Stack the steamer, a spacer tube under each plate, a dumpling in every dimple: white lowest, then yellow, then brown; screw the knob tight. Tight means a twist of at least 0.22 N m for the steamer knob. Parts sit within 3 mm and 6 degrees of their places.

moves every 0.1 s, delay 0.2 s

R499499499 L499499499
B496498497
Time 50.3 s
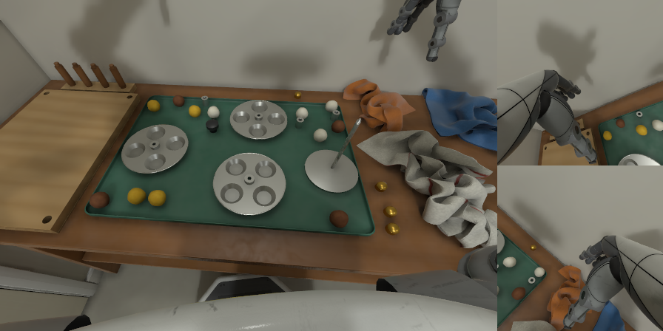C554 R584549366500600500489500599104t509490633i525612635m507613635r489613631e642549293 L438527375500600500511500401104t509510633i525388635m506387635r489387631e377517301

B486492489
B472485480
B461479472
B453475466
B450473463
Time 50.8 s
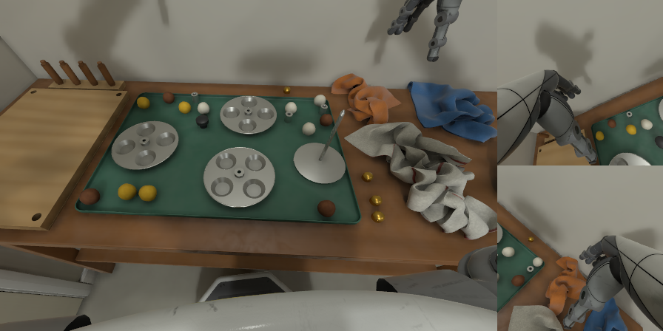C554 R584549365500600499489501599104t509490633i525612635m507613635r489613631e641549295 L438528374500600499511499401104t509510633i525388635m506387635r489387631e376517300

B452475465
R498500501 B458478469
B469484477
B483491487
hold
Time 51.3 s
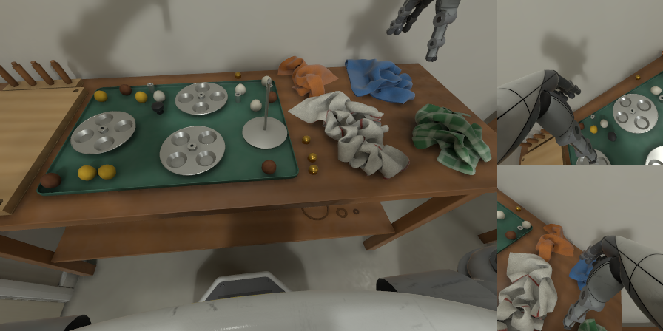C554 R584549366500600500489500599104t509490633i525612635m507613635r489613631e639549297 L437527375500600500511500401104t509510633i525388635m507387635r489387631e374517302

hold
hold
hold
hold
hold
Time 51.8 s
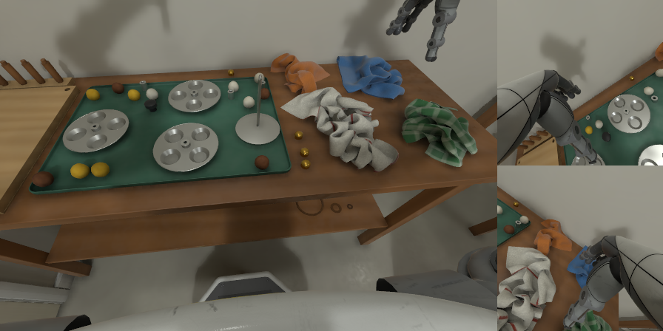C554 R584549366500600499489501599104t509490633i525612635m507613635r489613631e642549293 L437527375500600499511499401104t509510633i525388635m506387635r489387631e377517300

hold
hold
hold
hold
R500497498 L499497498
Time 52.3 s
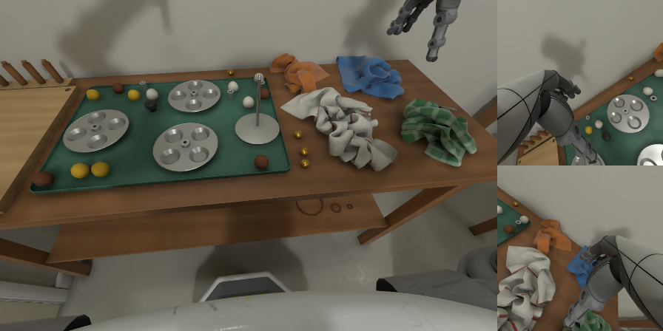C554 R584549366500600500489500599104t509490633i525612635m507613635r489613631e642549293 L438527375500600500511500401104t509510633i525388635m506387635r489387631e377517301

R499493499e499495502 L499493499e501495501
R499487499e499488502 L499487499e501488502
R499480499e499482502 L499481498e501482502
R499475498e499479503 L499476498e502479502
R500473498e498477504 L499473499e503477502
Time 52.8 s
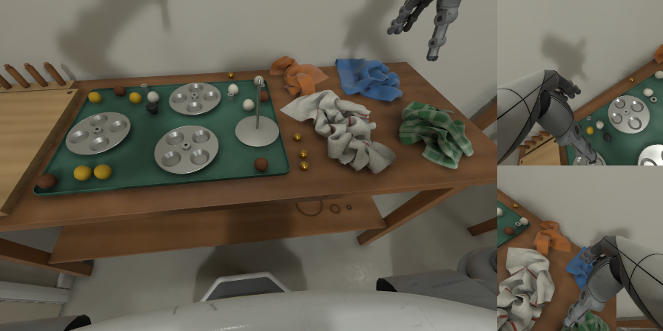C554 R584549366500600500489500599104t509490633i525612635m507613635r489613631e642549293 L437527375500600500511500401104t509510633i525388635m506387635r489387631e377517300

R500474499e498478503 L500474499e503477502
R499476499e498479503 L500477499e502479502
R499478499e499480502 L499478499e501480502
R499478499e499479501 L499479499e500480501
R499478499e499480502 L499479498e500480501
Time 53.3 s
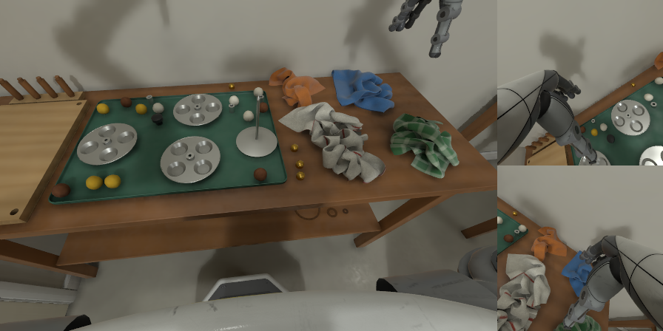C554 R584547366500600500489500599104t509490633i525612635m507613635r489613631e642549293 L438525375500600500511500401104t509510633i525388635m506387635r489387631e377517301

R499477498e499479502 L499477498e501479501
R500478498e499480502 L499478498e501480501
R500478499e499480502 L499478499e501481502
R499478499e499480503 L499478499e501480502
R499477499e499479502 L499477499e501478501
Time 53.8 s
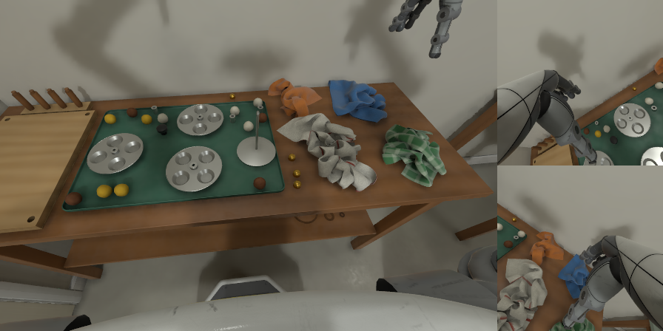C554 R584547366500600500489500599104t509490633i525612635m507613635r489613631e642549293 L437525375500600500511500401104t509510633i525388635m506387635r489387631e377517301

R499478498e499480502 L499479498e501480501
R499483498e500484501 L499484498e500484501
R499490499e500490500 L499491498e499489501
hold
hold
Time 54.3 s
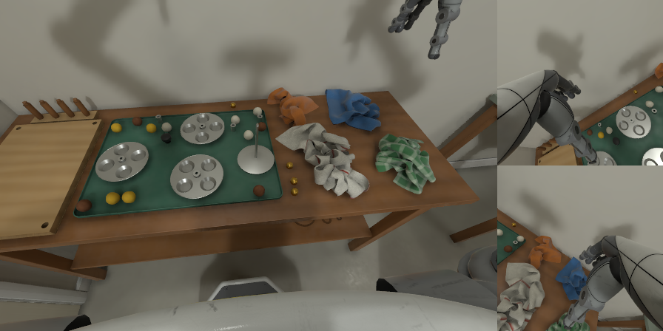C554 R584548366500600500489500599104t509490633i525612635m507613635r489613631e642549293 L437526375500600500511500401104t509510633i525388635m506387635r489387631e377517301

hold
R500498498
hold
hold
Rr500493501
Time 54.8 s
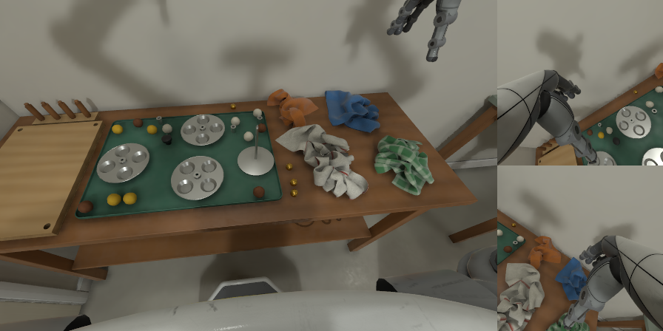C554 R584549366500600500489500599104t509490633i525612635m507613635r489613631e642549292 L437527375500600500511500401104t509510633i525388635m506387635r489387631e377517300

Rr499465497
Ri501500500r500435471
Rr500444448
Rr503471447
Rr501494474
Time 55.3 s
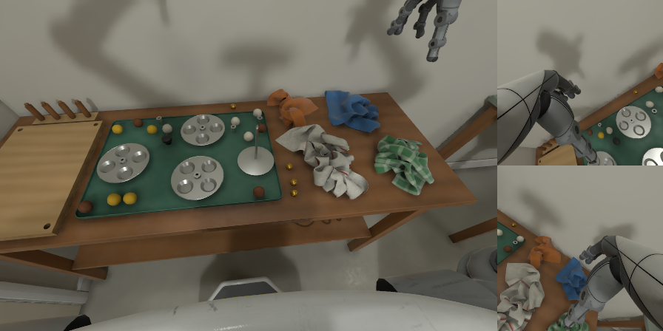C554 R584549366500600500489500599104t509490633i525612635m507613635r487558615e642549292 L437527375500600500511500401104t509510633i525388635m506387635r489387631e377517300

Rr501499493
Rr500500496
R496499499500499500500t501505501i500496501m500497500
R491498501500498500500t501508501i500493501m500493500
R483502504500496501500t502510500i500491500m500491500 L499499499
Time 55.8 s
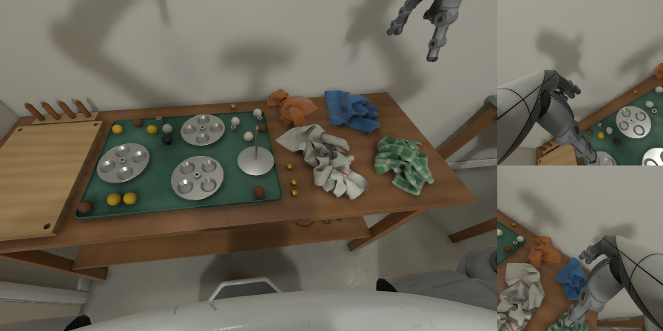C554 R584549366500600500489500599104t509490633i526612635m507613635r489543573e642549293 L437527375500600500511500401104t509510633i525388635m506387635r489387631e377517300

R472512508500492502500t502510500i500490499m500490500
R464523510500489503500t502510500i500490499m500489500
R460529511500488504500t502510500i500490500m500489500
R460531511499488504500t502510500i500490500m500489500
R460531511499488503500t502510500i500490500m500489500
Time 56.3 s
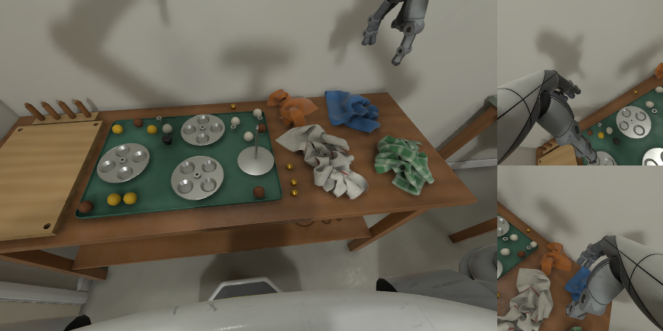C554 R573554369498600499478500598078t511504634i526598635m506599635r489543572e638554300 L437527375500600500511500401104t509510633i525388635m506387635r489387631e377517300

R460531511500488503500t502510500i500490500m500489500
R461532511500488504500t502510500i500490500m500489500
R462533511499488504500t501509500i500489500m500490500
R462533512499489503500t501507500i500495500m500495500
R461533512499489503500t500502500i500496500m500496500
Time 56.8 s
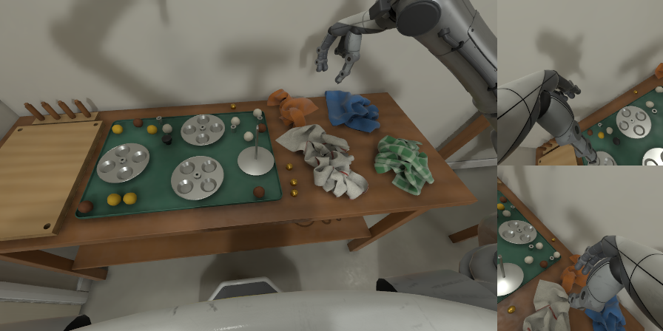C554 R552572376492600496457501590045t514520634i526581635m506581635r489543572e628567310 L437527375500600500511500401104t509510633i525388635m506387635r489387631e377517300

R461533511499488503500t500499500i500501500m501500500
R462534511499488503500t500504499i500496499m500496499r500500499
R463534512499488503500t500500501i500499500m500499500
R463534512499488503500t500501500m500499500
R462534511498489503500t500508499i499497500m500496499r500500498
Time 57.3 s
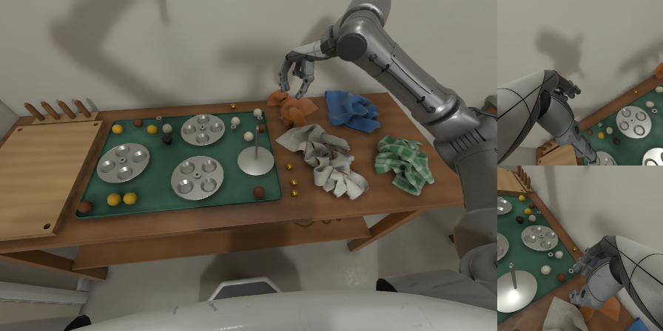C554 R529592383489599490436501577031t515527634i526574635m507574635r489543571e615579318 L437527375500600500511500401104t509510633i525388635m506387635r489387631e377517300

R462534512498489503500t500501500i500501500m500501500r500500501
R463534512499488503500i500501500m500501500r500500501
R463535512499488503500
R463535511498489502500
R464534511498489502500
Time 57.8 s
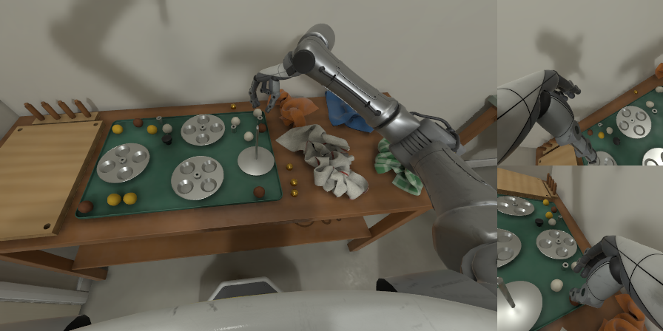C554 R509610389487598482420501561029t515528634i525574635m507574635r489543571e598588325 L437527375500600500511500401104t509510633i525388635m506387635r489387631e377517300

R465534511498489502500
R469531510499490502500
R477526507499492502500
R487516504500495501500
R496507502
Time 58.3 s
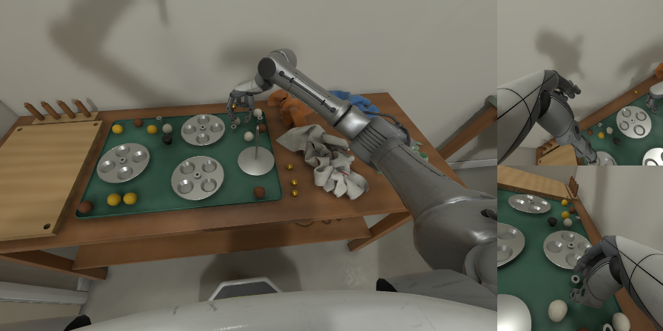C554 R490628395489596475410501543030t515528634i525574635m507574635r489543571e577591331 L438527375500600500511500401104t509510633i525388635m506387635r489387631e377517300

hold
hold
hold
hold
hold
R501498498
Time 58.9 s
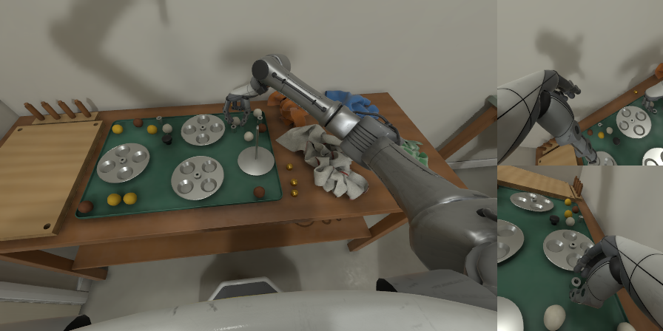C554 R488632396489596475409500540030t515528634i525574635m507574635r489543571e572591332 L437527375500600500511500401104t509510633i525388635m506387635r489387631e377517300

hold
hold
hold
R497504501
R494509503
R494514502
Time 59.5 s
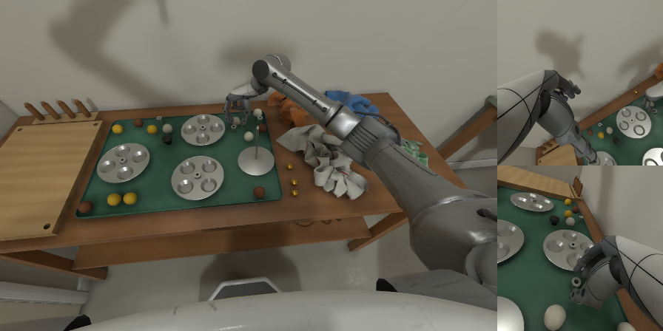C554 R488632396489596475409500541030t515528634i525574635m507574635r489543571e572592332 L437527375500600500511500401104t509510633i525388635m506387635r489387631e377517300

R496515501500500500500
R499513500
R500508499
R500504498
hold
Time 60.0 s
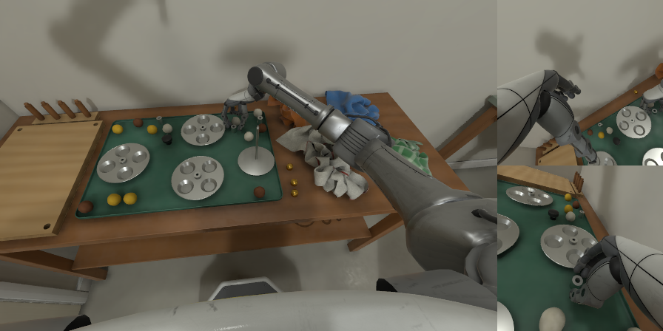C554 R486639397489596475409500540030t515528634i525574635m507574635r489543571e568593331 L438527375500600500511500401104t509510633i525388635m506387635r489387631e377517300

hold
hold
R501499499t501504500i500497500m500497500
R501500499t501505500i500496500m500496500
Rt501505500i500496500m500496500
Rt501504500i500496500m500496500
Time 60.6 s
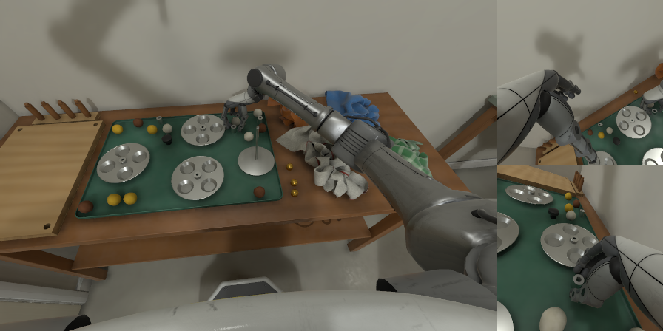C554 R485640397489596475409500540029t515528634i525573635m507573635r489543571e568594331 L437527375500600500511500401104t509510633i525388635m506387635r489387631e377517300

Rt501504500i500496500m500496500
Rt501504500i500496500m500496500
Rt501504500i500496500m500496500
Rt500499500i500495500m500501500
Rt500503499i500499500m500499500
Rt501509497i499498498m500496498r500500498
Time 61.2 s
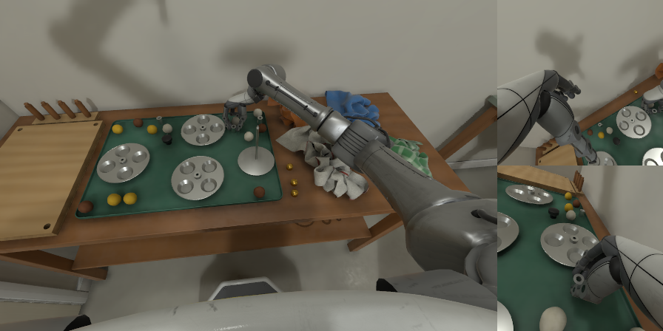C554 R485640397489596475409500540015t516535635i526566635m507566635r489543571e568594331 L437527375500600500511500401104t509510633i525388635m506387635r489387631e377517300

R501497499t501513496i499497498m500495498r500500497
R501494498t501509498i499497499m500497499r500500497
R502487496t501509497i499496499m500496498r500500497
R504479493t500508498i499495499r500500497
R509470485t500508498r500500497
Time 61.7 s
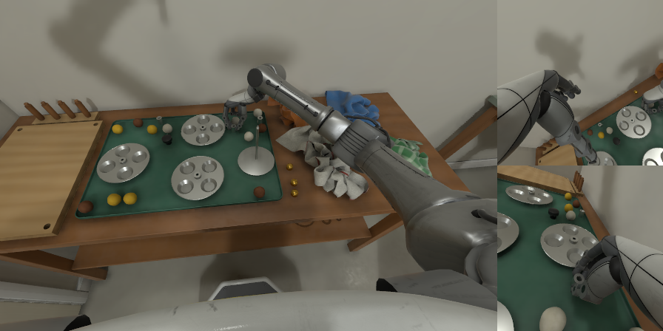C554 R486639397489596475409500540013t516537634i526566635m507566635r489543569e568594331 L437527375500600500511500401104t509510633i525388635m506387635r489387631e377517300

R514464477t500509497m500495498r500501497
R516462472t501511497i499495498r500501497
R517461471t501513496i499494498m499494498r500501497
R518462469t501513496r500501497
R518463468t501513496
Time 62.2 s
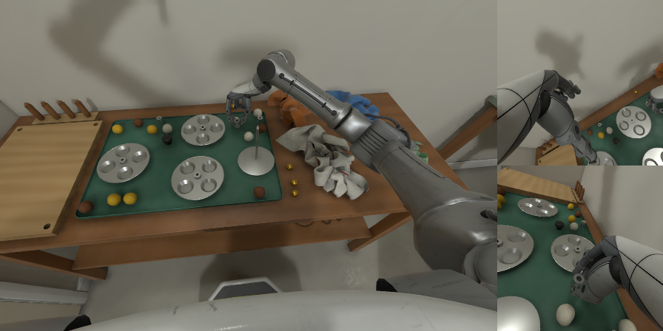C554 R490626390489596476409500541013t516537634i525566635m507566635r489544564e580592330 L438527374500600500511500401104t509510633i525388635m506387635r489387631e377517300

R519464468t501513496r500501499
R519464468t500512496i499493498r500502499
R519466467t500512496
R518468468t500512496
R515476473t500512496
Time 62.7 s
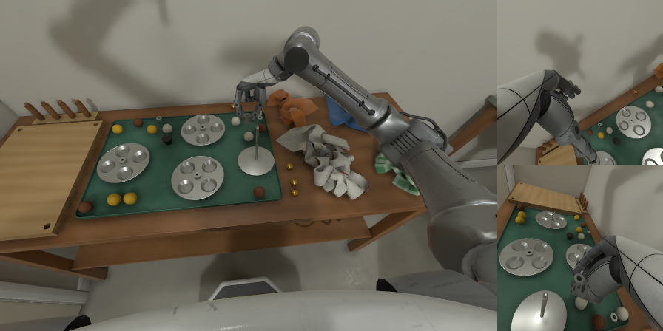C554 R500605372489596476409500541012t516537634i525566635m506566635r489546561e595589326 L437527375500600500511500401104t509510633i525388635m506387635r489387631e377517300

R511485480t500512497
R506493489t500512497
Rt500512496
Rt499508497i499496498m500496498
Rt499508497
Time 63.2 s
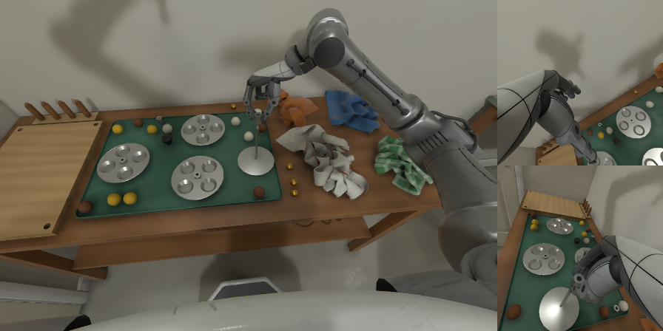C554 R507594360489596476409500541012t516537634i525566635m506566635r489547560e603585323 L437527375500600500511500401104t509510633i525388635m506387635r489387631e377517300

Rt499508498
Rt499509498i500496499
R500498498t499509498
Rt499509497
Rt499509497
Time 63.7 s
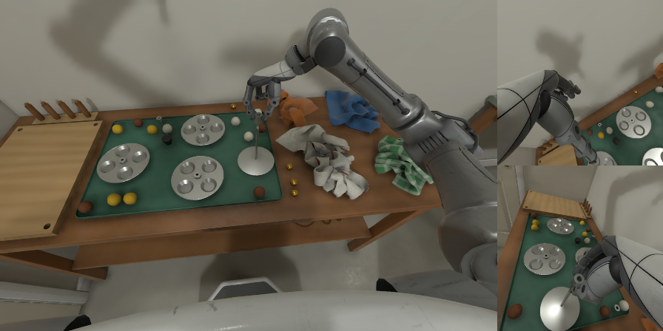C554 R507594360489596475409500541013t516536634i525566635m506566635r489547560e603585323 L437527375500600500511500401104t509510633i525388635m506387635r489387631e377517300

R500499499t499508497
Rt499508498
Rt499508498
R500501499t499508498
R501505498t499509497
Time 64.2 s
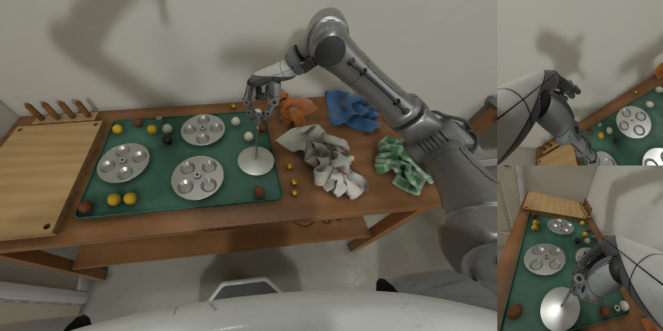C554 R507594360489596475409500540013t516537634i526566635m506566635r489547560e603585323 L437527375500600500511500401104t509510633i525388635m506387635r489387631e377517300

R501508498t499509497
R501509499t499509498
R500511499t499508498
R500515498t499508498
R500524498t499509497
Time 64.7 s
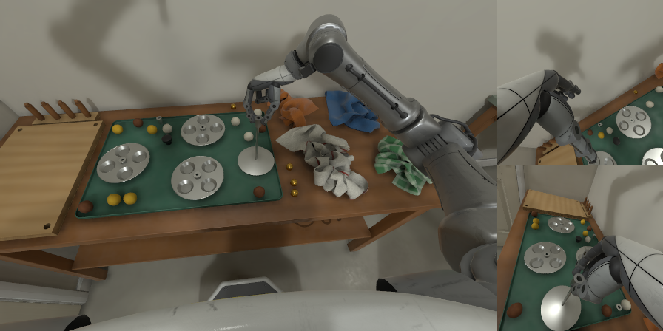C554 R507597360489596475409500540013t516537634i526566635m506566635r489547560e604587322 L437527375500600500511500401104t509510633i525388635m506387635r489387631e377517300

R500534499t498509497
R500541499t499510497i499495499
R500543498t499511496i499494498m500495498
R500543498t499512496i498493498m500494498
R500543499t499512496
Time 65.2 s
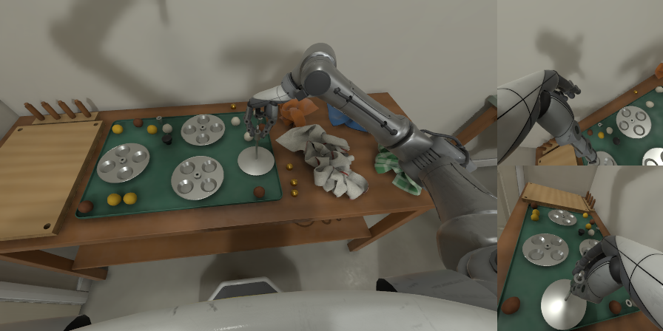C554 R507612360489596475409500540013t516537634i526566635m506566635r489547560e604595318 L437527375500600500511500401104t509510633i525388635m506387635r489387631e377517300

R501537499t499512496
R501526498t498512496i499493498
R500516498t498512496
R500509499t498512496
R500504499t498512497
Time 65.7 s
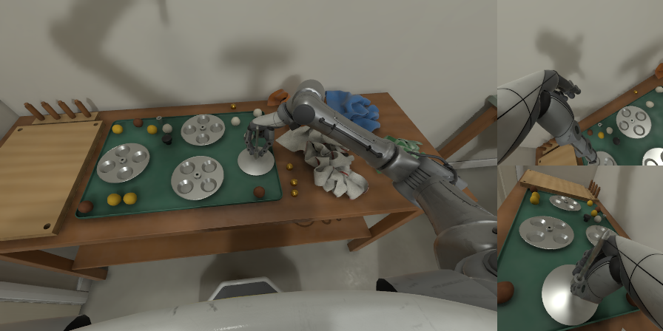C554 R507633360489596475409500540012t516537634i525566635m506566635r489547560e604604311 L437527375500600500511500401104t509510633i525388635m506387635r489387631e377517300

Rt498512497
Rt498510497i499494498m501495498
Rt497508497i499495498m501496498
Rt497508497
Rt497508498i499496499m500496499 Lm500501500
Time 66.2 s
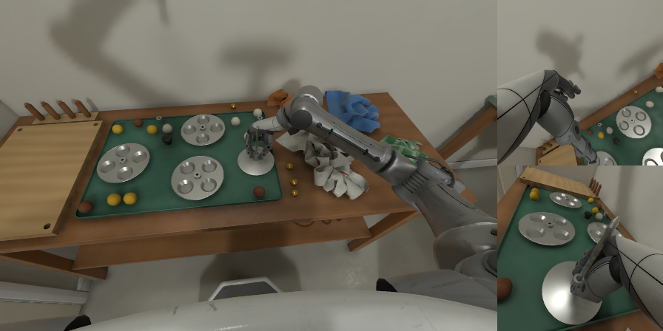C554 R507636360489596475409500540013t516537634i525566635m506566635r489547560e603605310 L437527375500600500511500401104t509510633i525388635m506387635r489387631e377517300

Rt498509497 Li497500500m499516499r500509501
Rt498509497 Li494500500m498543486r499540495
Rt497508497 Li493500500m500558462r500566467
Rt497508497 Li495500500m501545450r500555446
Rt497508498 Li497500500m502520462r502526452
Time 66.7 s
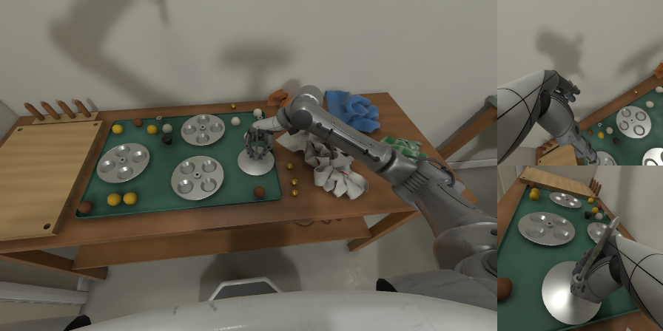C554 R507636360489596475409500541013t516537634i525566635m507566635r489547560e603605310 L437527375500600500511500401096t509510633i522388635m505409632r488403632e377517300

Rt497508498 Lr501503474
Rt497508498 Lm500501495r501500491
Rt497508497 Lr500500496
Rt499504499i500498499m500498499 L501502499500501500500t501495501i500503501m500500499r500500498
R501500499t500499500i500499500m500499500 L503506501500502499500t501491501i500507501
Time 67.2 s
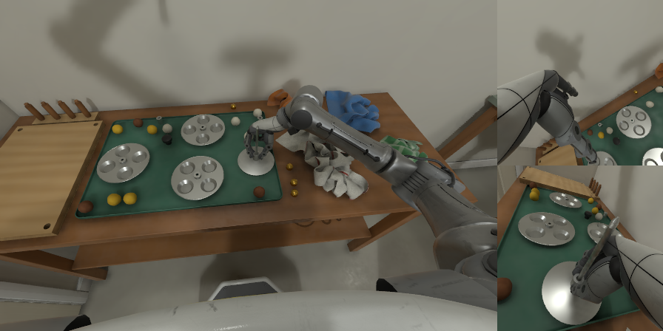C554 R507636360489596475409500541013t516537634i525566635m507566635r489547560e603605310 L437527375500600500511500401073t509510633i516389635m506453581r489457574e377517300

Ri500501500m500501500 L504518504500505498500t502489500i500509500
L506534507501508496500t502490500i500510500
R500500499t500499500i500501500m500501500 L507545508501510495500t502491499i500509499
Ri500501500m500501500 L507549508500510495500t502490496i500510496
Rt499495500i500505500m500505500 L507551509500511495500t503490492i500510492
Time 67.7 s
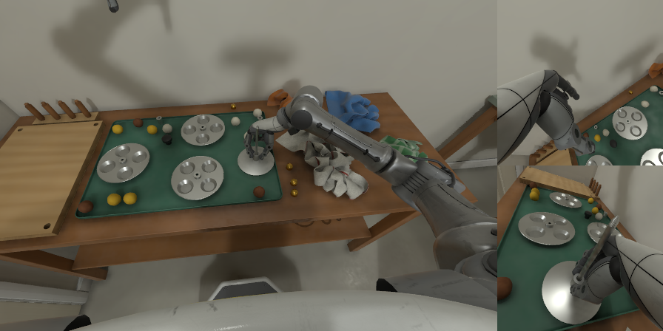C554 R507636360489596475409500540016t516535634i526567635m507568635r489547560e603605310 L439535377503600500504500400055t511498634i516400635m506453580r489457572e375522301

Rt499491500i500508500m500509500r500498505 L507551509500511495500t503490490i500510490
R500493499t498489500i500511500m500510500 L507551508500511495500t502491492i500509492e494532498
R500483499t499491500r500499506 L507551508500511494500t502490496i501510496
R500471499i500504500r500499506 L507551509500510494500i500504499
R501459499r500499505 L507551509500510495500t501495500i500504500
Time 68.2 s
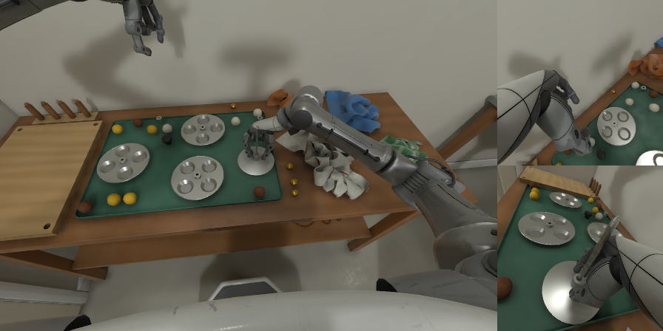C554 R507635360489596475409500541033t515527634i526576635m507577636r489545564e603605311 L443562382511599498484499401030t514481623i517417625m506453580r489457572e371539300

R500452499r500499504 L507552509499511495500t498506503i500503499
R500452499r500499502 L507552509499511495500t499499502i502510497m500500498r500500497
R501461502500499500500 L507551509499510495500t499504499i500501500m501500500r500500499
R501473508501498499500 L507551509499510495500t500499498m500500501
R502488518503497498500 L507551509499511495500t500500498r500500502
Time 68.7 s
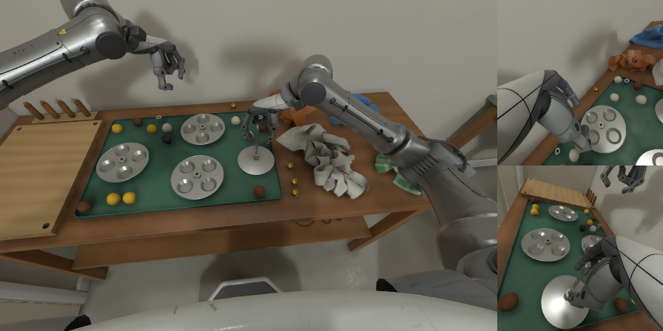C554 R507614360489596475409500541042t514522634i526580635m507580636r489544571e605595317 L447589387519598493464500407023t515479625i518426622m506453580r489457571e371556300

R502500532506496498500 L507551509499511495500t501495499r500500501e516525508
R503509542509495497500 L507551509498510496500t501492498i501507498m500500498r500500499
R504514547510494496500 L507551509498510496500t500499500i500500501m500500499r500500499
R505518548511494496500 L506544507499509497500t500500501i500499500m500500501r500500501
R504520548511494497500 L504533504499507498500m500500501r500500501
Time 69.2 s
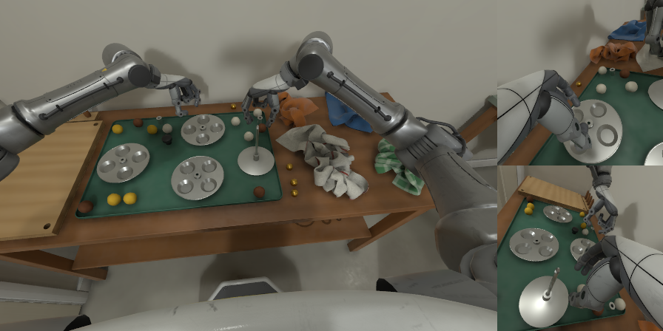C554 R508610373494598483406500535042t514522634i526580635m507580636r489543571e600589323 L451618392526595485446501416018t516474622i517426623m507453580r489457571e378572303

R504520547512494497500 L503519502500504498500i500499500
R504521547512494497500
R505522546512494497500 L500500499500500500500
R504523545512494498500
R504523538511495498500
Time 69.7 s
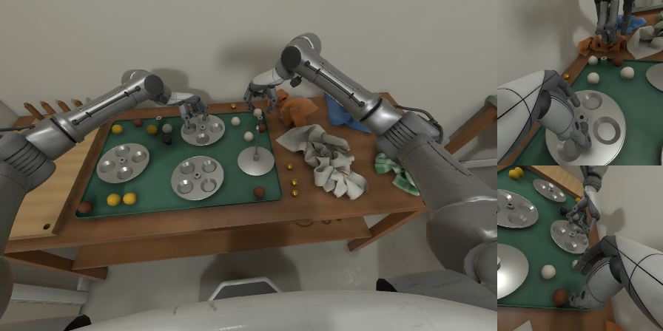C554 R510620400500600500403500524042t514522634i526580635m507580636r489543571e589586329 L454634394528594480437502422019t516474623i517425624m507453580r489457571e386580306

R503520528509497498500
R502513516507498499500
R501505506
hold
hold
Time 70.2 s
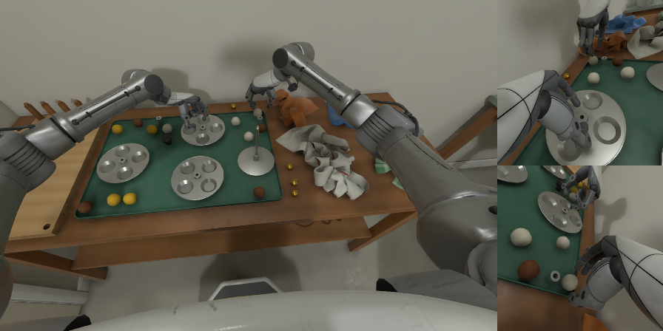C554 R512631418503599515401500516042t514522634i526580635m507580636r489543571e579585333 L454634394528594480437502422019t516474623i517425624m507453580r489457571e386580306

hold
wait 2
L501498498
R501499499
hold
hold
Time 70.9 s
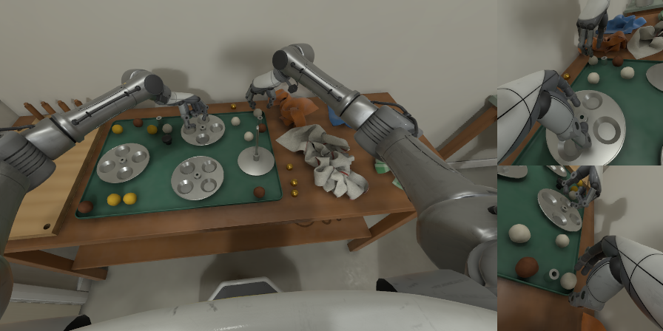C554 R512631419503599517401500515042t514522634i526580635m507580636r489543571e579585333 L454633394528594480437502422019t516474623i517425624m507453580r489457571e386580306

hold
L503505502
L506511505
L506516504
L503517502
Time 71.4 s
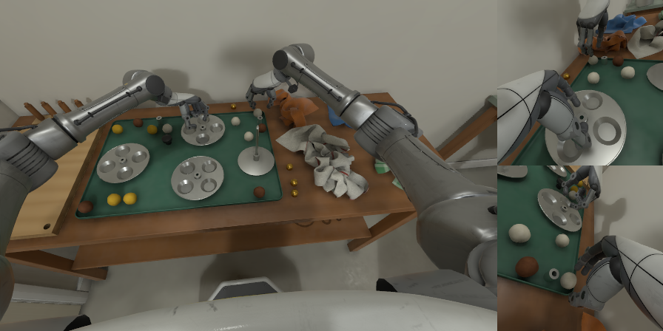C554 R512631419503599517401500515042t514522634i526580635m507580636r489543571e579585333 L454635395528594480437502422019t516474623i517425624m507453580r489457571e386580307

L501514500
L501509499
L500504499
hold
hold
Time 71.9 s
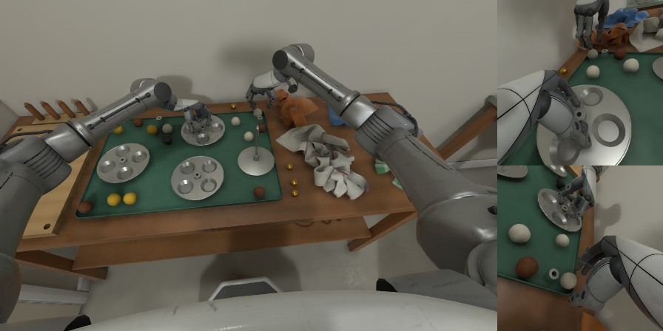C554 R512631419503599517401500515042t514522634i526580635m507580636r489543571e579585333 L456642397528594480437502422018t516474622i517425624m507453580r489457571e390584308

hold
L500503499t500499500i500502500
Lt501495500i501505500
Lt501496501
Lt500496501i500505500
Lt501496501i500504500
Li500504501
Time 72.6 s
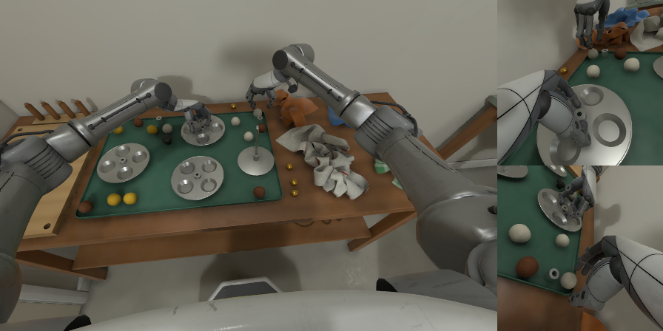C554 R512631419503599517401500515042t514522634i526580635m507580636r489543571e578585333 L455642397528594480437502422013t516470621i518429623m507453580r489457571e391584308

Lt500501500i500505500
Lt500498500i500503499
Lt500492498i501507497m500500497r500500497
Lt501486497i502511495
L500498498t501487497i502511495m500500496r500500497
R500499499 L500493498t501487497i502512495m500500497r500500497
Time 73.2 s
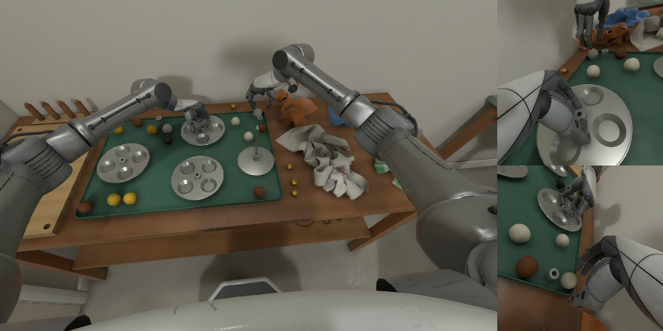C554 R512631419503599517401500515042t514522634i526580635m507580636r489543571e578585333 L455642397528594480437502422009t517468621i518433623m507453578r489456570e391584308

L501485499t501489497i502510496m500500497r500500497
L500477499t500494498i501506498m500500497r500500497
L500467498t500495499i501505499m500500497r500499497e496483505
L502460497t500494498i501506497m500500497r500499497e495480505
L506454495t500492498i501508496m500500497r500499497e494478504
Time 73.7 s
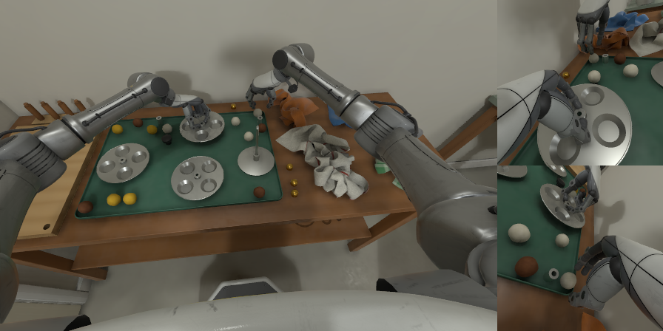C554 R512631419503599517401500515042t514522634i526580635m507580636r489543571e579585333 L455636396528594480437502422008t517467622i518433623m507453573r489456565e389582308

L511452491t500491497i501510495m500500497r500499497e495479504
L517452486t501489497i502511496m500499498e495479503
L522456482t501488496i502512495m500499498r500499499
L528462479t501487496m500498499r500499499
L531467476t501487496m500499499
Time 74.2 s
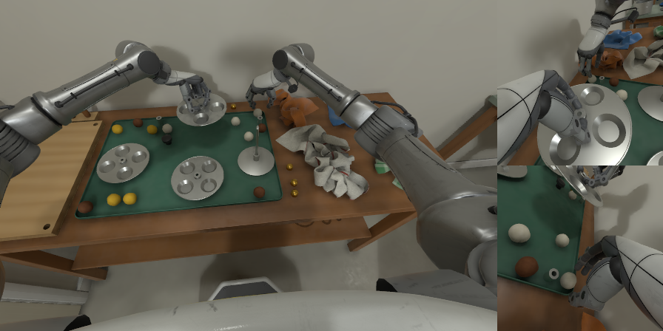C554 R512631419503599517401500515042t514522634i526580635m507580636r489543571e579585333 L461612392528594480438502422008t517467622i518433623m507453569r489455561e384570308

L535471473t501487496
L537475472t501487496
L539478471500500500500t501487496
L539482470t501487496
L540486470t501487496
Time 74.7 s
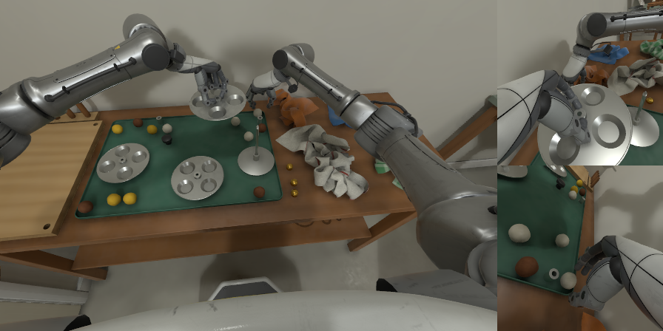C554 R512631419503599517401500515042t514522634i526580635m507580636r489543571e579585333 L479596379527594480438502422009t517467622i518433623m507451568r489454560e384564310

L540490469t501487496
L540496469t501487496
L538501471500499499500t501487496
L529506478t501487496
L517510486t501487496
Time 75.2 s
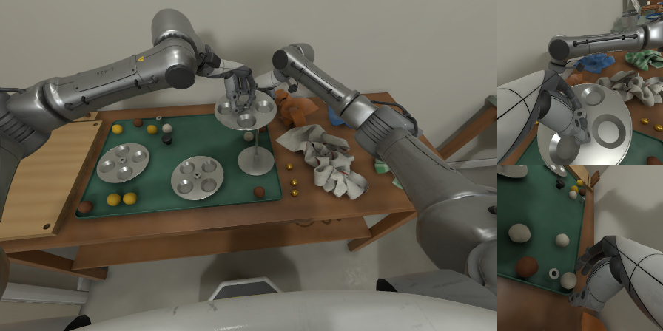C554 R512631419503599517401500515042t514522634i526580635m507580636r489543571e578585333 L500592364527594480438502422009t517467622i518433623m507451568r489454560e391564315

L507507493t501487496
L502503497t500487496
L500500498t500487496
Lt500487496
Lt500487496
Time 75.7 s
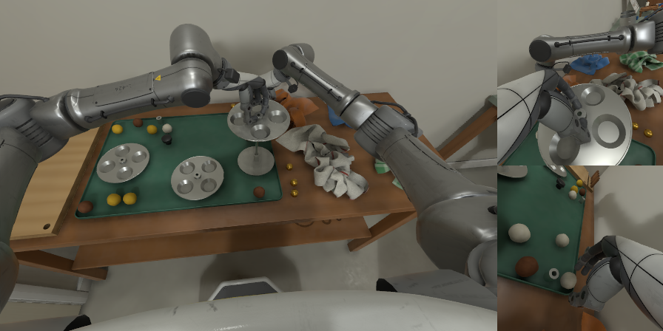C554 R512631419503599517401500515042t514522634i526580635m507580636r489543571e578585333 L507595359528594480439502421009t517467622i518433623m507451568r489454560e396568317

Lt500487496
R497502499 L499502499500499500500t500487496
R493506500 L498507499500496500500t500487496e500503499
R492511500 L499511499500495500500t500487496
R494514500 L499510499t500487496
R497514499 L500512499t500487496
R499510498 L500515499t500487496
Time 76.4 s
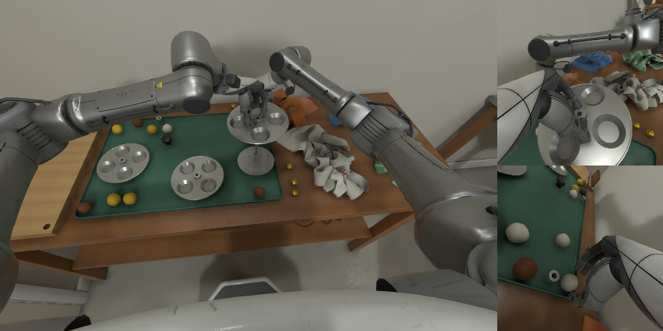C554 R510633419502599517401500515042t514522634i526580635m507580636r489543571e576586333 L506597359529594481442502419009t517467622i518433623m507451568r489454560e395570316

R500505498 L500521499t500487496
R500501499 L500527499t500487496
L500532498t500487496
L500533499t500487496
L500532499t500487496
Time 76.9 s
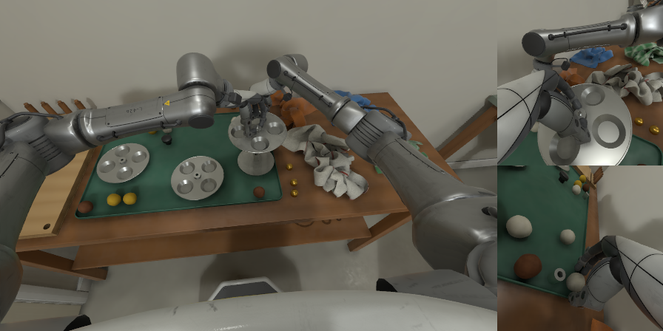C554 R509639420503599517401500515042t514522634i526580635m507580636r489543571e574588333 L506609359529594481442502418009t517467622i518433623m507451568r489454560e395577314

L500533499t500487495
L500529499t500487495
L499521499t500487496
L500514498t500487496
L500508498t500487496
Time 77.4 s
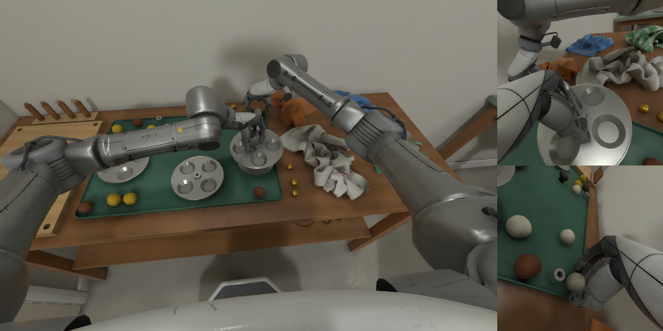C554 R509639420503599517401500515042t514522634i526580635m507580636r489543571e574588333 L506625359529594481442502418009t517467622i518433623m507451568r489454560e397588310

L500504499t500487496
Lt500487496
L500499499t500487495
Lt500487495
Lt500487495
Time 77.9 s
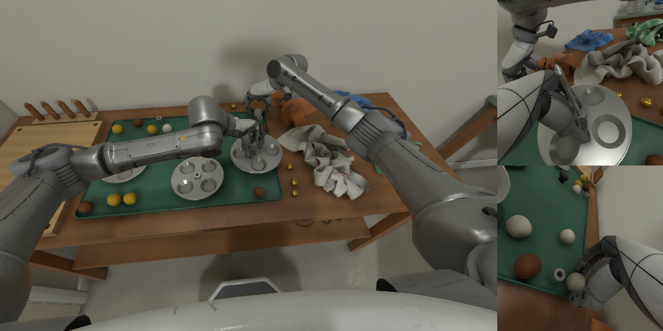C554 R509639420503599517401500515042t514522634i526580635m507580636r489543571e574588333 L506631359529594481442502418009t517467622i518433623m507451568r489454560e397591308

R500499498t501504500i500496500m500496500 L500499499t500493498i501506498
R500500498t501505500i500495500m500495500 L500500499t500500501i500501500
Rt501505500i500495500m500494500 Lt500501500i500499500
Rt500499500i500495500m500494500
Rt500499500i500495500m500494500 Lt500501499i500499499
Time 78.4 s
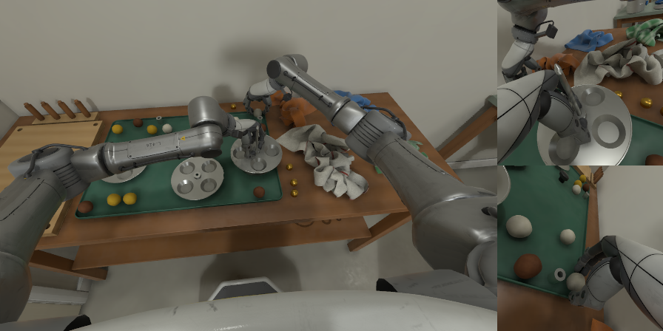C554 R509640420503599517401500515036t514524634i526576636m507576636r489543571e574588333 L506631359529594482443502418009t517468622i518432624m507451568r489454560e397591308

Ri500495500m500494500 Lt500501500
Ri500494500m500500499 L500493499t499505500i499495500m500500501r500500501
Ri500494500 L500483499t499508500i499491500m500501506r500502505e499486507
Rt501505499i500499499m499497499 L500470499t499508500i499491500m500502508r500501506e498478510
Rt501510498i499498498m499494499r500500498 L500457498m500502508r500501506
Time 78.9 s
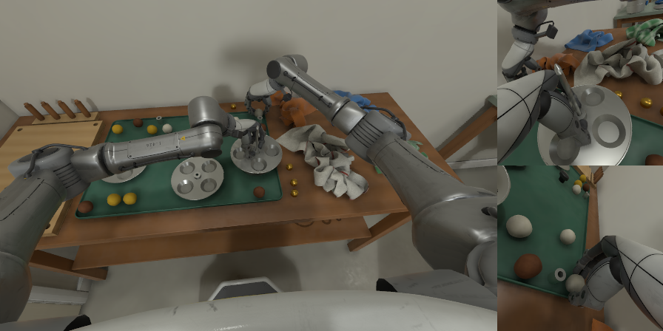C554 R509640420503599517401500515031t514522634i526569636m507570636r489543571e574588333 L506631359529594482443502418014t516470622i518430623m507451568r489454560e397591309

R500498499t501510499i499498499r500500497 L499453499m500500506r500501506
R500496499t500507499m500497499r500500497 L499458499500500501500m500500504r500501505
R500490498t500507499i499496499m500497499r500500497 L492470502
R500480498t500508499m500496499r500500497 L480484507501500502500
R498468498t500508499r500500497 L466497512502499503500m500500501
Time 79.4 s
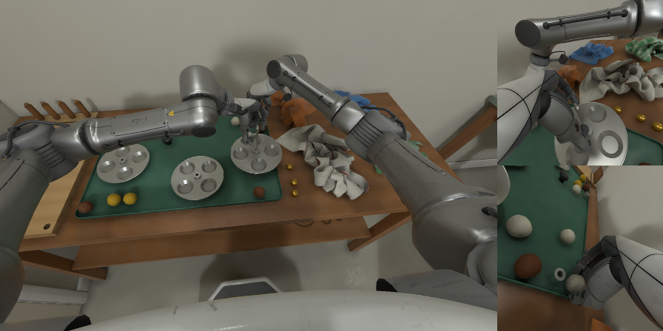C554 R509639420503599517401500515028t514525634i526569636m506568635r489543569e574588333 L506611359529594482443502418025t515478622i517421623m507453579r489456570e395578314

R495456497t500510498i500495499m500495499r500500497 L456504516502499504500
R489451492t500510498r500501497 L450508518503499505500
R481452485t500511498i499494499m500494498r500501497 L449510519503499505500
R474457480t500511498 L449511519503499505500
R470462476t500512497i499494498r500501498 L450511519503499505500
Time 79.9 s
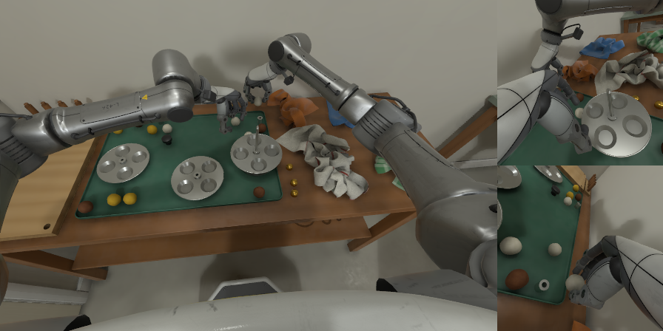C554 R507622418503598517401500516026t514526634i526568635m507567635r489544564e577582335 L488609367523596486444501417025t515478622i517421623m507453580r489456571e385572308

R468466471t500512497 L450513519503499505500
R468469467t500512498r500501499 L450514519503499506500e485493488
R469472464t500511498m500494498r500502499 L451513519503498506500e487493489
R472475460t500511498 L451513519504498505500e489495490
R478479455t500511498 L452515518504499505500
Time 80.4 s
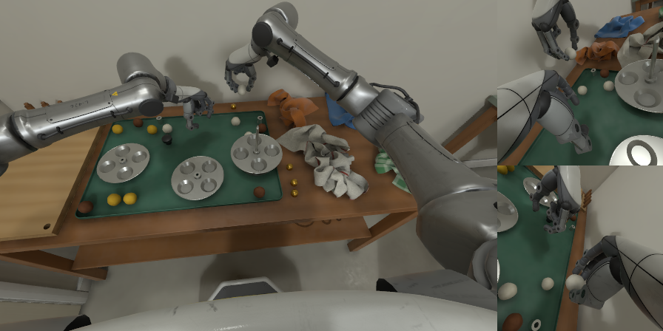C554 R491602405503598517401500516024t515527634i526567635m507566635r489545561e575577337 L460616377515598491445501417025t515478622i517421623m507453580r489456571e374568300

R486484450t500511498 L451516518503499506500
R496489448t499511498 L452516519503499506500
R507495448t499511498 L454516518503499505500
R517502450t499511497 L460515515503499505500
R526509453t499511497 L470513512503499504500
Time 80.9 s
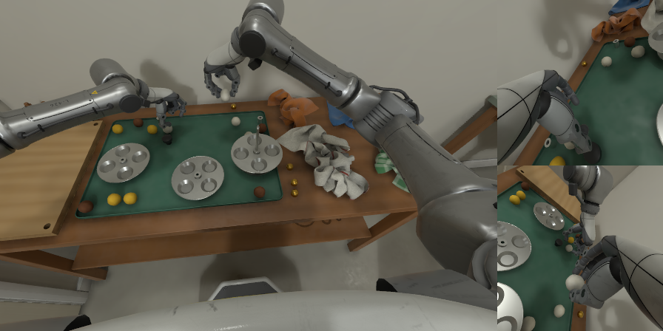C554 R481592381503598518401500516024t515527634i526567635m507566635r489547560e577579336 L433625388506600497447500415025t515478622i517421623m507453580r489456571e369567295

R532516457t499511497i499495499 L482509507502499503500
R534522462t499511498 L493504502
R534528467t499511498
R533535471t499511498
R528541477t499511497
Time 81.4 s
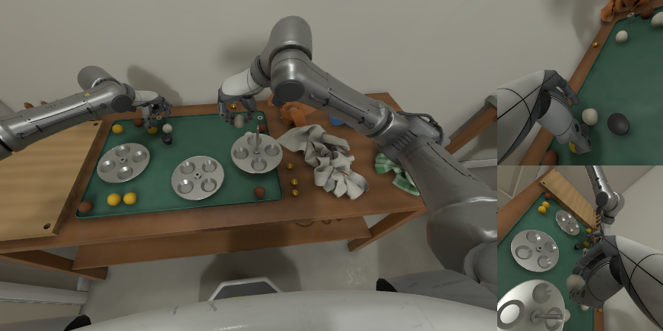C554 R492596359502598518401499516024t515527634i526567635m507566635r489547560e593588327 L419631394500600500448500415025t515478622i517421623m507453580r489456571e368568294

R522545483t499511497
R515543489t499511497
R508535494t499511498
R503522498t498511498
R501509499t498511498
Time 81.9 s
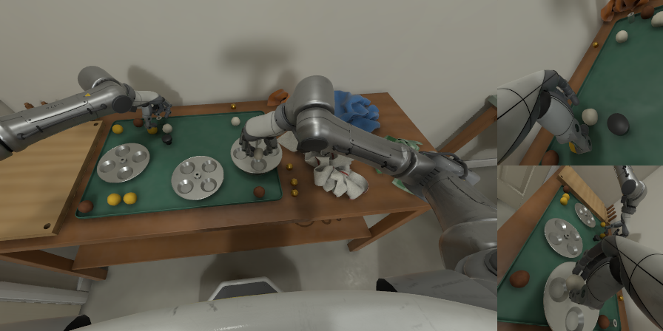C554 R507619347502598517401500515023t515527634i526567635m507566635r489547560e608601311 L419631394500600500448500415025t515478622i517421623m507453580r489456571e368568294

Rt498511497
Rt498511497
Rt498511497
Rt498511498 Lt500501501i500498502m500500501
Rt498511498 Lt499505506i501491508m499499512
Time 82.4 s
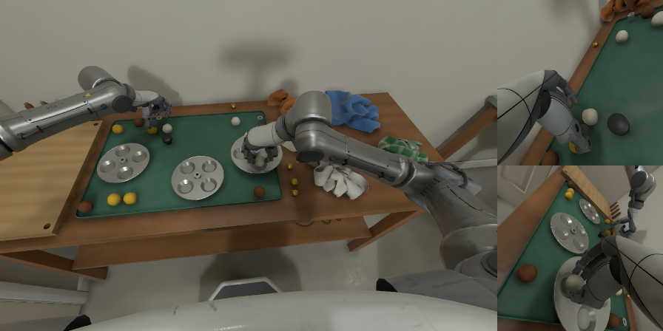C554 R508625346503599517401500515023t515527634i526567635m507566635r489547560e609604308 L419631394500600500448500415025t515478622i517421623m507453580r489456571e368568294

Rt498511498 Lt496516512i502479512m498490534
Rt498511497m500494497 Lt495526510i506474509m499459549
Rt498511497 Lt496524504i507482503m501444540
Rt498511497 Li506493500m502453518
Rt498511498m499495498 Li503496499m502474502
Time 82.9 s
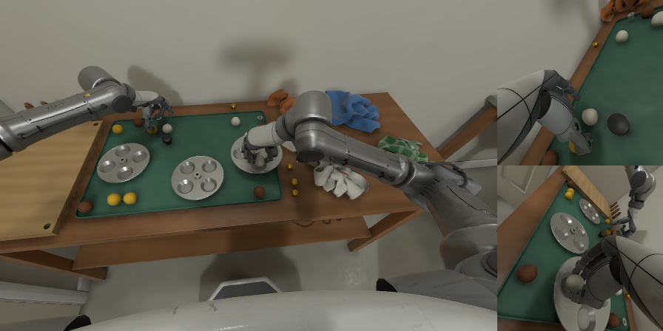C554 R508625346503599517401500515024t515527634i526567635m507566635r489547560e609604308 L419631394500600500448500415059t511494634i519398636m505441617r489456571e368568294

Rt498511498 Lt500503499m500486499
Rt498511498 Lt500502500m500492500
Rt498511498
Rt497511498
R500501499t497509498i500497499m500496498
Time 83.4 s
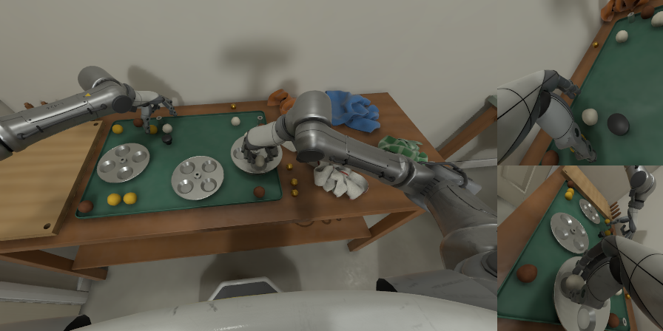C554 R508625346503599517401500515023t515527634i526567635m507565635r489547560e609604308 L419631394500600500448500415104t509509633i525389635m507389635r489456571e368568294

R499504499t497507498i500498499
R499506499t497506498m500497498r500499501
R499506499t497506499m500497499
R500504499t498505499i499498500m500498500r500499502
Rt498505499r500499502
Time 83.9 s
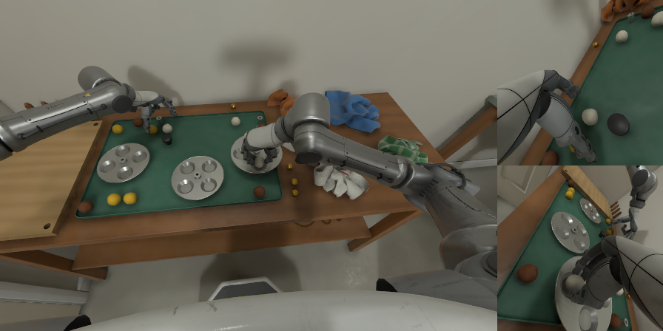C554 R507627346503599517401500515024t515526634i526567635m507565634r489547560e608605307 L419631394500600500448500415104t509510633i525388635m507387635r489456571e368568294

Rt498505499r500499502
Rt498505499
Rt498505499m500498499r500500501 Lt500498500i500501500m500501500
Rt499502500i500499500m500499500 Lt501494500i500505500m500504500
R500500500t500500499i500500499m500499500r500500499 Lt501491500i500509500m500508500
Rt500499500i500501500m500501500r500500499 Lt502490500i501510500m500510500
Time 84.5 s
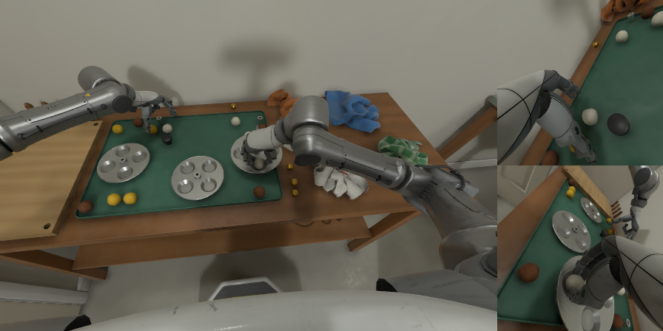C554 R507628346503599517401500515025t514526634i526568636m507566635r489545563e608605307 L419631394500600500448500415104t509509633i525389635m507387635r489456571e368568294

Lt502490500i501510500m500511500
Rt500499500i500502500m500502499 Lt502490500i500510500m500511500
Rt500499500i500502500m500502500 Lt502490500i500510500m500511500
R501494498t499496500i500507500m500506500r500500501 Lt502490500i500511500m500510500
R501485498t499494500i500510500m500511500r500499504 Lt502489501i500511500m500510500
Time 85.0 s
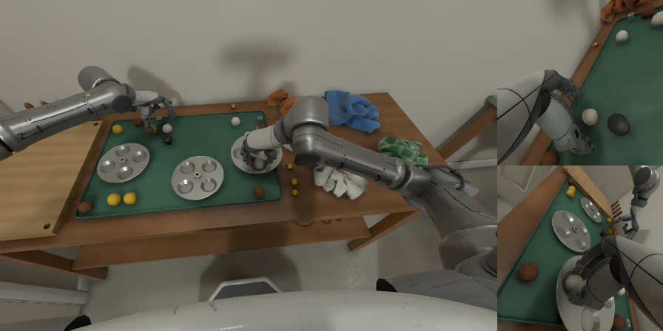C554 R507628347503599517401500515029t514523634i526569636m507568635r489545563e608605307 L419631394500600500448500415075t511494633i526404635m507402635r489456571e368568294

R500473500500499500500t499496500m500510500r500499506 Lt502490501i500505500m500511500
R500462501499498500500t500499500r500499506 Lt500497500i500505500m500505500
R500454504497496500500t500502500r500499504 Lt500498500i500504500m500505500
R500451507496495500500t501503500 Li500501500m500501500
R499456514497495501500r500500501e493471522 Lt500494500i500502500m500503500r500500499
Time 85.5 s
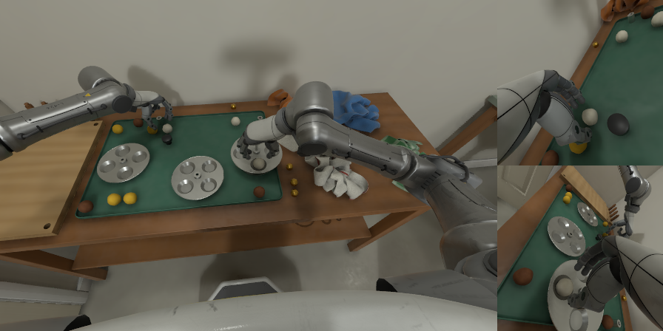C554 R507618347502599517401500514045t513518634i526580635m507579635r489544568e608599312 L419631394500600500448500415046t514480634i526417635m507418635r489456571e368568294

R499467522497496501500r500500501 Lt500499500i500501500m500501500r500500501
R498485531497496500500 Lt500498500i500502500m500502500r500501500
R497504538497496500500 Lt500501500i500500501m501500500r500500501
R496519540497495500500 Li500499500
R496529538497495500500 Lm500499500
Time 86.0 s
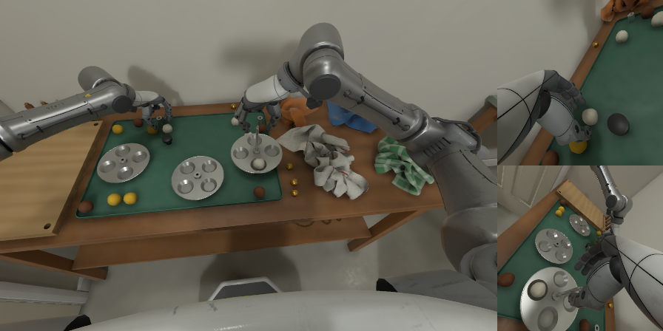C554 R506599356501599511400500505042t514521634i526580635m507580635r489543571e605585323 L419631394500600500448500415041t514478634i526421635m506421635r489456571e368568294

R497534535497495500500
R498538532497495500500
R498540530498495500500
R498541528498496500500 Li500501500
R498536522499496500500
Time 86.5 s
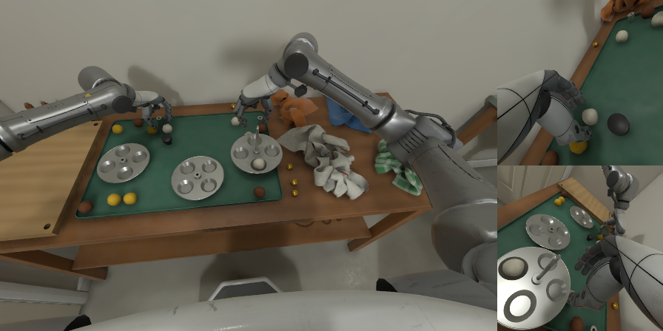C554 R504614376500600503400500496042t514521634i526580635m507580635r489543571e595587327 L419631394500600500448500415042t514478634i526420635m507420635r489456572e368568294

R499527515499497500500
R500516507
R500506502
R500501499
hold
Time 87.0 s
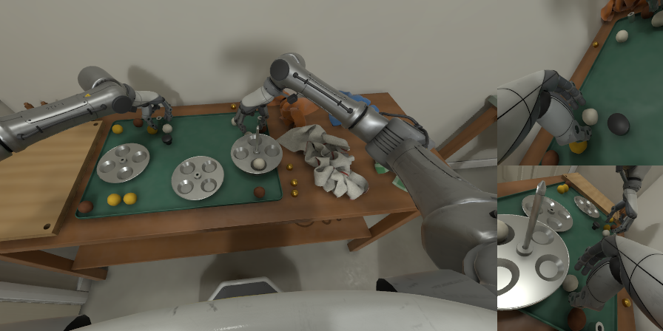C554 R503631387500600499401500489042t514521634i526580635m507580635r489543571e586590329 L419631394500600500448500415041t514478634i526421635m507420635r489456572e368568293

hold
hold
R497504499
R493510498
R493514498
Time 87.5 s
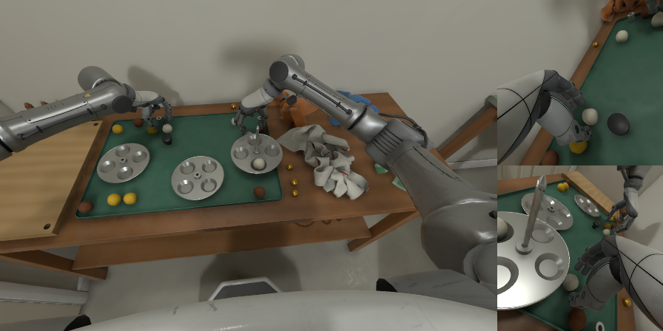C554 R502632387500600500401500490042t514521634i526580635m507580635r489543571e586591329 L419631394500600500448500415041t514478634i526421635m507420635r489456572e368568293

R497515499
R499513499
R500509499 L501499499
hold
hold
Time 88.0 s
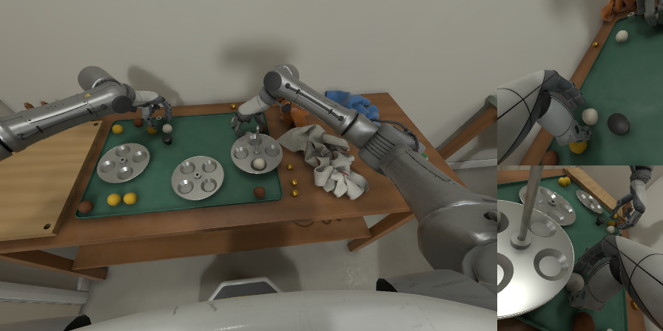C554 R500639387500600500401500490042t514521634i526580635m507580635r489543571e583594328 L419631394500600500448500415041t514478634i526421635m507420635r489456572e368568293

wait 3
R502500499
hold
R501499499
hold
hold
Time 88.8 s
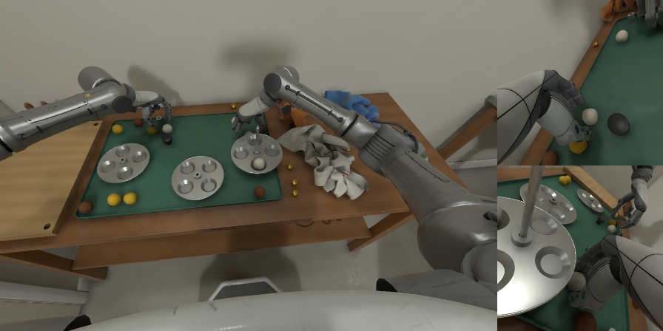C554 R500640387500600500401500490042t514521634i526580635m507580635r489543571e583594328 L419631394500600500448500415041t514478634i526421635m507420635r489456572e368568293

Rt500502500i500498500m500498500
R501500499t501505500i500495500m500495500
Ri500495500m500495500
Rt501505500i500495500m500495500
Rt501504500i500495500m500495500
Rt501504500i500495500m500495500
Rt500501500i500499500m500499500
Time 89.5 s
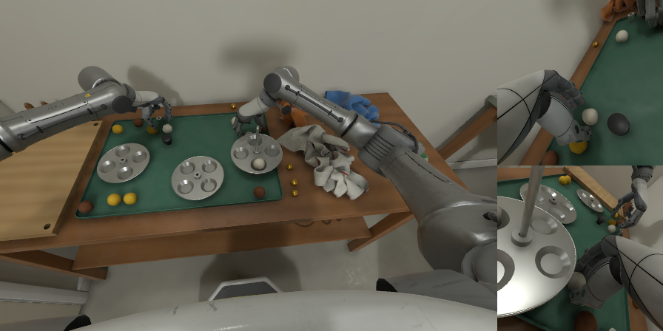C554 R500640387500600500401500490032t515526634i526575635m507574635r489543571e583594328 L419631394500600500448500415041t514478634i526421635m507420635r489456572e368568293

Rt500506499i499498499m500498499r500500499
Rt501511497i499496498m500497498r500500497
Rt501512497i499495499m500495498
R500497499t501512497i499494499m500494498r500500497
R500494499t501511498i499493499r500500497
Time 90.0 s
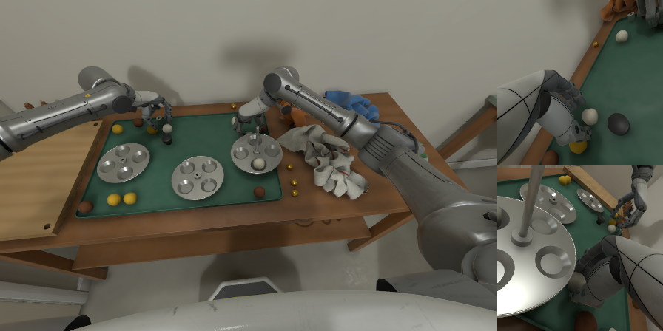C554 R500640387500600500401500490028t515528634i526573635m507572635r489543570e583594328 L419631394500600500448500415041t514478634i526421635m507420635r489456572e368568293

R501485499t500510498r500500497
R501476498t500510498r500500497
R502466496t500510498r500501497
R503462491500499500500t500510498r500501497
R508470478t500510498r500501497
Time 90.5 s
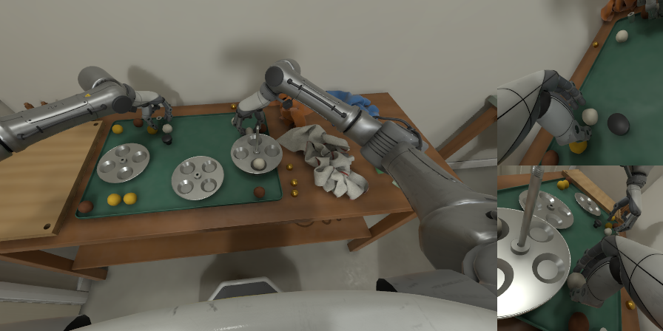C554 R500634387500600500401500490026t515529634i525571635m507571635r489543565e584592328 L419631394500600500448500415041t514478634i526421635m507420635r489456572e368568293

R512484467t500510498r500501498
R513499468t500510498
R509508477t500510498r500502499
R504508488t500509498
R502503496t500509498
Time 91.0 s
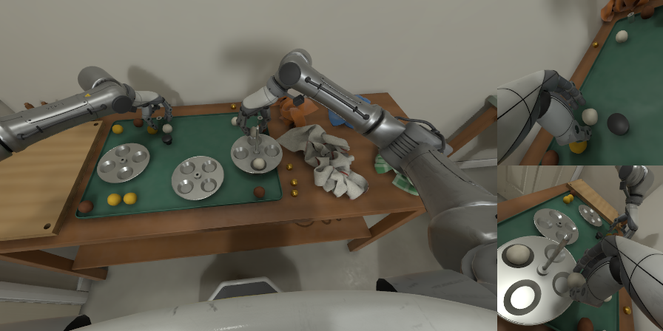C554 R504624374500600501401500489024t515530634i525571635m507570635r489545561e594591326 L419631394500600500448500415041t514478634i526421635m507420635r489456572e368568294

Rt500511497i500493498m499494498
Rt500511497
R500500498t500510498i499494499m500495499 L501499499
R500503499t499508498i499495499m500497499 L503504503
R500506499t499507498i499496499 L505510506
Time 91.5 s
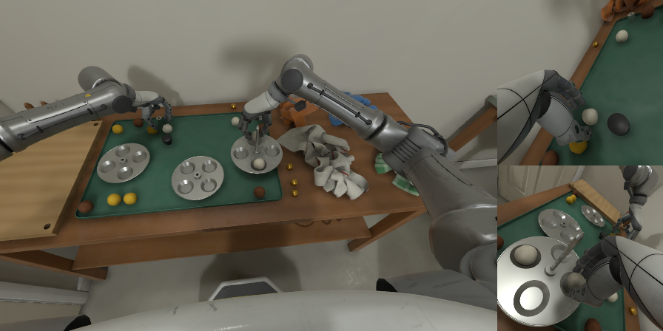C554 R505625373500600500401500489023t515530634i526570635m506569635r489547560e596592324 L419631394500600500448500415041t514478634i526421635m507420635r489456572e368568294

R501506500t499506498m500498499r500499501 L505514506
R501505499t499506499m500498500 L503515503
Rt499505499i500497499m500499500r500499502 L502513500
R500500498t499505499 L501508499
Rt499505499r500499502 L501503499
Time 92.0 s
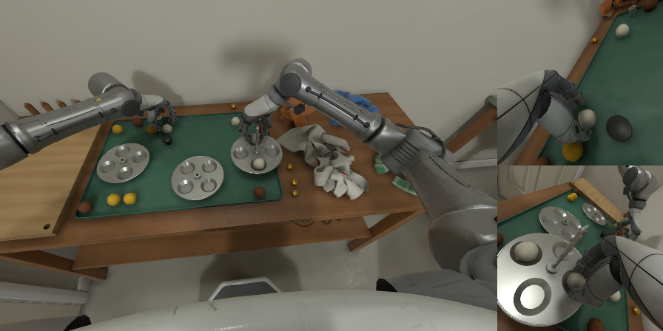C554 R505628373500600500401500489024t515529634i526570635m507570635r489546561e595593323 L420637397500600500448500415041t514478634i526421635m507420635r489456572e371572296

Rt499505499
Rt499505499i499497500r500500502
Rt499505499
Rt499504499i499498500m500499500r500500501 Lt500498500i500501500m500501500
Rt500501500i500499500r500500499 L501500498t501495500i500504500m500505500
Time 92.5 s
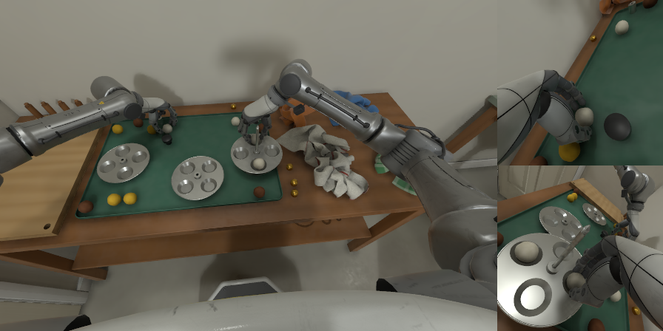C554 R505628372500600500401500489025t515529634i526571636m507570635r489545564e595594323 L420640397500600500448500415041t514478634i526421635m507420635r489456572e372573296

R501500499t500499500i500500499m500500499 Li500504500
Ri500500499m500501500 Lt501496500i500504500m500505500
Rt500499500i500501500 Lt501496500i500504500m500505500
Ri500502500m500502500 Li500504500m500505500
R500498499t500497500i500503500m500503500 Lt500501500i500504500m500499500
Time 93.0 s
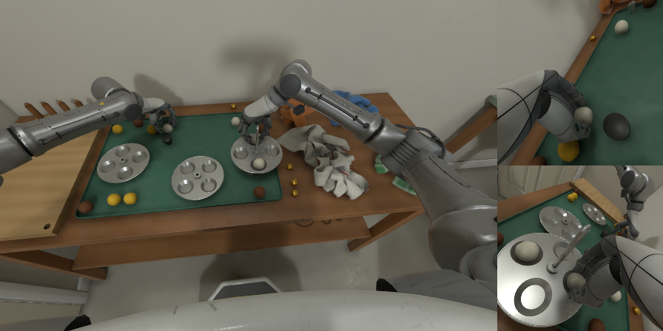C554 R505628373500600500401500489028t515527634i526572635m507571635r489545563e595594323 L420640397500600500448500415031t515473634i526425635m507426635r489456572e372574296

R500492499t499493500i500506500m500507500r500499502 Lt500497499i500501500m500501499
R500485501500501500500i500506500m500507500r500499505 Lt501492498i499501499m500503498r500500498
R497484507500504500500t500497500r500499506 Lt501488498i499502499m500505499r500500497
R493488516500506500500r500499505 Lt500492498m500504499r500500497
R487494527500509500500 L500497500t500494499r500500497
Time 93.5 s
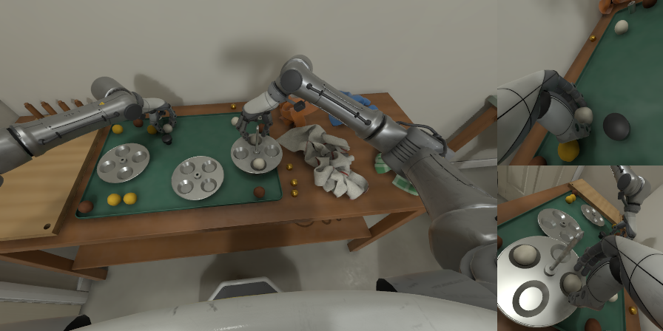C554 R505626373500600500401500490040t514522634i526578636m507578636r489544566e595592324 L420640397500600500448500415029t515472634i526427635m507427635r489456571e372574296

R483500536501512500500i499500500 L501494499t500495499r500500497
R481505541501513500500r500500501 L504489497t500494499i500504499m500505499r500500497
R481509542501513500500 L510485494t500493499r500500497
R482512540501513500500 L522482487t500493499r500499497
R484513537502513500500 L535481481t500491498i500504499r500499497
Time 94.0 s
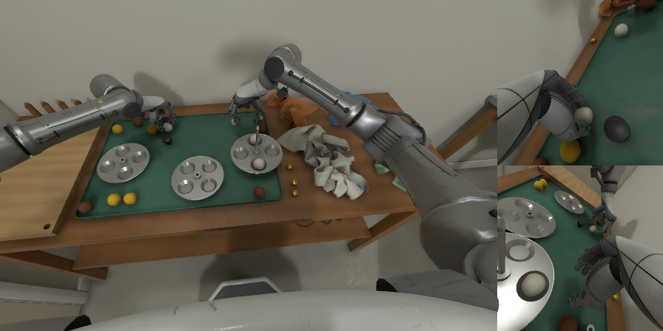C554 R497624391500600499400500509042t514521634i525579635m507580635r489543571e584589330 L422637396500600500448500415026t515470634i525428635m507428635r489456566e371573296

R488513528502511500500 L542482477t500490497m500505498r500499497e502498503
R492512518502508500500 L546484475t500490497i499505499
R496507508 L547486475t500490498m499506498r500499498
L547488475t500490498
L546489475t500490498r500499499
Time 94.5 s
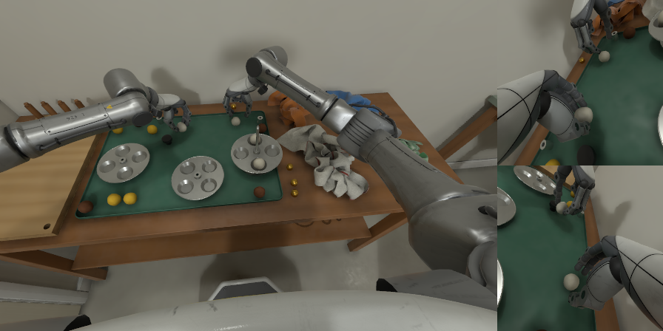C554 R490631406501600498404501527042t514521634i525579635m507580635r489543571e569588334 L439629387500600501448500415024t515469634i526428635m507429635r489455561e371571296

L547490474t500490497
L547491475t500491497
L547492475t500491497
R501499499 L547493474t499491498e523508517
L547495474t499491498e525508517
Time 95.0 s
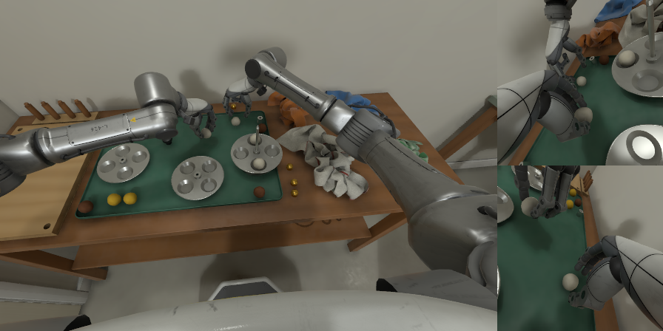C554 R489631406500600500404501528042t514521634i525579635m507580635r489543571e569588334 L463624374500600501448500415024t515469634i525429635m506429635r489454560e377576301

L546498475t499491498e529511517
L544501476t499491498e530513515
L534505481t499491498e523513510
L522509488t499490498e516512505
L510507494t499490498e508507502
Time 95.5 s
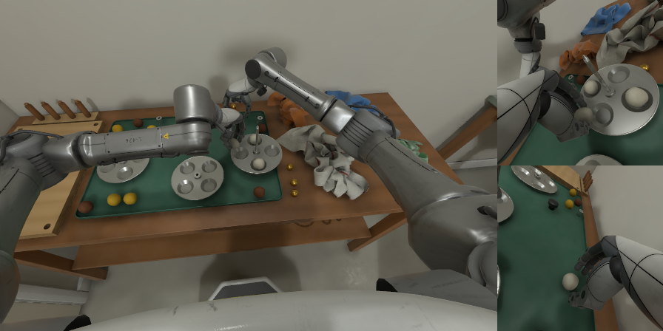C554 R489632407500600500404500528042t514521634i525579635m507580635r489543571e568588334 L490623360500600500448500415024t515469634i525429635m506430635r489454560e391582309

L503502497t499490497
Lt499490497
Lt498490497
R500500499 L500500499t498492498
R496504500 L500503499t498494499i500503500m500504499
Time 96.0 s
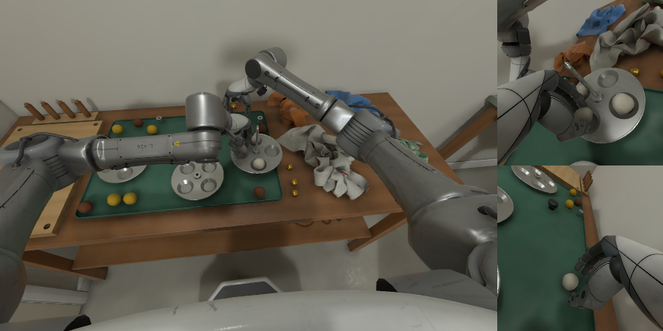C554 R489631407500600500404500528042t514521634i525579635m507580635r489543571e569588334 L493625358500600500448500415023t515469634i525429635m506430635r489454560e395585311

R492509501 L499506499t497495499m500503499
R492513501 L499506499t497495499i500502500r500500501
R496515500 L499505499t497495499m500502499r500500502
R498513499 Lt498496499i500501500r500501502
R500508499 Lt498496499r500501502
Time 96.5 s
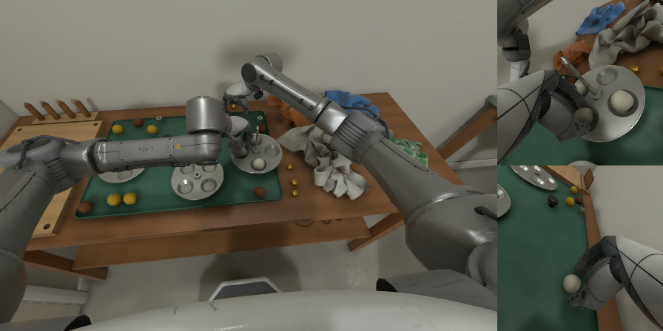C554 R487636407500600500404501528042t514521634i525579635m507580635r489543571e565589334 L493628358500600500448500415025t515470634i526429635m506430635r489454560e395586310

R500503499 L501499499t498496499r500501502
Lt498496499
R500499498 Lt498496499
Lt498496499m500502500r500500501
Rt500503500i500498500m500498500 Lt499497500i500501500m500501500
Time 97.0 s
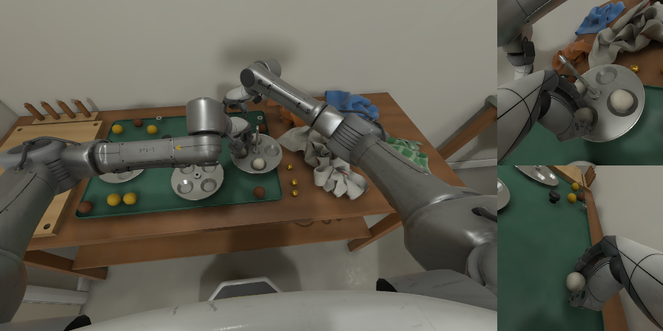C554 R486640408500600500404500528042t514521634i525579635m507580635r489543571e564590333 L493628358500600500448500415026t515471634i526429636m506429635r489455564e395587310

R501500499t501506500i500495500m500495500 L500500499t500499500
Rt501506500m500495500 Lt500500499i500499500m500500499r500500499
Rt501505500i500495500m500495500 Lt500500499
Rt501505500i500495500m500495500 Lt500501500i500499500m500499500
Rt500500499i500499500m500495500 Li500499500m500499500
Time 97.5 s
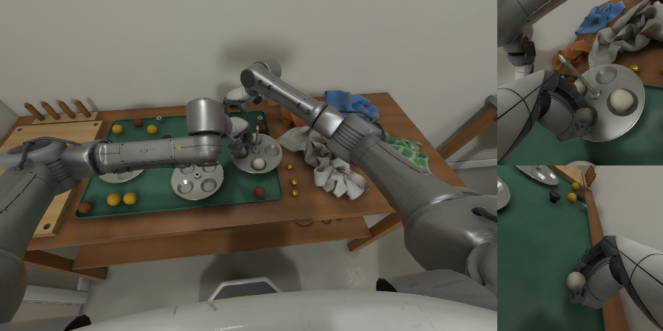C554 R487640407500600500404500528033t515526634i525575635m507576635r489543571e564591333 L493628358500600500448500415027t515472634i526428636m506428635r489455564e395587310

Rt500504499i500499499m500499499 L500498499t499503500i500497500m500496500
Rt501509498i500497499m500498498r500500498 L500492499500499500500t499505500i500493500m500493500r500501503
Rt501514497i500495499m500496498r500500497 L499484499500497500500r500501505
Rt501512497r500500497 L495481502500493500500r500501506
Rt501510498i499494499m500494499r500500497 L489483506500488500500
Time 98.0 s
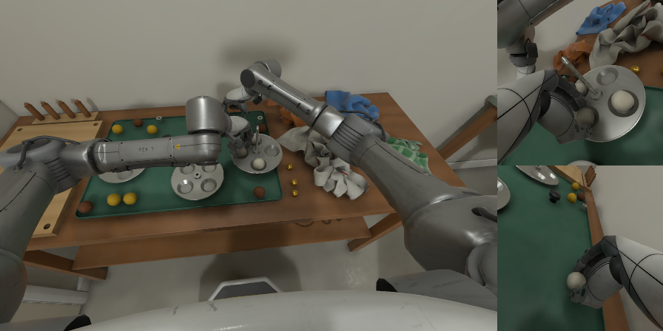C554 R487640407500600500404500528028t515529634i526573635m507573635r489543570e564591333 L493626358500600500449500414038t514476634i526422636m506422635r489456565e395586310

R500497499t500509498m500494498r500500497 L483487511500483500500r500500503
R500494498t500509498r500500497 L478491514500481500500
R502485496500502501500t500510498r500500497 L475494515500481500500
R505477492500505501500t500510498i499495499r500501497 L475496515500481501500
R513469481500508500500t500510498r500501497 L475498515501480501500e499498500
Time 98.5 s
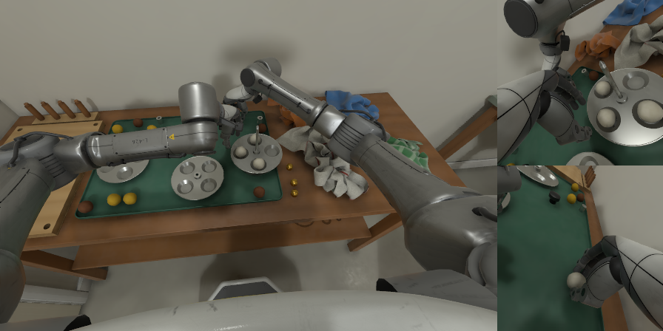C554 R486639407500600500404500528025t515530634i525572635m507572635r489543566e564590333 L486620363501600500470500405041t514478634i526420636m506420635r489456571e394584310

R520466470500510500500t500510498 L475499515501480501500
R526469463500512500500t500510498r500501498 L475499515500481501500
R529474459499512500500t500510498 L476500515500481501500
R530479456499512500500t500509498m500495499r500501499 L475502515500480501500
R531484455499512500500t500509498r499502499 L475502515500480500500
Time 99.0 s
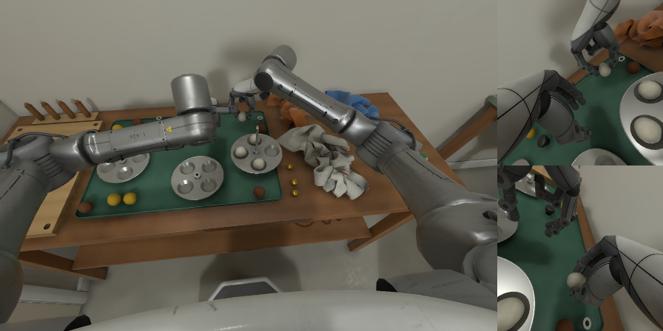C554 R496623394500600501411499545024t515531634i525571635m507572635r489545561e581593329 L471619372501600500509500400041t514478634i526420636m506420635r489456571e393584310

R531489454498512499500t500509497 L475502515501481500500
R531494454498512499500t500509497 L475502515501481501500
R530504456499511500500t500509497 L475503515500480501500e506499504
R528513461499511500500t499509498 L475503515500480501500
R519519473499509499500t499509498 L475503515500481501500
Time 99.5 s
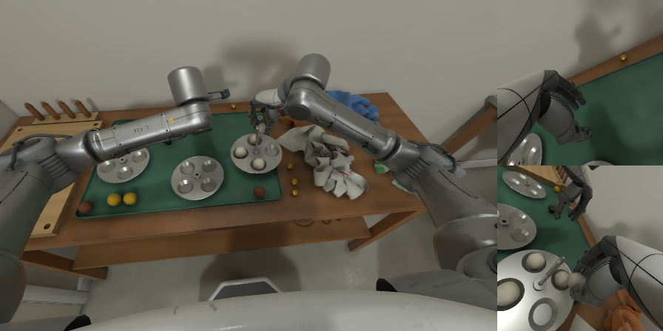C554 R512617371499600501423499564024t515531634i525571635m507571635r488547560e602599317 L457620381501600500544500410041t514478634i526420636m506420635r489456571e394586310

R509522485499506499500t499509498 L475503515500481501500
R502515494499503499500t499510498i500494499m499494498 L475504515500481500500
R500505498t499510498 L475504515501481500500
Rt499510497 L475504515501481501500
Rt499511497m500495498 L475504515501481501500
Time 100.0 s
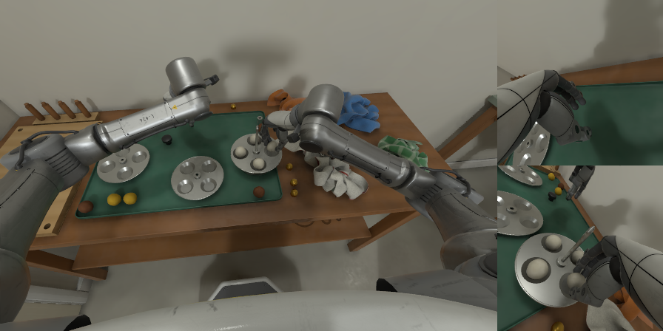C554 R519625361500600500431499572024t515531634i525571635m507571635r488547560e610607304 L444623389501600499573499432041t514478634i526420636m506420635r489456571e397586311

Rt499511497 L475504515500480501500e512495508
Rt499510497 L476504514500480501500
Rt499510497 L475504514501481501500
Rt499510497 L475505514501481500500
Rt499510498 L476505515501481500500
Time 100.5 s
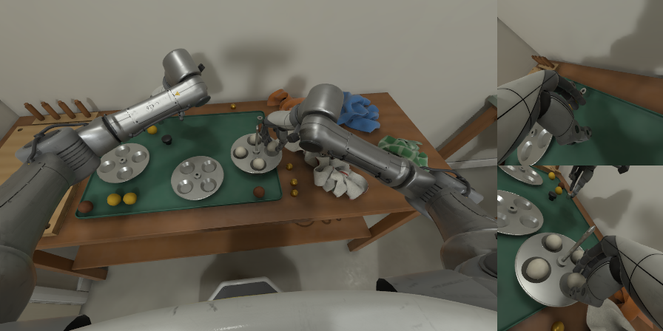C554 R519625361500600500431500572023t515531634i526570635m507571635r488547560e610606304 L430625398500600499593500463041t514478634i526420636m506420635r489456571e403585315

Rt499510498 L476505515501481500500
Rt499510498 L476506514500481501500
Rt499511497 L477506514500482501500
Rt499511497 L481506510501485501500
Rt499511497 L487505506501489501500
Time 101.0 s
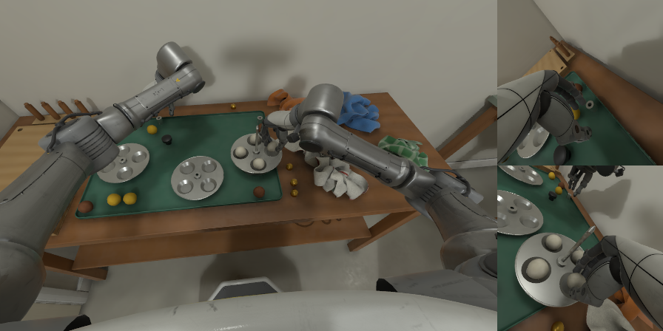C554 R519625361500600500431500572023t515531634i526570635m507571635r488547560e610606304 L417629406501600499600499498041t514478634i526420636m506420635r489456571e413582320

Rt499510497 L493503502
Rt499510497 L498500500501499500500
Rt498510498
Rt498510498 L500499498
Rt498510498
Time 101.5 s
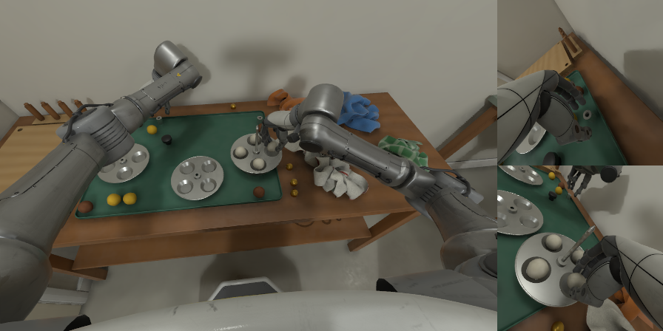C554 R519625361500600500431500572023t515531634i526570635m507571635r488547560e609606304 L412631409500600500599500511041t514478634i526420636m506420635r489456571e422578324

Rt498510497
R499499499t498511497
Rt498510497 L500499497
R499500499t498510497
Rt498510497
Rt498510498
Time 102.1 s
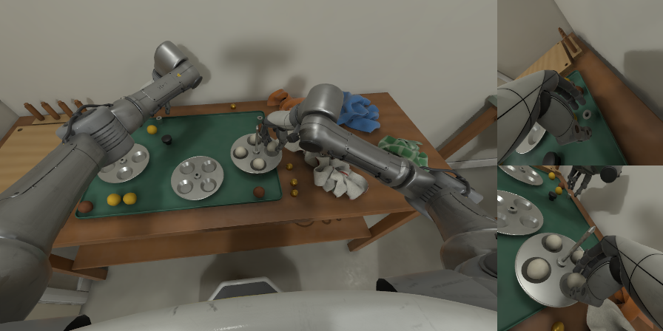C554 R519625361500600500431500572023t515531634i526570635m507571635r488547560e609606304 L413631409500600500599500511041t514478634i526420636m506420635r489456571e421579323

Rt498510498
R499500499t498508498i499496498m500497499 L497501498t501496500i500505500m500503500
R499504499t498507499i499497499 L493506498t501495500i500506500m500505500
R500506499t498506498i500498499m500498499r500499501 L491512497
R500506499t498505499m500498500 L493515497t500496499i500503499m500501500
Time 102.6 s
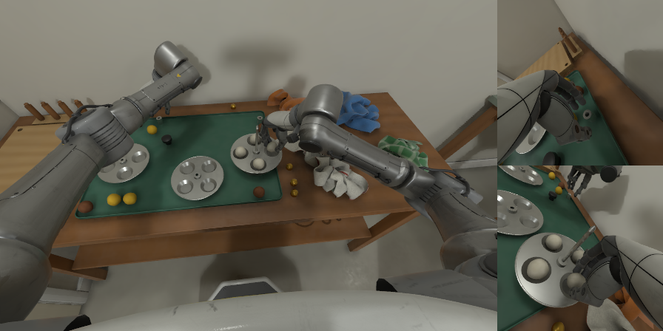C554 R519625361500600500431500572023t515531634i526570635m507571635r488547560e609607304 L413631409500600500599500511041t514478634i526420636m506420635r489456571e421579323

R500504499t498505499r501499502 L496514498t500495499i500502499m500501499r500500498
Rt498505499i500498500 L499510498t500500501i500499500m500501500r500501500
Rt498505499m500498499r500499502 L500505498t500502500
Rt498505499r500499502 Lt500502500
Rt498505499 Lr500500501
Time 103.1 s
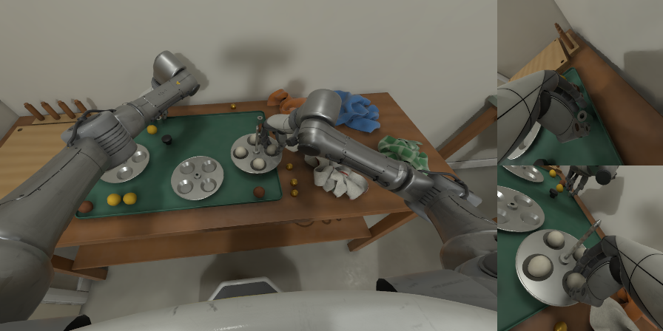C554 R519628361500600500431500572025t515530634i526570635m507571636r489546562e609608303 L409638409500600500599500511028t515471634i526427635m506425635r489456570e423581323

Rt499505499i499498499r500500501 L500499497
Rt499505499r500500501
Rt499505499
Rt499502500i500499500m500499500 Lt500498500i500504500m500503500
R499500499t500501500i501500500m500500501r500500499 L500499498t501496500i500506500m500504500
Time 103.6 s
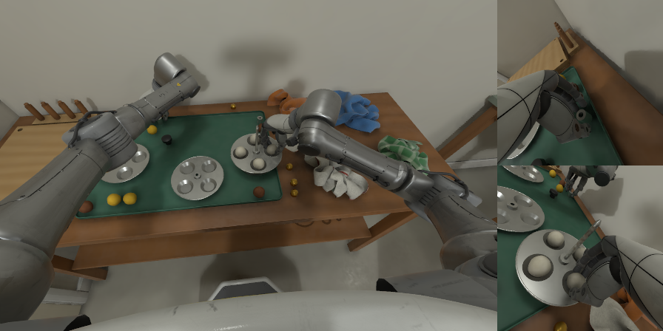C554 R519628361500600500431500572026t515529634i526571635m507572635r489545564e609608303 L410640409500600500599500511031t515473634i526426636m506426635r489457572e423582323

Rt500499500m500501500 L500500498m500504500
Ri500501500 Lt500497500i500506500m500504500
Rt500499500m500501499 Lt500497500i500506500m500504500
Rt500499500i499502500m500502500 Li500506499m500505500
R500495499t499495500i500505500m500505500r500500501 Lt500497500i500506499m500505500
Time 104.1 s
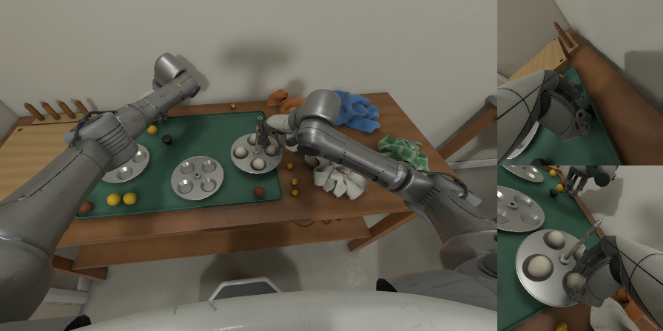C554 R519628361500600500431500572028t515528635i527572635m507573636r489545564e609608303 L410640409500600500599500511021t515469634i526432636m506431635r489457572e423582323

R501486499t499492499i500507500m500507500r500499504 Lt500497500i500502500m500505500
R509480500t499494499m500505500r500499506 Lt500501500i499500500m500505500
R523480501500499500500t500498500r500499505 Lt500496499i499502499m500501499r500500499
R537483503r500500503 L500498498t501490498i499504499m500502498r500500497
R548488504499499500500t500501500r500500502 L500496498t501489497i499504499m500502498
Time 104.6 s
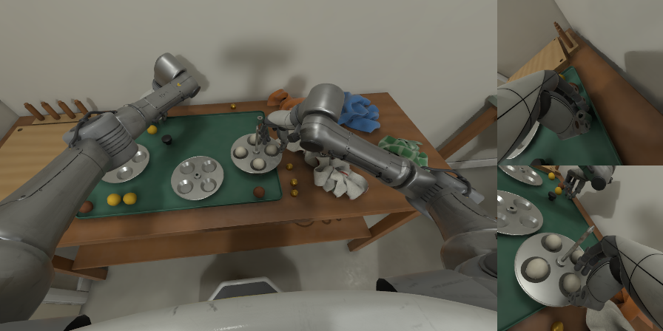C554 R520624361500600500431500572042t514521634i526579635m507580636r489544567e611606304 L410640409500600500599500511015t516468634i526437636m506437636r489457572e423582323

R554492505499498500500 L502490497500502500500t501490497i499505498m500504498r500500497
R555496505500498500500 L504483495500505500500t501491498i499507498m500506498r500500497e486496498
R547500504 L511478491500509500500t500491498r500500497e477498495
R535504503500499500500 L521473486500514500500t500490497r500500497
R521505502 L530473483500518500500t501488497r500499497
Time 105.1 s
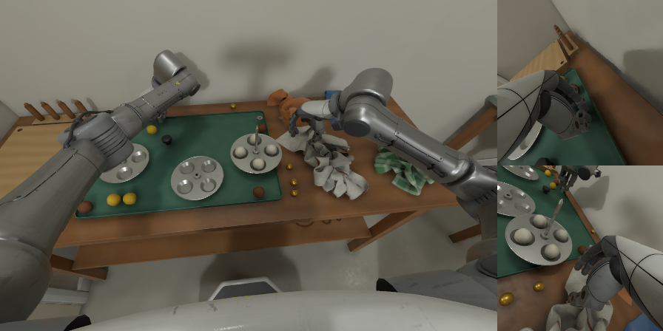C554 R545619364500600500429500570042t514522634i526580635m507580636r489544571e629594293 L410636408500600500600500507013t516466634i526437635m507436635r489457567e419581322

R509502501 L534475481500519500500t501486496i498507498m500506498r500499497
R501500499500500499500 L536478480499519499500t501486496i498507497m500506497r500499497
R499499499 L536480479499519499500t501486496i498508497
L537480479499520499500t501486496r500499498e493498498
L538481479499520500500t501486496e495494500
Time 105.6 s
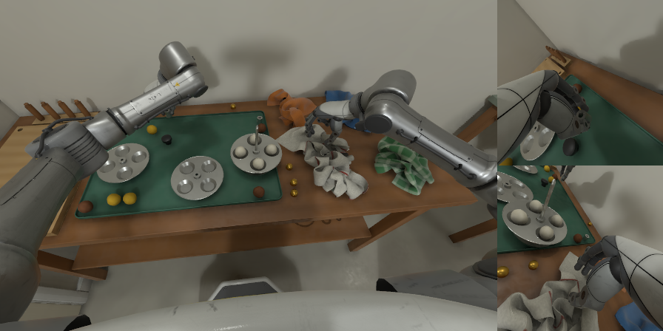C554 R556620365499600500428500569042t514522634i526580635m507580636r489544571e635591288 L426623400499600501597501476012t516466634i526438636m507437635r489456562e406583317

L538481479499519500500t501486496r500498499e493483504
L539482479499519499500t501486496e491472507
L539482479499519499500t501486496e491462509
L539482479499520499500t501486496e493456509
L538483479499520499500t501486496e497455509
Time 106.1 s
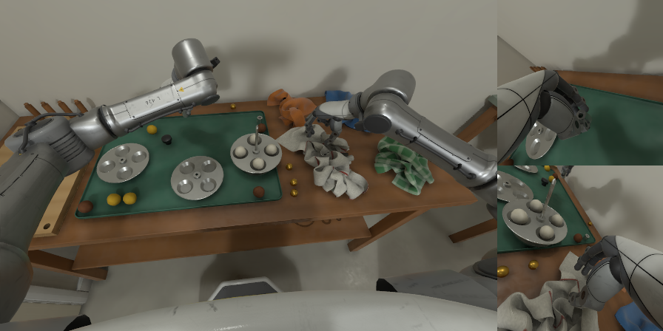C554 R556620365500600500428500569042t514522634i526580635m507580636r489544571e634591288 L447613390499600501583501444012t516466634i526438635m507437635r489454560e401577317

L538483478499519499500t501486496e502455509
L539484478499519499500t501486496e508470508
L539484478499520499500t501486496e509483506
L539485478499520500500t501486496
L539485479499519500500t501486496
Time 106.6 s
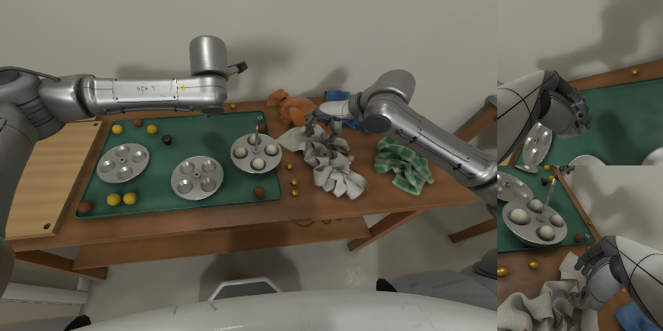C554 R556620365500600500428500569042t514522634i526580635m507580636r489544571e634590288 L466606380499600501561502421012t516466634i526438635m507437635r489453560e401556322

L539485479499519499500t500486496i499507498
L539486478499519499500t500488497i499506498m499505498
L539487478500519499500t500490497m499504498e516493506
L539488478500519500500t500488497m500505498e517490506
L535490481500517500500t500487496i499507498m500506498
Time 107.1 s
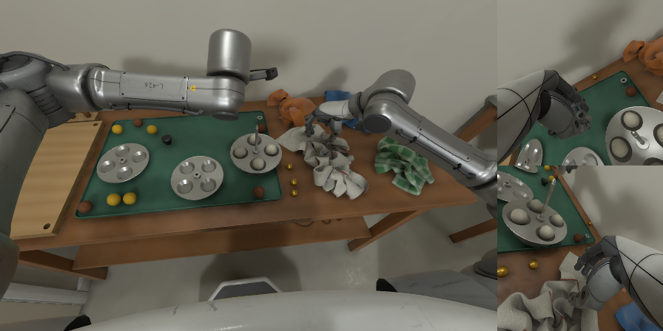C554 R556620365500600500428500569042t514522634i526580635m507580636r489544571e634591288 L489598368500600500525500403012t516466634i526438636m507437635r489453560e408552325

L527495485500513499500t500486496
L516497490500509499500t500486496
L505499495t500488497i498506498m500505498
L500499498t500491497i498505498m500504498
Lt500491497
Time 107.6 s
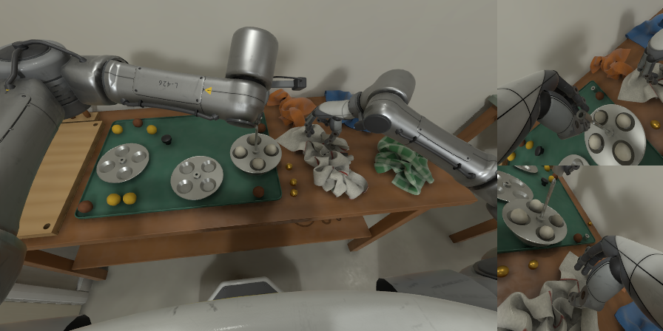C554 R555620365500600500428500569042t514522634i526580635m507580636r489544571e634591288 L505594360499600501498501400012t516465634i527438636m507437635r489453560e415549328

Lt500491497
Lt500490497
Lt500490497
L498499499t500490497
Lt500490497
L498499499t500490498
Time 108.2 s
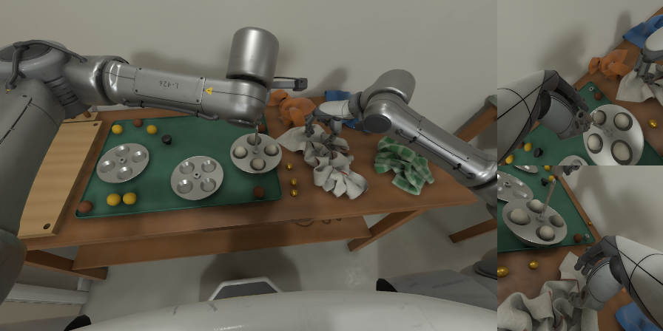C554 R555620365500600500428500569042t514522634i526580635m507580636r489544571e634591288 L506594360500600500498500400012t516466634i526438636m507437635r489453560e416549328

Lt500490498
Lt500490497
L499499499t500490497
L499502500t500490497
L499505500t500490497
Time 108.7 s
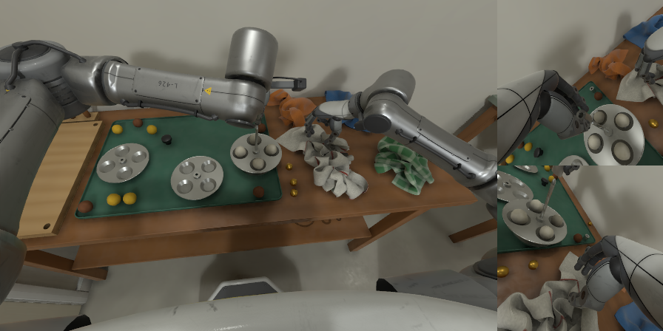C554 R555620365500600500428500569042t514522634i526580635m507580636r489544571e634591288 L506594360500600500498500400012t516466634i526438636m507437635r489453560e415549328

L499508499t500490497
L499510498t500491497
L499513498t500491497
L499518499t499491498
L499526499t499490498
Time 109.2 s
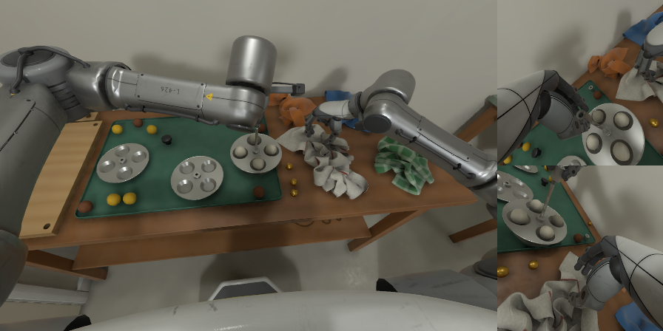C554 R555620365500600500428500569042t514522634i526580635m507580636r489544571e634591288 L505598360500600501498501400012t516466634i526438636m507437635r489453560e415552328

L499534499t499490498e501520498
L499537499t500490497
L499535499t500489497
L498528499t500488497
L499520499t500488497
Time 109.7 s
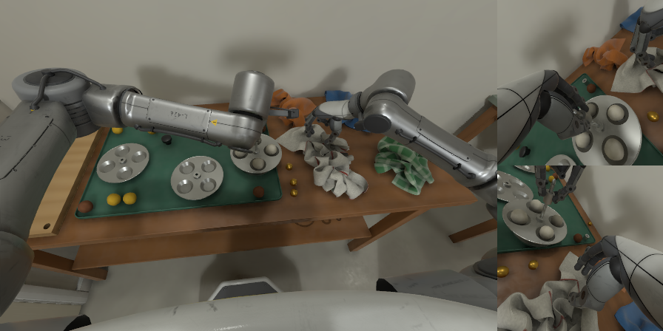C554 R555620365500600500428500569042t514522634i526580635m507580636r489544571e634591288 L506613360500600500498500400013t516466634i526438636m507437635r489453560e415561327

L499511499t500488497i499506498m499505498
L499506499t500487496
Lt500487496
L499500499t500487496
Lt500488496
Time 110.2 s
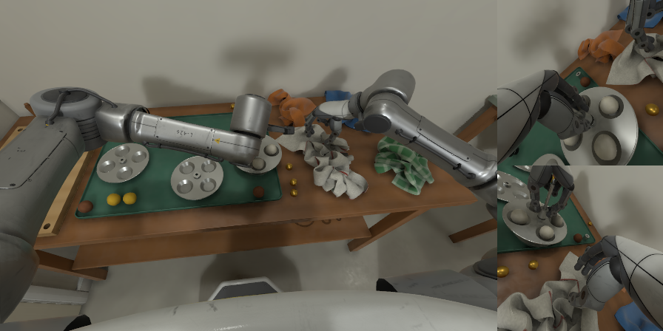C554 R555620365500600500428500569042t514522634i526580635m507580636r489544571e634591288 L505623360500600500498500400012t516466634i526438636m506437635r489453560e415568325

Lt499488496
Lt499488496
Rt500497501i499505501m500495498 Lt499488497
Rt498487502i497515502m499481486 Lt499488497
Rt496477500i494521501m499469465 Lt499488497
Rt496477499i494524498m500475455 Lt499487497
Rt497481497i494516497m501488463 Lt499487496
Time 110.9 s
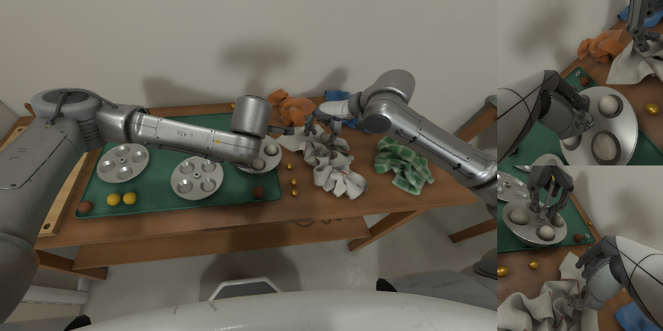C554 R555620365500600500428500569049t512513636i524591637m506566626r489544571e634591288 L505623360500600501498501400012t516466634i526438636m506437635r489453560e415568325

Ri496510498m501497484 Lt499487496
Rm500499494 Lt499488496
Rm500500497 Lt499488496
Rm500501497 Lt499488496
Rt501506501i500492501 L499500499t499494498i499503499m500502499
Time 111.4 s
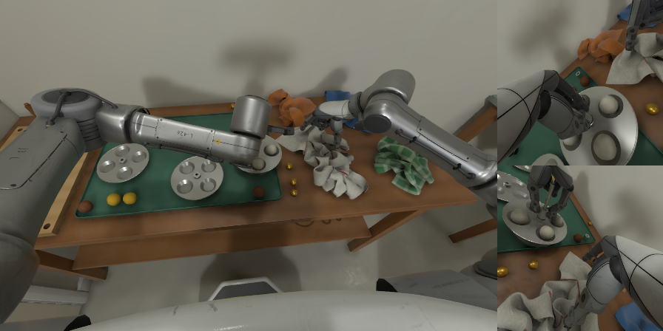C554 R555620365500600500428500569073t509490633i517612634m506546583r489544571e634591288 L505623360500600500498500400012t516466634i526438636m506437635r489453560e415568325

Rt502510501i500488501 Lt500500501i500499500m500500501
Rt502512501i500487501 L499500499t500501500m500499500
Rt502511500i500490499 Li500499500
Rt502510497i500490496 Lt500500499i500499500m500499499
Rt502510493i499490492 Lt500501500i500499500m500498500
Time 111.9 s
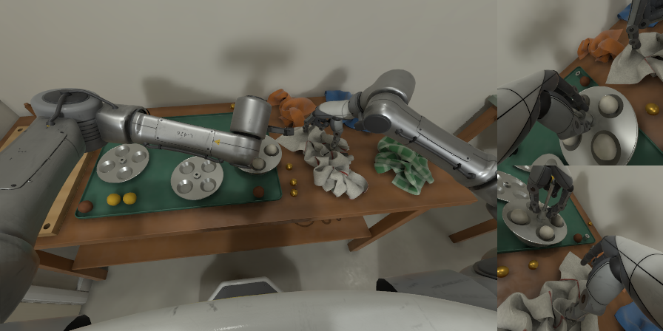C554 R555620365500600500428500569055t511502634i517599635m507547580r489544571e634591288 L505624360500600501498501400015t515468634i526437636m506436636r489453560e415568325

Rt503510490i500490490 Lt499504500i500495500m500495500
Rt502510491i500491492 Lt499508500i500489500m500491500r500502505
Rt502510495i501491496 L499494499t498510500i500487500m501489500r500503507
Rt501509498i500496499 L499484499t499508500i500489500m501490500r500503507e501487503
R498493498500499500500i500496500 L499472499t499504500r500501506
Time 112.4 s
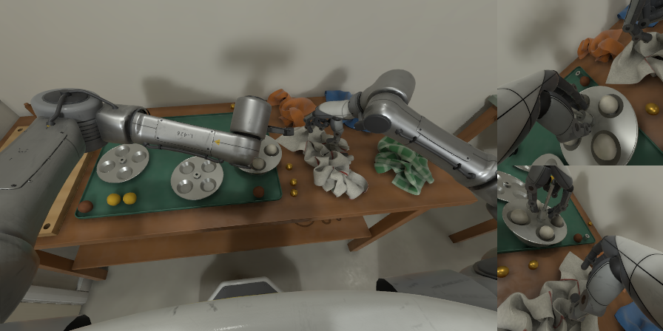C554 R555620365500600500428500569032t514517624i517583624m507547580r489544571e634591288 L505624360500600501498500400025t515472634i526431636m506431635r489454561e415569325

R496483496500497501500t498495503m500500499 L500462499t500501500m500497500
R488475490499494501500t499497502i501494498m500500497r500500498 L495465500t500499500
R475473481498491502500t499496499i500498500m501500500r500500501 L487476501r500500501
R464477474497489502500t501502498m500500501r500500501 L474488505499499500500
R457484471497489502500 L460496509e467494489
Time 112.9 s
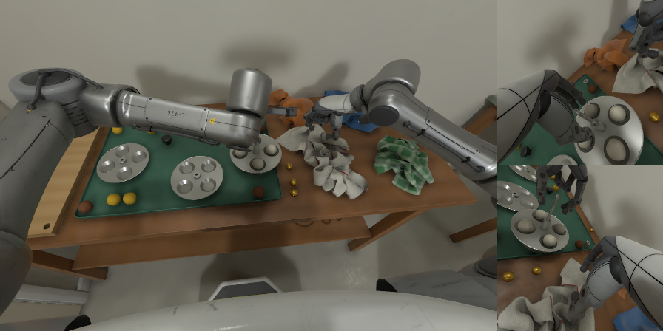C554 R553615364499600499425500566025t515520624i517575623m507547579r489544571e634587290 L505610360500600501498501400042t514479634i526420636m507421635r489457570e414560327

R453491472497489502500t501505499 L451502511500499500500e459496484
R451496473497488502500t500503499i500498499 L447504512500498500500e456499480
R451500476496488502500t500506499i501494498m500500498r500500497 L446506512e456500477
R450502479496488503500t500502500i500501500m500500501r500499500 L446507512500498500500e460501476
R449505482496488502500m500500501r500500501 L446508512e463500475
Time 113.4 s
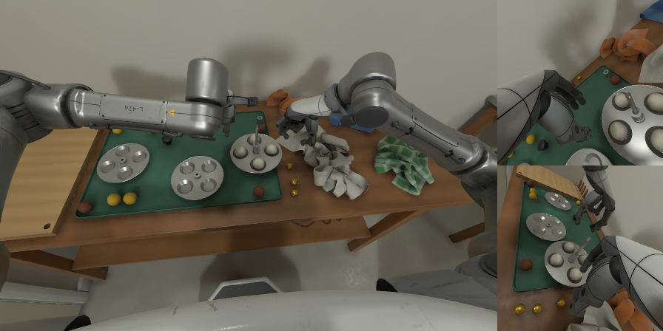C554 R529608348496600493412500547020t515525622i517574623m507547580r489544571e627588301 L481608366500600500500500400042t514478634i526420636m507421635r489457571e396557320

R447507484497488502500 L446507512501498500500e464500473
R447509488497488502500 L446508512e467498473
R447510491497489502500 L446509512500499500500
R448513494497489502500 L446508512500498500500
R448515498497489502500 L447508512
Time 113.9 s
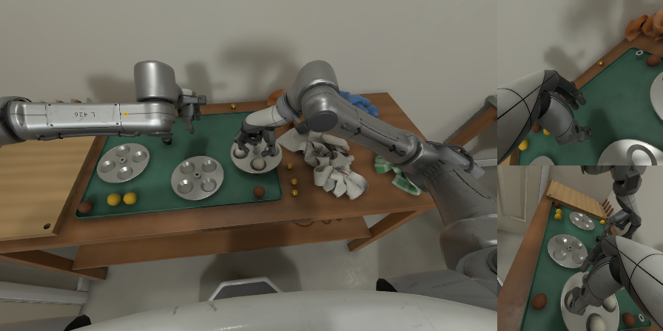C554 R504611340496599486404500529019t516526622i517575623m507547580r489544572e607596315 L456613372500600500503500400042t514478634i526420636m507421635r489457571e376556306

R449517501497488501500 L448509512500498500500
R450519503497488501500 L448510512e483497479
R453522505497489501500e451507510 L447510512501498500500e485495481
R456527507497489502500 L448509512
R466528507497491502500 L448509512500498500500
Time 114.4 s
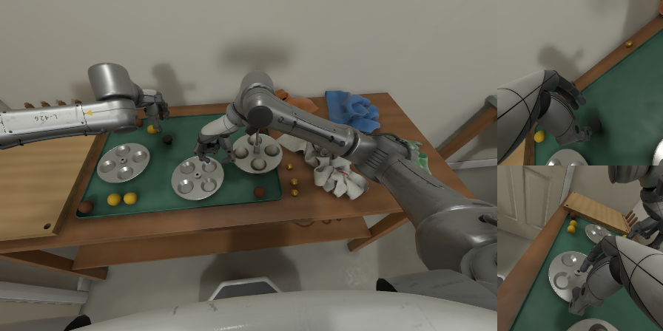C554 R474621340499598478400500505019t516526622i517575623m507547580r489544572e582599325 L425619380500600500505500400042t514478634i526420636m507421635r489457571e364555292

R479525505498493501500 L448509512
R492519502500496501500 L449510512501498501500
R499509501 L450510512501498501500
R501501500 L450511512e499500498
R501499500500500500500 L449511512501498500500
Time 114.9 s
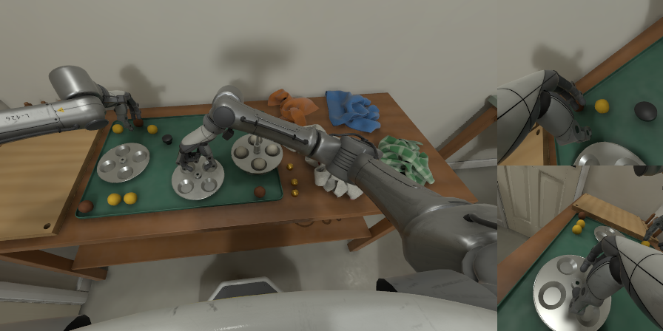C554 R461633342501596474400499491019t516526622i517575623m507547580r489544572e565602327 L396624387500600500508500400042t514478634i526420636m507421635r489457571e359554284

L456511510
L467511507
L481507504
L493502501500499501500
hold
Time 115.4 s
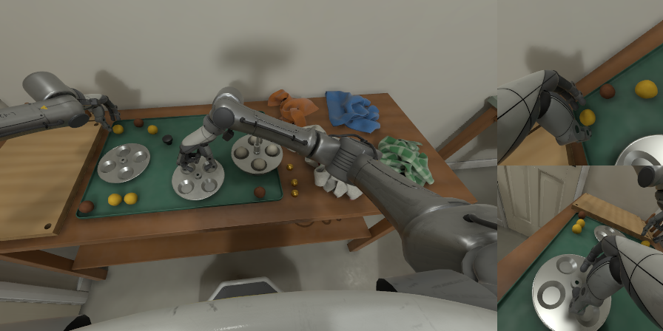C554 R461634342502597474400499491019t516526622i517575623m507547580r489544572e565602327 L374631392501600500510500401042t514478634i526420636m507421635r489457571e359555283

L501498499
hold
hold
hold
R502498499 L503498499
hold
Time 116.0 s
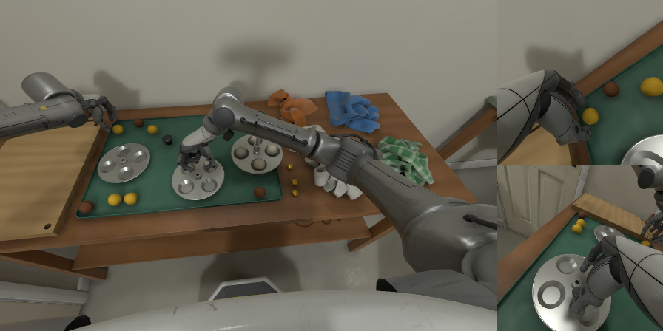C554 R461634342501597474400499491019t516526622i517575623m507547580r489544572e565602327 L372632393500600500511500401042t514478634i526420636m507421635r489457571e359556283

hold
hold
R497505499 L501499499
R493511498
R493516498
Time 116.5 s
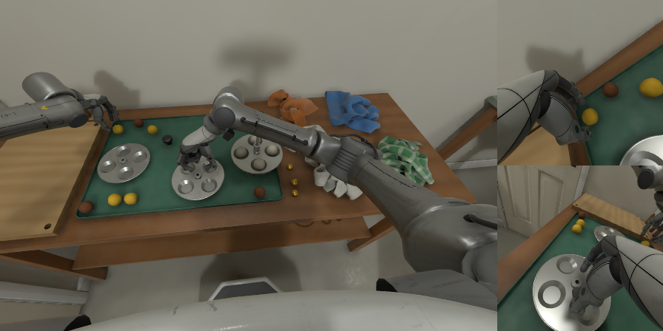C554 R461634342501597474400499491019t516526622i517575623m507547580r489544572e565602327 L373632393500600500511500401042t514478634i526420636m507421635r489457571e359556283

R497517499
R500514499
R501509499
R501504499
hold
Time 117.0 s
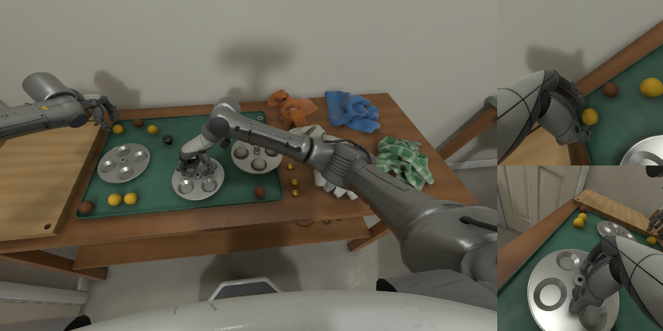C554 R459642342502596474400499491019t516526622i517575623m507547580r489544572e562605325 L373632393500600500511500401042t514478634i526420636m507421635r489457571e359556283

hold
R501502499t500501501i500499501
Rt500504501i500496501
hold
R501503499t501504500i501495500
Rt501505500i501495500
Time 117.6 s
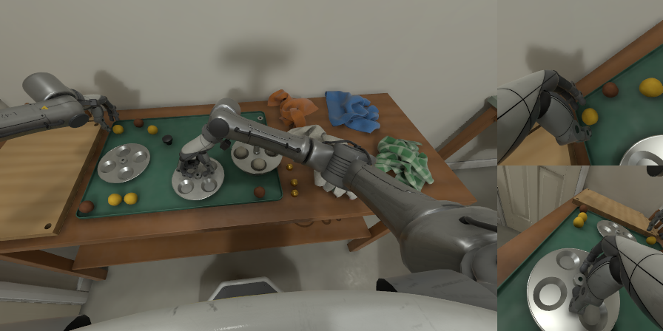C554 R458643342501597474400499491016t516528622i518573624m507547580r489544572e562605325 L373632393500600500511500401042t514478634i526420636m507421635r489457571e359556283

Ri501495500
Rt500499500i500496500
Rt500499500i499500500
Rt500505499i500496498m500500499r500500498
R502501498t501511498i501491497m500500496r500500497
R502498498t501514497i502488496r500500497
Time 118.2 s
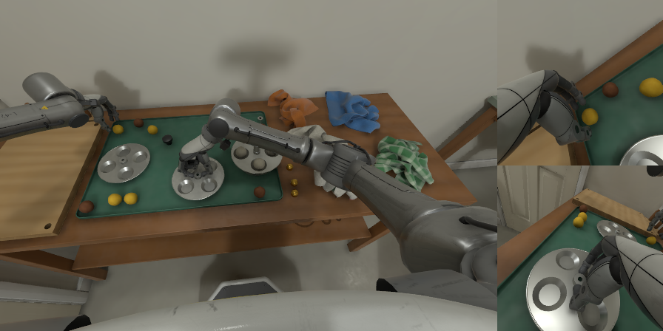C554 R458643342501597474400499491010t517531621i518568623m507547580r489544572e562605325 L373632393500600500511500401042t514478634i526420636m507421635r489457571e359556283

R501493498t501512497m500500496r500500497
R501485499t501510497i502490496m500500497r500500497
R501478499500501500500t500506498i501493497m500500497r500500497
R502468500500505500500t500505499i501495498m500500497r500500497
R504459500500509500500t500506498i501493497m500500497r500501497
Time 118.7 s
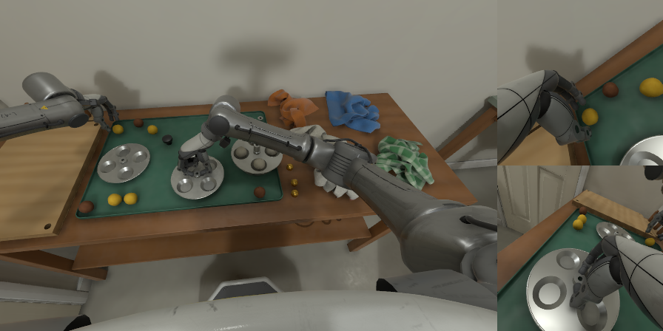C554 R458639342501597474400499491008t517533622i519567623m507547575r489544567e562604325 L373632393500600500511500401042t514478634i526420636m507421635r489457571e359556283

R508453501500512500500t500508498i501492497m500500497r500501497
R511450502500513501500t500510497i501490496m500500497r500501497
R516451504500513500500t500511497i502489495m500501497
R521453506500514500500t500512496i502488494r500501498
R527457509500514500500t500513496m500501498
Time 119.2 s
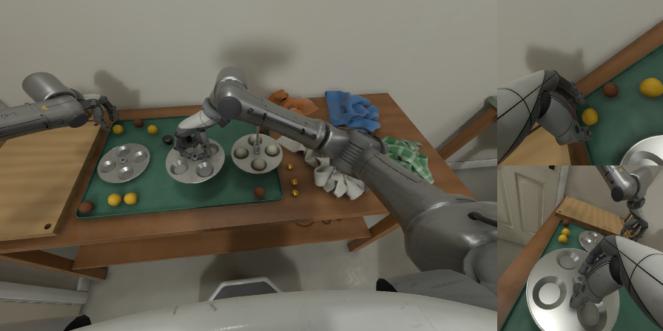C554 R462616343496597475401498510008t517533622i518567623m507547570r489545562e567598329 L373632393500600500511500401042t514478634i526420636m507421635r489457571e359556283

R533461511499513500500t500513496r500501499
R539468513499513500500t500512496i502488495
R543475514500514500500t500512496
R547482515500514500500t500512496
R549489516500513499500t500512496e535497489
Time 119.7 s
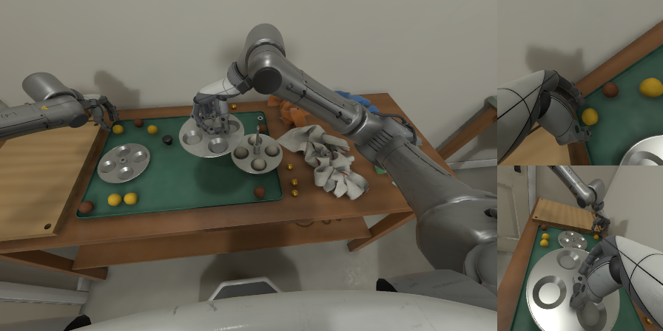C554 R478596349489597476407498536008t517533622i518567623m507548567r489546560e580590331 L373632393500600500511500401042t514478634i526420636m507421635r489457571e359556283

R549497517499513499500t500512496
R546502516499513500500t500512496
R537506512500510500500t500512496
R525509507500507499500t500512496
R512506503500504499500t500512496
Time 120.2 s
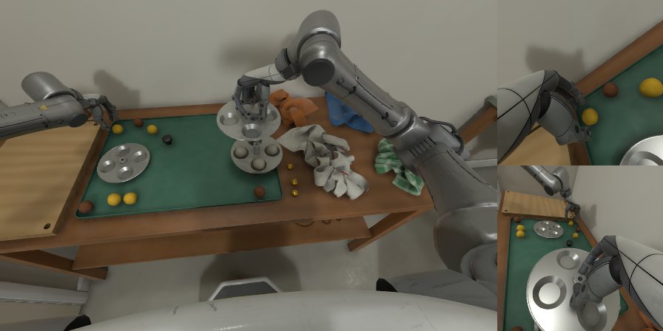C554 R502593358483596479418498558008t517533622i518567623m507548567r489546560e600588324 L372631393500600500511500401042t514478634i526420636m507421635r489457571e358555283

Rt500512496
Rt500512496
R501499499t500512496
Rt500512496
Rt500512496
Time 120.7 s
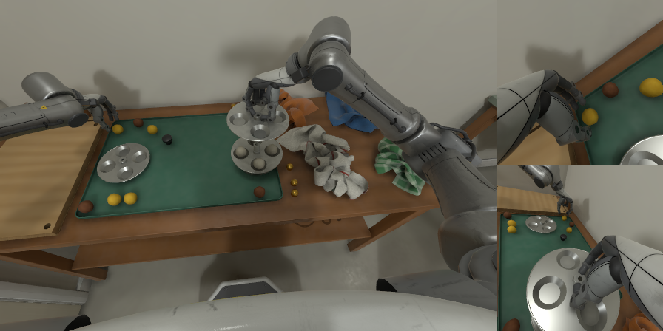C554 R506595360483597480421499562008t517533622i518567623m507548567r489546560e605590320 L372631393500600500511500401042t514478634i526420636m507421635r489457571e359555283

R501502500500499500500t500512496 L501501501
R501508500500497500500t500512496 L500507506
R501512500t500512496 L500512507
R501512500t500512496 L501515505
R501511499t500512496 L501514502
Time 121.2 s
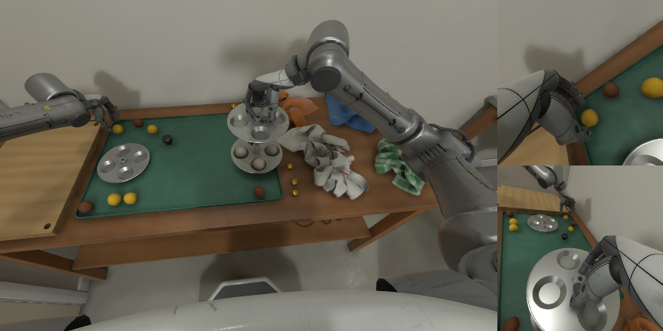C554 R506597360484597480420499560008t517533622i518567623m507548567r489546560e605590320 L372633394500600500511500401042t514478634i526420636m507421635r489457571e359557285

R501514498t500512496 L501510500
R501524498t499512496 L501505499
R501535499t499512496
R501536499t499512496
R501526499t499512496
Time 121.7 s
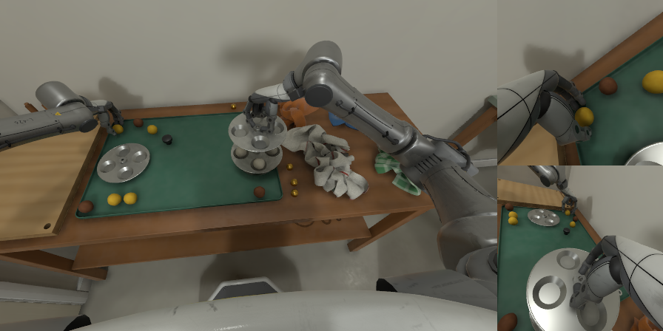C554 R506608360484597480419499559008t517533621i518567623m507548567r489546560e605595317 L372640396500600500511500401042t514478634i526420636m507421635r489457571e361561287

R501515499t499512496
R501509499t499512496
R501504499t499512496
Rt499512496
R501499499t499512496
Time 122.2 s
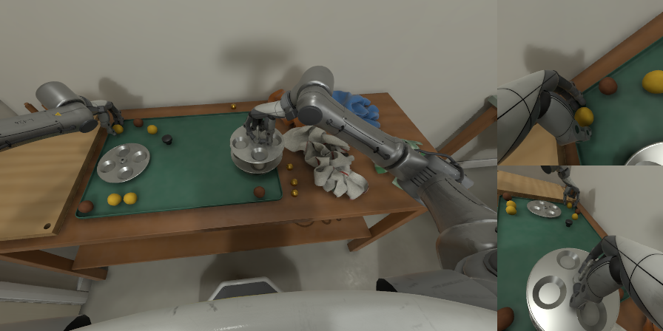C554 R506619360484597480419499559008t517533622i518567623m507548567r489546560e606602312 L372640396500600500511500401042t514478634i526420636m507421635r489457571e361561286

Rt499512496
Rt499512496
Rt499506498i501494497 L501499499t501496500i499504500m500503500
R501500499t500501500i500499500 Lt501495500i499506500m500505500
Rt500499500i500501500 L501500499t501495500i500506500
Lt501496500i500506500m500505500
Rt500499500i500501500 Lt500499500i500501500m500505500
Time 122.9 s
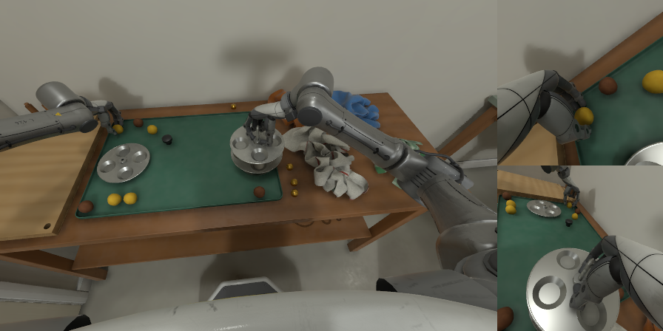C554 R506620360484597480420499559009t517532622i518568623m507548567r489546560e606602312 L372640396500600500511500401034t514474634i525425636m507424635r489457571e361561287

Rt500499500i500501500 Lt500501500m500505500
R500494499t499495500i499505500m500500501r500500501 Lt500497499i500503499m500500499
R500485499t499493500i499508500m500499506r500498505 Lt501491498i500506499m500501499r500500499
R501476499500499500500t499495500i499506500m500498508r500499506 Lt501490498r500500497
R501470499t500499500i500502500m500498508r500499506 Lt501491498i499505499m500503499
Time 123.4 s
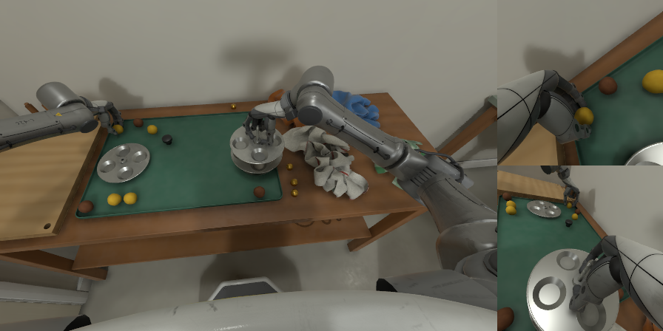C554 R506618360484597480420499559015t516529622i518572623m507548568r489546561e606602312 L372640396500600500511500401030t515474634i526427636m507428635r489457571e361561287

R502474506501497500500m500500506r500499506 L501497499t500492499r500500497
R503485516502494499500m500501504 L501496499t500493499i499506499r500500497
R505499527503491498500m500501503r500499503e489490513 L503490499t500493499r500500497
R506510538505488497500 L508482500500501500500
R507517544506485497500 L518474501500502500500t500493499r500499497e501484503
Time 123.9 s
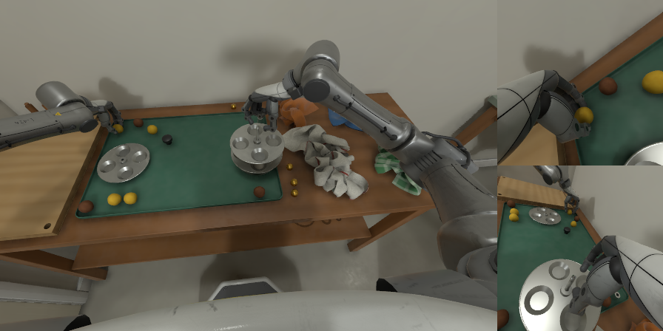C554 R507608365486597481416499554019t516526622i517575623m507547579r489544570e605594318 L372639396500600500511500401027t515472634i526428636m507428635r489457566e361561287

R508519546507484497500 L533469501500503500500
R509521546507484497500 L543468501500504500500t500493498r500499497
R509523546508484497500 L548469500500504500500t500491498i499506498r500499498
R508525545508484498500 L550471500500503500500t500490497m500503499
R508526543508485499500 L550474499499503500500t500490498i499507498r500499499
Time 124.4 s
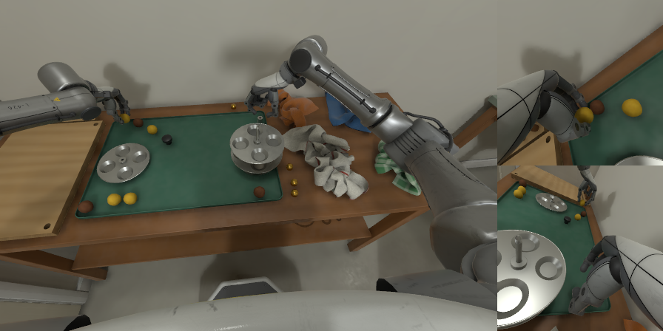C554 R511618389496599488404500528019t516526622i517575623m507547580r489543571e596589326 L387625397500600500506500400026t515471634i526429636m507429634r489456562e361554287

R507524536507487499500 L551475498499504500500t500489497i499508498m500504499r500498499e513490518
R505520526506489499500 L551475496500504500500t500490498e513490518
R503513515505493499500 L552476495500504500500t500490498e514492519
R502506505 L552478493500504500500t500490497
L552478493500504500500t500490497
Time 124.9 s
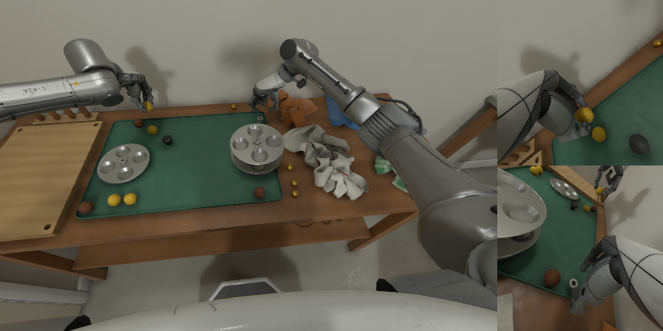C554 R514630408499600497400499505019t516526622i517575623m507547580r489543571e580584333 L411614396500600500501500400024t515470634i526429635m507430634r489453560e366550293

L553478492500504499500t500490498
L553480490499504499500t500490498
L552482489499504500500t500490498e521493521
L552483488500503500500t500490498e523493521
L553483486500503500500t500490498m500502500e525492521
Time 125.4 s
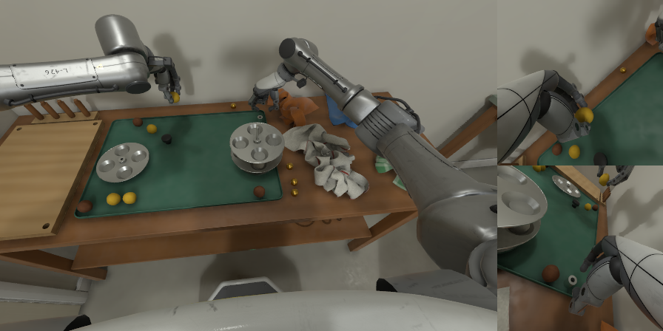C554 R514631410500600500400500502019t516526622i517575623m507547580r489543571e578583334 L441601392500600500493500400024t515470634i526430635m507430634r489453560e373546303

R500500498 L553486484500504500500t500490498
L552486484500504500500t500490497
L552488482500504500500t500490497m500503499
L552490480499504500500t500490497
L551492479499504500500t500490498e531495518
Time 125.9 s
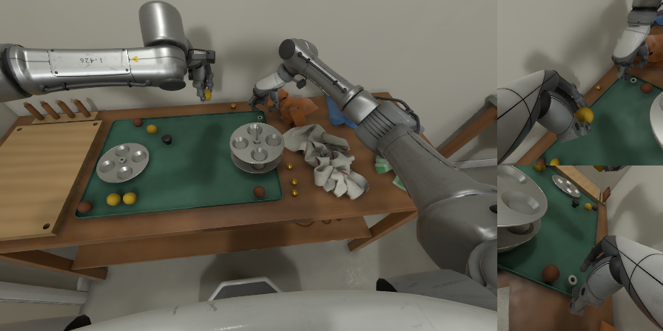C554 R514631410500600500400500502019t516526622i517575623m507547580r489543571e578583334 L469593385500600500487500401024t515470634i526430635m507430635r489453560e386542313

L551494478500504499500t500490498
L550498477500503499500t500490498
L550503475500503500500t500490497
L548509474500504500500t500490497
L545516475500504500500t500490497e535511512
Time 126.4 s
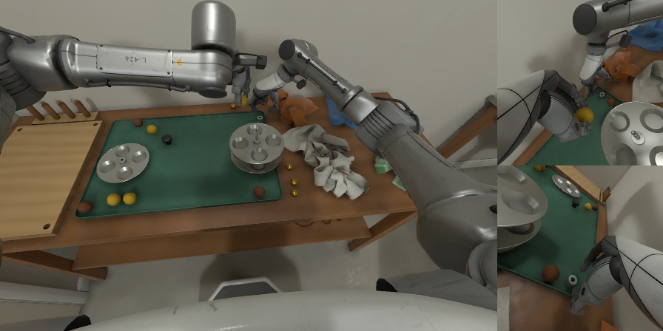C554 R514631410500600500400500503019t516526622i517575623m507547580r489543571e578583334 L497591374500600500480500402024t515470634i526430635m507430635r489453560e403541323

L539525477500504500500t500490498e532515510
L531535480500504500500t500490498e526525506
L521539486500503499500t500490498e517528503
L510533493500502499500t500490498
L502522496t500490498
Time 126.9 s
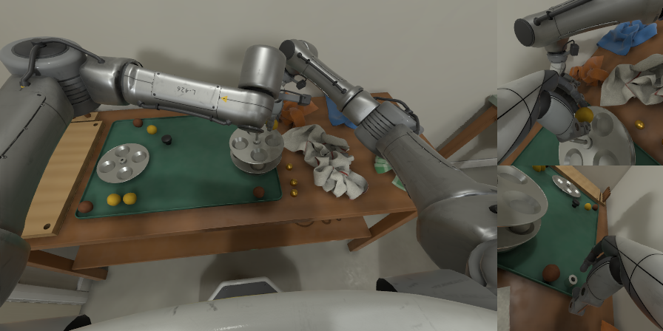C554 R514632410500600500400500503019t516526622i517575623m507547580r489543571e578584334 L517605362499600499473499404024t515470634i526430635m507430635r489453560e420549329

Lt500490497
L499501498t500490497
Lt500490497
Lt500490498
Lt499490498
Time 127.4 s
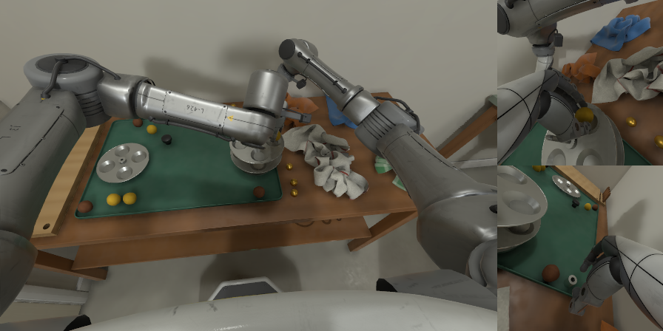C554 R514631410500600500400500503019t516526622i517575623m507547580r489543571e578583334 L519612361500600500472500404024t515470634i526430635m507430635r489453560e423555329

Lt499490498
R498498498 L497499499t499490497
Lt499490497
Lt499490497
R499499499 Lt499490498
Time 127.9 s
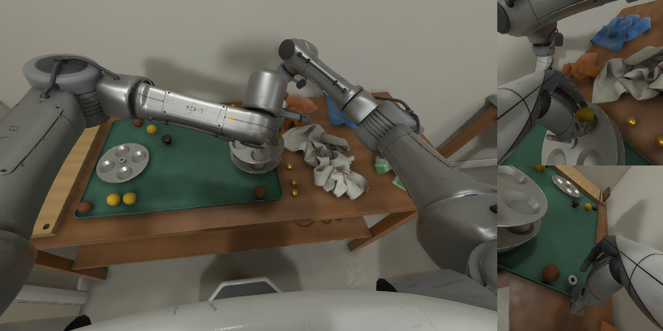C554 R514631409500600500400500503019t516526622i517575623m507547580r489543571e578583334 L519613361500600500472500404024t515470634i526430635m507430635r489453560e422555329

Lt499490498
Lt499490498
Rt499498503i500504504m500500503 Lt499490497
Rt497489510i501515511m499504522 Lt499490497
Rt495476512i502527512m498526545 Lt499490497
Rt494469508i504530506m499551548 Lt499490498
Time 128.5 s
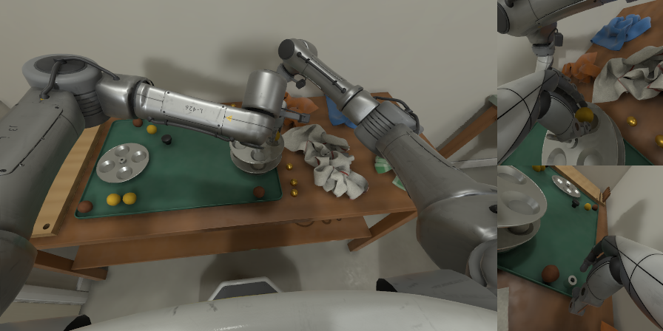C554 R513631410500600500400500503020t516526622i517577624m507547581r489543571e578583334 L519613361500600500472500404024t515470634i526430635m507430635r489453560e422555328

Ri506516501m501553529 Lt499490498
Ri506508498m502540509 Lt499490498
Rt499495499m501520501 Lt499490497m500502499
Lt499490497
Lt499491498
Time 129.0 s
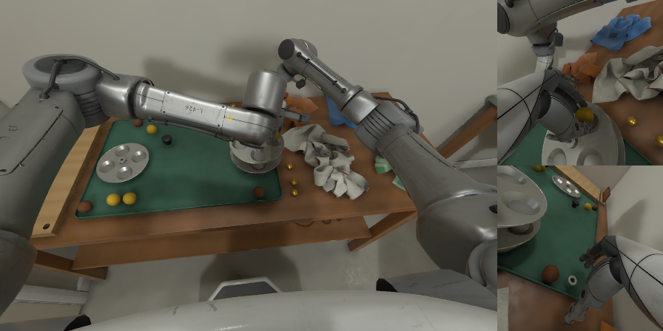C554 R513631410500600500400500503097t509493634i523607636m506604635r489543571e578583334 L519613361500600500472500404024t515470634i526430635m507430635r489453560e422555329

L499502499t499493499i499506499m500501500
L498506499501500500500t499495499i499505499
L498507499t499495499m500500501r500501501
L499505499t499496499
L500503499t499496499i499504499r500501502
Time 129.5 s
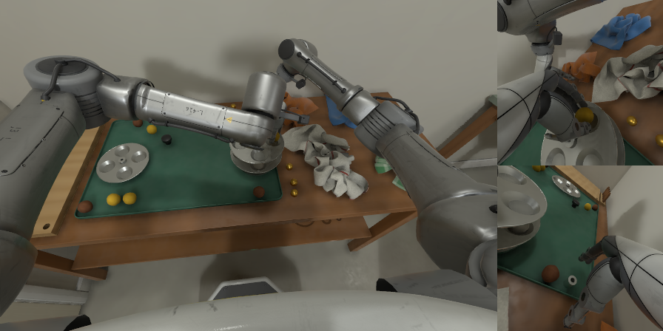C554 R513631410500600500400500503104t509490633i525608636m506613635r489543571e578583334 L518614361500600500472500404024t515470634i526430636m507430635r489453560e422556328

Lt499496499m500500499r500501502
Lt499496499i499503499r500501502
Lt499496499r500501502
Rt501504501i501504499m500499500 Lt499497499i500503499
Rt501507501i501500499m500495500 L499499499t500499500i500501500r500499500
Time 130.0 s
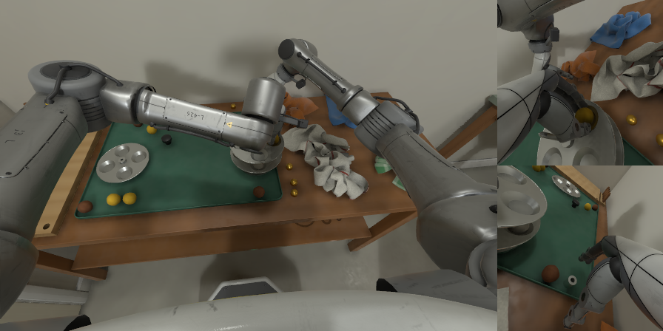C554 R513631410500600500400500503104t509490633i525608636m506613635r489543571e578583334 L519616361500600500472500404026t515472634i526430636m507429635r489455563e422558328

Rt502510501i501496499m500492500 Lt500500501i500500501r500499499
Rt502510500i500492500m500490500 L499500499t500501500i500499500m500499500
Rt502510500i500491500m500490500
Rt502509500i500490500m500489500 Lt500501499i500499499m500498500
Rt502510500i500489500m500489500 L499498499t500502500i500497500m500497500
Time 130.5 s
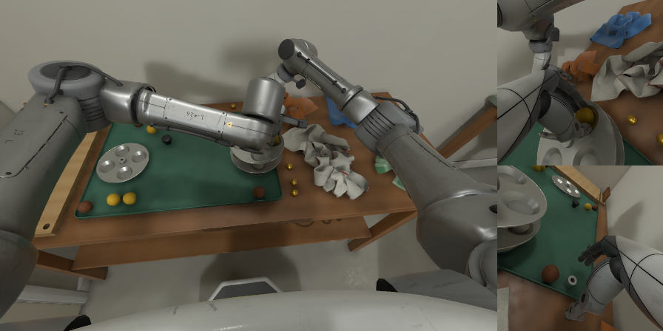C554 R513631410500600500400500503087t510501634i526604636m506605635r489543571e578583334 L518616362500600500472500404028t515473635i526429636m507429635r489454563e422558328

Rt502510500i500490500m500489500 L499490499500501500500t499506500i500493500m500494500r500501502
Rt502510500i500490500m500489500 L499480499t499506500i500493500m500494500r500502505
Rt502510500i500490500m500489500 L496468499500502500500t500503500r500501505
Rt501509500i500489500m500489500 L490459501500504500500r500501505e487470499
Rt501508500i500494500m500495500 L478457505500505500500t500499500
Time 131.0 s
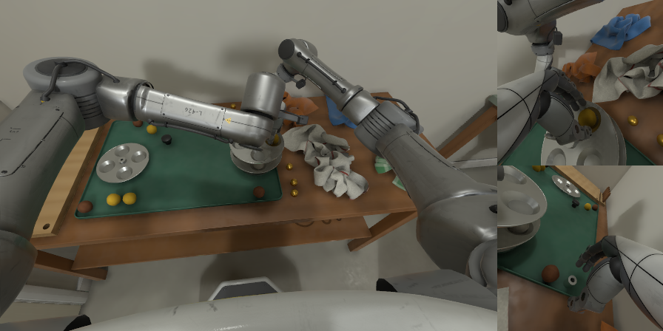C554 R513631410500600500400500503055t513516634i526587636m506587635r489543571e578583334 L518612362500600500472500404040t514478634i526422636m507423635r489456565e422555328

Rt500502500i500494500m500495500 L468461508500506500500r500500502
Rt500503500 L458473510500506500500r500500501
Rt500502499i500497499m500497499 L452484512500506500500r500500501
Rt500499500i500499500m500499500 L449494513499505500500
Rt499500500i500499500 L448500513499505500500e457496478
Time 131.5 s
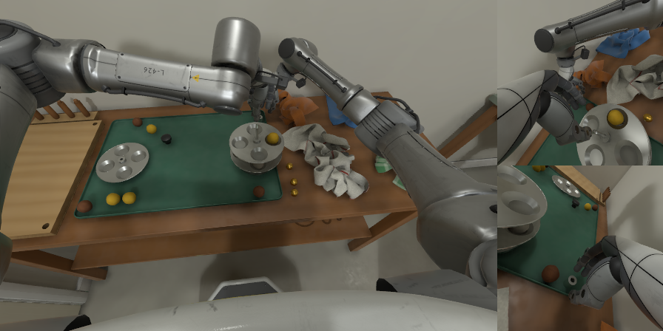C554 R513630410500600500400500503034t514525634i526575636m506576635r489543571e578583334 L506593365500600501463501407042t514478634i526420636m507421635r489456571e407541325

Rt500504500i500497500m500498500r500500499 L449506513500506500500
Rt500500501i500499500m501500500r500500501 L450509513500506500500
Rt500501500i500501500r500500501 L451512513500505500500
Rt500499500 L451513513500505500500
L452516512500505500500
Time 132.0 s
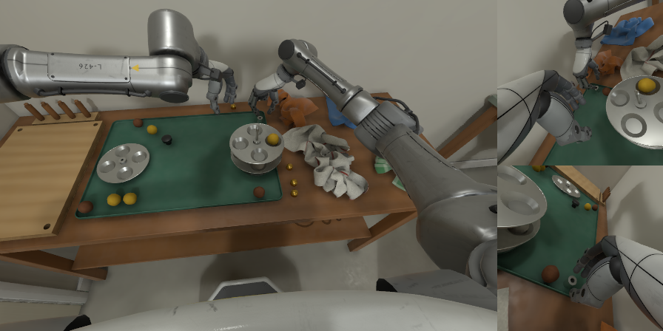C554 R514631410500600500400500503029t515528634i526572635m507574635r489543571e578583334 L479595372500600500453500412042t514478634i526420636m507421635r489456571e385541312

L452517512500505500500
L453518512500505500500e483501483
L453519512500506500500
L454520512500506501500
L454521512500505501500
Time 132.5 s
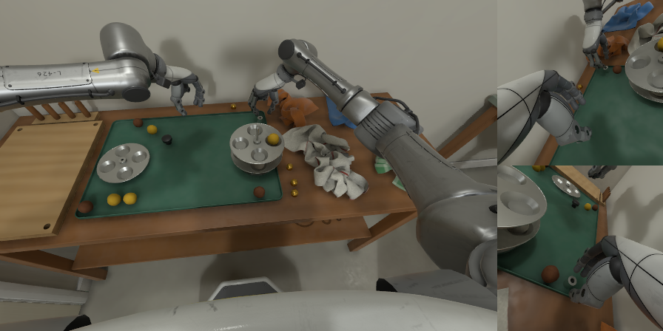C554 R514631410500600500400500503031t515527634i526574635m507575635r489543572e578583334 L453604380500600500444500417042t514478634i526420636m507421635r489456571e371543300

L455522512500505500500
L455522512501505500500
L456523511501505500500
L456524511500506501500
L457525511500506501500
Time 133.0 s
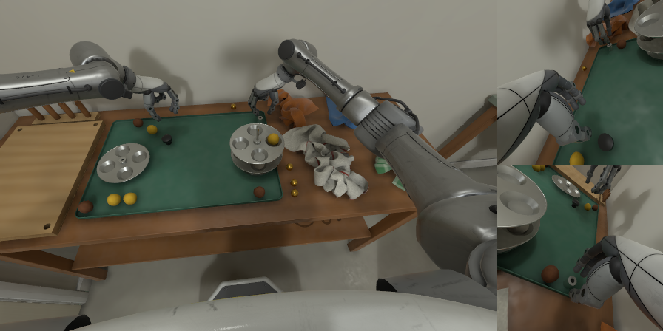C554 R514631410500600500400500503031t515527634i526574635m507575635r489543572e578583334 L428616386500600500436500423042t514478634i526420636m507421635r489456571e366546294

L460524511500505501500
L469521508500504501500
L478516505500503500500e507514507
L489508502501502500500e505508505
L497502499e503503503
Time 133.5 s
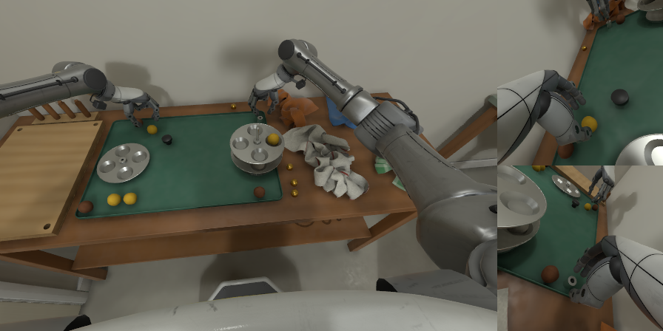C554 R514631410500600500400500503031t515527634i526574635m507575635r489543572e578583334 L406629392500600500429500430042t514478634i526420636m507421635r489456571e366554294

hold
hold
L501499499
hold
L502499499
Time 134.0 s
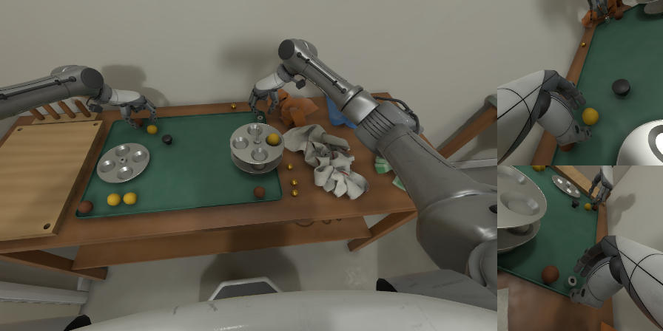C554 R514631410500600500400500503031t515527634i526574635m507575635r489543572e578583334 L403631393501600500427501431042t514478634i526420636m507421635r489456571e367556295

R502499498
L502498499
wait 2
R501499499
L503501500
L506506503
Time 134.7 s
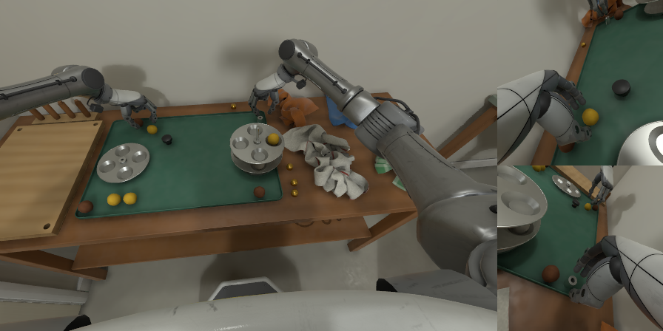C554 R514631409500600500400500503031t515527634i526574635m507575635r489543572e579583334 L404631393500600500428501431042t514478634i526420636m507421635r489456571e367556295

L507511504
L506514503
L503514501500500501500
L502511500
L501506499
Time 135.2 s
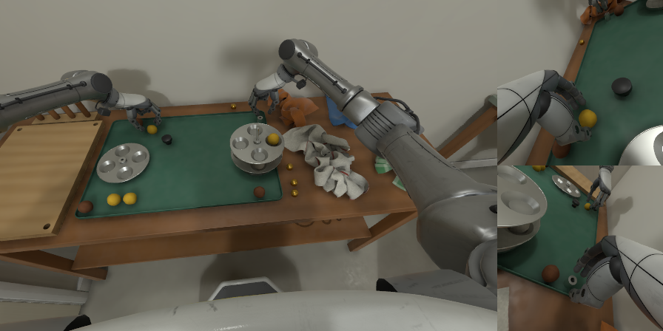C554 R514631409500600500400500503031t515527634i526574635m507575635r489543572e578583334 L406637395500600500427500431042t514478634i526420636m507421635r489456571e369559297

hold
hold
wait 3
L501499499t500497500i500504500m500502500
L501500499t501495500i500506500m500504500
Li500506500m500504500
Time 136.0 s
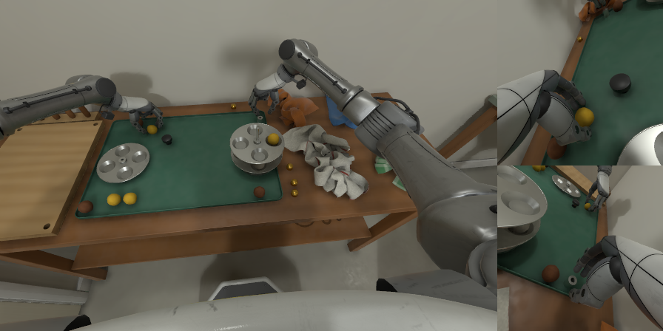C554 R514631409500600500400500503031t515527634i526574635m507575635r489543572e578583334 L406639395500600500427500431041t514478634i526420636m507421635r489456571e370561298

Lt501496500i500506500m500504500
Lt501496500i500506500m500504500
Lt500499500i500503500m500504500
Lt500501500i499500499m500504500
Lt500495499i499504499m500501500
Lt501490498i499505499m500501499r500500498
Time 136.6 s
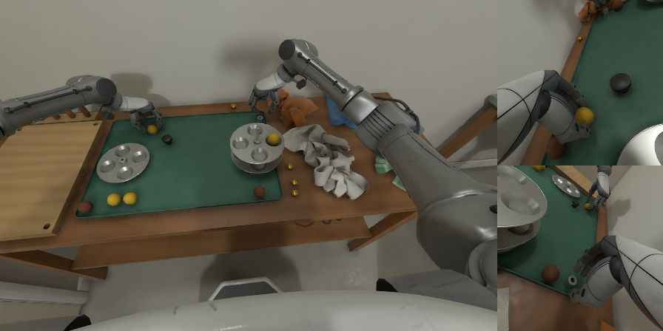C554 R514631409500600500400500503031t515527634i526574635m507575635r489543572e578583334 L406640395500600500427500431030t515474634i526428636m507427635r489456571e370561298

Lt501490498r500500497
L501497499t501491498i499505499m499502499r500500497
L501494499t500492498i499506498m499503499r500500497
L505488498t500492498r500500497
L512483496t500492499m500503499r500500497
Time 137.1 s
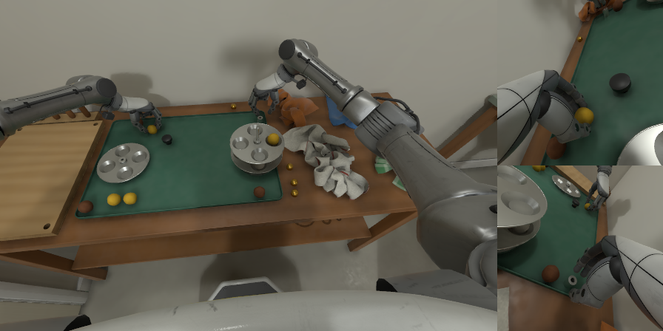C554 R514631409500600500400500503031t515527634i526574635m507575635r489543572e578583334 L406640395500600500427500431027t515472634i526429636m507427635r489456569e370561298

L524478493t500492498r500500497
L537476490t500492498r500499497e502484505
L545476488t500490498i500506499m500503499r500499497e504481506
L548476488t500490498i499507499m500504499
L549478488t500490498r500499498
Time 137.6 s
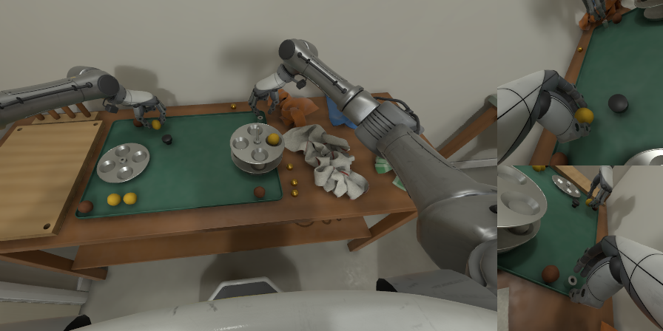C554 R514631409500600500400500503031t515527634i526574635m507575635r489543572e579583334 L416631393500600500427500431026t515471634i525430635m507428635r489456564e369555297

L550480488t500490498i499507498
L550480488t500490498r500499499
L550482487t500490498r500499499e513495513
L550482487t500490498e516495516
L550483487t500490498e518498517
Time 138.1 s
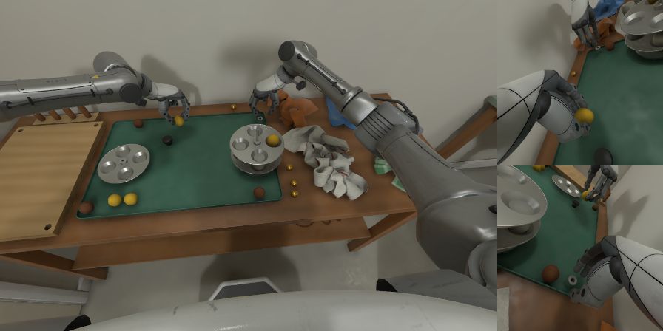C554 R514632410500600500400500503031t515527634i526574635m507575635r489543572e578584334 L438622388499600500428500431024t515471634i526431635m507429635r489455561e372549301

L551483487500500499500t499490498e519499518
L551485487t499490498e522501519
L551487487t499490498e525502520
L551488487t499490497e527502521
L552490487t499490497e530502521
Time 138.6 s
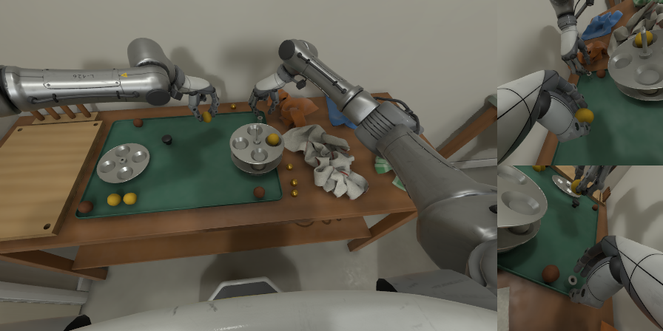C554 R514631410500600500400500503031t515527634i526574635m507575635r489543572e578583334 L468612381500600500428500431024t515470634i526431635m507429635r489454560e381547309

L551493487t499490497
L550498487t499490498
L546504488t499490498
L533511491t499490498
L518515494t499490497
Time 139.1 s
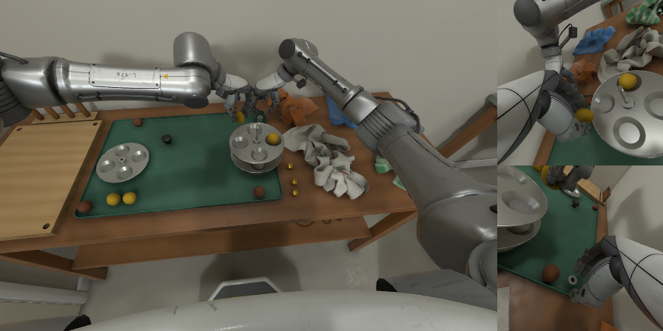C554 R514631409500600500400500503031t515527634i526574635m507575635r489543572e578583334 L495607375500600500428500431024t515470634i526431635m507429635r489454560e396548320

L507511497t499490497
Lt498490497
Lt498490498
Lt498490498
Lt498490498
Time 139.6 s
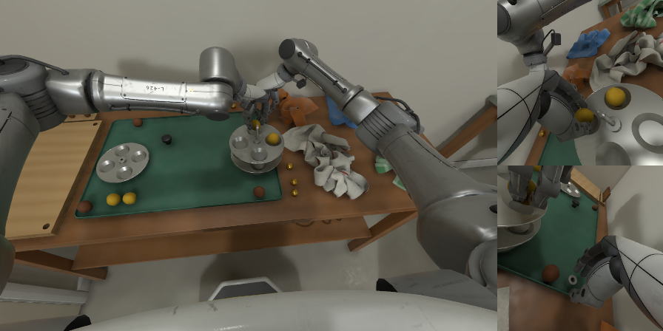C554 R514631409500600500400500503031t515527634i526574635m507575635r489543572e578583334 L505613373500600500428500431024t515470634i526431635m507429635r489454560e404553323

Lt498490497
L499499498t498490497
L498499498t498490497
Lt498490498
Lt498490498
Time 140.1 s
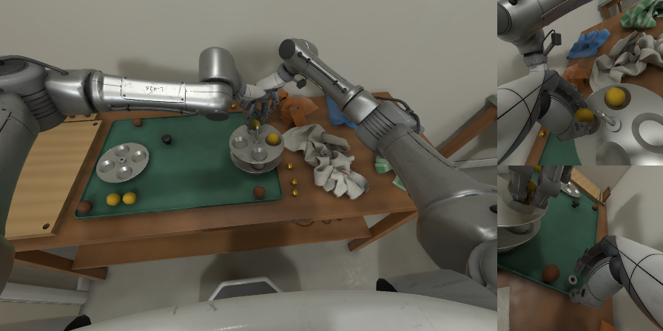C554 R514631409500600500400500503031t515527634i526574635m507575635r489543572e578583334 L505613373500600500428500431024t515470634i526431635m507429635r489454560e403553323

Lt498490498
Lt498490497
L500501499t497492498i499505499m500502500
L500504499t497494498
L500506499t497495499i499504499m500501500r500500501
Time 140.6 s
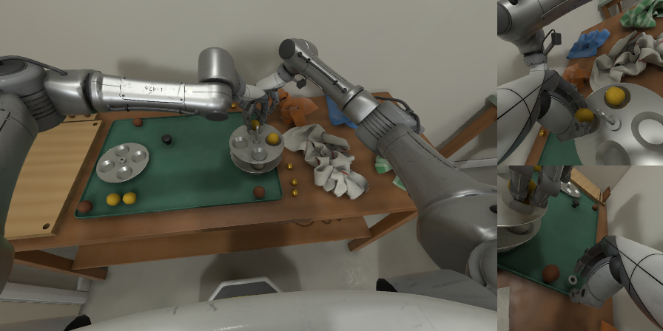C554 R514631409500600500400500503031t515527634i526574635m507575635r489543572e578583334 L505613372500600500428500431024t515470634i526431635m507429635r489454560e403553323

L500506499t497496499
L500504499t497496499r500501502
Lt498496499i500503499m500500499r500501502
Lt498496499r500501502
Lt498495499r500500502
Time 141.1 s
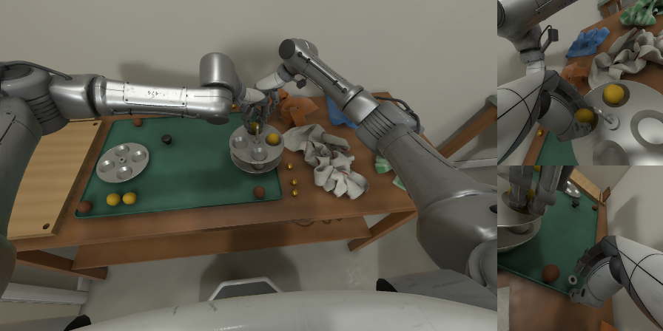C554 R514631409500600500400500503031t515527634i526574635m507575635r489543572e578583334 L505615373500600500428500431025t515471634i525431635m507429635r489454561e404555323

Lt498495499
Lt499498500i500501500
L499500498t500499500i500501500r500500499
Lt500501500i500499500m500499500
hold
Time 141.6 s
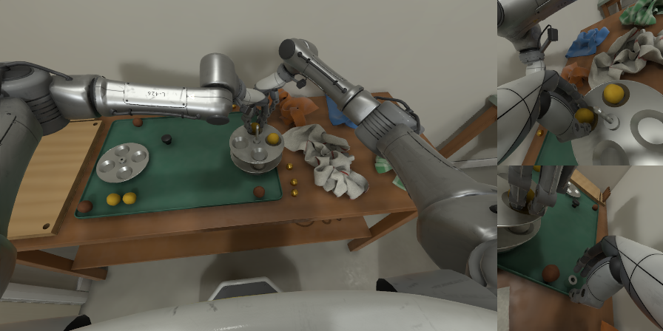C554 R514631409500600500400500503031t515527634i526574635m507575635r489543572e578583334 L505615373500600500428500431026t515472634i526431635m507428634r489455564e404555323

L500499499t500501500i500499500m500498500
Lt500501500i500499500m500498500
L500494499t499504500i500495500m500495500
L499485499500502500500t499505500i500492500m500494501r500501504
L493477496500505500500r500501506
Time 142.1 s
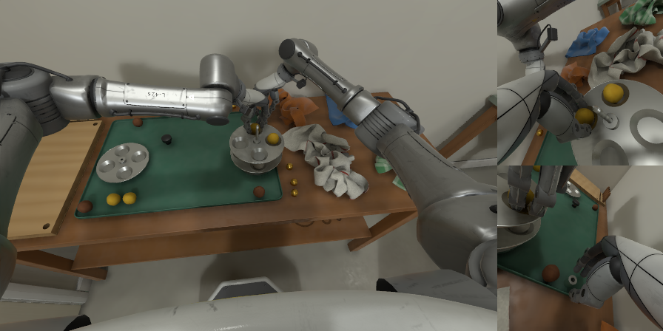C554 R514631409500600500400500503031t515527634i526574635m507575635r489543572e578583334 L505616372500600500428500431030t514474634i526429636m507427635r489455563e403556323

L483473490500510500500t500501500r500501506e483472494
L470477484500515500500r500501504
L459486479500517500500
L454495476500518500500r500500502
L452501475499519500500r500500501
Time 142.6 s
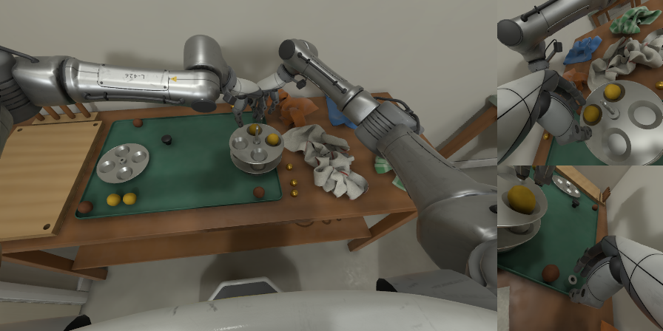C554 R514631409500600500400500503031t515527634i526574635m507575635r489543572e578583334 L498606369500600500419500442041t514478634i526421636m507421635r489456570e396546319

L452505475499519500500
L453508475499519500500
L453510475499519501500
L453511475499519501500
L454512476499519501500
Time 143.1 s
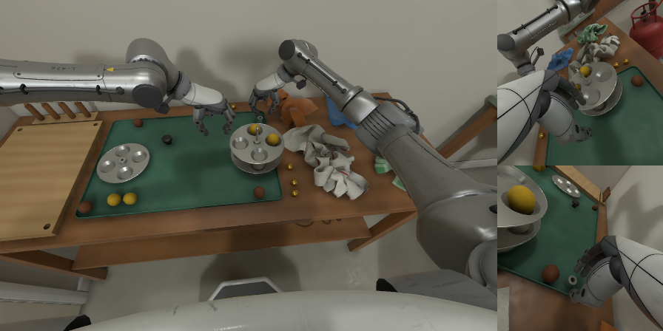C554 R514631410500600500400500503031t515527634i526574635m507575635r489543572e578583334 L473607357501600501404501472041t514478634i526421636m507421635r489457571e375540304

L454513476498519501500
L454514476498519501500e482505477
L455515476499519501500e485504479
L455516476499519501500e487507481
L455516477499519501500e489507483
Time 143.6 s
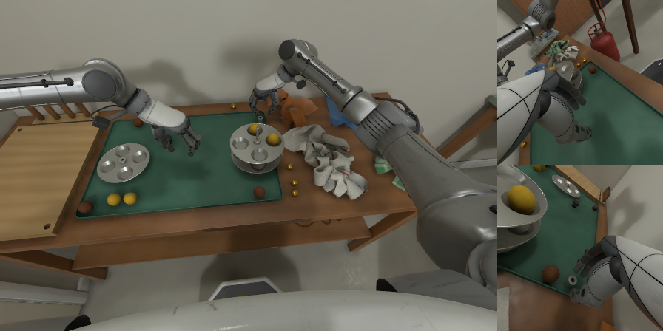C554 R514632410500600500400500503031t515527634i526574635m507575635r489543572e578583334 L449614344500600501400500507041t514478634i526421636m507421635r489457571e363542290

L455516477499519501500
L456518476499519501500
L456519477499518501500
L457519477499518501500
L462518480499517501500e496505492
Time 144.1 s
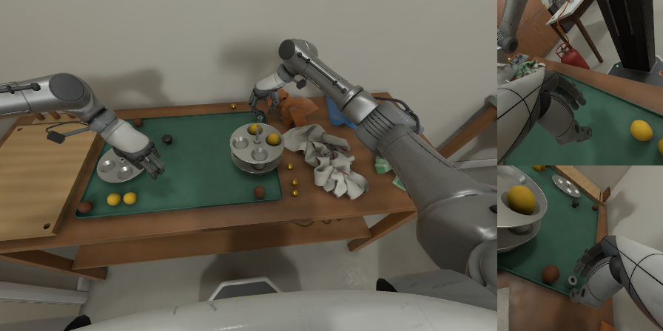C554 R514631410500600500400500503031t515527634i526574635m507575635r489543572e578583334 L425622332501600501408500540041t514478634i526421636m507421635r489457571e355544278

L472516485499513501500e499504499
L483511490499508501500
hold
hold
L501499499
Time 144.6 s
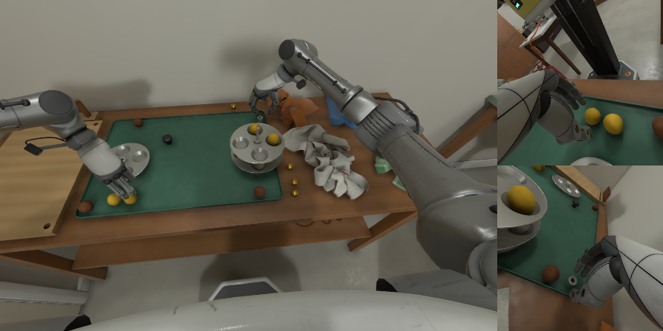C554 R514631410500600500400500503031t515527634i526574635m507575635r489543572e578583334 L409630324501600501421500561041t514478634i526421636m507421635r489457571e353546272

hold
hold
hold
L502499499
hold
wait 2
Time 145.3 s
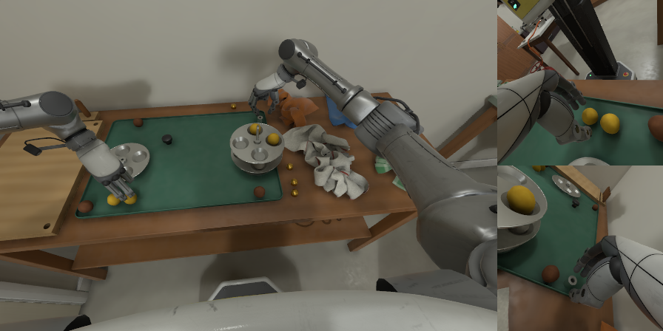C554 R514631410500600500400500503031t515527634i526574635m507575635r489543572e578583334 L408631323500600500422500562041t514478634i526421636m507421635r489457571e353546272

L505504497
L508510494
L507514494
L504515496
L502513498
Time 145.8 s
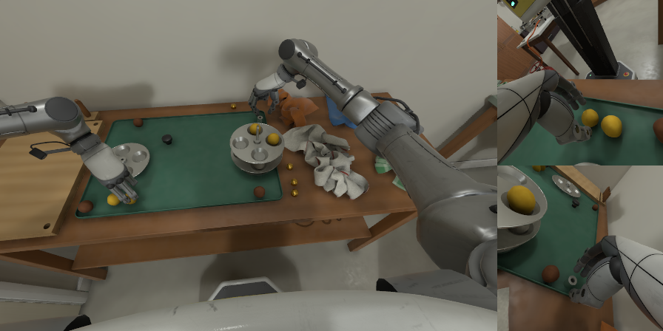C554 R514631410500600500400500503031t515527634i526574635m507575635r489543572e578583334 L409633322500600500422500563041t514478634i526421636m507421635r489457571e353547272

L501509499
hold
hold
hold
L501499499
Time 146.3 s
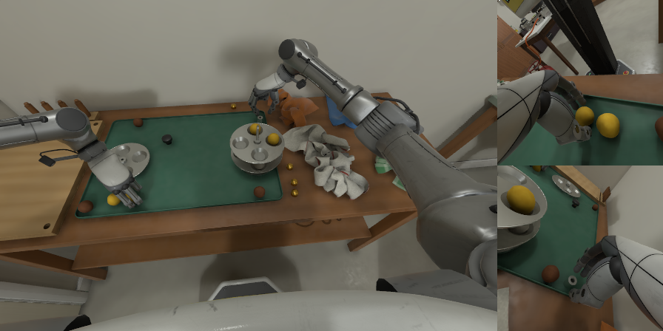C554 R514631410500600500400500503031t515527634i526574635m507575635r489543572e578583334 L410639321500600500422500562041t514478634i526421636m507421635r489457571e353550273

Lt500497500i499503500m500502500
L501500499t501494500i499506500m500505500
Li500506500m500505500
L501500499t501495500i500506500m500505500
Lt500500499i500501500m500505500
Lm500505500
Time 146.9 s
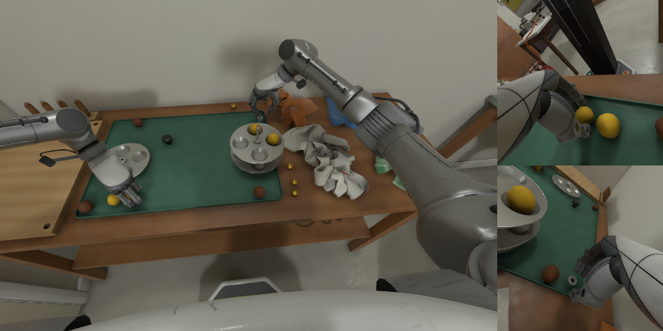C554 R514631410500600500400500503031t515527634i526574635m507575635r489543572e578583334 L410640321500600500422500562032t515474634i525425636m507425635r489457571e353551273

Lt500497499i500503499m500501499
Lt501491499i500505499m500501499r500500499
Lt501489499i499506499m500502499r500500497
Lt501490499m500503499
Lt501491498r500500497
L501497499t501492498i499506499m500503499r500500497
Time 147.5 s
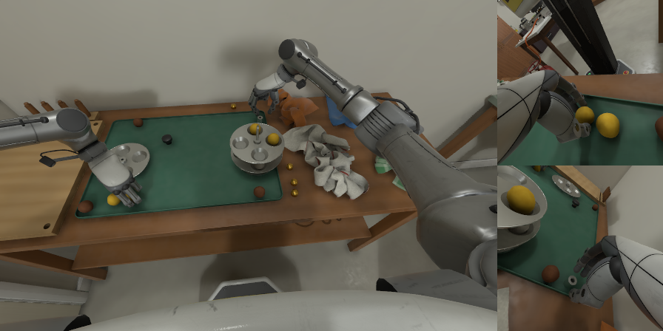C554 R514631410500600500400500503031t515527634i526574635m507575635r489543572e578583334 L410640321500600500422500562028t515472634i526427636m507428635r489456569e353551273

L501494499t500492498r500500497
L505489500t500492498r500500497
L512484502t500492498i500506498m500503499r500499497
L525479505t500492498r500499497
L537476509t500492498r500499497e511496522
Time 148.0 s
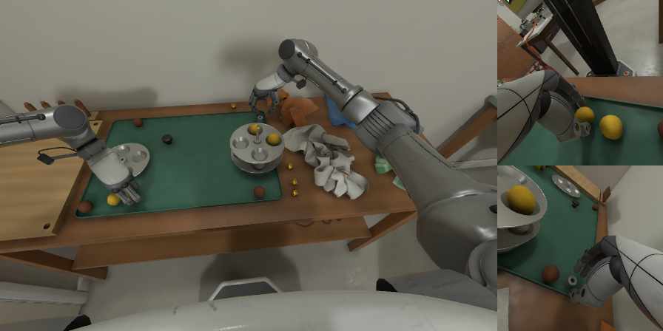C554 R514631410500600500400500503031t515527634i526574635m507575635r489543572e578583334 L411637322500600500422500562027t515471634i525428636m507429635r489456565e353550273

L544476511t500491498m500503499e514496528
L547477511t500491498i499506499m500504499r500499498
L549478511t500491498r500498499
L549479511t500490498i499507499
L549481511t500489498e524499534
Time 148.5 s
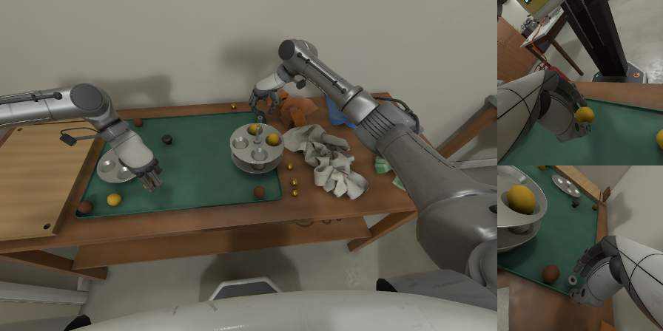C554 R514631410500600500400500503031t515527634i526574635m507575635r489543572e578583334 L432625327500600500422500563025t515471634i526429635m507430635r489455561e358547283

L550481511t500489497i499507498m500504498
L550482511t500489498
L550483512t500489498
L549484512t500489497e534499531
L550485511t500489497m499504499e536497532
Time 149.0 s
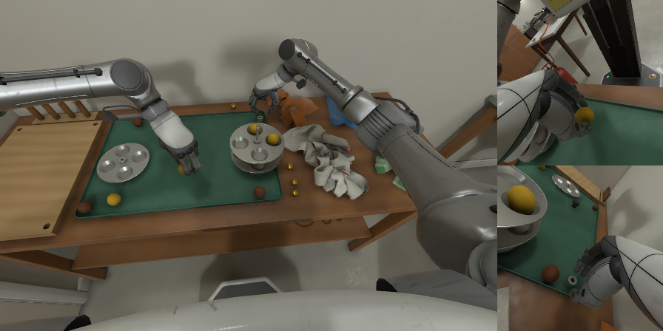C554 R514631410500600500400500503031t515527634i526574635m507575635r489543572e578583334 L458615334500600500422500563024t515470634i526429635m507430634r489453560e371547300

L551487511t500489497e539498531
L551488512t500489497e541501529
L550490512t500489497m500503499e542501526
L550493512t500490497e544502524
L549498512t500490497e545503521
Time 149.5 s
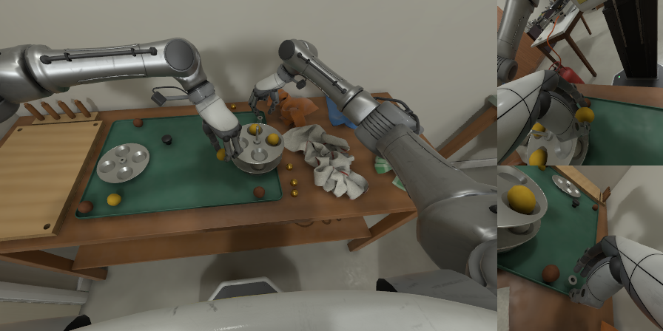C554 R514631410500600500400500503031t515527634i526574635m507575635r489543572e578583334 L482609340499600500422500563024t515470634i526429635m506431635r489453560e391546316

L546504511t500490498
L532511507t500490498
L517516503t500490498
L506511501t500490497
L500504499t500489497
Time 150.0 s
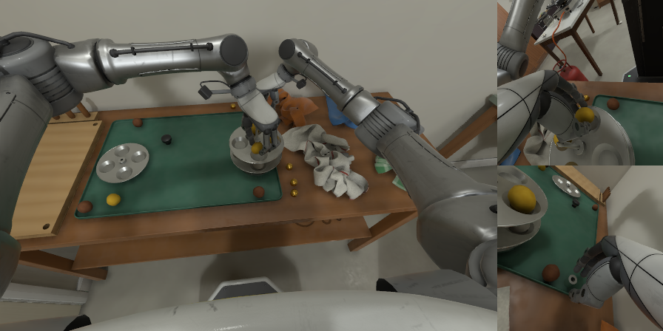C554 R514631409500600500400500503031t515527634i526574635m507575635r489543572e578583334 L507610346499600499422500563024t515470634i526429635m506431635r489453560e412547326

Lt499490497
Lt499490498i499507498
Lt499490498
Lt499490498
L499499499t499489497
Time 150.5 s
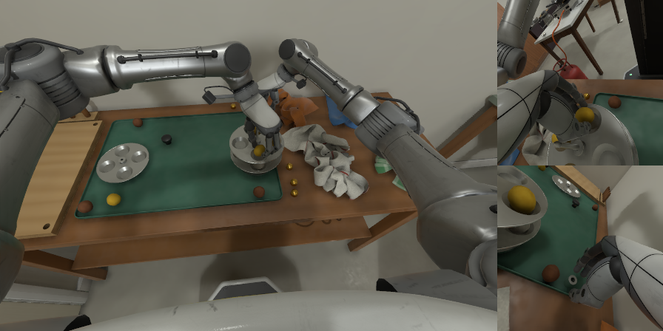C554 R514631409500600500400500503031t515527634i526574635m507575635r489543572e578583334 L508613347500600500422500562024t515470634i526430635m506431635r489453560e414549327

L498499499t499489497
Lt499489497
Lt499490497
Lt499490497
Lt499490497
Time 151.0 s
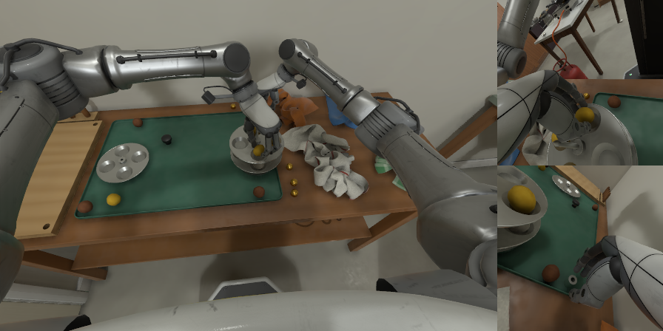C554 R514631409500600500400500503031t515527634i526574635m507575635r489543572e578583334 L508613347500600500422500562024t515470634i526429635m506431635r489453560e413550327

L500501499t499492499i499506499m500502500
L500504498t498493499i499505499m501501500
L500506498t498494499
L500505499t498495499m500501500r500501501
L499503499t498495499i499504499r500501502
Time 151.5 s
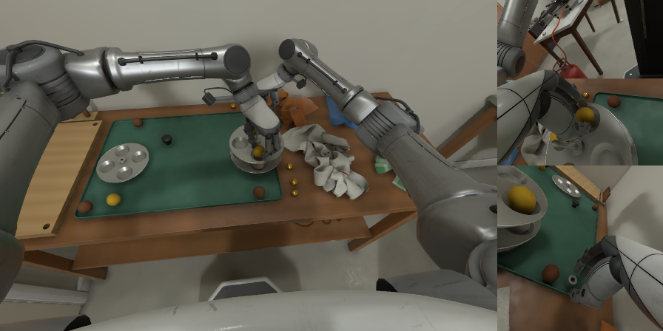C554 R514631409500600500400500503031t515527634i526574635m507575635r489543572e578583334 L508614347500600500422500562024t515470634i526429636m507430635r489453560e413550327

L499501499t498495499
Lt498495499m500500499r500501502
Lt498495499
L500499498t498495499r500501502
L500500498t499498499i500502499m500500501r500500501
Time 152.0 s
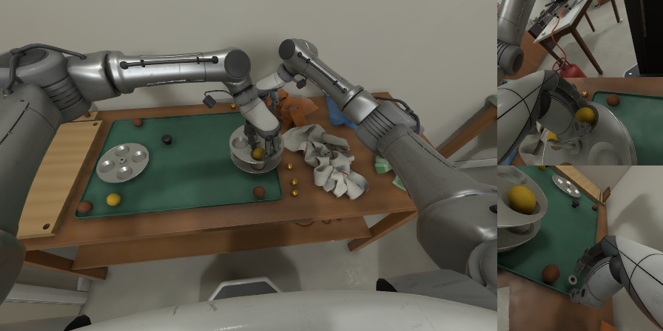C554 R514631409500600500400500503031t515527634i526574635m507575635r489543572e578583334 L508616347500600500422500562026t515471634i526429636m507430635r489455563e414551327

Lt500499500i500501500r500499499
L499500499t500501500i500499500
Lm500499500
Lt500501500i500499500
L500499499t500501500i500499500m500498500
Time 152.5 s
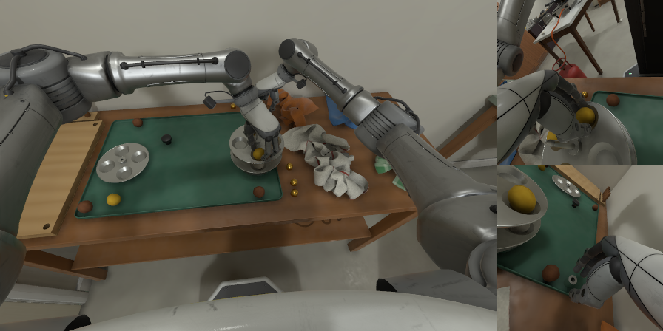C554 R514631409500600500400500503031t515527634i526574635m507575635r489543572e578583334 L508616347500600500422500562028t515473635i526428636m507429636r489454563e414552327

L500494499t499505500i500495500m500495500
L499485498t499507499i499491499m500492499r500502504
L490481497t499504500i499494500m500494500r500501506e492489498
L477482494500499500500t500501500r500501506e479487494
L463486491500497500500m500499500r500501504
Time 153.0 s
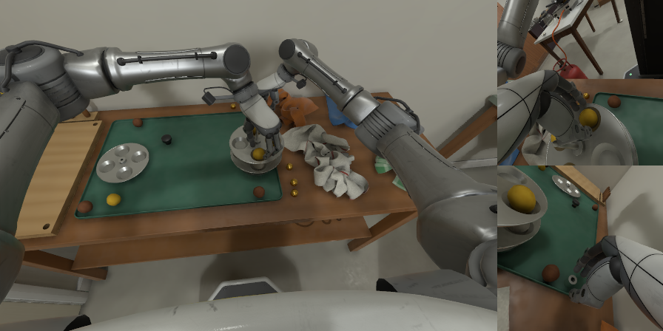C554 R514631409500600500400500503031t515527634i526574635m507575635r489543572e578583334 L508613347500600500422500562038t514477634i526423636m507424635r490455563e413550326

L452492488500497500500i500501500r500501503
L446498488499497500500e455497479
L445502487499497500500
L446504487499496501500
L446506487499496501500
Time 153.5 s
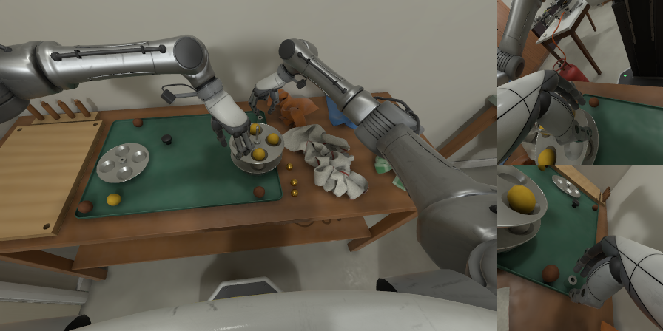C554 R514631410500600500400500503031t515527634i526574635m507575635r489543572e578584334 L485608342501600500419500559042t514479634i525420636m507421635r490457571e394545318

L446506488500497501500e462500469
L446507487500497500500e465498468
L446509487499497500500e467497465
L447510487499497501500e471500466
L447509488499497501500e474498466
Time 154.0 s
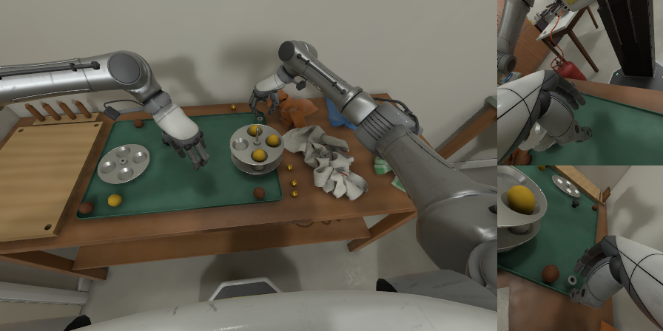C554 R514632410500600500400500503031t515527634i526574635m507575635r489543572e578583334 L457612335501600501415500553042t514479634i525420636m507421635r490457571e372545301

L447511488500496501500e476498465
L448512488500496501500e479500466
L448512488499497501500e483497469
L449513488499497501500
L449514488500497501500
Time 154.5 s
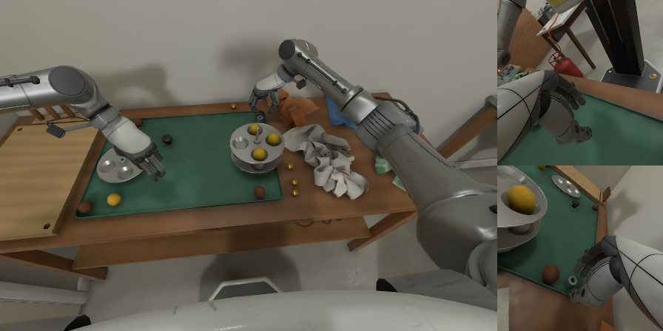C554 R514631410500600500400500503031t515527634i526574635m507575635r489543572e578583334 L428617329500600501412500547042t514479634i525420636m507421635r490457571e357543281

L450516488500497500500
L451517488500497501500
L459518490500497501500
L471518493500498501500
L484513496500498501500e500502501
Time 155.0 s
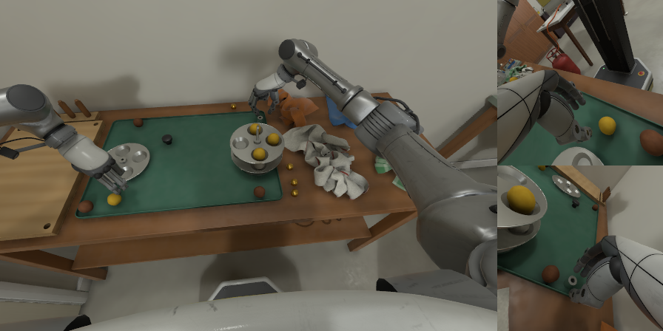C554 R514631410500600500400500503031t515527634i526574635m507575635r489543572e578583334 L401626323500600500409500542042t514479634i525420636m507421635r490457571e350542264

L494505498500499501500e501499503
Le501501504
hold
hold
L506504497
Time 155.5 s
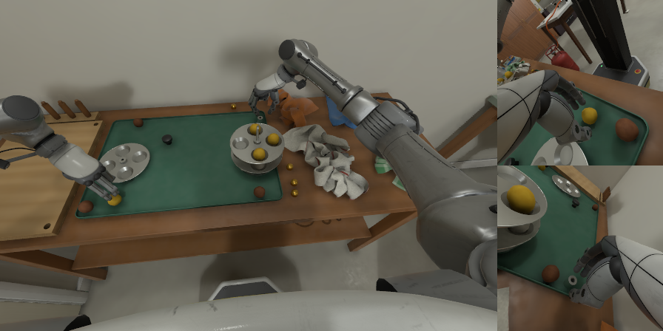C554 R514631410500600500400500503031t515527634i526574635m507575635r489543572e578583334 L395631322500600500409500540042t514479634i525420636m507421635r490457571e349542261

L510510495
L509514496
L506515497
L504512498
L502508499
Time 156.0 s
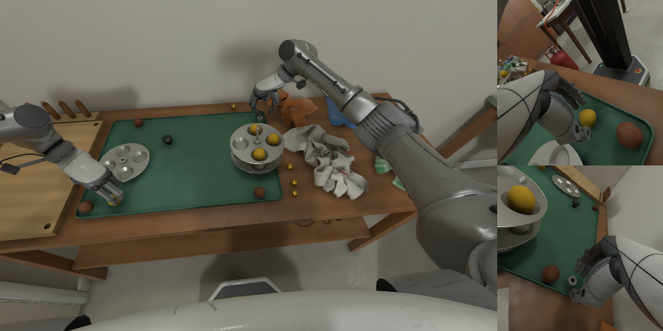C554 R514631410500600500400500503031t515527634i526574635m507575635r489543572e578583334 L397636320500600500409500540042t514479634i525420636m507421635r490457571e349544262

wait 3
L501499499
hold
L502499499
hold
hold
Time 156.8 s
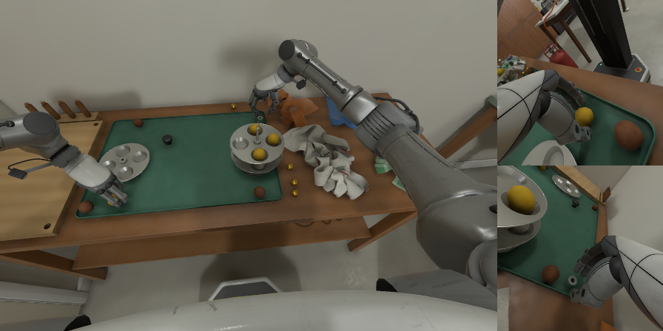C554 R514631410500600500400500503031t515527634i526574635m507575635r489543572e578583334 L398640320500600500409500540042t514479634i525420636m507421635r490457571e349547263

hold
Lt501496500i500504500m500503500
L501500499t501494500i500506500m500505500
Li500506500
Lt501495500i500506500m500505500
Lt501495500i500506500m500505500
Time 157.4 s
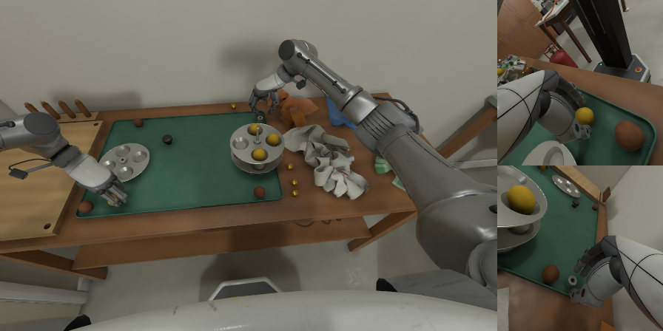C554 R514631410500600500400500503031t515527634i526574635m507575635r489543572e578583334 L398640320500600500409500540036t514475634i525424636m507423635r490457571e349547263

Lt500500499i500501499
Lt500496499i500503499m500500499
Lt501490498i500504499m500501499r500500498
Lt501486497i499506499m500503498r500500497
Lt501488497m500505498r500500497
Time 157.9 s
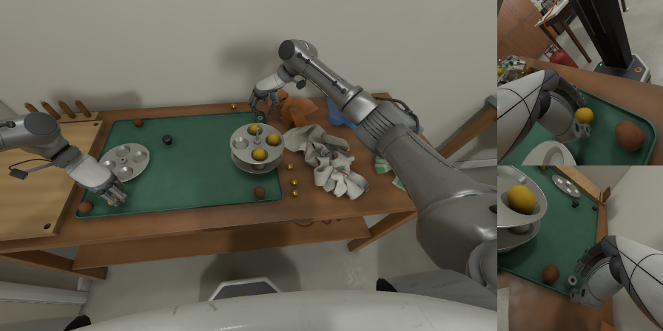C554 R514631410500600500400500503031t515527634i526574635m507575635r489543572e578583334 L398640320500600500409500540029t515473634i526428635m507427635r490457571e349547263

L502497499t501489497i499507498m500506498r500500497
L502494500t501490498i499508498r500500497
L504487501500497500500t500490498r500500497
L508481502500494500500t500490498r500500497
L519476506500489500500t500489497i499506498m499504499r500499497
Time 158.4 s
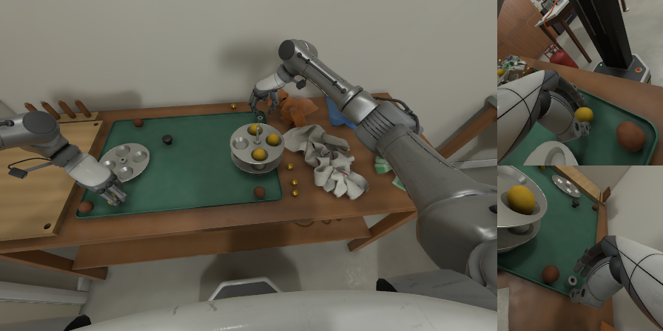C554 R514631410500600500400500503031t515527634i526574635m507575635r489543572e578583334 L399638321500600500408500540025t515470634i526429635m507428634r490457566e349546263

L531475510500485500500t500489497r500499497
L538477514500483500500t500490498i500505499
L541479515500482500500t500490498r500499498e504494511
L543482515500482500500t500491498e506494516
L544483516501482499500t500491498r499498499
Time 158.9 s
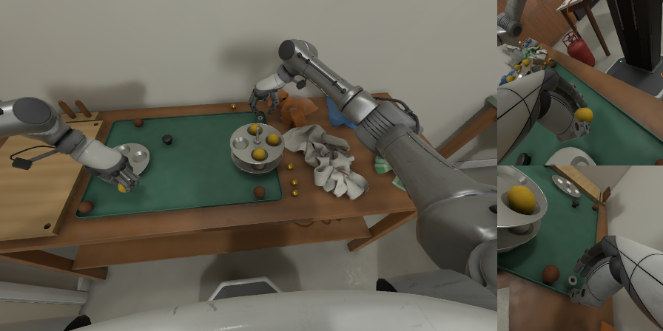C554 R514631410500600500400500503031t515527634i526574635m507575635r489543572e578583334 L410628325499600500402500520024t515470634i525430635m506429635r490456562e350542263

L544485516501482499500t500491498
L544486515501482499500t500490498i499507499m500505499
L544487515501482499500t500490498
L545487516501482499500t500489497
L546488516501482500500t500489497i499506498
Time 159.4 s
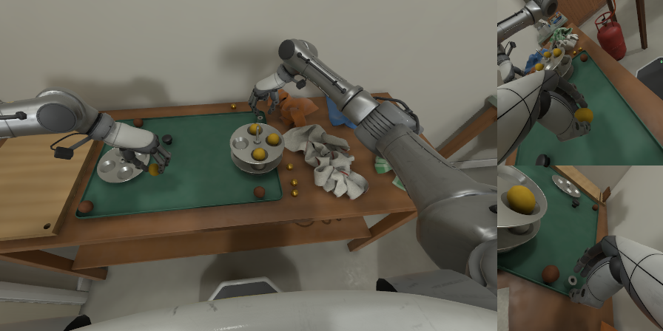C554 R514631410500600500400500503031t515527634i526574635m507575635r489543572e578583334 L435619335499600499401499483024t515469634i526430636m506429635r489453560e353540272

L546489516501482500500t500489497
L545491516502482499500t500489497
L545492516502482499500t500489497
L545492516501482499500t499490497
L546492516501482500500t499490497e532522538
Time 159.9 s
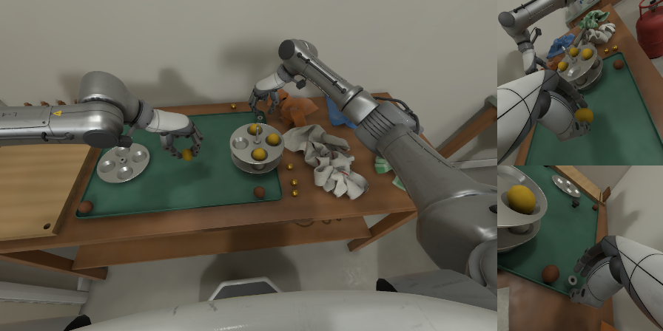C554 R514631410500600500400500503031t515527634i526574635m507575635r489543572e578583334 L455614343499600499411499455023t515469634i526431636m506429635r489453560e360545287

L546494516501482500500t499490497e536520538
L546495516502482500500t499490497e540520537
L545498516502482500500t499490497e545521536
L542500516501482500500t499490497e545519532
L533505512501486500500t499490498e536516523
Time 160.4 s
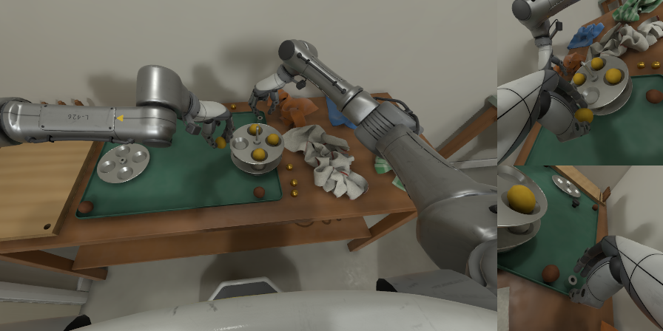C554 R514632410500600500400500503031t515527634i526574635m507575635r489543572e578583334 L481611353500600499433499426023t515469634i526431635m506429635r489453560e377556306

L522507507501490500500t499490498
L510506502t499490498
L503502500501498500500t499489497
Lt499489497
Lt499489497
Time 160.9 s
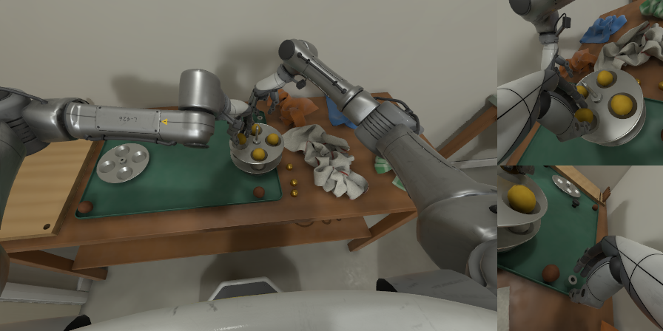C554 R514631409500600500400500503031t515527634i526574635m507575635r489543572e578583334 L494613358500600499448500415023t515469634i526431635m506429635r489453560e393563316

Lt499490497
Lt499490497
L499499499t498490497
Lt498490497
L499500499t498490498
Lt498490498
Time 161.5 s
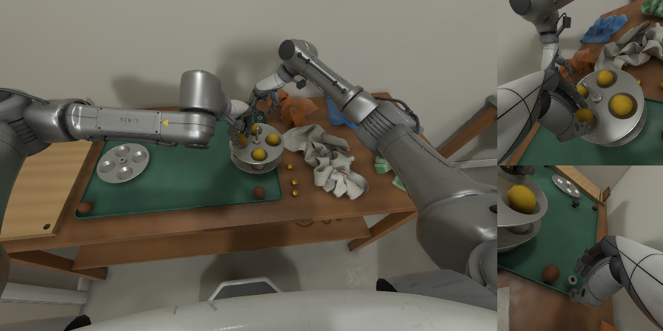C554 R514631410500600500400500503031t515527634i526574635m507575635r489543572e578583334 L494613358500600500448500415023t515469634i526431635m506429635r489453560e393563316

Lt498490498m501504498
Lt498489497
R498502499 L500500499t498492498i499505499m500503499
R494507499 L499503500t498493498i499504499m500502499
R491511498 L499506500t498494499i499503499
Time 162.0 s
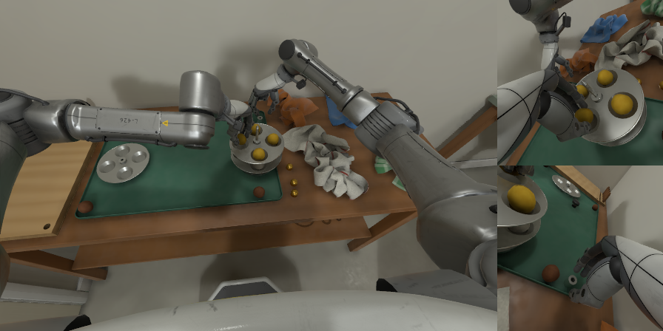C554 R514631410500600500400500503031t515527634i526574635m507575635r489543572e578583334 L493613358500600500448500415023t515470634i526431635m507429635r489453560e393563316

R493514498 L499506499t498495499r500501501
R497514499 L500504499t498495499m500502500r500501502
R499511498 Lt498495499m500501500
R500506498 Lt498495499i500502500r500501502
L500499498t498495499
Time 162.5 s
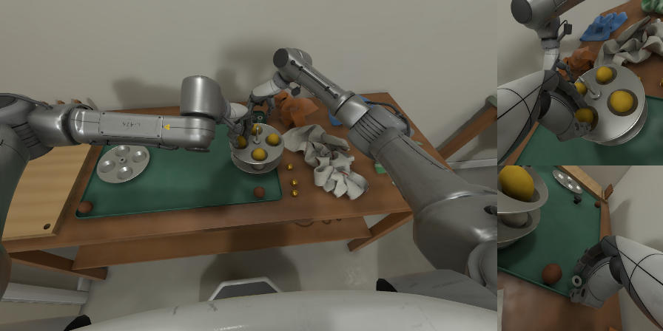C554 R511638410500600500400500503031t515527634i526574635m507575635r489543572e575586334 L493616358500600500448500415024t515471634i526431635m507429635r489454562e393565316

R500499499 Lt498495499r501500502
Lt498495499i499503499
Lt498495499r500500501
Lt498495499
Lt498495499
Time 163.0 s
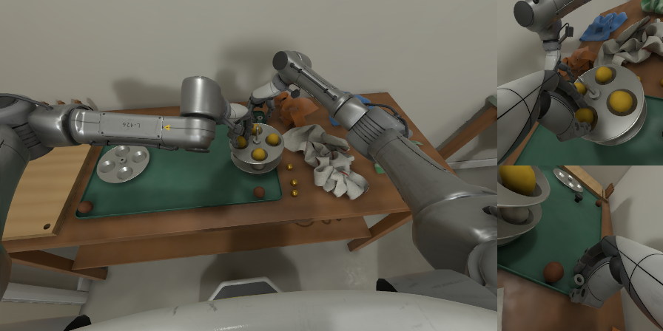C554 R511640410500600500400500503031t515527634i526574635m507575635r489543572e574587334 L493616358500600500448500415025t515471634i526430636m507429635r489455564e393565316

R499498498 Lt498495499
Lt498495499r500500501
Lt498495499
Lt498495499
Lt498495499
Rt500502500i500498500m500498500 Lt499496499i500502499
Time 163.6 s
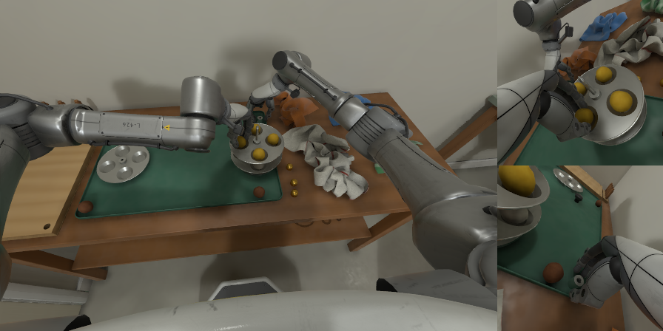C554 R511639410500600500400500503031t515527634i526574635m507575635r489543572e574587334 L493616358500600500448500415026t515471634i525430636m507429635r489455565e393565316

Rt501505500i500495500m500495500 L500500499t500499500i500501500m500501500
R500500499t500501500i500495500 Lt500501500i500499500m500499500
Ri500495500m500495500 L500500499
Rt500499500i500495500m500495500 Lt500501500i500499500m500499500
Ri500495500m500495500 Lt500501500i500499500m500499500
R500499498i500494500m500495500 L500498499t500503500i500497500m500497500
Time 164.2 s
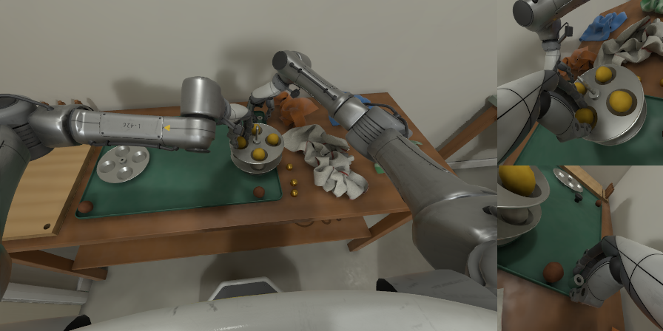C554 R511639410500600500400500503025t515528634i526569636m507570635r489543572e574586334 L493616358500600500448500415028t515473635i526429636m507428635r489455565e393566316

Ri500494500m500495500 L500490499500501500500t499507500i500492500m500493500r500501502
Ri500494500m500495500 L498481499500503500500r500501504
Ri500494500m500494500 L488475499500507500500t500503500r500501504
Ri500494500m500494500 L477475498500512500500r500501503
R500497498t501505499i499498499m499499499 L463482499500515500500m499500500r500500502
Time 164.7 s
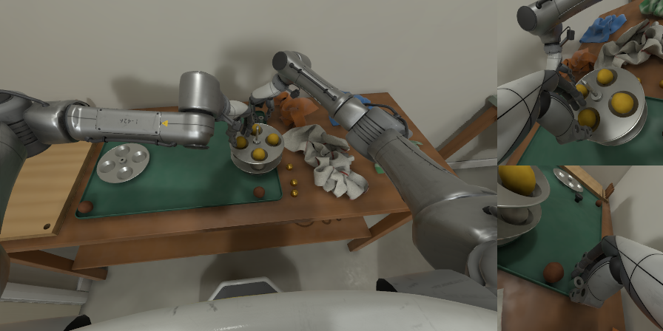C554 R511640410500600500400500503018t515527634i526560636m507561636r489543572e574587334 L493613358500600500446500416041t514479635i526422636m507421635r489456567e392563316

R500494498t501512498i499497498m499498498r500500498 L453491499500517500500t500499500e460477471
R499485497t502515497i498496497m499497497r500500497 L448498499500518500500e461477468
R499475493t501514497i499498498r500500497 L448503499500518499500e465480468
R499466482t501514497i499494497m500494498r500500497 L448507500500518499500
R498460472t501513497i499492497r500500497 L448509500500518500500
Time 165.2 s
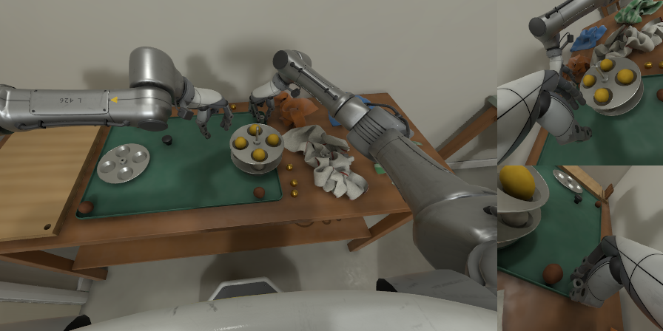C554 R511638409500600500400500503013t515529634i526557637m506559635r489543570e575586334 L474606358500600501425500434042t514478635i526420636m507420635r489456571e374551303

R497459465t501514497i498491497m500492497r500500497 L450511499499518501500
R497460461t501515496i497491496m499491496r500500497 L450512499499518501500
R497463458t501516496r500501497 L450514500499518500500
R496465457t501517496i498491497r500501497 L450515499499518500500
R496466456t501517495r500501497 L451515499499518500500
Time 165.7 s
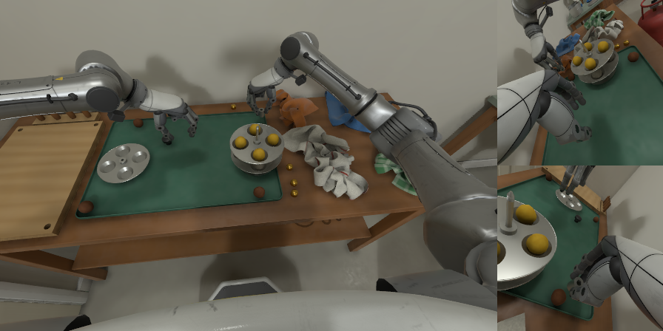C554 R510620397500600501400500503012t515530634i526557636m507559636r489543566e589585331 L449610358500600501409501459042t514478635i526420636m506420635r489456571e362544289

R496466455t501517496 L451516499499518501500
R496469454t501516495r500501498 L452517499499518501500
R496472455t501516495r500502499 L452518499499518501500e502514503
R497480462t500516495 L452519499499518501500e504512506
R498488472t500516496 L452519499499518501500e506512509
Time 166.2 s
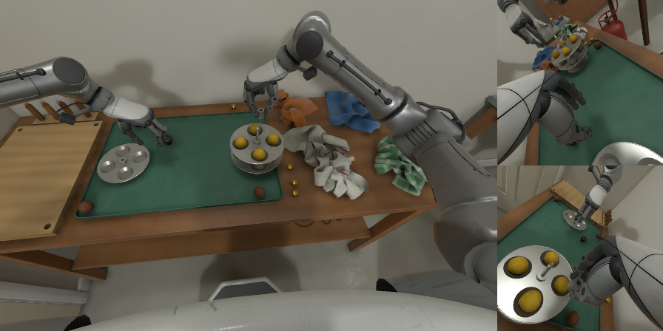C554 R507600372500600501400500503011t515530634i527557636m506558636r489545561e599583327 L420620358501600501400501494042t514478635i526420636m506420635r489456571e358549283

R500495485t500516496e503497500 L454520499499518501500
Rt500516496 L457521499499517501500
Rt500517496 L466518499499514501500
Rt500517496 L476514498499510501500
Rt500517496 L488508498500506502500
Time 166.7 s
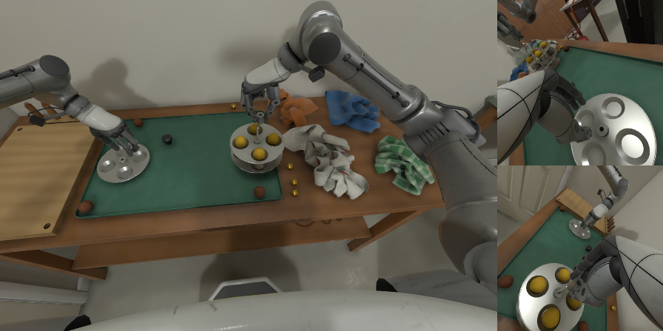C554 R506594360500600500400500503011t515530634i527557636m506558636r489547561e602580326 L396629358502600500404502526042t514478635i526420636m506420635r489456571e360555286

Rt500517495 L497503498500502502500
Rt500517495
Rt500517495
Rt500516495
Rt500516495
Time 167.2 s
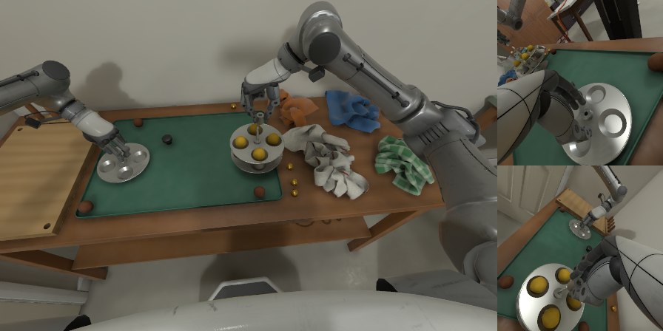C554 R506594360500600500400500503011t515530634i527557636m506558636r489547561e602581326 L389634358501600500407501536042t514478635i526420636m506420635r489456571e362558288

Rt500516495 L501498499
Rt500516496i497491496m500493496
Rt499516496
Rt499517496
Rt500517496i497492497m500493497
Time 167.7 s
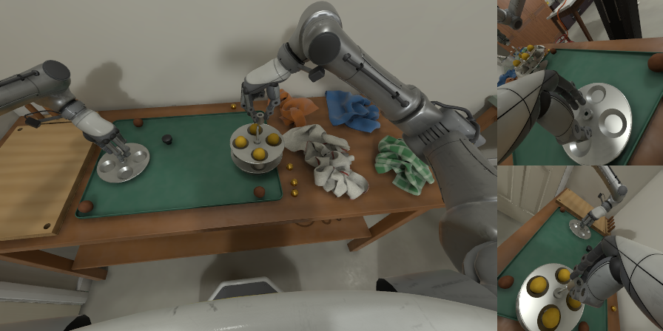C554 R506594360500600500400500503011t515530634i527557636m506558636r489547561e602581326 L389634358501600500407501536042t514478635i526420636m506420635r489456571e362558288

Rt499517496
Rt499517495 Lt500501500i500498500m500501500
Rt499517496 Lt499507501i498490502m499509496
Rt499517496 Lt497519501i496482502m499524478
Rt499517495 Lt496524500i493475499m500530458
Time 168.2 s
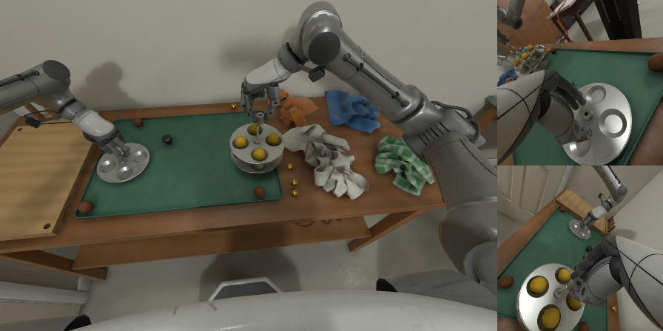C554 R506594360500600500400500503012t515530634i526557636m508559636r489547561e602581326 L389634358501600500407501536042t514478635i526420636m506421635r489456571e362558288

Rt499517495 Lt497523498i494478497m501520453
Rt499517495 Lt498514497i495487497m501507470
Rt499516495 Lt499507498
Rt499516495 Lm500500497
Rt499516495
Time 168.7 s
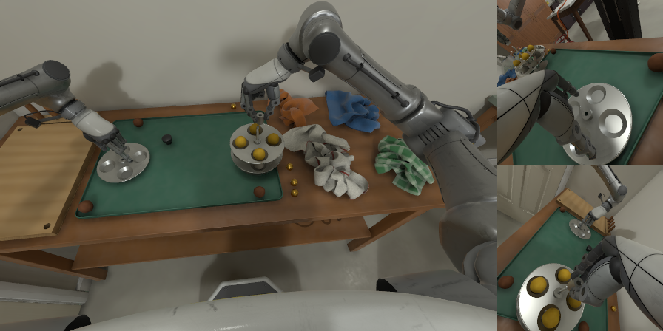C554 R506594360500600500400500503012t515530634i526557636m508559636r489547561e602581326 L389634358501600500407501535070t509507634i518389635m506453583r489456571e362558288

R500499499t499516496 L502499499t501494501i500503501
R498499499t499516496 L502500499t502490501i500506501
R498501498t499516496 Lt502489501i500509501
R499505498t499517496 L501500499t502490500i500510500
R500507499t499517496 L502500499t502490498i500510500
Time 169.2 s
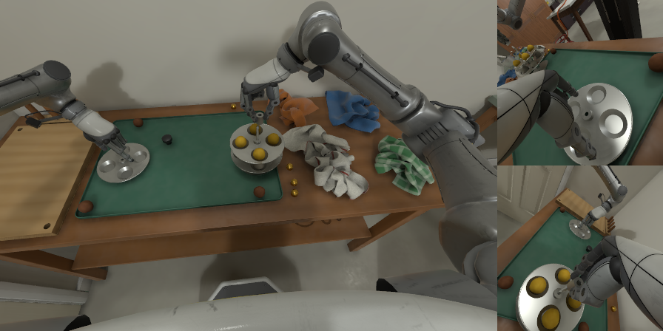C554 R506594360500600500400500503012t515530634i526557636m508559636r489547561e602581326 L389634358501600500407501536066t510504634i517392635m506453581r489456571e362558288

R501509499t499517496 L503500498t502490495i499510497
R501511499t499517495 L502500498t502491491i499510493
R501515499t499517495 L501500499t503491490i500510490
R501518499t499516495 L502501499t502491493i500509491
R502520499t498516495 Lt502490497i501509495
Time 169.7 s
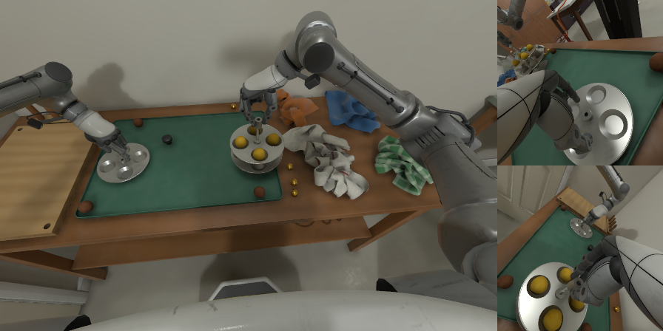C554 R505598360500600500400500502012t515530635i526557636m508559636r489547561e602583325 L390634358501600500407501535040t513487629i516410632m506453581r489456571e362558288

R501519499t498516496 L502500498t501495500i500499500
R501517499t498516496 L502500498t499502502i500502499m500500499
R501513499t498516496 Lt498508502i500502499m500501500
R501508499t498517496 L502500499t499503499
R501504499t498517496 L502500499t501498498i501504500
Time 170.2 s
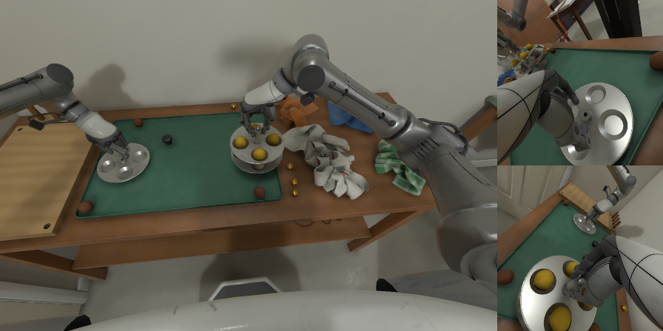C554 R505609360500600500400500503012t515530634i526557636m508559636r489547561e602589322 L390635358501600500407501535026t515477623i516418625m506453580r489456571e362559288

Rt498516496 L502500499t501496498
R501500499t498516495 L502500499t500496499i500503500m500499500
Rt498516495 L502501498t501496500
Rt498516495 L502502498t501496500
Rt498516496 L503504498t500498500i500503500m500500499
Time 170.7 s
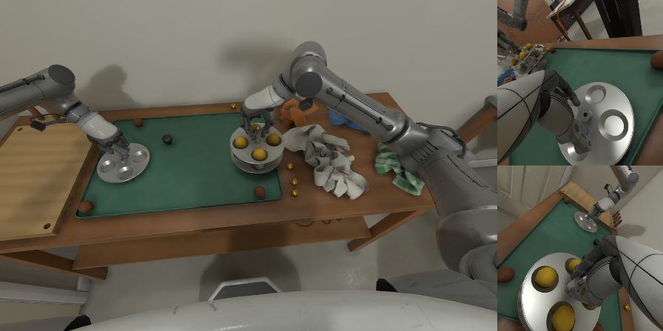C554 R505611360500600500400500503012t515530635i526557636m508559636r489547561e602590322 L391636358501600500407501535023t515478622i517424623m506453580r489456571e362559288

Rt498516496 L504507498t500495499i501507498m500500497r500500498
Rt498516496 L504511498t500499500i500501500m501500500r500500501
Rt498516496 L503511498i500497500m500500501
Rt498516496 L501508499r500500501
Rt498517496i498492497 L500504499
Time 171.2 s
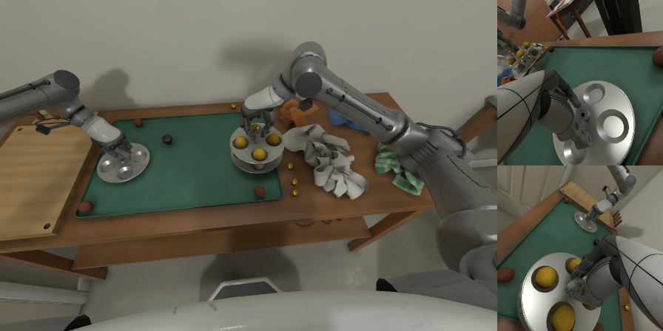C554 R505611360500600500400500503012t515530634i526557636m508559636r489547561e602590322 L392640357501600500407501536016t516473622i518429622m507453578r489456570e363561288

Rt498517496
R501499499t498516495 Li500500501
Rt498516495 Li499500501
Rt498516495
Rt499508498i499496498m499496498 L501501499t501497501i500502501
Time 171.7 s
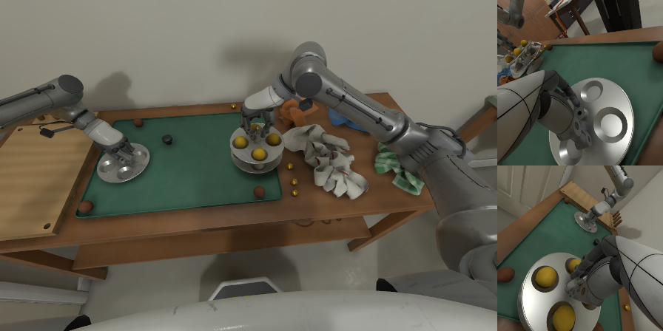C554 R505611360500600500400500503012t515530635i526557636m508559636r489547561e602590322 L392642357501600500407501535018t516473622i518425623m507453580r489456571e363563289

R501500499t500500501i500499500m500499500 L501502499t501496501i501504501
Ri500501500m500501500 Lt501495500
R501500499t500499500 Lt501495500i500504500
Ri499501499m500501499 Lt501495500i500504500
Rt500499499 Lt500501500i500504500
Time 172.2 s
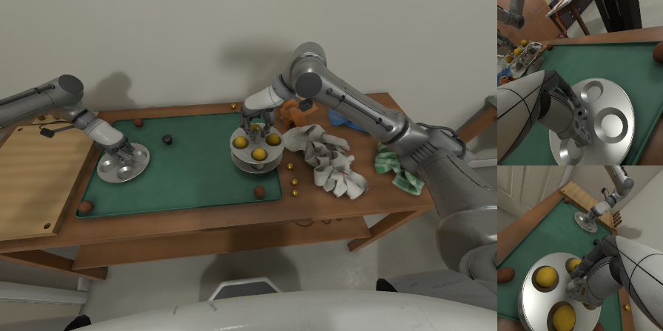C554 R505612360500600500400500503014t515529635i526559636m508560636r489547561e602590322 L392642357501600500407501536014t516470622i518428623m507453580r489456571e363563289

Rt499496500i500505500m500505500 Lt500501500i500504501
Rt499494499i500511499m500513499r500498505 Lt500499500i500499501
R500494499t499494499i500516499m499515499r500499506 Lt501494499i501504499m500500499r500500499
R500485499t500498500i500511500m499509500r500499506 Lt501488497i501508497m500500497r500500497
R502474500500502500500t500501500i500505500m499502500r500499505 L500500498t501486496i502512495m500500496
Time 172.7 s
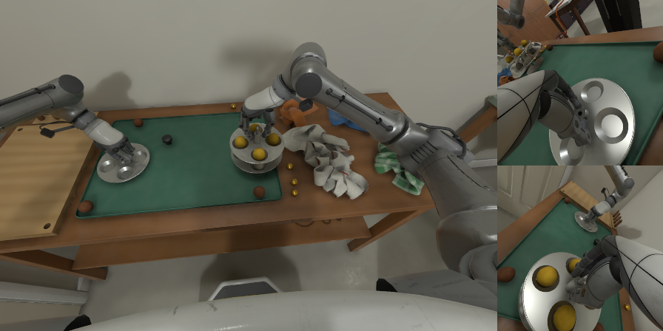C554 R505612360500600500400500503024t514525635i526564636m508566635r489546562e602590322 L392642357501600500407501535011t516469622i518431623m507453580r489456571e363563289

R504464500500505500500t500503500r500498505 L501496498t501487497r500500497
R512464500500509500500i500499500m500499500 L502489498t501487497m500500497r500500497
R525474501500511500500t500503500 L505482499500501500500t501488496i502512495m500500497r500500497e501490504
R538489502500514500500 L513476499t501488496m500500497r500499497
R547504504500516500500t500502500 L524471500500502500500t501488496m500500497r500499497
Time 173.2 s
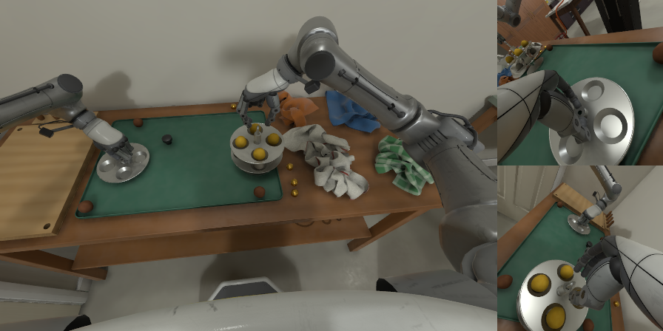C554 R508598360500600500400500510034t514525634i526575635m506575635r489543571e605583324 L392641357501600499406501535007t517466622i519432622m507453575r489456567e363562288

R550515504500517500500e534509468 L534468500500503500500t501488496m500500497r500499497
R549521504500517500500e530512466 L541469500500503500500t501488496m500500497r500499497
R547525504500517500500 L544470500500503500500t501488496m500499497
R545527504500517499500 L546472500500503499500t501488496r500499498
R543529503500517499500 L547473500500502499500t501488496m500499498r500499499e511491515
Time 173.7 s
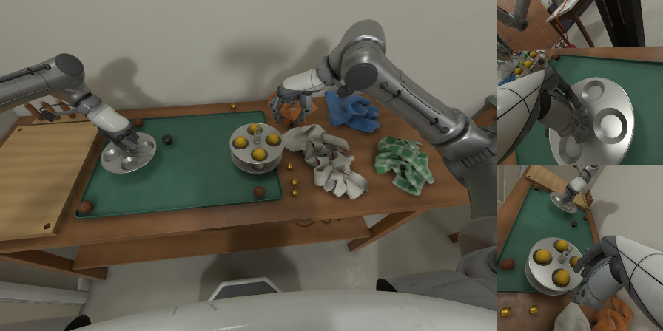C554 R530601362499600500408499538031t515527634i526574635m507574635r489543571e622584310 L405627357501600500408501539007t517466622i518432622m507453570r489455562e362555290

R541531503500517499500 L547474500500503499500t501488496e513490517
R535528503500515500500 L547475500500503500500t501488496e515491519
R525523502501512500500 L548476500500503500500t501488496
R514516500501507499500 L547477500500503499500t501488496
R505506499 L547478500500503499500t501488496
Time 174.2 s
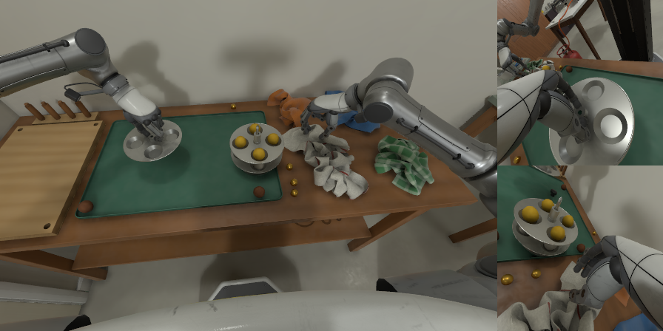C554 R552616365499600499423500564031t515527634i526574635m507574635r489543571e633590291 L430613358500600500410500544008t517466622i518432622m507452567r489453560e368549298

R500501499500501499500 L548479500500503499500t501488496i502512496e524494524
L548480500t501488496e526491523
L549480499500502500500t501488496
L549481499500503500500t501488496i502512495
L549482500500503499500t501488496
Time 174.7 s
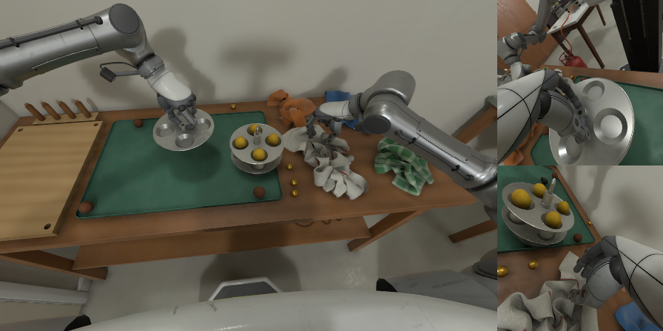C554 R556621365500600500428500570031t515527634i526574635m507574635r489543571e634592288 L456602359501600499413501549008t517466622i519432623m507452567r489453560e379546309

L549483500500503499500t501488496e535493521
L550485499501503499500t501488496e538491521
L550487500501503499500t501488496
L550491499500503499500t501488496
L549496500500503500500t501488496
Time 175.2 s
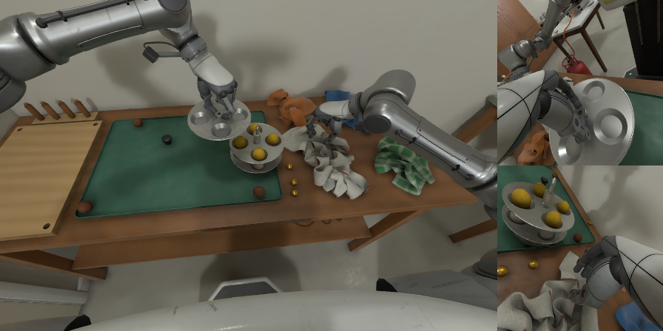C554 R556620365500600500428500569031t515527634i526574635m507574635r489543571e634591288 L483593359500600499415501553008t517466622i519432623m507452567r489453560e397541320

L540504499501502500500t501488496e537503513
L525511499501501499500t501488496e522507507
L510511498501501499500t501488496e510508503
L501506499t501488496e504506501
Lt501488496e503501501
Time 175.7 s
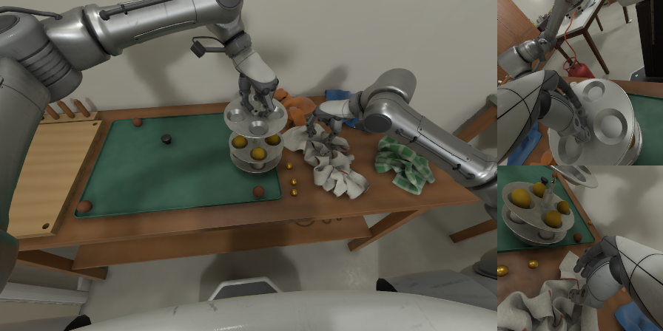C554 R556620365500600500428500569031t515527634i526574635m507574635r489543571e634591288 L504592360500600499418501557008t517466622i519432623m507452567r489453560e415541327

Lt501488496
Lt501488496
Lt501488496
L499499498t501488496
Lt500488496
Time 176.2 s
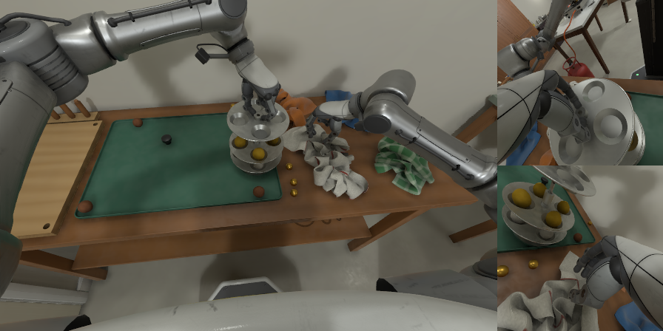C554 R556620365500600500428500569031t515527634i526574635m507574635r489543571e634592288 L506595360501600499418501558008t517466622i519432623m507452567r489453560e416543328

R498498499 Lt500488496
R498498499 Lt500488496
Lt500488496i502512494
Lt500488496
Lt500488496
Lt500488496
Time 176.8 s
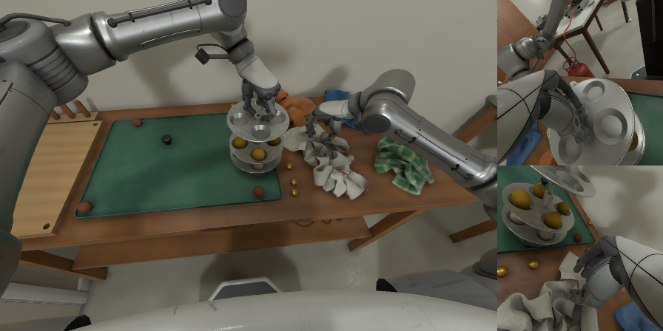C554 R555620365500600500428500569031t515527634i526574635m507574635r489543571e634592288 L506595360501600499418501558008t517466622i519432623m507452567r489453560e416543328

L499504499500497500500t500488496
L498509500500494500500t500488496
L498511499500495499500t500488496
L498511499t500488496
L499515499t500488496
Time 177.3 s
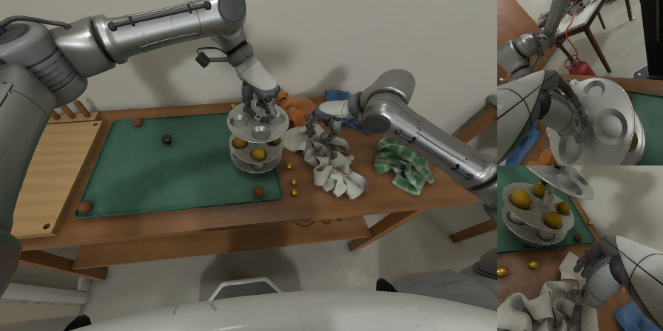C554 R555620365500600500428500569031t515527634i526574635m507574635r489543571e634592288 L506597360500600499416501554008t517466622i519432623m507452567r489453560e415544327

L500519499t500488496
L500516499t500488496
L499510499t500488496
R499499498 Lt500488496
L499500498t500488496
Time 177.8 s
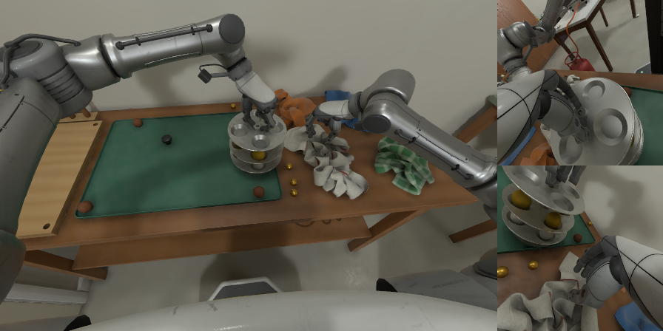C554 R555620365500600500428500569031t515527634i526574635m507574635r489543571e634592288 L506605360501600499415501553008t517466622i519432623m507452567r489453560e415549327

Lt500488496
Lt500488496
Lt500488496
Lt500488496
Lt500488496
L498498498t500488496
Lt500488496
Lt500488496
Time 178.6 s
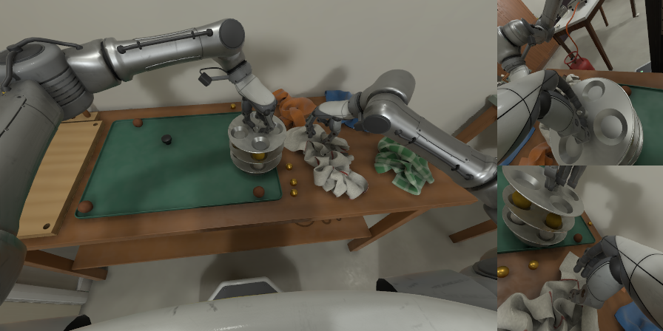C554 R555620365500600500428500569031t515527634i526574635m507574635r489543571e634592288 L506607360501600499415501553008t517466622i519432623m507452567r489453560e414550327

Lt500488496
Lt501488496
Rt499496500i500504500m500504500 L499500499t500493498i501507498
Rt499495500i500505500m500505500 Lt500499500i500501500
R499494499 Lt500501500i500499500
R499483499500499500500i500502500 L499499498
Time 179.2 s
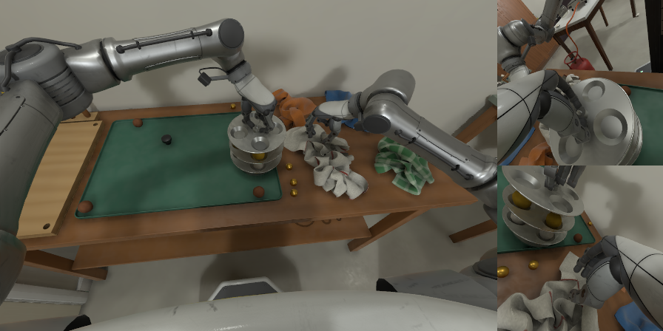C554 R555620365500600500428500569033t515526634i526575635m507575635r489543571e634592288 L506607360501600499415501553008t517466622i519432623m507452567r489453560e414550327

R498471498501495500500 Lt500500499i500499499
R497460497502488499500 Lt500501500
R494455495502484498500 L499495499t499504500i499496500
R490454491502482498500 L499485499t499509500i499492500m500501506r500502505e502490501
R484458485502481499500 L494479500500499500500t498510500i498491501r500501506
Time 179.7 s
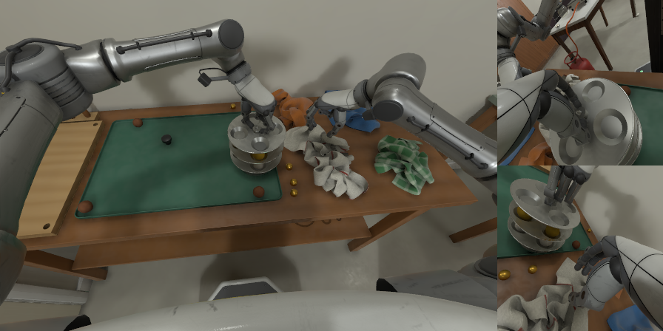C554 R555609365501600502422500563041t514522634i526579635m507579635r489543571e635585291 L506607360501600499415501553011t517468622i519430623m507452567r489453560e414550327

R476464479502481499500 L484480504501496500500t499506500m500499508r500501506
R469474475502481499500 L471487509501493500500m500500507r500501505
R464487471502481499500 L458494514502491499500r500502505
R463500469502481499500 L449502517502490499500m500501503e466500487
R463508469502481500500 L447506517502489499500m500500502e465501484
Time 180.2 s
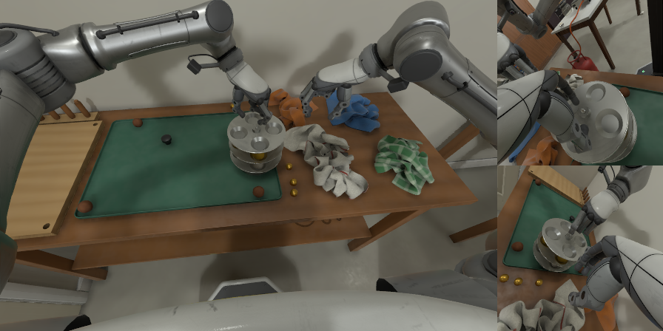C554 R545590357502600507406500534041t514522634i526579635m507579635r489543571e633573300 L499599362501600501412501548026t515478622i517420624m507452576r489455568e408545326

R464514470502481500500 L447508517502488499500e467504484
R466518471502481500500 L448510517502489500500e471506484
R467522472502481500500 L447511518502489500500e474506484
R469524473503482501500 L448511518502489500500e476505485
R471526474503482501500 L448513517502489500500
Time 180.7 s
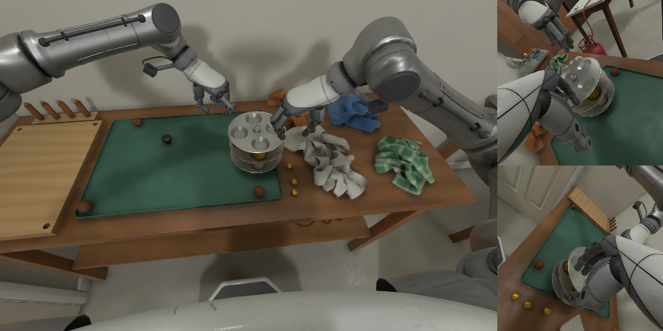C554 R527595341500599512400501499041t514522634i526579635m507579635r489543571e625579308 L472603372502600504404501529025t515478622i517420624m507453580r489457571e390546316

R473526476502482501500 L449512517503489500500
R479527481502485501500 L449513517502489500500
R487525488501491501500e489522495 L449513517502489501500e488506489
R495529494501496501500e494523489 L450514517503488501500e490505490
R499539497 L450515517503488501500e491507491
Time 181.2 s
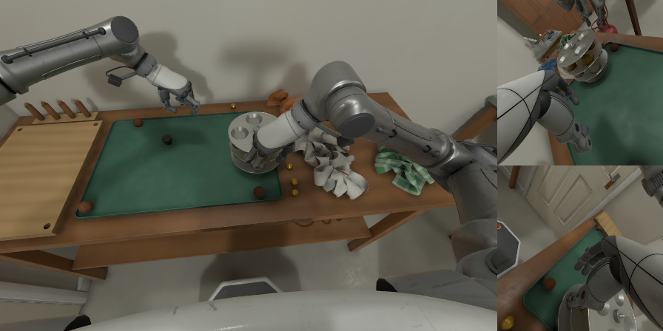C554 R512609329495599516405500467041t514522634i526579635m507579635r489543571e615591311 L445610382502600508400501509025t515478622i517420624m507453580r489457571e378550307

R500542499 L451515517503489501500e495509495
R501535500500500500500 L451515517503489501500e497510497
R501523499 L450516517502489501500e500511498
R500510499 L450516517502489501500e503511501
R500502499 L451516517503489501500e506511505
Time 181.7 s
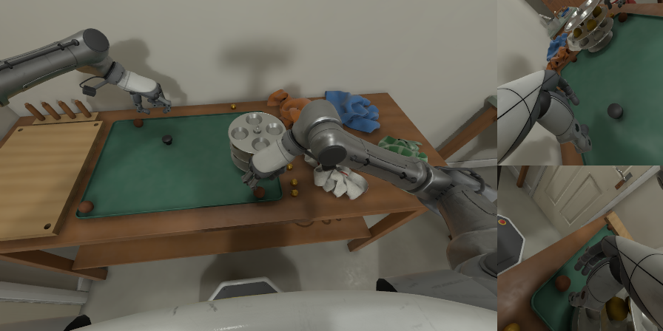C554 R510627328494598516407500464041t514522634i526579635m507579635r489543571e614604303 L420618391499599512400501490025t515478622i517420624m507453580r489457571e373554303

L452518517503489501500
L458517515502490502500
L469514511502492502500
L481509507502495501500
L492504502501497501500
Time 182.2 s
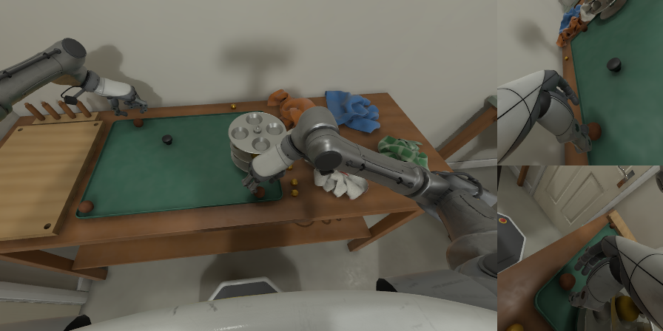C554 R511631328494598516407500464041t514522634i526579635m507579635r489543571e614605302 L391628401496599515405501469025t515478622i517420624m507453580r489457571e376560304

hold
hold
hold
hold
R501499499 L502499499
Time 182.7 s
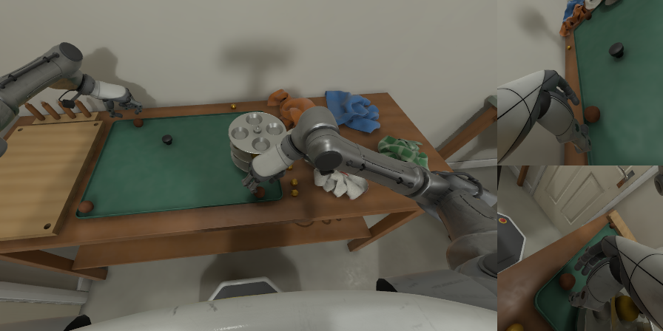C554 R511631328494598516407500464041t514522634i526579635m507579635r489543571e614605302 L386631403494599516407500464025t515478622i517420624m507453580r489457571e378562306

R502499500 L503498499
hold
L502498498
R501500499
hold
hold
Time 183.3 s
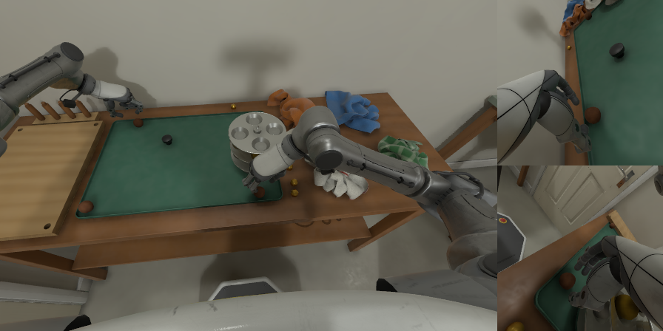C554 R511631328494598516407500464041t514522634i526579635m507579635r489543571e615604302 L386631404494599516407500464025t515478622i517420624m507453580r489457571e378562305

Lt499503504i500496505m500500506
Lt497512510i502484511m499496524
Lt495523511i504475511m498471546
Lt495526506i507476505m500447546
Li506485500m501448527
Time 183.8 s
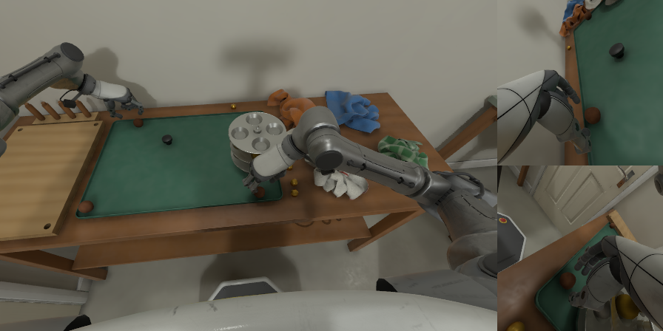C554 R511631328494598516407500464041t514522634i526579635m507579635r489543571e615605302 L386631404494599516407500464040t513486630i517408633m506452598r489457571e378562305

Li505494499m502462507
Lt499503500m501482500
Lt500503500
hold
R500500499
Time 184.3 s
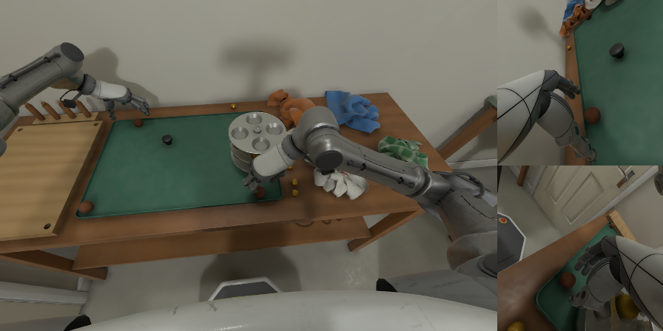C554 R511631328494598516407500464041t514522634i526579635m507579635r489543571e615605302 L386631404494599516407500464104t509509633i525388635m507389635r489457571e378562305

R497504497
R494509496
R494513496
R496516497
R498514498
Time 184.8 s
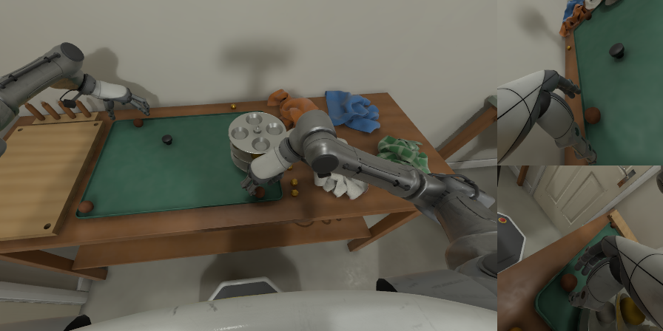C554 R509634328494598516407500464041t514522634i526579635m507579635r489543571e614606301 L386631404494599516407500464104t509510633i525388635m507388635r489457571e378562305

R500509498
R501504498
R501501499
hold
hold
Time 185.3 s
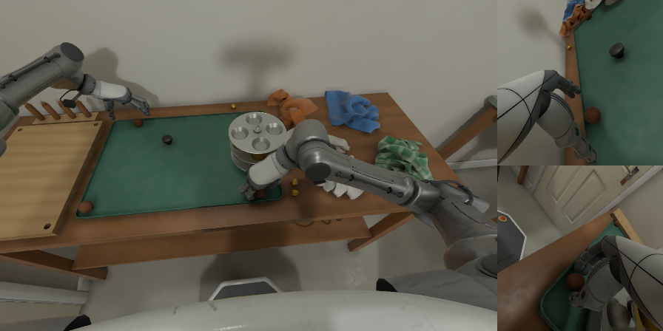C554 R508640327494598516407500464041t514522634i526579635m507579635r489543571e612609299 L386631404494599516407500464104t509510633i525388635m507388635r489457571e378562305

R500500499t500502500i500499500m500499500 Lt501496501i500503501m500502500
Rt501505500i500495500m500496500 Lt501492501i500507501m500505500
Rm500495500 Lt502490501i500510500m500508500
Rt501504500i500495500m500496500 Lt502490500i500510500m500510500
Rt501504500i500495500m500495500 Lt502490500i500510499m500511500
Ri500495500m500496500 Lt502490500i500510500m500511500
Rt500499500i500501500m500495500 Lt502489500i500510500m500511500
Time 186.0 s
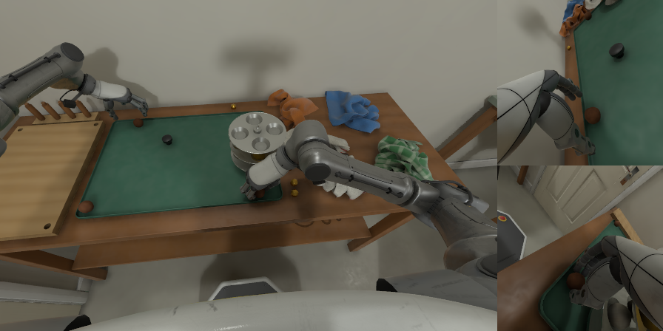C554 R508640327494598516407500464033t515526634i526575635m507575635r489543571e612609299 L386631404494599516407500464089t510501634i525398636m507394635r489457571e378562305

R501500500t500504499i499499499m500499499 Lt502489500i500510500m500511500
Rt501509498i499497499m500499499r500501498 Lt502490500i500511500m500511500
Rt501511498i499495499m500498499r500500497 Lt501492500i500505500m500510500
R500498499t500507498i500496499r500500497 Lt500498500i500505500m500505500
R500494499t500507499i500495499m500496499r500500497 Lt500498500m500503500
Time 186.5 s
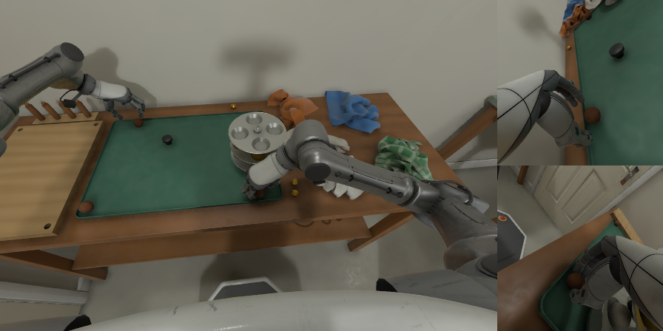C554 R508640327494598516407500464029t515528634i525573635m507572635r489543571e612609299 L386631404494599516407500464052t513483634i525416635m507414635r489457571e378562306

R501487499t500507499r500500497 Lt500498500
R501479499t500507499r500500497 Lt500501500
R500468499t500508498i499495499r500501497 Lt500499500i500501500
R500459499t500509498m500496499r500501497 Li501500500
R501453499t500509498i499494499r500501497e497478522
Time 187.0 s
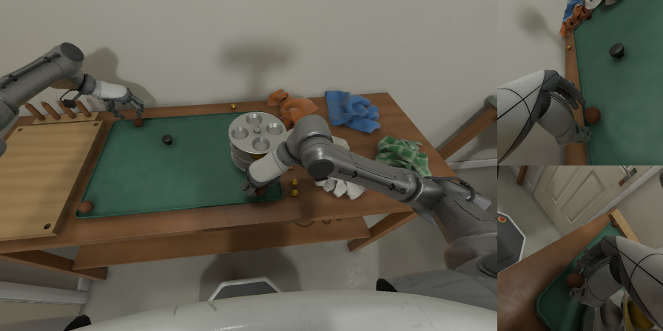C554 R508635327494598516407500464026t515529634i526572635m507571635r489544566e613607301 L386631404494599516407500464042t514479634i525420635m507420635r489457571e378562305

R501451499t500510498m500496499r500501497e496476523
R500451501t500511498e496473524
R500452505t500511497i499494498m500495498r500501499e495470524 Li499500500
R501458514t500511497i499493498r500501499
R501466524t500511497
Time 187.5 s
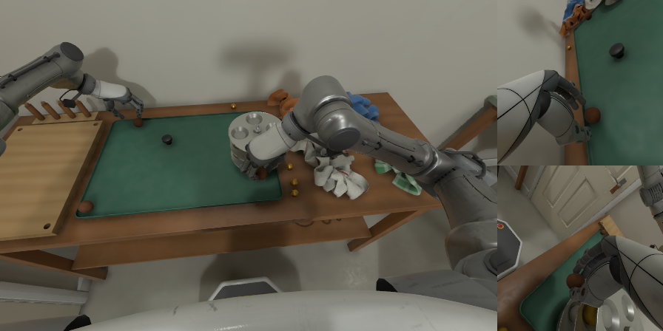C554 R508611327494598517407500464024t515530634i526571635m507571635r489545561e612595312 L386631404494599516407500464042t514478634i526420635m507420635r489457571e377562305

R501482534t500511498
R501496538t500511498
R500507530t500511497
R500511518t500511497
R501508507t500511497
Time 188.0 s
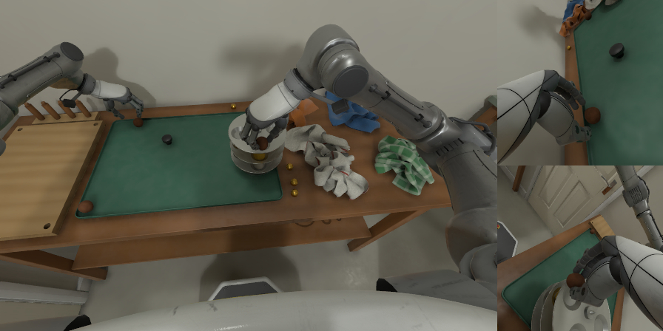C554 R509597341494599516407500464023t515531634i526570635m507570635r489546560e609583321 L386631404494599516407500464042t514478634i525420635m507420635r489457571e377562305

Rt500510497
Rt500510497
Rt500510497
R501500499t500509498i499494499m500496499 L502500499
R501503499t499508498i499495499m500497499 L505504500
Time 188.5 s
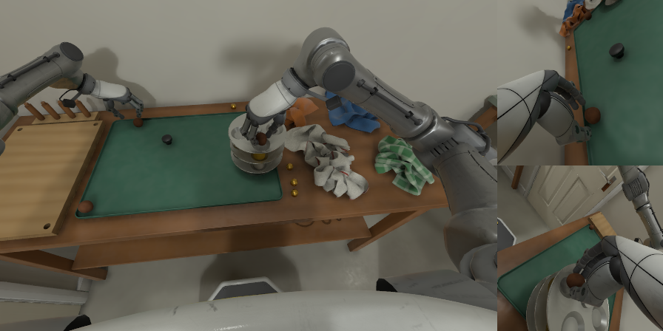C554 R508600346494598516407500464023t515531634i526570635m507570635r489546560e608585321 L386631403494599516407500464042t514478634i525420635m507420635r489457571e377561305

R501506499t499506499m500498500 L508509501
R501507499t499506499i500496499r500500501 L508513501
R501505499t499505499i500497499r500500502 L506514500
R500502499t499505499m500499500r500499502 L503512499
R500500499t499505499r500499502 L501508499
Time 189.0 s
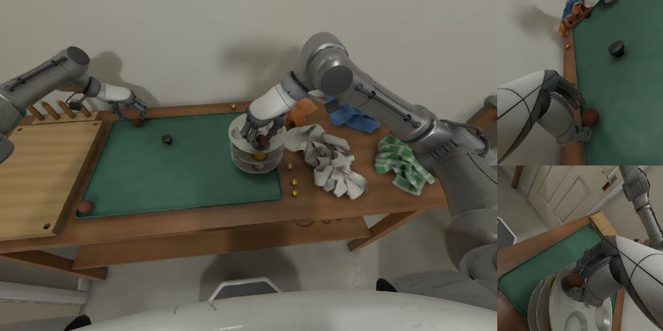C554 R509603346494598516407500464024t515530634i526570635m507570635r489546560e608586320 L388635404494599516407500464042t514478634i525420635m507420635r489457571e379564306

Rt499505499r500499502
Rt499505499
Rt499505499i499497500
Rt499505499r500500501 L501499498
Rt499505499
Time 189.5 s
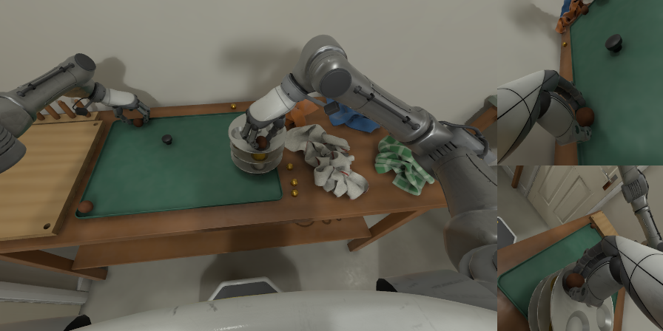C554 R509604347494598516407500464025t515530634i526571635m507570635r489545563e608586320 L389639405494599516407500464042t514478634i525420635m507420635r489457571e381566307

Rt499505499
R501500499t500503500i500498500m500499500 Lt500497500i500503500m500503500
Rt500501500i500500499m500499500 L501499498t501495500i500505500m500505500
R500500499t500499500i500501500m500501500
R500500499 Lt501496500i500505500m500505500
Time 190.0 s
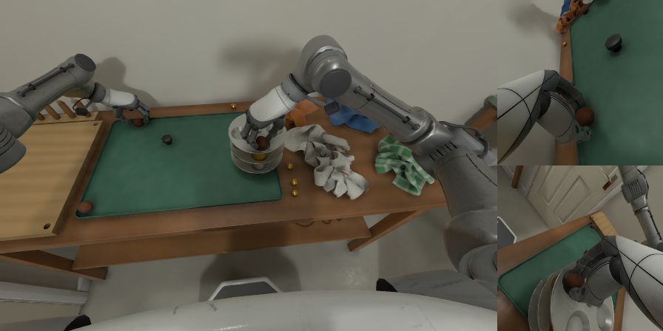C554 R509604347494598516407500464026t515529635i526571636m507571636r489545564e608587319 L389639405494599516407500464039t514477634i525422635m507422635r489457571e381566307

Rt500499499i500501500m500502499 Lt501496500i500505500m500505500
Ri500501500m500502500 Li500505500m500505500
R501495499t499496500i500505500m500505500 Lt500499500i500501500m500501500
R501487499t499493500i500509500m500507500r500499503 Lt500494499i500502499m500501499r500500499
R501482506500499500500t499495500i500507500r500499505 Lt501489497i499504498m500503498r500500497
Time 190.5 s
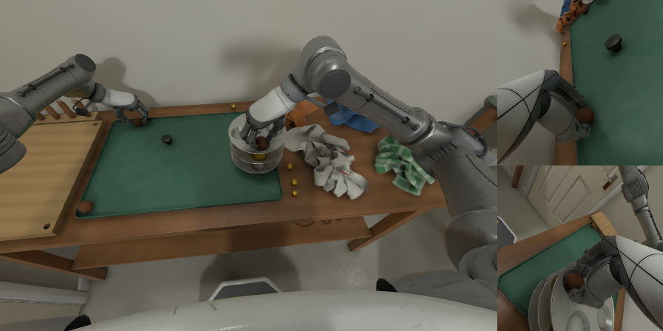C554 R508604347494598516407500464029t515527634i526573636m507573635r489545564e608587319 L389639405494599516407500464030t515473634i526428636m507428636r489457571e381567307

R503481518499497499500i500503500r500499505 Lt501488497m500504498
R505484531497496499500 L501498498t501489497i499506499m500506498r500500497
R505488542497495499500r500500502 L501496499t500490498r500500497e505496504
R506493549497495498500 L503491498t500491498r500500497
R507498551497495498500 L508485495500498500500t500490498r500499497
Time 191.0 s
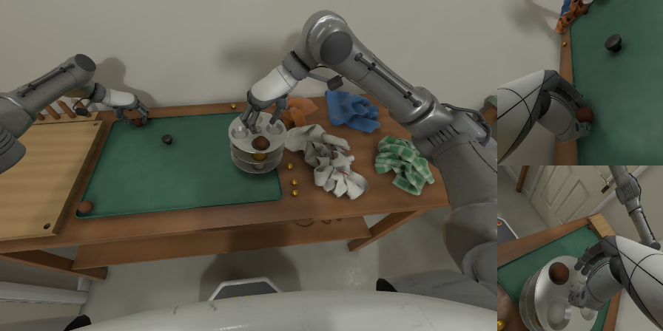C554 R510596356494599513408500460042t514522634i526580636m507580635r489544570e606580324 L389639404494599516407500464026t515471634i525428635m507428635r489457567e381567307

R507504550497495498500 L518478491500496500500t500490498r500499497
R507509548498495498500 L529474485501493500500t500490498i500505499r500499497
R506516547498495498500 L539472481501491500500t500490498m500505499r500499497
R506525543498494498500 L544473478500491500500t500490498i500506499e484471486
R505533537498494497500 L547474478500491499500t500490498m500506499r500499499
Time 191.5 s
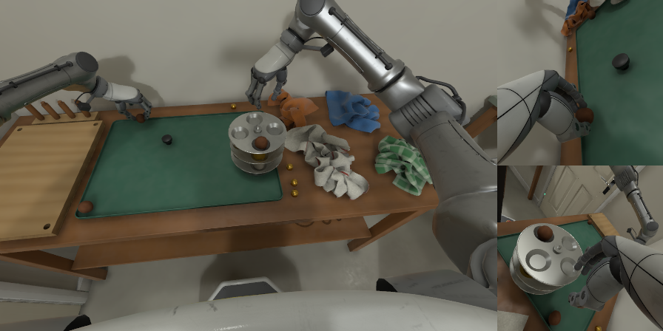C554 R513597381495600506413499452042t514521634i526580636m507580635r489544571e593573333 L396631401492598516409499458025t515470634i525429635m507429635r489456563e373559301

R504541529499495497500 L547475478500490499500t500489497r500498499
R503546519499496497500 L547477477500490499500t500489497m500506498
R502549509500496497500 L547477477500490499500t500489498
R501544502 L548477477500490499500t500489498
R501534499501499499500 L548478477500490499500t500489498
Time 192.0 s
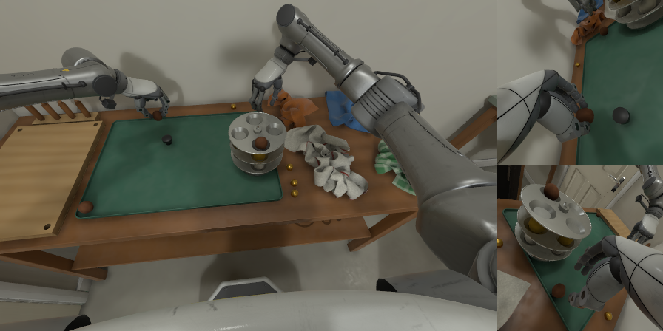C554 R515619399498600499418498442042t514521634i526580636m507580635r489544571e573572339 L422617389489598515419500441024t515470634i526430635m507429635r489453560e366545294

R502521499 L549479477500490499500t500489497
R501510498 L549480478499490499500t500489497
L548481478499491499500t500489497
L548482478500491500500t500490497e518499520
L548483477500490500500t500490497
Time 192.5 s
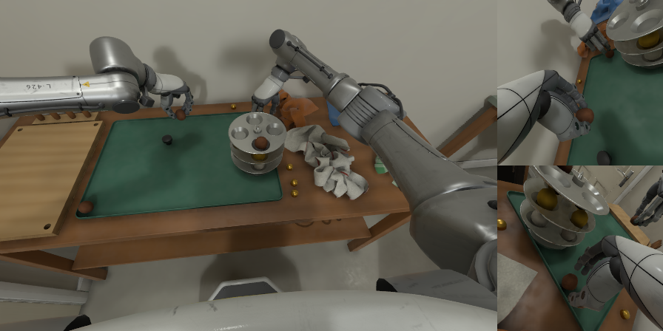C554 R515632400500600500419500441042t514521634i526580636m507580635r489544571e567577338 L448606378487598512432500427023t515469634i526430635m507429635r489453560e368544297

L549483477500490500500t500490497
L550484477500490500500t500490498
L550487477500491500500t500490498
L550491477500491500500t500490498
L549497477500491500500t500489498e546500529
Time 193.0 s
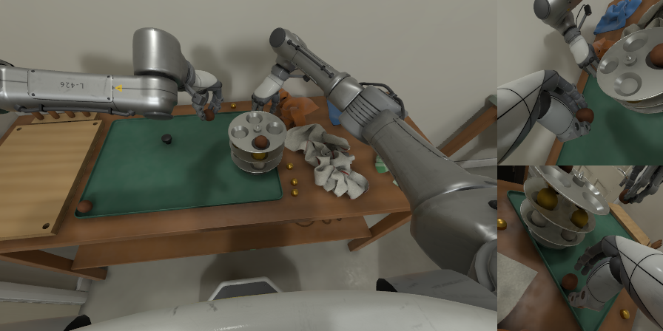C554 R515631400500600500419500441042t514521634i526580636m507580635r489544571e568576338 L473597366486598510446501416023t515470634i526430635m507430635r489453560e380542309

Re494495501 L540504480499492500500t500489498
L526511487500494500500t500489497
L512513493500496500500t500489497
L504505497t500489497
Lt500490497
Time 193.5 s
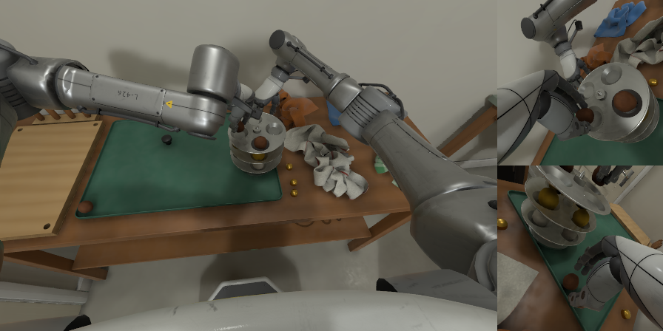C554 R515632400500600500419500441042t514521634i526580636m507580635r489544571e567577338 L493600357484598507459500409023t515469634i526430635m507429635r489453560e400545322

Lt500490497
Lt500490497
Lt500489498
Lt500489498
R500498497 L498499500t500489498
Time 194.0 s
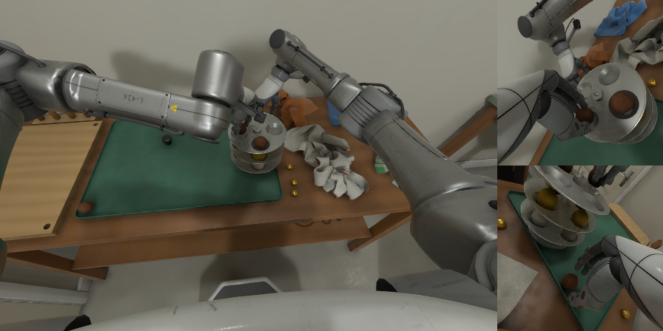C554 R515632400500600500419500441042t514521634i526580636m507580635r489544571e567577338 L494601357484599507459500409023t515469634i526430635m507430635r489453560e402547322

Lt500489497
L499500499t500489497
Lt500489497
Lt500490497m499506498
R499500498 Lt500491497
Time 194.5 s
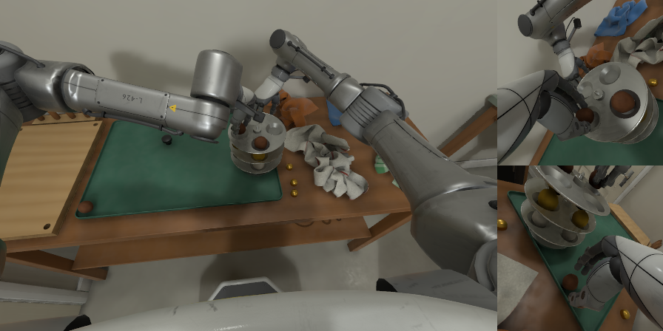C554 R515631400500600500419500441042t514521634i526580636m507580635r489544571e568577338 L493601357484599507459500409023t515469634i526430635m507429635r489453560e401547322

R496504496 L499502499t500492498i499504499m500505498
R493509493 L499506500t499494498i499503499m500504498
R494514494 L499507500t499494499m500503499r500501501
R496515495 L500505499t499495499i500502499r500501502
R498513497 L500502499t499495499
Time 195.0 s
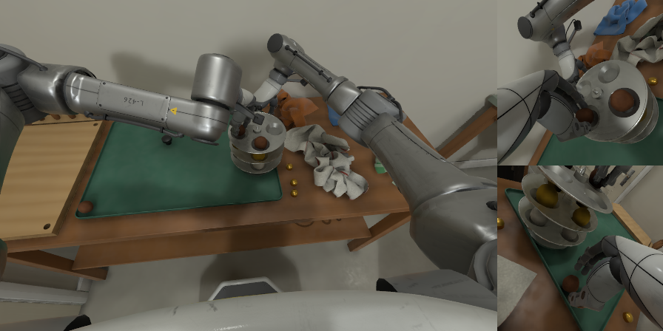C554 R513634398500600500419500441042t514521634i526580636m507580635r489544571e567578338 L493603357484599507459500409024t515470634i526431635m507430635r489453560e401548322

R499508498 Lt499495499i500501500r500501502
R500503498 Lt499495499r500501502
Lt499495499
Lt499495499m500502499r500500501
Lt499495499r500500501
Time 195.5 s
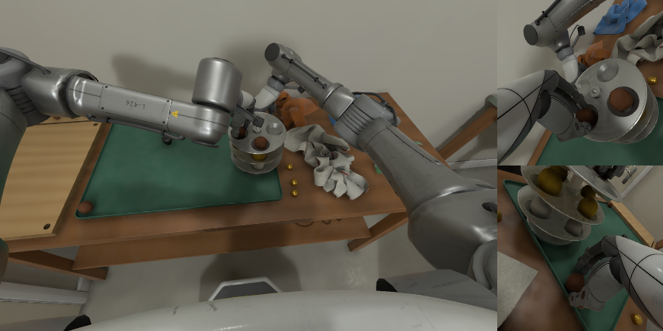C554 R512640398500600500419500441042t514521634i526580636m507580635r489544571e566581337 L493604357484599507459500409025t515471634i526430635m507429635r489455563e401549322

Rt500502500i500496499m500498500 Lt499496499
R500500498t501505500i500493499m500495500 L500500499t500499500i500501500m500501500
Ri500494500 Lt500501500i500499500m500500501r500500499
Rt501505500i500496500m500495500 L500500499m500499500
Rt501505500i500496500m500495500 Lt500501500i500499500
Rt501505500i500495500m500495500 Lt500501500i500498500m500499499
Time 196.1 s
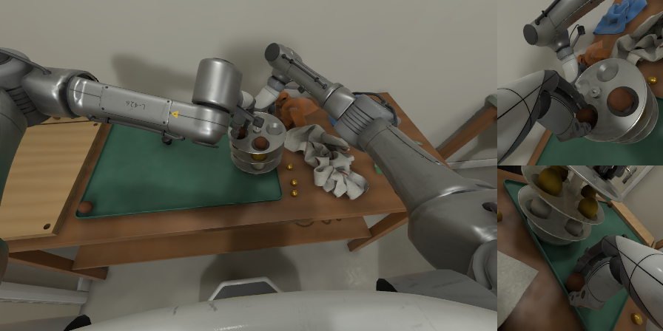C554 R512640398500600500419500441036t514523634i526574635m507575635r489544571e566581337 L493604357484599507459500409027t515472634i526429636m507429636r489455564e401549322

Rt501506500i500495500m500495500 L500498499t500503500i500496500m500497500
Rt500503500i499500500m500499500 L499490499500501500500t499506500i500491500m500493500r500501502
R500501498t501508498i499499499m499498499 L497481498500503500500i500491500m500493500r500501505
Rt501512497i499497499m499497498r500500497 L487476495499508499500t500503500i500495500r500501506e478482490
Rt501514497i499494499m499495498 L475478490498513498500i500499500e463482479
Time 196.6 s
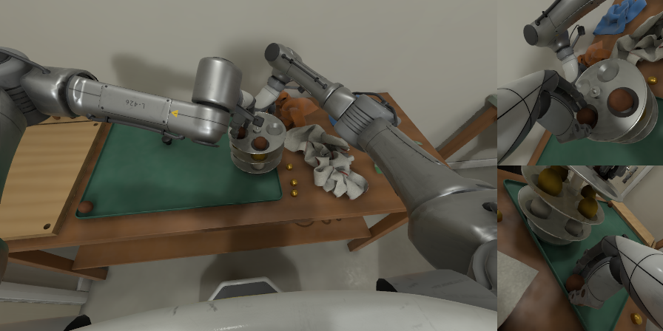C554 R512640398500600500419500441030t514524635i526570636m507570636r489544571e566581337 L493603357484599507459500409035t514475634i526424636m507425635r489455564e401549322

R498499497t501513497r500500497e495499502 L462485486498516497500i500501500r500500503e449488468
R499495497t501513497m500495498r500500497 L454494483498517497500e444495460
R499488498t500512497i500494498r500500497 L451500483497518497500e444496454
R500479498t500511498r500500497 L451507482497519497500e449496450
R500466498t500511498r500501497 L452509483497519497500e456491449
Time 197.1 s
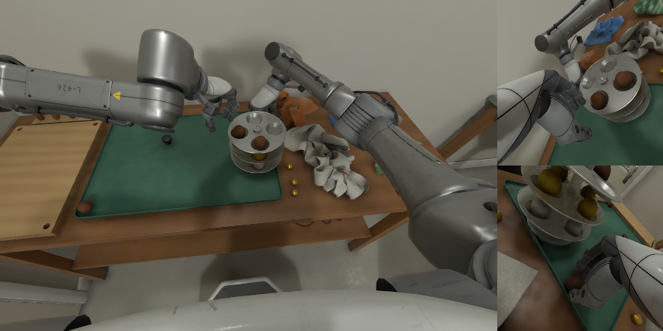C554 R512639398500600500419500441027t515527634i525570636m506569635r489544568e566580337 L481594353489599508441500419042t514478634i526420636m507420635r489456570e381541309

R501456497t500511498r500501497 L453510483496518497500
R500452495t500511498m500496499r500501497 L453512483496518498500
R499451492t499510498 L453513484496518498500
R497452487t499510498r500501498 L453514484496518498500
R495455481t499510498 L454514485496518499500
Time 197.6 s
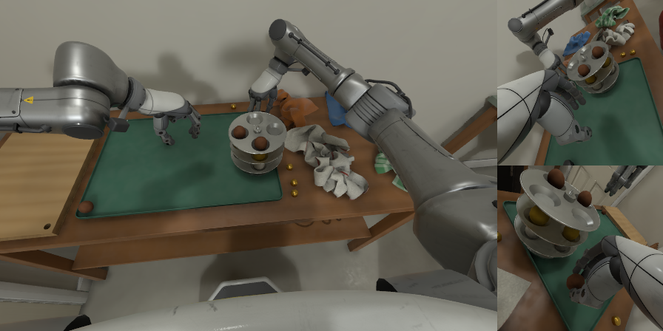C554 R512621397500600501419500441025t515528634i526569635m507569634r489545562e571574339 L454599343497600505416500446042t514479634i526420636m507420635r489456571e359536283

R492459473t499510498r500501499 L455515484495519499500
R490467466t499510498 L455516484495519499500
R488481461t499510498 L456516484495518500500
R487495459t498510498e514509494 L456516484495518500500
R490507469t498510498 L456517484495519500500
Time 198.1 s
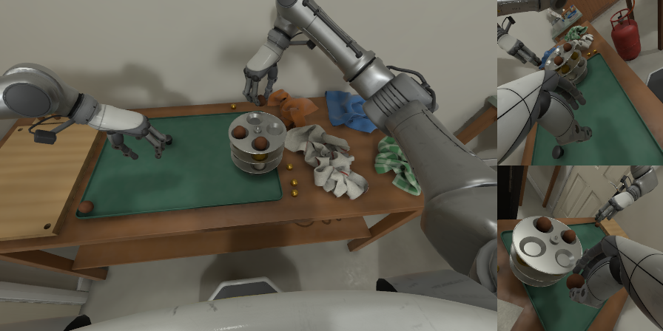C554 R509600388500600501419501441024t515529634i526569635m507568635r489546560e579570338 L432606336501600500403501474042t514479634i526420636m507420635r489456571e352532266

R495512481t498510497 L456518484495519501500
R498510491t498511497i499493498m500495499 L456519485495519502500e500507503
Rt498511497 L457519485495519502500e501507506
Rt498511498 L457518484495519502500
Rt498511497 L457519484495519502500
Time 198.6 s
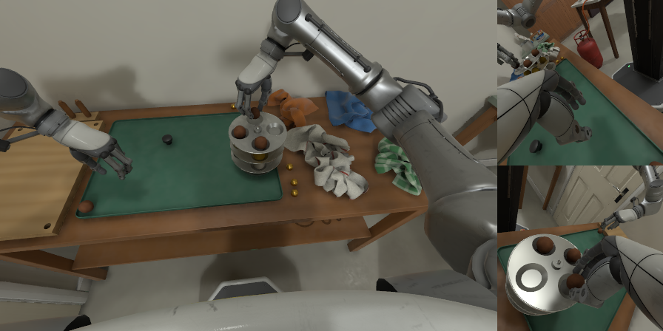C554 R504600373500600501419501441024t515529634i526569635m507568635r489546560e585575336 L405617327500600493401500511042t514478634i526420636m507420635r489456571e350536262

Rt498511497 L458520484496518502500
Rt498511497 L461521485496518503500
Rt498511498 L469518487496515503500
Rt498511498 L479514491497511502500
Rt497511498 L489508495
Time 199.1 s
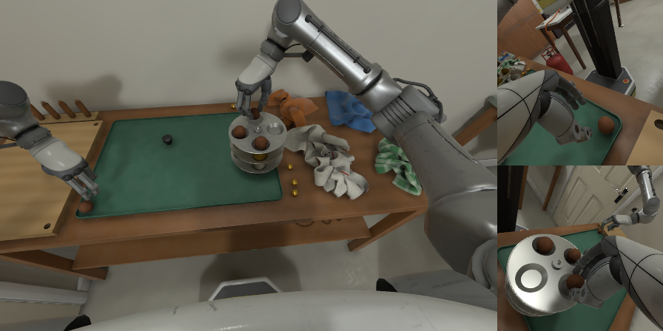C554 R504601373500600500419500441023t515529634i526569635m507568635r489546560e585575336 L383627319494599487410501543042t514478634i526420636m507420635r489456571e350541263

Rt497511497
Rt497511497
Rt497511497
Rt497511497 L501499499500501501500
Rt497511497
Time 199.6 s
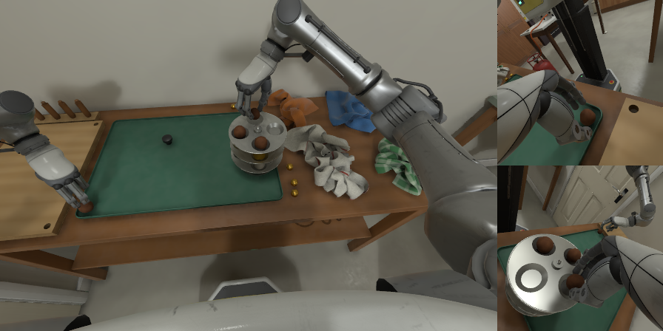C554 R504601372500600500419500441023t515528634i526568635m507568635r489546560e585575336 L377631317492599485414501552042t514478634i526420636m507420635r489456571e350543264

Rt497511497
R502499499t497511497
Rt497511497
Rt496511497
Rt496511498
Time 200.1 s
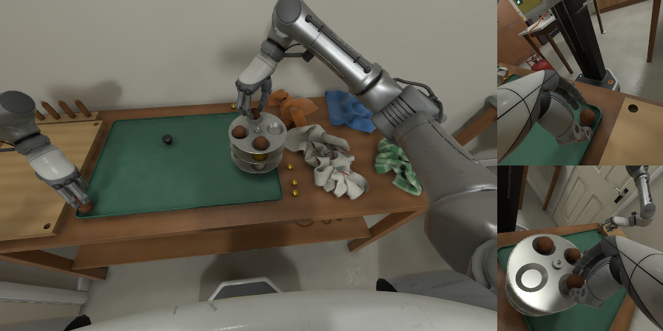C554 R504601373500600500419500441023t515528634i526568635m507568635r489546560e585575336 L377631317491598485415500553042t514478634i526420636m507420635r489456571e350543264

Rt496511498
R501501499t496509498i499495499m500497499 L503502498
R502505499t497508498i499496500 L507507495
R502507499t497507498m500498499r500500501 L509511494e501504503
R501506499t497506498i499496499 L507514495e502505507
R501503499t498506499m500499500r500499502 L504514497
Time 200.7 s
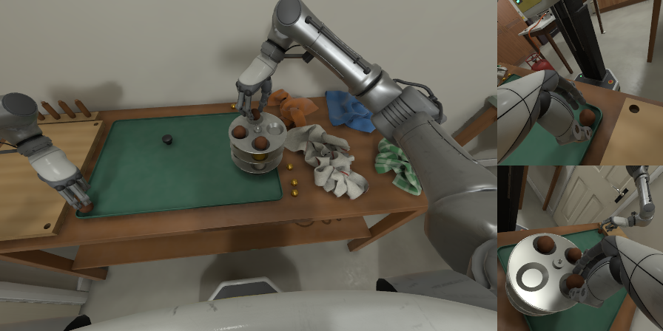C554 R504602373500600500419500441024t515528634i526569635m507568635r489546560e585575335 L378633316491598485415500553042t514478634i526420636m507420635r489456571e350544264

Rt498506499i499497499r500499502 L502511499
Rt498506499r500499502 L501506499
R501499498t498506498
Rt498506499r500500502
Rt498506499
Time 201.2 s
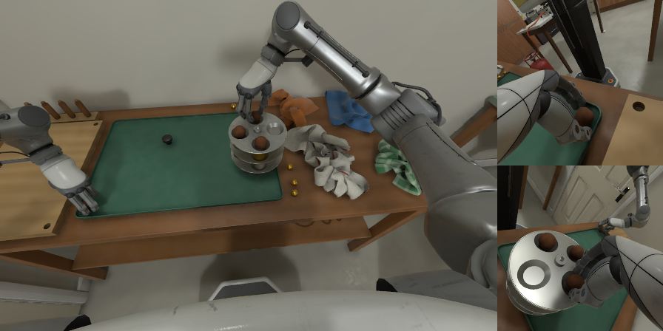C554 R504604373500600500419500441025t515527635i526569636m507568635r489545562e585576335 L379639315491598485415500553042t514478634i526420636m507420635r489456571e350546266

Rt498506499
Rt498506499
Rt498506499i500497499
Rt498506499r500499501 L502498499
Rt498506499
Rt498506498
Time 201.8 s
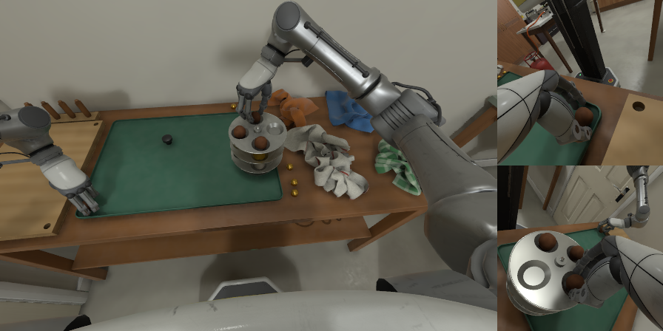C554 R504604373500600500419500441026t515527635i526569636m507568636r489545564e585577335 L379639315491598485415500553042t514478634i526420636m507420635r489456571e350546266

Rt498506498
Rt498506499
Rt499504499i499498499 Lt500498500i500502500m500502500
R501500499t500501500i500499500m500499500 L501500500t501494500i500506500m500505500
Rt500499500i500501500m500501500
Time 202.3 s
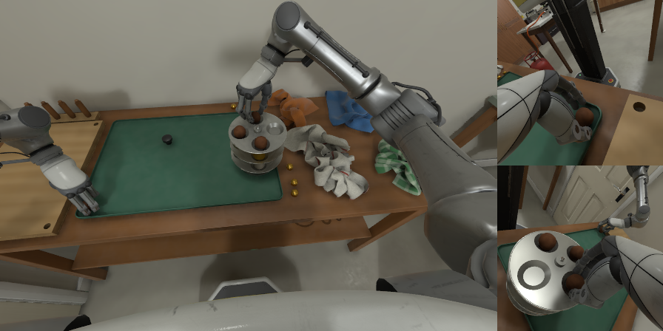C554 R504604373500600500419500441026t515527634i526569635m507568636r489544565e585577335 L380639315491598485415500553042t514478634i526420636m507420635r489456571e350546266

L501500499t501495500i500506500m500505500
Ri500501500m500501500 Lt501495500i500506500m500505500
Rt500499500i500501500m500501500 Lt500500499i500506500m500505500
R501498499t500497500i500503500m500503500 Lt500499500i499502500m500501500
R501491499500501500500t499494500i500508500m500508500r500500502 Lt501493499i499502499m500501499
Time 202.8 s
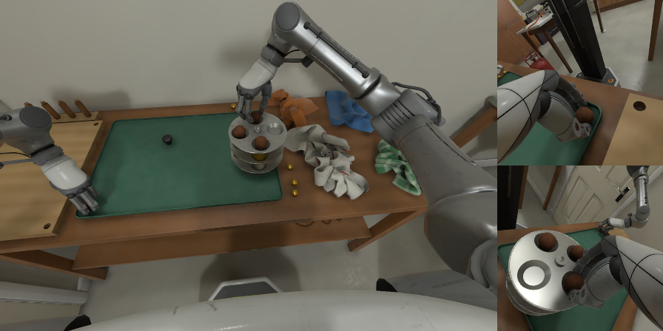C554 R504604373500600500419500441028t514525634i526570635m507570636r489544565e585577335 L380640315491598485415500553029t515473635i526427636m507427635r489456571e350546266

R502483499500503500500i500508500m500509500r500499504 Lt501487498i499503499m500502499r500500497
R506477498500507500500t500498500r500499504 Lt501486497i499505498m500505498
R512476498500512500500t500501500r500499503 Lt501488497i499506498r500500497
R522481497500516500500r500500502 L502496499t501488497i499508498m500507498r500500497
R530489496500518500500 L502494499t501489497m500506498r500500497
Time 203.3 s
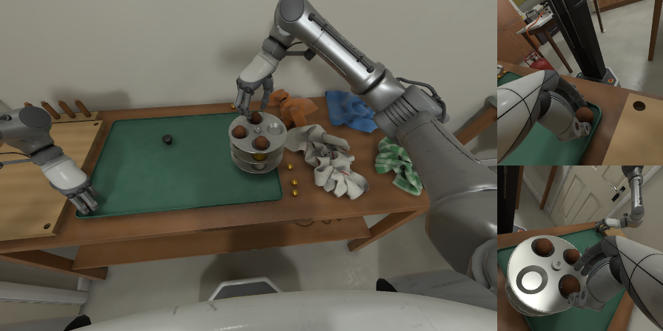C554 R505598372500600500416500445043t514520634i526579636m507579636r489543569e587574335 L380640315491598485415500553027t515471634i526428636m507428635r489456569e351546266

R535497495500518501500 L506488501t500489497r500499497
R535503495500518501500 L513483503t500489497r500499497
R534507496500518500500 L526478507t500489498r500499497
R533509496499518500500 L537474511t500489498r500499497
R533512496499517500500 L545473514t500489498
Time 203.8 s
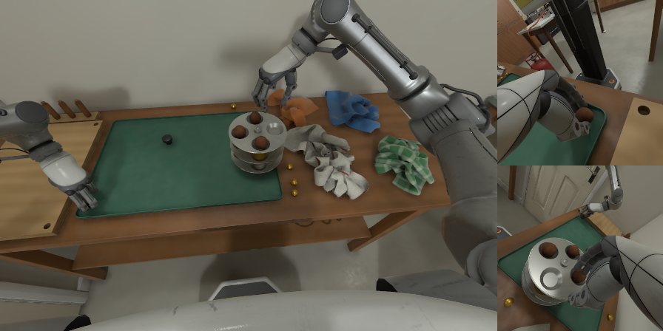C554 R519593371500600501403500474042t514521635i526579636m507580636r489543571e604574327 L382635316491598485415500552024t515470634i526430635m507429635r489455564e350544266

R534513496500517500500 L547474515t500489497r500499498e510495523
R533513496500518500500 L548475515t500490497e512495526
R532514496500518500500 L548476515t500490497r500499499e513496526
R531515496500518500500 L549477515t500490498
R531516496500518500500 L549477515t500490498
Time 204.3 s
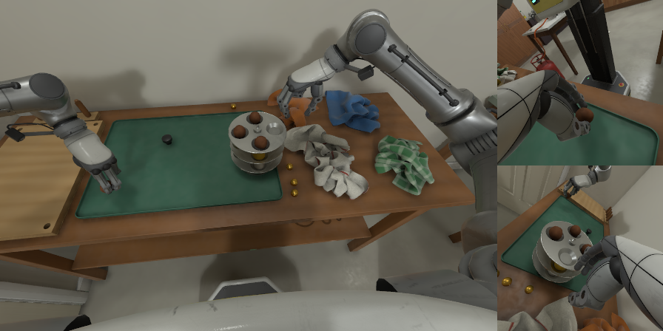C554 R537600369500600500400500508042t514521635i526579636m507580636r489543571e621578313 L404622323490598485415499553023t515469634i526430635m507430635r489454560e354541275

R530516496500518500500 L549478515t500490498
R530517496501517500500 L549479515t500489497i500505499
R529517496501517500500 L549479515t499489497e524495532
R529519496500518499500 L549480515t499490497
R528519496500518499500 L549481515t499490498
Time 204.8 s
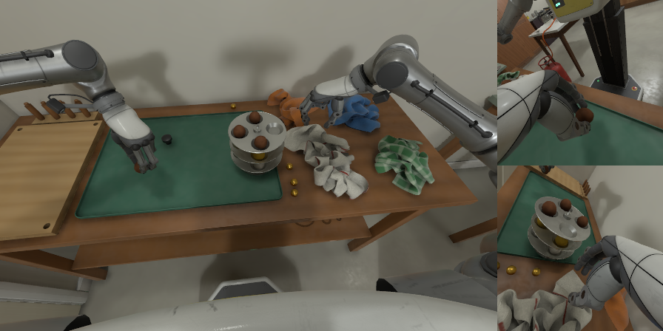C554 R553608368499600500408499540042t514521635i526579636m507580636r489543571e634580297 L430610332490598485415500553023t515469634i526430635m507430635r489453560e363540291

R525519496500517500500 L549482515t499490498
R519515497500513500500 L549482515t499490498e533496530
R513511498500509499500 L549482515t499490497e536493529
R506506498501505499500 L549483515t499490497e538496528
L550484516t499490497e540497526
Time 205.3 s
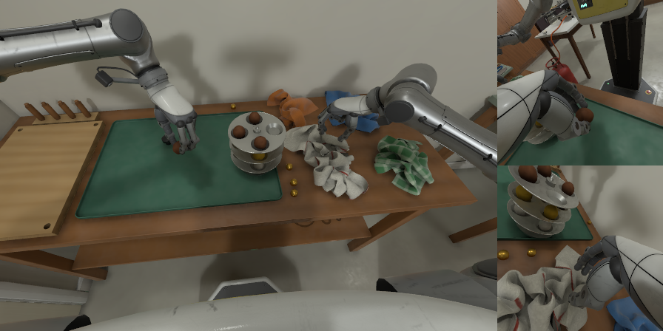C554 R566618367499600500424500565042t514521635i526579636m507580636r489543571e640583284 L454601340490598485415500553023t515469634i526430635m507430635r489453560e379538308

R499499499500500500500 L550486516501499499500t499490497e543496525
L550488516t499490497e545497523
L550489516t499490497e547499521
L550491516t499490498e551500520
L550494516t499490498e552503517
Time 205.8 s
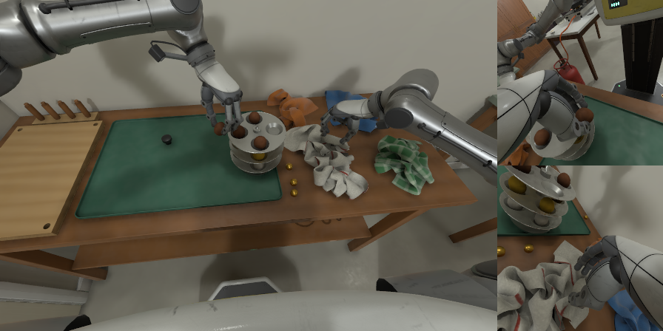C554 R568620367500600500428500569042t514521635i526579636m507580636r489543571e641583282 L484593350490598484415500552023t515469634i526430635m507430635r489453560e401535322

L550499516t499490498e554505514
L547509515t499490497e553511511
L541517513t499490497e550513508
L527522508t499490497m499504499
L512523504t499490497
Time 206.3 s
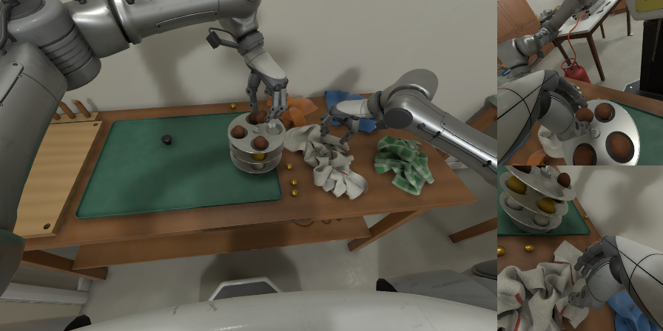C554 R568620367500600500428500569042t514521635i526579636m507580636r489543571e640583282 L511592359490598484415500552023t515469634i526430635m507430635r489453560e428537330

L502514501t499490498
Lt498490498
Lt498490498
Lt498490497i499506498
L499500499t498490497
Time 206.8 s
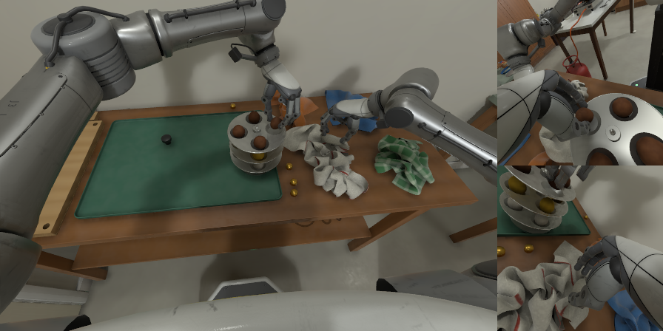C554 R568620366500600500428500569042t514521635i526579636m507580636r489543571e641583282 L519600362491598485415500552023t515469634i526430636m506429635r489453560e437541331

Lt498490497
L498500499t498490498
R498499499 L497500498t498490498
Lt498490498i499505499
Lt498490497
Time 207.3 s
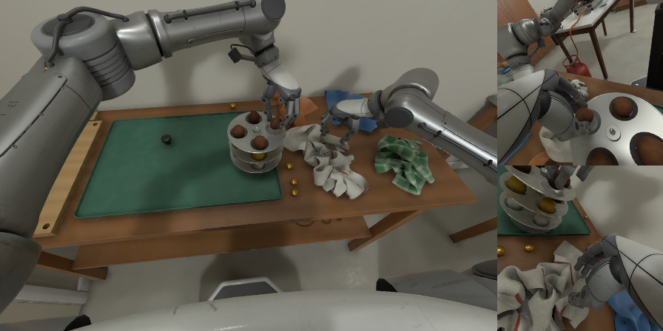C554 R568620367500600500428500569042t514521635i526579636m507580636r489543571e640583282 L519600362491598485415500552023t515469634i526430635m506430635r489453560e437542331

Lt498490497
Lt498490497
L499500499t497492498i499505499m501503499
L498503499t497494498i499504499m501502499
L498506499t497495499
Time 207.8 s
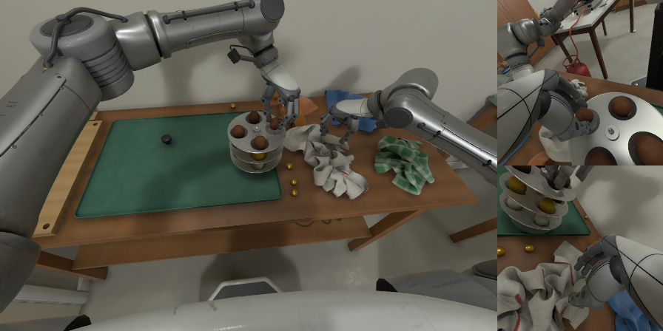C554 R568620367500600500428500569042t514521635i526579636m507580636r489543571e640583282 L518600362491598485415500552023t515469634i526430635m506430635r489453560e436542331

L499506499t497496499i499503499r500501501
L499504499t497496499m500502500r500501502
Lt498495499i500502500m500501500
Lt498495499r500501502
Lt498496499r500501502
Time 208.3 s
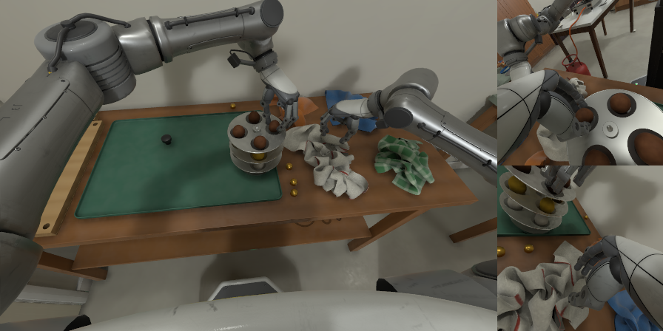C554 R568620367500600500428500569042t514521635i526579636m507580636r489543571e640583282 L518603362491598485415500552024t515470634i526430635m507429635r489454561e436544331

Lt498496499
Lt498496499r500500502
Lt498496499
L500498498t498496499
Lt498496499
Lt498496499
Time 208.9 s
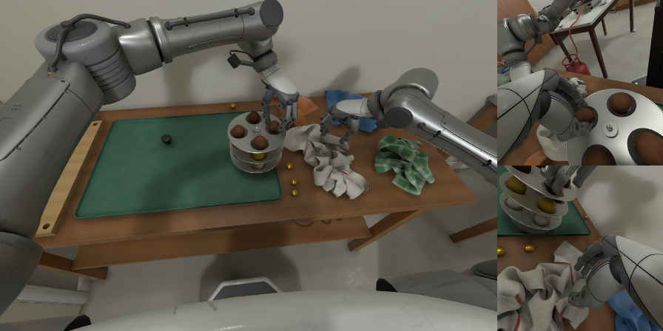C554 R568620367500600500428500569042t514521635i526579636m507580636r489543571e640583282 L518603362491598485415500552025t515470634i526430636m507429635r489455565e436544331

Lt498496499
Lt498496499
Lt498496499i499502499
Lt499498500i500501500m500501500
L499500498t500501500i500499500m500499500
hold
Li500499500m500499500
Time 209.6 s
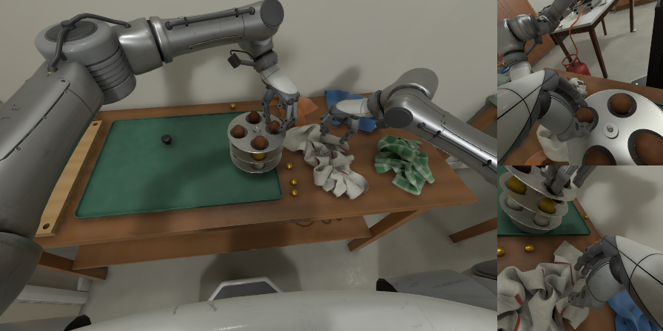C554 R568620367500600500428500569042t514521635i526579636m507580636r489543571e640583282 L518603362491599485415500552026t515471634i526429636m507429636r489455565e436543331

Lt500501500i500499500m500499500
Lt500502500i500498500m500498500
L499492499t499505500i500494500m500495500r500500501
L498483499t499507500i500491500m500493500r500501504
L491476500t499505500i499493500r500501505
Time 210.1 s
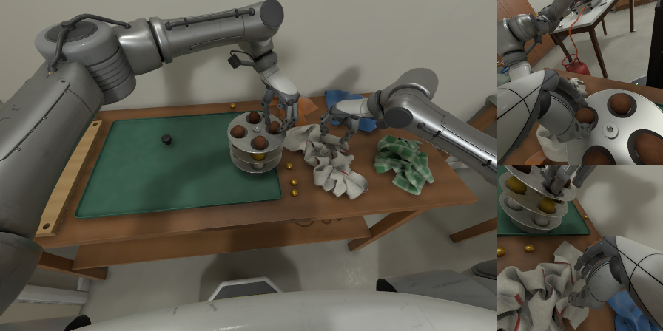C554 R568620367500600500428500569042t514521635i526579636m507580636r489543571e640583282 L518603362491598485415500552030t515473634i526428636m507426636r489455565e436544331

R499498498 L480473502501500500500t500502500i499497500e487484498
L466478505502500499500r500501503e477486498
L455486508502500499500e469494496
L449496509501500499500e467501495
L448502510501500499500e467504493
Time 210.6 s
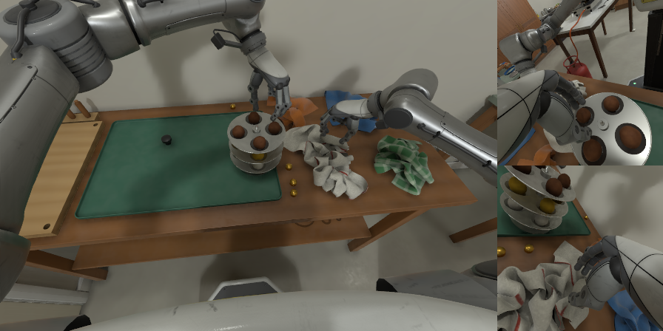C554 R567620366500600500428500569042t514521635i526579636m507580636r489543571e640583282 L508592364492599488415499552043t514479634i525419636m507420636r489457571e429537330

L448506510502500499500e469505493
L449508510502501499500e471506491
L450511509502500499500
R499499499 L450513509502500499500
L450515509
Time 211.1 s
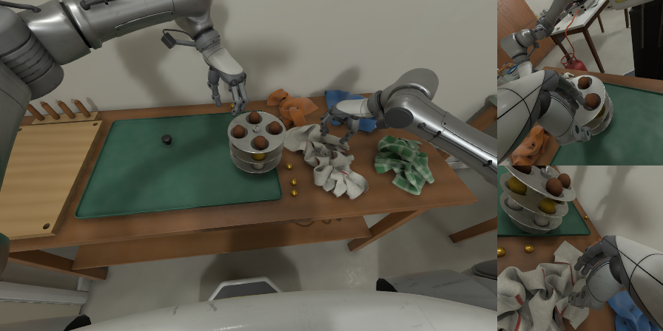C554 R568620366500600500428500569042t514521635i526579636m507580636r489543571e641583282 L481595370494599491415500552043t514479634i525419636m507420636r489457571e410538326

L450516509501500499500e481510492
L452517509502500499500e483510493
L452519509502500500500e486510494
L453521508502500500500e487512495
L453522508502500499500e489512494
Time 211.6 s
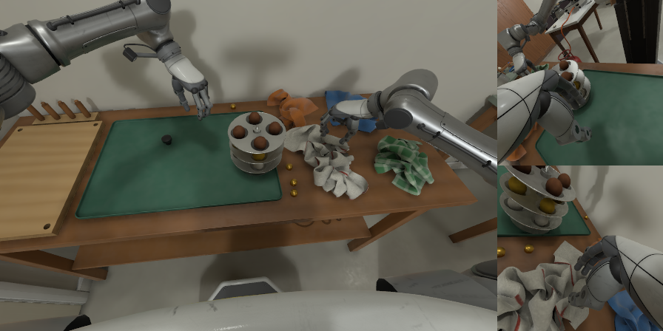C554 R568620366500600500428500569042t514521635i526579636m507580636r489543571e641584282 L458603375497600494415501552043t514479634i525419636m507420636r489457571e396544320

L454524509502500499500
L455525509503500499500
L459530507
L463532506502500500500
L473530504502500500500
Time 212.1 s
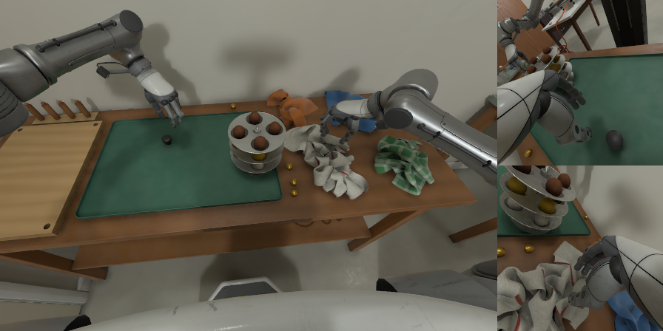C554 R568620367500600500428500569042t514521635i526579636m507580636r489543571e641584282 L431617381500600498415501552043t514479634i525419636m507420636r489457571e390551316

L484526502
L493516500
hold
hold
L500499499501500500500
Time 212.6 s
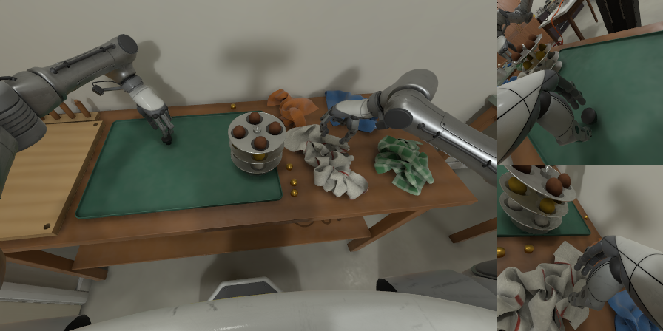C554 R568620366500600500428500569042t514521635i526579636m507580636r489543571e641584282 L421630383500600499414501552043t514479634i525419636m507420636r489457571e391560316

L500499499
hold
L503503497e505500504
L507508495
L507512494
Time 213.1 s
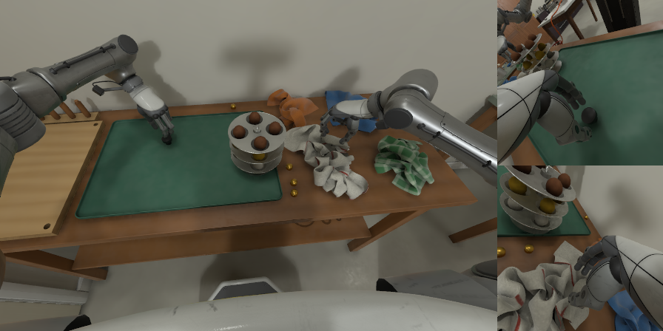C554 R568620366500600500428500569042t514521635i526579636m507580636r489543571e641584282 L421630383500600500414500552043t514479634i525419636m507420636r489457571e391560316

L505515496
L502514497
L500511498
L500505498
L500501498
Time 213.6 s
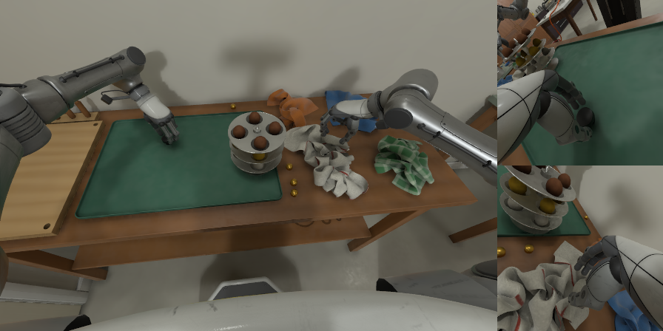C554 R568620366500600500428500569042t514521635i526579636m507580636r489543571e641584282 L424637381500600500415500552043t514479634i525419636m507420636r489457571e391563316

hold
hold
L499500499t501497500i500505500m500503500
Lt501494500i500507500m500506500
L500500499i500507500
Lt501495500i500507500m500506500
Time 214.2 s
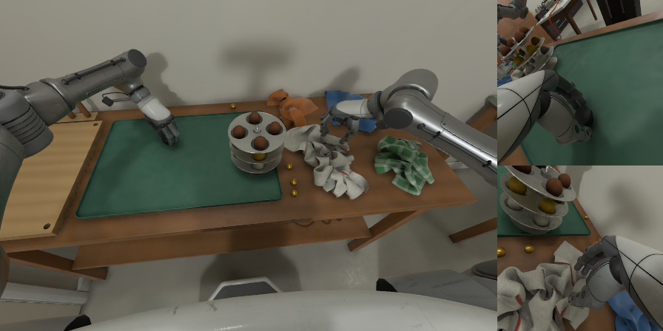C554 R568620366500600500428500569042t514521635i526579636m507580636r489543571e641584282 L424639381500600500415500552039t514477634i525422636m507421636r489457571e392564316

Lt500501500i500503500m500506500
Li500502499m500506500
Lt501495499i500505499m500502499
Lt501487497i499507498m499502498r500499498
Lt502484497i499507498m499503498r500500497
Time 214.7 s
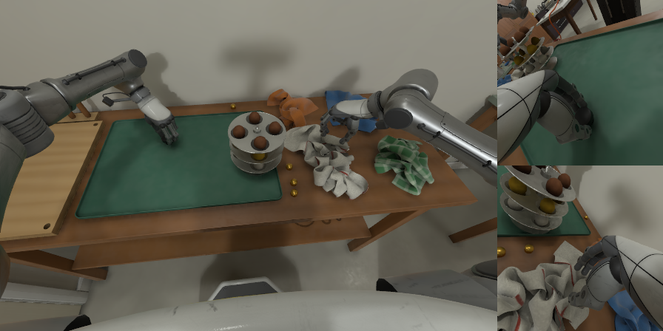C554 R568620367500600500428500569042t514521635i526579636m507580636r489543571e641584282 L424639381500600500415500552031t514476635i526428636m507429636r489457571e392564316

Lt501486497i499507498r500500497
L500497498t501487497i499508498r500500497
L500494498t501487497m500505498r500500497
L504487497t501487497i499509498r500500497
L510480496t501487497r500499497
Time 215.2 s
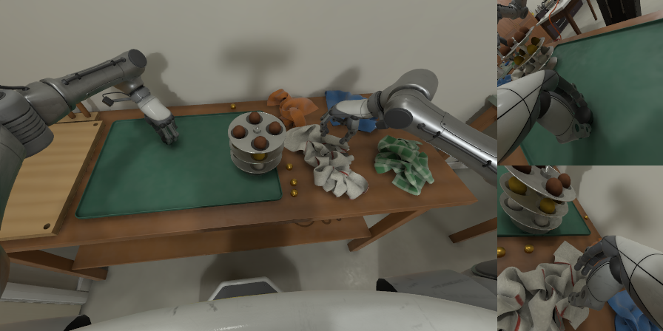C554 R568620366500600500428500569042t514521635i526579636m507580636r489543571e641584282 L424638381500600500414500552029t515473634i526428636m506428635r489456567e392564316

L522472493t501486497r500499497e497484501
L533467490t501486497r500499497
L539465487t501485496i498510497r500499497
L542466487t501483496m500506498
L543467487t501483496r500499499e507484506
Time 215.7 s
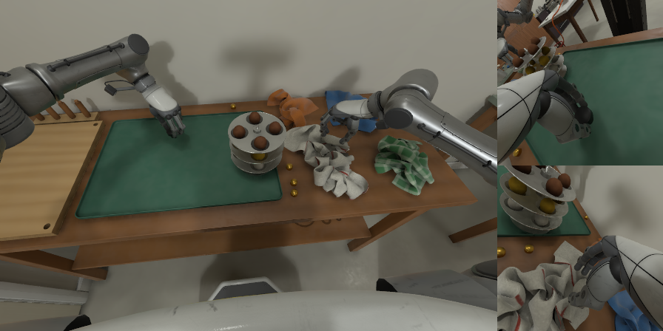C554 R568620366500600500428500569042t514521635i526579636m507580636r489543571e641583282 L435625379499600500415499552028t515473634i526429636m507429635r489455562e389557315

L543468487t501483496r500499499e508483506
L544469487t501483496e511484508
L544469487t501483496e514487508
L545470487t501483496i498511497e517485509
L546472486t501483496
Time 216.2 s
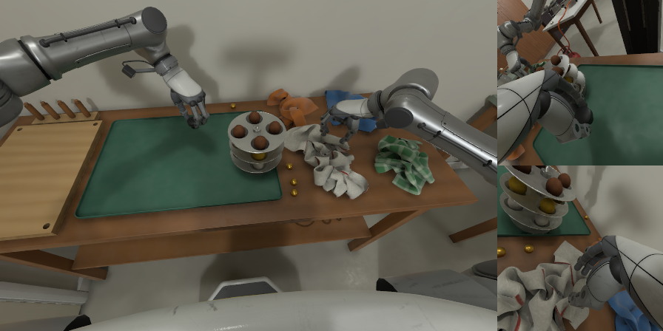C554 R568620367500600500428500569042t514521635i526579636m507580636r489543571e641584282 L458609372499600500414499552028t515473634i526429636m507429635r489454560e390547317

L546473486t501483496
L546473486t501483496
L547476486t501483496e526488511
L548479485t501483496e528489511
L547485486t501483496e529491510
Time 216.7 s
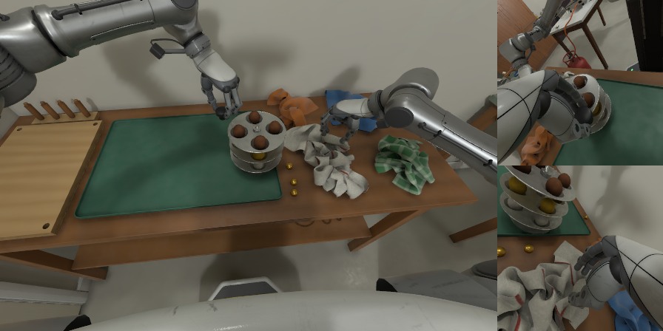C554 R568620367500600500428500569042t514521635i526579636m507580636r489543571e641583282 L483594366499600500415499552028t515473634i525429636m507429635r489454560e400539322

L543493486t501483496e529497510
L530504490t501483496e521503507
L516512494t501483496
L505509497t501483496
Lt501483496
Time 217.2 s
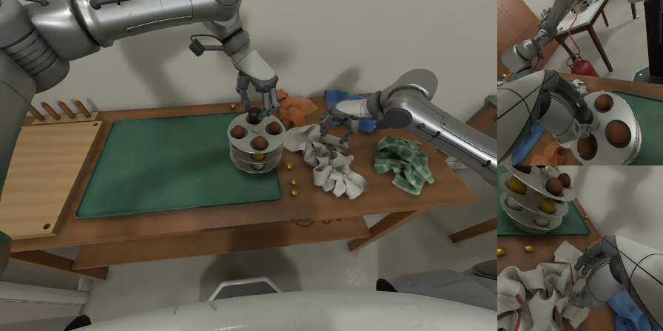C554 R567620367500600500428500569042t514521635i526579636m507580636r489543571e640584282 L505591360499600500415499552028t515473634i525429636m507429635r489454560e413535327

Lt501483496
Lt501483496
L499500499t500483496
L499504499t500483496
L499507499t500483496
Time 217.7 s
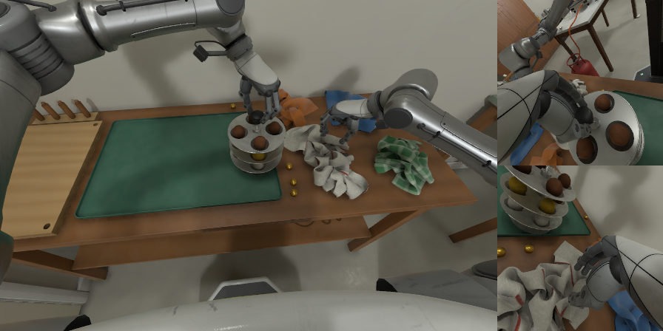C554 R568620367500600500428500569042t514521635i526579636m507580636r489543571e640584282 L506593360500600500415500552028t515473634i525429636m507429635r489454560e414537327

L499507499t500483496
L499506499t500483496
L499506498t500483496
L499505498t500483496
L499503499t500483496
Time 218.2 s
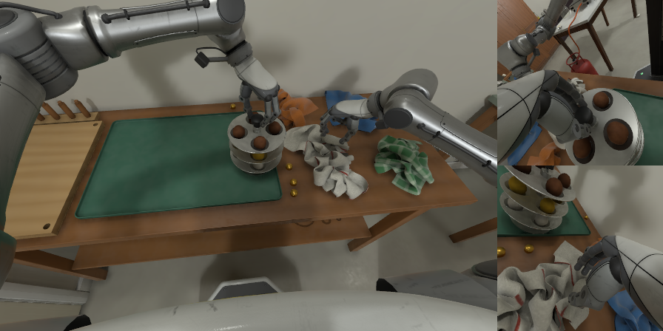C554 R568620367500600500428500569042t514521635i526579636m507580636r489543571e640584282 L506596360500600500414500552028t515473634i525429636m507429635r489454560e414539327

Lt500483496
Lt500483496
Lt500483496
R499498499i499501500 Lt500487497i499508498m500504499
R499494499500497500500t500498500i499502500m500502500 L499501499t500496499i500503499m500501499
R498490499500493500500i500502500 Lt500501500i500499500m500499500
R496487499500488500500
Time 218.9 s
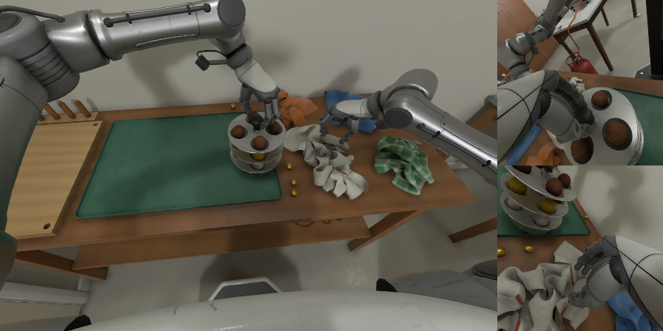C554 R568620367500600500428500569042t514521635i526580636m507580636r489543571e640584282 L506598360500600500415500552028t515473634i526429636m507429635r489454560e414540327

R494486499500484500500 Li500499500m500499500
R492487499500482500500 Lt500501500i500499500m500499500
R491487498500481500500 L499498499t500503500i500497500m500497500
R489488498500481500500 L499490499t499506500i499491500m500493500r500501503
R489488498500481500500 L498481499t499504500i500493500r500502506
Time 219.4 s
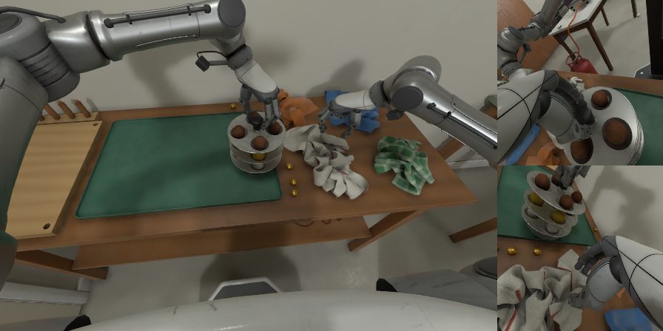C554 R566615366500600500414500550046t513520634i526582636m507582636r489543571e640579287 L506598360500600500415500552032t514475634i526427636m507427635r489454560e414540327

R488489497500481500500 L491476501500495500500t500501500i500496500r500502508e492486496
R487490497500482500500 L483476503500489500500r500501507e482482492
R486490498500482500500 L472479507500484500500i500501500e474483489
R487491498500481500500 L464483510500482499500r500500503
R487491498499481500500 L460488512500482499500
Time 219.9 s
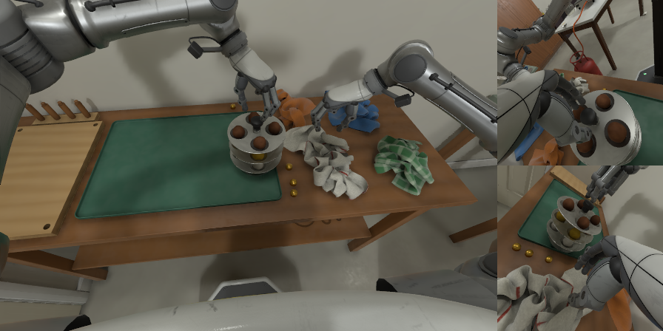C554 R560609366500600500402500517046t513520634i526582636m507582636r489543571e636576295 L502590361500600500411500545044t514479634i526419636m507420635r489456568e410534325

R487491498499482500500 L460491512500482500500
R486492498500482500500 L460492511500482500500e471492483
R487493497500481500500 L460493511500482500500e472490481
R486492497500481499500 L459493512500482500500
R486492498500481499500 L458495512500482500500
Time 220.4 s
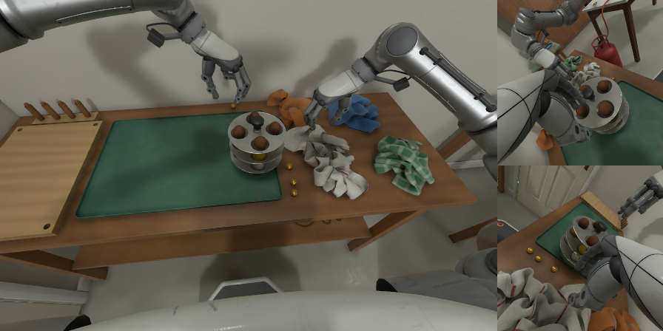C554 R553605365500600500402500483046t513520634i526582636m507582636r489543571e629576305 L483583367500600500401500513043t514479634i526420636m507420635r489456571e393529316

R486493498500482500500 L458496512500482500500
R486493498500482500500 L459497512500482500500
R486493498500481500500 L460497511501482501500e482493482
R486493497500481499500e480490520 L460497511501482501500e484492482
R486493497500481499500e484480520 L459497512500482500500e485495484
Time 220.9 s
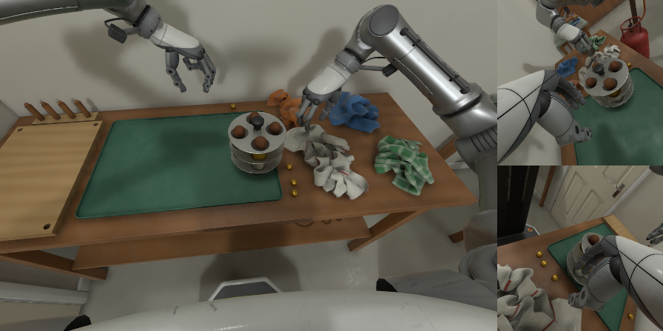C554 R547602364499600500412500453046t513520634i526582636m507582636r489543571e620575316 L463581374500600500402500483043t514479634i526420636m507420635r489456571e379526305

R486493497500482500500e485474519 L459498512500482500500e487498485
R486493498500482500500e485473518 L459499512501482500500e488498487
R487493498500481500500e482478517 L460499512501482500500e490497488
R487494497500481500500e479481517 L460500511500482500500
R486494497500482500500e478478517 L460500512500482501500
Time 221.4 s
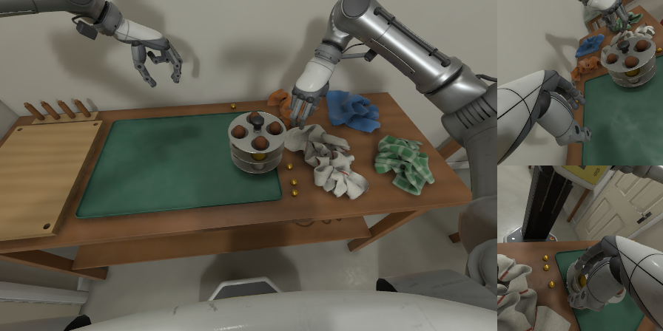C554 R539599363500600500436500423046t513520634i526582636m507582636r489543571e612565325 L439580381500600500415500448043t514479634i526420636m507420635r489456571e371522295

R486494498500482500500e478474516 L461501512500482501500
R487494498500481500500e479472514 L463502511501482501500
R487494497500481500500e478475513 L471503508501486500500
R486494497500481500500e476476512 L479504505501490500500e499502500
R486495497500481500500e474475511 L490502503e500504502
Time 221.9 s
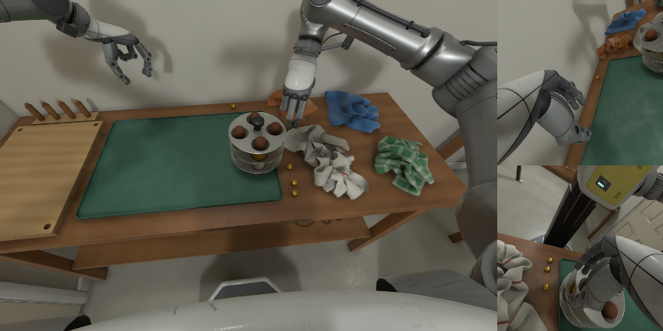C554 R532596363500600500467500406046t513520634i526582636m507582636r489543571e602552332 L418582388500600500437500423043t514479634i526420636m507420635r489456571e366521289

R487495498500482500500e474475510 L498500500500498501500
R487494498500482500500e474475508
R487494497501481500500e472476508
R487495497501481500500e472476506
R487495497500481500500e471476505
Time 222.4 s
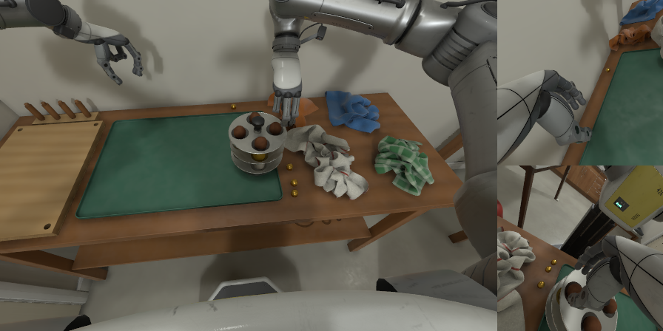C554 R524594362500600500502500400046t513520634i526582636m507582636r489543571e590538337 L412583390500600500444500417043t514479634i526420636m507420635r489456571e365521288

R486495497500481500500e470477504
R486495498500482500500e471482503
R487496498501482500500e472484502
R487496497501481500500e471481500
R487496497500481500500e472482499
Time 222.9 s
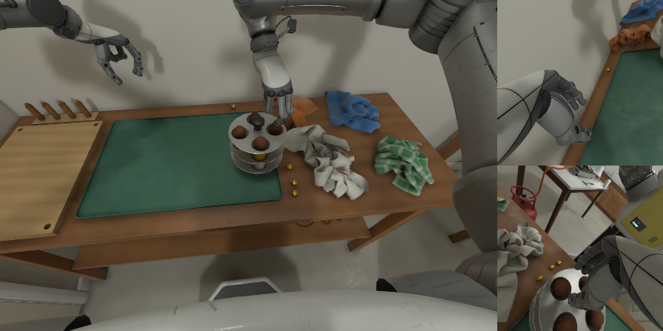C554 R518592361500600500533500406046t513520634i526582636m507582636r489543571e576525340 L412583390500600500444500417043t514479634i526420636m507420635r489456571e365521288

R487496497500481500500e475492501
R487497498501482500500e478498502 L501499499
R487498498500483500500e479496500
R491500498500486500500e481494499
R494502497501489500500e486496499
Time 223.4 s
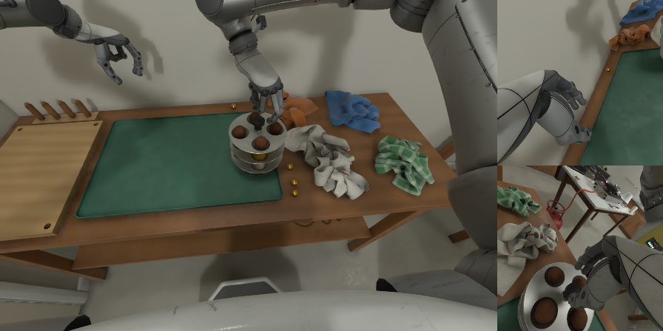C554 R509590360500600500566500425046t513520634i526582636m507582636r489543571e564518339 L412583390500600500444500417043t514479634i526420636m507420635r489456571e366521288

R498507498501494500500e491502501
R500512499
R501514499
R502513499
R502509499
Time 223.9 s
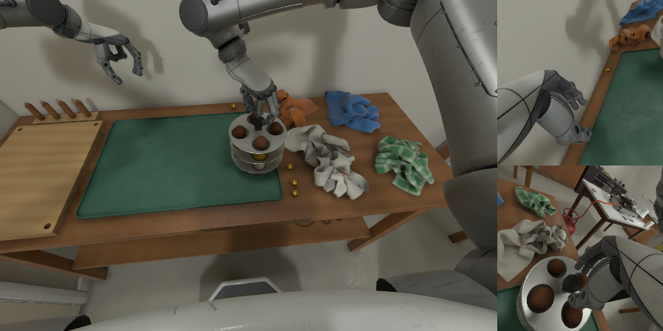C554 R506593360500600500577500437046t513520634i526582636m507582636r489543571e558517339 L412583390500600500444500417043t514479634i526420636m507420635r489456571e366521288

R501505498
R501502498
hold
hold
hold
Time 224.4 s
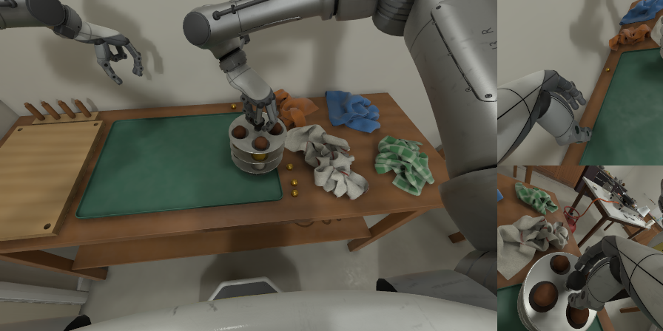C554 R506598360500600500577500436046t513520634i526582636m507582636r489543571e558519340 L412583390500600500444500417043t514479634i526420636m507420635r489456571e366521288

hold
hold
R502499499 L503499499
L504499499
R502500499
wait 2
R503499498500501500500t500503500i500498500m500498500
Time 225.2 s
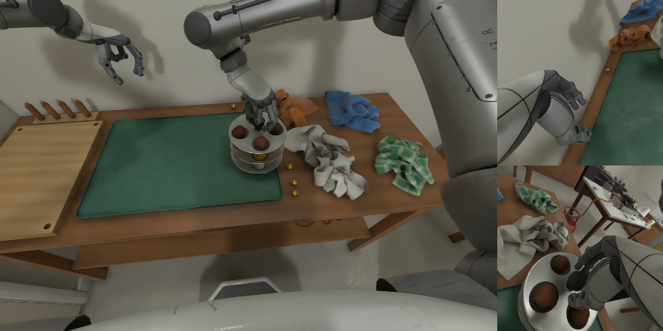C554 R506598360500600500577500436046t513520634i526582636m507582636r489543571e558520340 L413583390500600500444500417043t514479634i526420636m507420635r489456571e366521288

R505499498t501506500i500495500m500494500
Rt501506500i500495500
Rt501506500i500494500m500494500
Rt500501500i500494500m500494500
Ri500494500m500494500
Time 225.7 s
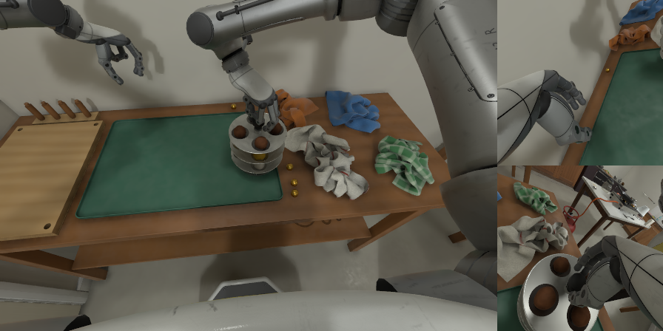C554 R507598360500600500577500436038t514523635i526577636m507577636r489543571e559520340 L413583390500600500444500417043t514479634i526420636m507420635r489456571e366521288

Rt500500499i500494500m500494499
Ri500494500m500499499
Ri500494499
R501499499500502500500t501506499i499498499m500497499
R501499499500511500500t501512498i499497498m500494498r500500498
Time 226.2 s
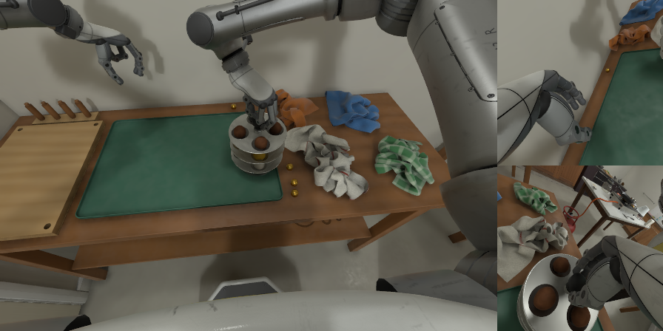C554 R507598359500600500577500436031t514522634i526569636m507571636r489543571e559520340 L413583390500600500444500417043t514479634i526420636m507420635r489456571e366521288

R501499499500520500500t501514497i499495498m499493498r500500497e501501500
R501499499500529500500t501513498r500500497
R501499498500534501500t501513498r500500497e509501500
R501499498500535501500t501515497i498493498m500492497r500500497
R501499499500534500500t501516497i498492498r500500497
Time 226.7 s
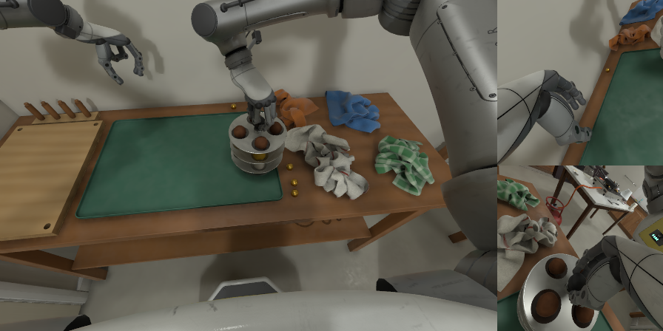C554 R507598359501600500562500422029t514524634i526569635m507570635r489544569e561519340 L413583390500600500444500417043t514479634i526420636m507420635r489456571e366521288

R501499499500532500500t501517496m500491497r500501497e516500498
R501499499500533501500t501517496r500501497
R501499499500537501500t501516497r500501497e524496495
R501499499500542501500t501516497e534502494
R501499499500548501500t501516497r500501498e544507492
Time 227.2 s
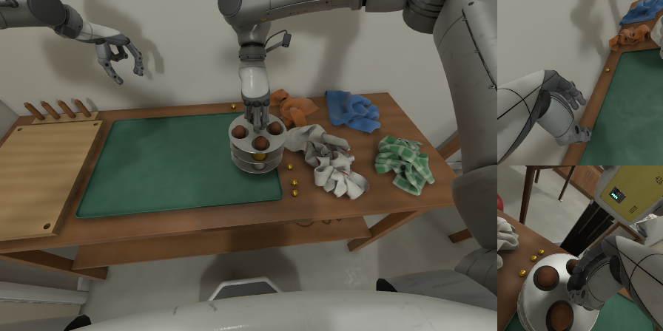C554 R507598359501600500505500400028t514525634i526569635m507570635r489544564e570518339 L413583390500600500444500417043t514479634i526420636m507420635r489456571e366521288

R501499499500552501500t501516497
R501499500500553501500t501516496r500502499
R501499500501552501500t500516496
R501499500501550501500t500516496e518467478
R501499500501548501500t500515496e498452478
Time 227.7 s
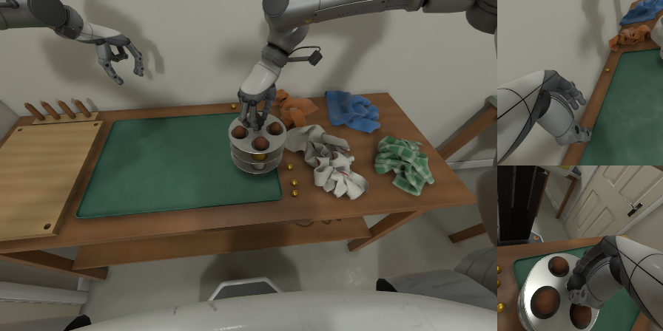C554 R506598359501600500422501438028t514525634i526569635m507571636r489546560e590516333 L413583390500600500444500417043t514479634i526420636m507420635r489456571e365521288

R500500499500547501500t500516496e467433476
R499500498500547501500t500516496
R500499498500547500500t500517496
R502498499501547499500t500517496e388447468
R503498500502534499500t500517496
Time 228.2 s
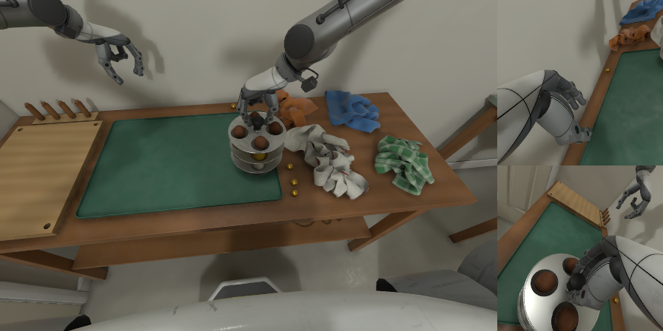C554 R505598359500600498401500513028t514525634i525568635m507570635r489547560e580486320 L413583390500600500444500417043t514479634i526420636m507420635r489456571e365521288

R502498500502515499500t500517496
Rt500517496i499493498
R503498499500500499500t500517497
Rt500517497
Rt499516496
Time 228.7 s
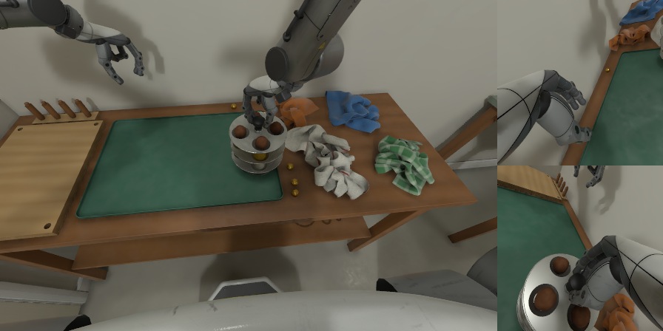C554 R506598360498600499424499564028t514524634i525568635m507570636r489547560e550471310 L413583390500600500444500417043t514479634i526420636m507420635r489456571e366521289

Rt499514497
Rt500506499i499497499m500496499
R502498500t500501500i500501500m500501500
Rt500499500
R502499500i500501500m500501500
Rt500499500
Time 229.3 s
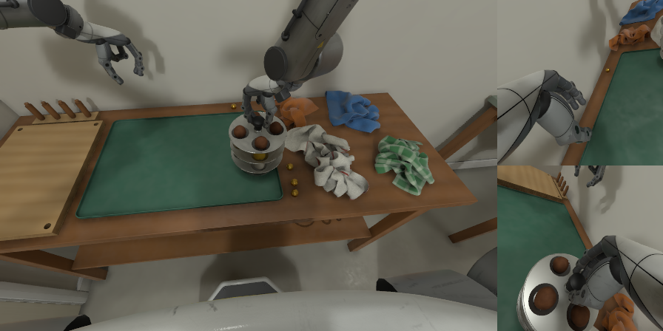C554 R506598360499600499423500564031t514524635i526570636m507572636r489547560e549471310 L413583390500600500444500417043t514479634i526420636m507420635r489456571e366521288

Rt500498500i500501500m500502500 L501499499
R502499498501497499500t499495500i500506500m500506500r500499502
R503499498501491499500t499495499i499512499m500509499r500498505
R502500498500485499500t500497499i499509499r500499506
R502500499500481500500t500501500i500504500m500503500r500499506
R502500499500479501500t500502500i500499500r500499505
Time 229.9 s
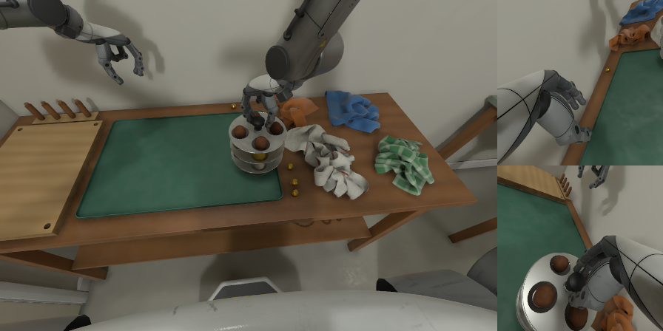C554 R507598360501600500420500560042t513519634i526577636m507578636r489546562e552472311 L413583390500600500444500417043t514479634i526420636m507420635r489456571e366521288

R501499499500477501500r500498504
R501499499500476501500t500501500r500499503
R501499499500475500500
R502499500499473500500
R502499500499471501500
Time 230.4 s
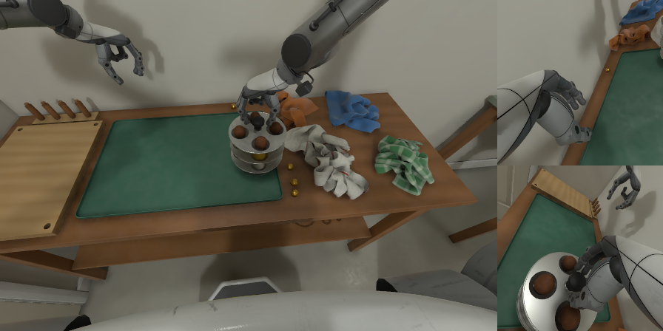C554 R506598360501600500403501524044t514520634i525581635m507581636r489543570e577483319 L413583390500600500444500417043t514479634i526420636m507420635r489456571e366521288

R503499500499467501500e527558520
R502499499499463501500
R499499498499457501500e490543522
R499500498499452500500
R499499498498450500500e464529523
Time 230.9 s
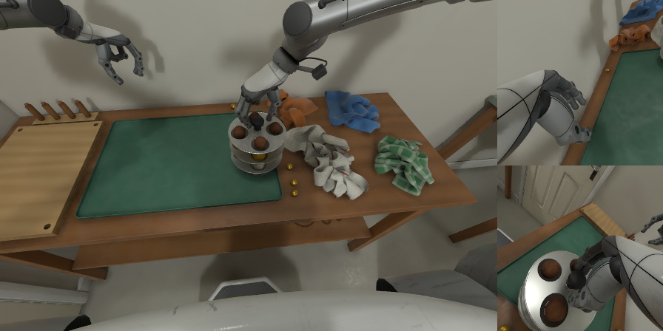C554 R507598360501600501406502467044t514521634i525581635m507581636r489544571e596511328 L413583390500600500444500417043t514479634i526420636m507420635r489456571e365521288

R499499498498450500500
R498499498499450499500e454517518
R499500498499450499500
R499499498500451499500e456505510
R500500498500451499500e459499506
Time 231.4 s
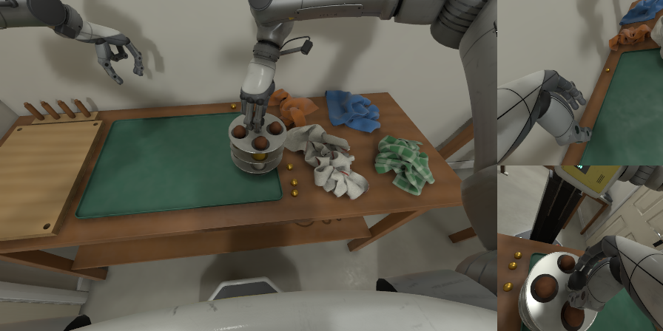C554 R507598360500600501467501405044t514521634i525580635m507581636r489544571e580524338 L413583390500600500444500417043t514479634i526420636m507420635r489456571e366521288

R499499497500451498500
R499499497500451498500e468500503
R500499498500451499500e471487499
R500499498500451499500e477482496
R500499498500457499500
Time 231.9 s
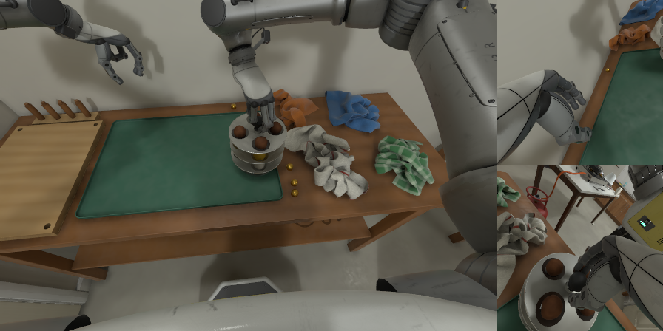C554 R507598360500600500546500411044t514521634i525581635m507581636r489544571e563525341 L413583390500600500444500417043t514479634i526420636m507420635r489456571e366521288

R500499498500465499500e494496499
R501500498500478500500
hold
hold
hold
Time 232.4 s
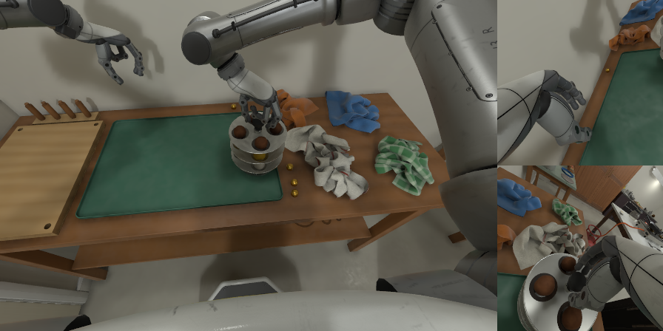C554 R507598360500600500595499470044t514521634i525580635m507581636r489544571e558519340 L413583390500600500444500417043t514479634i526420636m507420635r489456571e366521288

R502499499t500502500i500498500m500497499
R504499499500501500500t501504500i500496500m500494499
Rt501504500i500496500
Rt501504500i500496500m500495500
Rt500499500i500496500m500496500
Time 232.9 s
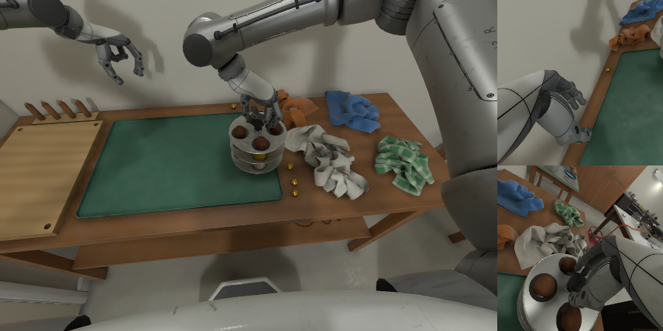C554 R507598360501600500595499470038t514523634i525578635m507577635r489544571e559519340 L413583390500600500444500417043t514479634i526420636m507420635r489456571e366521288

Ri500496500m500496500
Ri500496500m500496500
Ri500496500m500496500
Ri500496500m500501500
R501499499501502500500i500496500
R501499499501513500500i500496500
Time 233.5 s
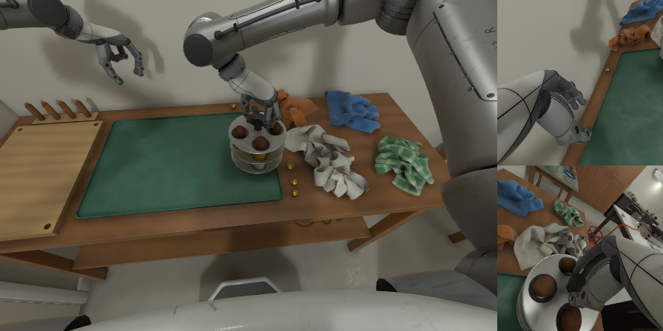C554 R507598360501600500595499470033t514522634i525571635m507571635r489544571e559519340 L413583390500600500444500417043t514479634i526420636m507420635r489456571e366521288

R501499498500526500500t500504500i500499500m500498500
R501500498500540500500t501509499i500498499m500496499r500500498e500505501
R501500498500550501500t501513498i499496498m500493498r500500497e506502500
R501499498500554501500t501515497i499493498m500492498r500500497
R501499498500555501500t501515497m499492497r500500497e521501499
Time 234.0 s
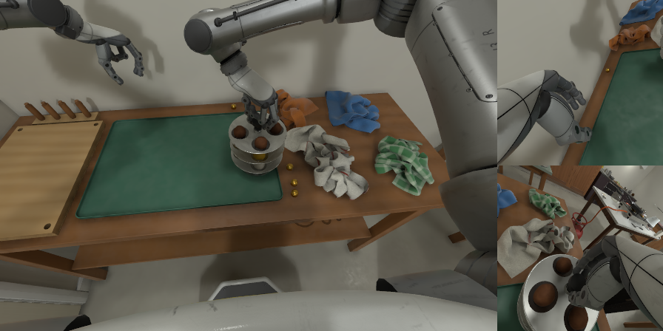C554 R507598360501600501579500438031t514523634i526569636m507571635r489544571e559520340 L413583390500600500444500417043t514479634i526420636m507420635r489456571e366521288

R501499499500556501500t501514497r500500497
R500499499500556501500t501514497r500500497e533495494
R500499499500556501500t501514497i498493498r500501497e542500492
R500499500501556501500t500514497r500501497e550506490
R501499500501556501500t500514497r500501497
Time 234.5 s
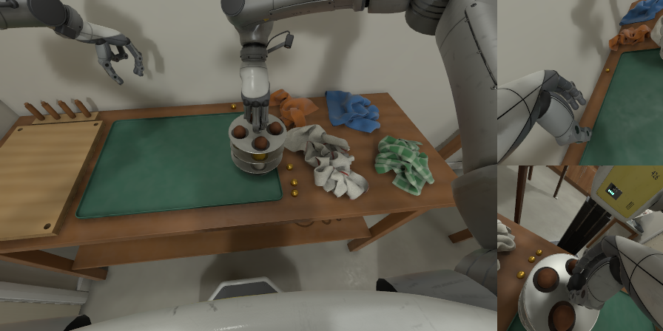C554 R507598359501600500489500401029t514525634i526569635m506571635r489544566e572518338 L413583390500600500444500417043t514479634i526420636m507420635r489456571e366521288

R501499500501555502500t500514497r500501497
R501499501501551502500t500513497e530476479
R501499501501546502500t500513497i499492497r500501499
R501499501501535501500t500513497r500501499
R502498501501523501500t500513497
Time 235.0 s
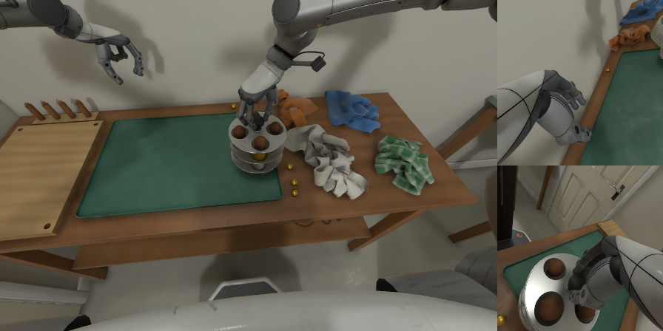C554 R506598359502600500414501449029t514526634i526569635m506571635r489545561e593512330 L413583390500600500444500417043t514479634i526420636m507420635r489456571e365521288

R502498500502512500500t500513497
R502499500502504500500t499513497m500491497
Rt499513497
R502498500t499513497i498492498
Rt499510498i499494499m500493498
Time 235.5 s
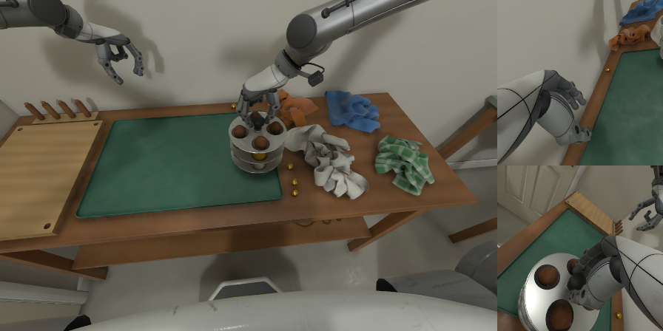C554 R506598359501600500400501494028t514526634i526569635m506572635r489546560e594501325 L413583390500600500444500417043t514479634i526420636m507420635r489456571e366521289

R503499501t500503499i500498499m500498499
R503499501501500500500t500499500i500500499m500500499
R503499501m500500499
Rt500499500i499500500m499500500e497499501
Rt500498500i499500500
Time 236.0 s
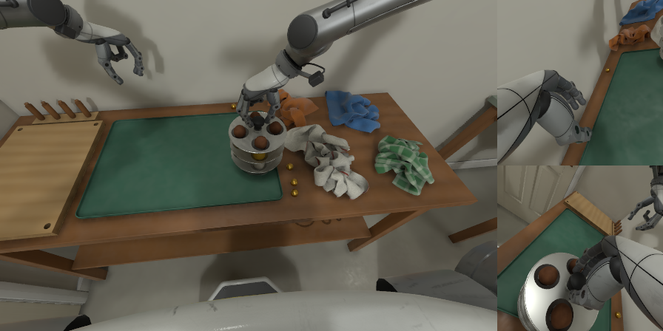C554 R506598360500600500400500494031t514525634i527571635m507574635r489546560e594501325 L413583390500600500444500417043t514479634i526420636m507420635r489456571e366521288

R501499500500498500500t499496500i499501500m500502500
R502499499500490500500i500502500m500503500
R502500499501478500500t500499500
R502500499500464499500i500501499m500501500e497540520
R501500499500452499500e482541525
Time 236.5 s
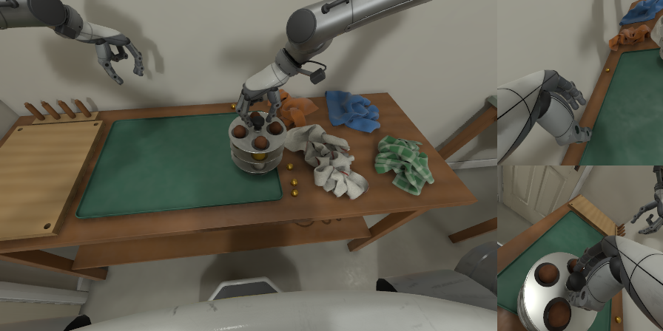C554 R507598360500600500401500484038t514521634i526575635m506576635r489546560e595503325 L413583390500600500444500417043t514479634i526420636m507420635r489456571e366521288

R499500499499447500500i500499500e470536525
R499500498499446500500i500498500
R500499498499445499500e455522520
R501499498499445499500
R500500499500446499500i499500500r500500501e452511513
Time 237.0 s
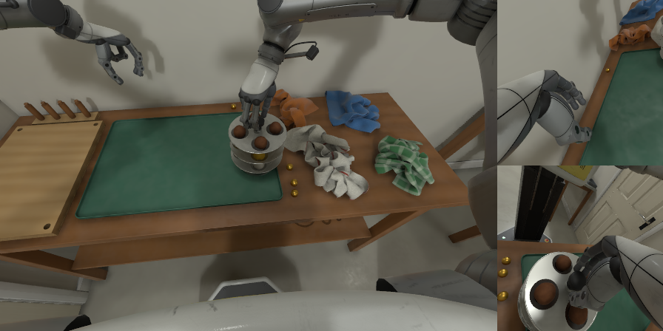C554 R507598360500600501450500414038t514522634i527575635m506577635r489546560e587521335 L413583390500600500444500417043t514479634i526420636m507420635r489456571e366521288

R500500499500446499500i500503500m500501500r500499503
R500499498500445498500r500499506e462504505
R500500498501445498500i500503500r500499506e462492502
R500499499501446499500m501501500r500499506e467481498
R501498499501448499500r500498505e476480496
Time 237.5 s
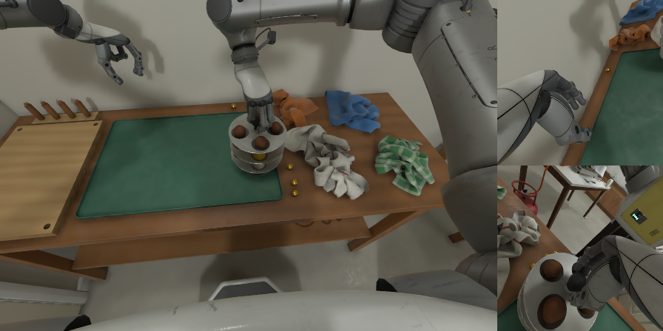C554 R507598360499600500545500411039t514522634i526577635m506578635r489545565e567526341 L413583390500600500444500417043t514479634i526420636m507420635r489456571e366521288

R501498498501455499500
R502499499501466499500r500499502e494496499
R501500499500481499500
R501499499
hold
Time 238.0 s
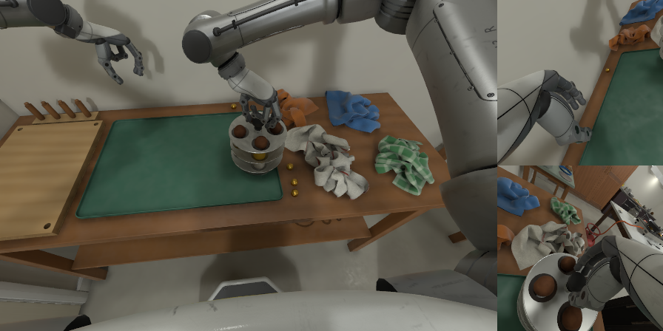C554 R507598360500600500594500465040t514522634i526578635m507579635r489543571e558519340 L413583390500600500444500417043t514479634i526420636m507420635r489456571e366521288

hold
R502499499501501500500t500501501m500498500
R503499500t501504501i500497501m500495500
R503500500500501500500t501505500m500495500
Rt501506500i500496500m500495500
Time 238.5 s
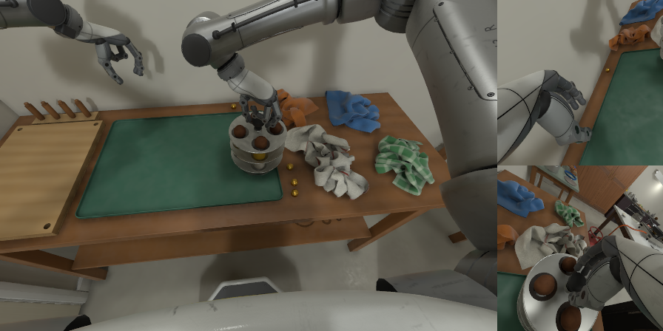C554 R507598360501600500596499470040t514522634i526578635m507578635r489543571e558518340 L413583390500600500444500417043t514479634i526420636m507420635r489456571e366521288

Rt500502500i500494500m500495500
R502499499i500494500m500495500
Rt500501499i500495500m500499499
Ri500494500
Ri500494499
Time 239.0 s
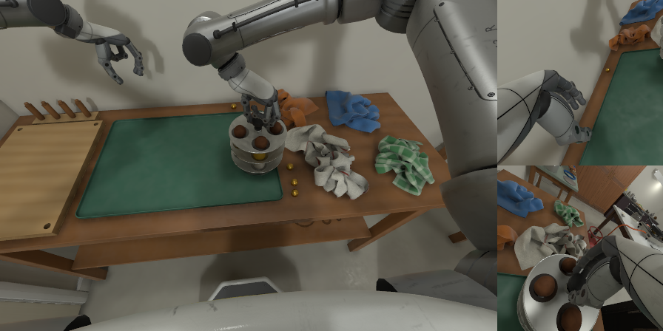C554 R507598360501600500595499470031t514523635i526570636m507572636r489543571e558518340 L413583390500600500444500417043t514479634i526420636m507420635r489456571e366521288

R501499499500502500500t501506499i499498499m500498499
R501499499500513500500t501512498i499497498m500495499r500501498
R501499499501526501500t501512498r500500497
R501499498501540501500t501513498i499495499m499495499r500500497e500502501
R501499498500550500500t501513498i499493499m499493498r500500497
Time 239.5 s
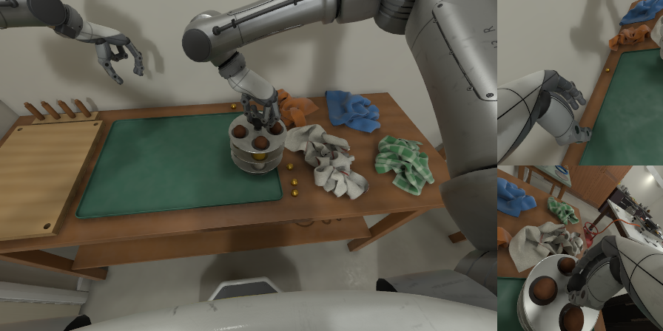C554 R507598360501600500593499462030t514524634i526568635m507571635r489543571e558519340 L413583390500600500444500417043t514479634i526420636m507420635r489456571e366521288

R501499498500554500500t501515497i498492498r500500497e512504501
R501499498500555501500t501516496i498491497m500492497r500500497e521501499
R500499498500556501500t501516496m500491497r500501497
R500499499500557501500t501516496r500501497
R500499500501557501500t501516496r500501497
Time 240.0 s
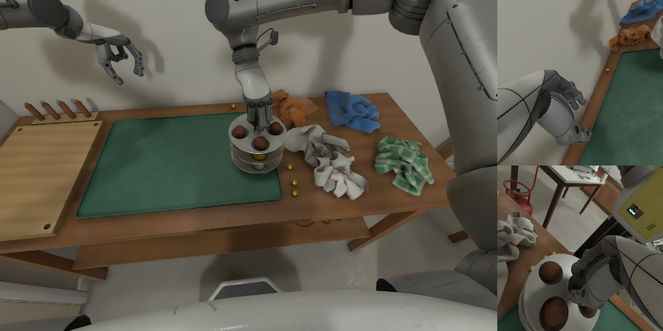C554 R507598359501600501530500405029t514525634i526569636m507572635r489544565e564519340 L413583390500600500444500417043t514479634i526420636m507420635r489456571e366521288

R500499500501556501500t501516496e551505489
R500499500501556502500t501516496r500501498
R500499501501556502500t501516496e542486481
R500499501501552502500t501516496r500502499e528472479
R500499501501547502500t500515497
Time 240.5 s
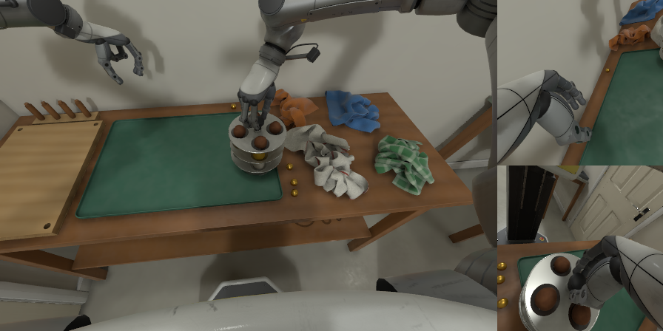C554 R506598359502600500426501433028t515526634i526569635m507572635r489545561e587518335 L413583390500600500444500417043t514479634i526420636m507420635r489456571e365521288

R501499501501535501500t500516497
R501499501501523501500t500516497
R501499501501512501500t500516496
Rt500516496
Rt500516496
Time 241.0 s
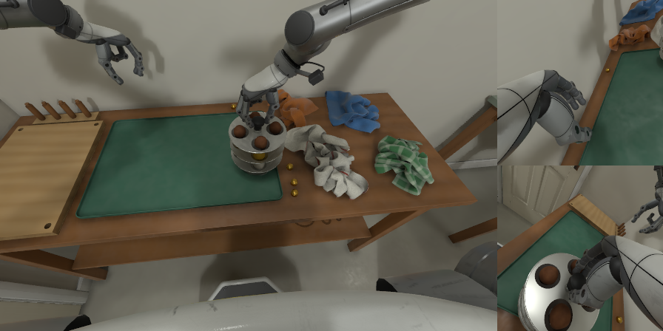C554 R506598360501600499400501492029t514526634i526569635m507572635r489547560e594503326 L413583390500600500444500417043t514479634i526420636m507420635r489456571e366521289

Rt500516496
Rt500512497i499493498m499493497
R502499501501501500500t500504499i500498499m500498499
R503499501t500499500i500501500m500501500
R503499501
Rt500499500i499500500
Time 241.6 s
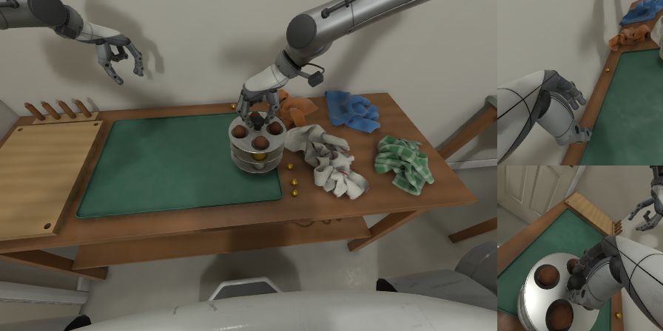C554 R506598360500600500400500494030t514525634i527570635m507573635r489547560e594501325 L413583390500600500444500417043t514479634i526420636m507420635r489456571e366521289

Rt500498500i499500500m500500499
R502500499500498500500t499496500i499501500m500502500e497502502
R502500499500490500500t499496500i499506499m500506500r500499503e502515507
R501500499501478500500t500498500i499507499m500506500r500497506
R502500500500464499500t500501500m500503500r500497507e498541520
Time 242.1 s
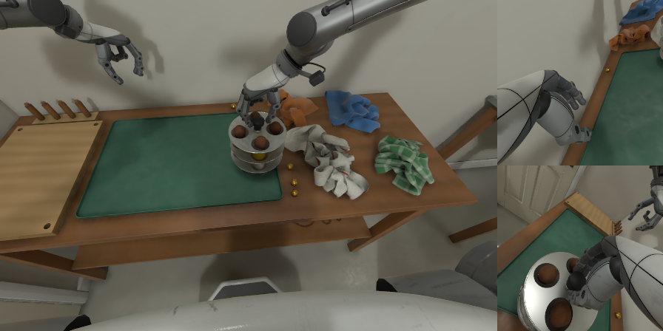C554 R507598360500600500400500491036t514522634i526574636m507575635r489547560e594501325 L413583390500600500444500417043t514479634i526420636m507420635r489456571e366521288

R501500500500453499500i500501500r500498507
R500499499499447500500m500499500e470536525
R500500498499446500500r500500503
R499499498499446499500e455522520
R499499498499446499500e451516517
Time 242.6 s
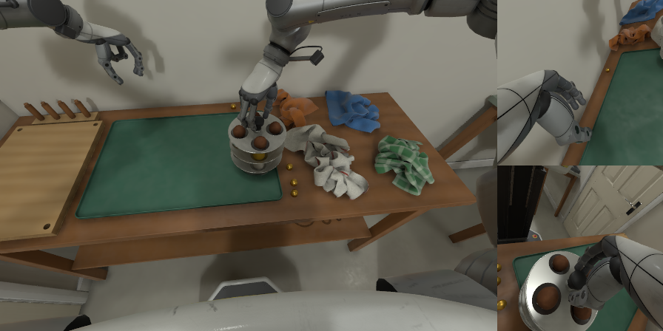C554 R507598360500600501434501425041t514522634i525579635m507579635r489543570e590518333 L413583390500600500444500417043t514479634i526420636m507420635r489456571e365521288

R500499498500446499500
R500500498500446498500e457509509
R501500498500446498500
R500499499500446499500e465495502
R500500499501446499500e469484498
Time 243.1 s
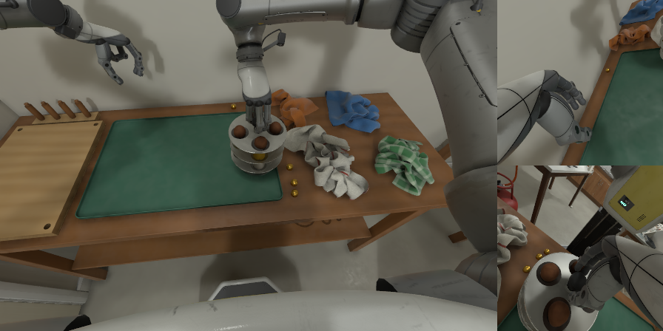C554 R507598360499600500527500404040t514523634i525579635m507579635r489544571e570526341 L413583390500600500444500417043t514479634i526420636m507420635r489456571e366521288

R500499498501447498500e474477495
R501499498501455498500e484484496
R502498499501466499500
R502499499500481500500
hold
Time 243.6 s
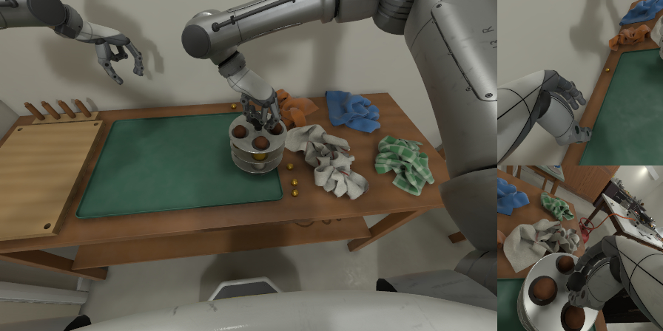C554 R507598360500600500592500461040t514523634i525579635m507579635r489544571e558519340 L413583390500600500444500417043t514479634i526420636m507420635r489456571e366521288

hold
hold
R502499499501501500500t500502500i500499500m500498500
R503499500t501505500i500496500m500495500
R503499501500501500500t501505500i500496500m500495500
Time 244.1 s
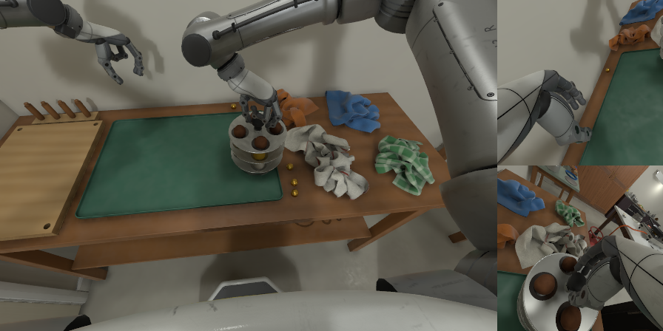C554 R507598360500600500596499471040t514523634i525579635m507579635r489544571e558518340 L413583390500600500444500417043t514479634i526420636m507420635r489456571e366521288

R502500500t500500499i500496500m500495500
Rt500500499i500496500m500495500
Ri500496500m500495500
Rt500499500i500496500m499500500
Ri500496500m500501499
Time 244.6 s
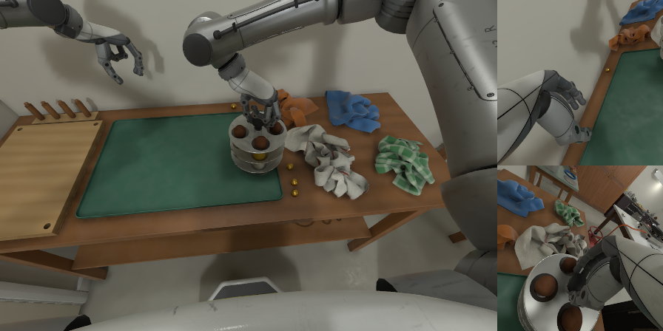C554 R507598360501600500595499470033t514523634i525573635m507572636r489544571e558519340 L413583390500600500444500417043t514479634i526420636m507420635r489456571e366521288

Ri500496500
R501499499500502500500i500495500
R501499499500513500500t500504500i500499500m500498500
R501499499501526500500t501509499i499497499m500496499r500500498e497503501
R501500498501540500500t501509499r500500497
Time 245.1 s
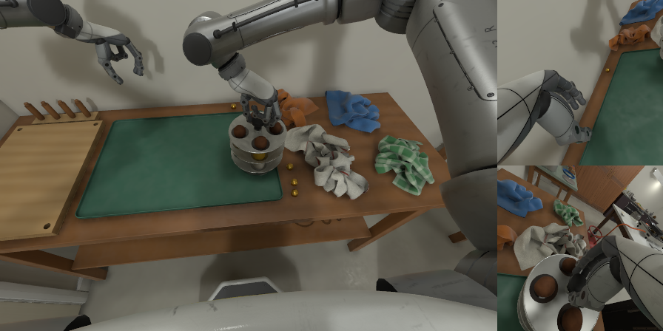C554 R507598360501600500594499467032t514522634i526568636m507573635r489544571e558519340 L413583390500600500444500417043t514479634i526420636m507420635r489456571e366521288

R501499497500550501500t500508498i499496498m499495498r500500497e505503501
R501499498500554501500t500509498i499495498m499494498r500500497
R500499498500555501500t500510498i499494498m499493498r500500497e520501499
R500499498500556501500t500511498i499493498m500492498r500500497
R499499499500556501500t500513498i499492498r500501497
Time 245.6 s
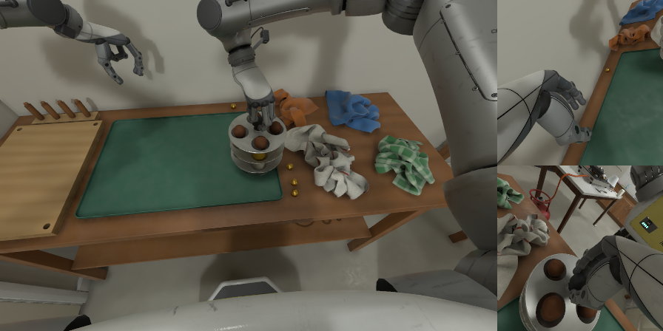C554 R507598360501600501539500408029t515526634i526569635m507573635r489544567e561519340 L413583390500600500444500417043t514479634i526420636m507420635r489456571e366521288

R499499500500556501500t500512497r500501497
R500499500501555501500t500512497m500491497r500501497e549504490
R499499500501555502500t500512497
R500499501501555502500t500512498m499491497r500501498
R500499502501552501500t500512497e528473479
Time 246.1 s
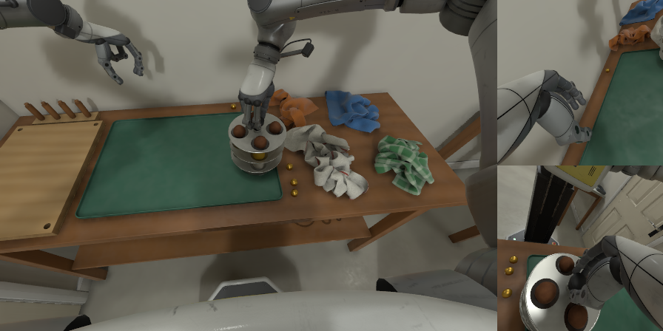C554 R507598359502600500441501419028t515526634i526569635m507572635r489545562e581518337 L413583390500600500444500417043t514479634i526420636m507420635r489456571e365521288

R500499502502546501500t500512497r500502499
R500499500502535501500t500512497
R501499500502523501500t500513497e496475489
R502498500501511501500t500513497m500492497
Rt500513497
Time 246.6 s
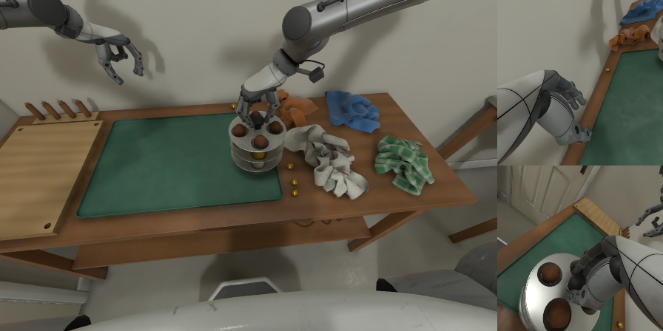C554 R506598360501600499401501487028t514526634i526568635m507572635r489547560e594505327 L413583390500600500444500417043t514479634i526420636m507420635r489456571e366521289

R502499500t499513497
Rt499513497
Rt499510498i499495499m499494498
R503499501501500500500t500503499i500498499m500498499
R503499503501501500500t500499500i500500499m501500500
Ri499500500m501500500
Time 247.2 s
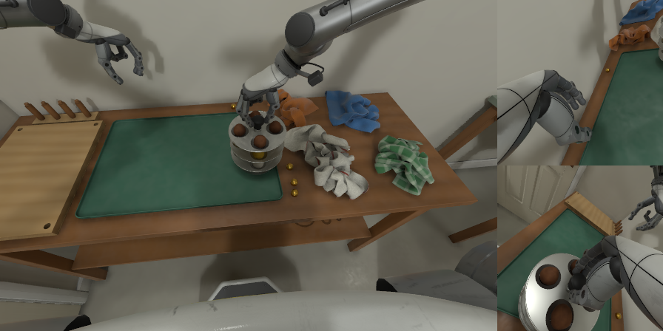C554 R506598360500600499400500493028t515526634i526568635m507572635r489547560e593501325 L413583390500600500444500417043t514479634i526420636m507420635r489456571e366521288

Rt500499500i499500500m499500500
Rt500498500i499499500m499500500
R502500499501498500500t499497500i500501499m499503499
R502500499501489500500t499496500i499502499m500504499e503516507
R502500499500477499500t500498500m500503500
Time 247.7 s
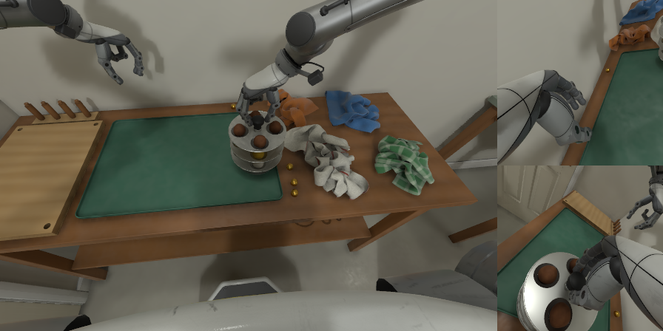C554 R506598361500600500400500495033t514524634i527572636m507574636r489547560e593501325 L413583390500600500444500417043t514479634i526420636m507420635r489456571e366521288

R502500499500463499500t500501500e498541520
R502500499500452500500
R501500499499447500500t500501500e471537525
R500500498499445499500i500498500
R500499498499445499500i500497500e454522520
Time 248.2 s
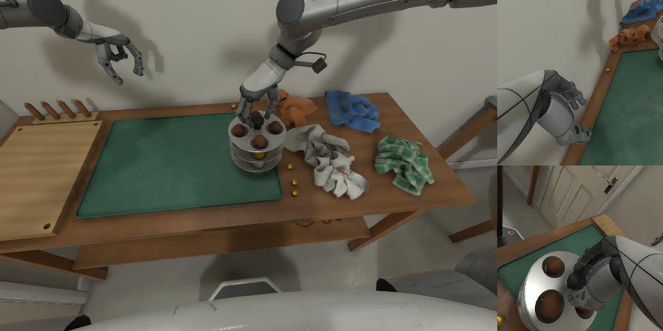C554 R506598361501600501415501448038t514522634i526576635m507578635r489547560e593515331 L413583390500600500444500417043t514479634i526420636m507420635r489456571e365521288

R501500498499445499500i500497500e452516516
R500500498499445499500
R500500498500445499500i500498500e457509509
R501500499500445499500
R501499499500445498500e465496502
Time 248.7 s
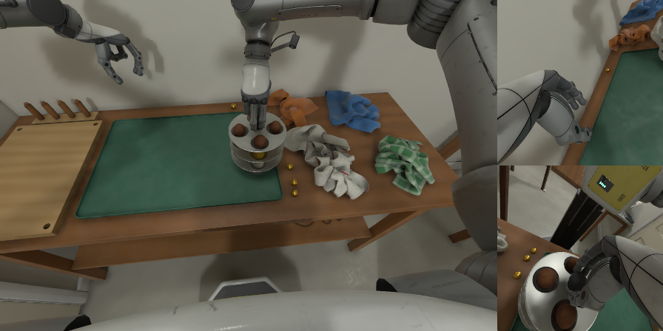C554 R507598361500600500497500400037t514523634i526574635m507578635r489547560e573525340 L413583390500600500444500417043t514479634i526420636m507420635r489456571e366521288

R501500498500445498500e471489499
R500498498501447499500e476480496
R501499498501455499500i500501500e485483496
R501498499500466499500i500502500m500501500r500499502
R501499499500481499500
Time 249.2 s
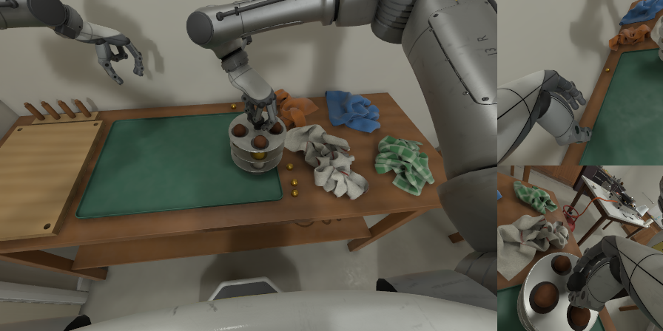C554 R507599361500600500576500435036t514523634i526573635m507578635r489547560e559521340 L413583390500600500444500417043t514479634i526420636m507420635r489456571e366521288

Ri500504500r500498505
Ri500504500r500498507
Rr500498507
Rt500501500i500497500m500498500r500499506
R502499500t501504501i500495500m500495500
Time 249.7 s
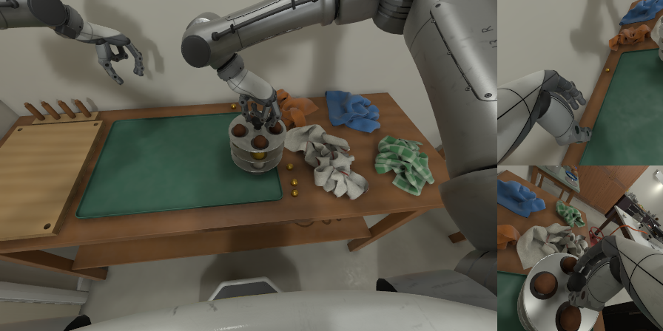C554 R507598361501600500596499471039t514523634i526577635m507579635r489545564e557519340 L413583390500600500444500417043t514479634i526420636m507420635r489456571e366521288

R503499501500501500500i500495500
Rt501504500i500494500m500495500
Rt500500499i500495500m500495500
R502500499i500494500m500499500
Rt500504499i499499499m500499499
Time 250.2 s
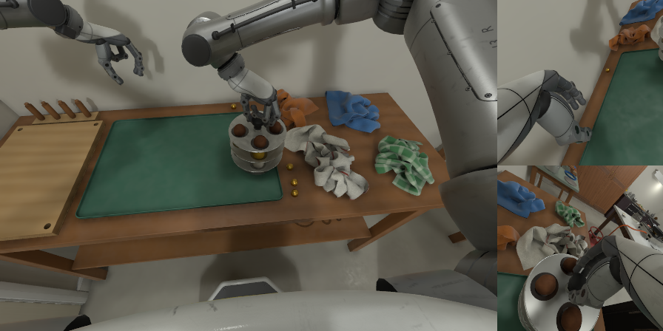C554 R507598361501600500595499470032t514525635i526572636m507574635r489544572e557519340 L413583390500600500444500417043t514479634i526420636m507420635r489456571e366521288

Rt501511499i499497499m500497499r500500498
Rt502517497i499495498m500494498r500500497
Rt501513498i499495499m500495499r500500497
R502499499500502501500t501514497m500494498r500500497
R502499499500513501500t501513497i499494498r500500497
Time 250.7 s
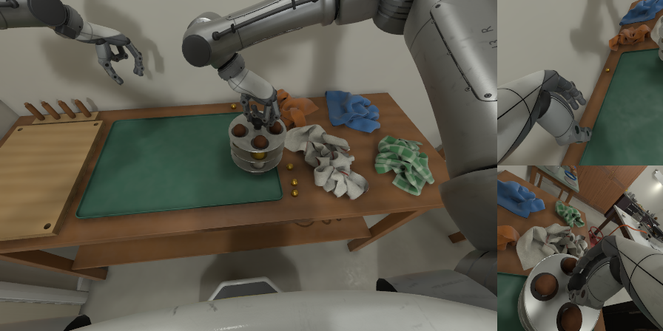C554 R507598361501600500595499470029t514526634i526570635m507572635r489544570e558519340 L413583390500600500444500417043t514479634i526420636m507420635r489456571e366521288

R502499499500526500500t501514497r500500497e495503501
R502499498500540500500t501515496r500500497
R501499498501551500500t501517496i499493498m499493497r500501497e505504501
R501499498501555500500t501517496r500501497
R501499498500556501500t501516496m499492497r500501497e520500499
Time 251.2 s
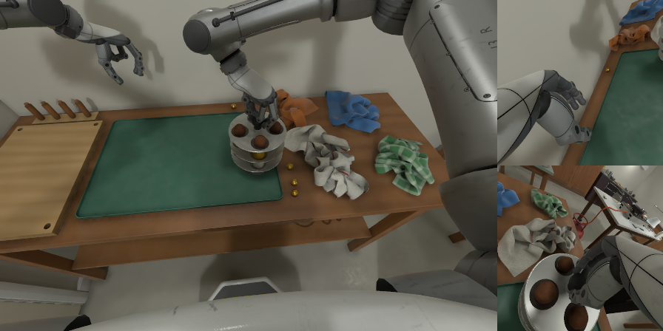C554 R507598361501600500579500439029t515526634i526569635m507572635r489544565e558519340 L413583390500600500444500417043t514479634i526420636m507420635r489456571e366521288

R501499499500556501500t501516496
R500499499500557501500t501516496r500501498
R500499500500557501500t501515497e544504494
R500499500501556501500t501515497r500501499e551506490
R500499500501557502500t500515497
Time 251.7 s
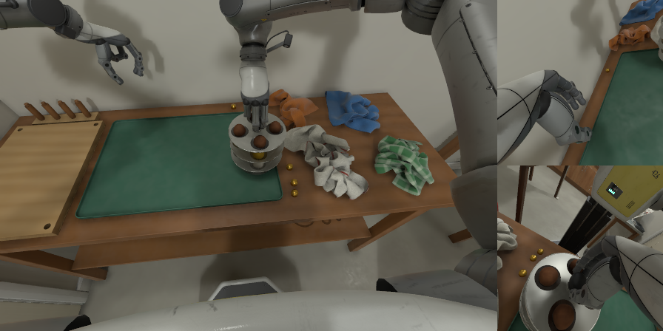C554 R507599361502600501499501400028t515527634i526570635m506573635r489545561e571519339 L413583390500600500444500417043t514479634i526420636m507420635r489456571e366521288

R499499501501556502500t500515497e540484481
R499498501501552502500t500515496
R499498502501547502500t500515496e515466480
R500499502501535502500t500515496
R500498502501523501500t500515496m500492498
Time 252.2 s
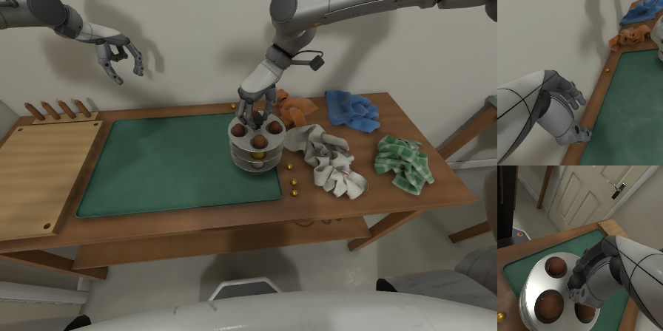C554 R506598361502600500410502456028t515527634i526570635m506573635r489546560e592512331 L413583390500600500444500417043t514479634i526420636m507420635r489456571e365521289

R500498501501512501500t500515496
Rt500515496
R501498501501501500500t500516496
Rt500515496
Rt500515496
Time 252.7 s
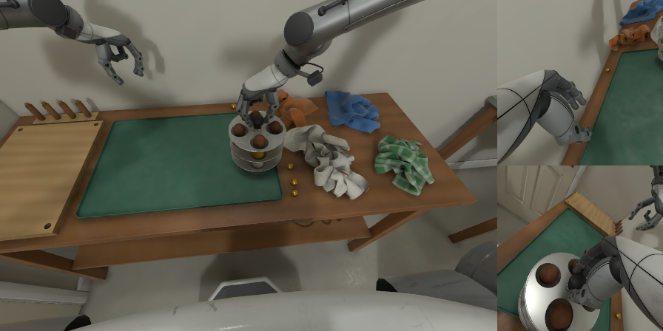C554 R506599361500600500400500493028t515527634i526570635m507573635r489546560e593501325 L413583390500600500444500417043t514479634i526420636m507420635r489456571e366521289

Rt500511498i499494499m500494498
R502499501t500504499i500498499m500498499
R503499501501501500500t500499500i500501500m500501500
hold
R502499501500501500500t500499500i499500500
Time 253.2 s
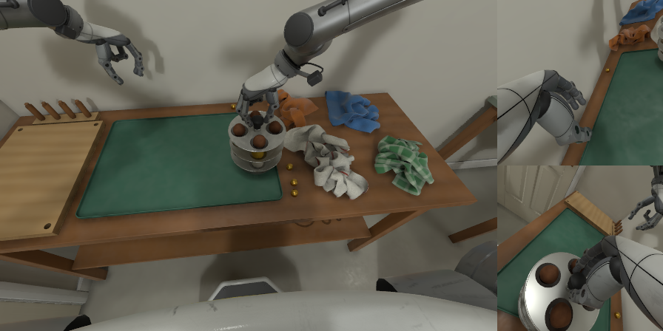C554 R506599361501600500400501493030t515527634i527571635m507574635r489546560e593501325 L413583390500600500444500417043t514479634i526420636m507420635r489456571e366521289

Rt500499500i499500500m500501500
R502499500500499500500t499497500i499502500m500503500
R502499499500490500500t499496500i499506500m500505500r500499503
R501500499500478500500t500498500i499506499m500503500r500498506e505530513
R501500499500464500500r500498508
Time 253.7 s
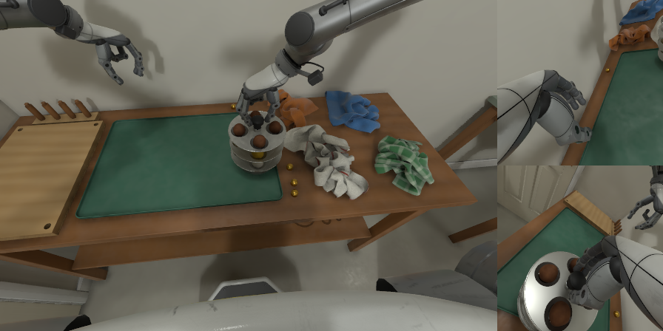C554 R506598361501600500400501492036t514524634i526575636m507577636r489546560e593501325 L413583390500600500444500417043t514479634i526420636m507420635r489456571e366521288

R500500499500452500500i500501500r500498507e484542524
R500500499499447500500i500499500r500499505
R499499499499446499500e459529523
R500499498499446499500i500499500e453521520
R499499498499446499500
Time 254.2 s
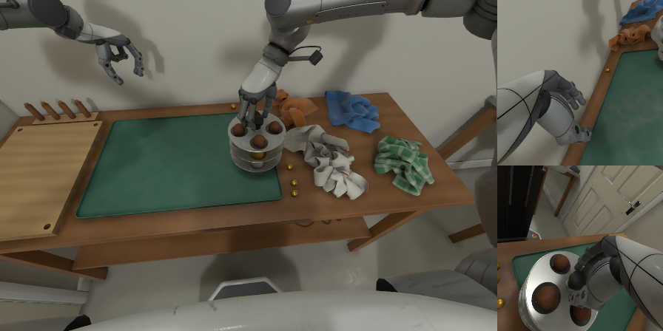C554 R506599361500600501434501425040t514523634i525579635m507579636r489543570e589518334 L413583390500600500444500417043t514479634i526420636m507420635r489456571e365521288

R500499498500445499500r500500501e453513513
R500500499500446499500
R500499499500446498500e461504505
R500500498500446498500e465494501
R500499498501446499500e471488499
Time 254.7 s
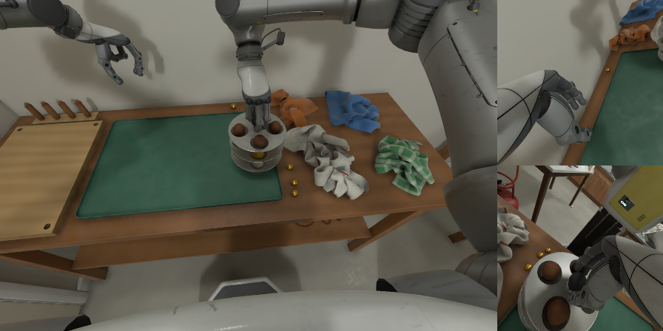C554 R507598361499600500527500404040t514523634i525579635m507579636r489543571e569526341 L413583390500600500444500417043t514479634i526420636m507420635r489456571e366521288

R500499498501447499500e477481496
R501499498501456499500e484483496
R501498499501466499500
R501499499501481499500
hold
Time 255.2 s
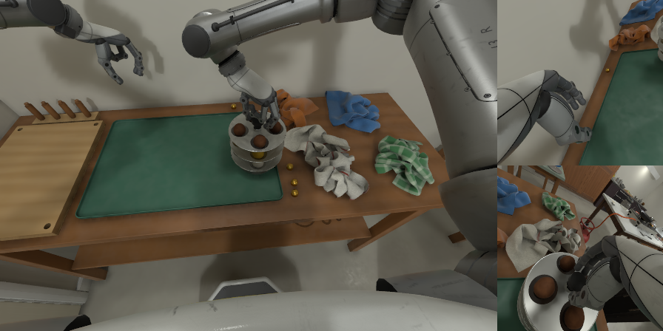C554 R507598361500600500592500461040t514523634i525579635m507579636r489543572e557519340 L413583390500600500444500417043t514479634i526420636m507420635r489456571e366521288

R501500499500499500500
hold
hold
R502499500500501500500t500501500i500499500m500497499
R503499501500502500500t501505500i500496500m500494499
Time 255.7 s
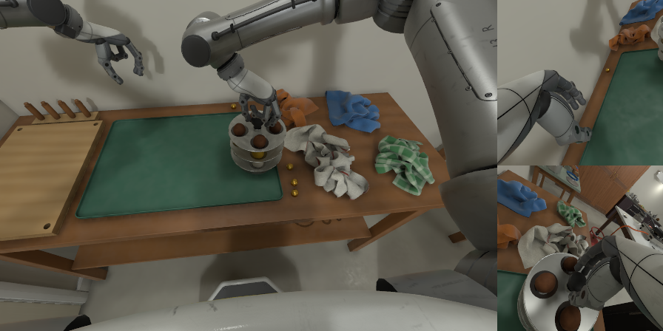C554 R506598361500600500596500472040t514523634i525579635m507579636r489543572e557518340 L413583390500600500444500417043t514479634i526420636m507420635r489456571e366521288

Ri500496500m500495500
Rt500499500i500496500m500496500
Rt500499500i500496500m500496500
Ri500496500m500500499
Ri500496500m500501500
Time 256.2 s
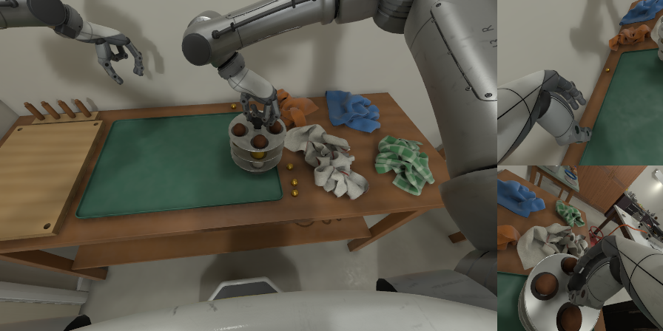C554 R507598362501600500595499470034t514524634i525574635m507573635r489543572e557518340 L413583390500600500444500417043t514479634i526420636m507420635r489456571e366521288

Ri500496500
Ri500496500
R501499499500502500500t500504500i500499500m500499500
R501499499500513500500t501509499i499497499m500496499r500501498
R501500499501526500500t501509499m500497499r500500497e496503501
R501500498501540500500t500508498i499496499m500497499r500500497
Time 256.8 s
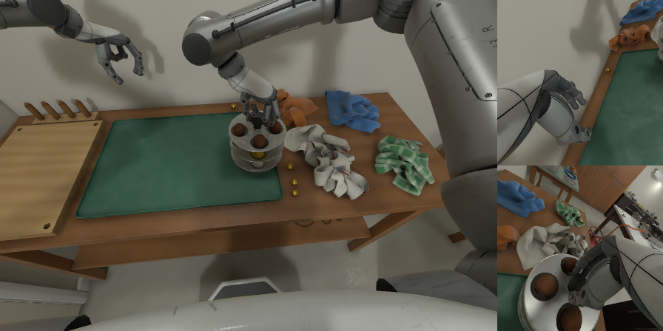C554 R507598362501600500595499469032t514524634i526569636m507574635r489543572e557518340 L413583390500600500444500417043t514479634i526420636m507420635r489456571e366521288

R501499498500550500500t500509498i500495499m500496499r500500497e505505501
R501499498500555501500t500510498i499494498m500495498r500500497
R501499498500555501500t500511498i499493498m500494498r500500497e521501499
R501499499500556501500t500512497i499492498m499493498r500500497e526497497
R500499499500556501500t501514497i499492498m499493498r500501497
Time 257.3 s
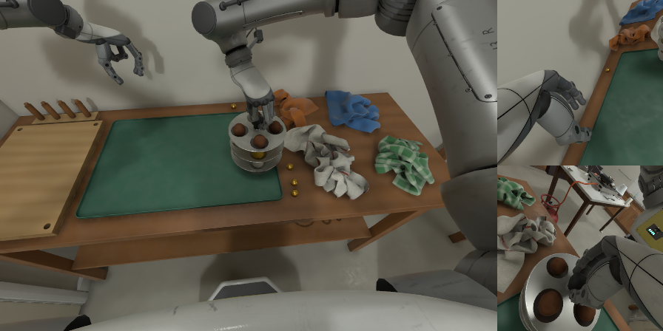C554 R507598361501600501548500413029t515526634i526570636m507573635r489544567e560520340 L413583390500600500444500417043t514479634i526420636m507420635r489456571e366521288

R500499500501556501500t500514497r500501497e546505494
R500499500501556501500t500513497r500501497e553508491
R500499500501556502500t500513497r500501498
R500499501501556502500t500513497i498491497e540484482
R499499501501552502500t500513497r500502499
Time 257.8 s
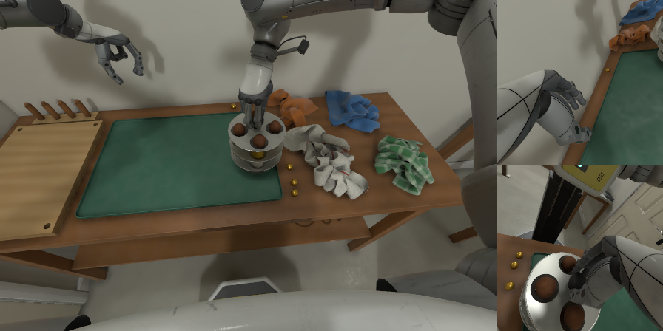C554 R506598361502600500450501414028t515527634i526570636m507573635r489545562e580519337 L413583390500600500444500417043t514479634i526420636m507420635r489456571e365521288

R499499502501546502500t500513497e515467480
R500498502501535502500t500513497
R500498502502523501500t500514497
R500499501502512500500t500514497
Rt500514497
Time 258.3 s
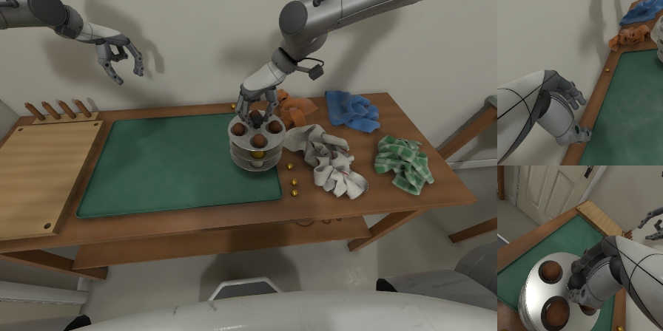C554 R506598362501600499401501483028t515527634i526570635m506573635r489547560e593505328 L413583390500600500444500417043t514479634i526420636m507420635r489456571e365521289

Rt500514497
Rt500514497
Rt500511497i499494498m500495498
R502499501500500500500t500504499i500498499m500498499
R503499501500501500500t500499500i500501500m500501500
R503499501
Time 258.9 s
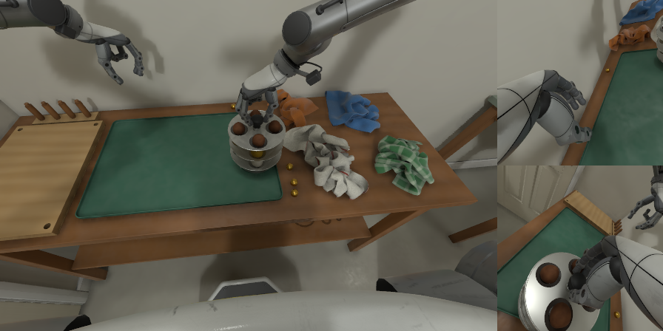C554 R506598362501600500400501494029t515526634i526570635m506573635r489547560e591500325 L413583390500600500444500417043t514479634i526420636m507420635r489456571e366521288

Rt500499500i499500500
Rt500498500i499500500m500501500
R502500499501498500500t499496500i499501500m500503500
R502499499501489500500i500503500m500504500
R501499499500478500500i500503499e506531513
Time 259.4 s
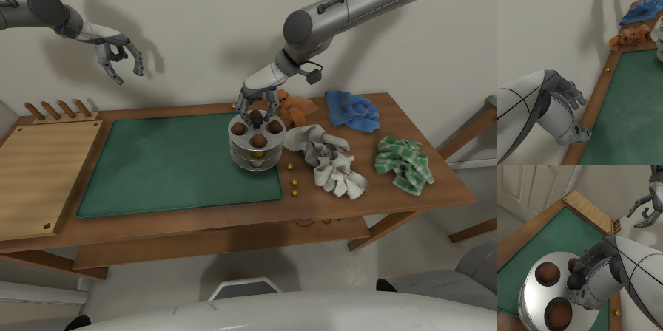C554 R506598362501600499400501495033t514525634i527573636m507575635r489547560e592500325 L413583390500600500444500417043t514479634i526420636m507420635r489456571e366521288

R501500500500464500500m500501500e498541520
R501500499500452500500i500501500r500499502e484542524
R501500499499447500500i500502501r500498503
R500500498499446500500r500498504e461530523
R500500498499445499500t500501500r500499504
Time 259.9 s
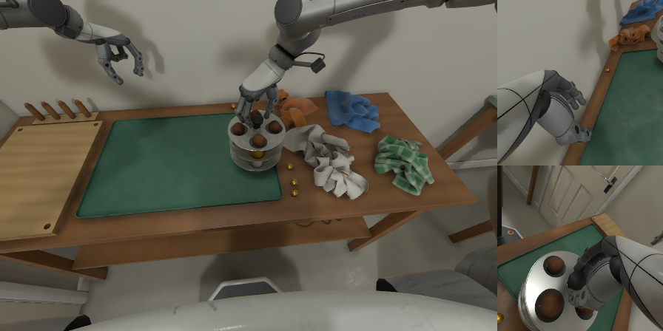C554 R506599362501600501410501456040t514522634i526577635m507578635r489547560e591515332 L413583390500600500444500417043t514479634i526420636m507420635r489456571e365521288

R499499498499445499500r500499505e450516516
R500499498499445499500i499500500r500499505
R500499498500445498500r500499504e456509508
R501500499501445498500r500500503
R500499499500446499500e466497502
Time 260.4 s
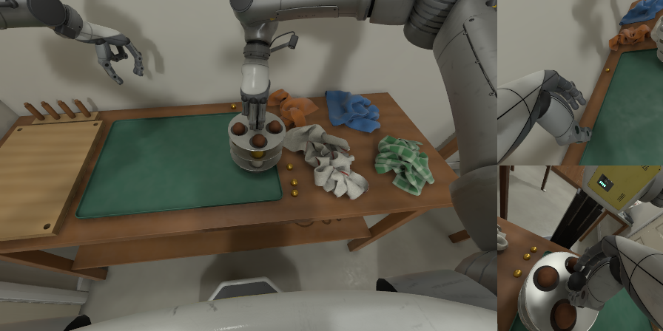C554 R506598362499600500498500400040t514522634i526579636m507578635r489544568e572525340 L413583390500600500444500417043t514479634i526420636m507420635r489456571e366521288

R501499498500445499500r500500501e471487499
R500498498501447499500e479481496
R501499498501456499500e485483496
R501499498500466499500
R501499499500481499500
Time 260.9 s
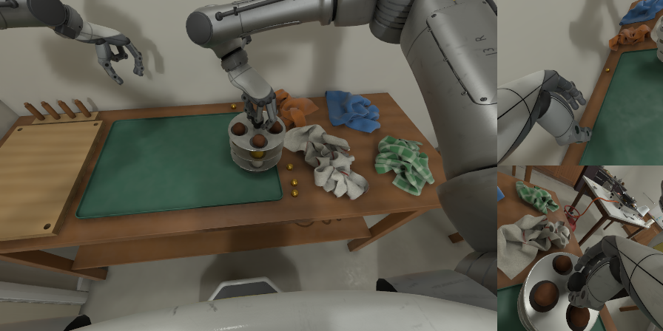C554 R506599362499600500582500443040t514523634i525579636m507578635r489544571e558521340 L413583390500600500444500417043t514479634i526420636m507420635r489456571e366521288

hold
R501499499501499500500
hold
hold
R502499500500501500500t500502500i500497500m500498500
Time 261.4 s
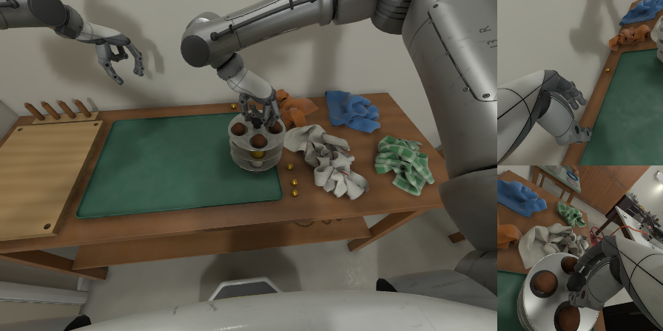C554 R506599362500600500596499472040t514523634i525579636m507578635r489544571e557519340 L413583390500600500444500417043t514479634i526420636m507420635r489456571e366521288

R503500502t501505500i500494500m500495500
R503500501500501500500i500494500
Rt500499500i500494500m500495500
R501499499t500499500i500494500m500495500
Ri500494500m500498500
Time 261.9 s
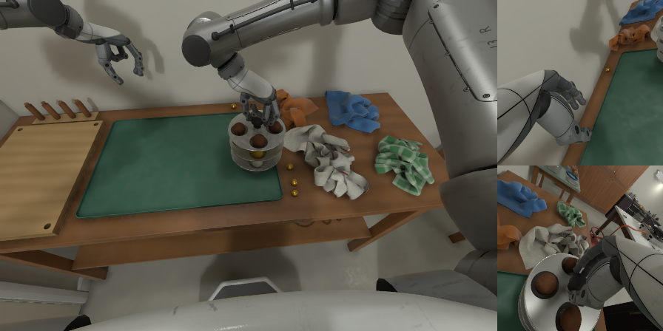C554 R507599363501600500596499471033t514525634i525573636m507574635r489544571e557519340 L413583390500600500444500417043t514479634i526420636m507420635r489456571e366521288

Rt500501500i500498500
Rt501508499i500496499m500497499r500500499
Rt501514498i499494498m500494498r500500497
R501499499500502500500t501512498
R501499499500513500500t501512498i499492498m500492498r500500497e496501500
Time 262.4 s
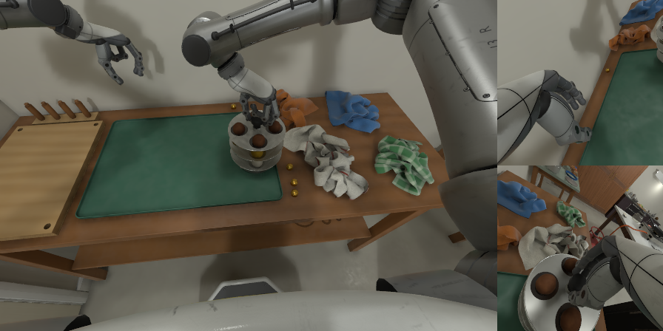C554 R507599363501600500596499471031t514524634i526569636m507572636r489544571e557519340 L413583390500600500444500417043t514479634i526420636m507420635r489456571e366521288

R501499499500526500500t501512498r500500497
R501499498501540500500t501513497m500492497r500500497
R501500499501551501500t501514497i498491497m500491497r500500497e505504501
R501500499500555501500t501516496i498490497m499490496r500501497
R500499499500556501500t501516496r500501497e519502500
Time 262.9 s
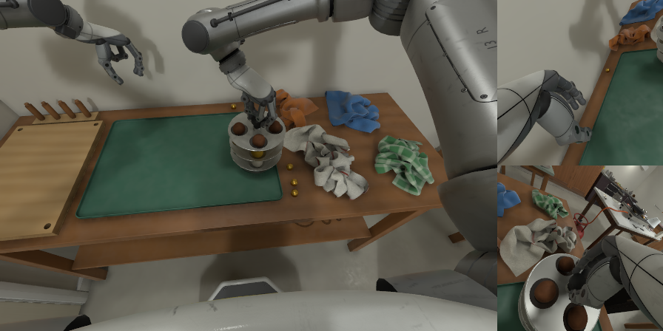C554 R507599362501600501579499439029t514526634i526569636m507572636r489544566e557520340 L413583390500600500444500417043t514479634i526420636m507420635r489456571e366521288

R500499499500557501500t501516496r500501497
R500499500500557501500t501516496
R500499500500557501500t501515496i498489496r500501498e546505494
R499499500501557501500t501515496e551505491
R499499501501557502500t501515496r499502499
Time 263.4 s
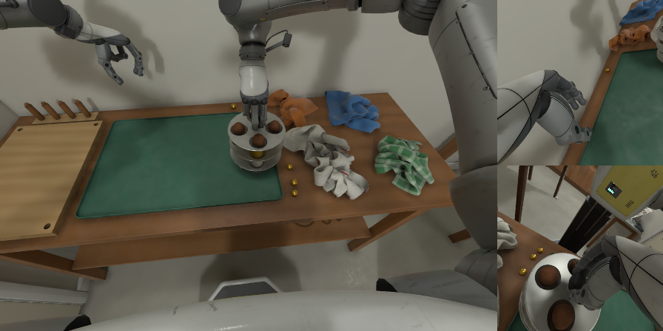C554 R506599362502600500489500401028t515526634i526569636m506572636r489545561e569519339 L413583390500600500444500417043t514479634i526420636m507420635r489456571e366521288

R500499502501555502500t501516496e545491482
R500499501501552502500t501516496i498490497
R501498500501546501500t501516496
R501498500501535502500t501516496
R502498500501523502500t501516496
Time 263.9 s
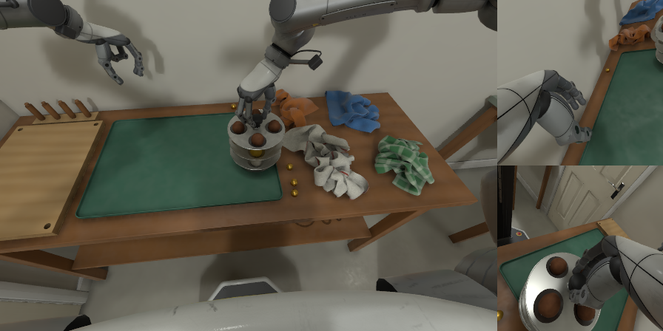C554 R505599362502600500410502457028t515526634i526569635m506571635r488547560e592514331 L413583390500600500444500417043t514479634i526420636m507420635r489456571e365521288

R502498500501512501500t501516496
Rt501516496
Rt501516496
Rt501516496
Rt501512498i498492498m500493498
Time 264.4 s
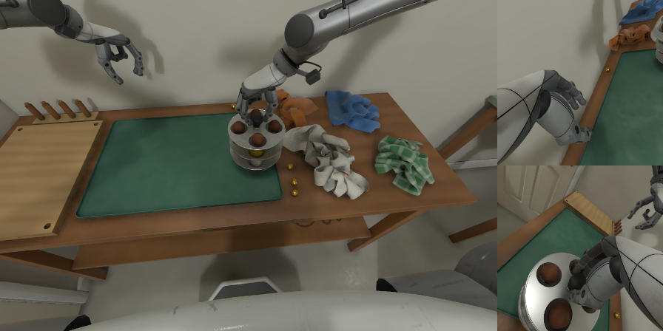C554 R505599362500600500400500493028t515526634i526569636m506572635r488547560e595504326 L413583390500600500444500417043t514479634i526420636m507420635r489456571e366521288

R503499501500501500500t500504499i499497499m500497499
R503499502500502500500t500499500i500501500m500500499
Rm500500499
Rt500499500m500500499
Rt500499500i500499499m500501500
R502500500501498499500t499497500i499501499m500502500
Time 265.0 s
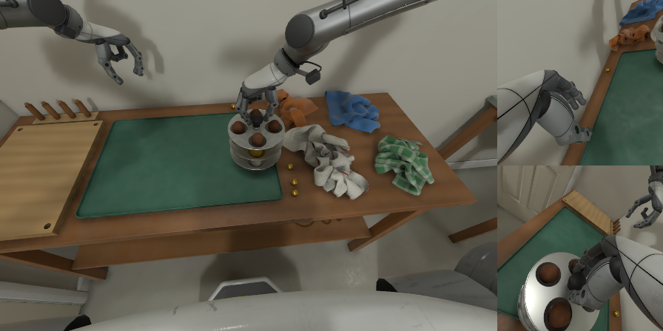C554 R505599363500600500400500495031t514525634i527572636m507574635r488547560e595504326 L413583390500600500444500417043t514479634i526420636m507420635r489456571e366521288

R502500499501490500500t499495500i499506499m500506500r500498503e501514506
R502499499500478500500t500497500i499507499m500504500r500499505
R502499499500464500500t500500501i499506500r501499506e495539519
R501500499499452500500t500502500i500502500r501499506
R500500499499446500500r500499505e467536525
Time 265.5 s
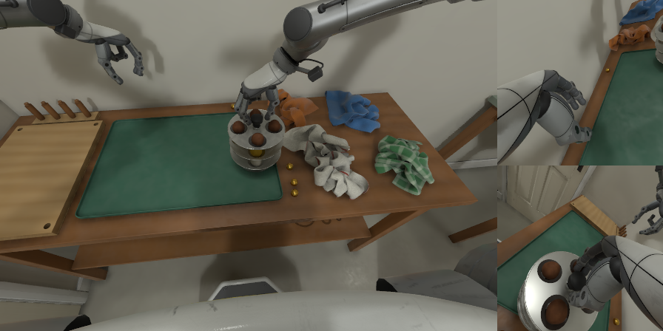C554 R506598363501600501402501480041t514521634i526577635m507579635r488546563e596509328 L413583390500600500444500417043t514479634i526420636m507420635r489456571e366521288

R500500499499445499500i500499500r500498504
R499499498499445499500r500499503e452521519
R500499497499445499500
R500499498500445499500i500499500e452512512
R500500499500446498500
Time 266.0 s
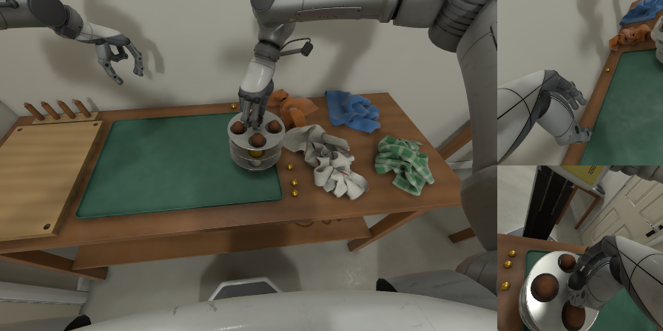C554 R506599363500600501450501413040t514523634i526579635m507579635r489544570e581525338 L413583390500600500444500417043t514479634i526420636m507420635r489456571e365521288

R500500499500446498500e459503505
R500500498500445499500e463488500
R501499498500445499500e469477496
R502498498501447498500e478483497
R501498498501455499500
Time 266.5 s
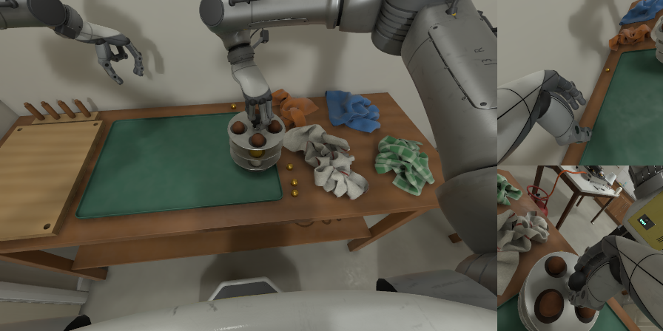C554 R506599363499600500555500416039t514523634i526578635m507579635r489544571e561526341 L413583390500600500444500417043t514479634i526420636m507420635r489456571e366521288

R501499499500466499500e494493498
R502499499500481499500
hold
hold
hold
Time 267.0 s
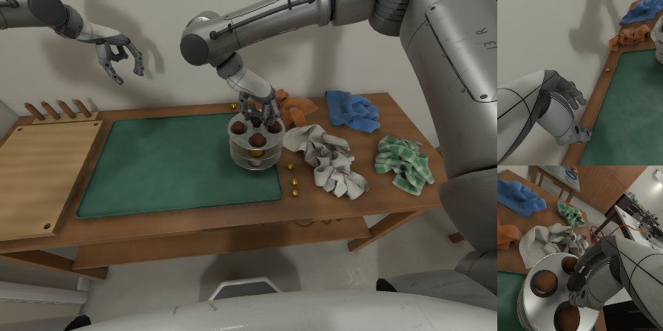C554 R506599363501600500596499472039t514523634i526578635m507579635r489544571e556519340 L413583390500600500444500417043t514479634i526420636m507420635r489456571e366521288

R502500501t500501500i500499500m500498500
R503500502500502500500t501504500i500496500m500495500
Rm500495500
Rt500501500i500496500m500495500
R501499499t500499500i500496500m500495500
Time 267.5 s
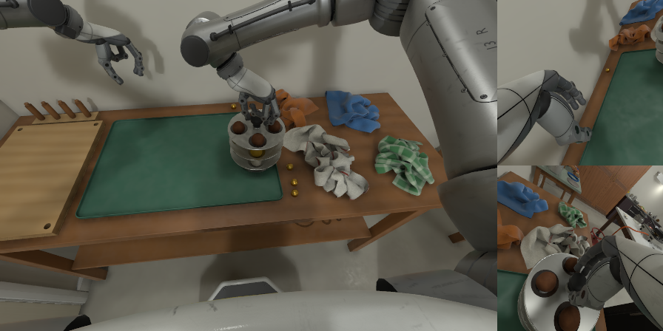C554 R506599363501600500596499471037t514524634i526577635m507577635r489544571e556520340 L413583390500600500444500417043t514479634i526420636m507420635r489456571e366521288

Ri500496500m500499500
Ri500496500
Ri500496500
Ri500496500
R501499499501502500500t500505499i500499500m500497499
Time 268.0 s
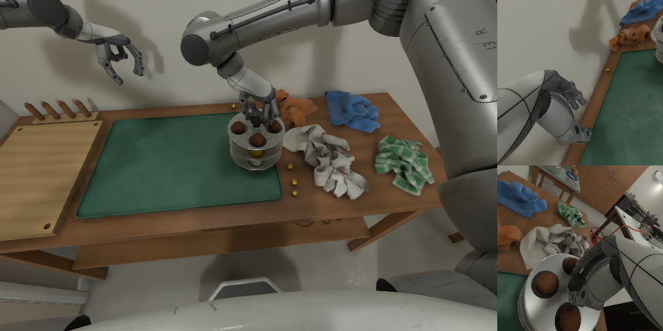C554 R506599364501600500596499471032t514523634i526570635m507574636r489544571e556520340 L413583390500600500444500417043t514479634i526420636m507420635r489456571e366521288

R501499499501511500500t501510498i499497499m500495498r500500498
R501499499500522501500t501512498i499496499m500494498r500500497e496503501
R501499498500535501500t501511498i499495498m500494498r500500497
R501499498500545500500t501511498i499494498m500493498r500500497e501504501
R501499498500549500500t501512498i499493498m500492498r500500497
R500499498500550501500t501514497i499492498m499491497r500500497e512503501
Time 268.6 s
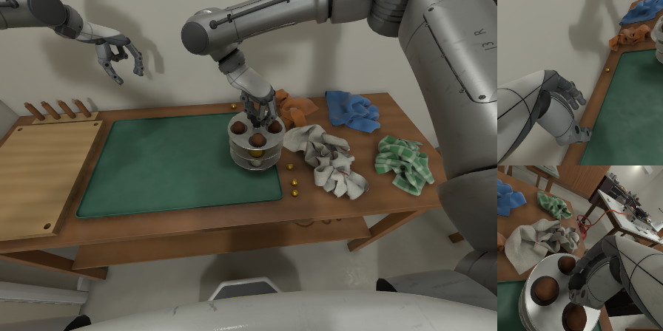C554 R506599363501600500582500443029t515526634i526570635m507573635r489544569e556520340 L413583390500600500444500417043t514479634i526420636m507420635r489456571e366521288

R500499499500550501500t501514497m499490497r500500497
R500499499501549501500t501514497r500501497e525499498
R499499499501549501500t500514497r500501497
R499499500500550501500t500513497r500501497e541505495
R499499500500550502500t500514497r500501498e548511494
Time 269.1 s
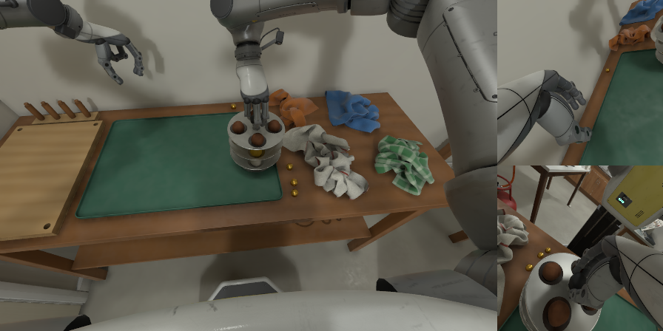C554 R506599363502600500506500400028t515527634i526570635m506573636r489544564e565519340 L413583390500600500444500417043t514479634i526420636m507420635r489456571e365521288

R499499501501550502500t500514497
R499499501501550501500t500514497r500502499e537487485
R500499500501549501500t500513497
R500499501501544502500t500514497e521473482
R500499502501538502500t500514497
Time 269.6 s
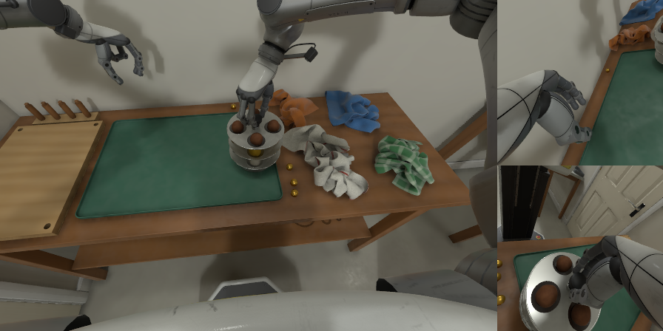C554 R505599363502600500430501428028t515527634i526570635m506573636r489546561e586517335 L413583390500600500444500417043t514479634i526420636m507420635r489456571e365521288

R501499502501529501500t500514497
R501499501502520501500t500514497
R501499500502510500500t500514496
R502498500501503500500t500514497
Rt500514496
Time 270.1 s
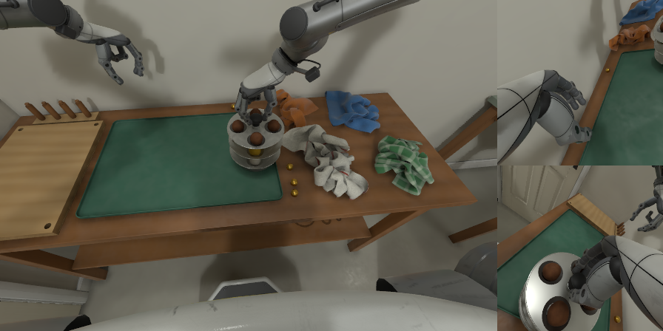C554 R505599363501600499400501492028t515527634i526570635m506573636r489547560e592503327 L413583390500600500444500417043t514479634i526420636m507420635r489456571e366521289

Rt500514496
Rt500511497i498494498m500493497
R502499501501501500500t500503499i499498499m500497499
R502499502t500499500i501500500m500501500
Ri501500500
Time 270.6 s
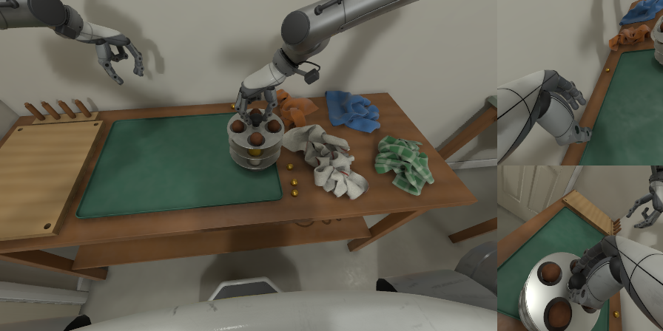C554 R505599363501600499400500495028t515527634i526570635m506573636r489547560e592502326 L413583390500600500444500417043t514479634i526420636m507420635r489456571e366521288

Rt500499500i499500500
Rt500499500i499500500m500501500
R501500499500498500500t499497500i499502499m500503499
R501500499500490500500t499496500i499506499m500505499r500498503e502515507
R502500499501478500500t500498500i499507499r500497507
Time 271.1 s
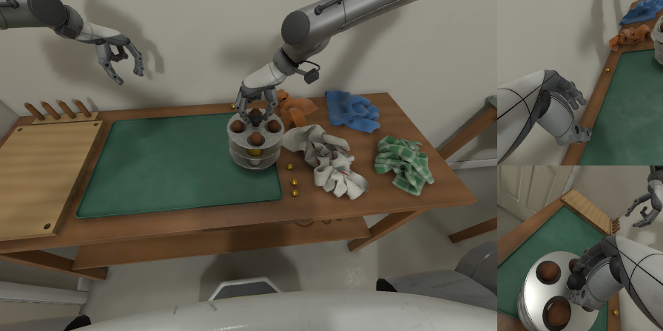C554 R505599364501600500400501495033t514525634i527573636m506575636r489547560e591501326 L413583390500600500444500417043t514479634i526420636m507420635r489456571e366521288

R501500499500463500500i499504500m500502500r500497507e498541519
R501500499499452500500r500499506
R500499499499447500500m500499500r500500504e469537524
R500500499499445499500i500499500r500500503
R499499498500445499500e452522519
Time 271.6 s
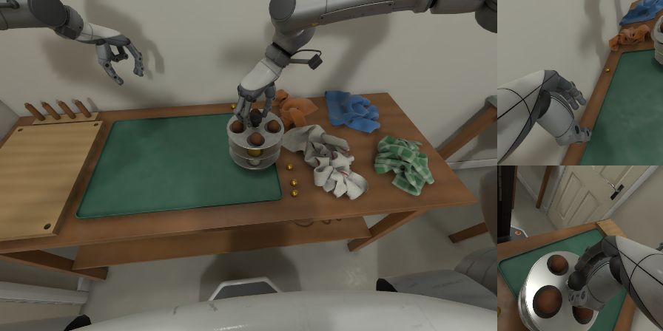C554 R505599364500600500420500440041t514523634i525579635m506580635r489544568e590516333 L413583390500600500444500417043t514479634i526420636m507420635r489456571e365521288

R500499498500445499500
R500499498500445499500r500500501e452511511
R501500498500445498500
R500499499500445498500e461507505
R500500499500445498500e464493500
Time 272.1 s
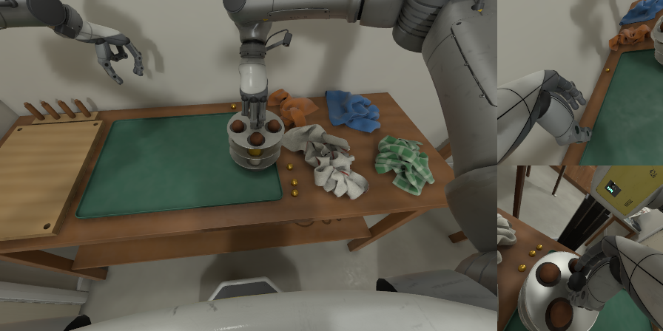C554 R505599364499600500508500400040t514523634i525579635m506579635r489544571e570526341 L413583390500600500444500417043t514479634i526420636m507420635r489456571e366521288

R501500499500445499500e472487498
R501498498501446499500e479481496
R501499498501455499500e487484496
R501499499501466499500
R501499499501481499500
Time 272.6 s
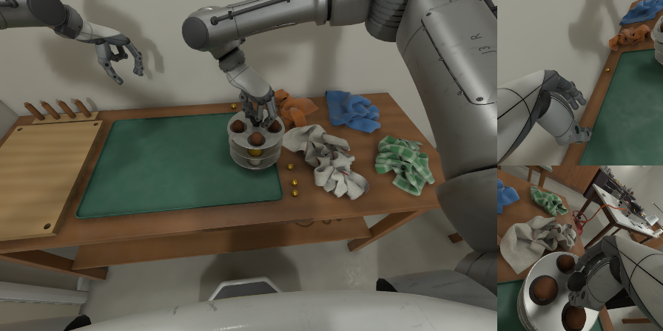C554 R506599364500600499588500452040t514523634i525579635m506579635r489544571e557522341 L413583390500600500444500417043t514479634i526420636m507420635r489456571e366521288

hold
hold
hold
R502499500500501500500t500501500m500499500
R503499502t501504500i500496500m500495500
R503500502500501500500
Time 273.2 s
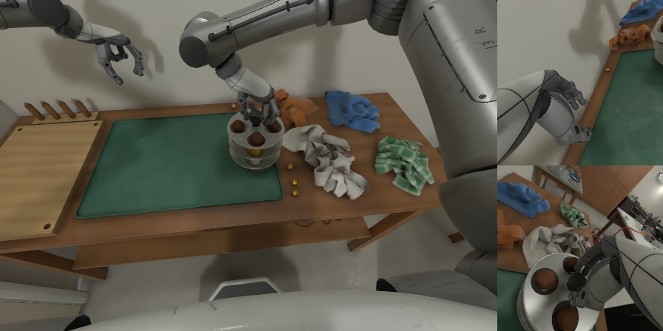C554 R505599364501600500596499473040t514523634i525579635m506579635r489544571e555519340 L413583390500600500444500417043t514479634i526420636m507420635r489456571e366521288

R502500500t501504500m500495500
Rt500498500i500496500m500495500
Rm501500500
R501499499i500497500m500501500
Ri500497500
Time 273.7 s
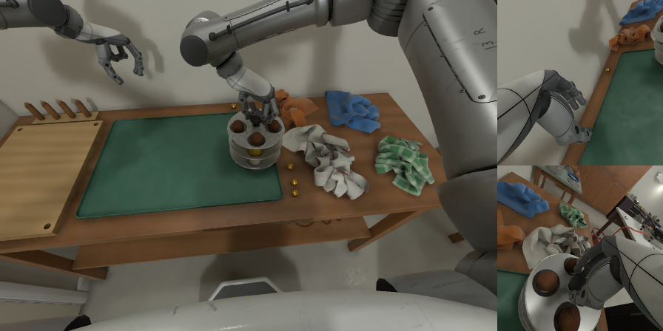C554 R506599365501600500596499472033t514525634i525575635m506574635r489544571e556519340 L413583390500600500444500417043t514479634i526420636m507420635r489456571e366521288

Ri500497500
R501499499500502500500i500497500
R501499498500511500500t500501500i500501500m500499500
R501499498501523501500t500507499i500498499m500496499r500500499e496503501
R501500498501536501500t501513498i499495499m500494498r500500497
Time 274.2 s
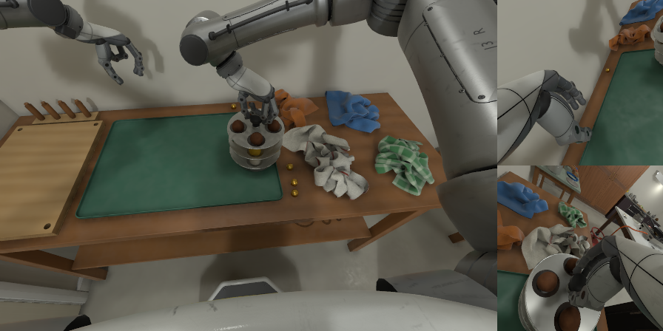C554 R506599365501600500595499469033t514523634i526570635m507574636r489544571e555520340 L413583390500600500444500417043t514479634i526420636m507420635r489456571e366521288

R501499499500545500500t501516497i499493498m500493497e500505501
R501499498499549500500t501513497m500492497r500500497
R500499498500550501500t501514497i499492498m500491497r500500497e513504501
R500499498500550501500t500513497r500500497
R500499498500550501500t500513497m499490497r500500497e525498498
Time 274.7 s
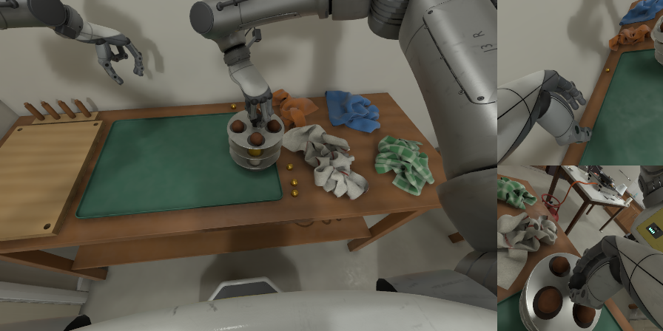C554 R506599364501600500549500413028t515527634i526570635m507574635r489544568e557521340 L413583390500600500444500417043t514479634i526420636m507420635r489456571e366521288

R499499499500550501500t500513497r500501497e533501497
R499499500501550501500t500513497r500501497e542506496
R499499500501550501500t500513497r500501497e547508493
R500499500501550502500t500513497
R501499500501549502500t500513497r500501498e538487485
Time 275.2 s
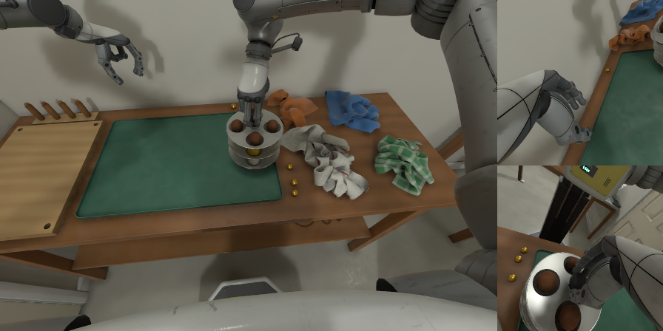C554 R505599364502600500460501408028t515527634i526570635m506573635r489545563e573520339 L413583390500600500444500417043t514479634i526420636m507420635r489456571e366521288

R501499501501549502500t500513497
R501499501501544501500t500513497r500501499e520472482
R501499502501538501500t500513497
R501499502501529501500t500513497
R502499501502519501500t500513497e495477491
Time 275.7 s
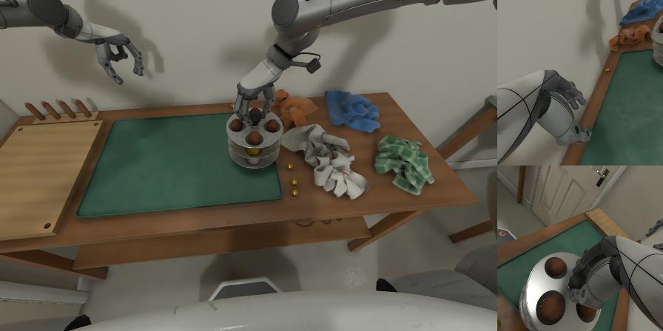C554 R504599364502600499404501471028t515527634i526570635m507573635r489546560e591511331 L413582390500600500444500417043t514479634i526420636m507420635r489456571e365521289

R502499500502510501500t500513497m500491497
Rt500513497
Rt500513497
R503499500t500513497
Rt500510498i499494499m500493498
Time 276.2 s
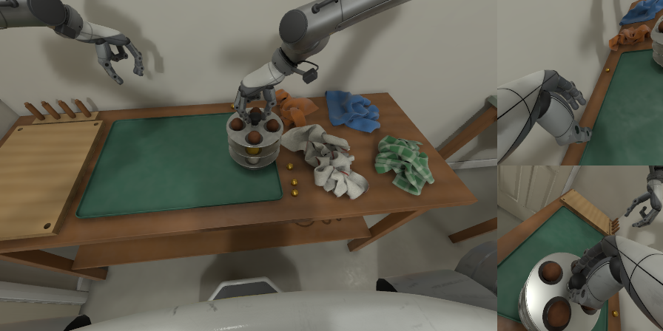C554 R504599364500600500400500496028t515527634i526569635m507573635r489546560e590501327 L413583390500600500444500417043t514479634i526420636m507420635r489456571e366521289

R502499501500500499500t500503499i499498499m500497499
R502499502500501499500t500499500i500500499m499500500
Ri500501500m500501500
Rt500499500
Rt500499500i499500500m500501500
R502500500501498500500t499497500i499501499m500502499
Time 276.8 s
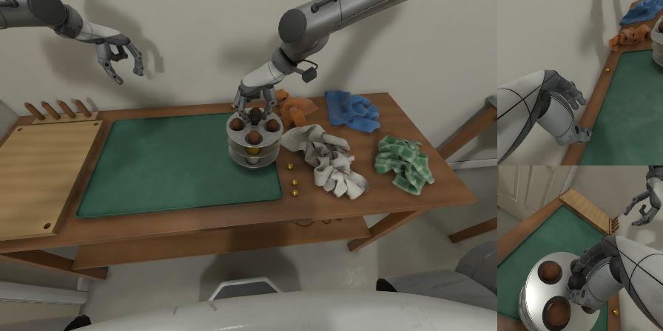C554 R504599365501600499400501497031t515526634i527572635m507575636r489546560e590501326 L413583390500600500444500417043t514479634i526420636m507420635r489456571e366521288

R502500500501490500500t499496500i499503499m500504499
R501500499501480500500t500498500m500503500
R501500499500467500500e500539518
R501500499500456500500i500501500r500499502
R501500499499450500500i500503501r500498505e474538523
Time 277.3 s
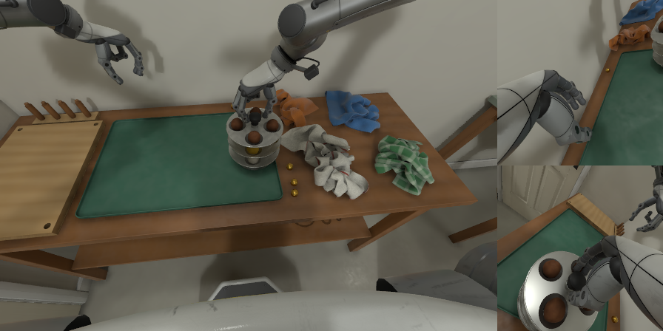C554 R504599365501600500401501483039t514522634i526576635m507579635r489546560e592506328 L413583390500600500444500417043t514479634i526420636m507420635r489456571e366521288

R501500499499449499500
R499499498499449499500i500501500r500499504e455523519
R500500498500451499500r500499504
R500500498500458499500r500499504e461514511
R501500498499468499500r500500504
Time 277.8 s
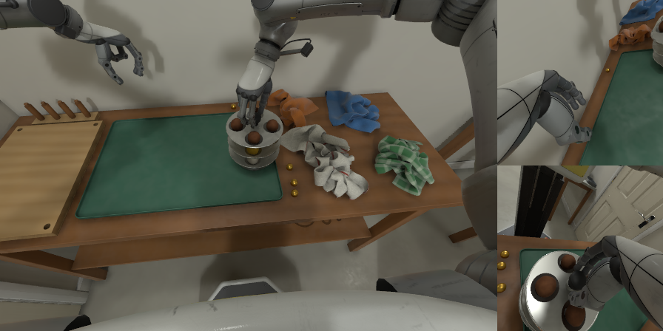C554 R505599365500600500449500414040t514523634i526578636m507579636r489544565e580523338 L413583390500600500444500417043t514479634i526420636m507420635r489456571e365521288

R501499498499482499500
Rr500500502
hold
hold
Rt500501500i500499500m500497499
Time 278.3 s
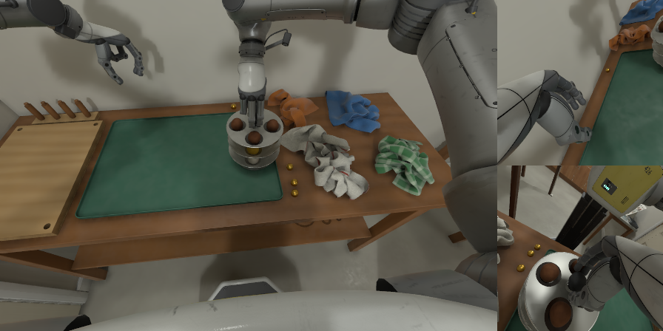C554 R505599365500600499495499400040t514523634i526578635m507579636r489544571e569527341 L413583390500600500444500417043t514479634i526420636m507420635r489456571e366521288

R500500500501501500500t501504500i500496500m500494499
Rm500495500
R501499499t501504500i500496500m500496500
Ri500496500m500501500
Rt500499500i499500500m500499500
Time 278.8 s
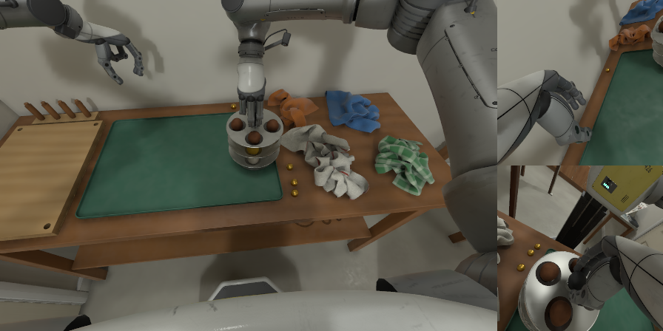C554 R504599365501600500494500400033t515526634i526575635m507575635r489543571e569527341 L413583390500600500444500417043t514479634i526420636m507420635r489456571e366521288

Rt500504499i499498499m500496499r500500499
Rt501510498i499496499m500494498r500500497
Rt500506499i500497499m500496498
R502499499500502500500t500506499i500496500m500496499r500500497
R501499499500511500500t500507498i499496499m500495498r500500497e504498499
R501499499500522500500t500508498i499495499r500500497
R501499499500535501500t500509498m499494498r500500497e525494494
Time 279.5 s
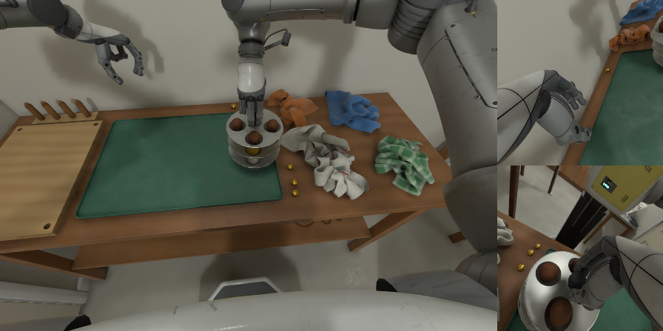C554 R505599365501600500493500400030t515528634i526574635m507574635r489543568e569527341 L413583390500600500444500417043t514479634i526420636m507420635r489456571e366521288

R501499499501544501500t500509499r500501497
R501499499501548501500t500511498i499495499r500501497e537486487
R500499499500547501500t500512497i499494498m500493498r500501497
R500499500500540501500t500513496r500501498e524481486
R500499500500530501500t501514496i499493498m500492498
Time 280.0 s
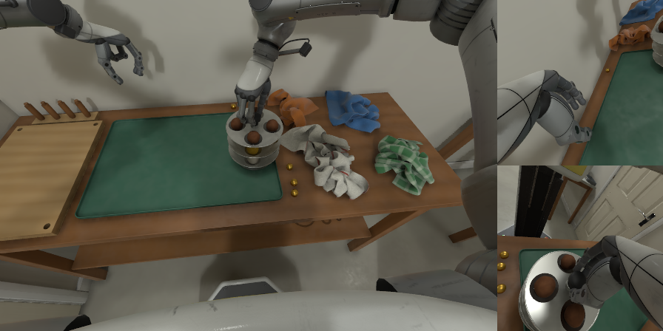C554 R504599365502600501441501419029t515528634i526573635m506574635r489544564e583521337 L413583390500600500444500417043t514479634i526420636m507420635r489456571e365521288

R500498499501516502500t500512497i499494499m500494499r500502499
R500498499501506501500t501513497i498493499
Rt501515497m500494498
Rt501515497
Rt501511498i499495499m500495499
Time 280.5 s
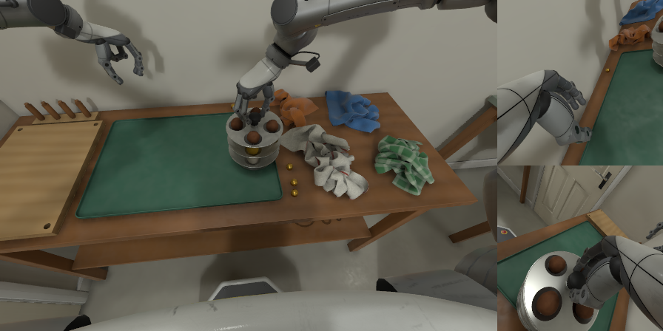C554 R504599365501600500408501461029t515528634i526573635m507573635r489546560e591514332 L413583390500600500444500417043t514479634i526420636m507420635r489456571e365521288

R501499499t500504499i500498500m500498500
R503499498500501500500t500500499i500501500m500501500
R503499498500502500500t500499500
Rt500499500i500501500
Rt500499500m500500499
R501499499500498500500t500497500i500503500m500502500
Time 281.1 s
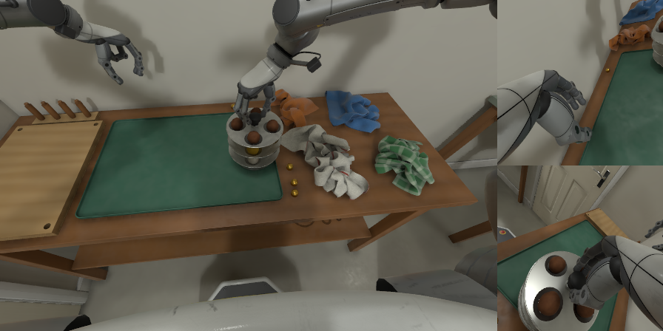C554 R505599365501600500407501463032t515527634i526574635m507575636r489547560e592513331 L413583390500600500444500417043t514479634i526420636m507420635r489456571e366521288

R501499499500489500500t500498500m500503500
R501500499500477500500e486518512
R501500499500464500500t500499500m500502500r500499503
R500500499500455500500r500498505e465525519
R500500499499451500500i499501500r500499506
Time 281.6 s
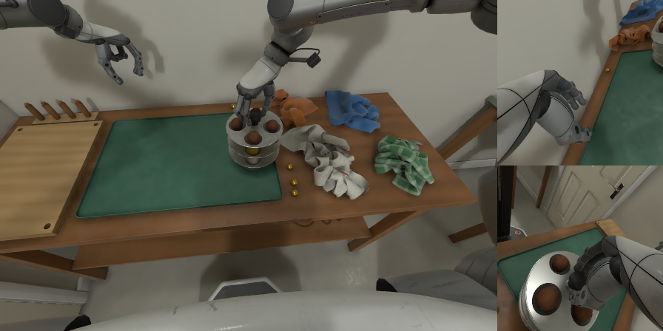C554 R505599365501600501418501442037t514524634i526577635m507578636r489547560e590517333 L413583390500600500444500417043t514479634i526420636m507420635r489456571e365521288

R499499499499450499500r500499506e453517515
R500499498500450499500r500499505
R500499498500451499500r500499504e457509508
R501500498500450498500r500499502
R501499499500452498500e466505503
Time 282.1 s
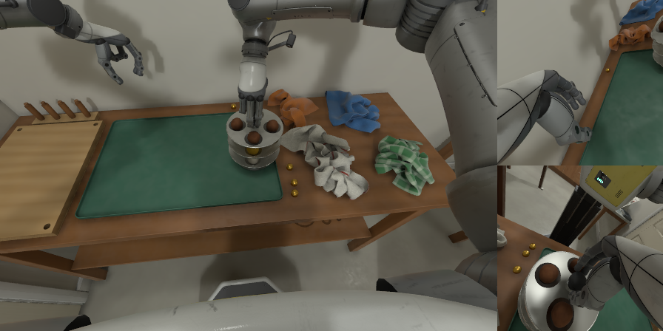C554 R505599365499600500494500400039t514524634i525578635m507579636r489544570e572526340 L413583390500600500444500417043t514479634i526420636m507420635r489456571e366521288

R501499499500459499500t500499501e473498501
R501499499501469499500e478490499
R501499499501483499500
R501499499501494499500
hold
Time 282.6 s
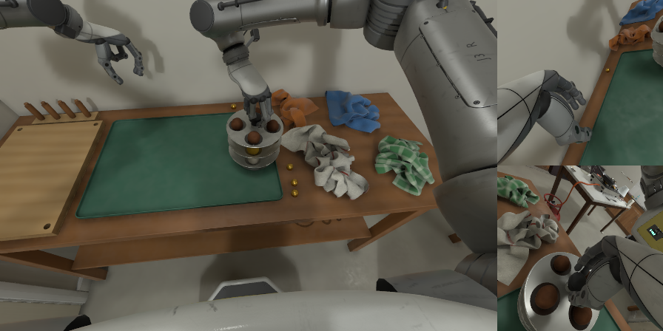C554 R505599365500600500562500421040t514523634i525578635m507579636r489543571e558525341 L413583390500600500444500417043t514479634i526420636m507420635r489456571e366521288

R501499499500500500500
Rt501503500i500498500m499498500
R501499499500501500500t501506500i500495500m499494500
R502499500t501506500
R502500500500501500500t500502500i500495500m500495500
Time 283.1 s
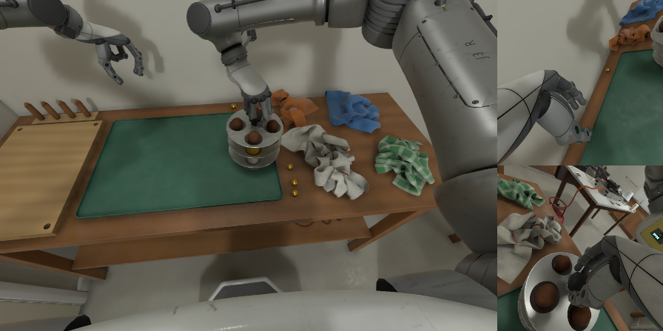C554 R505599365501600500563500422037t514524635i525577635m507578636r489543571e557525341 L413583390500600500444500417043t514479634i526420636m507420635r489456571e366521288

Ri500495500m500499500
Ri500495500
Rt501514497i500495499m500494498r500500499
Rt503526493i499491497m500488496r500500497
Rt504534488i498486495m500484494
Rt502525492i498490496m500488495r500500497
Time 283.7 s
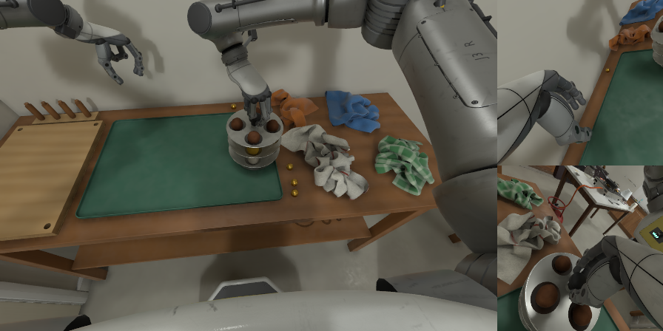C554 R505599365501600500562499422029t515527635i526571636m506574636r489543570e557525341 L413583390500600500444500417043t514479634i526420636m507420635r489456571e366521288

R502499499t502522493i498491497r500500497
Rt502522493r500500497
Rt502522493r500500497
Rt502526492i499489497m499487495r500501497
Rt502523493i499491497m499488496r500501497
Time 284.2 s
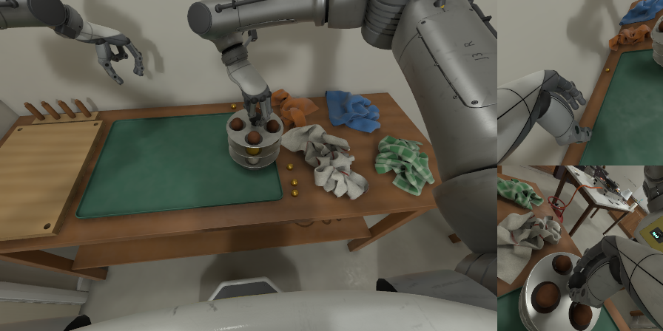C554 R505599365501600500562499422028t515528634i525571635m507573635r489544565e557525341 L413583390500600500444500417043t514479634i526420636m507420635r489456571e366521288

Rt502523493
Rt502523493r500501498
Rt502523493
R501499499500502500500t502523493r500501499
R501500499500508500500t502523493r499501499
R501502499501515500500t502524493i499490498e501502500
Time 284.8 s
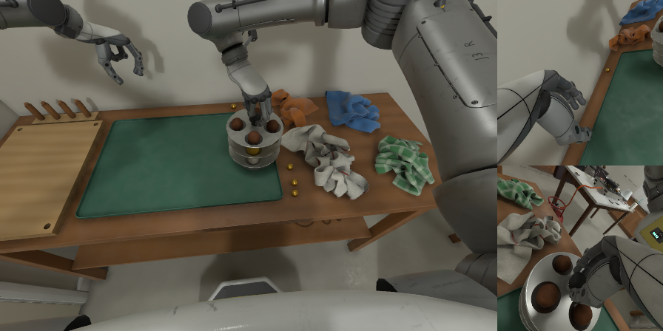C554 R505599365501600500562500422028t515528634i526571635m506573635r489545561e557525341 L413583390500600500444500417043t514479634i526420636m507420635r489456571e366521288

R501503499501519500500t502527491i498488497m500486495
R501504499500521500500t503530490i498487496m500484494
R501504499500521501500t503531489i498486496
R501504499500522501500t503531489e508501500
R501504499500528500500t503531489i497487496
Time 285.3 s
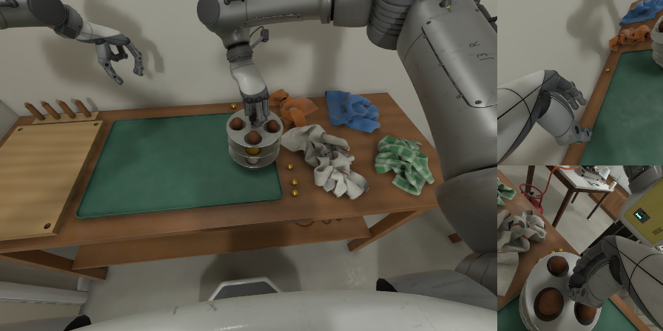C554 R505599366501600500536500407027t515529634i526571635m507573635r488546560e559525342 L413583390500600500444500417043t514479634i526420636m507420635r489456571e366521289

R500504499500534500500t503531489
R500504499500537501500t503531489e523500498
R500504499500537501500t503531489e524496496
R500504499500532501500t503531489
R500503500500524501500t503531489
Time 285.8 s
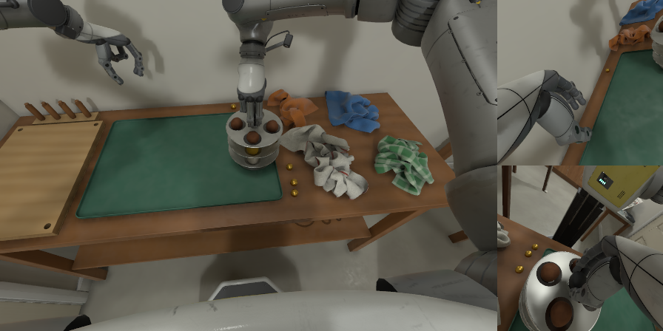C554 R504599365501600500488500401027t515529634i526571635m507574635r488546560e568523341 L413583390500600500444500417043t514479634i526420636m507420635r489456571e366521289

R499503500500514501500t503531489
Rt503531489
Rt503531489
Rt503531489
R500503499500503500500t503531489
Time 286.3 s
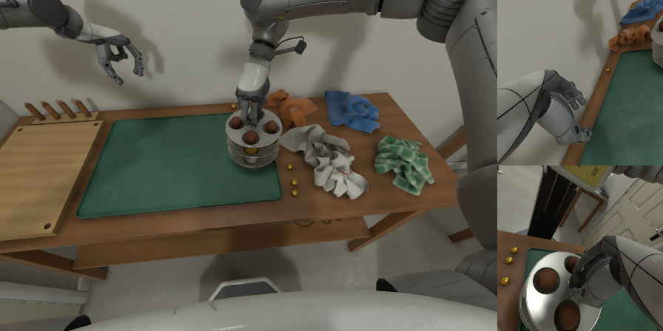C554 R504599365500600500455500411027t515529634i527570635m507574635r488546560e576521339 L413583390500600500444500417043t514479634i526420636m507420635r489456571e366521289

R500503499500507500500t503531489
R500503499501512500500t503531489e512508499
R500503500501515500500t503531489
R501503500500515500500t503531489
R501503500500510500500t503531489m499483494
Rt504531489
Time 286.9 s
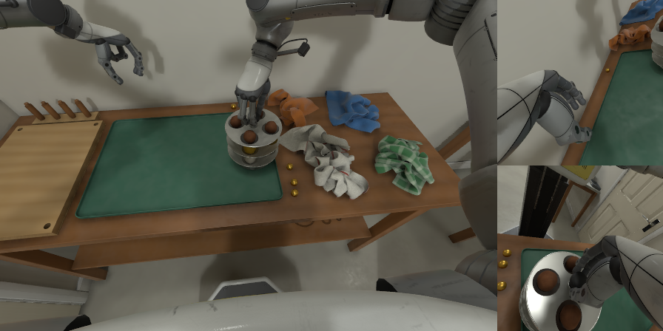C554 R504599365501600500444501417027t515529634i527570635m507574635r488546560e580522338 L413583390500600500444500417043t514479634i526420636m507420635r489456571e366521288

Rt504531489
Rt504531489
Rt503524493i498491498m499487496
R501501499t501508498i499497499m500495499
R501499499t500499500i500501500m501500500
Rm500501500
R501498500i500501500
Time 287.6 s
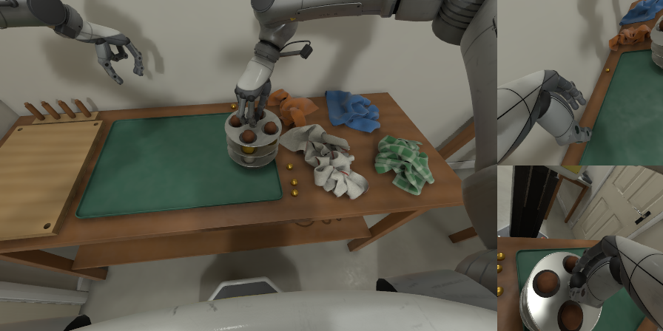C554 R504599365501600500438500422028t515528634i527570635m507574635r488546560e582522338 L413583390500600500444500417043t514479634i526420636m507420635r489456571e366521288

R501490499t500499500i500501500m499500500
R501481499501501500500t500497500i500503500m500502500
R505478499500504500500t499493500i499507500m500506499r500499503
R510479499500507500500t499491499i499510500m500509499r501498506e509488494
R519480501500512501500t499494500m500506500r501498508e519486489
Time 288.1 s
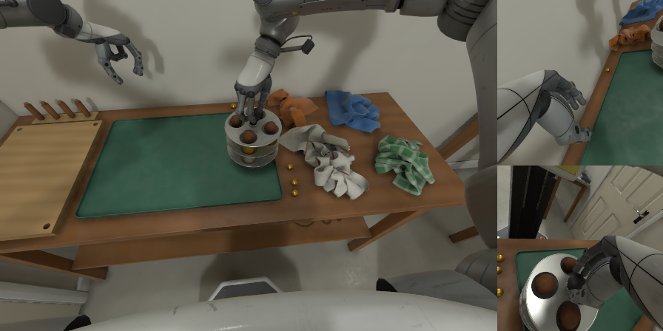C554 R504595365501600500436501423033t515526634i527573635m507577636r488546560e583520336 L413583390500600500444500417043t514479634i526420636m507420635r489456571e366521288

R528481502500516501500m500502500r501499507e528487485
R534483502500517500500r500499505e532489482
R536485502500518500500m500499500e532490481
R536488502500518500500e531492480
R535490503500517500500i500501501e528494480
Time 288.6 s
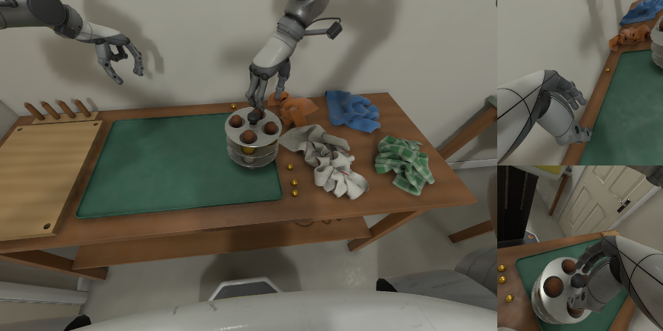C554 R515585366501600500421501439050t513518634i526583635m507584635r490544570e595512329 L413583390500600500444500417043t514479634i526420636m507420635r489456571e366521288

R528494502500514500500e521497485
R520498501500510500500e514499490
R510500500500505500500
hold
hold
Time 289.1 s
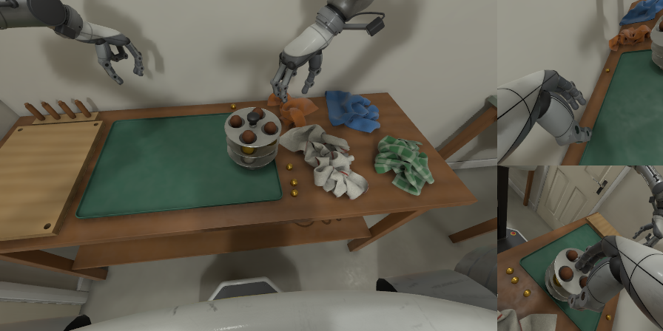C554 R530582368500600500407500464050t513518634i526584636m507584635r489543571e609508319 L413583390500600500444500417043t514479634i526420636m507420635r489456571e365521288

hold
R501499499
hold
hold
hold
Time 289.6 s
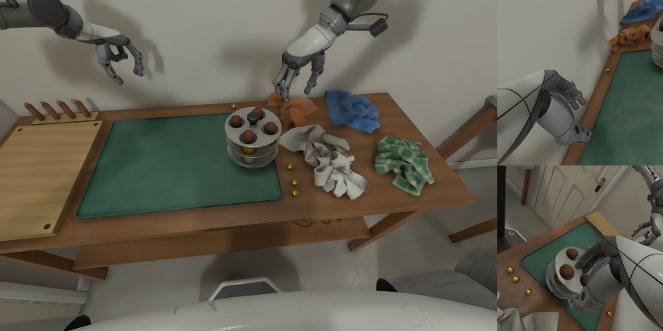C554 R531582368500600500406500465050t513518634i526584636m507584635r489543571e610508318 L413583390500600500444500417043t514479634i526420636m507420635r489456571e365521288

hold
hold
hold
hold
hold
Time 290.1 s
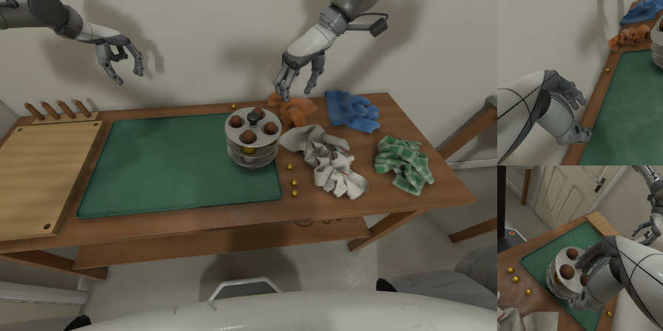C554 R531582368500600500406500465050t513518634i526584636m507584635r489543571e610508318 L413583390500600500444500417043t514479634i526420636m507420635r489456571e365521288

hold
hold
hold
hold
hold
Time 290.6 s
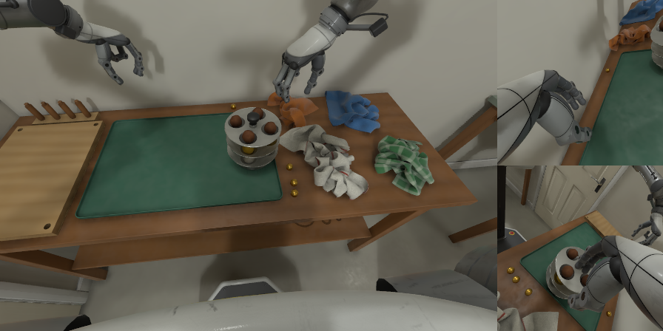C554 R531582368500600500406500465050t513518634i526584636m507584635r489543571e610508318 L413583390500600500444500417043t514479634i526420636m507420635r489456571e365521288

done
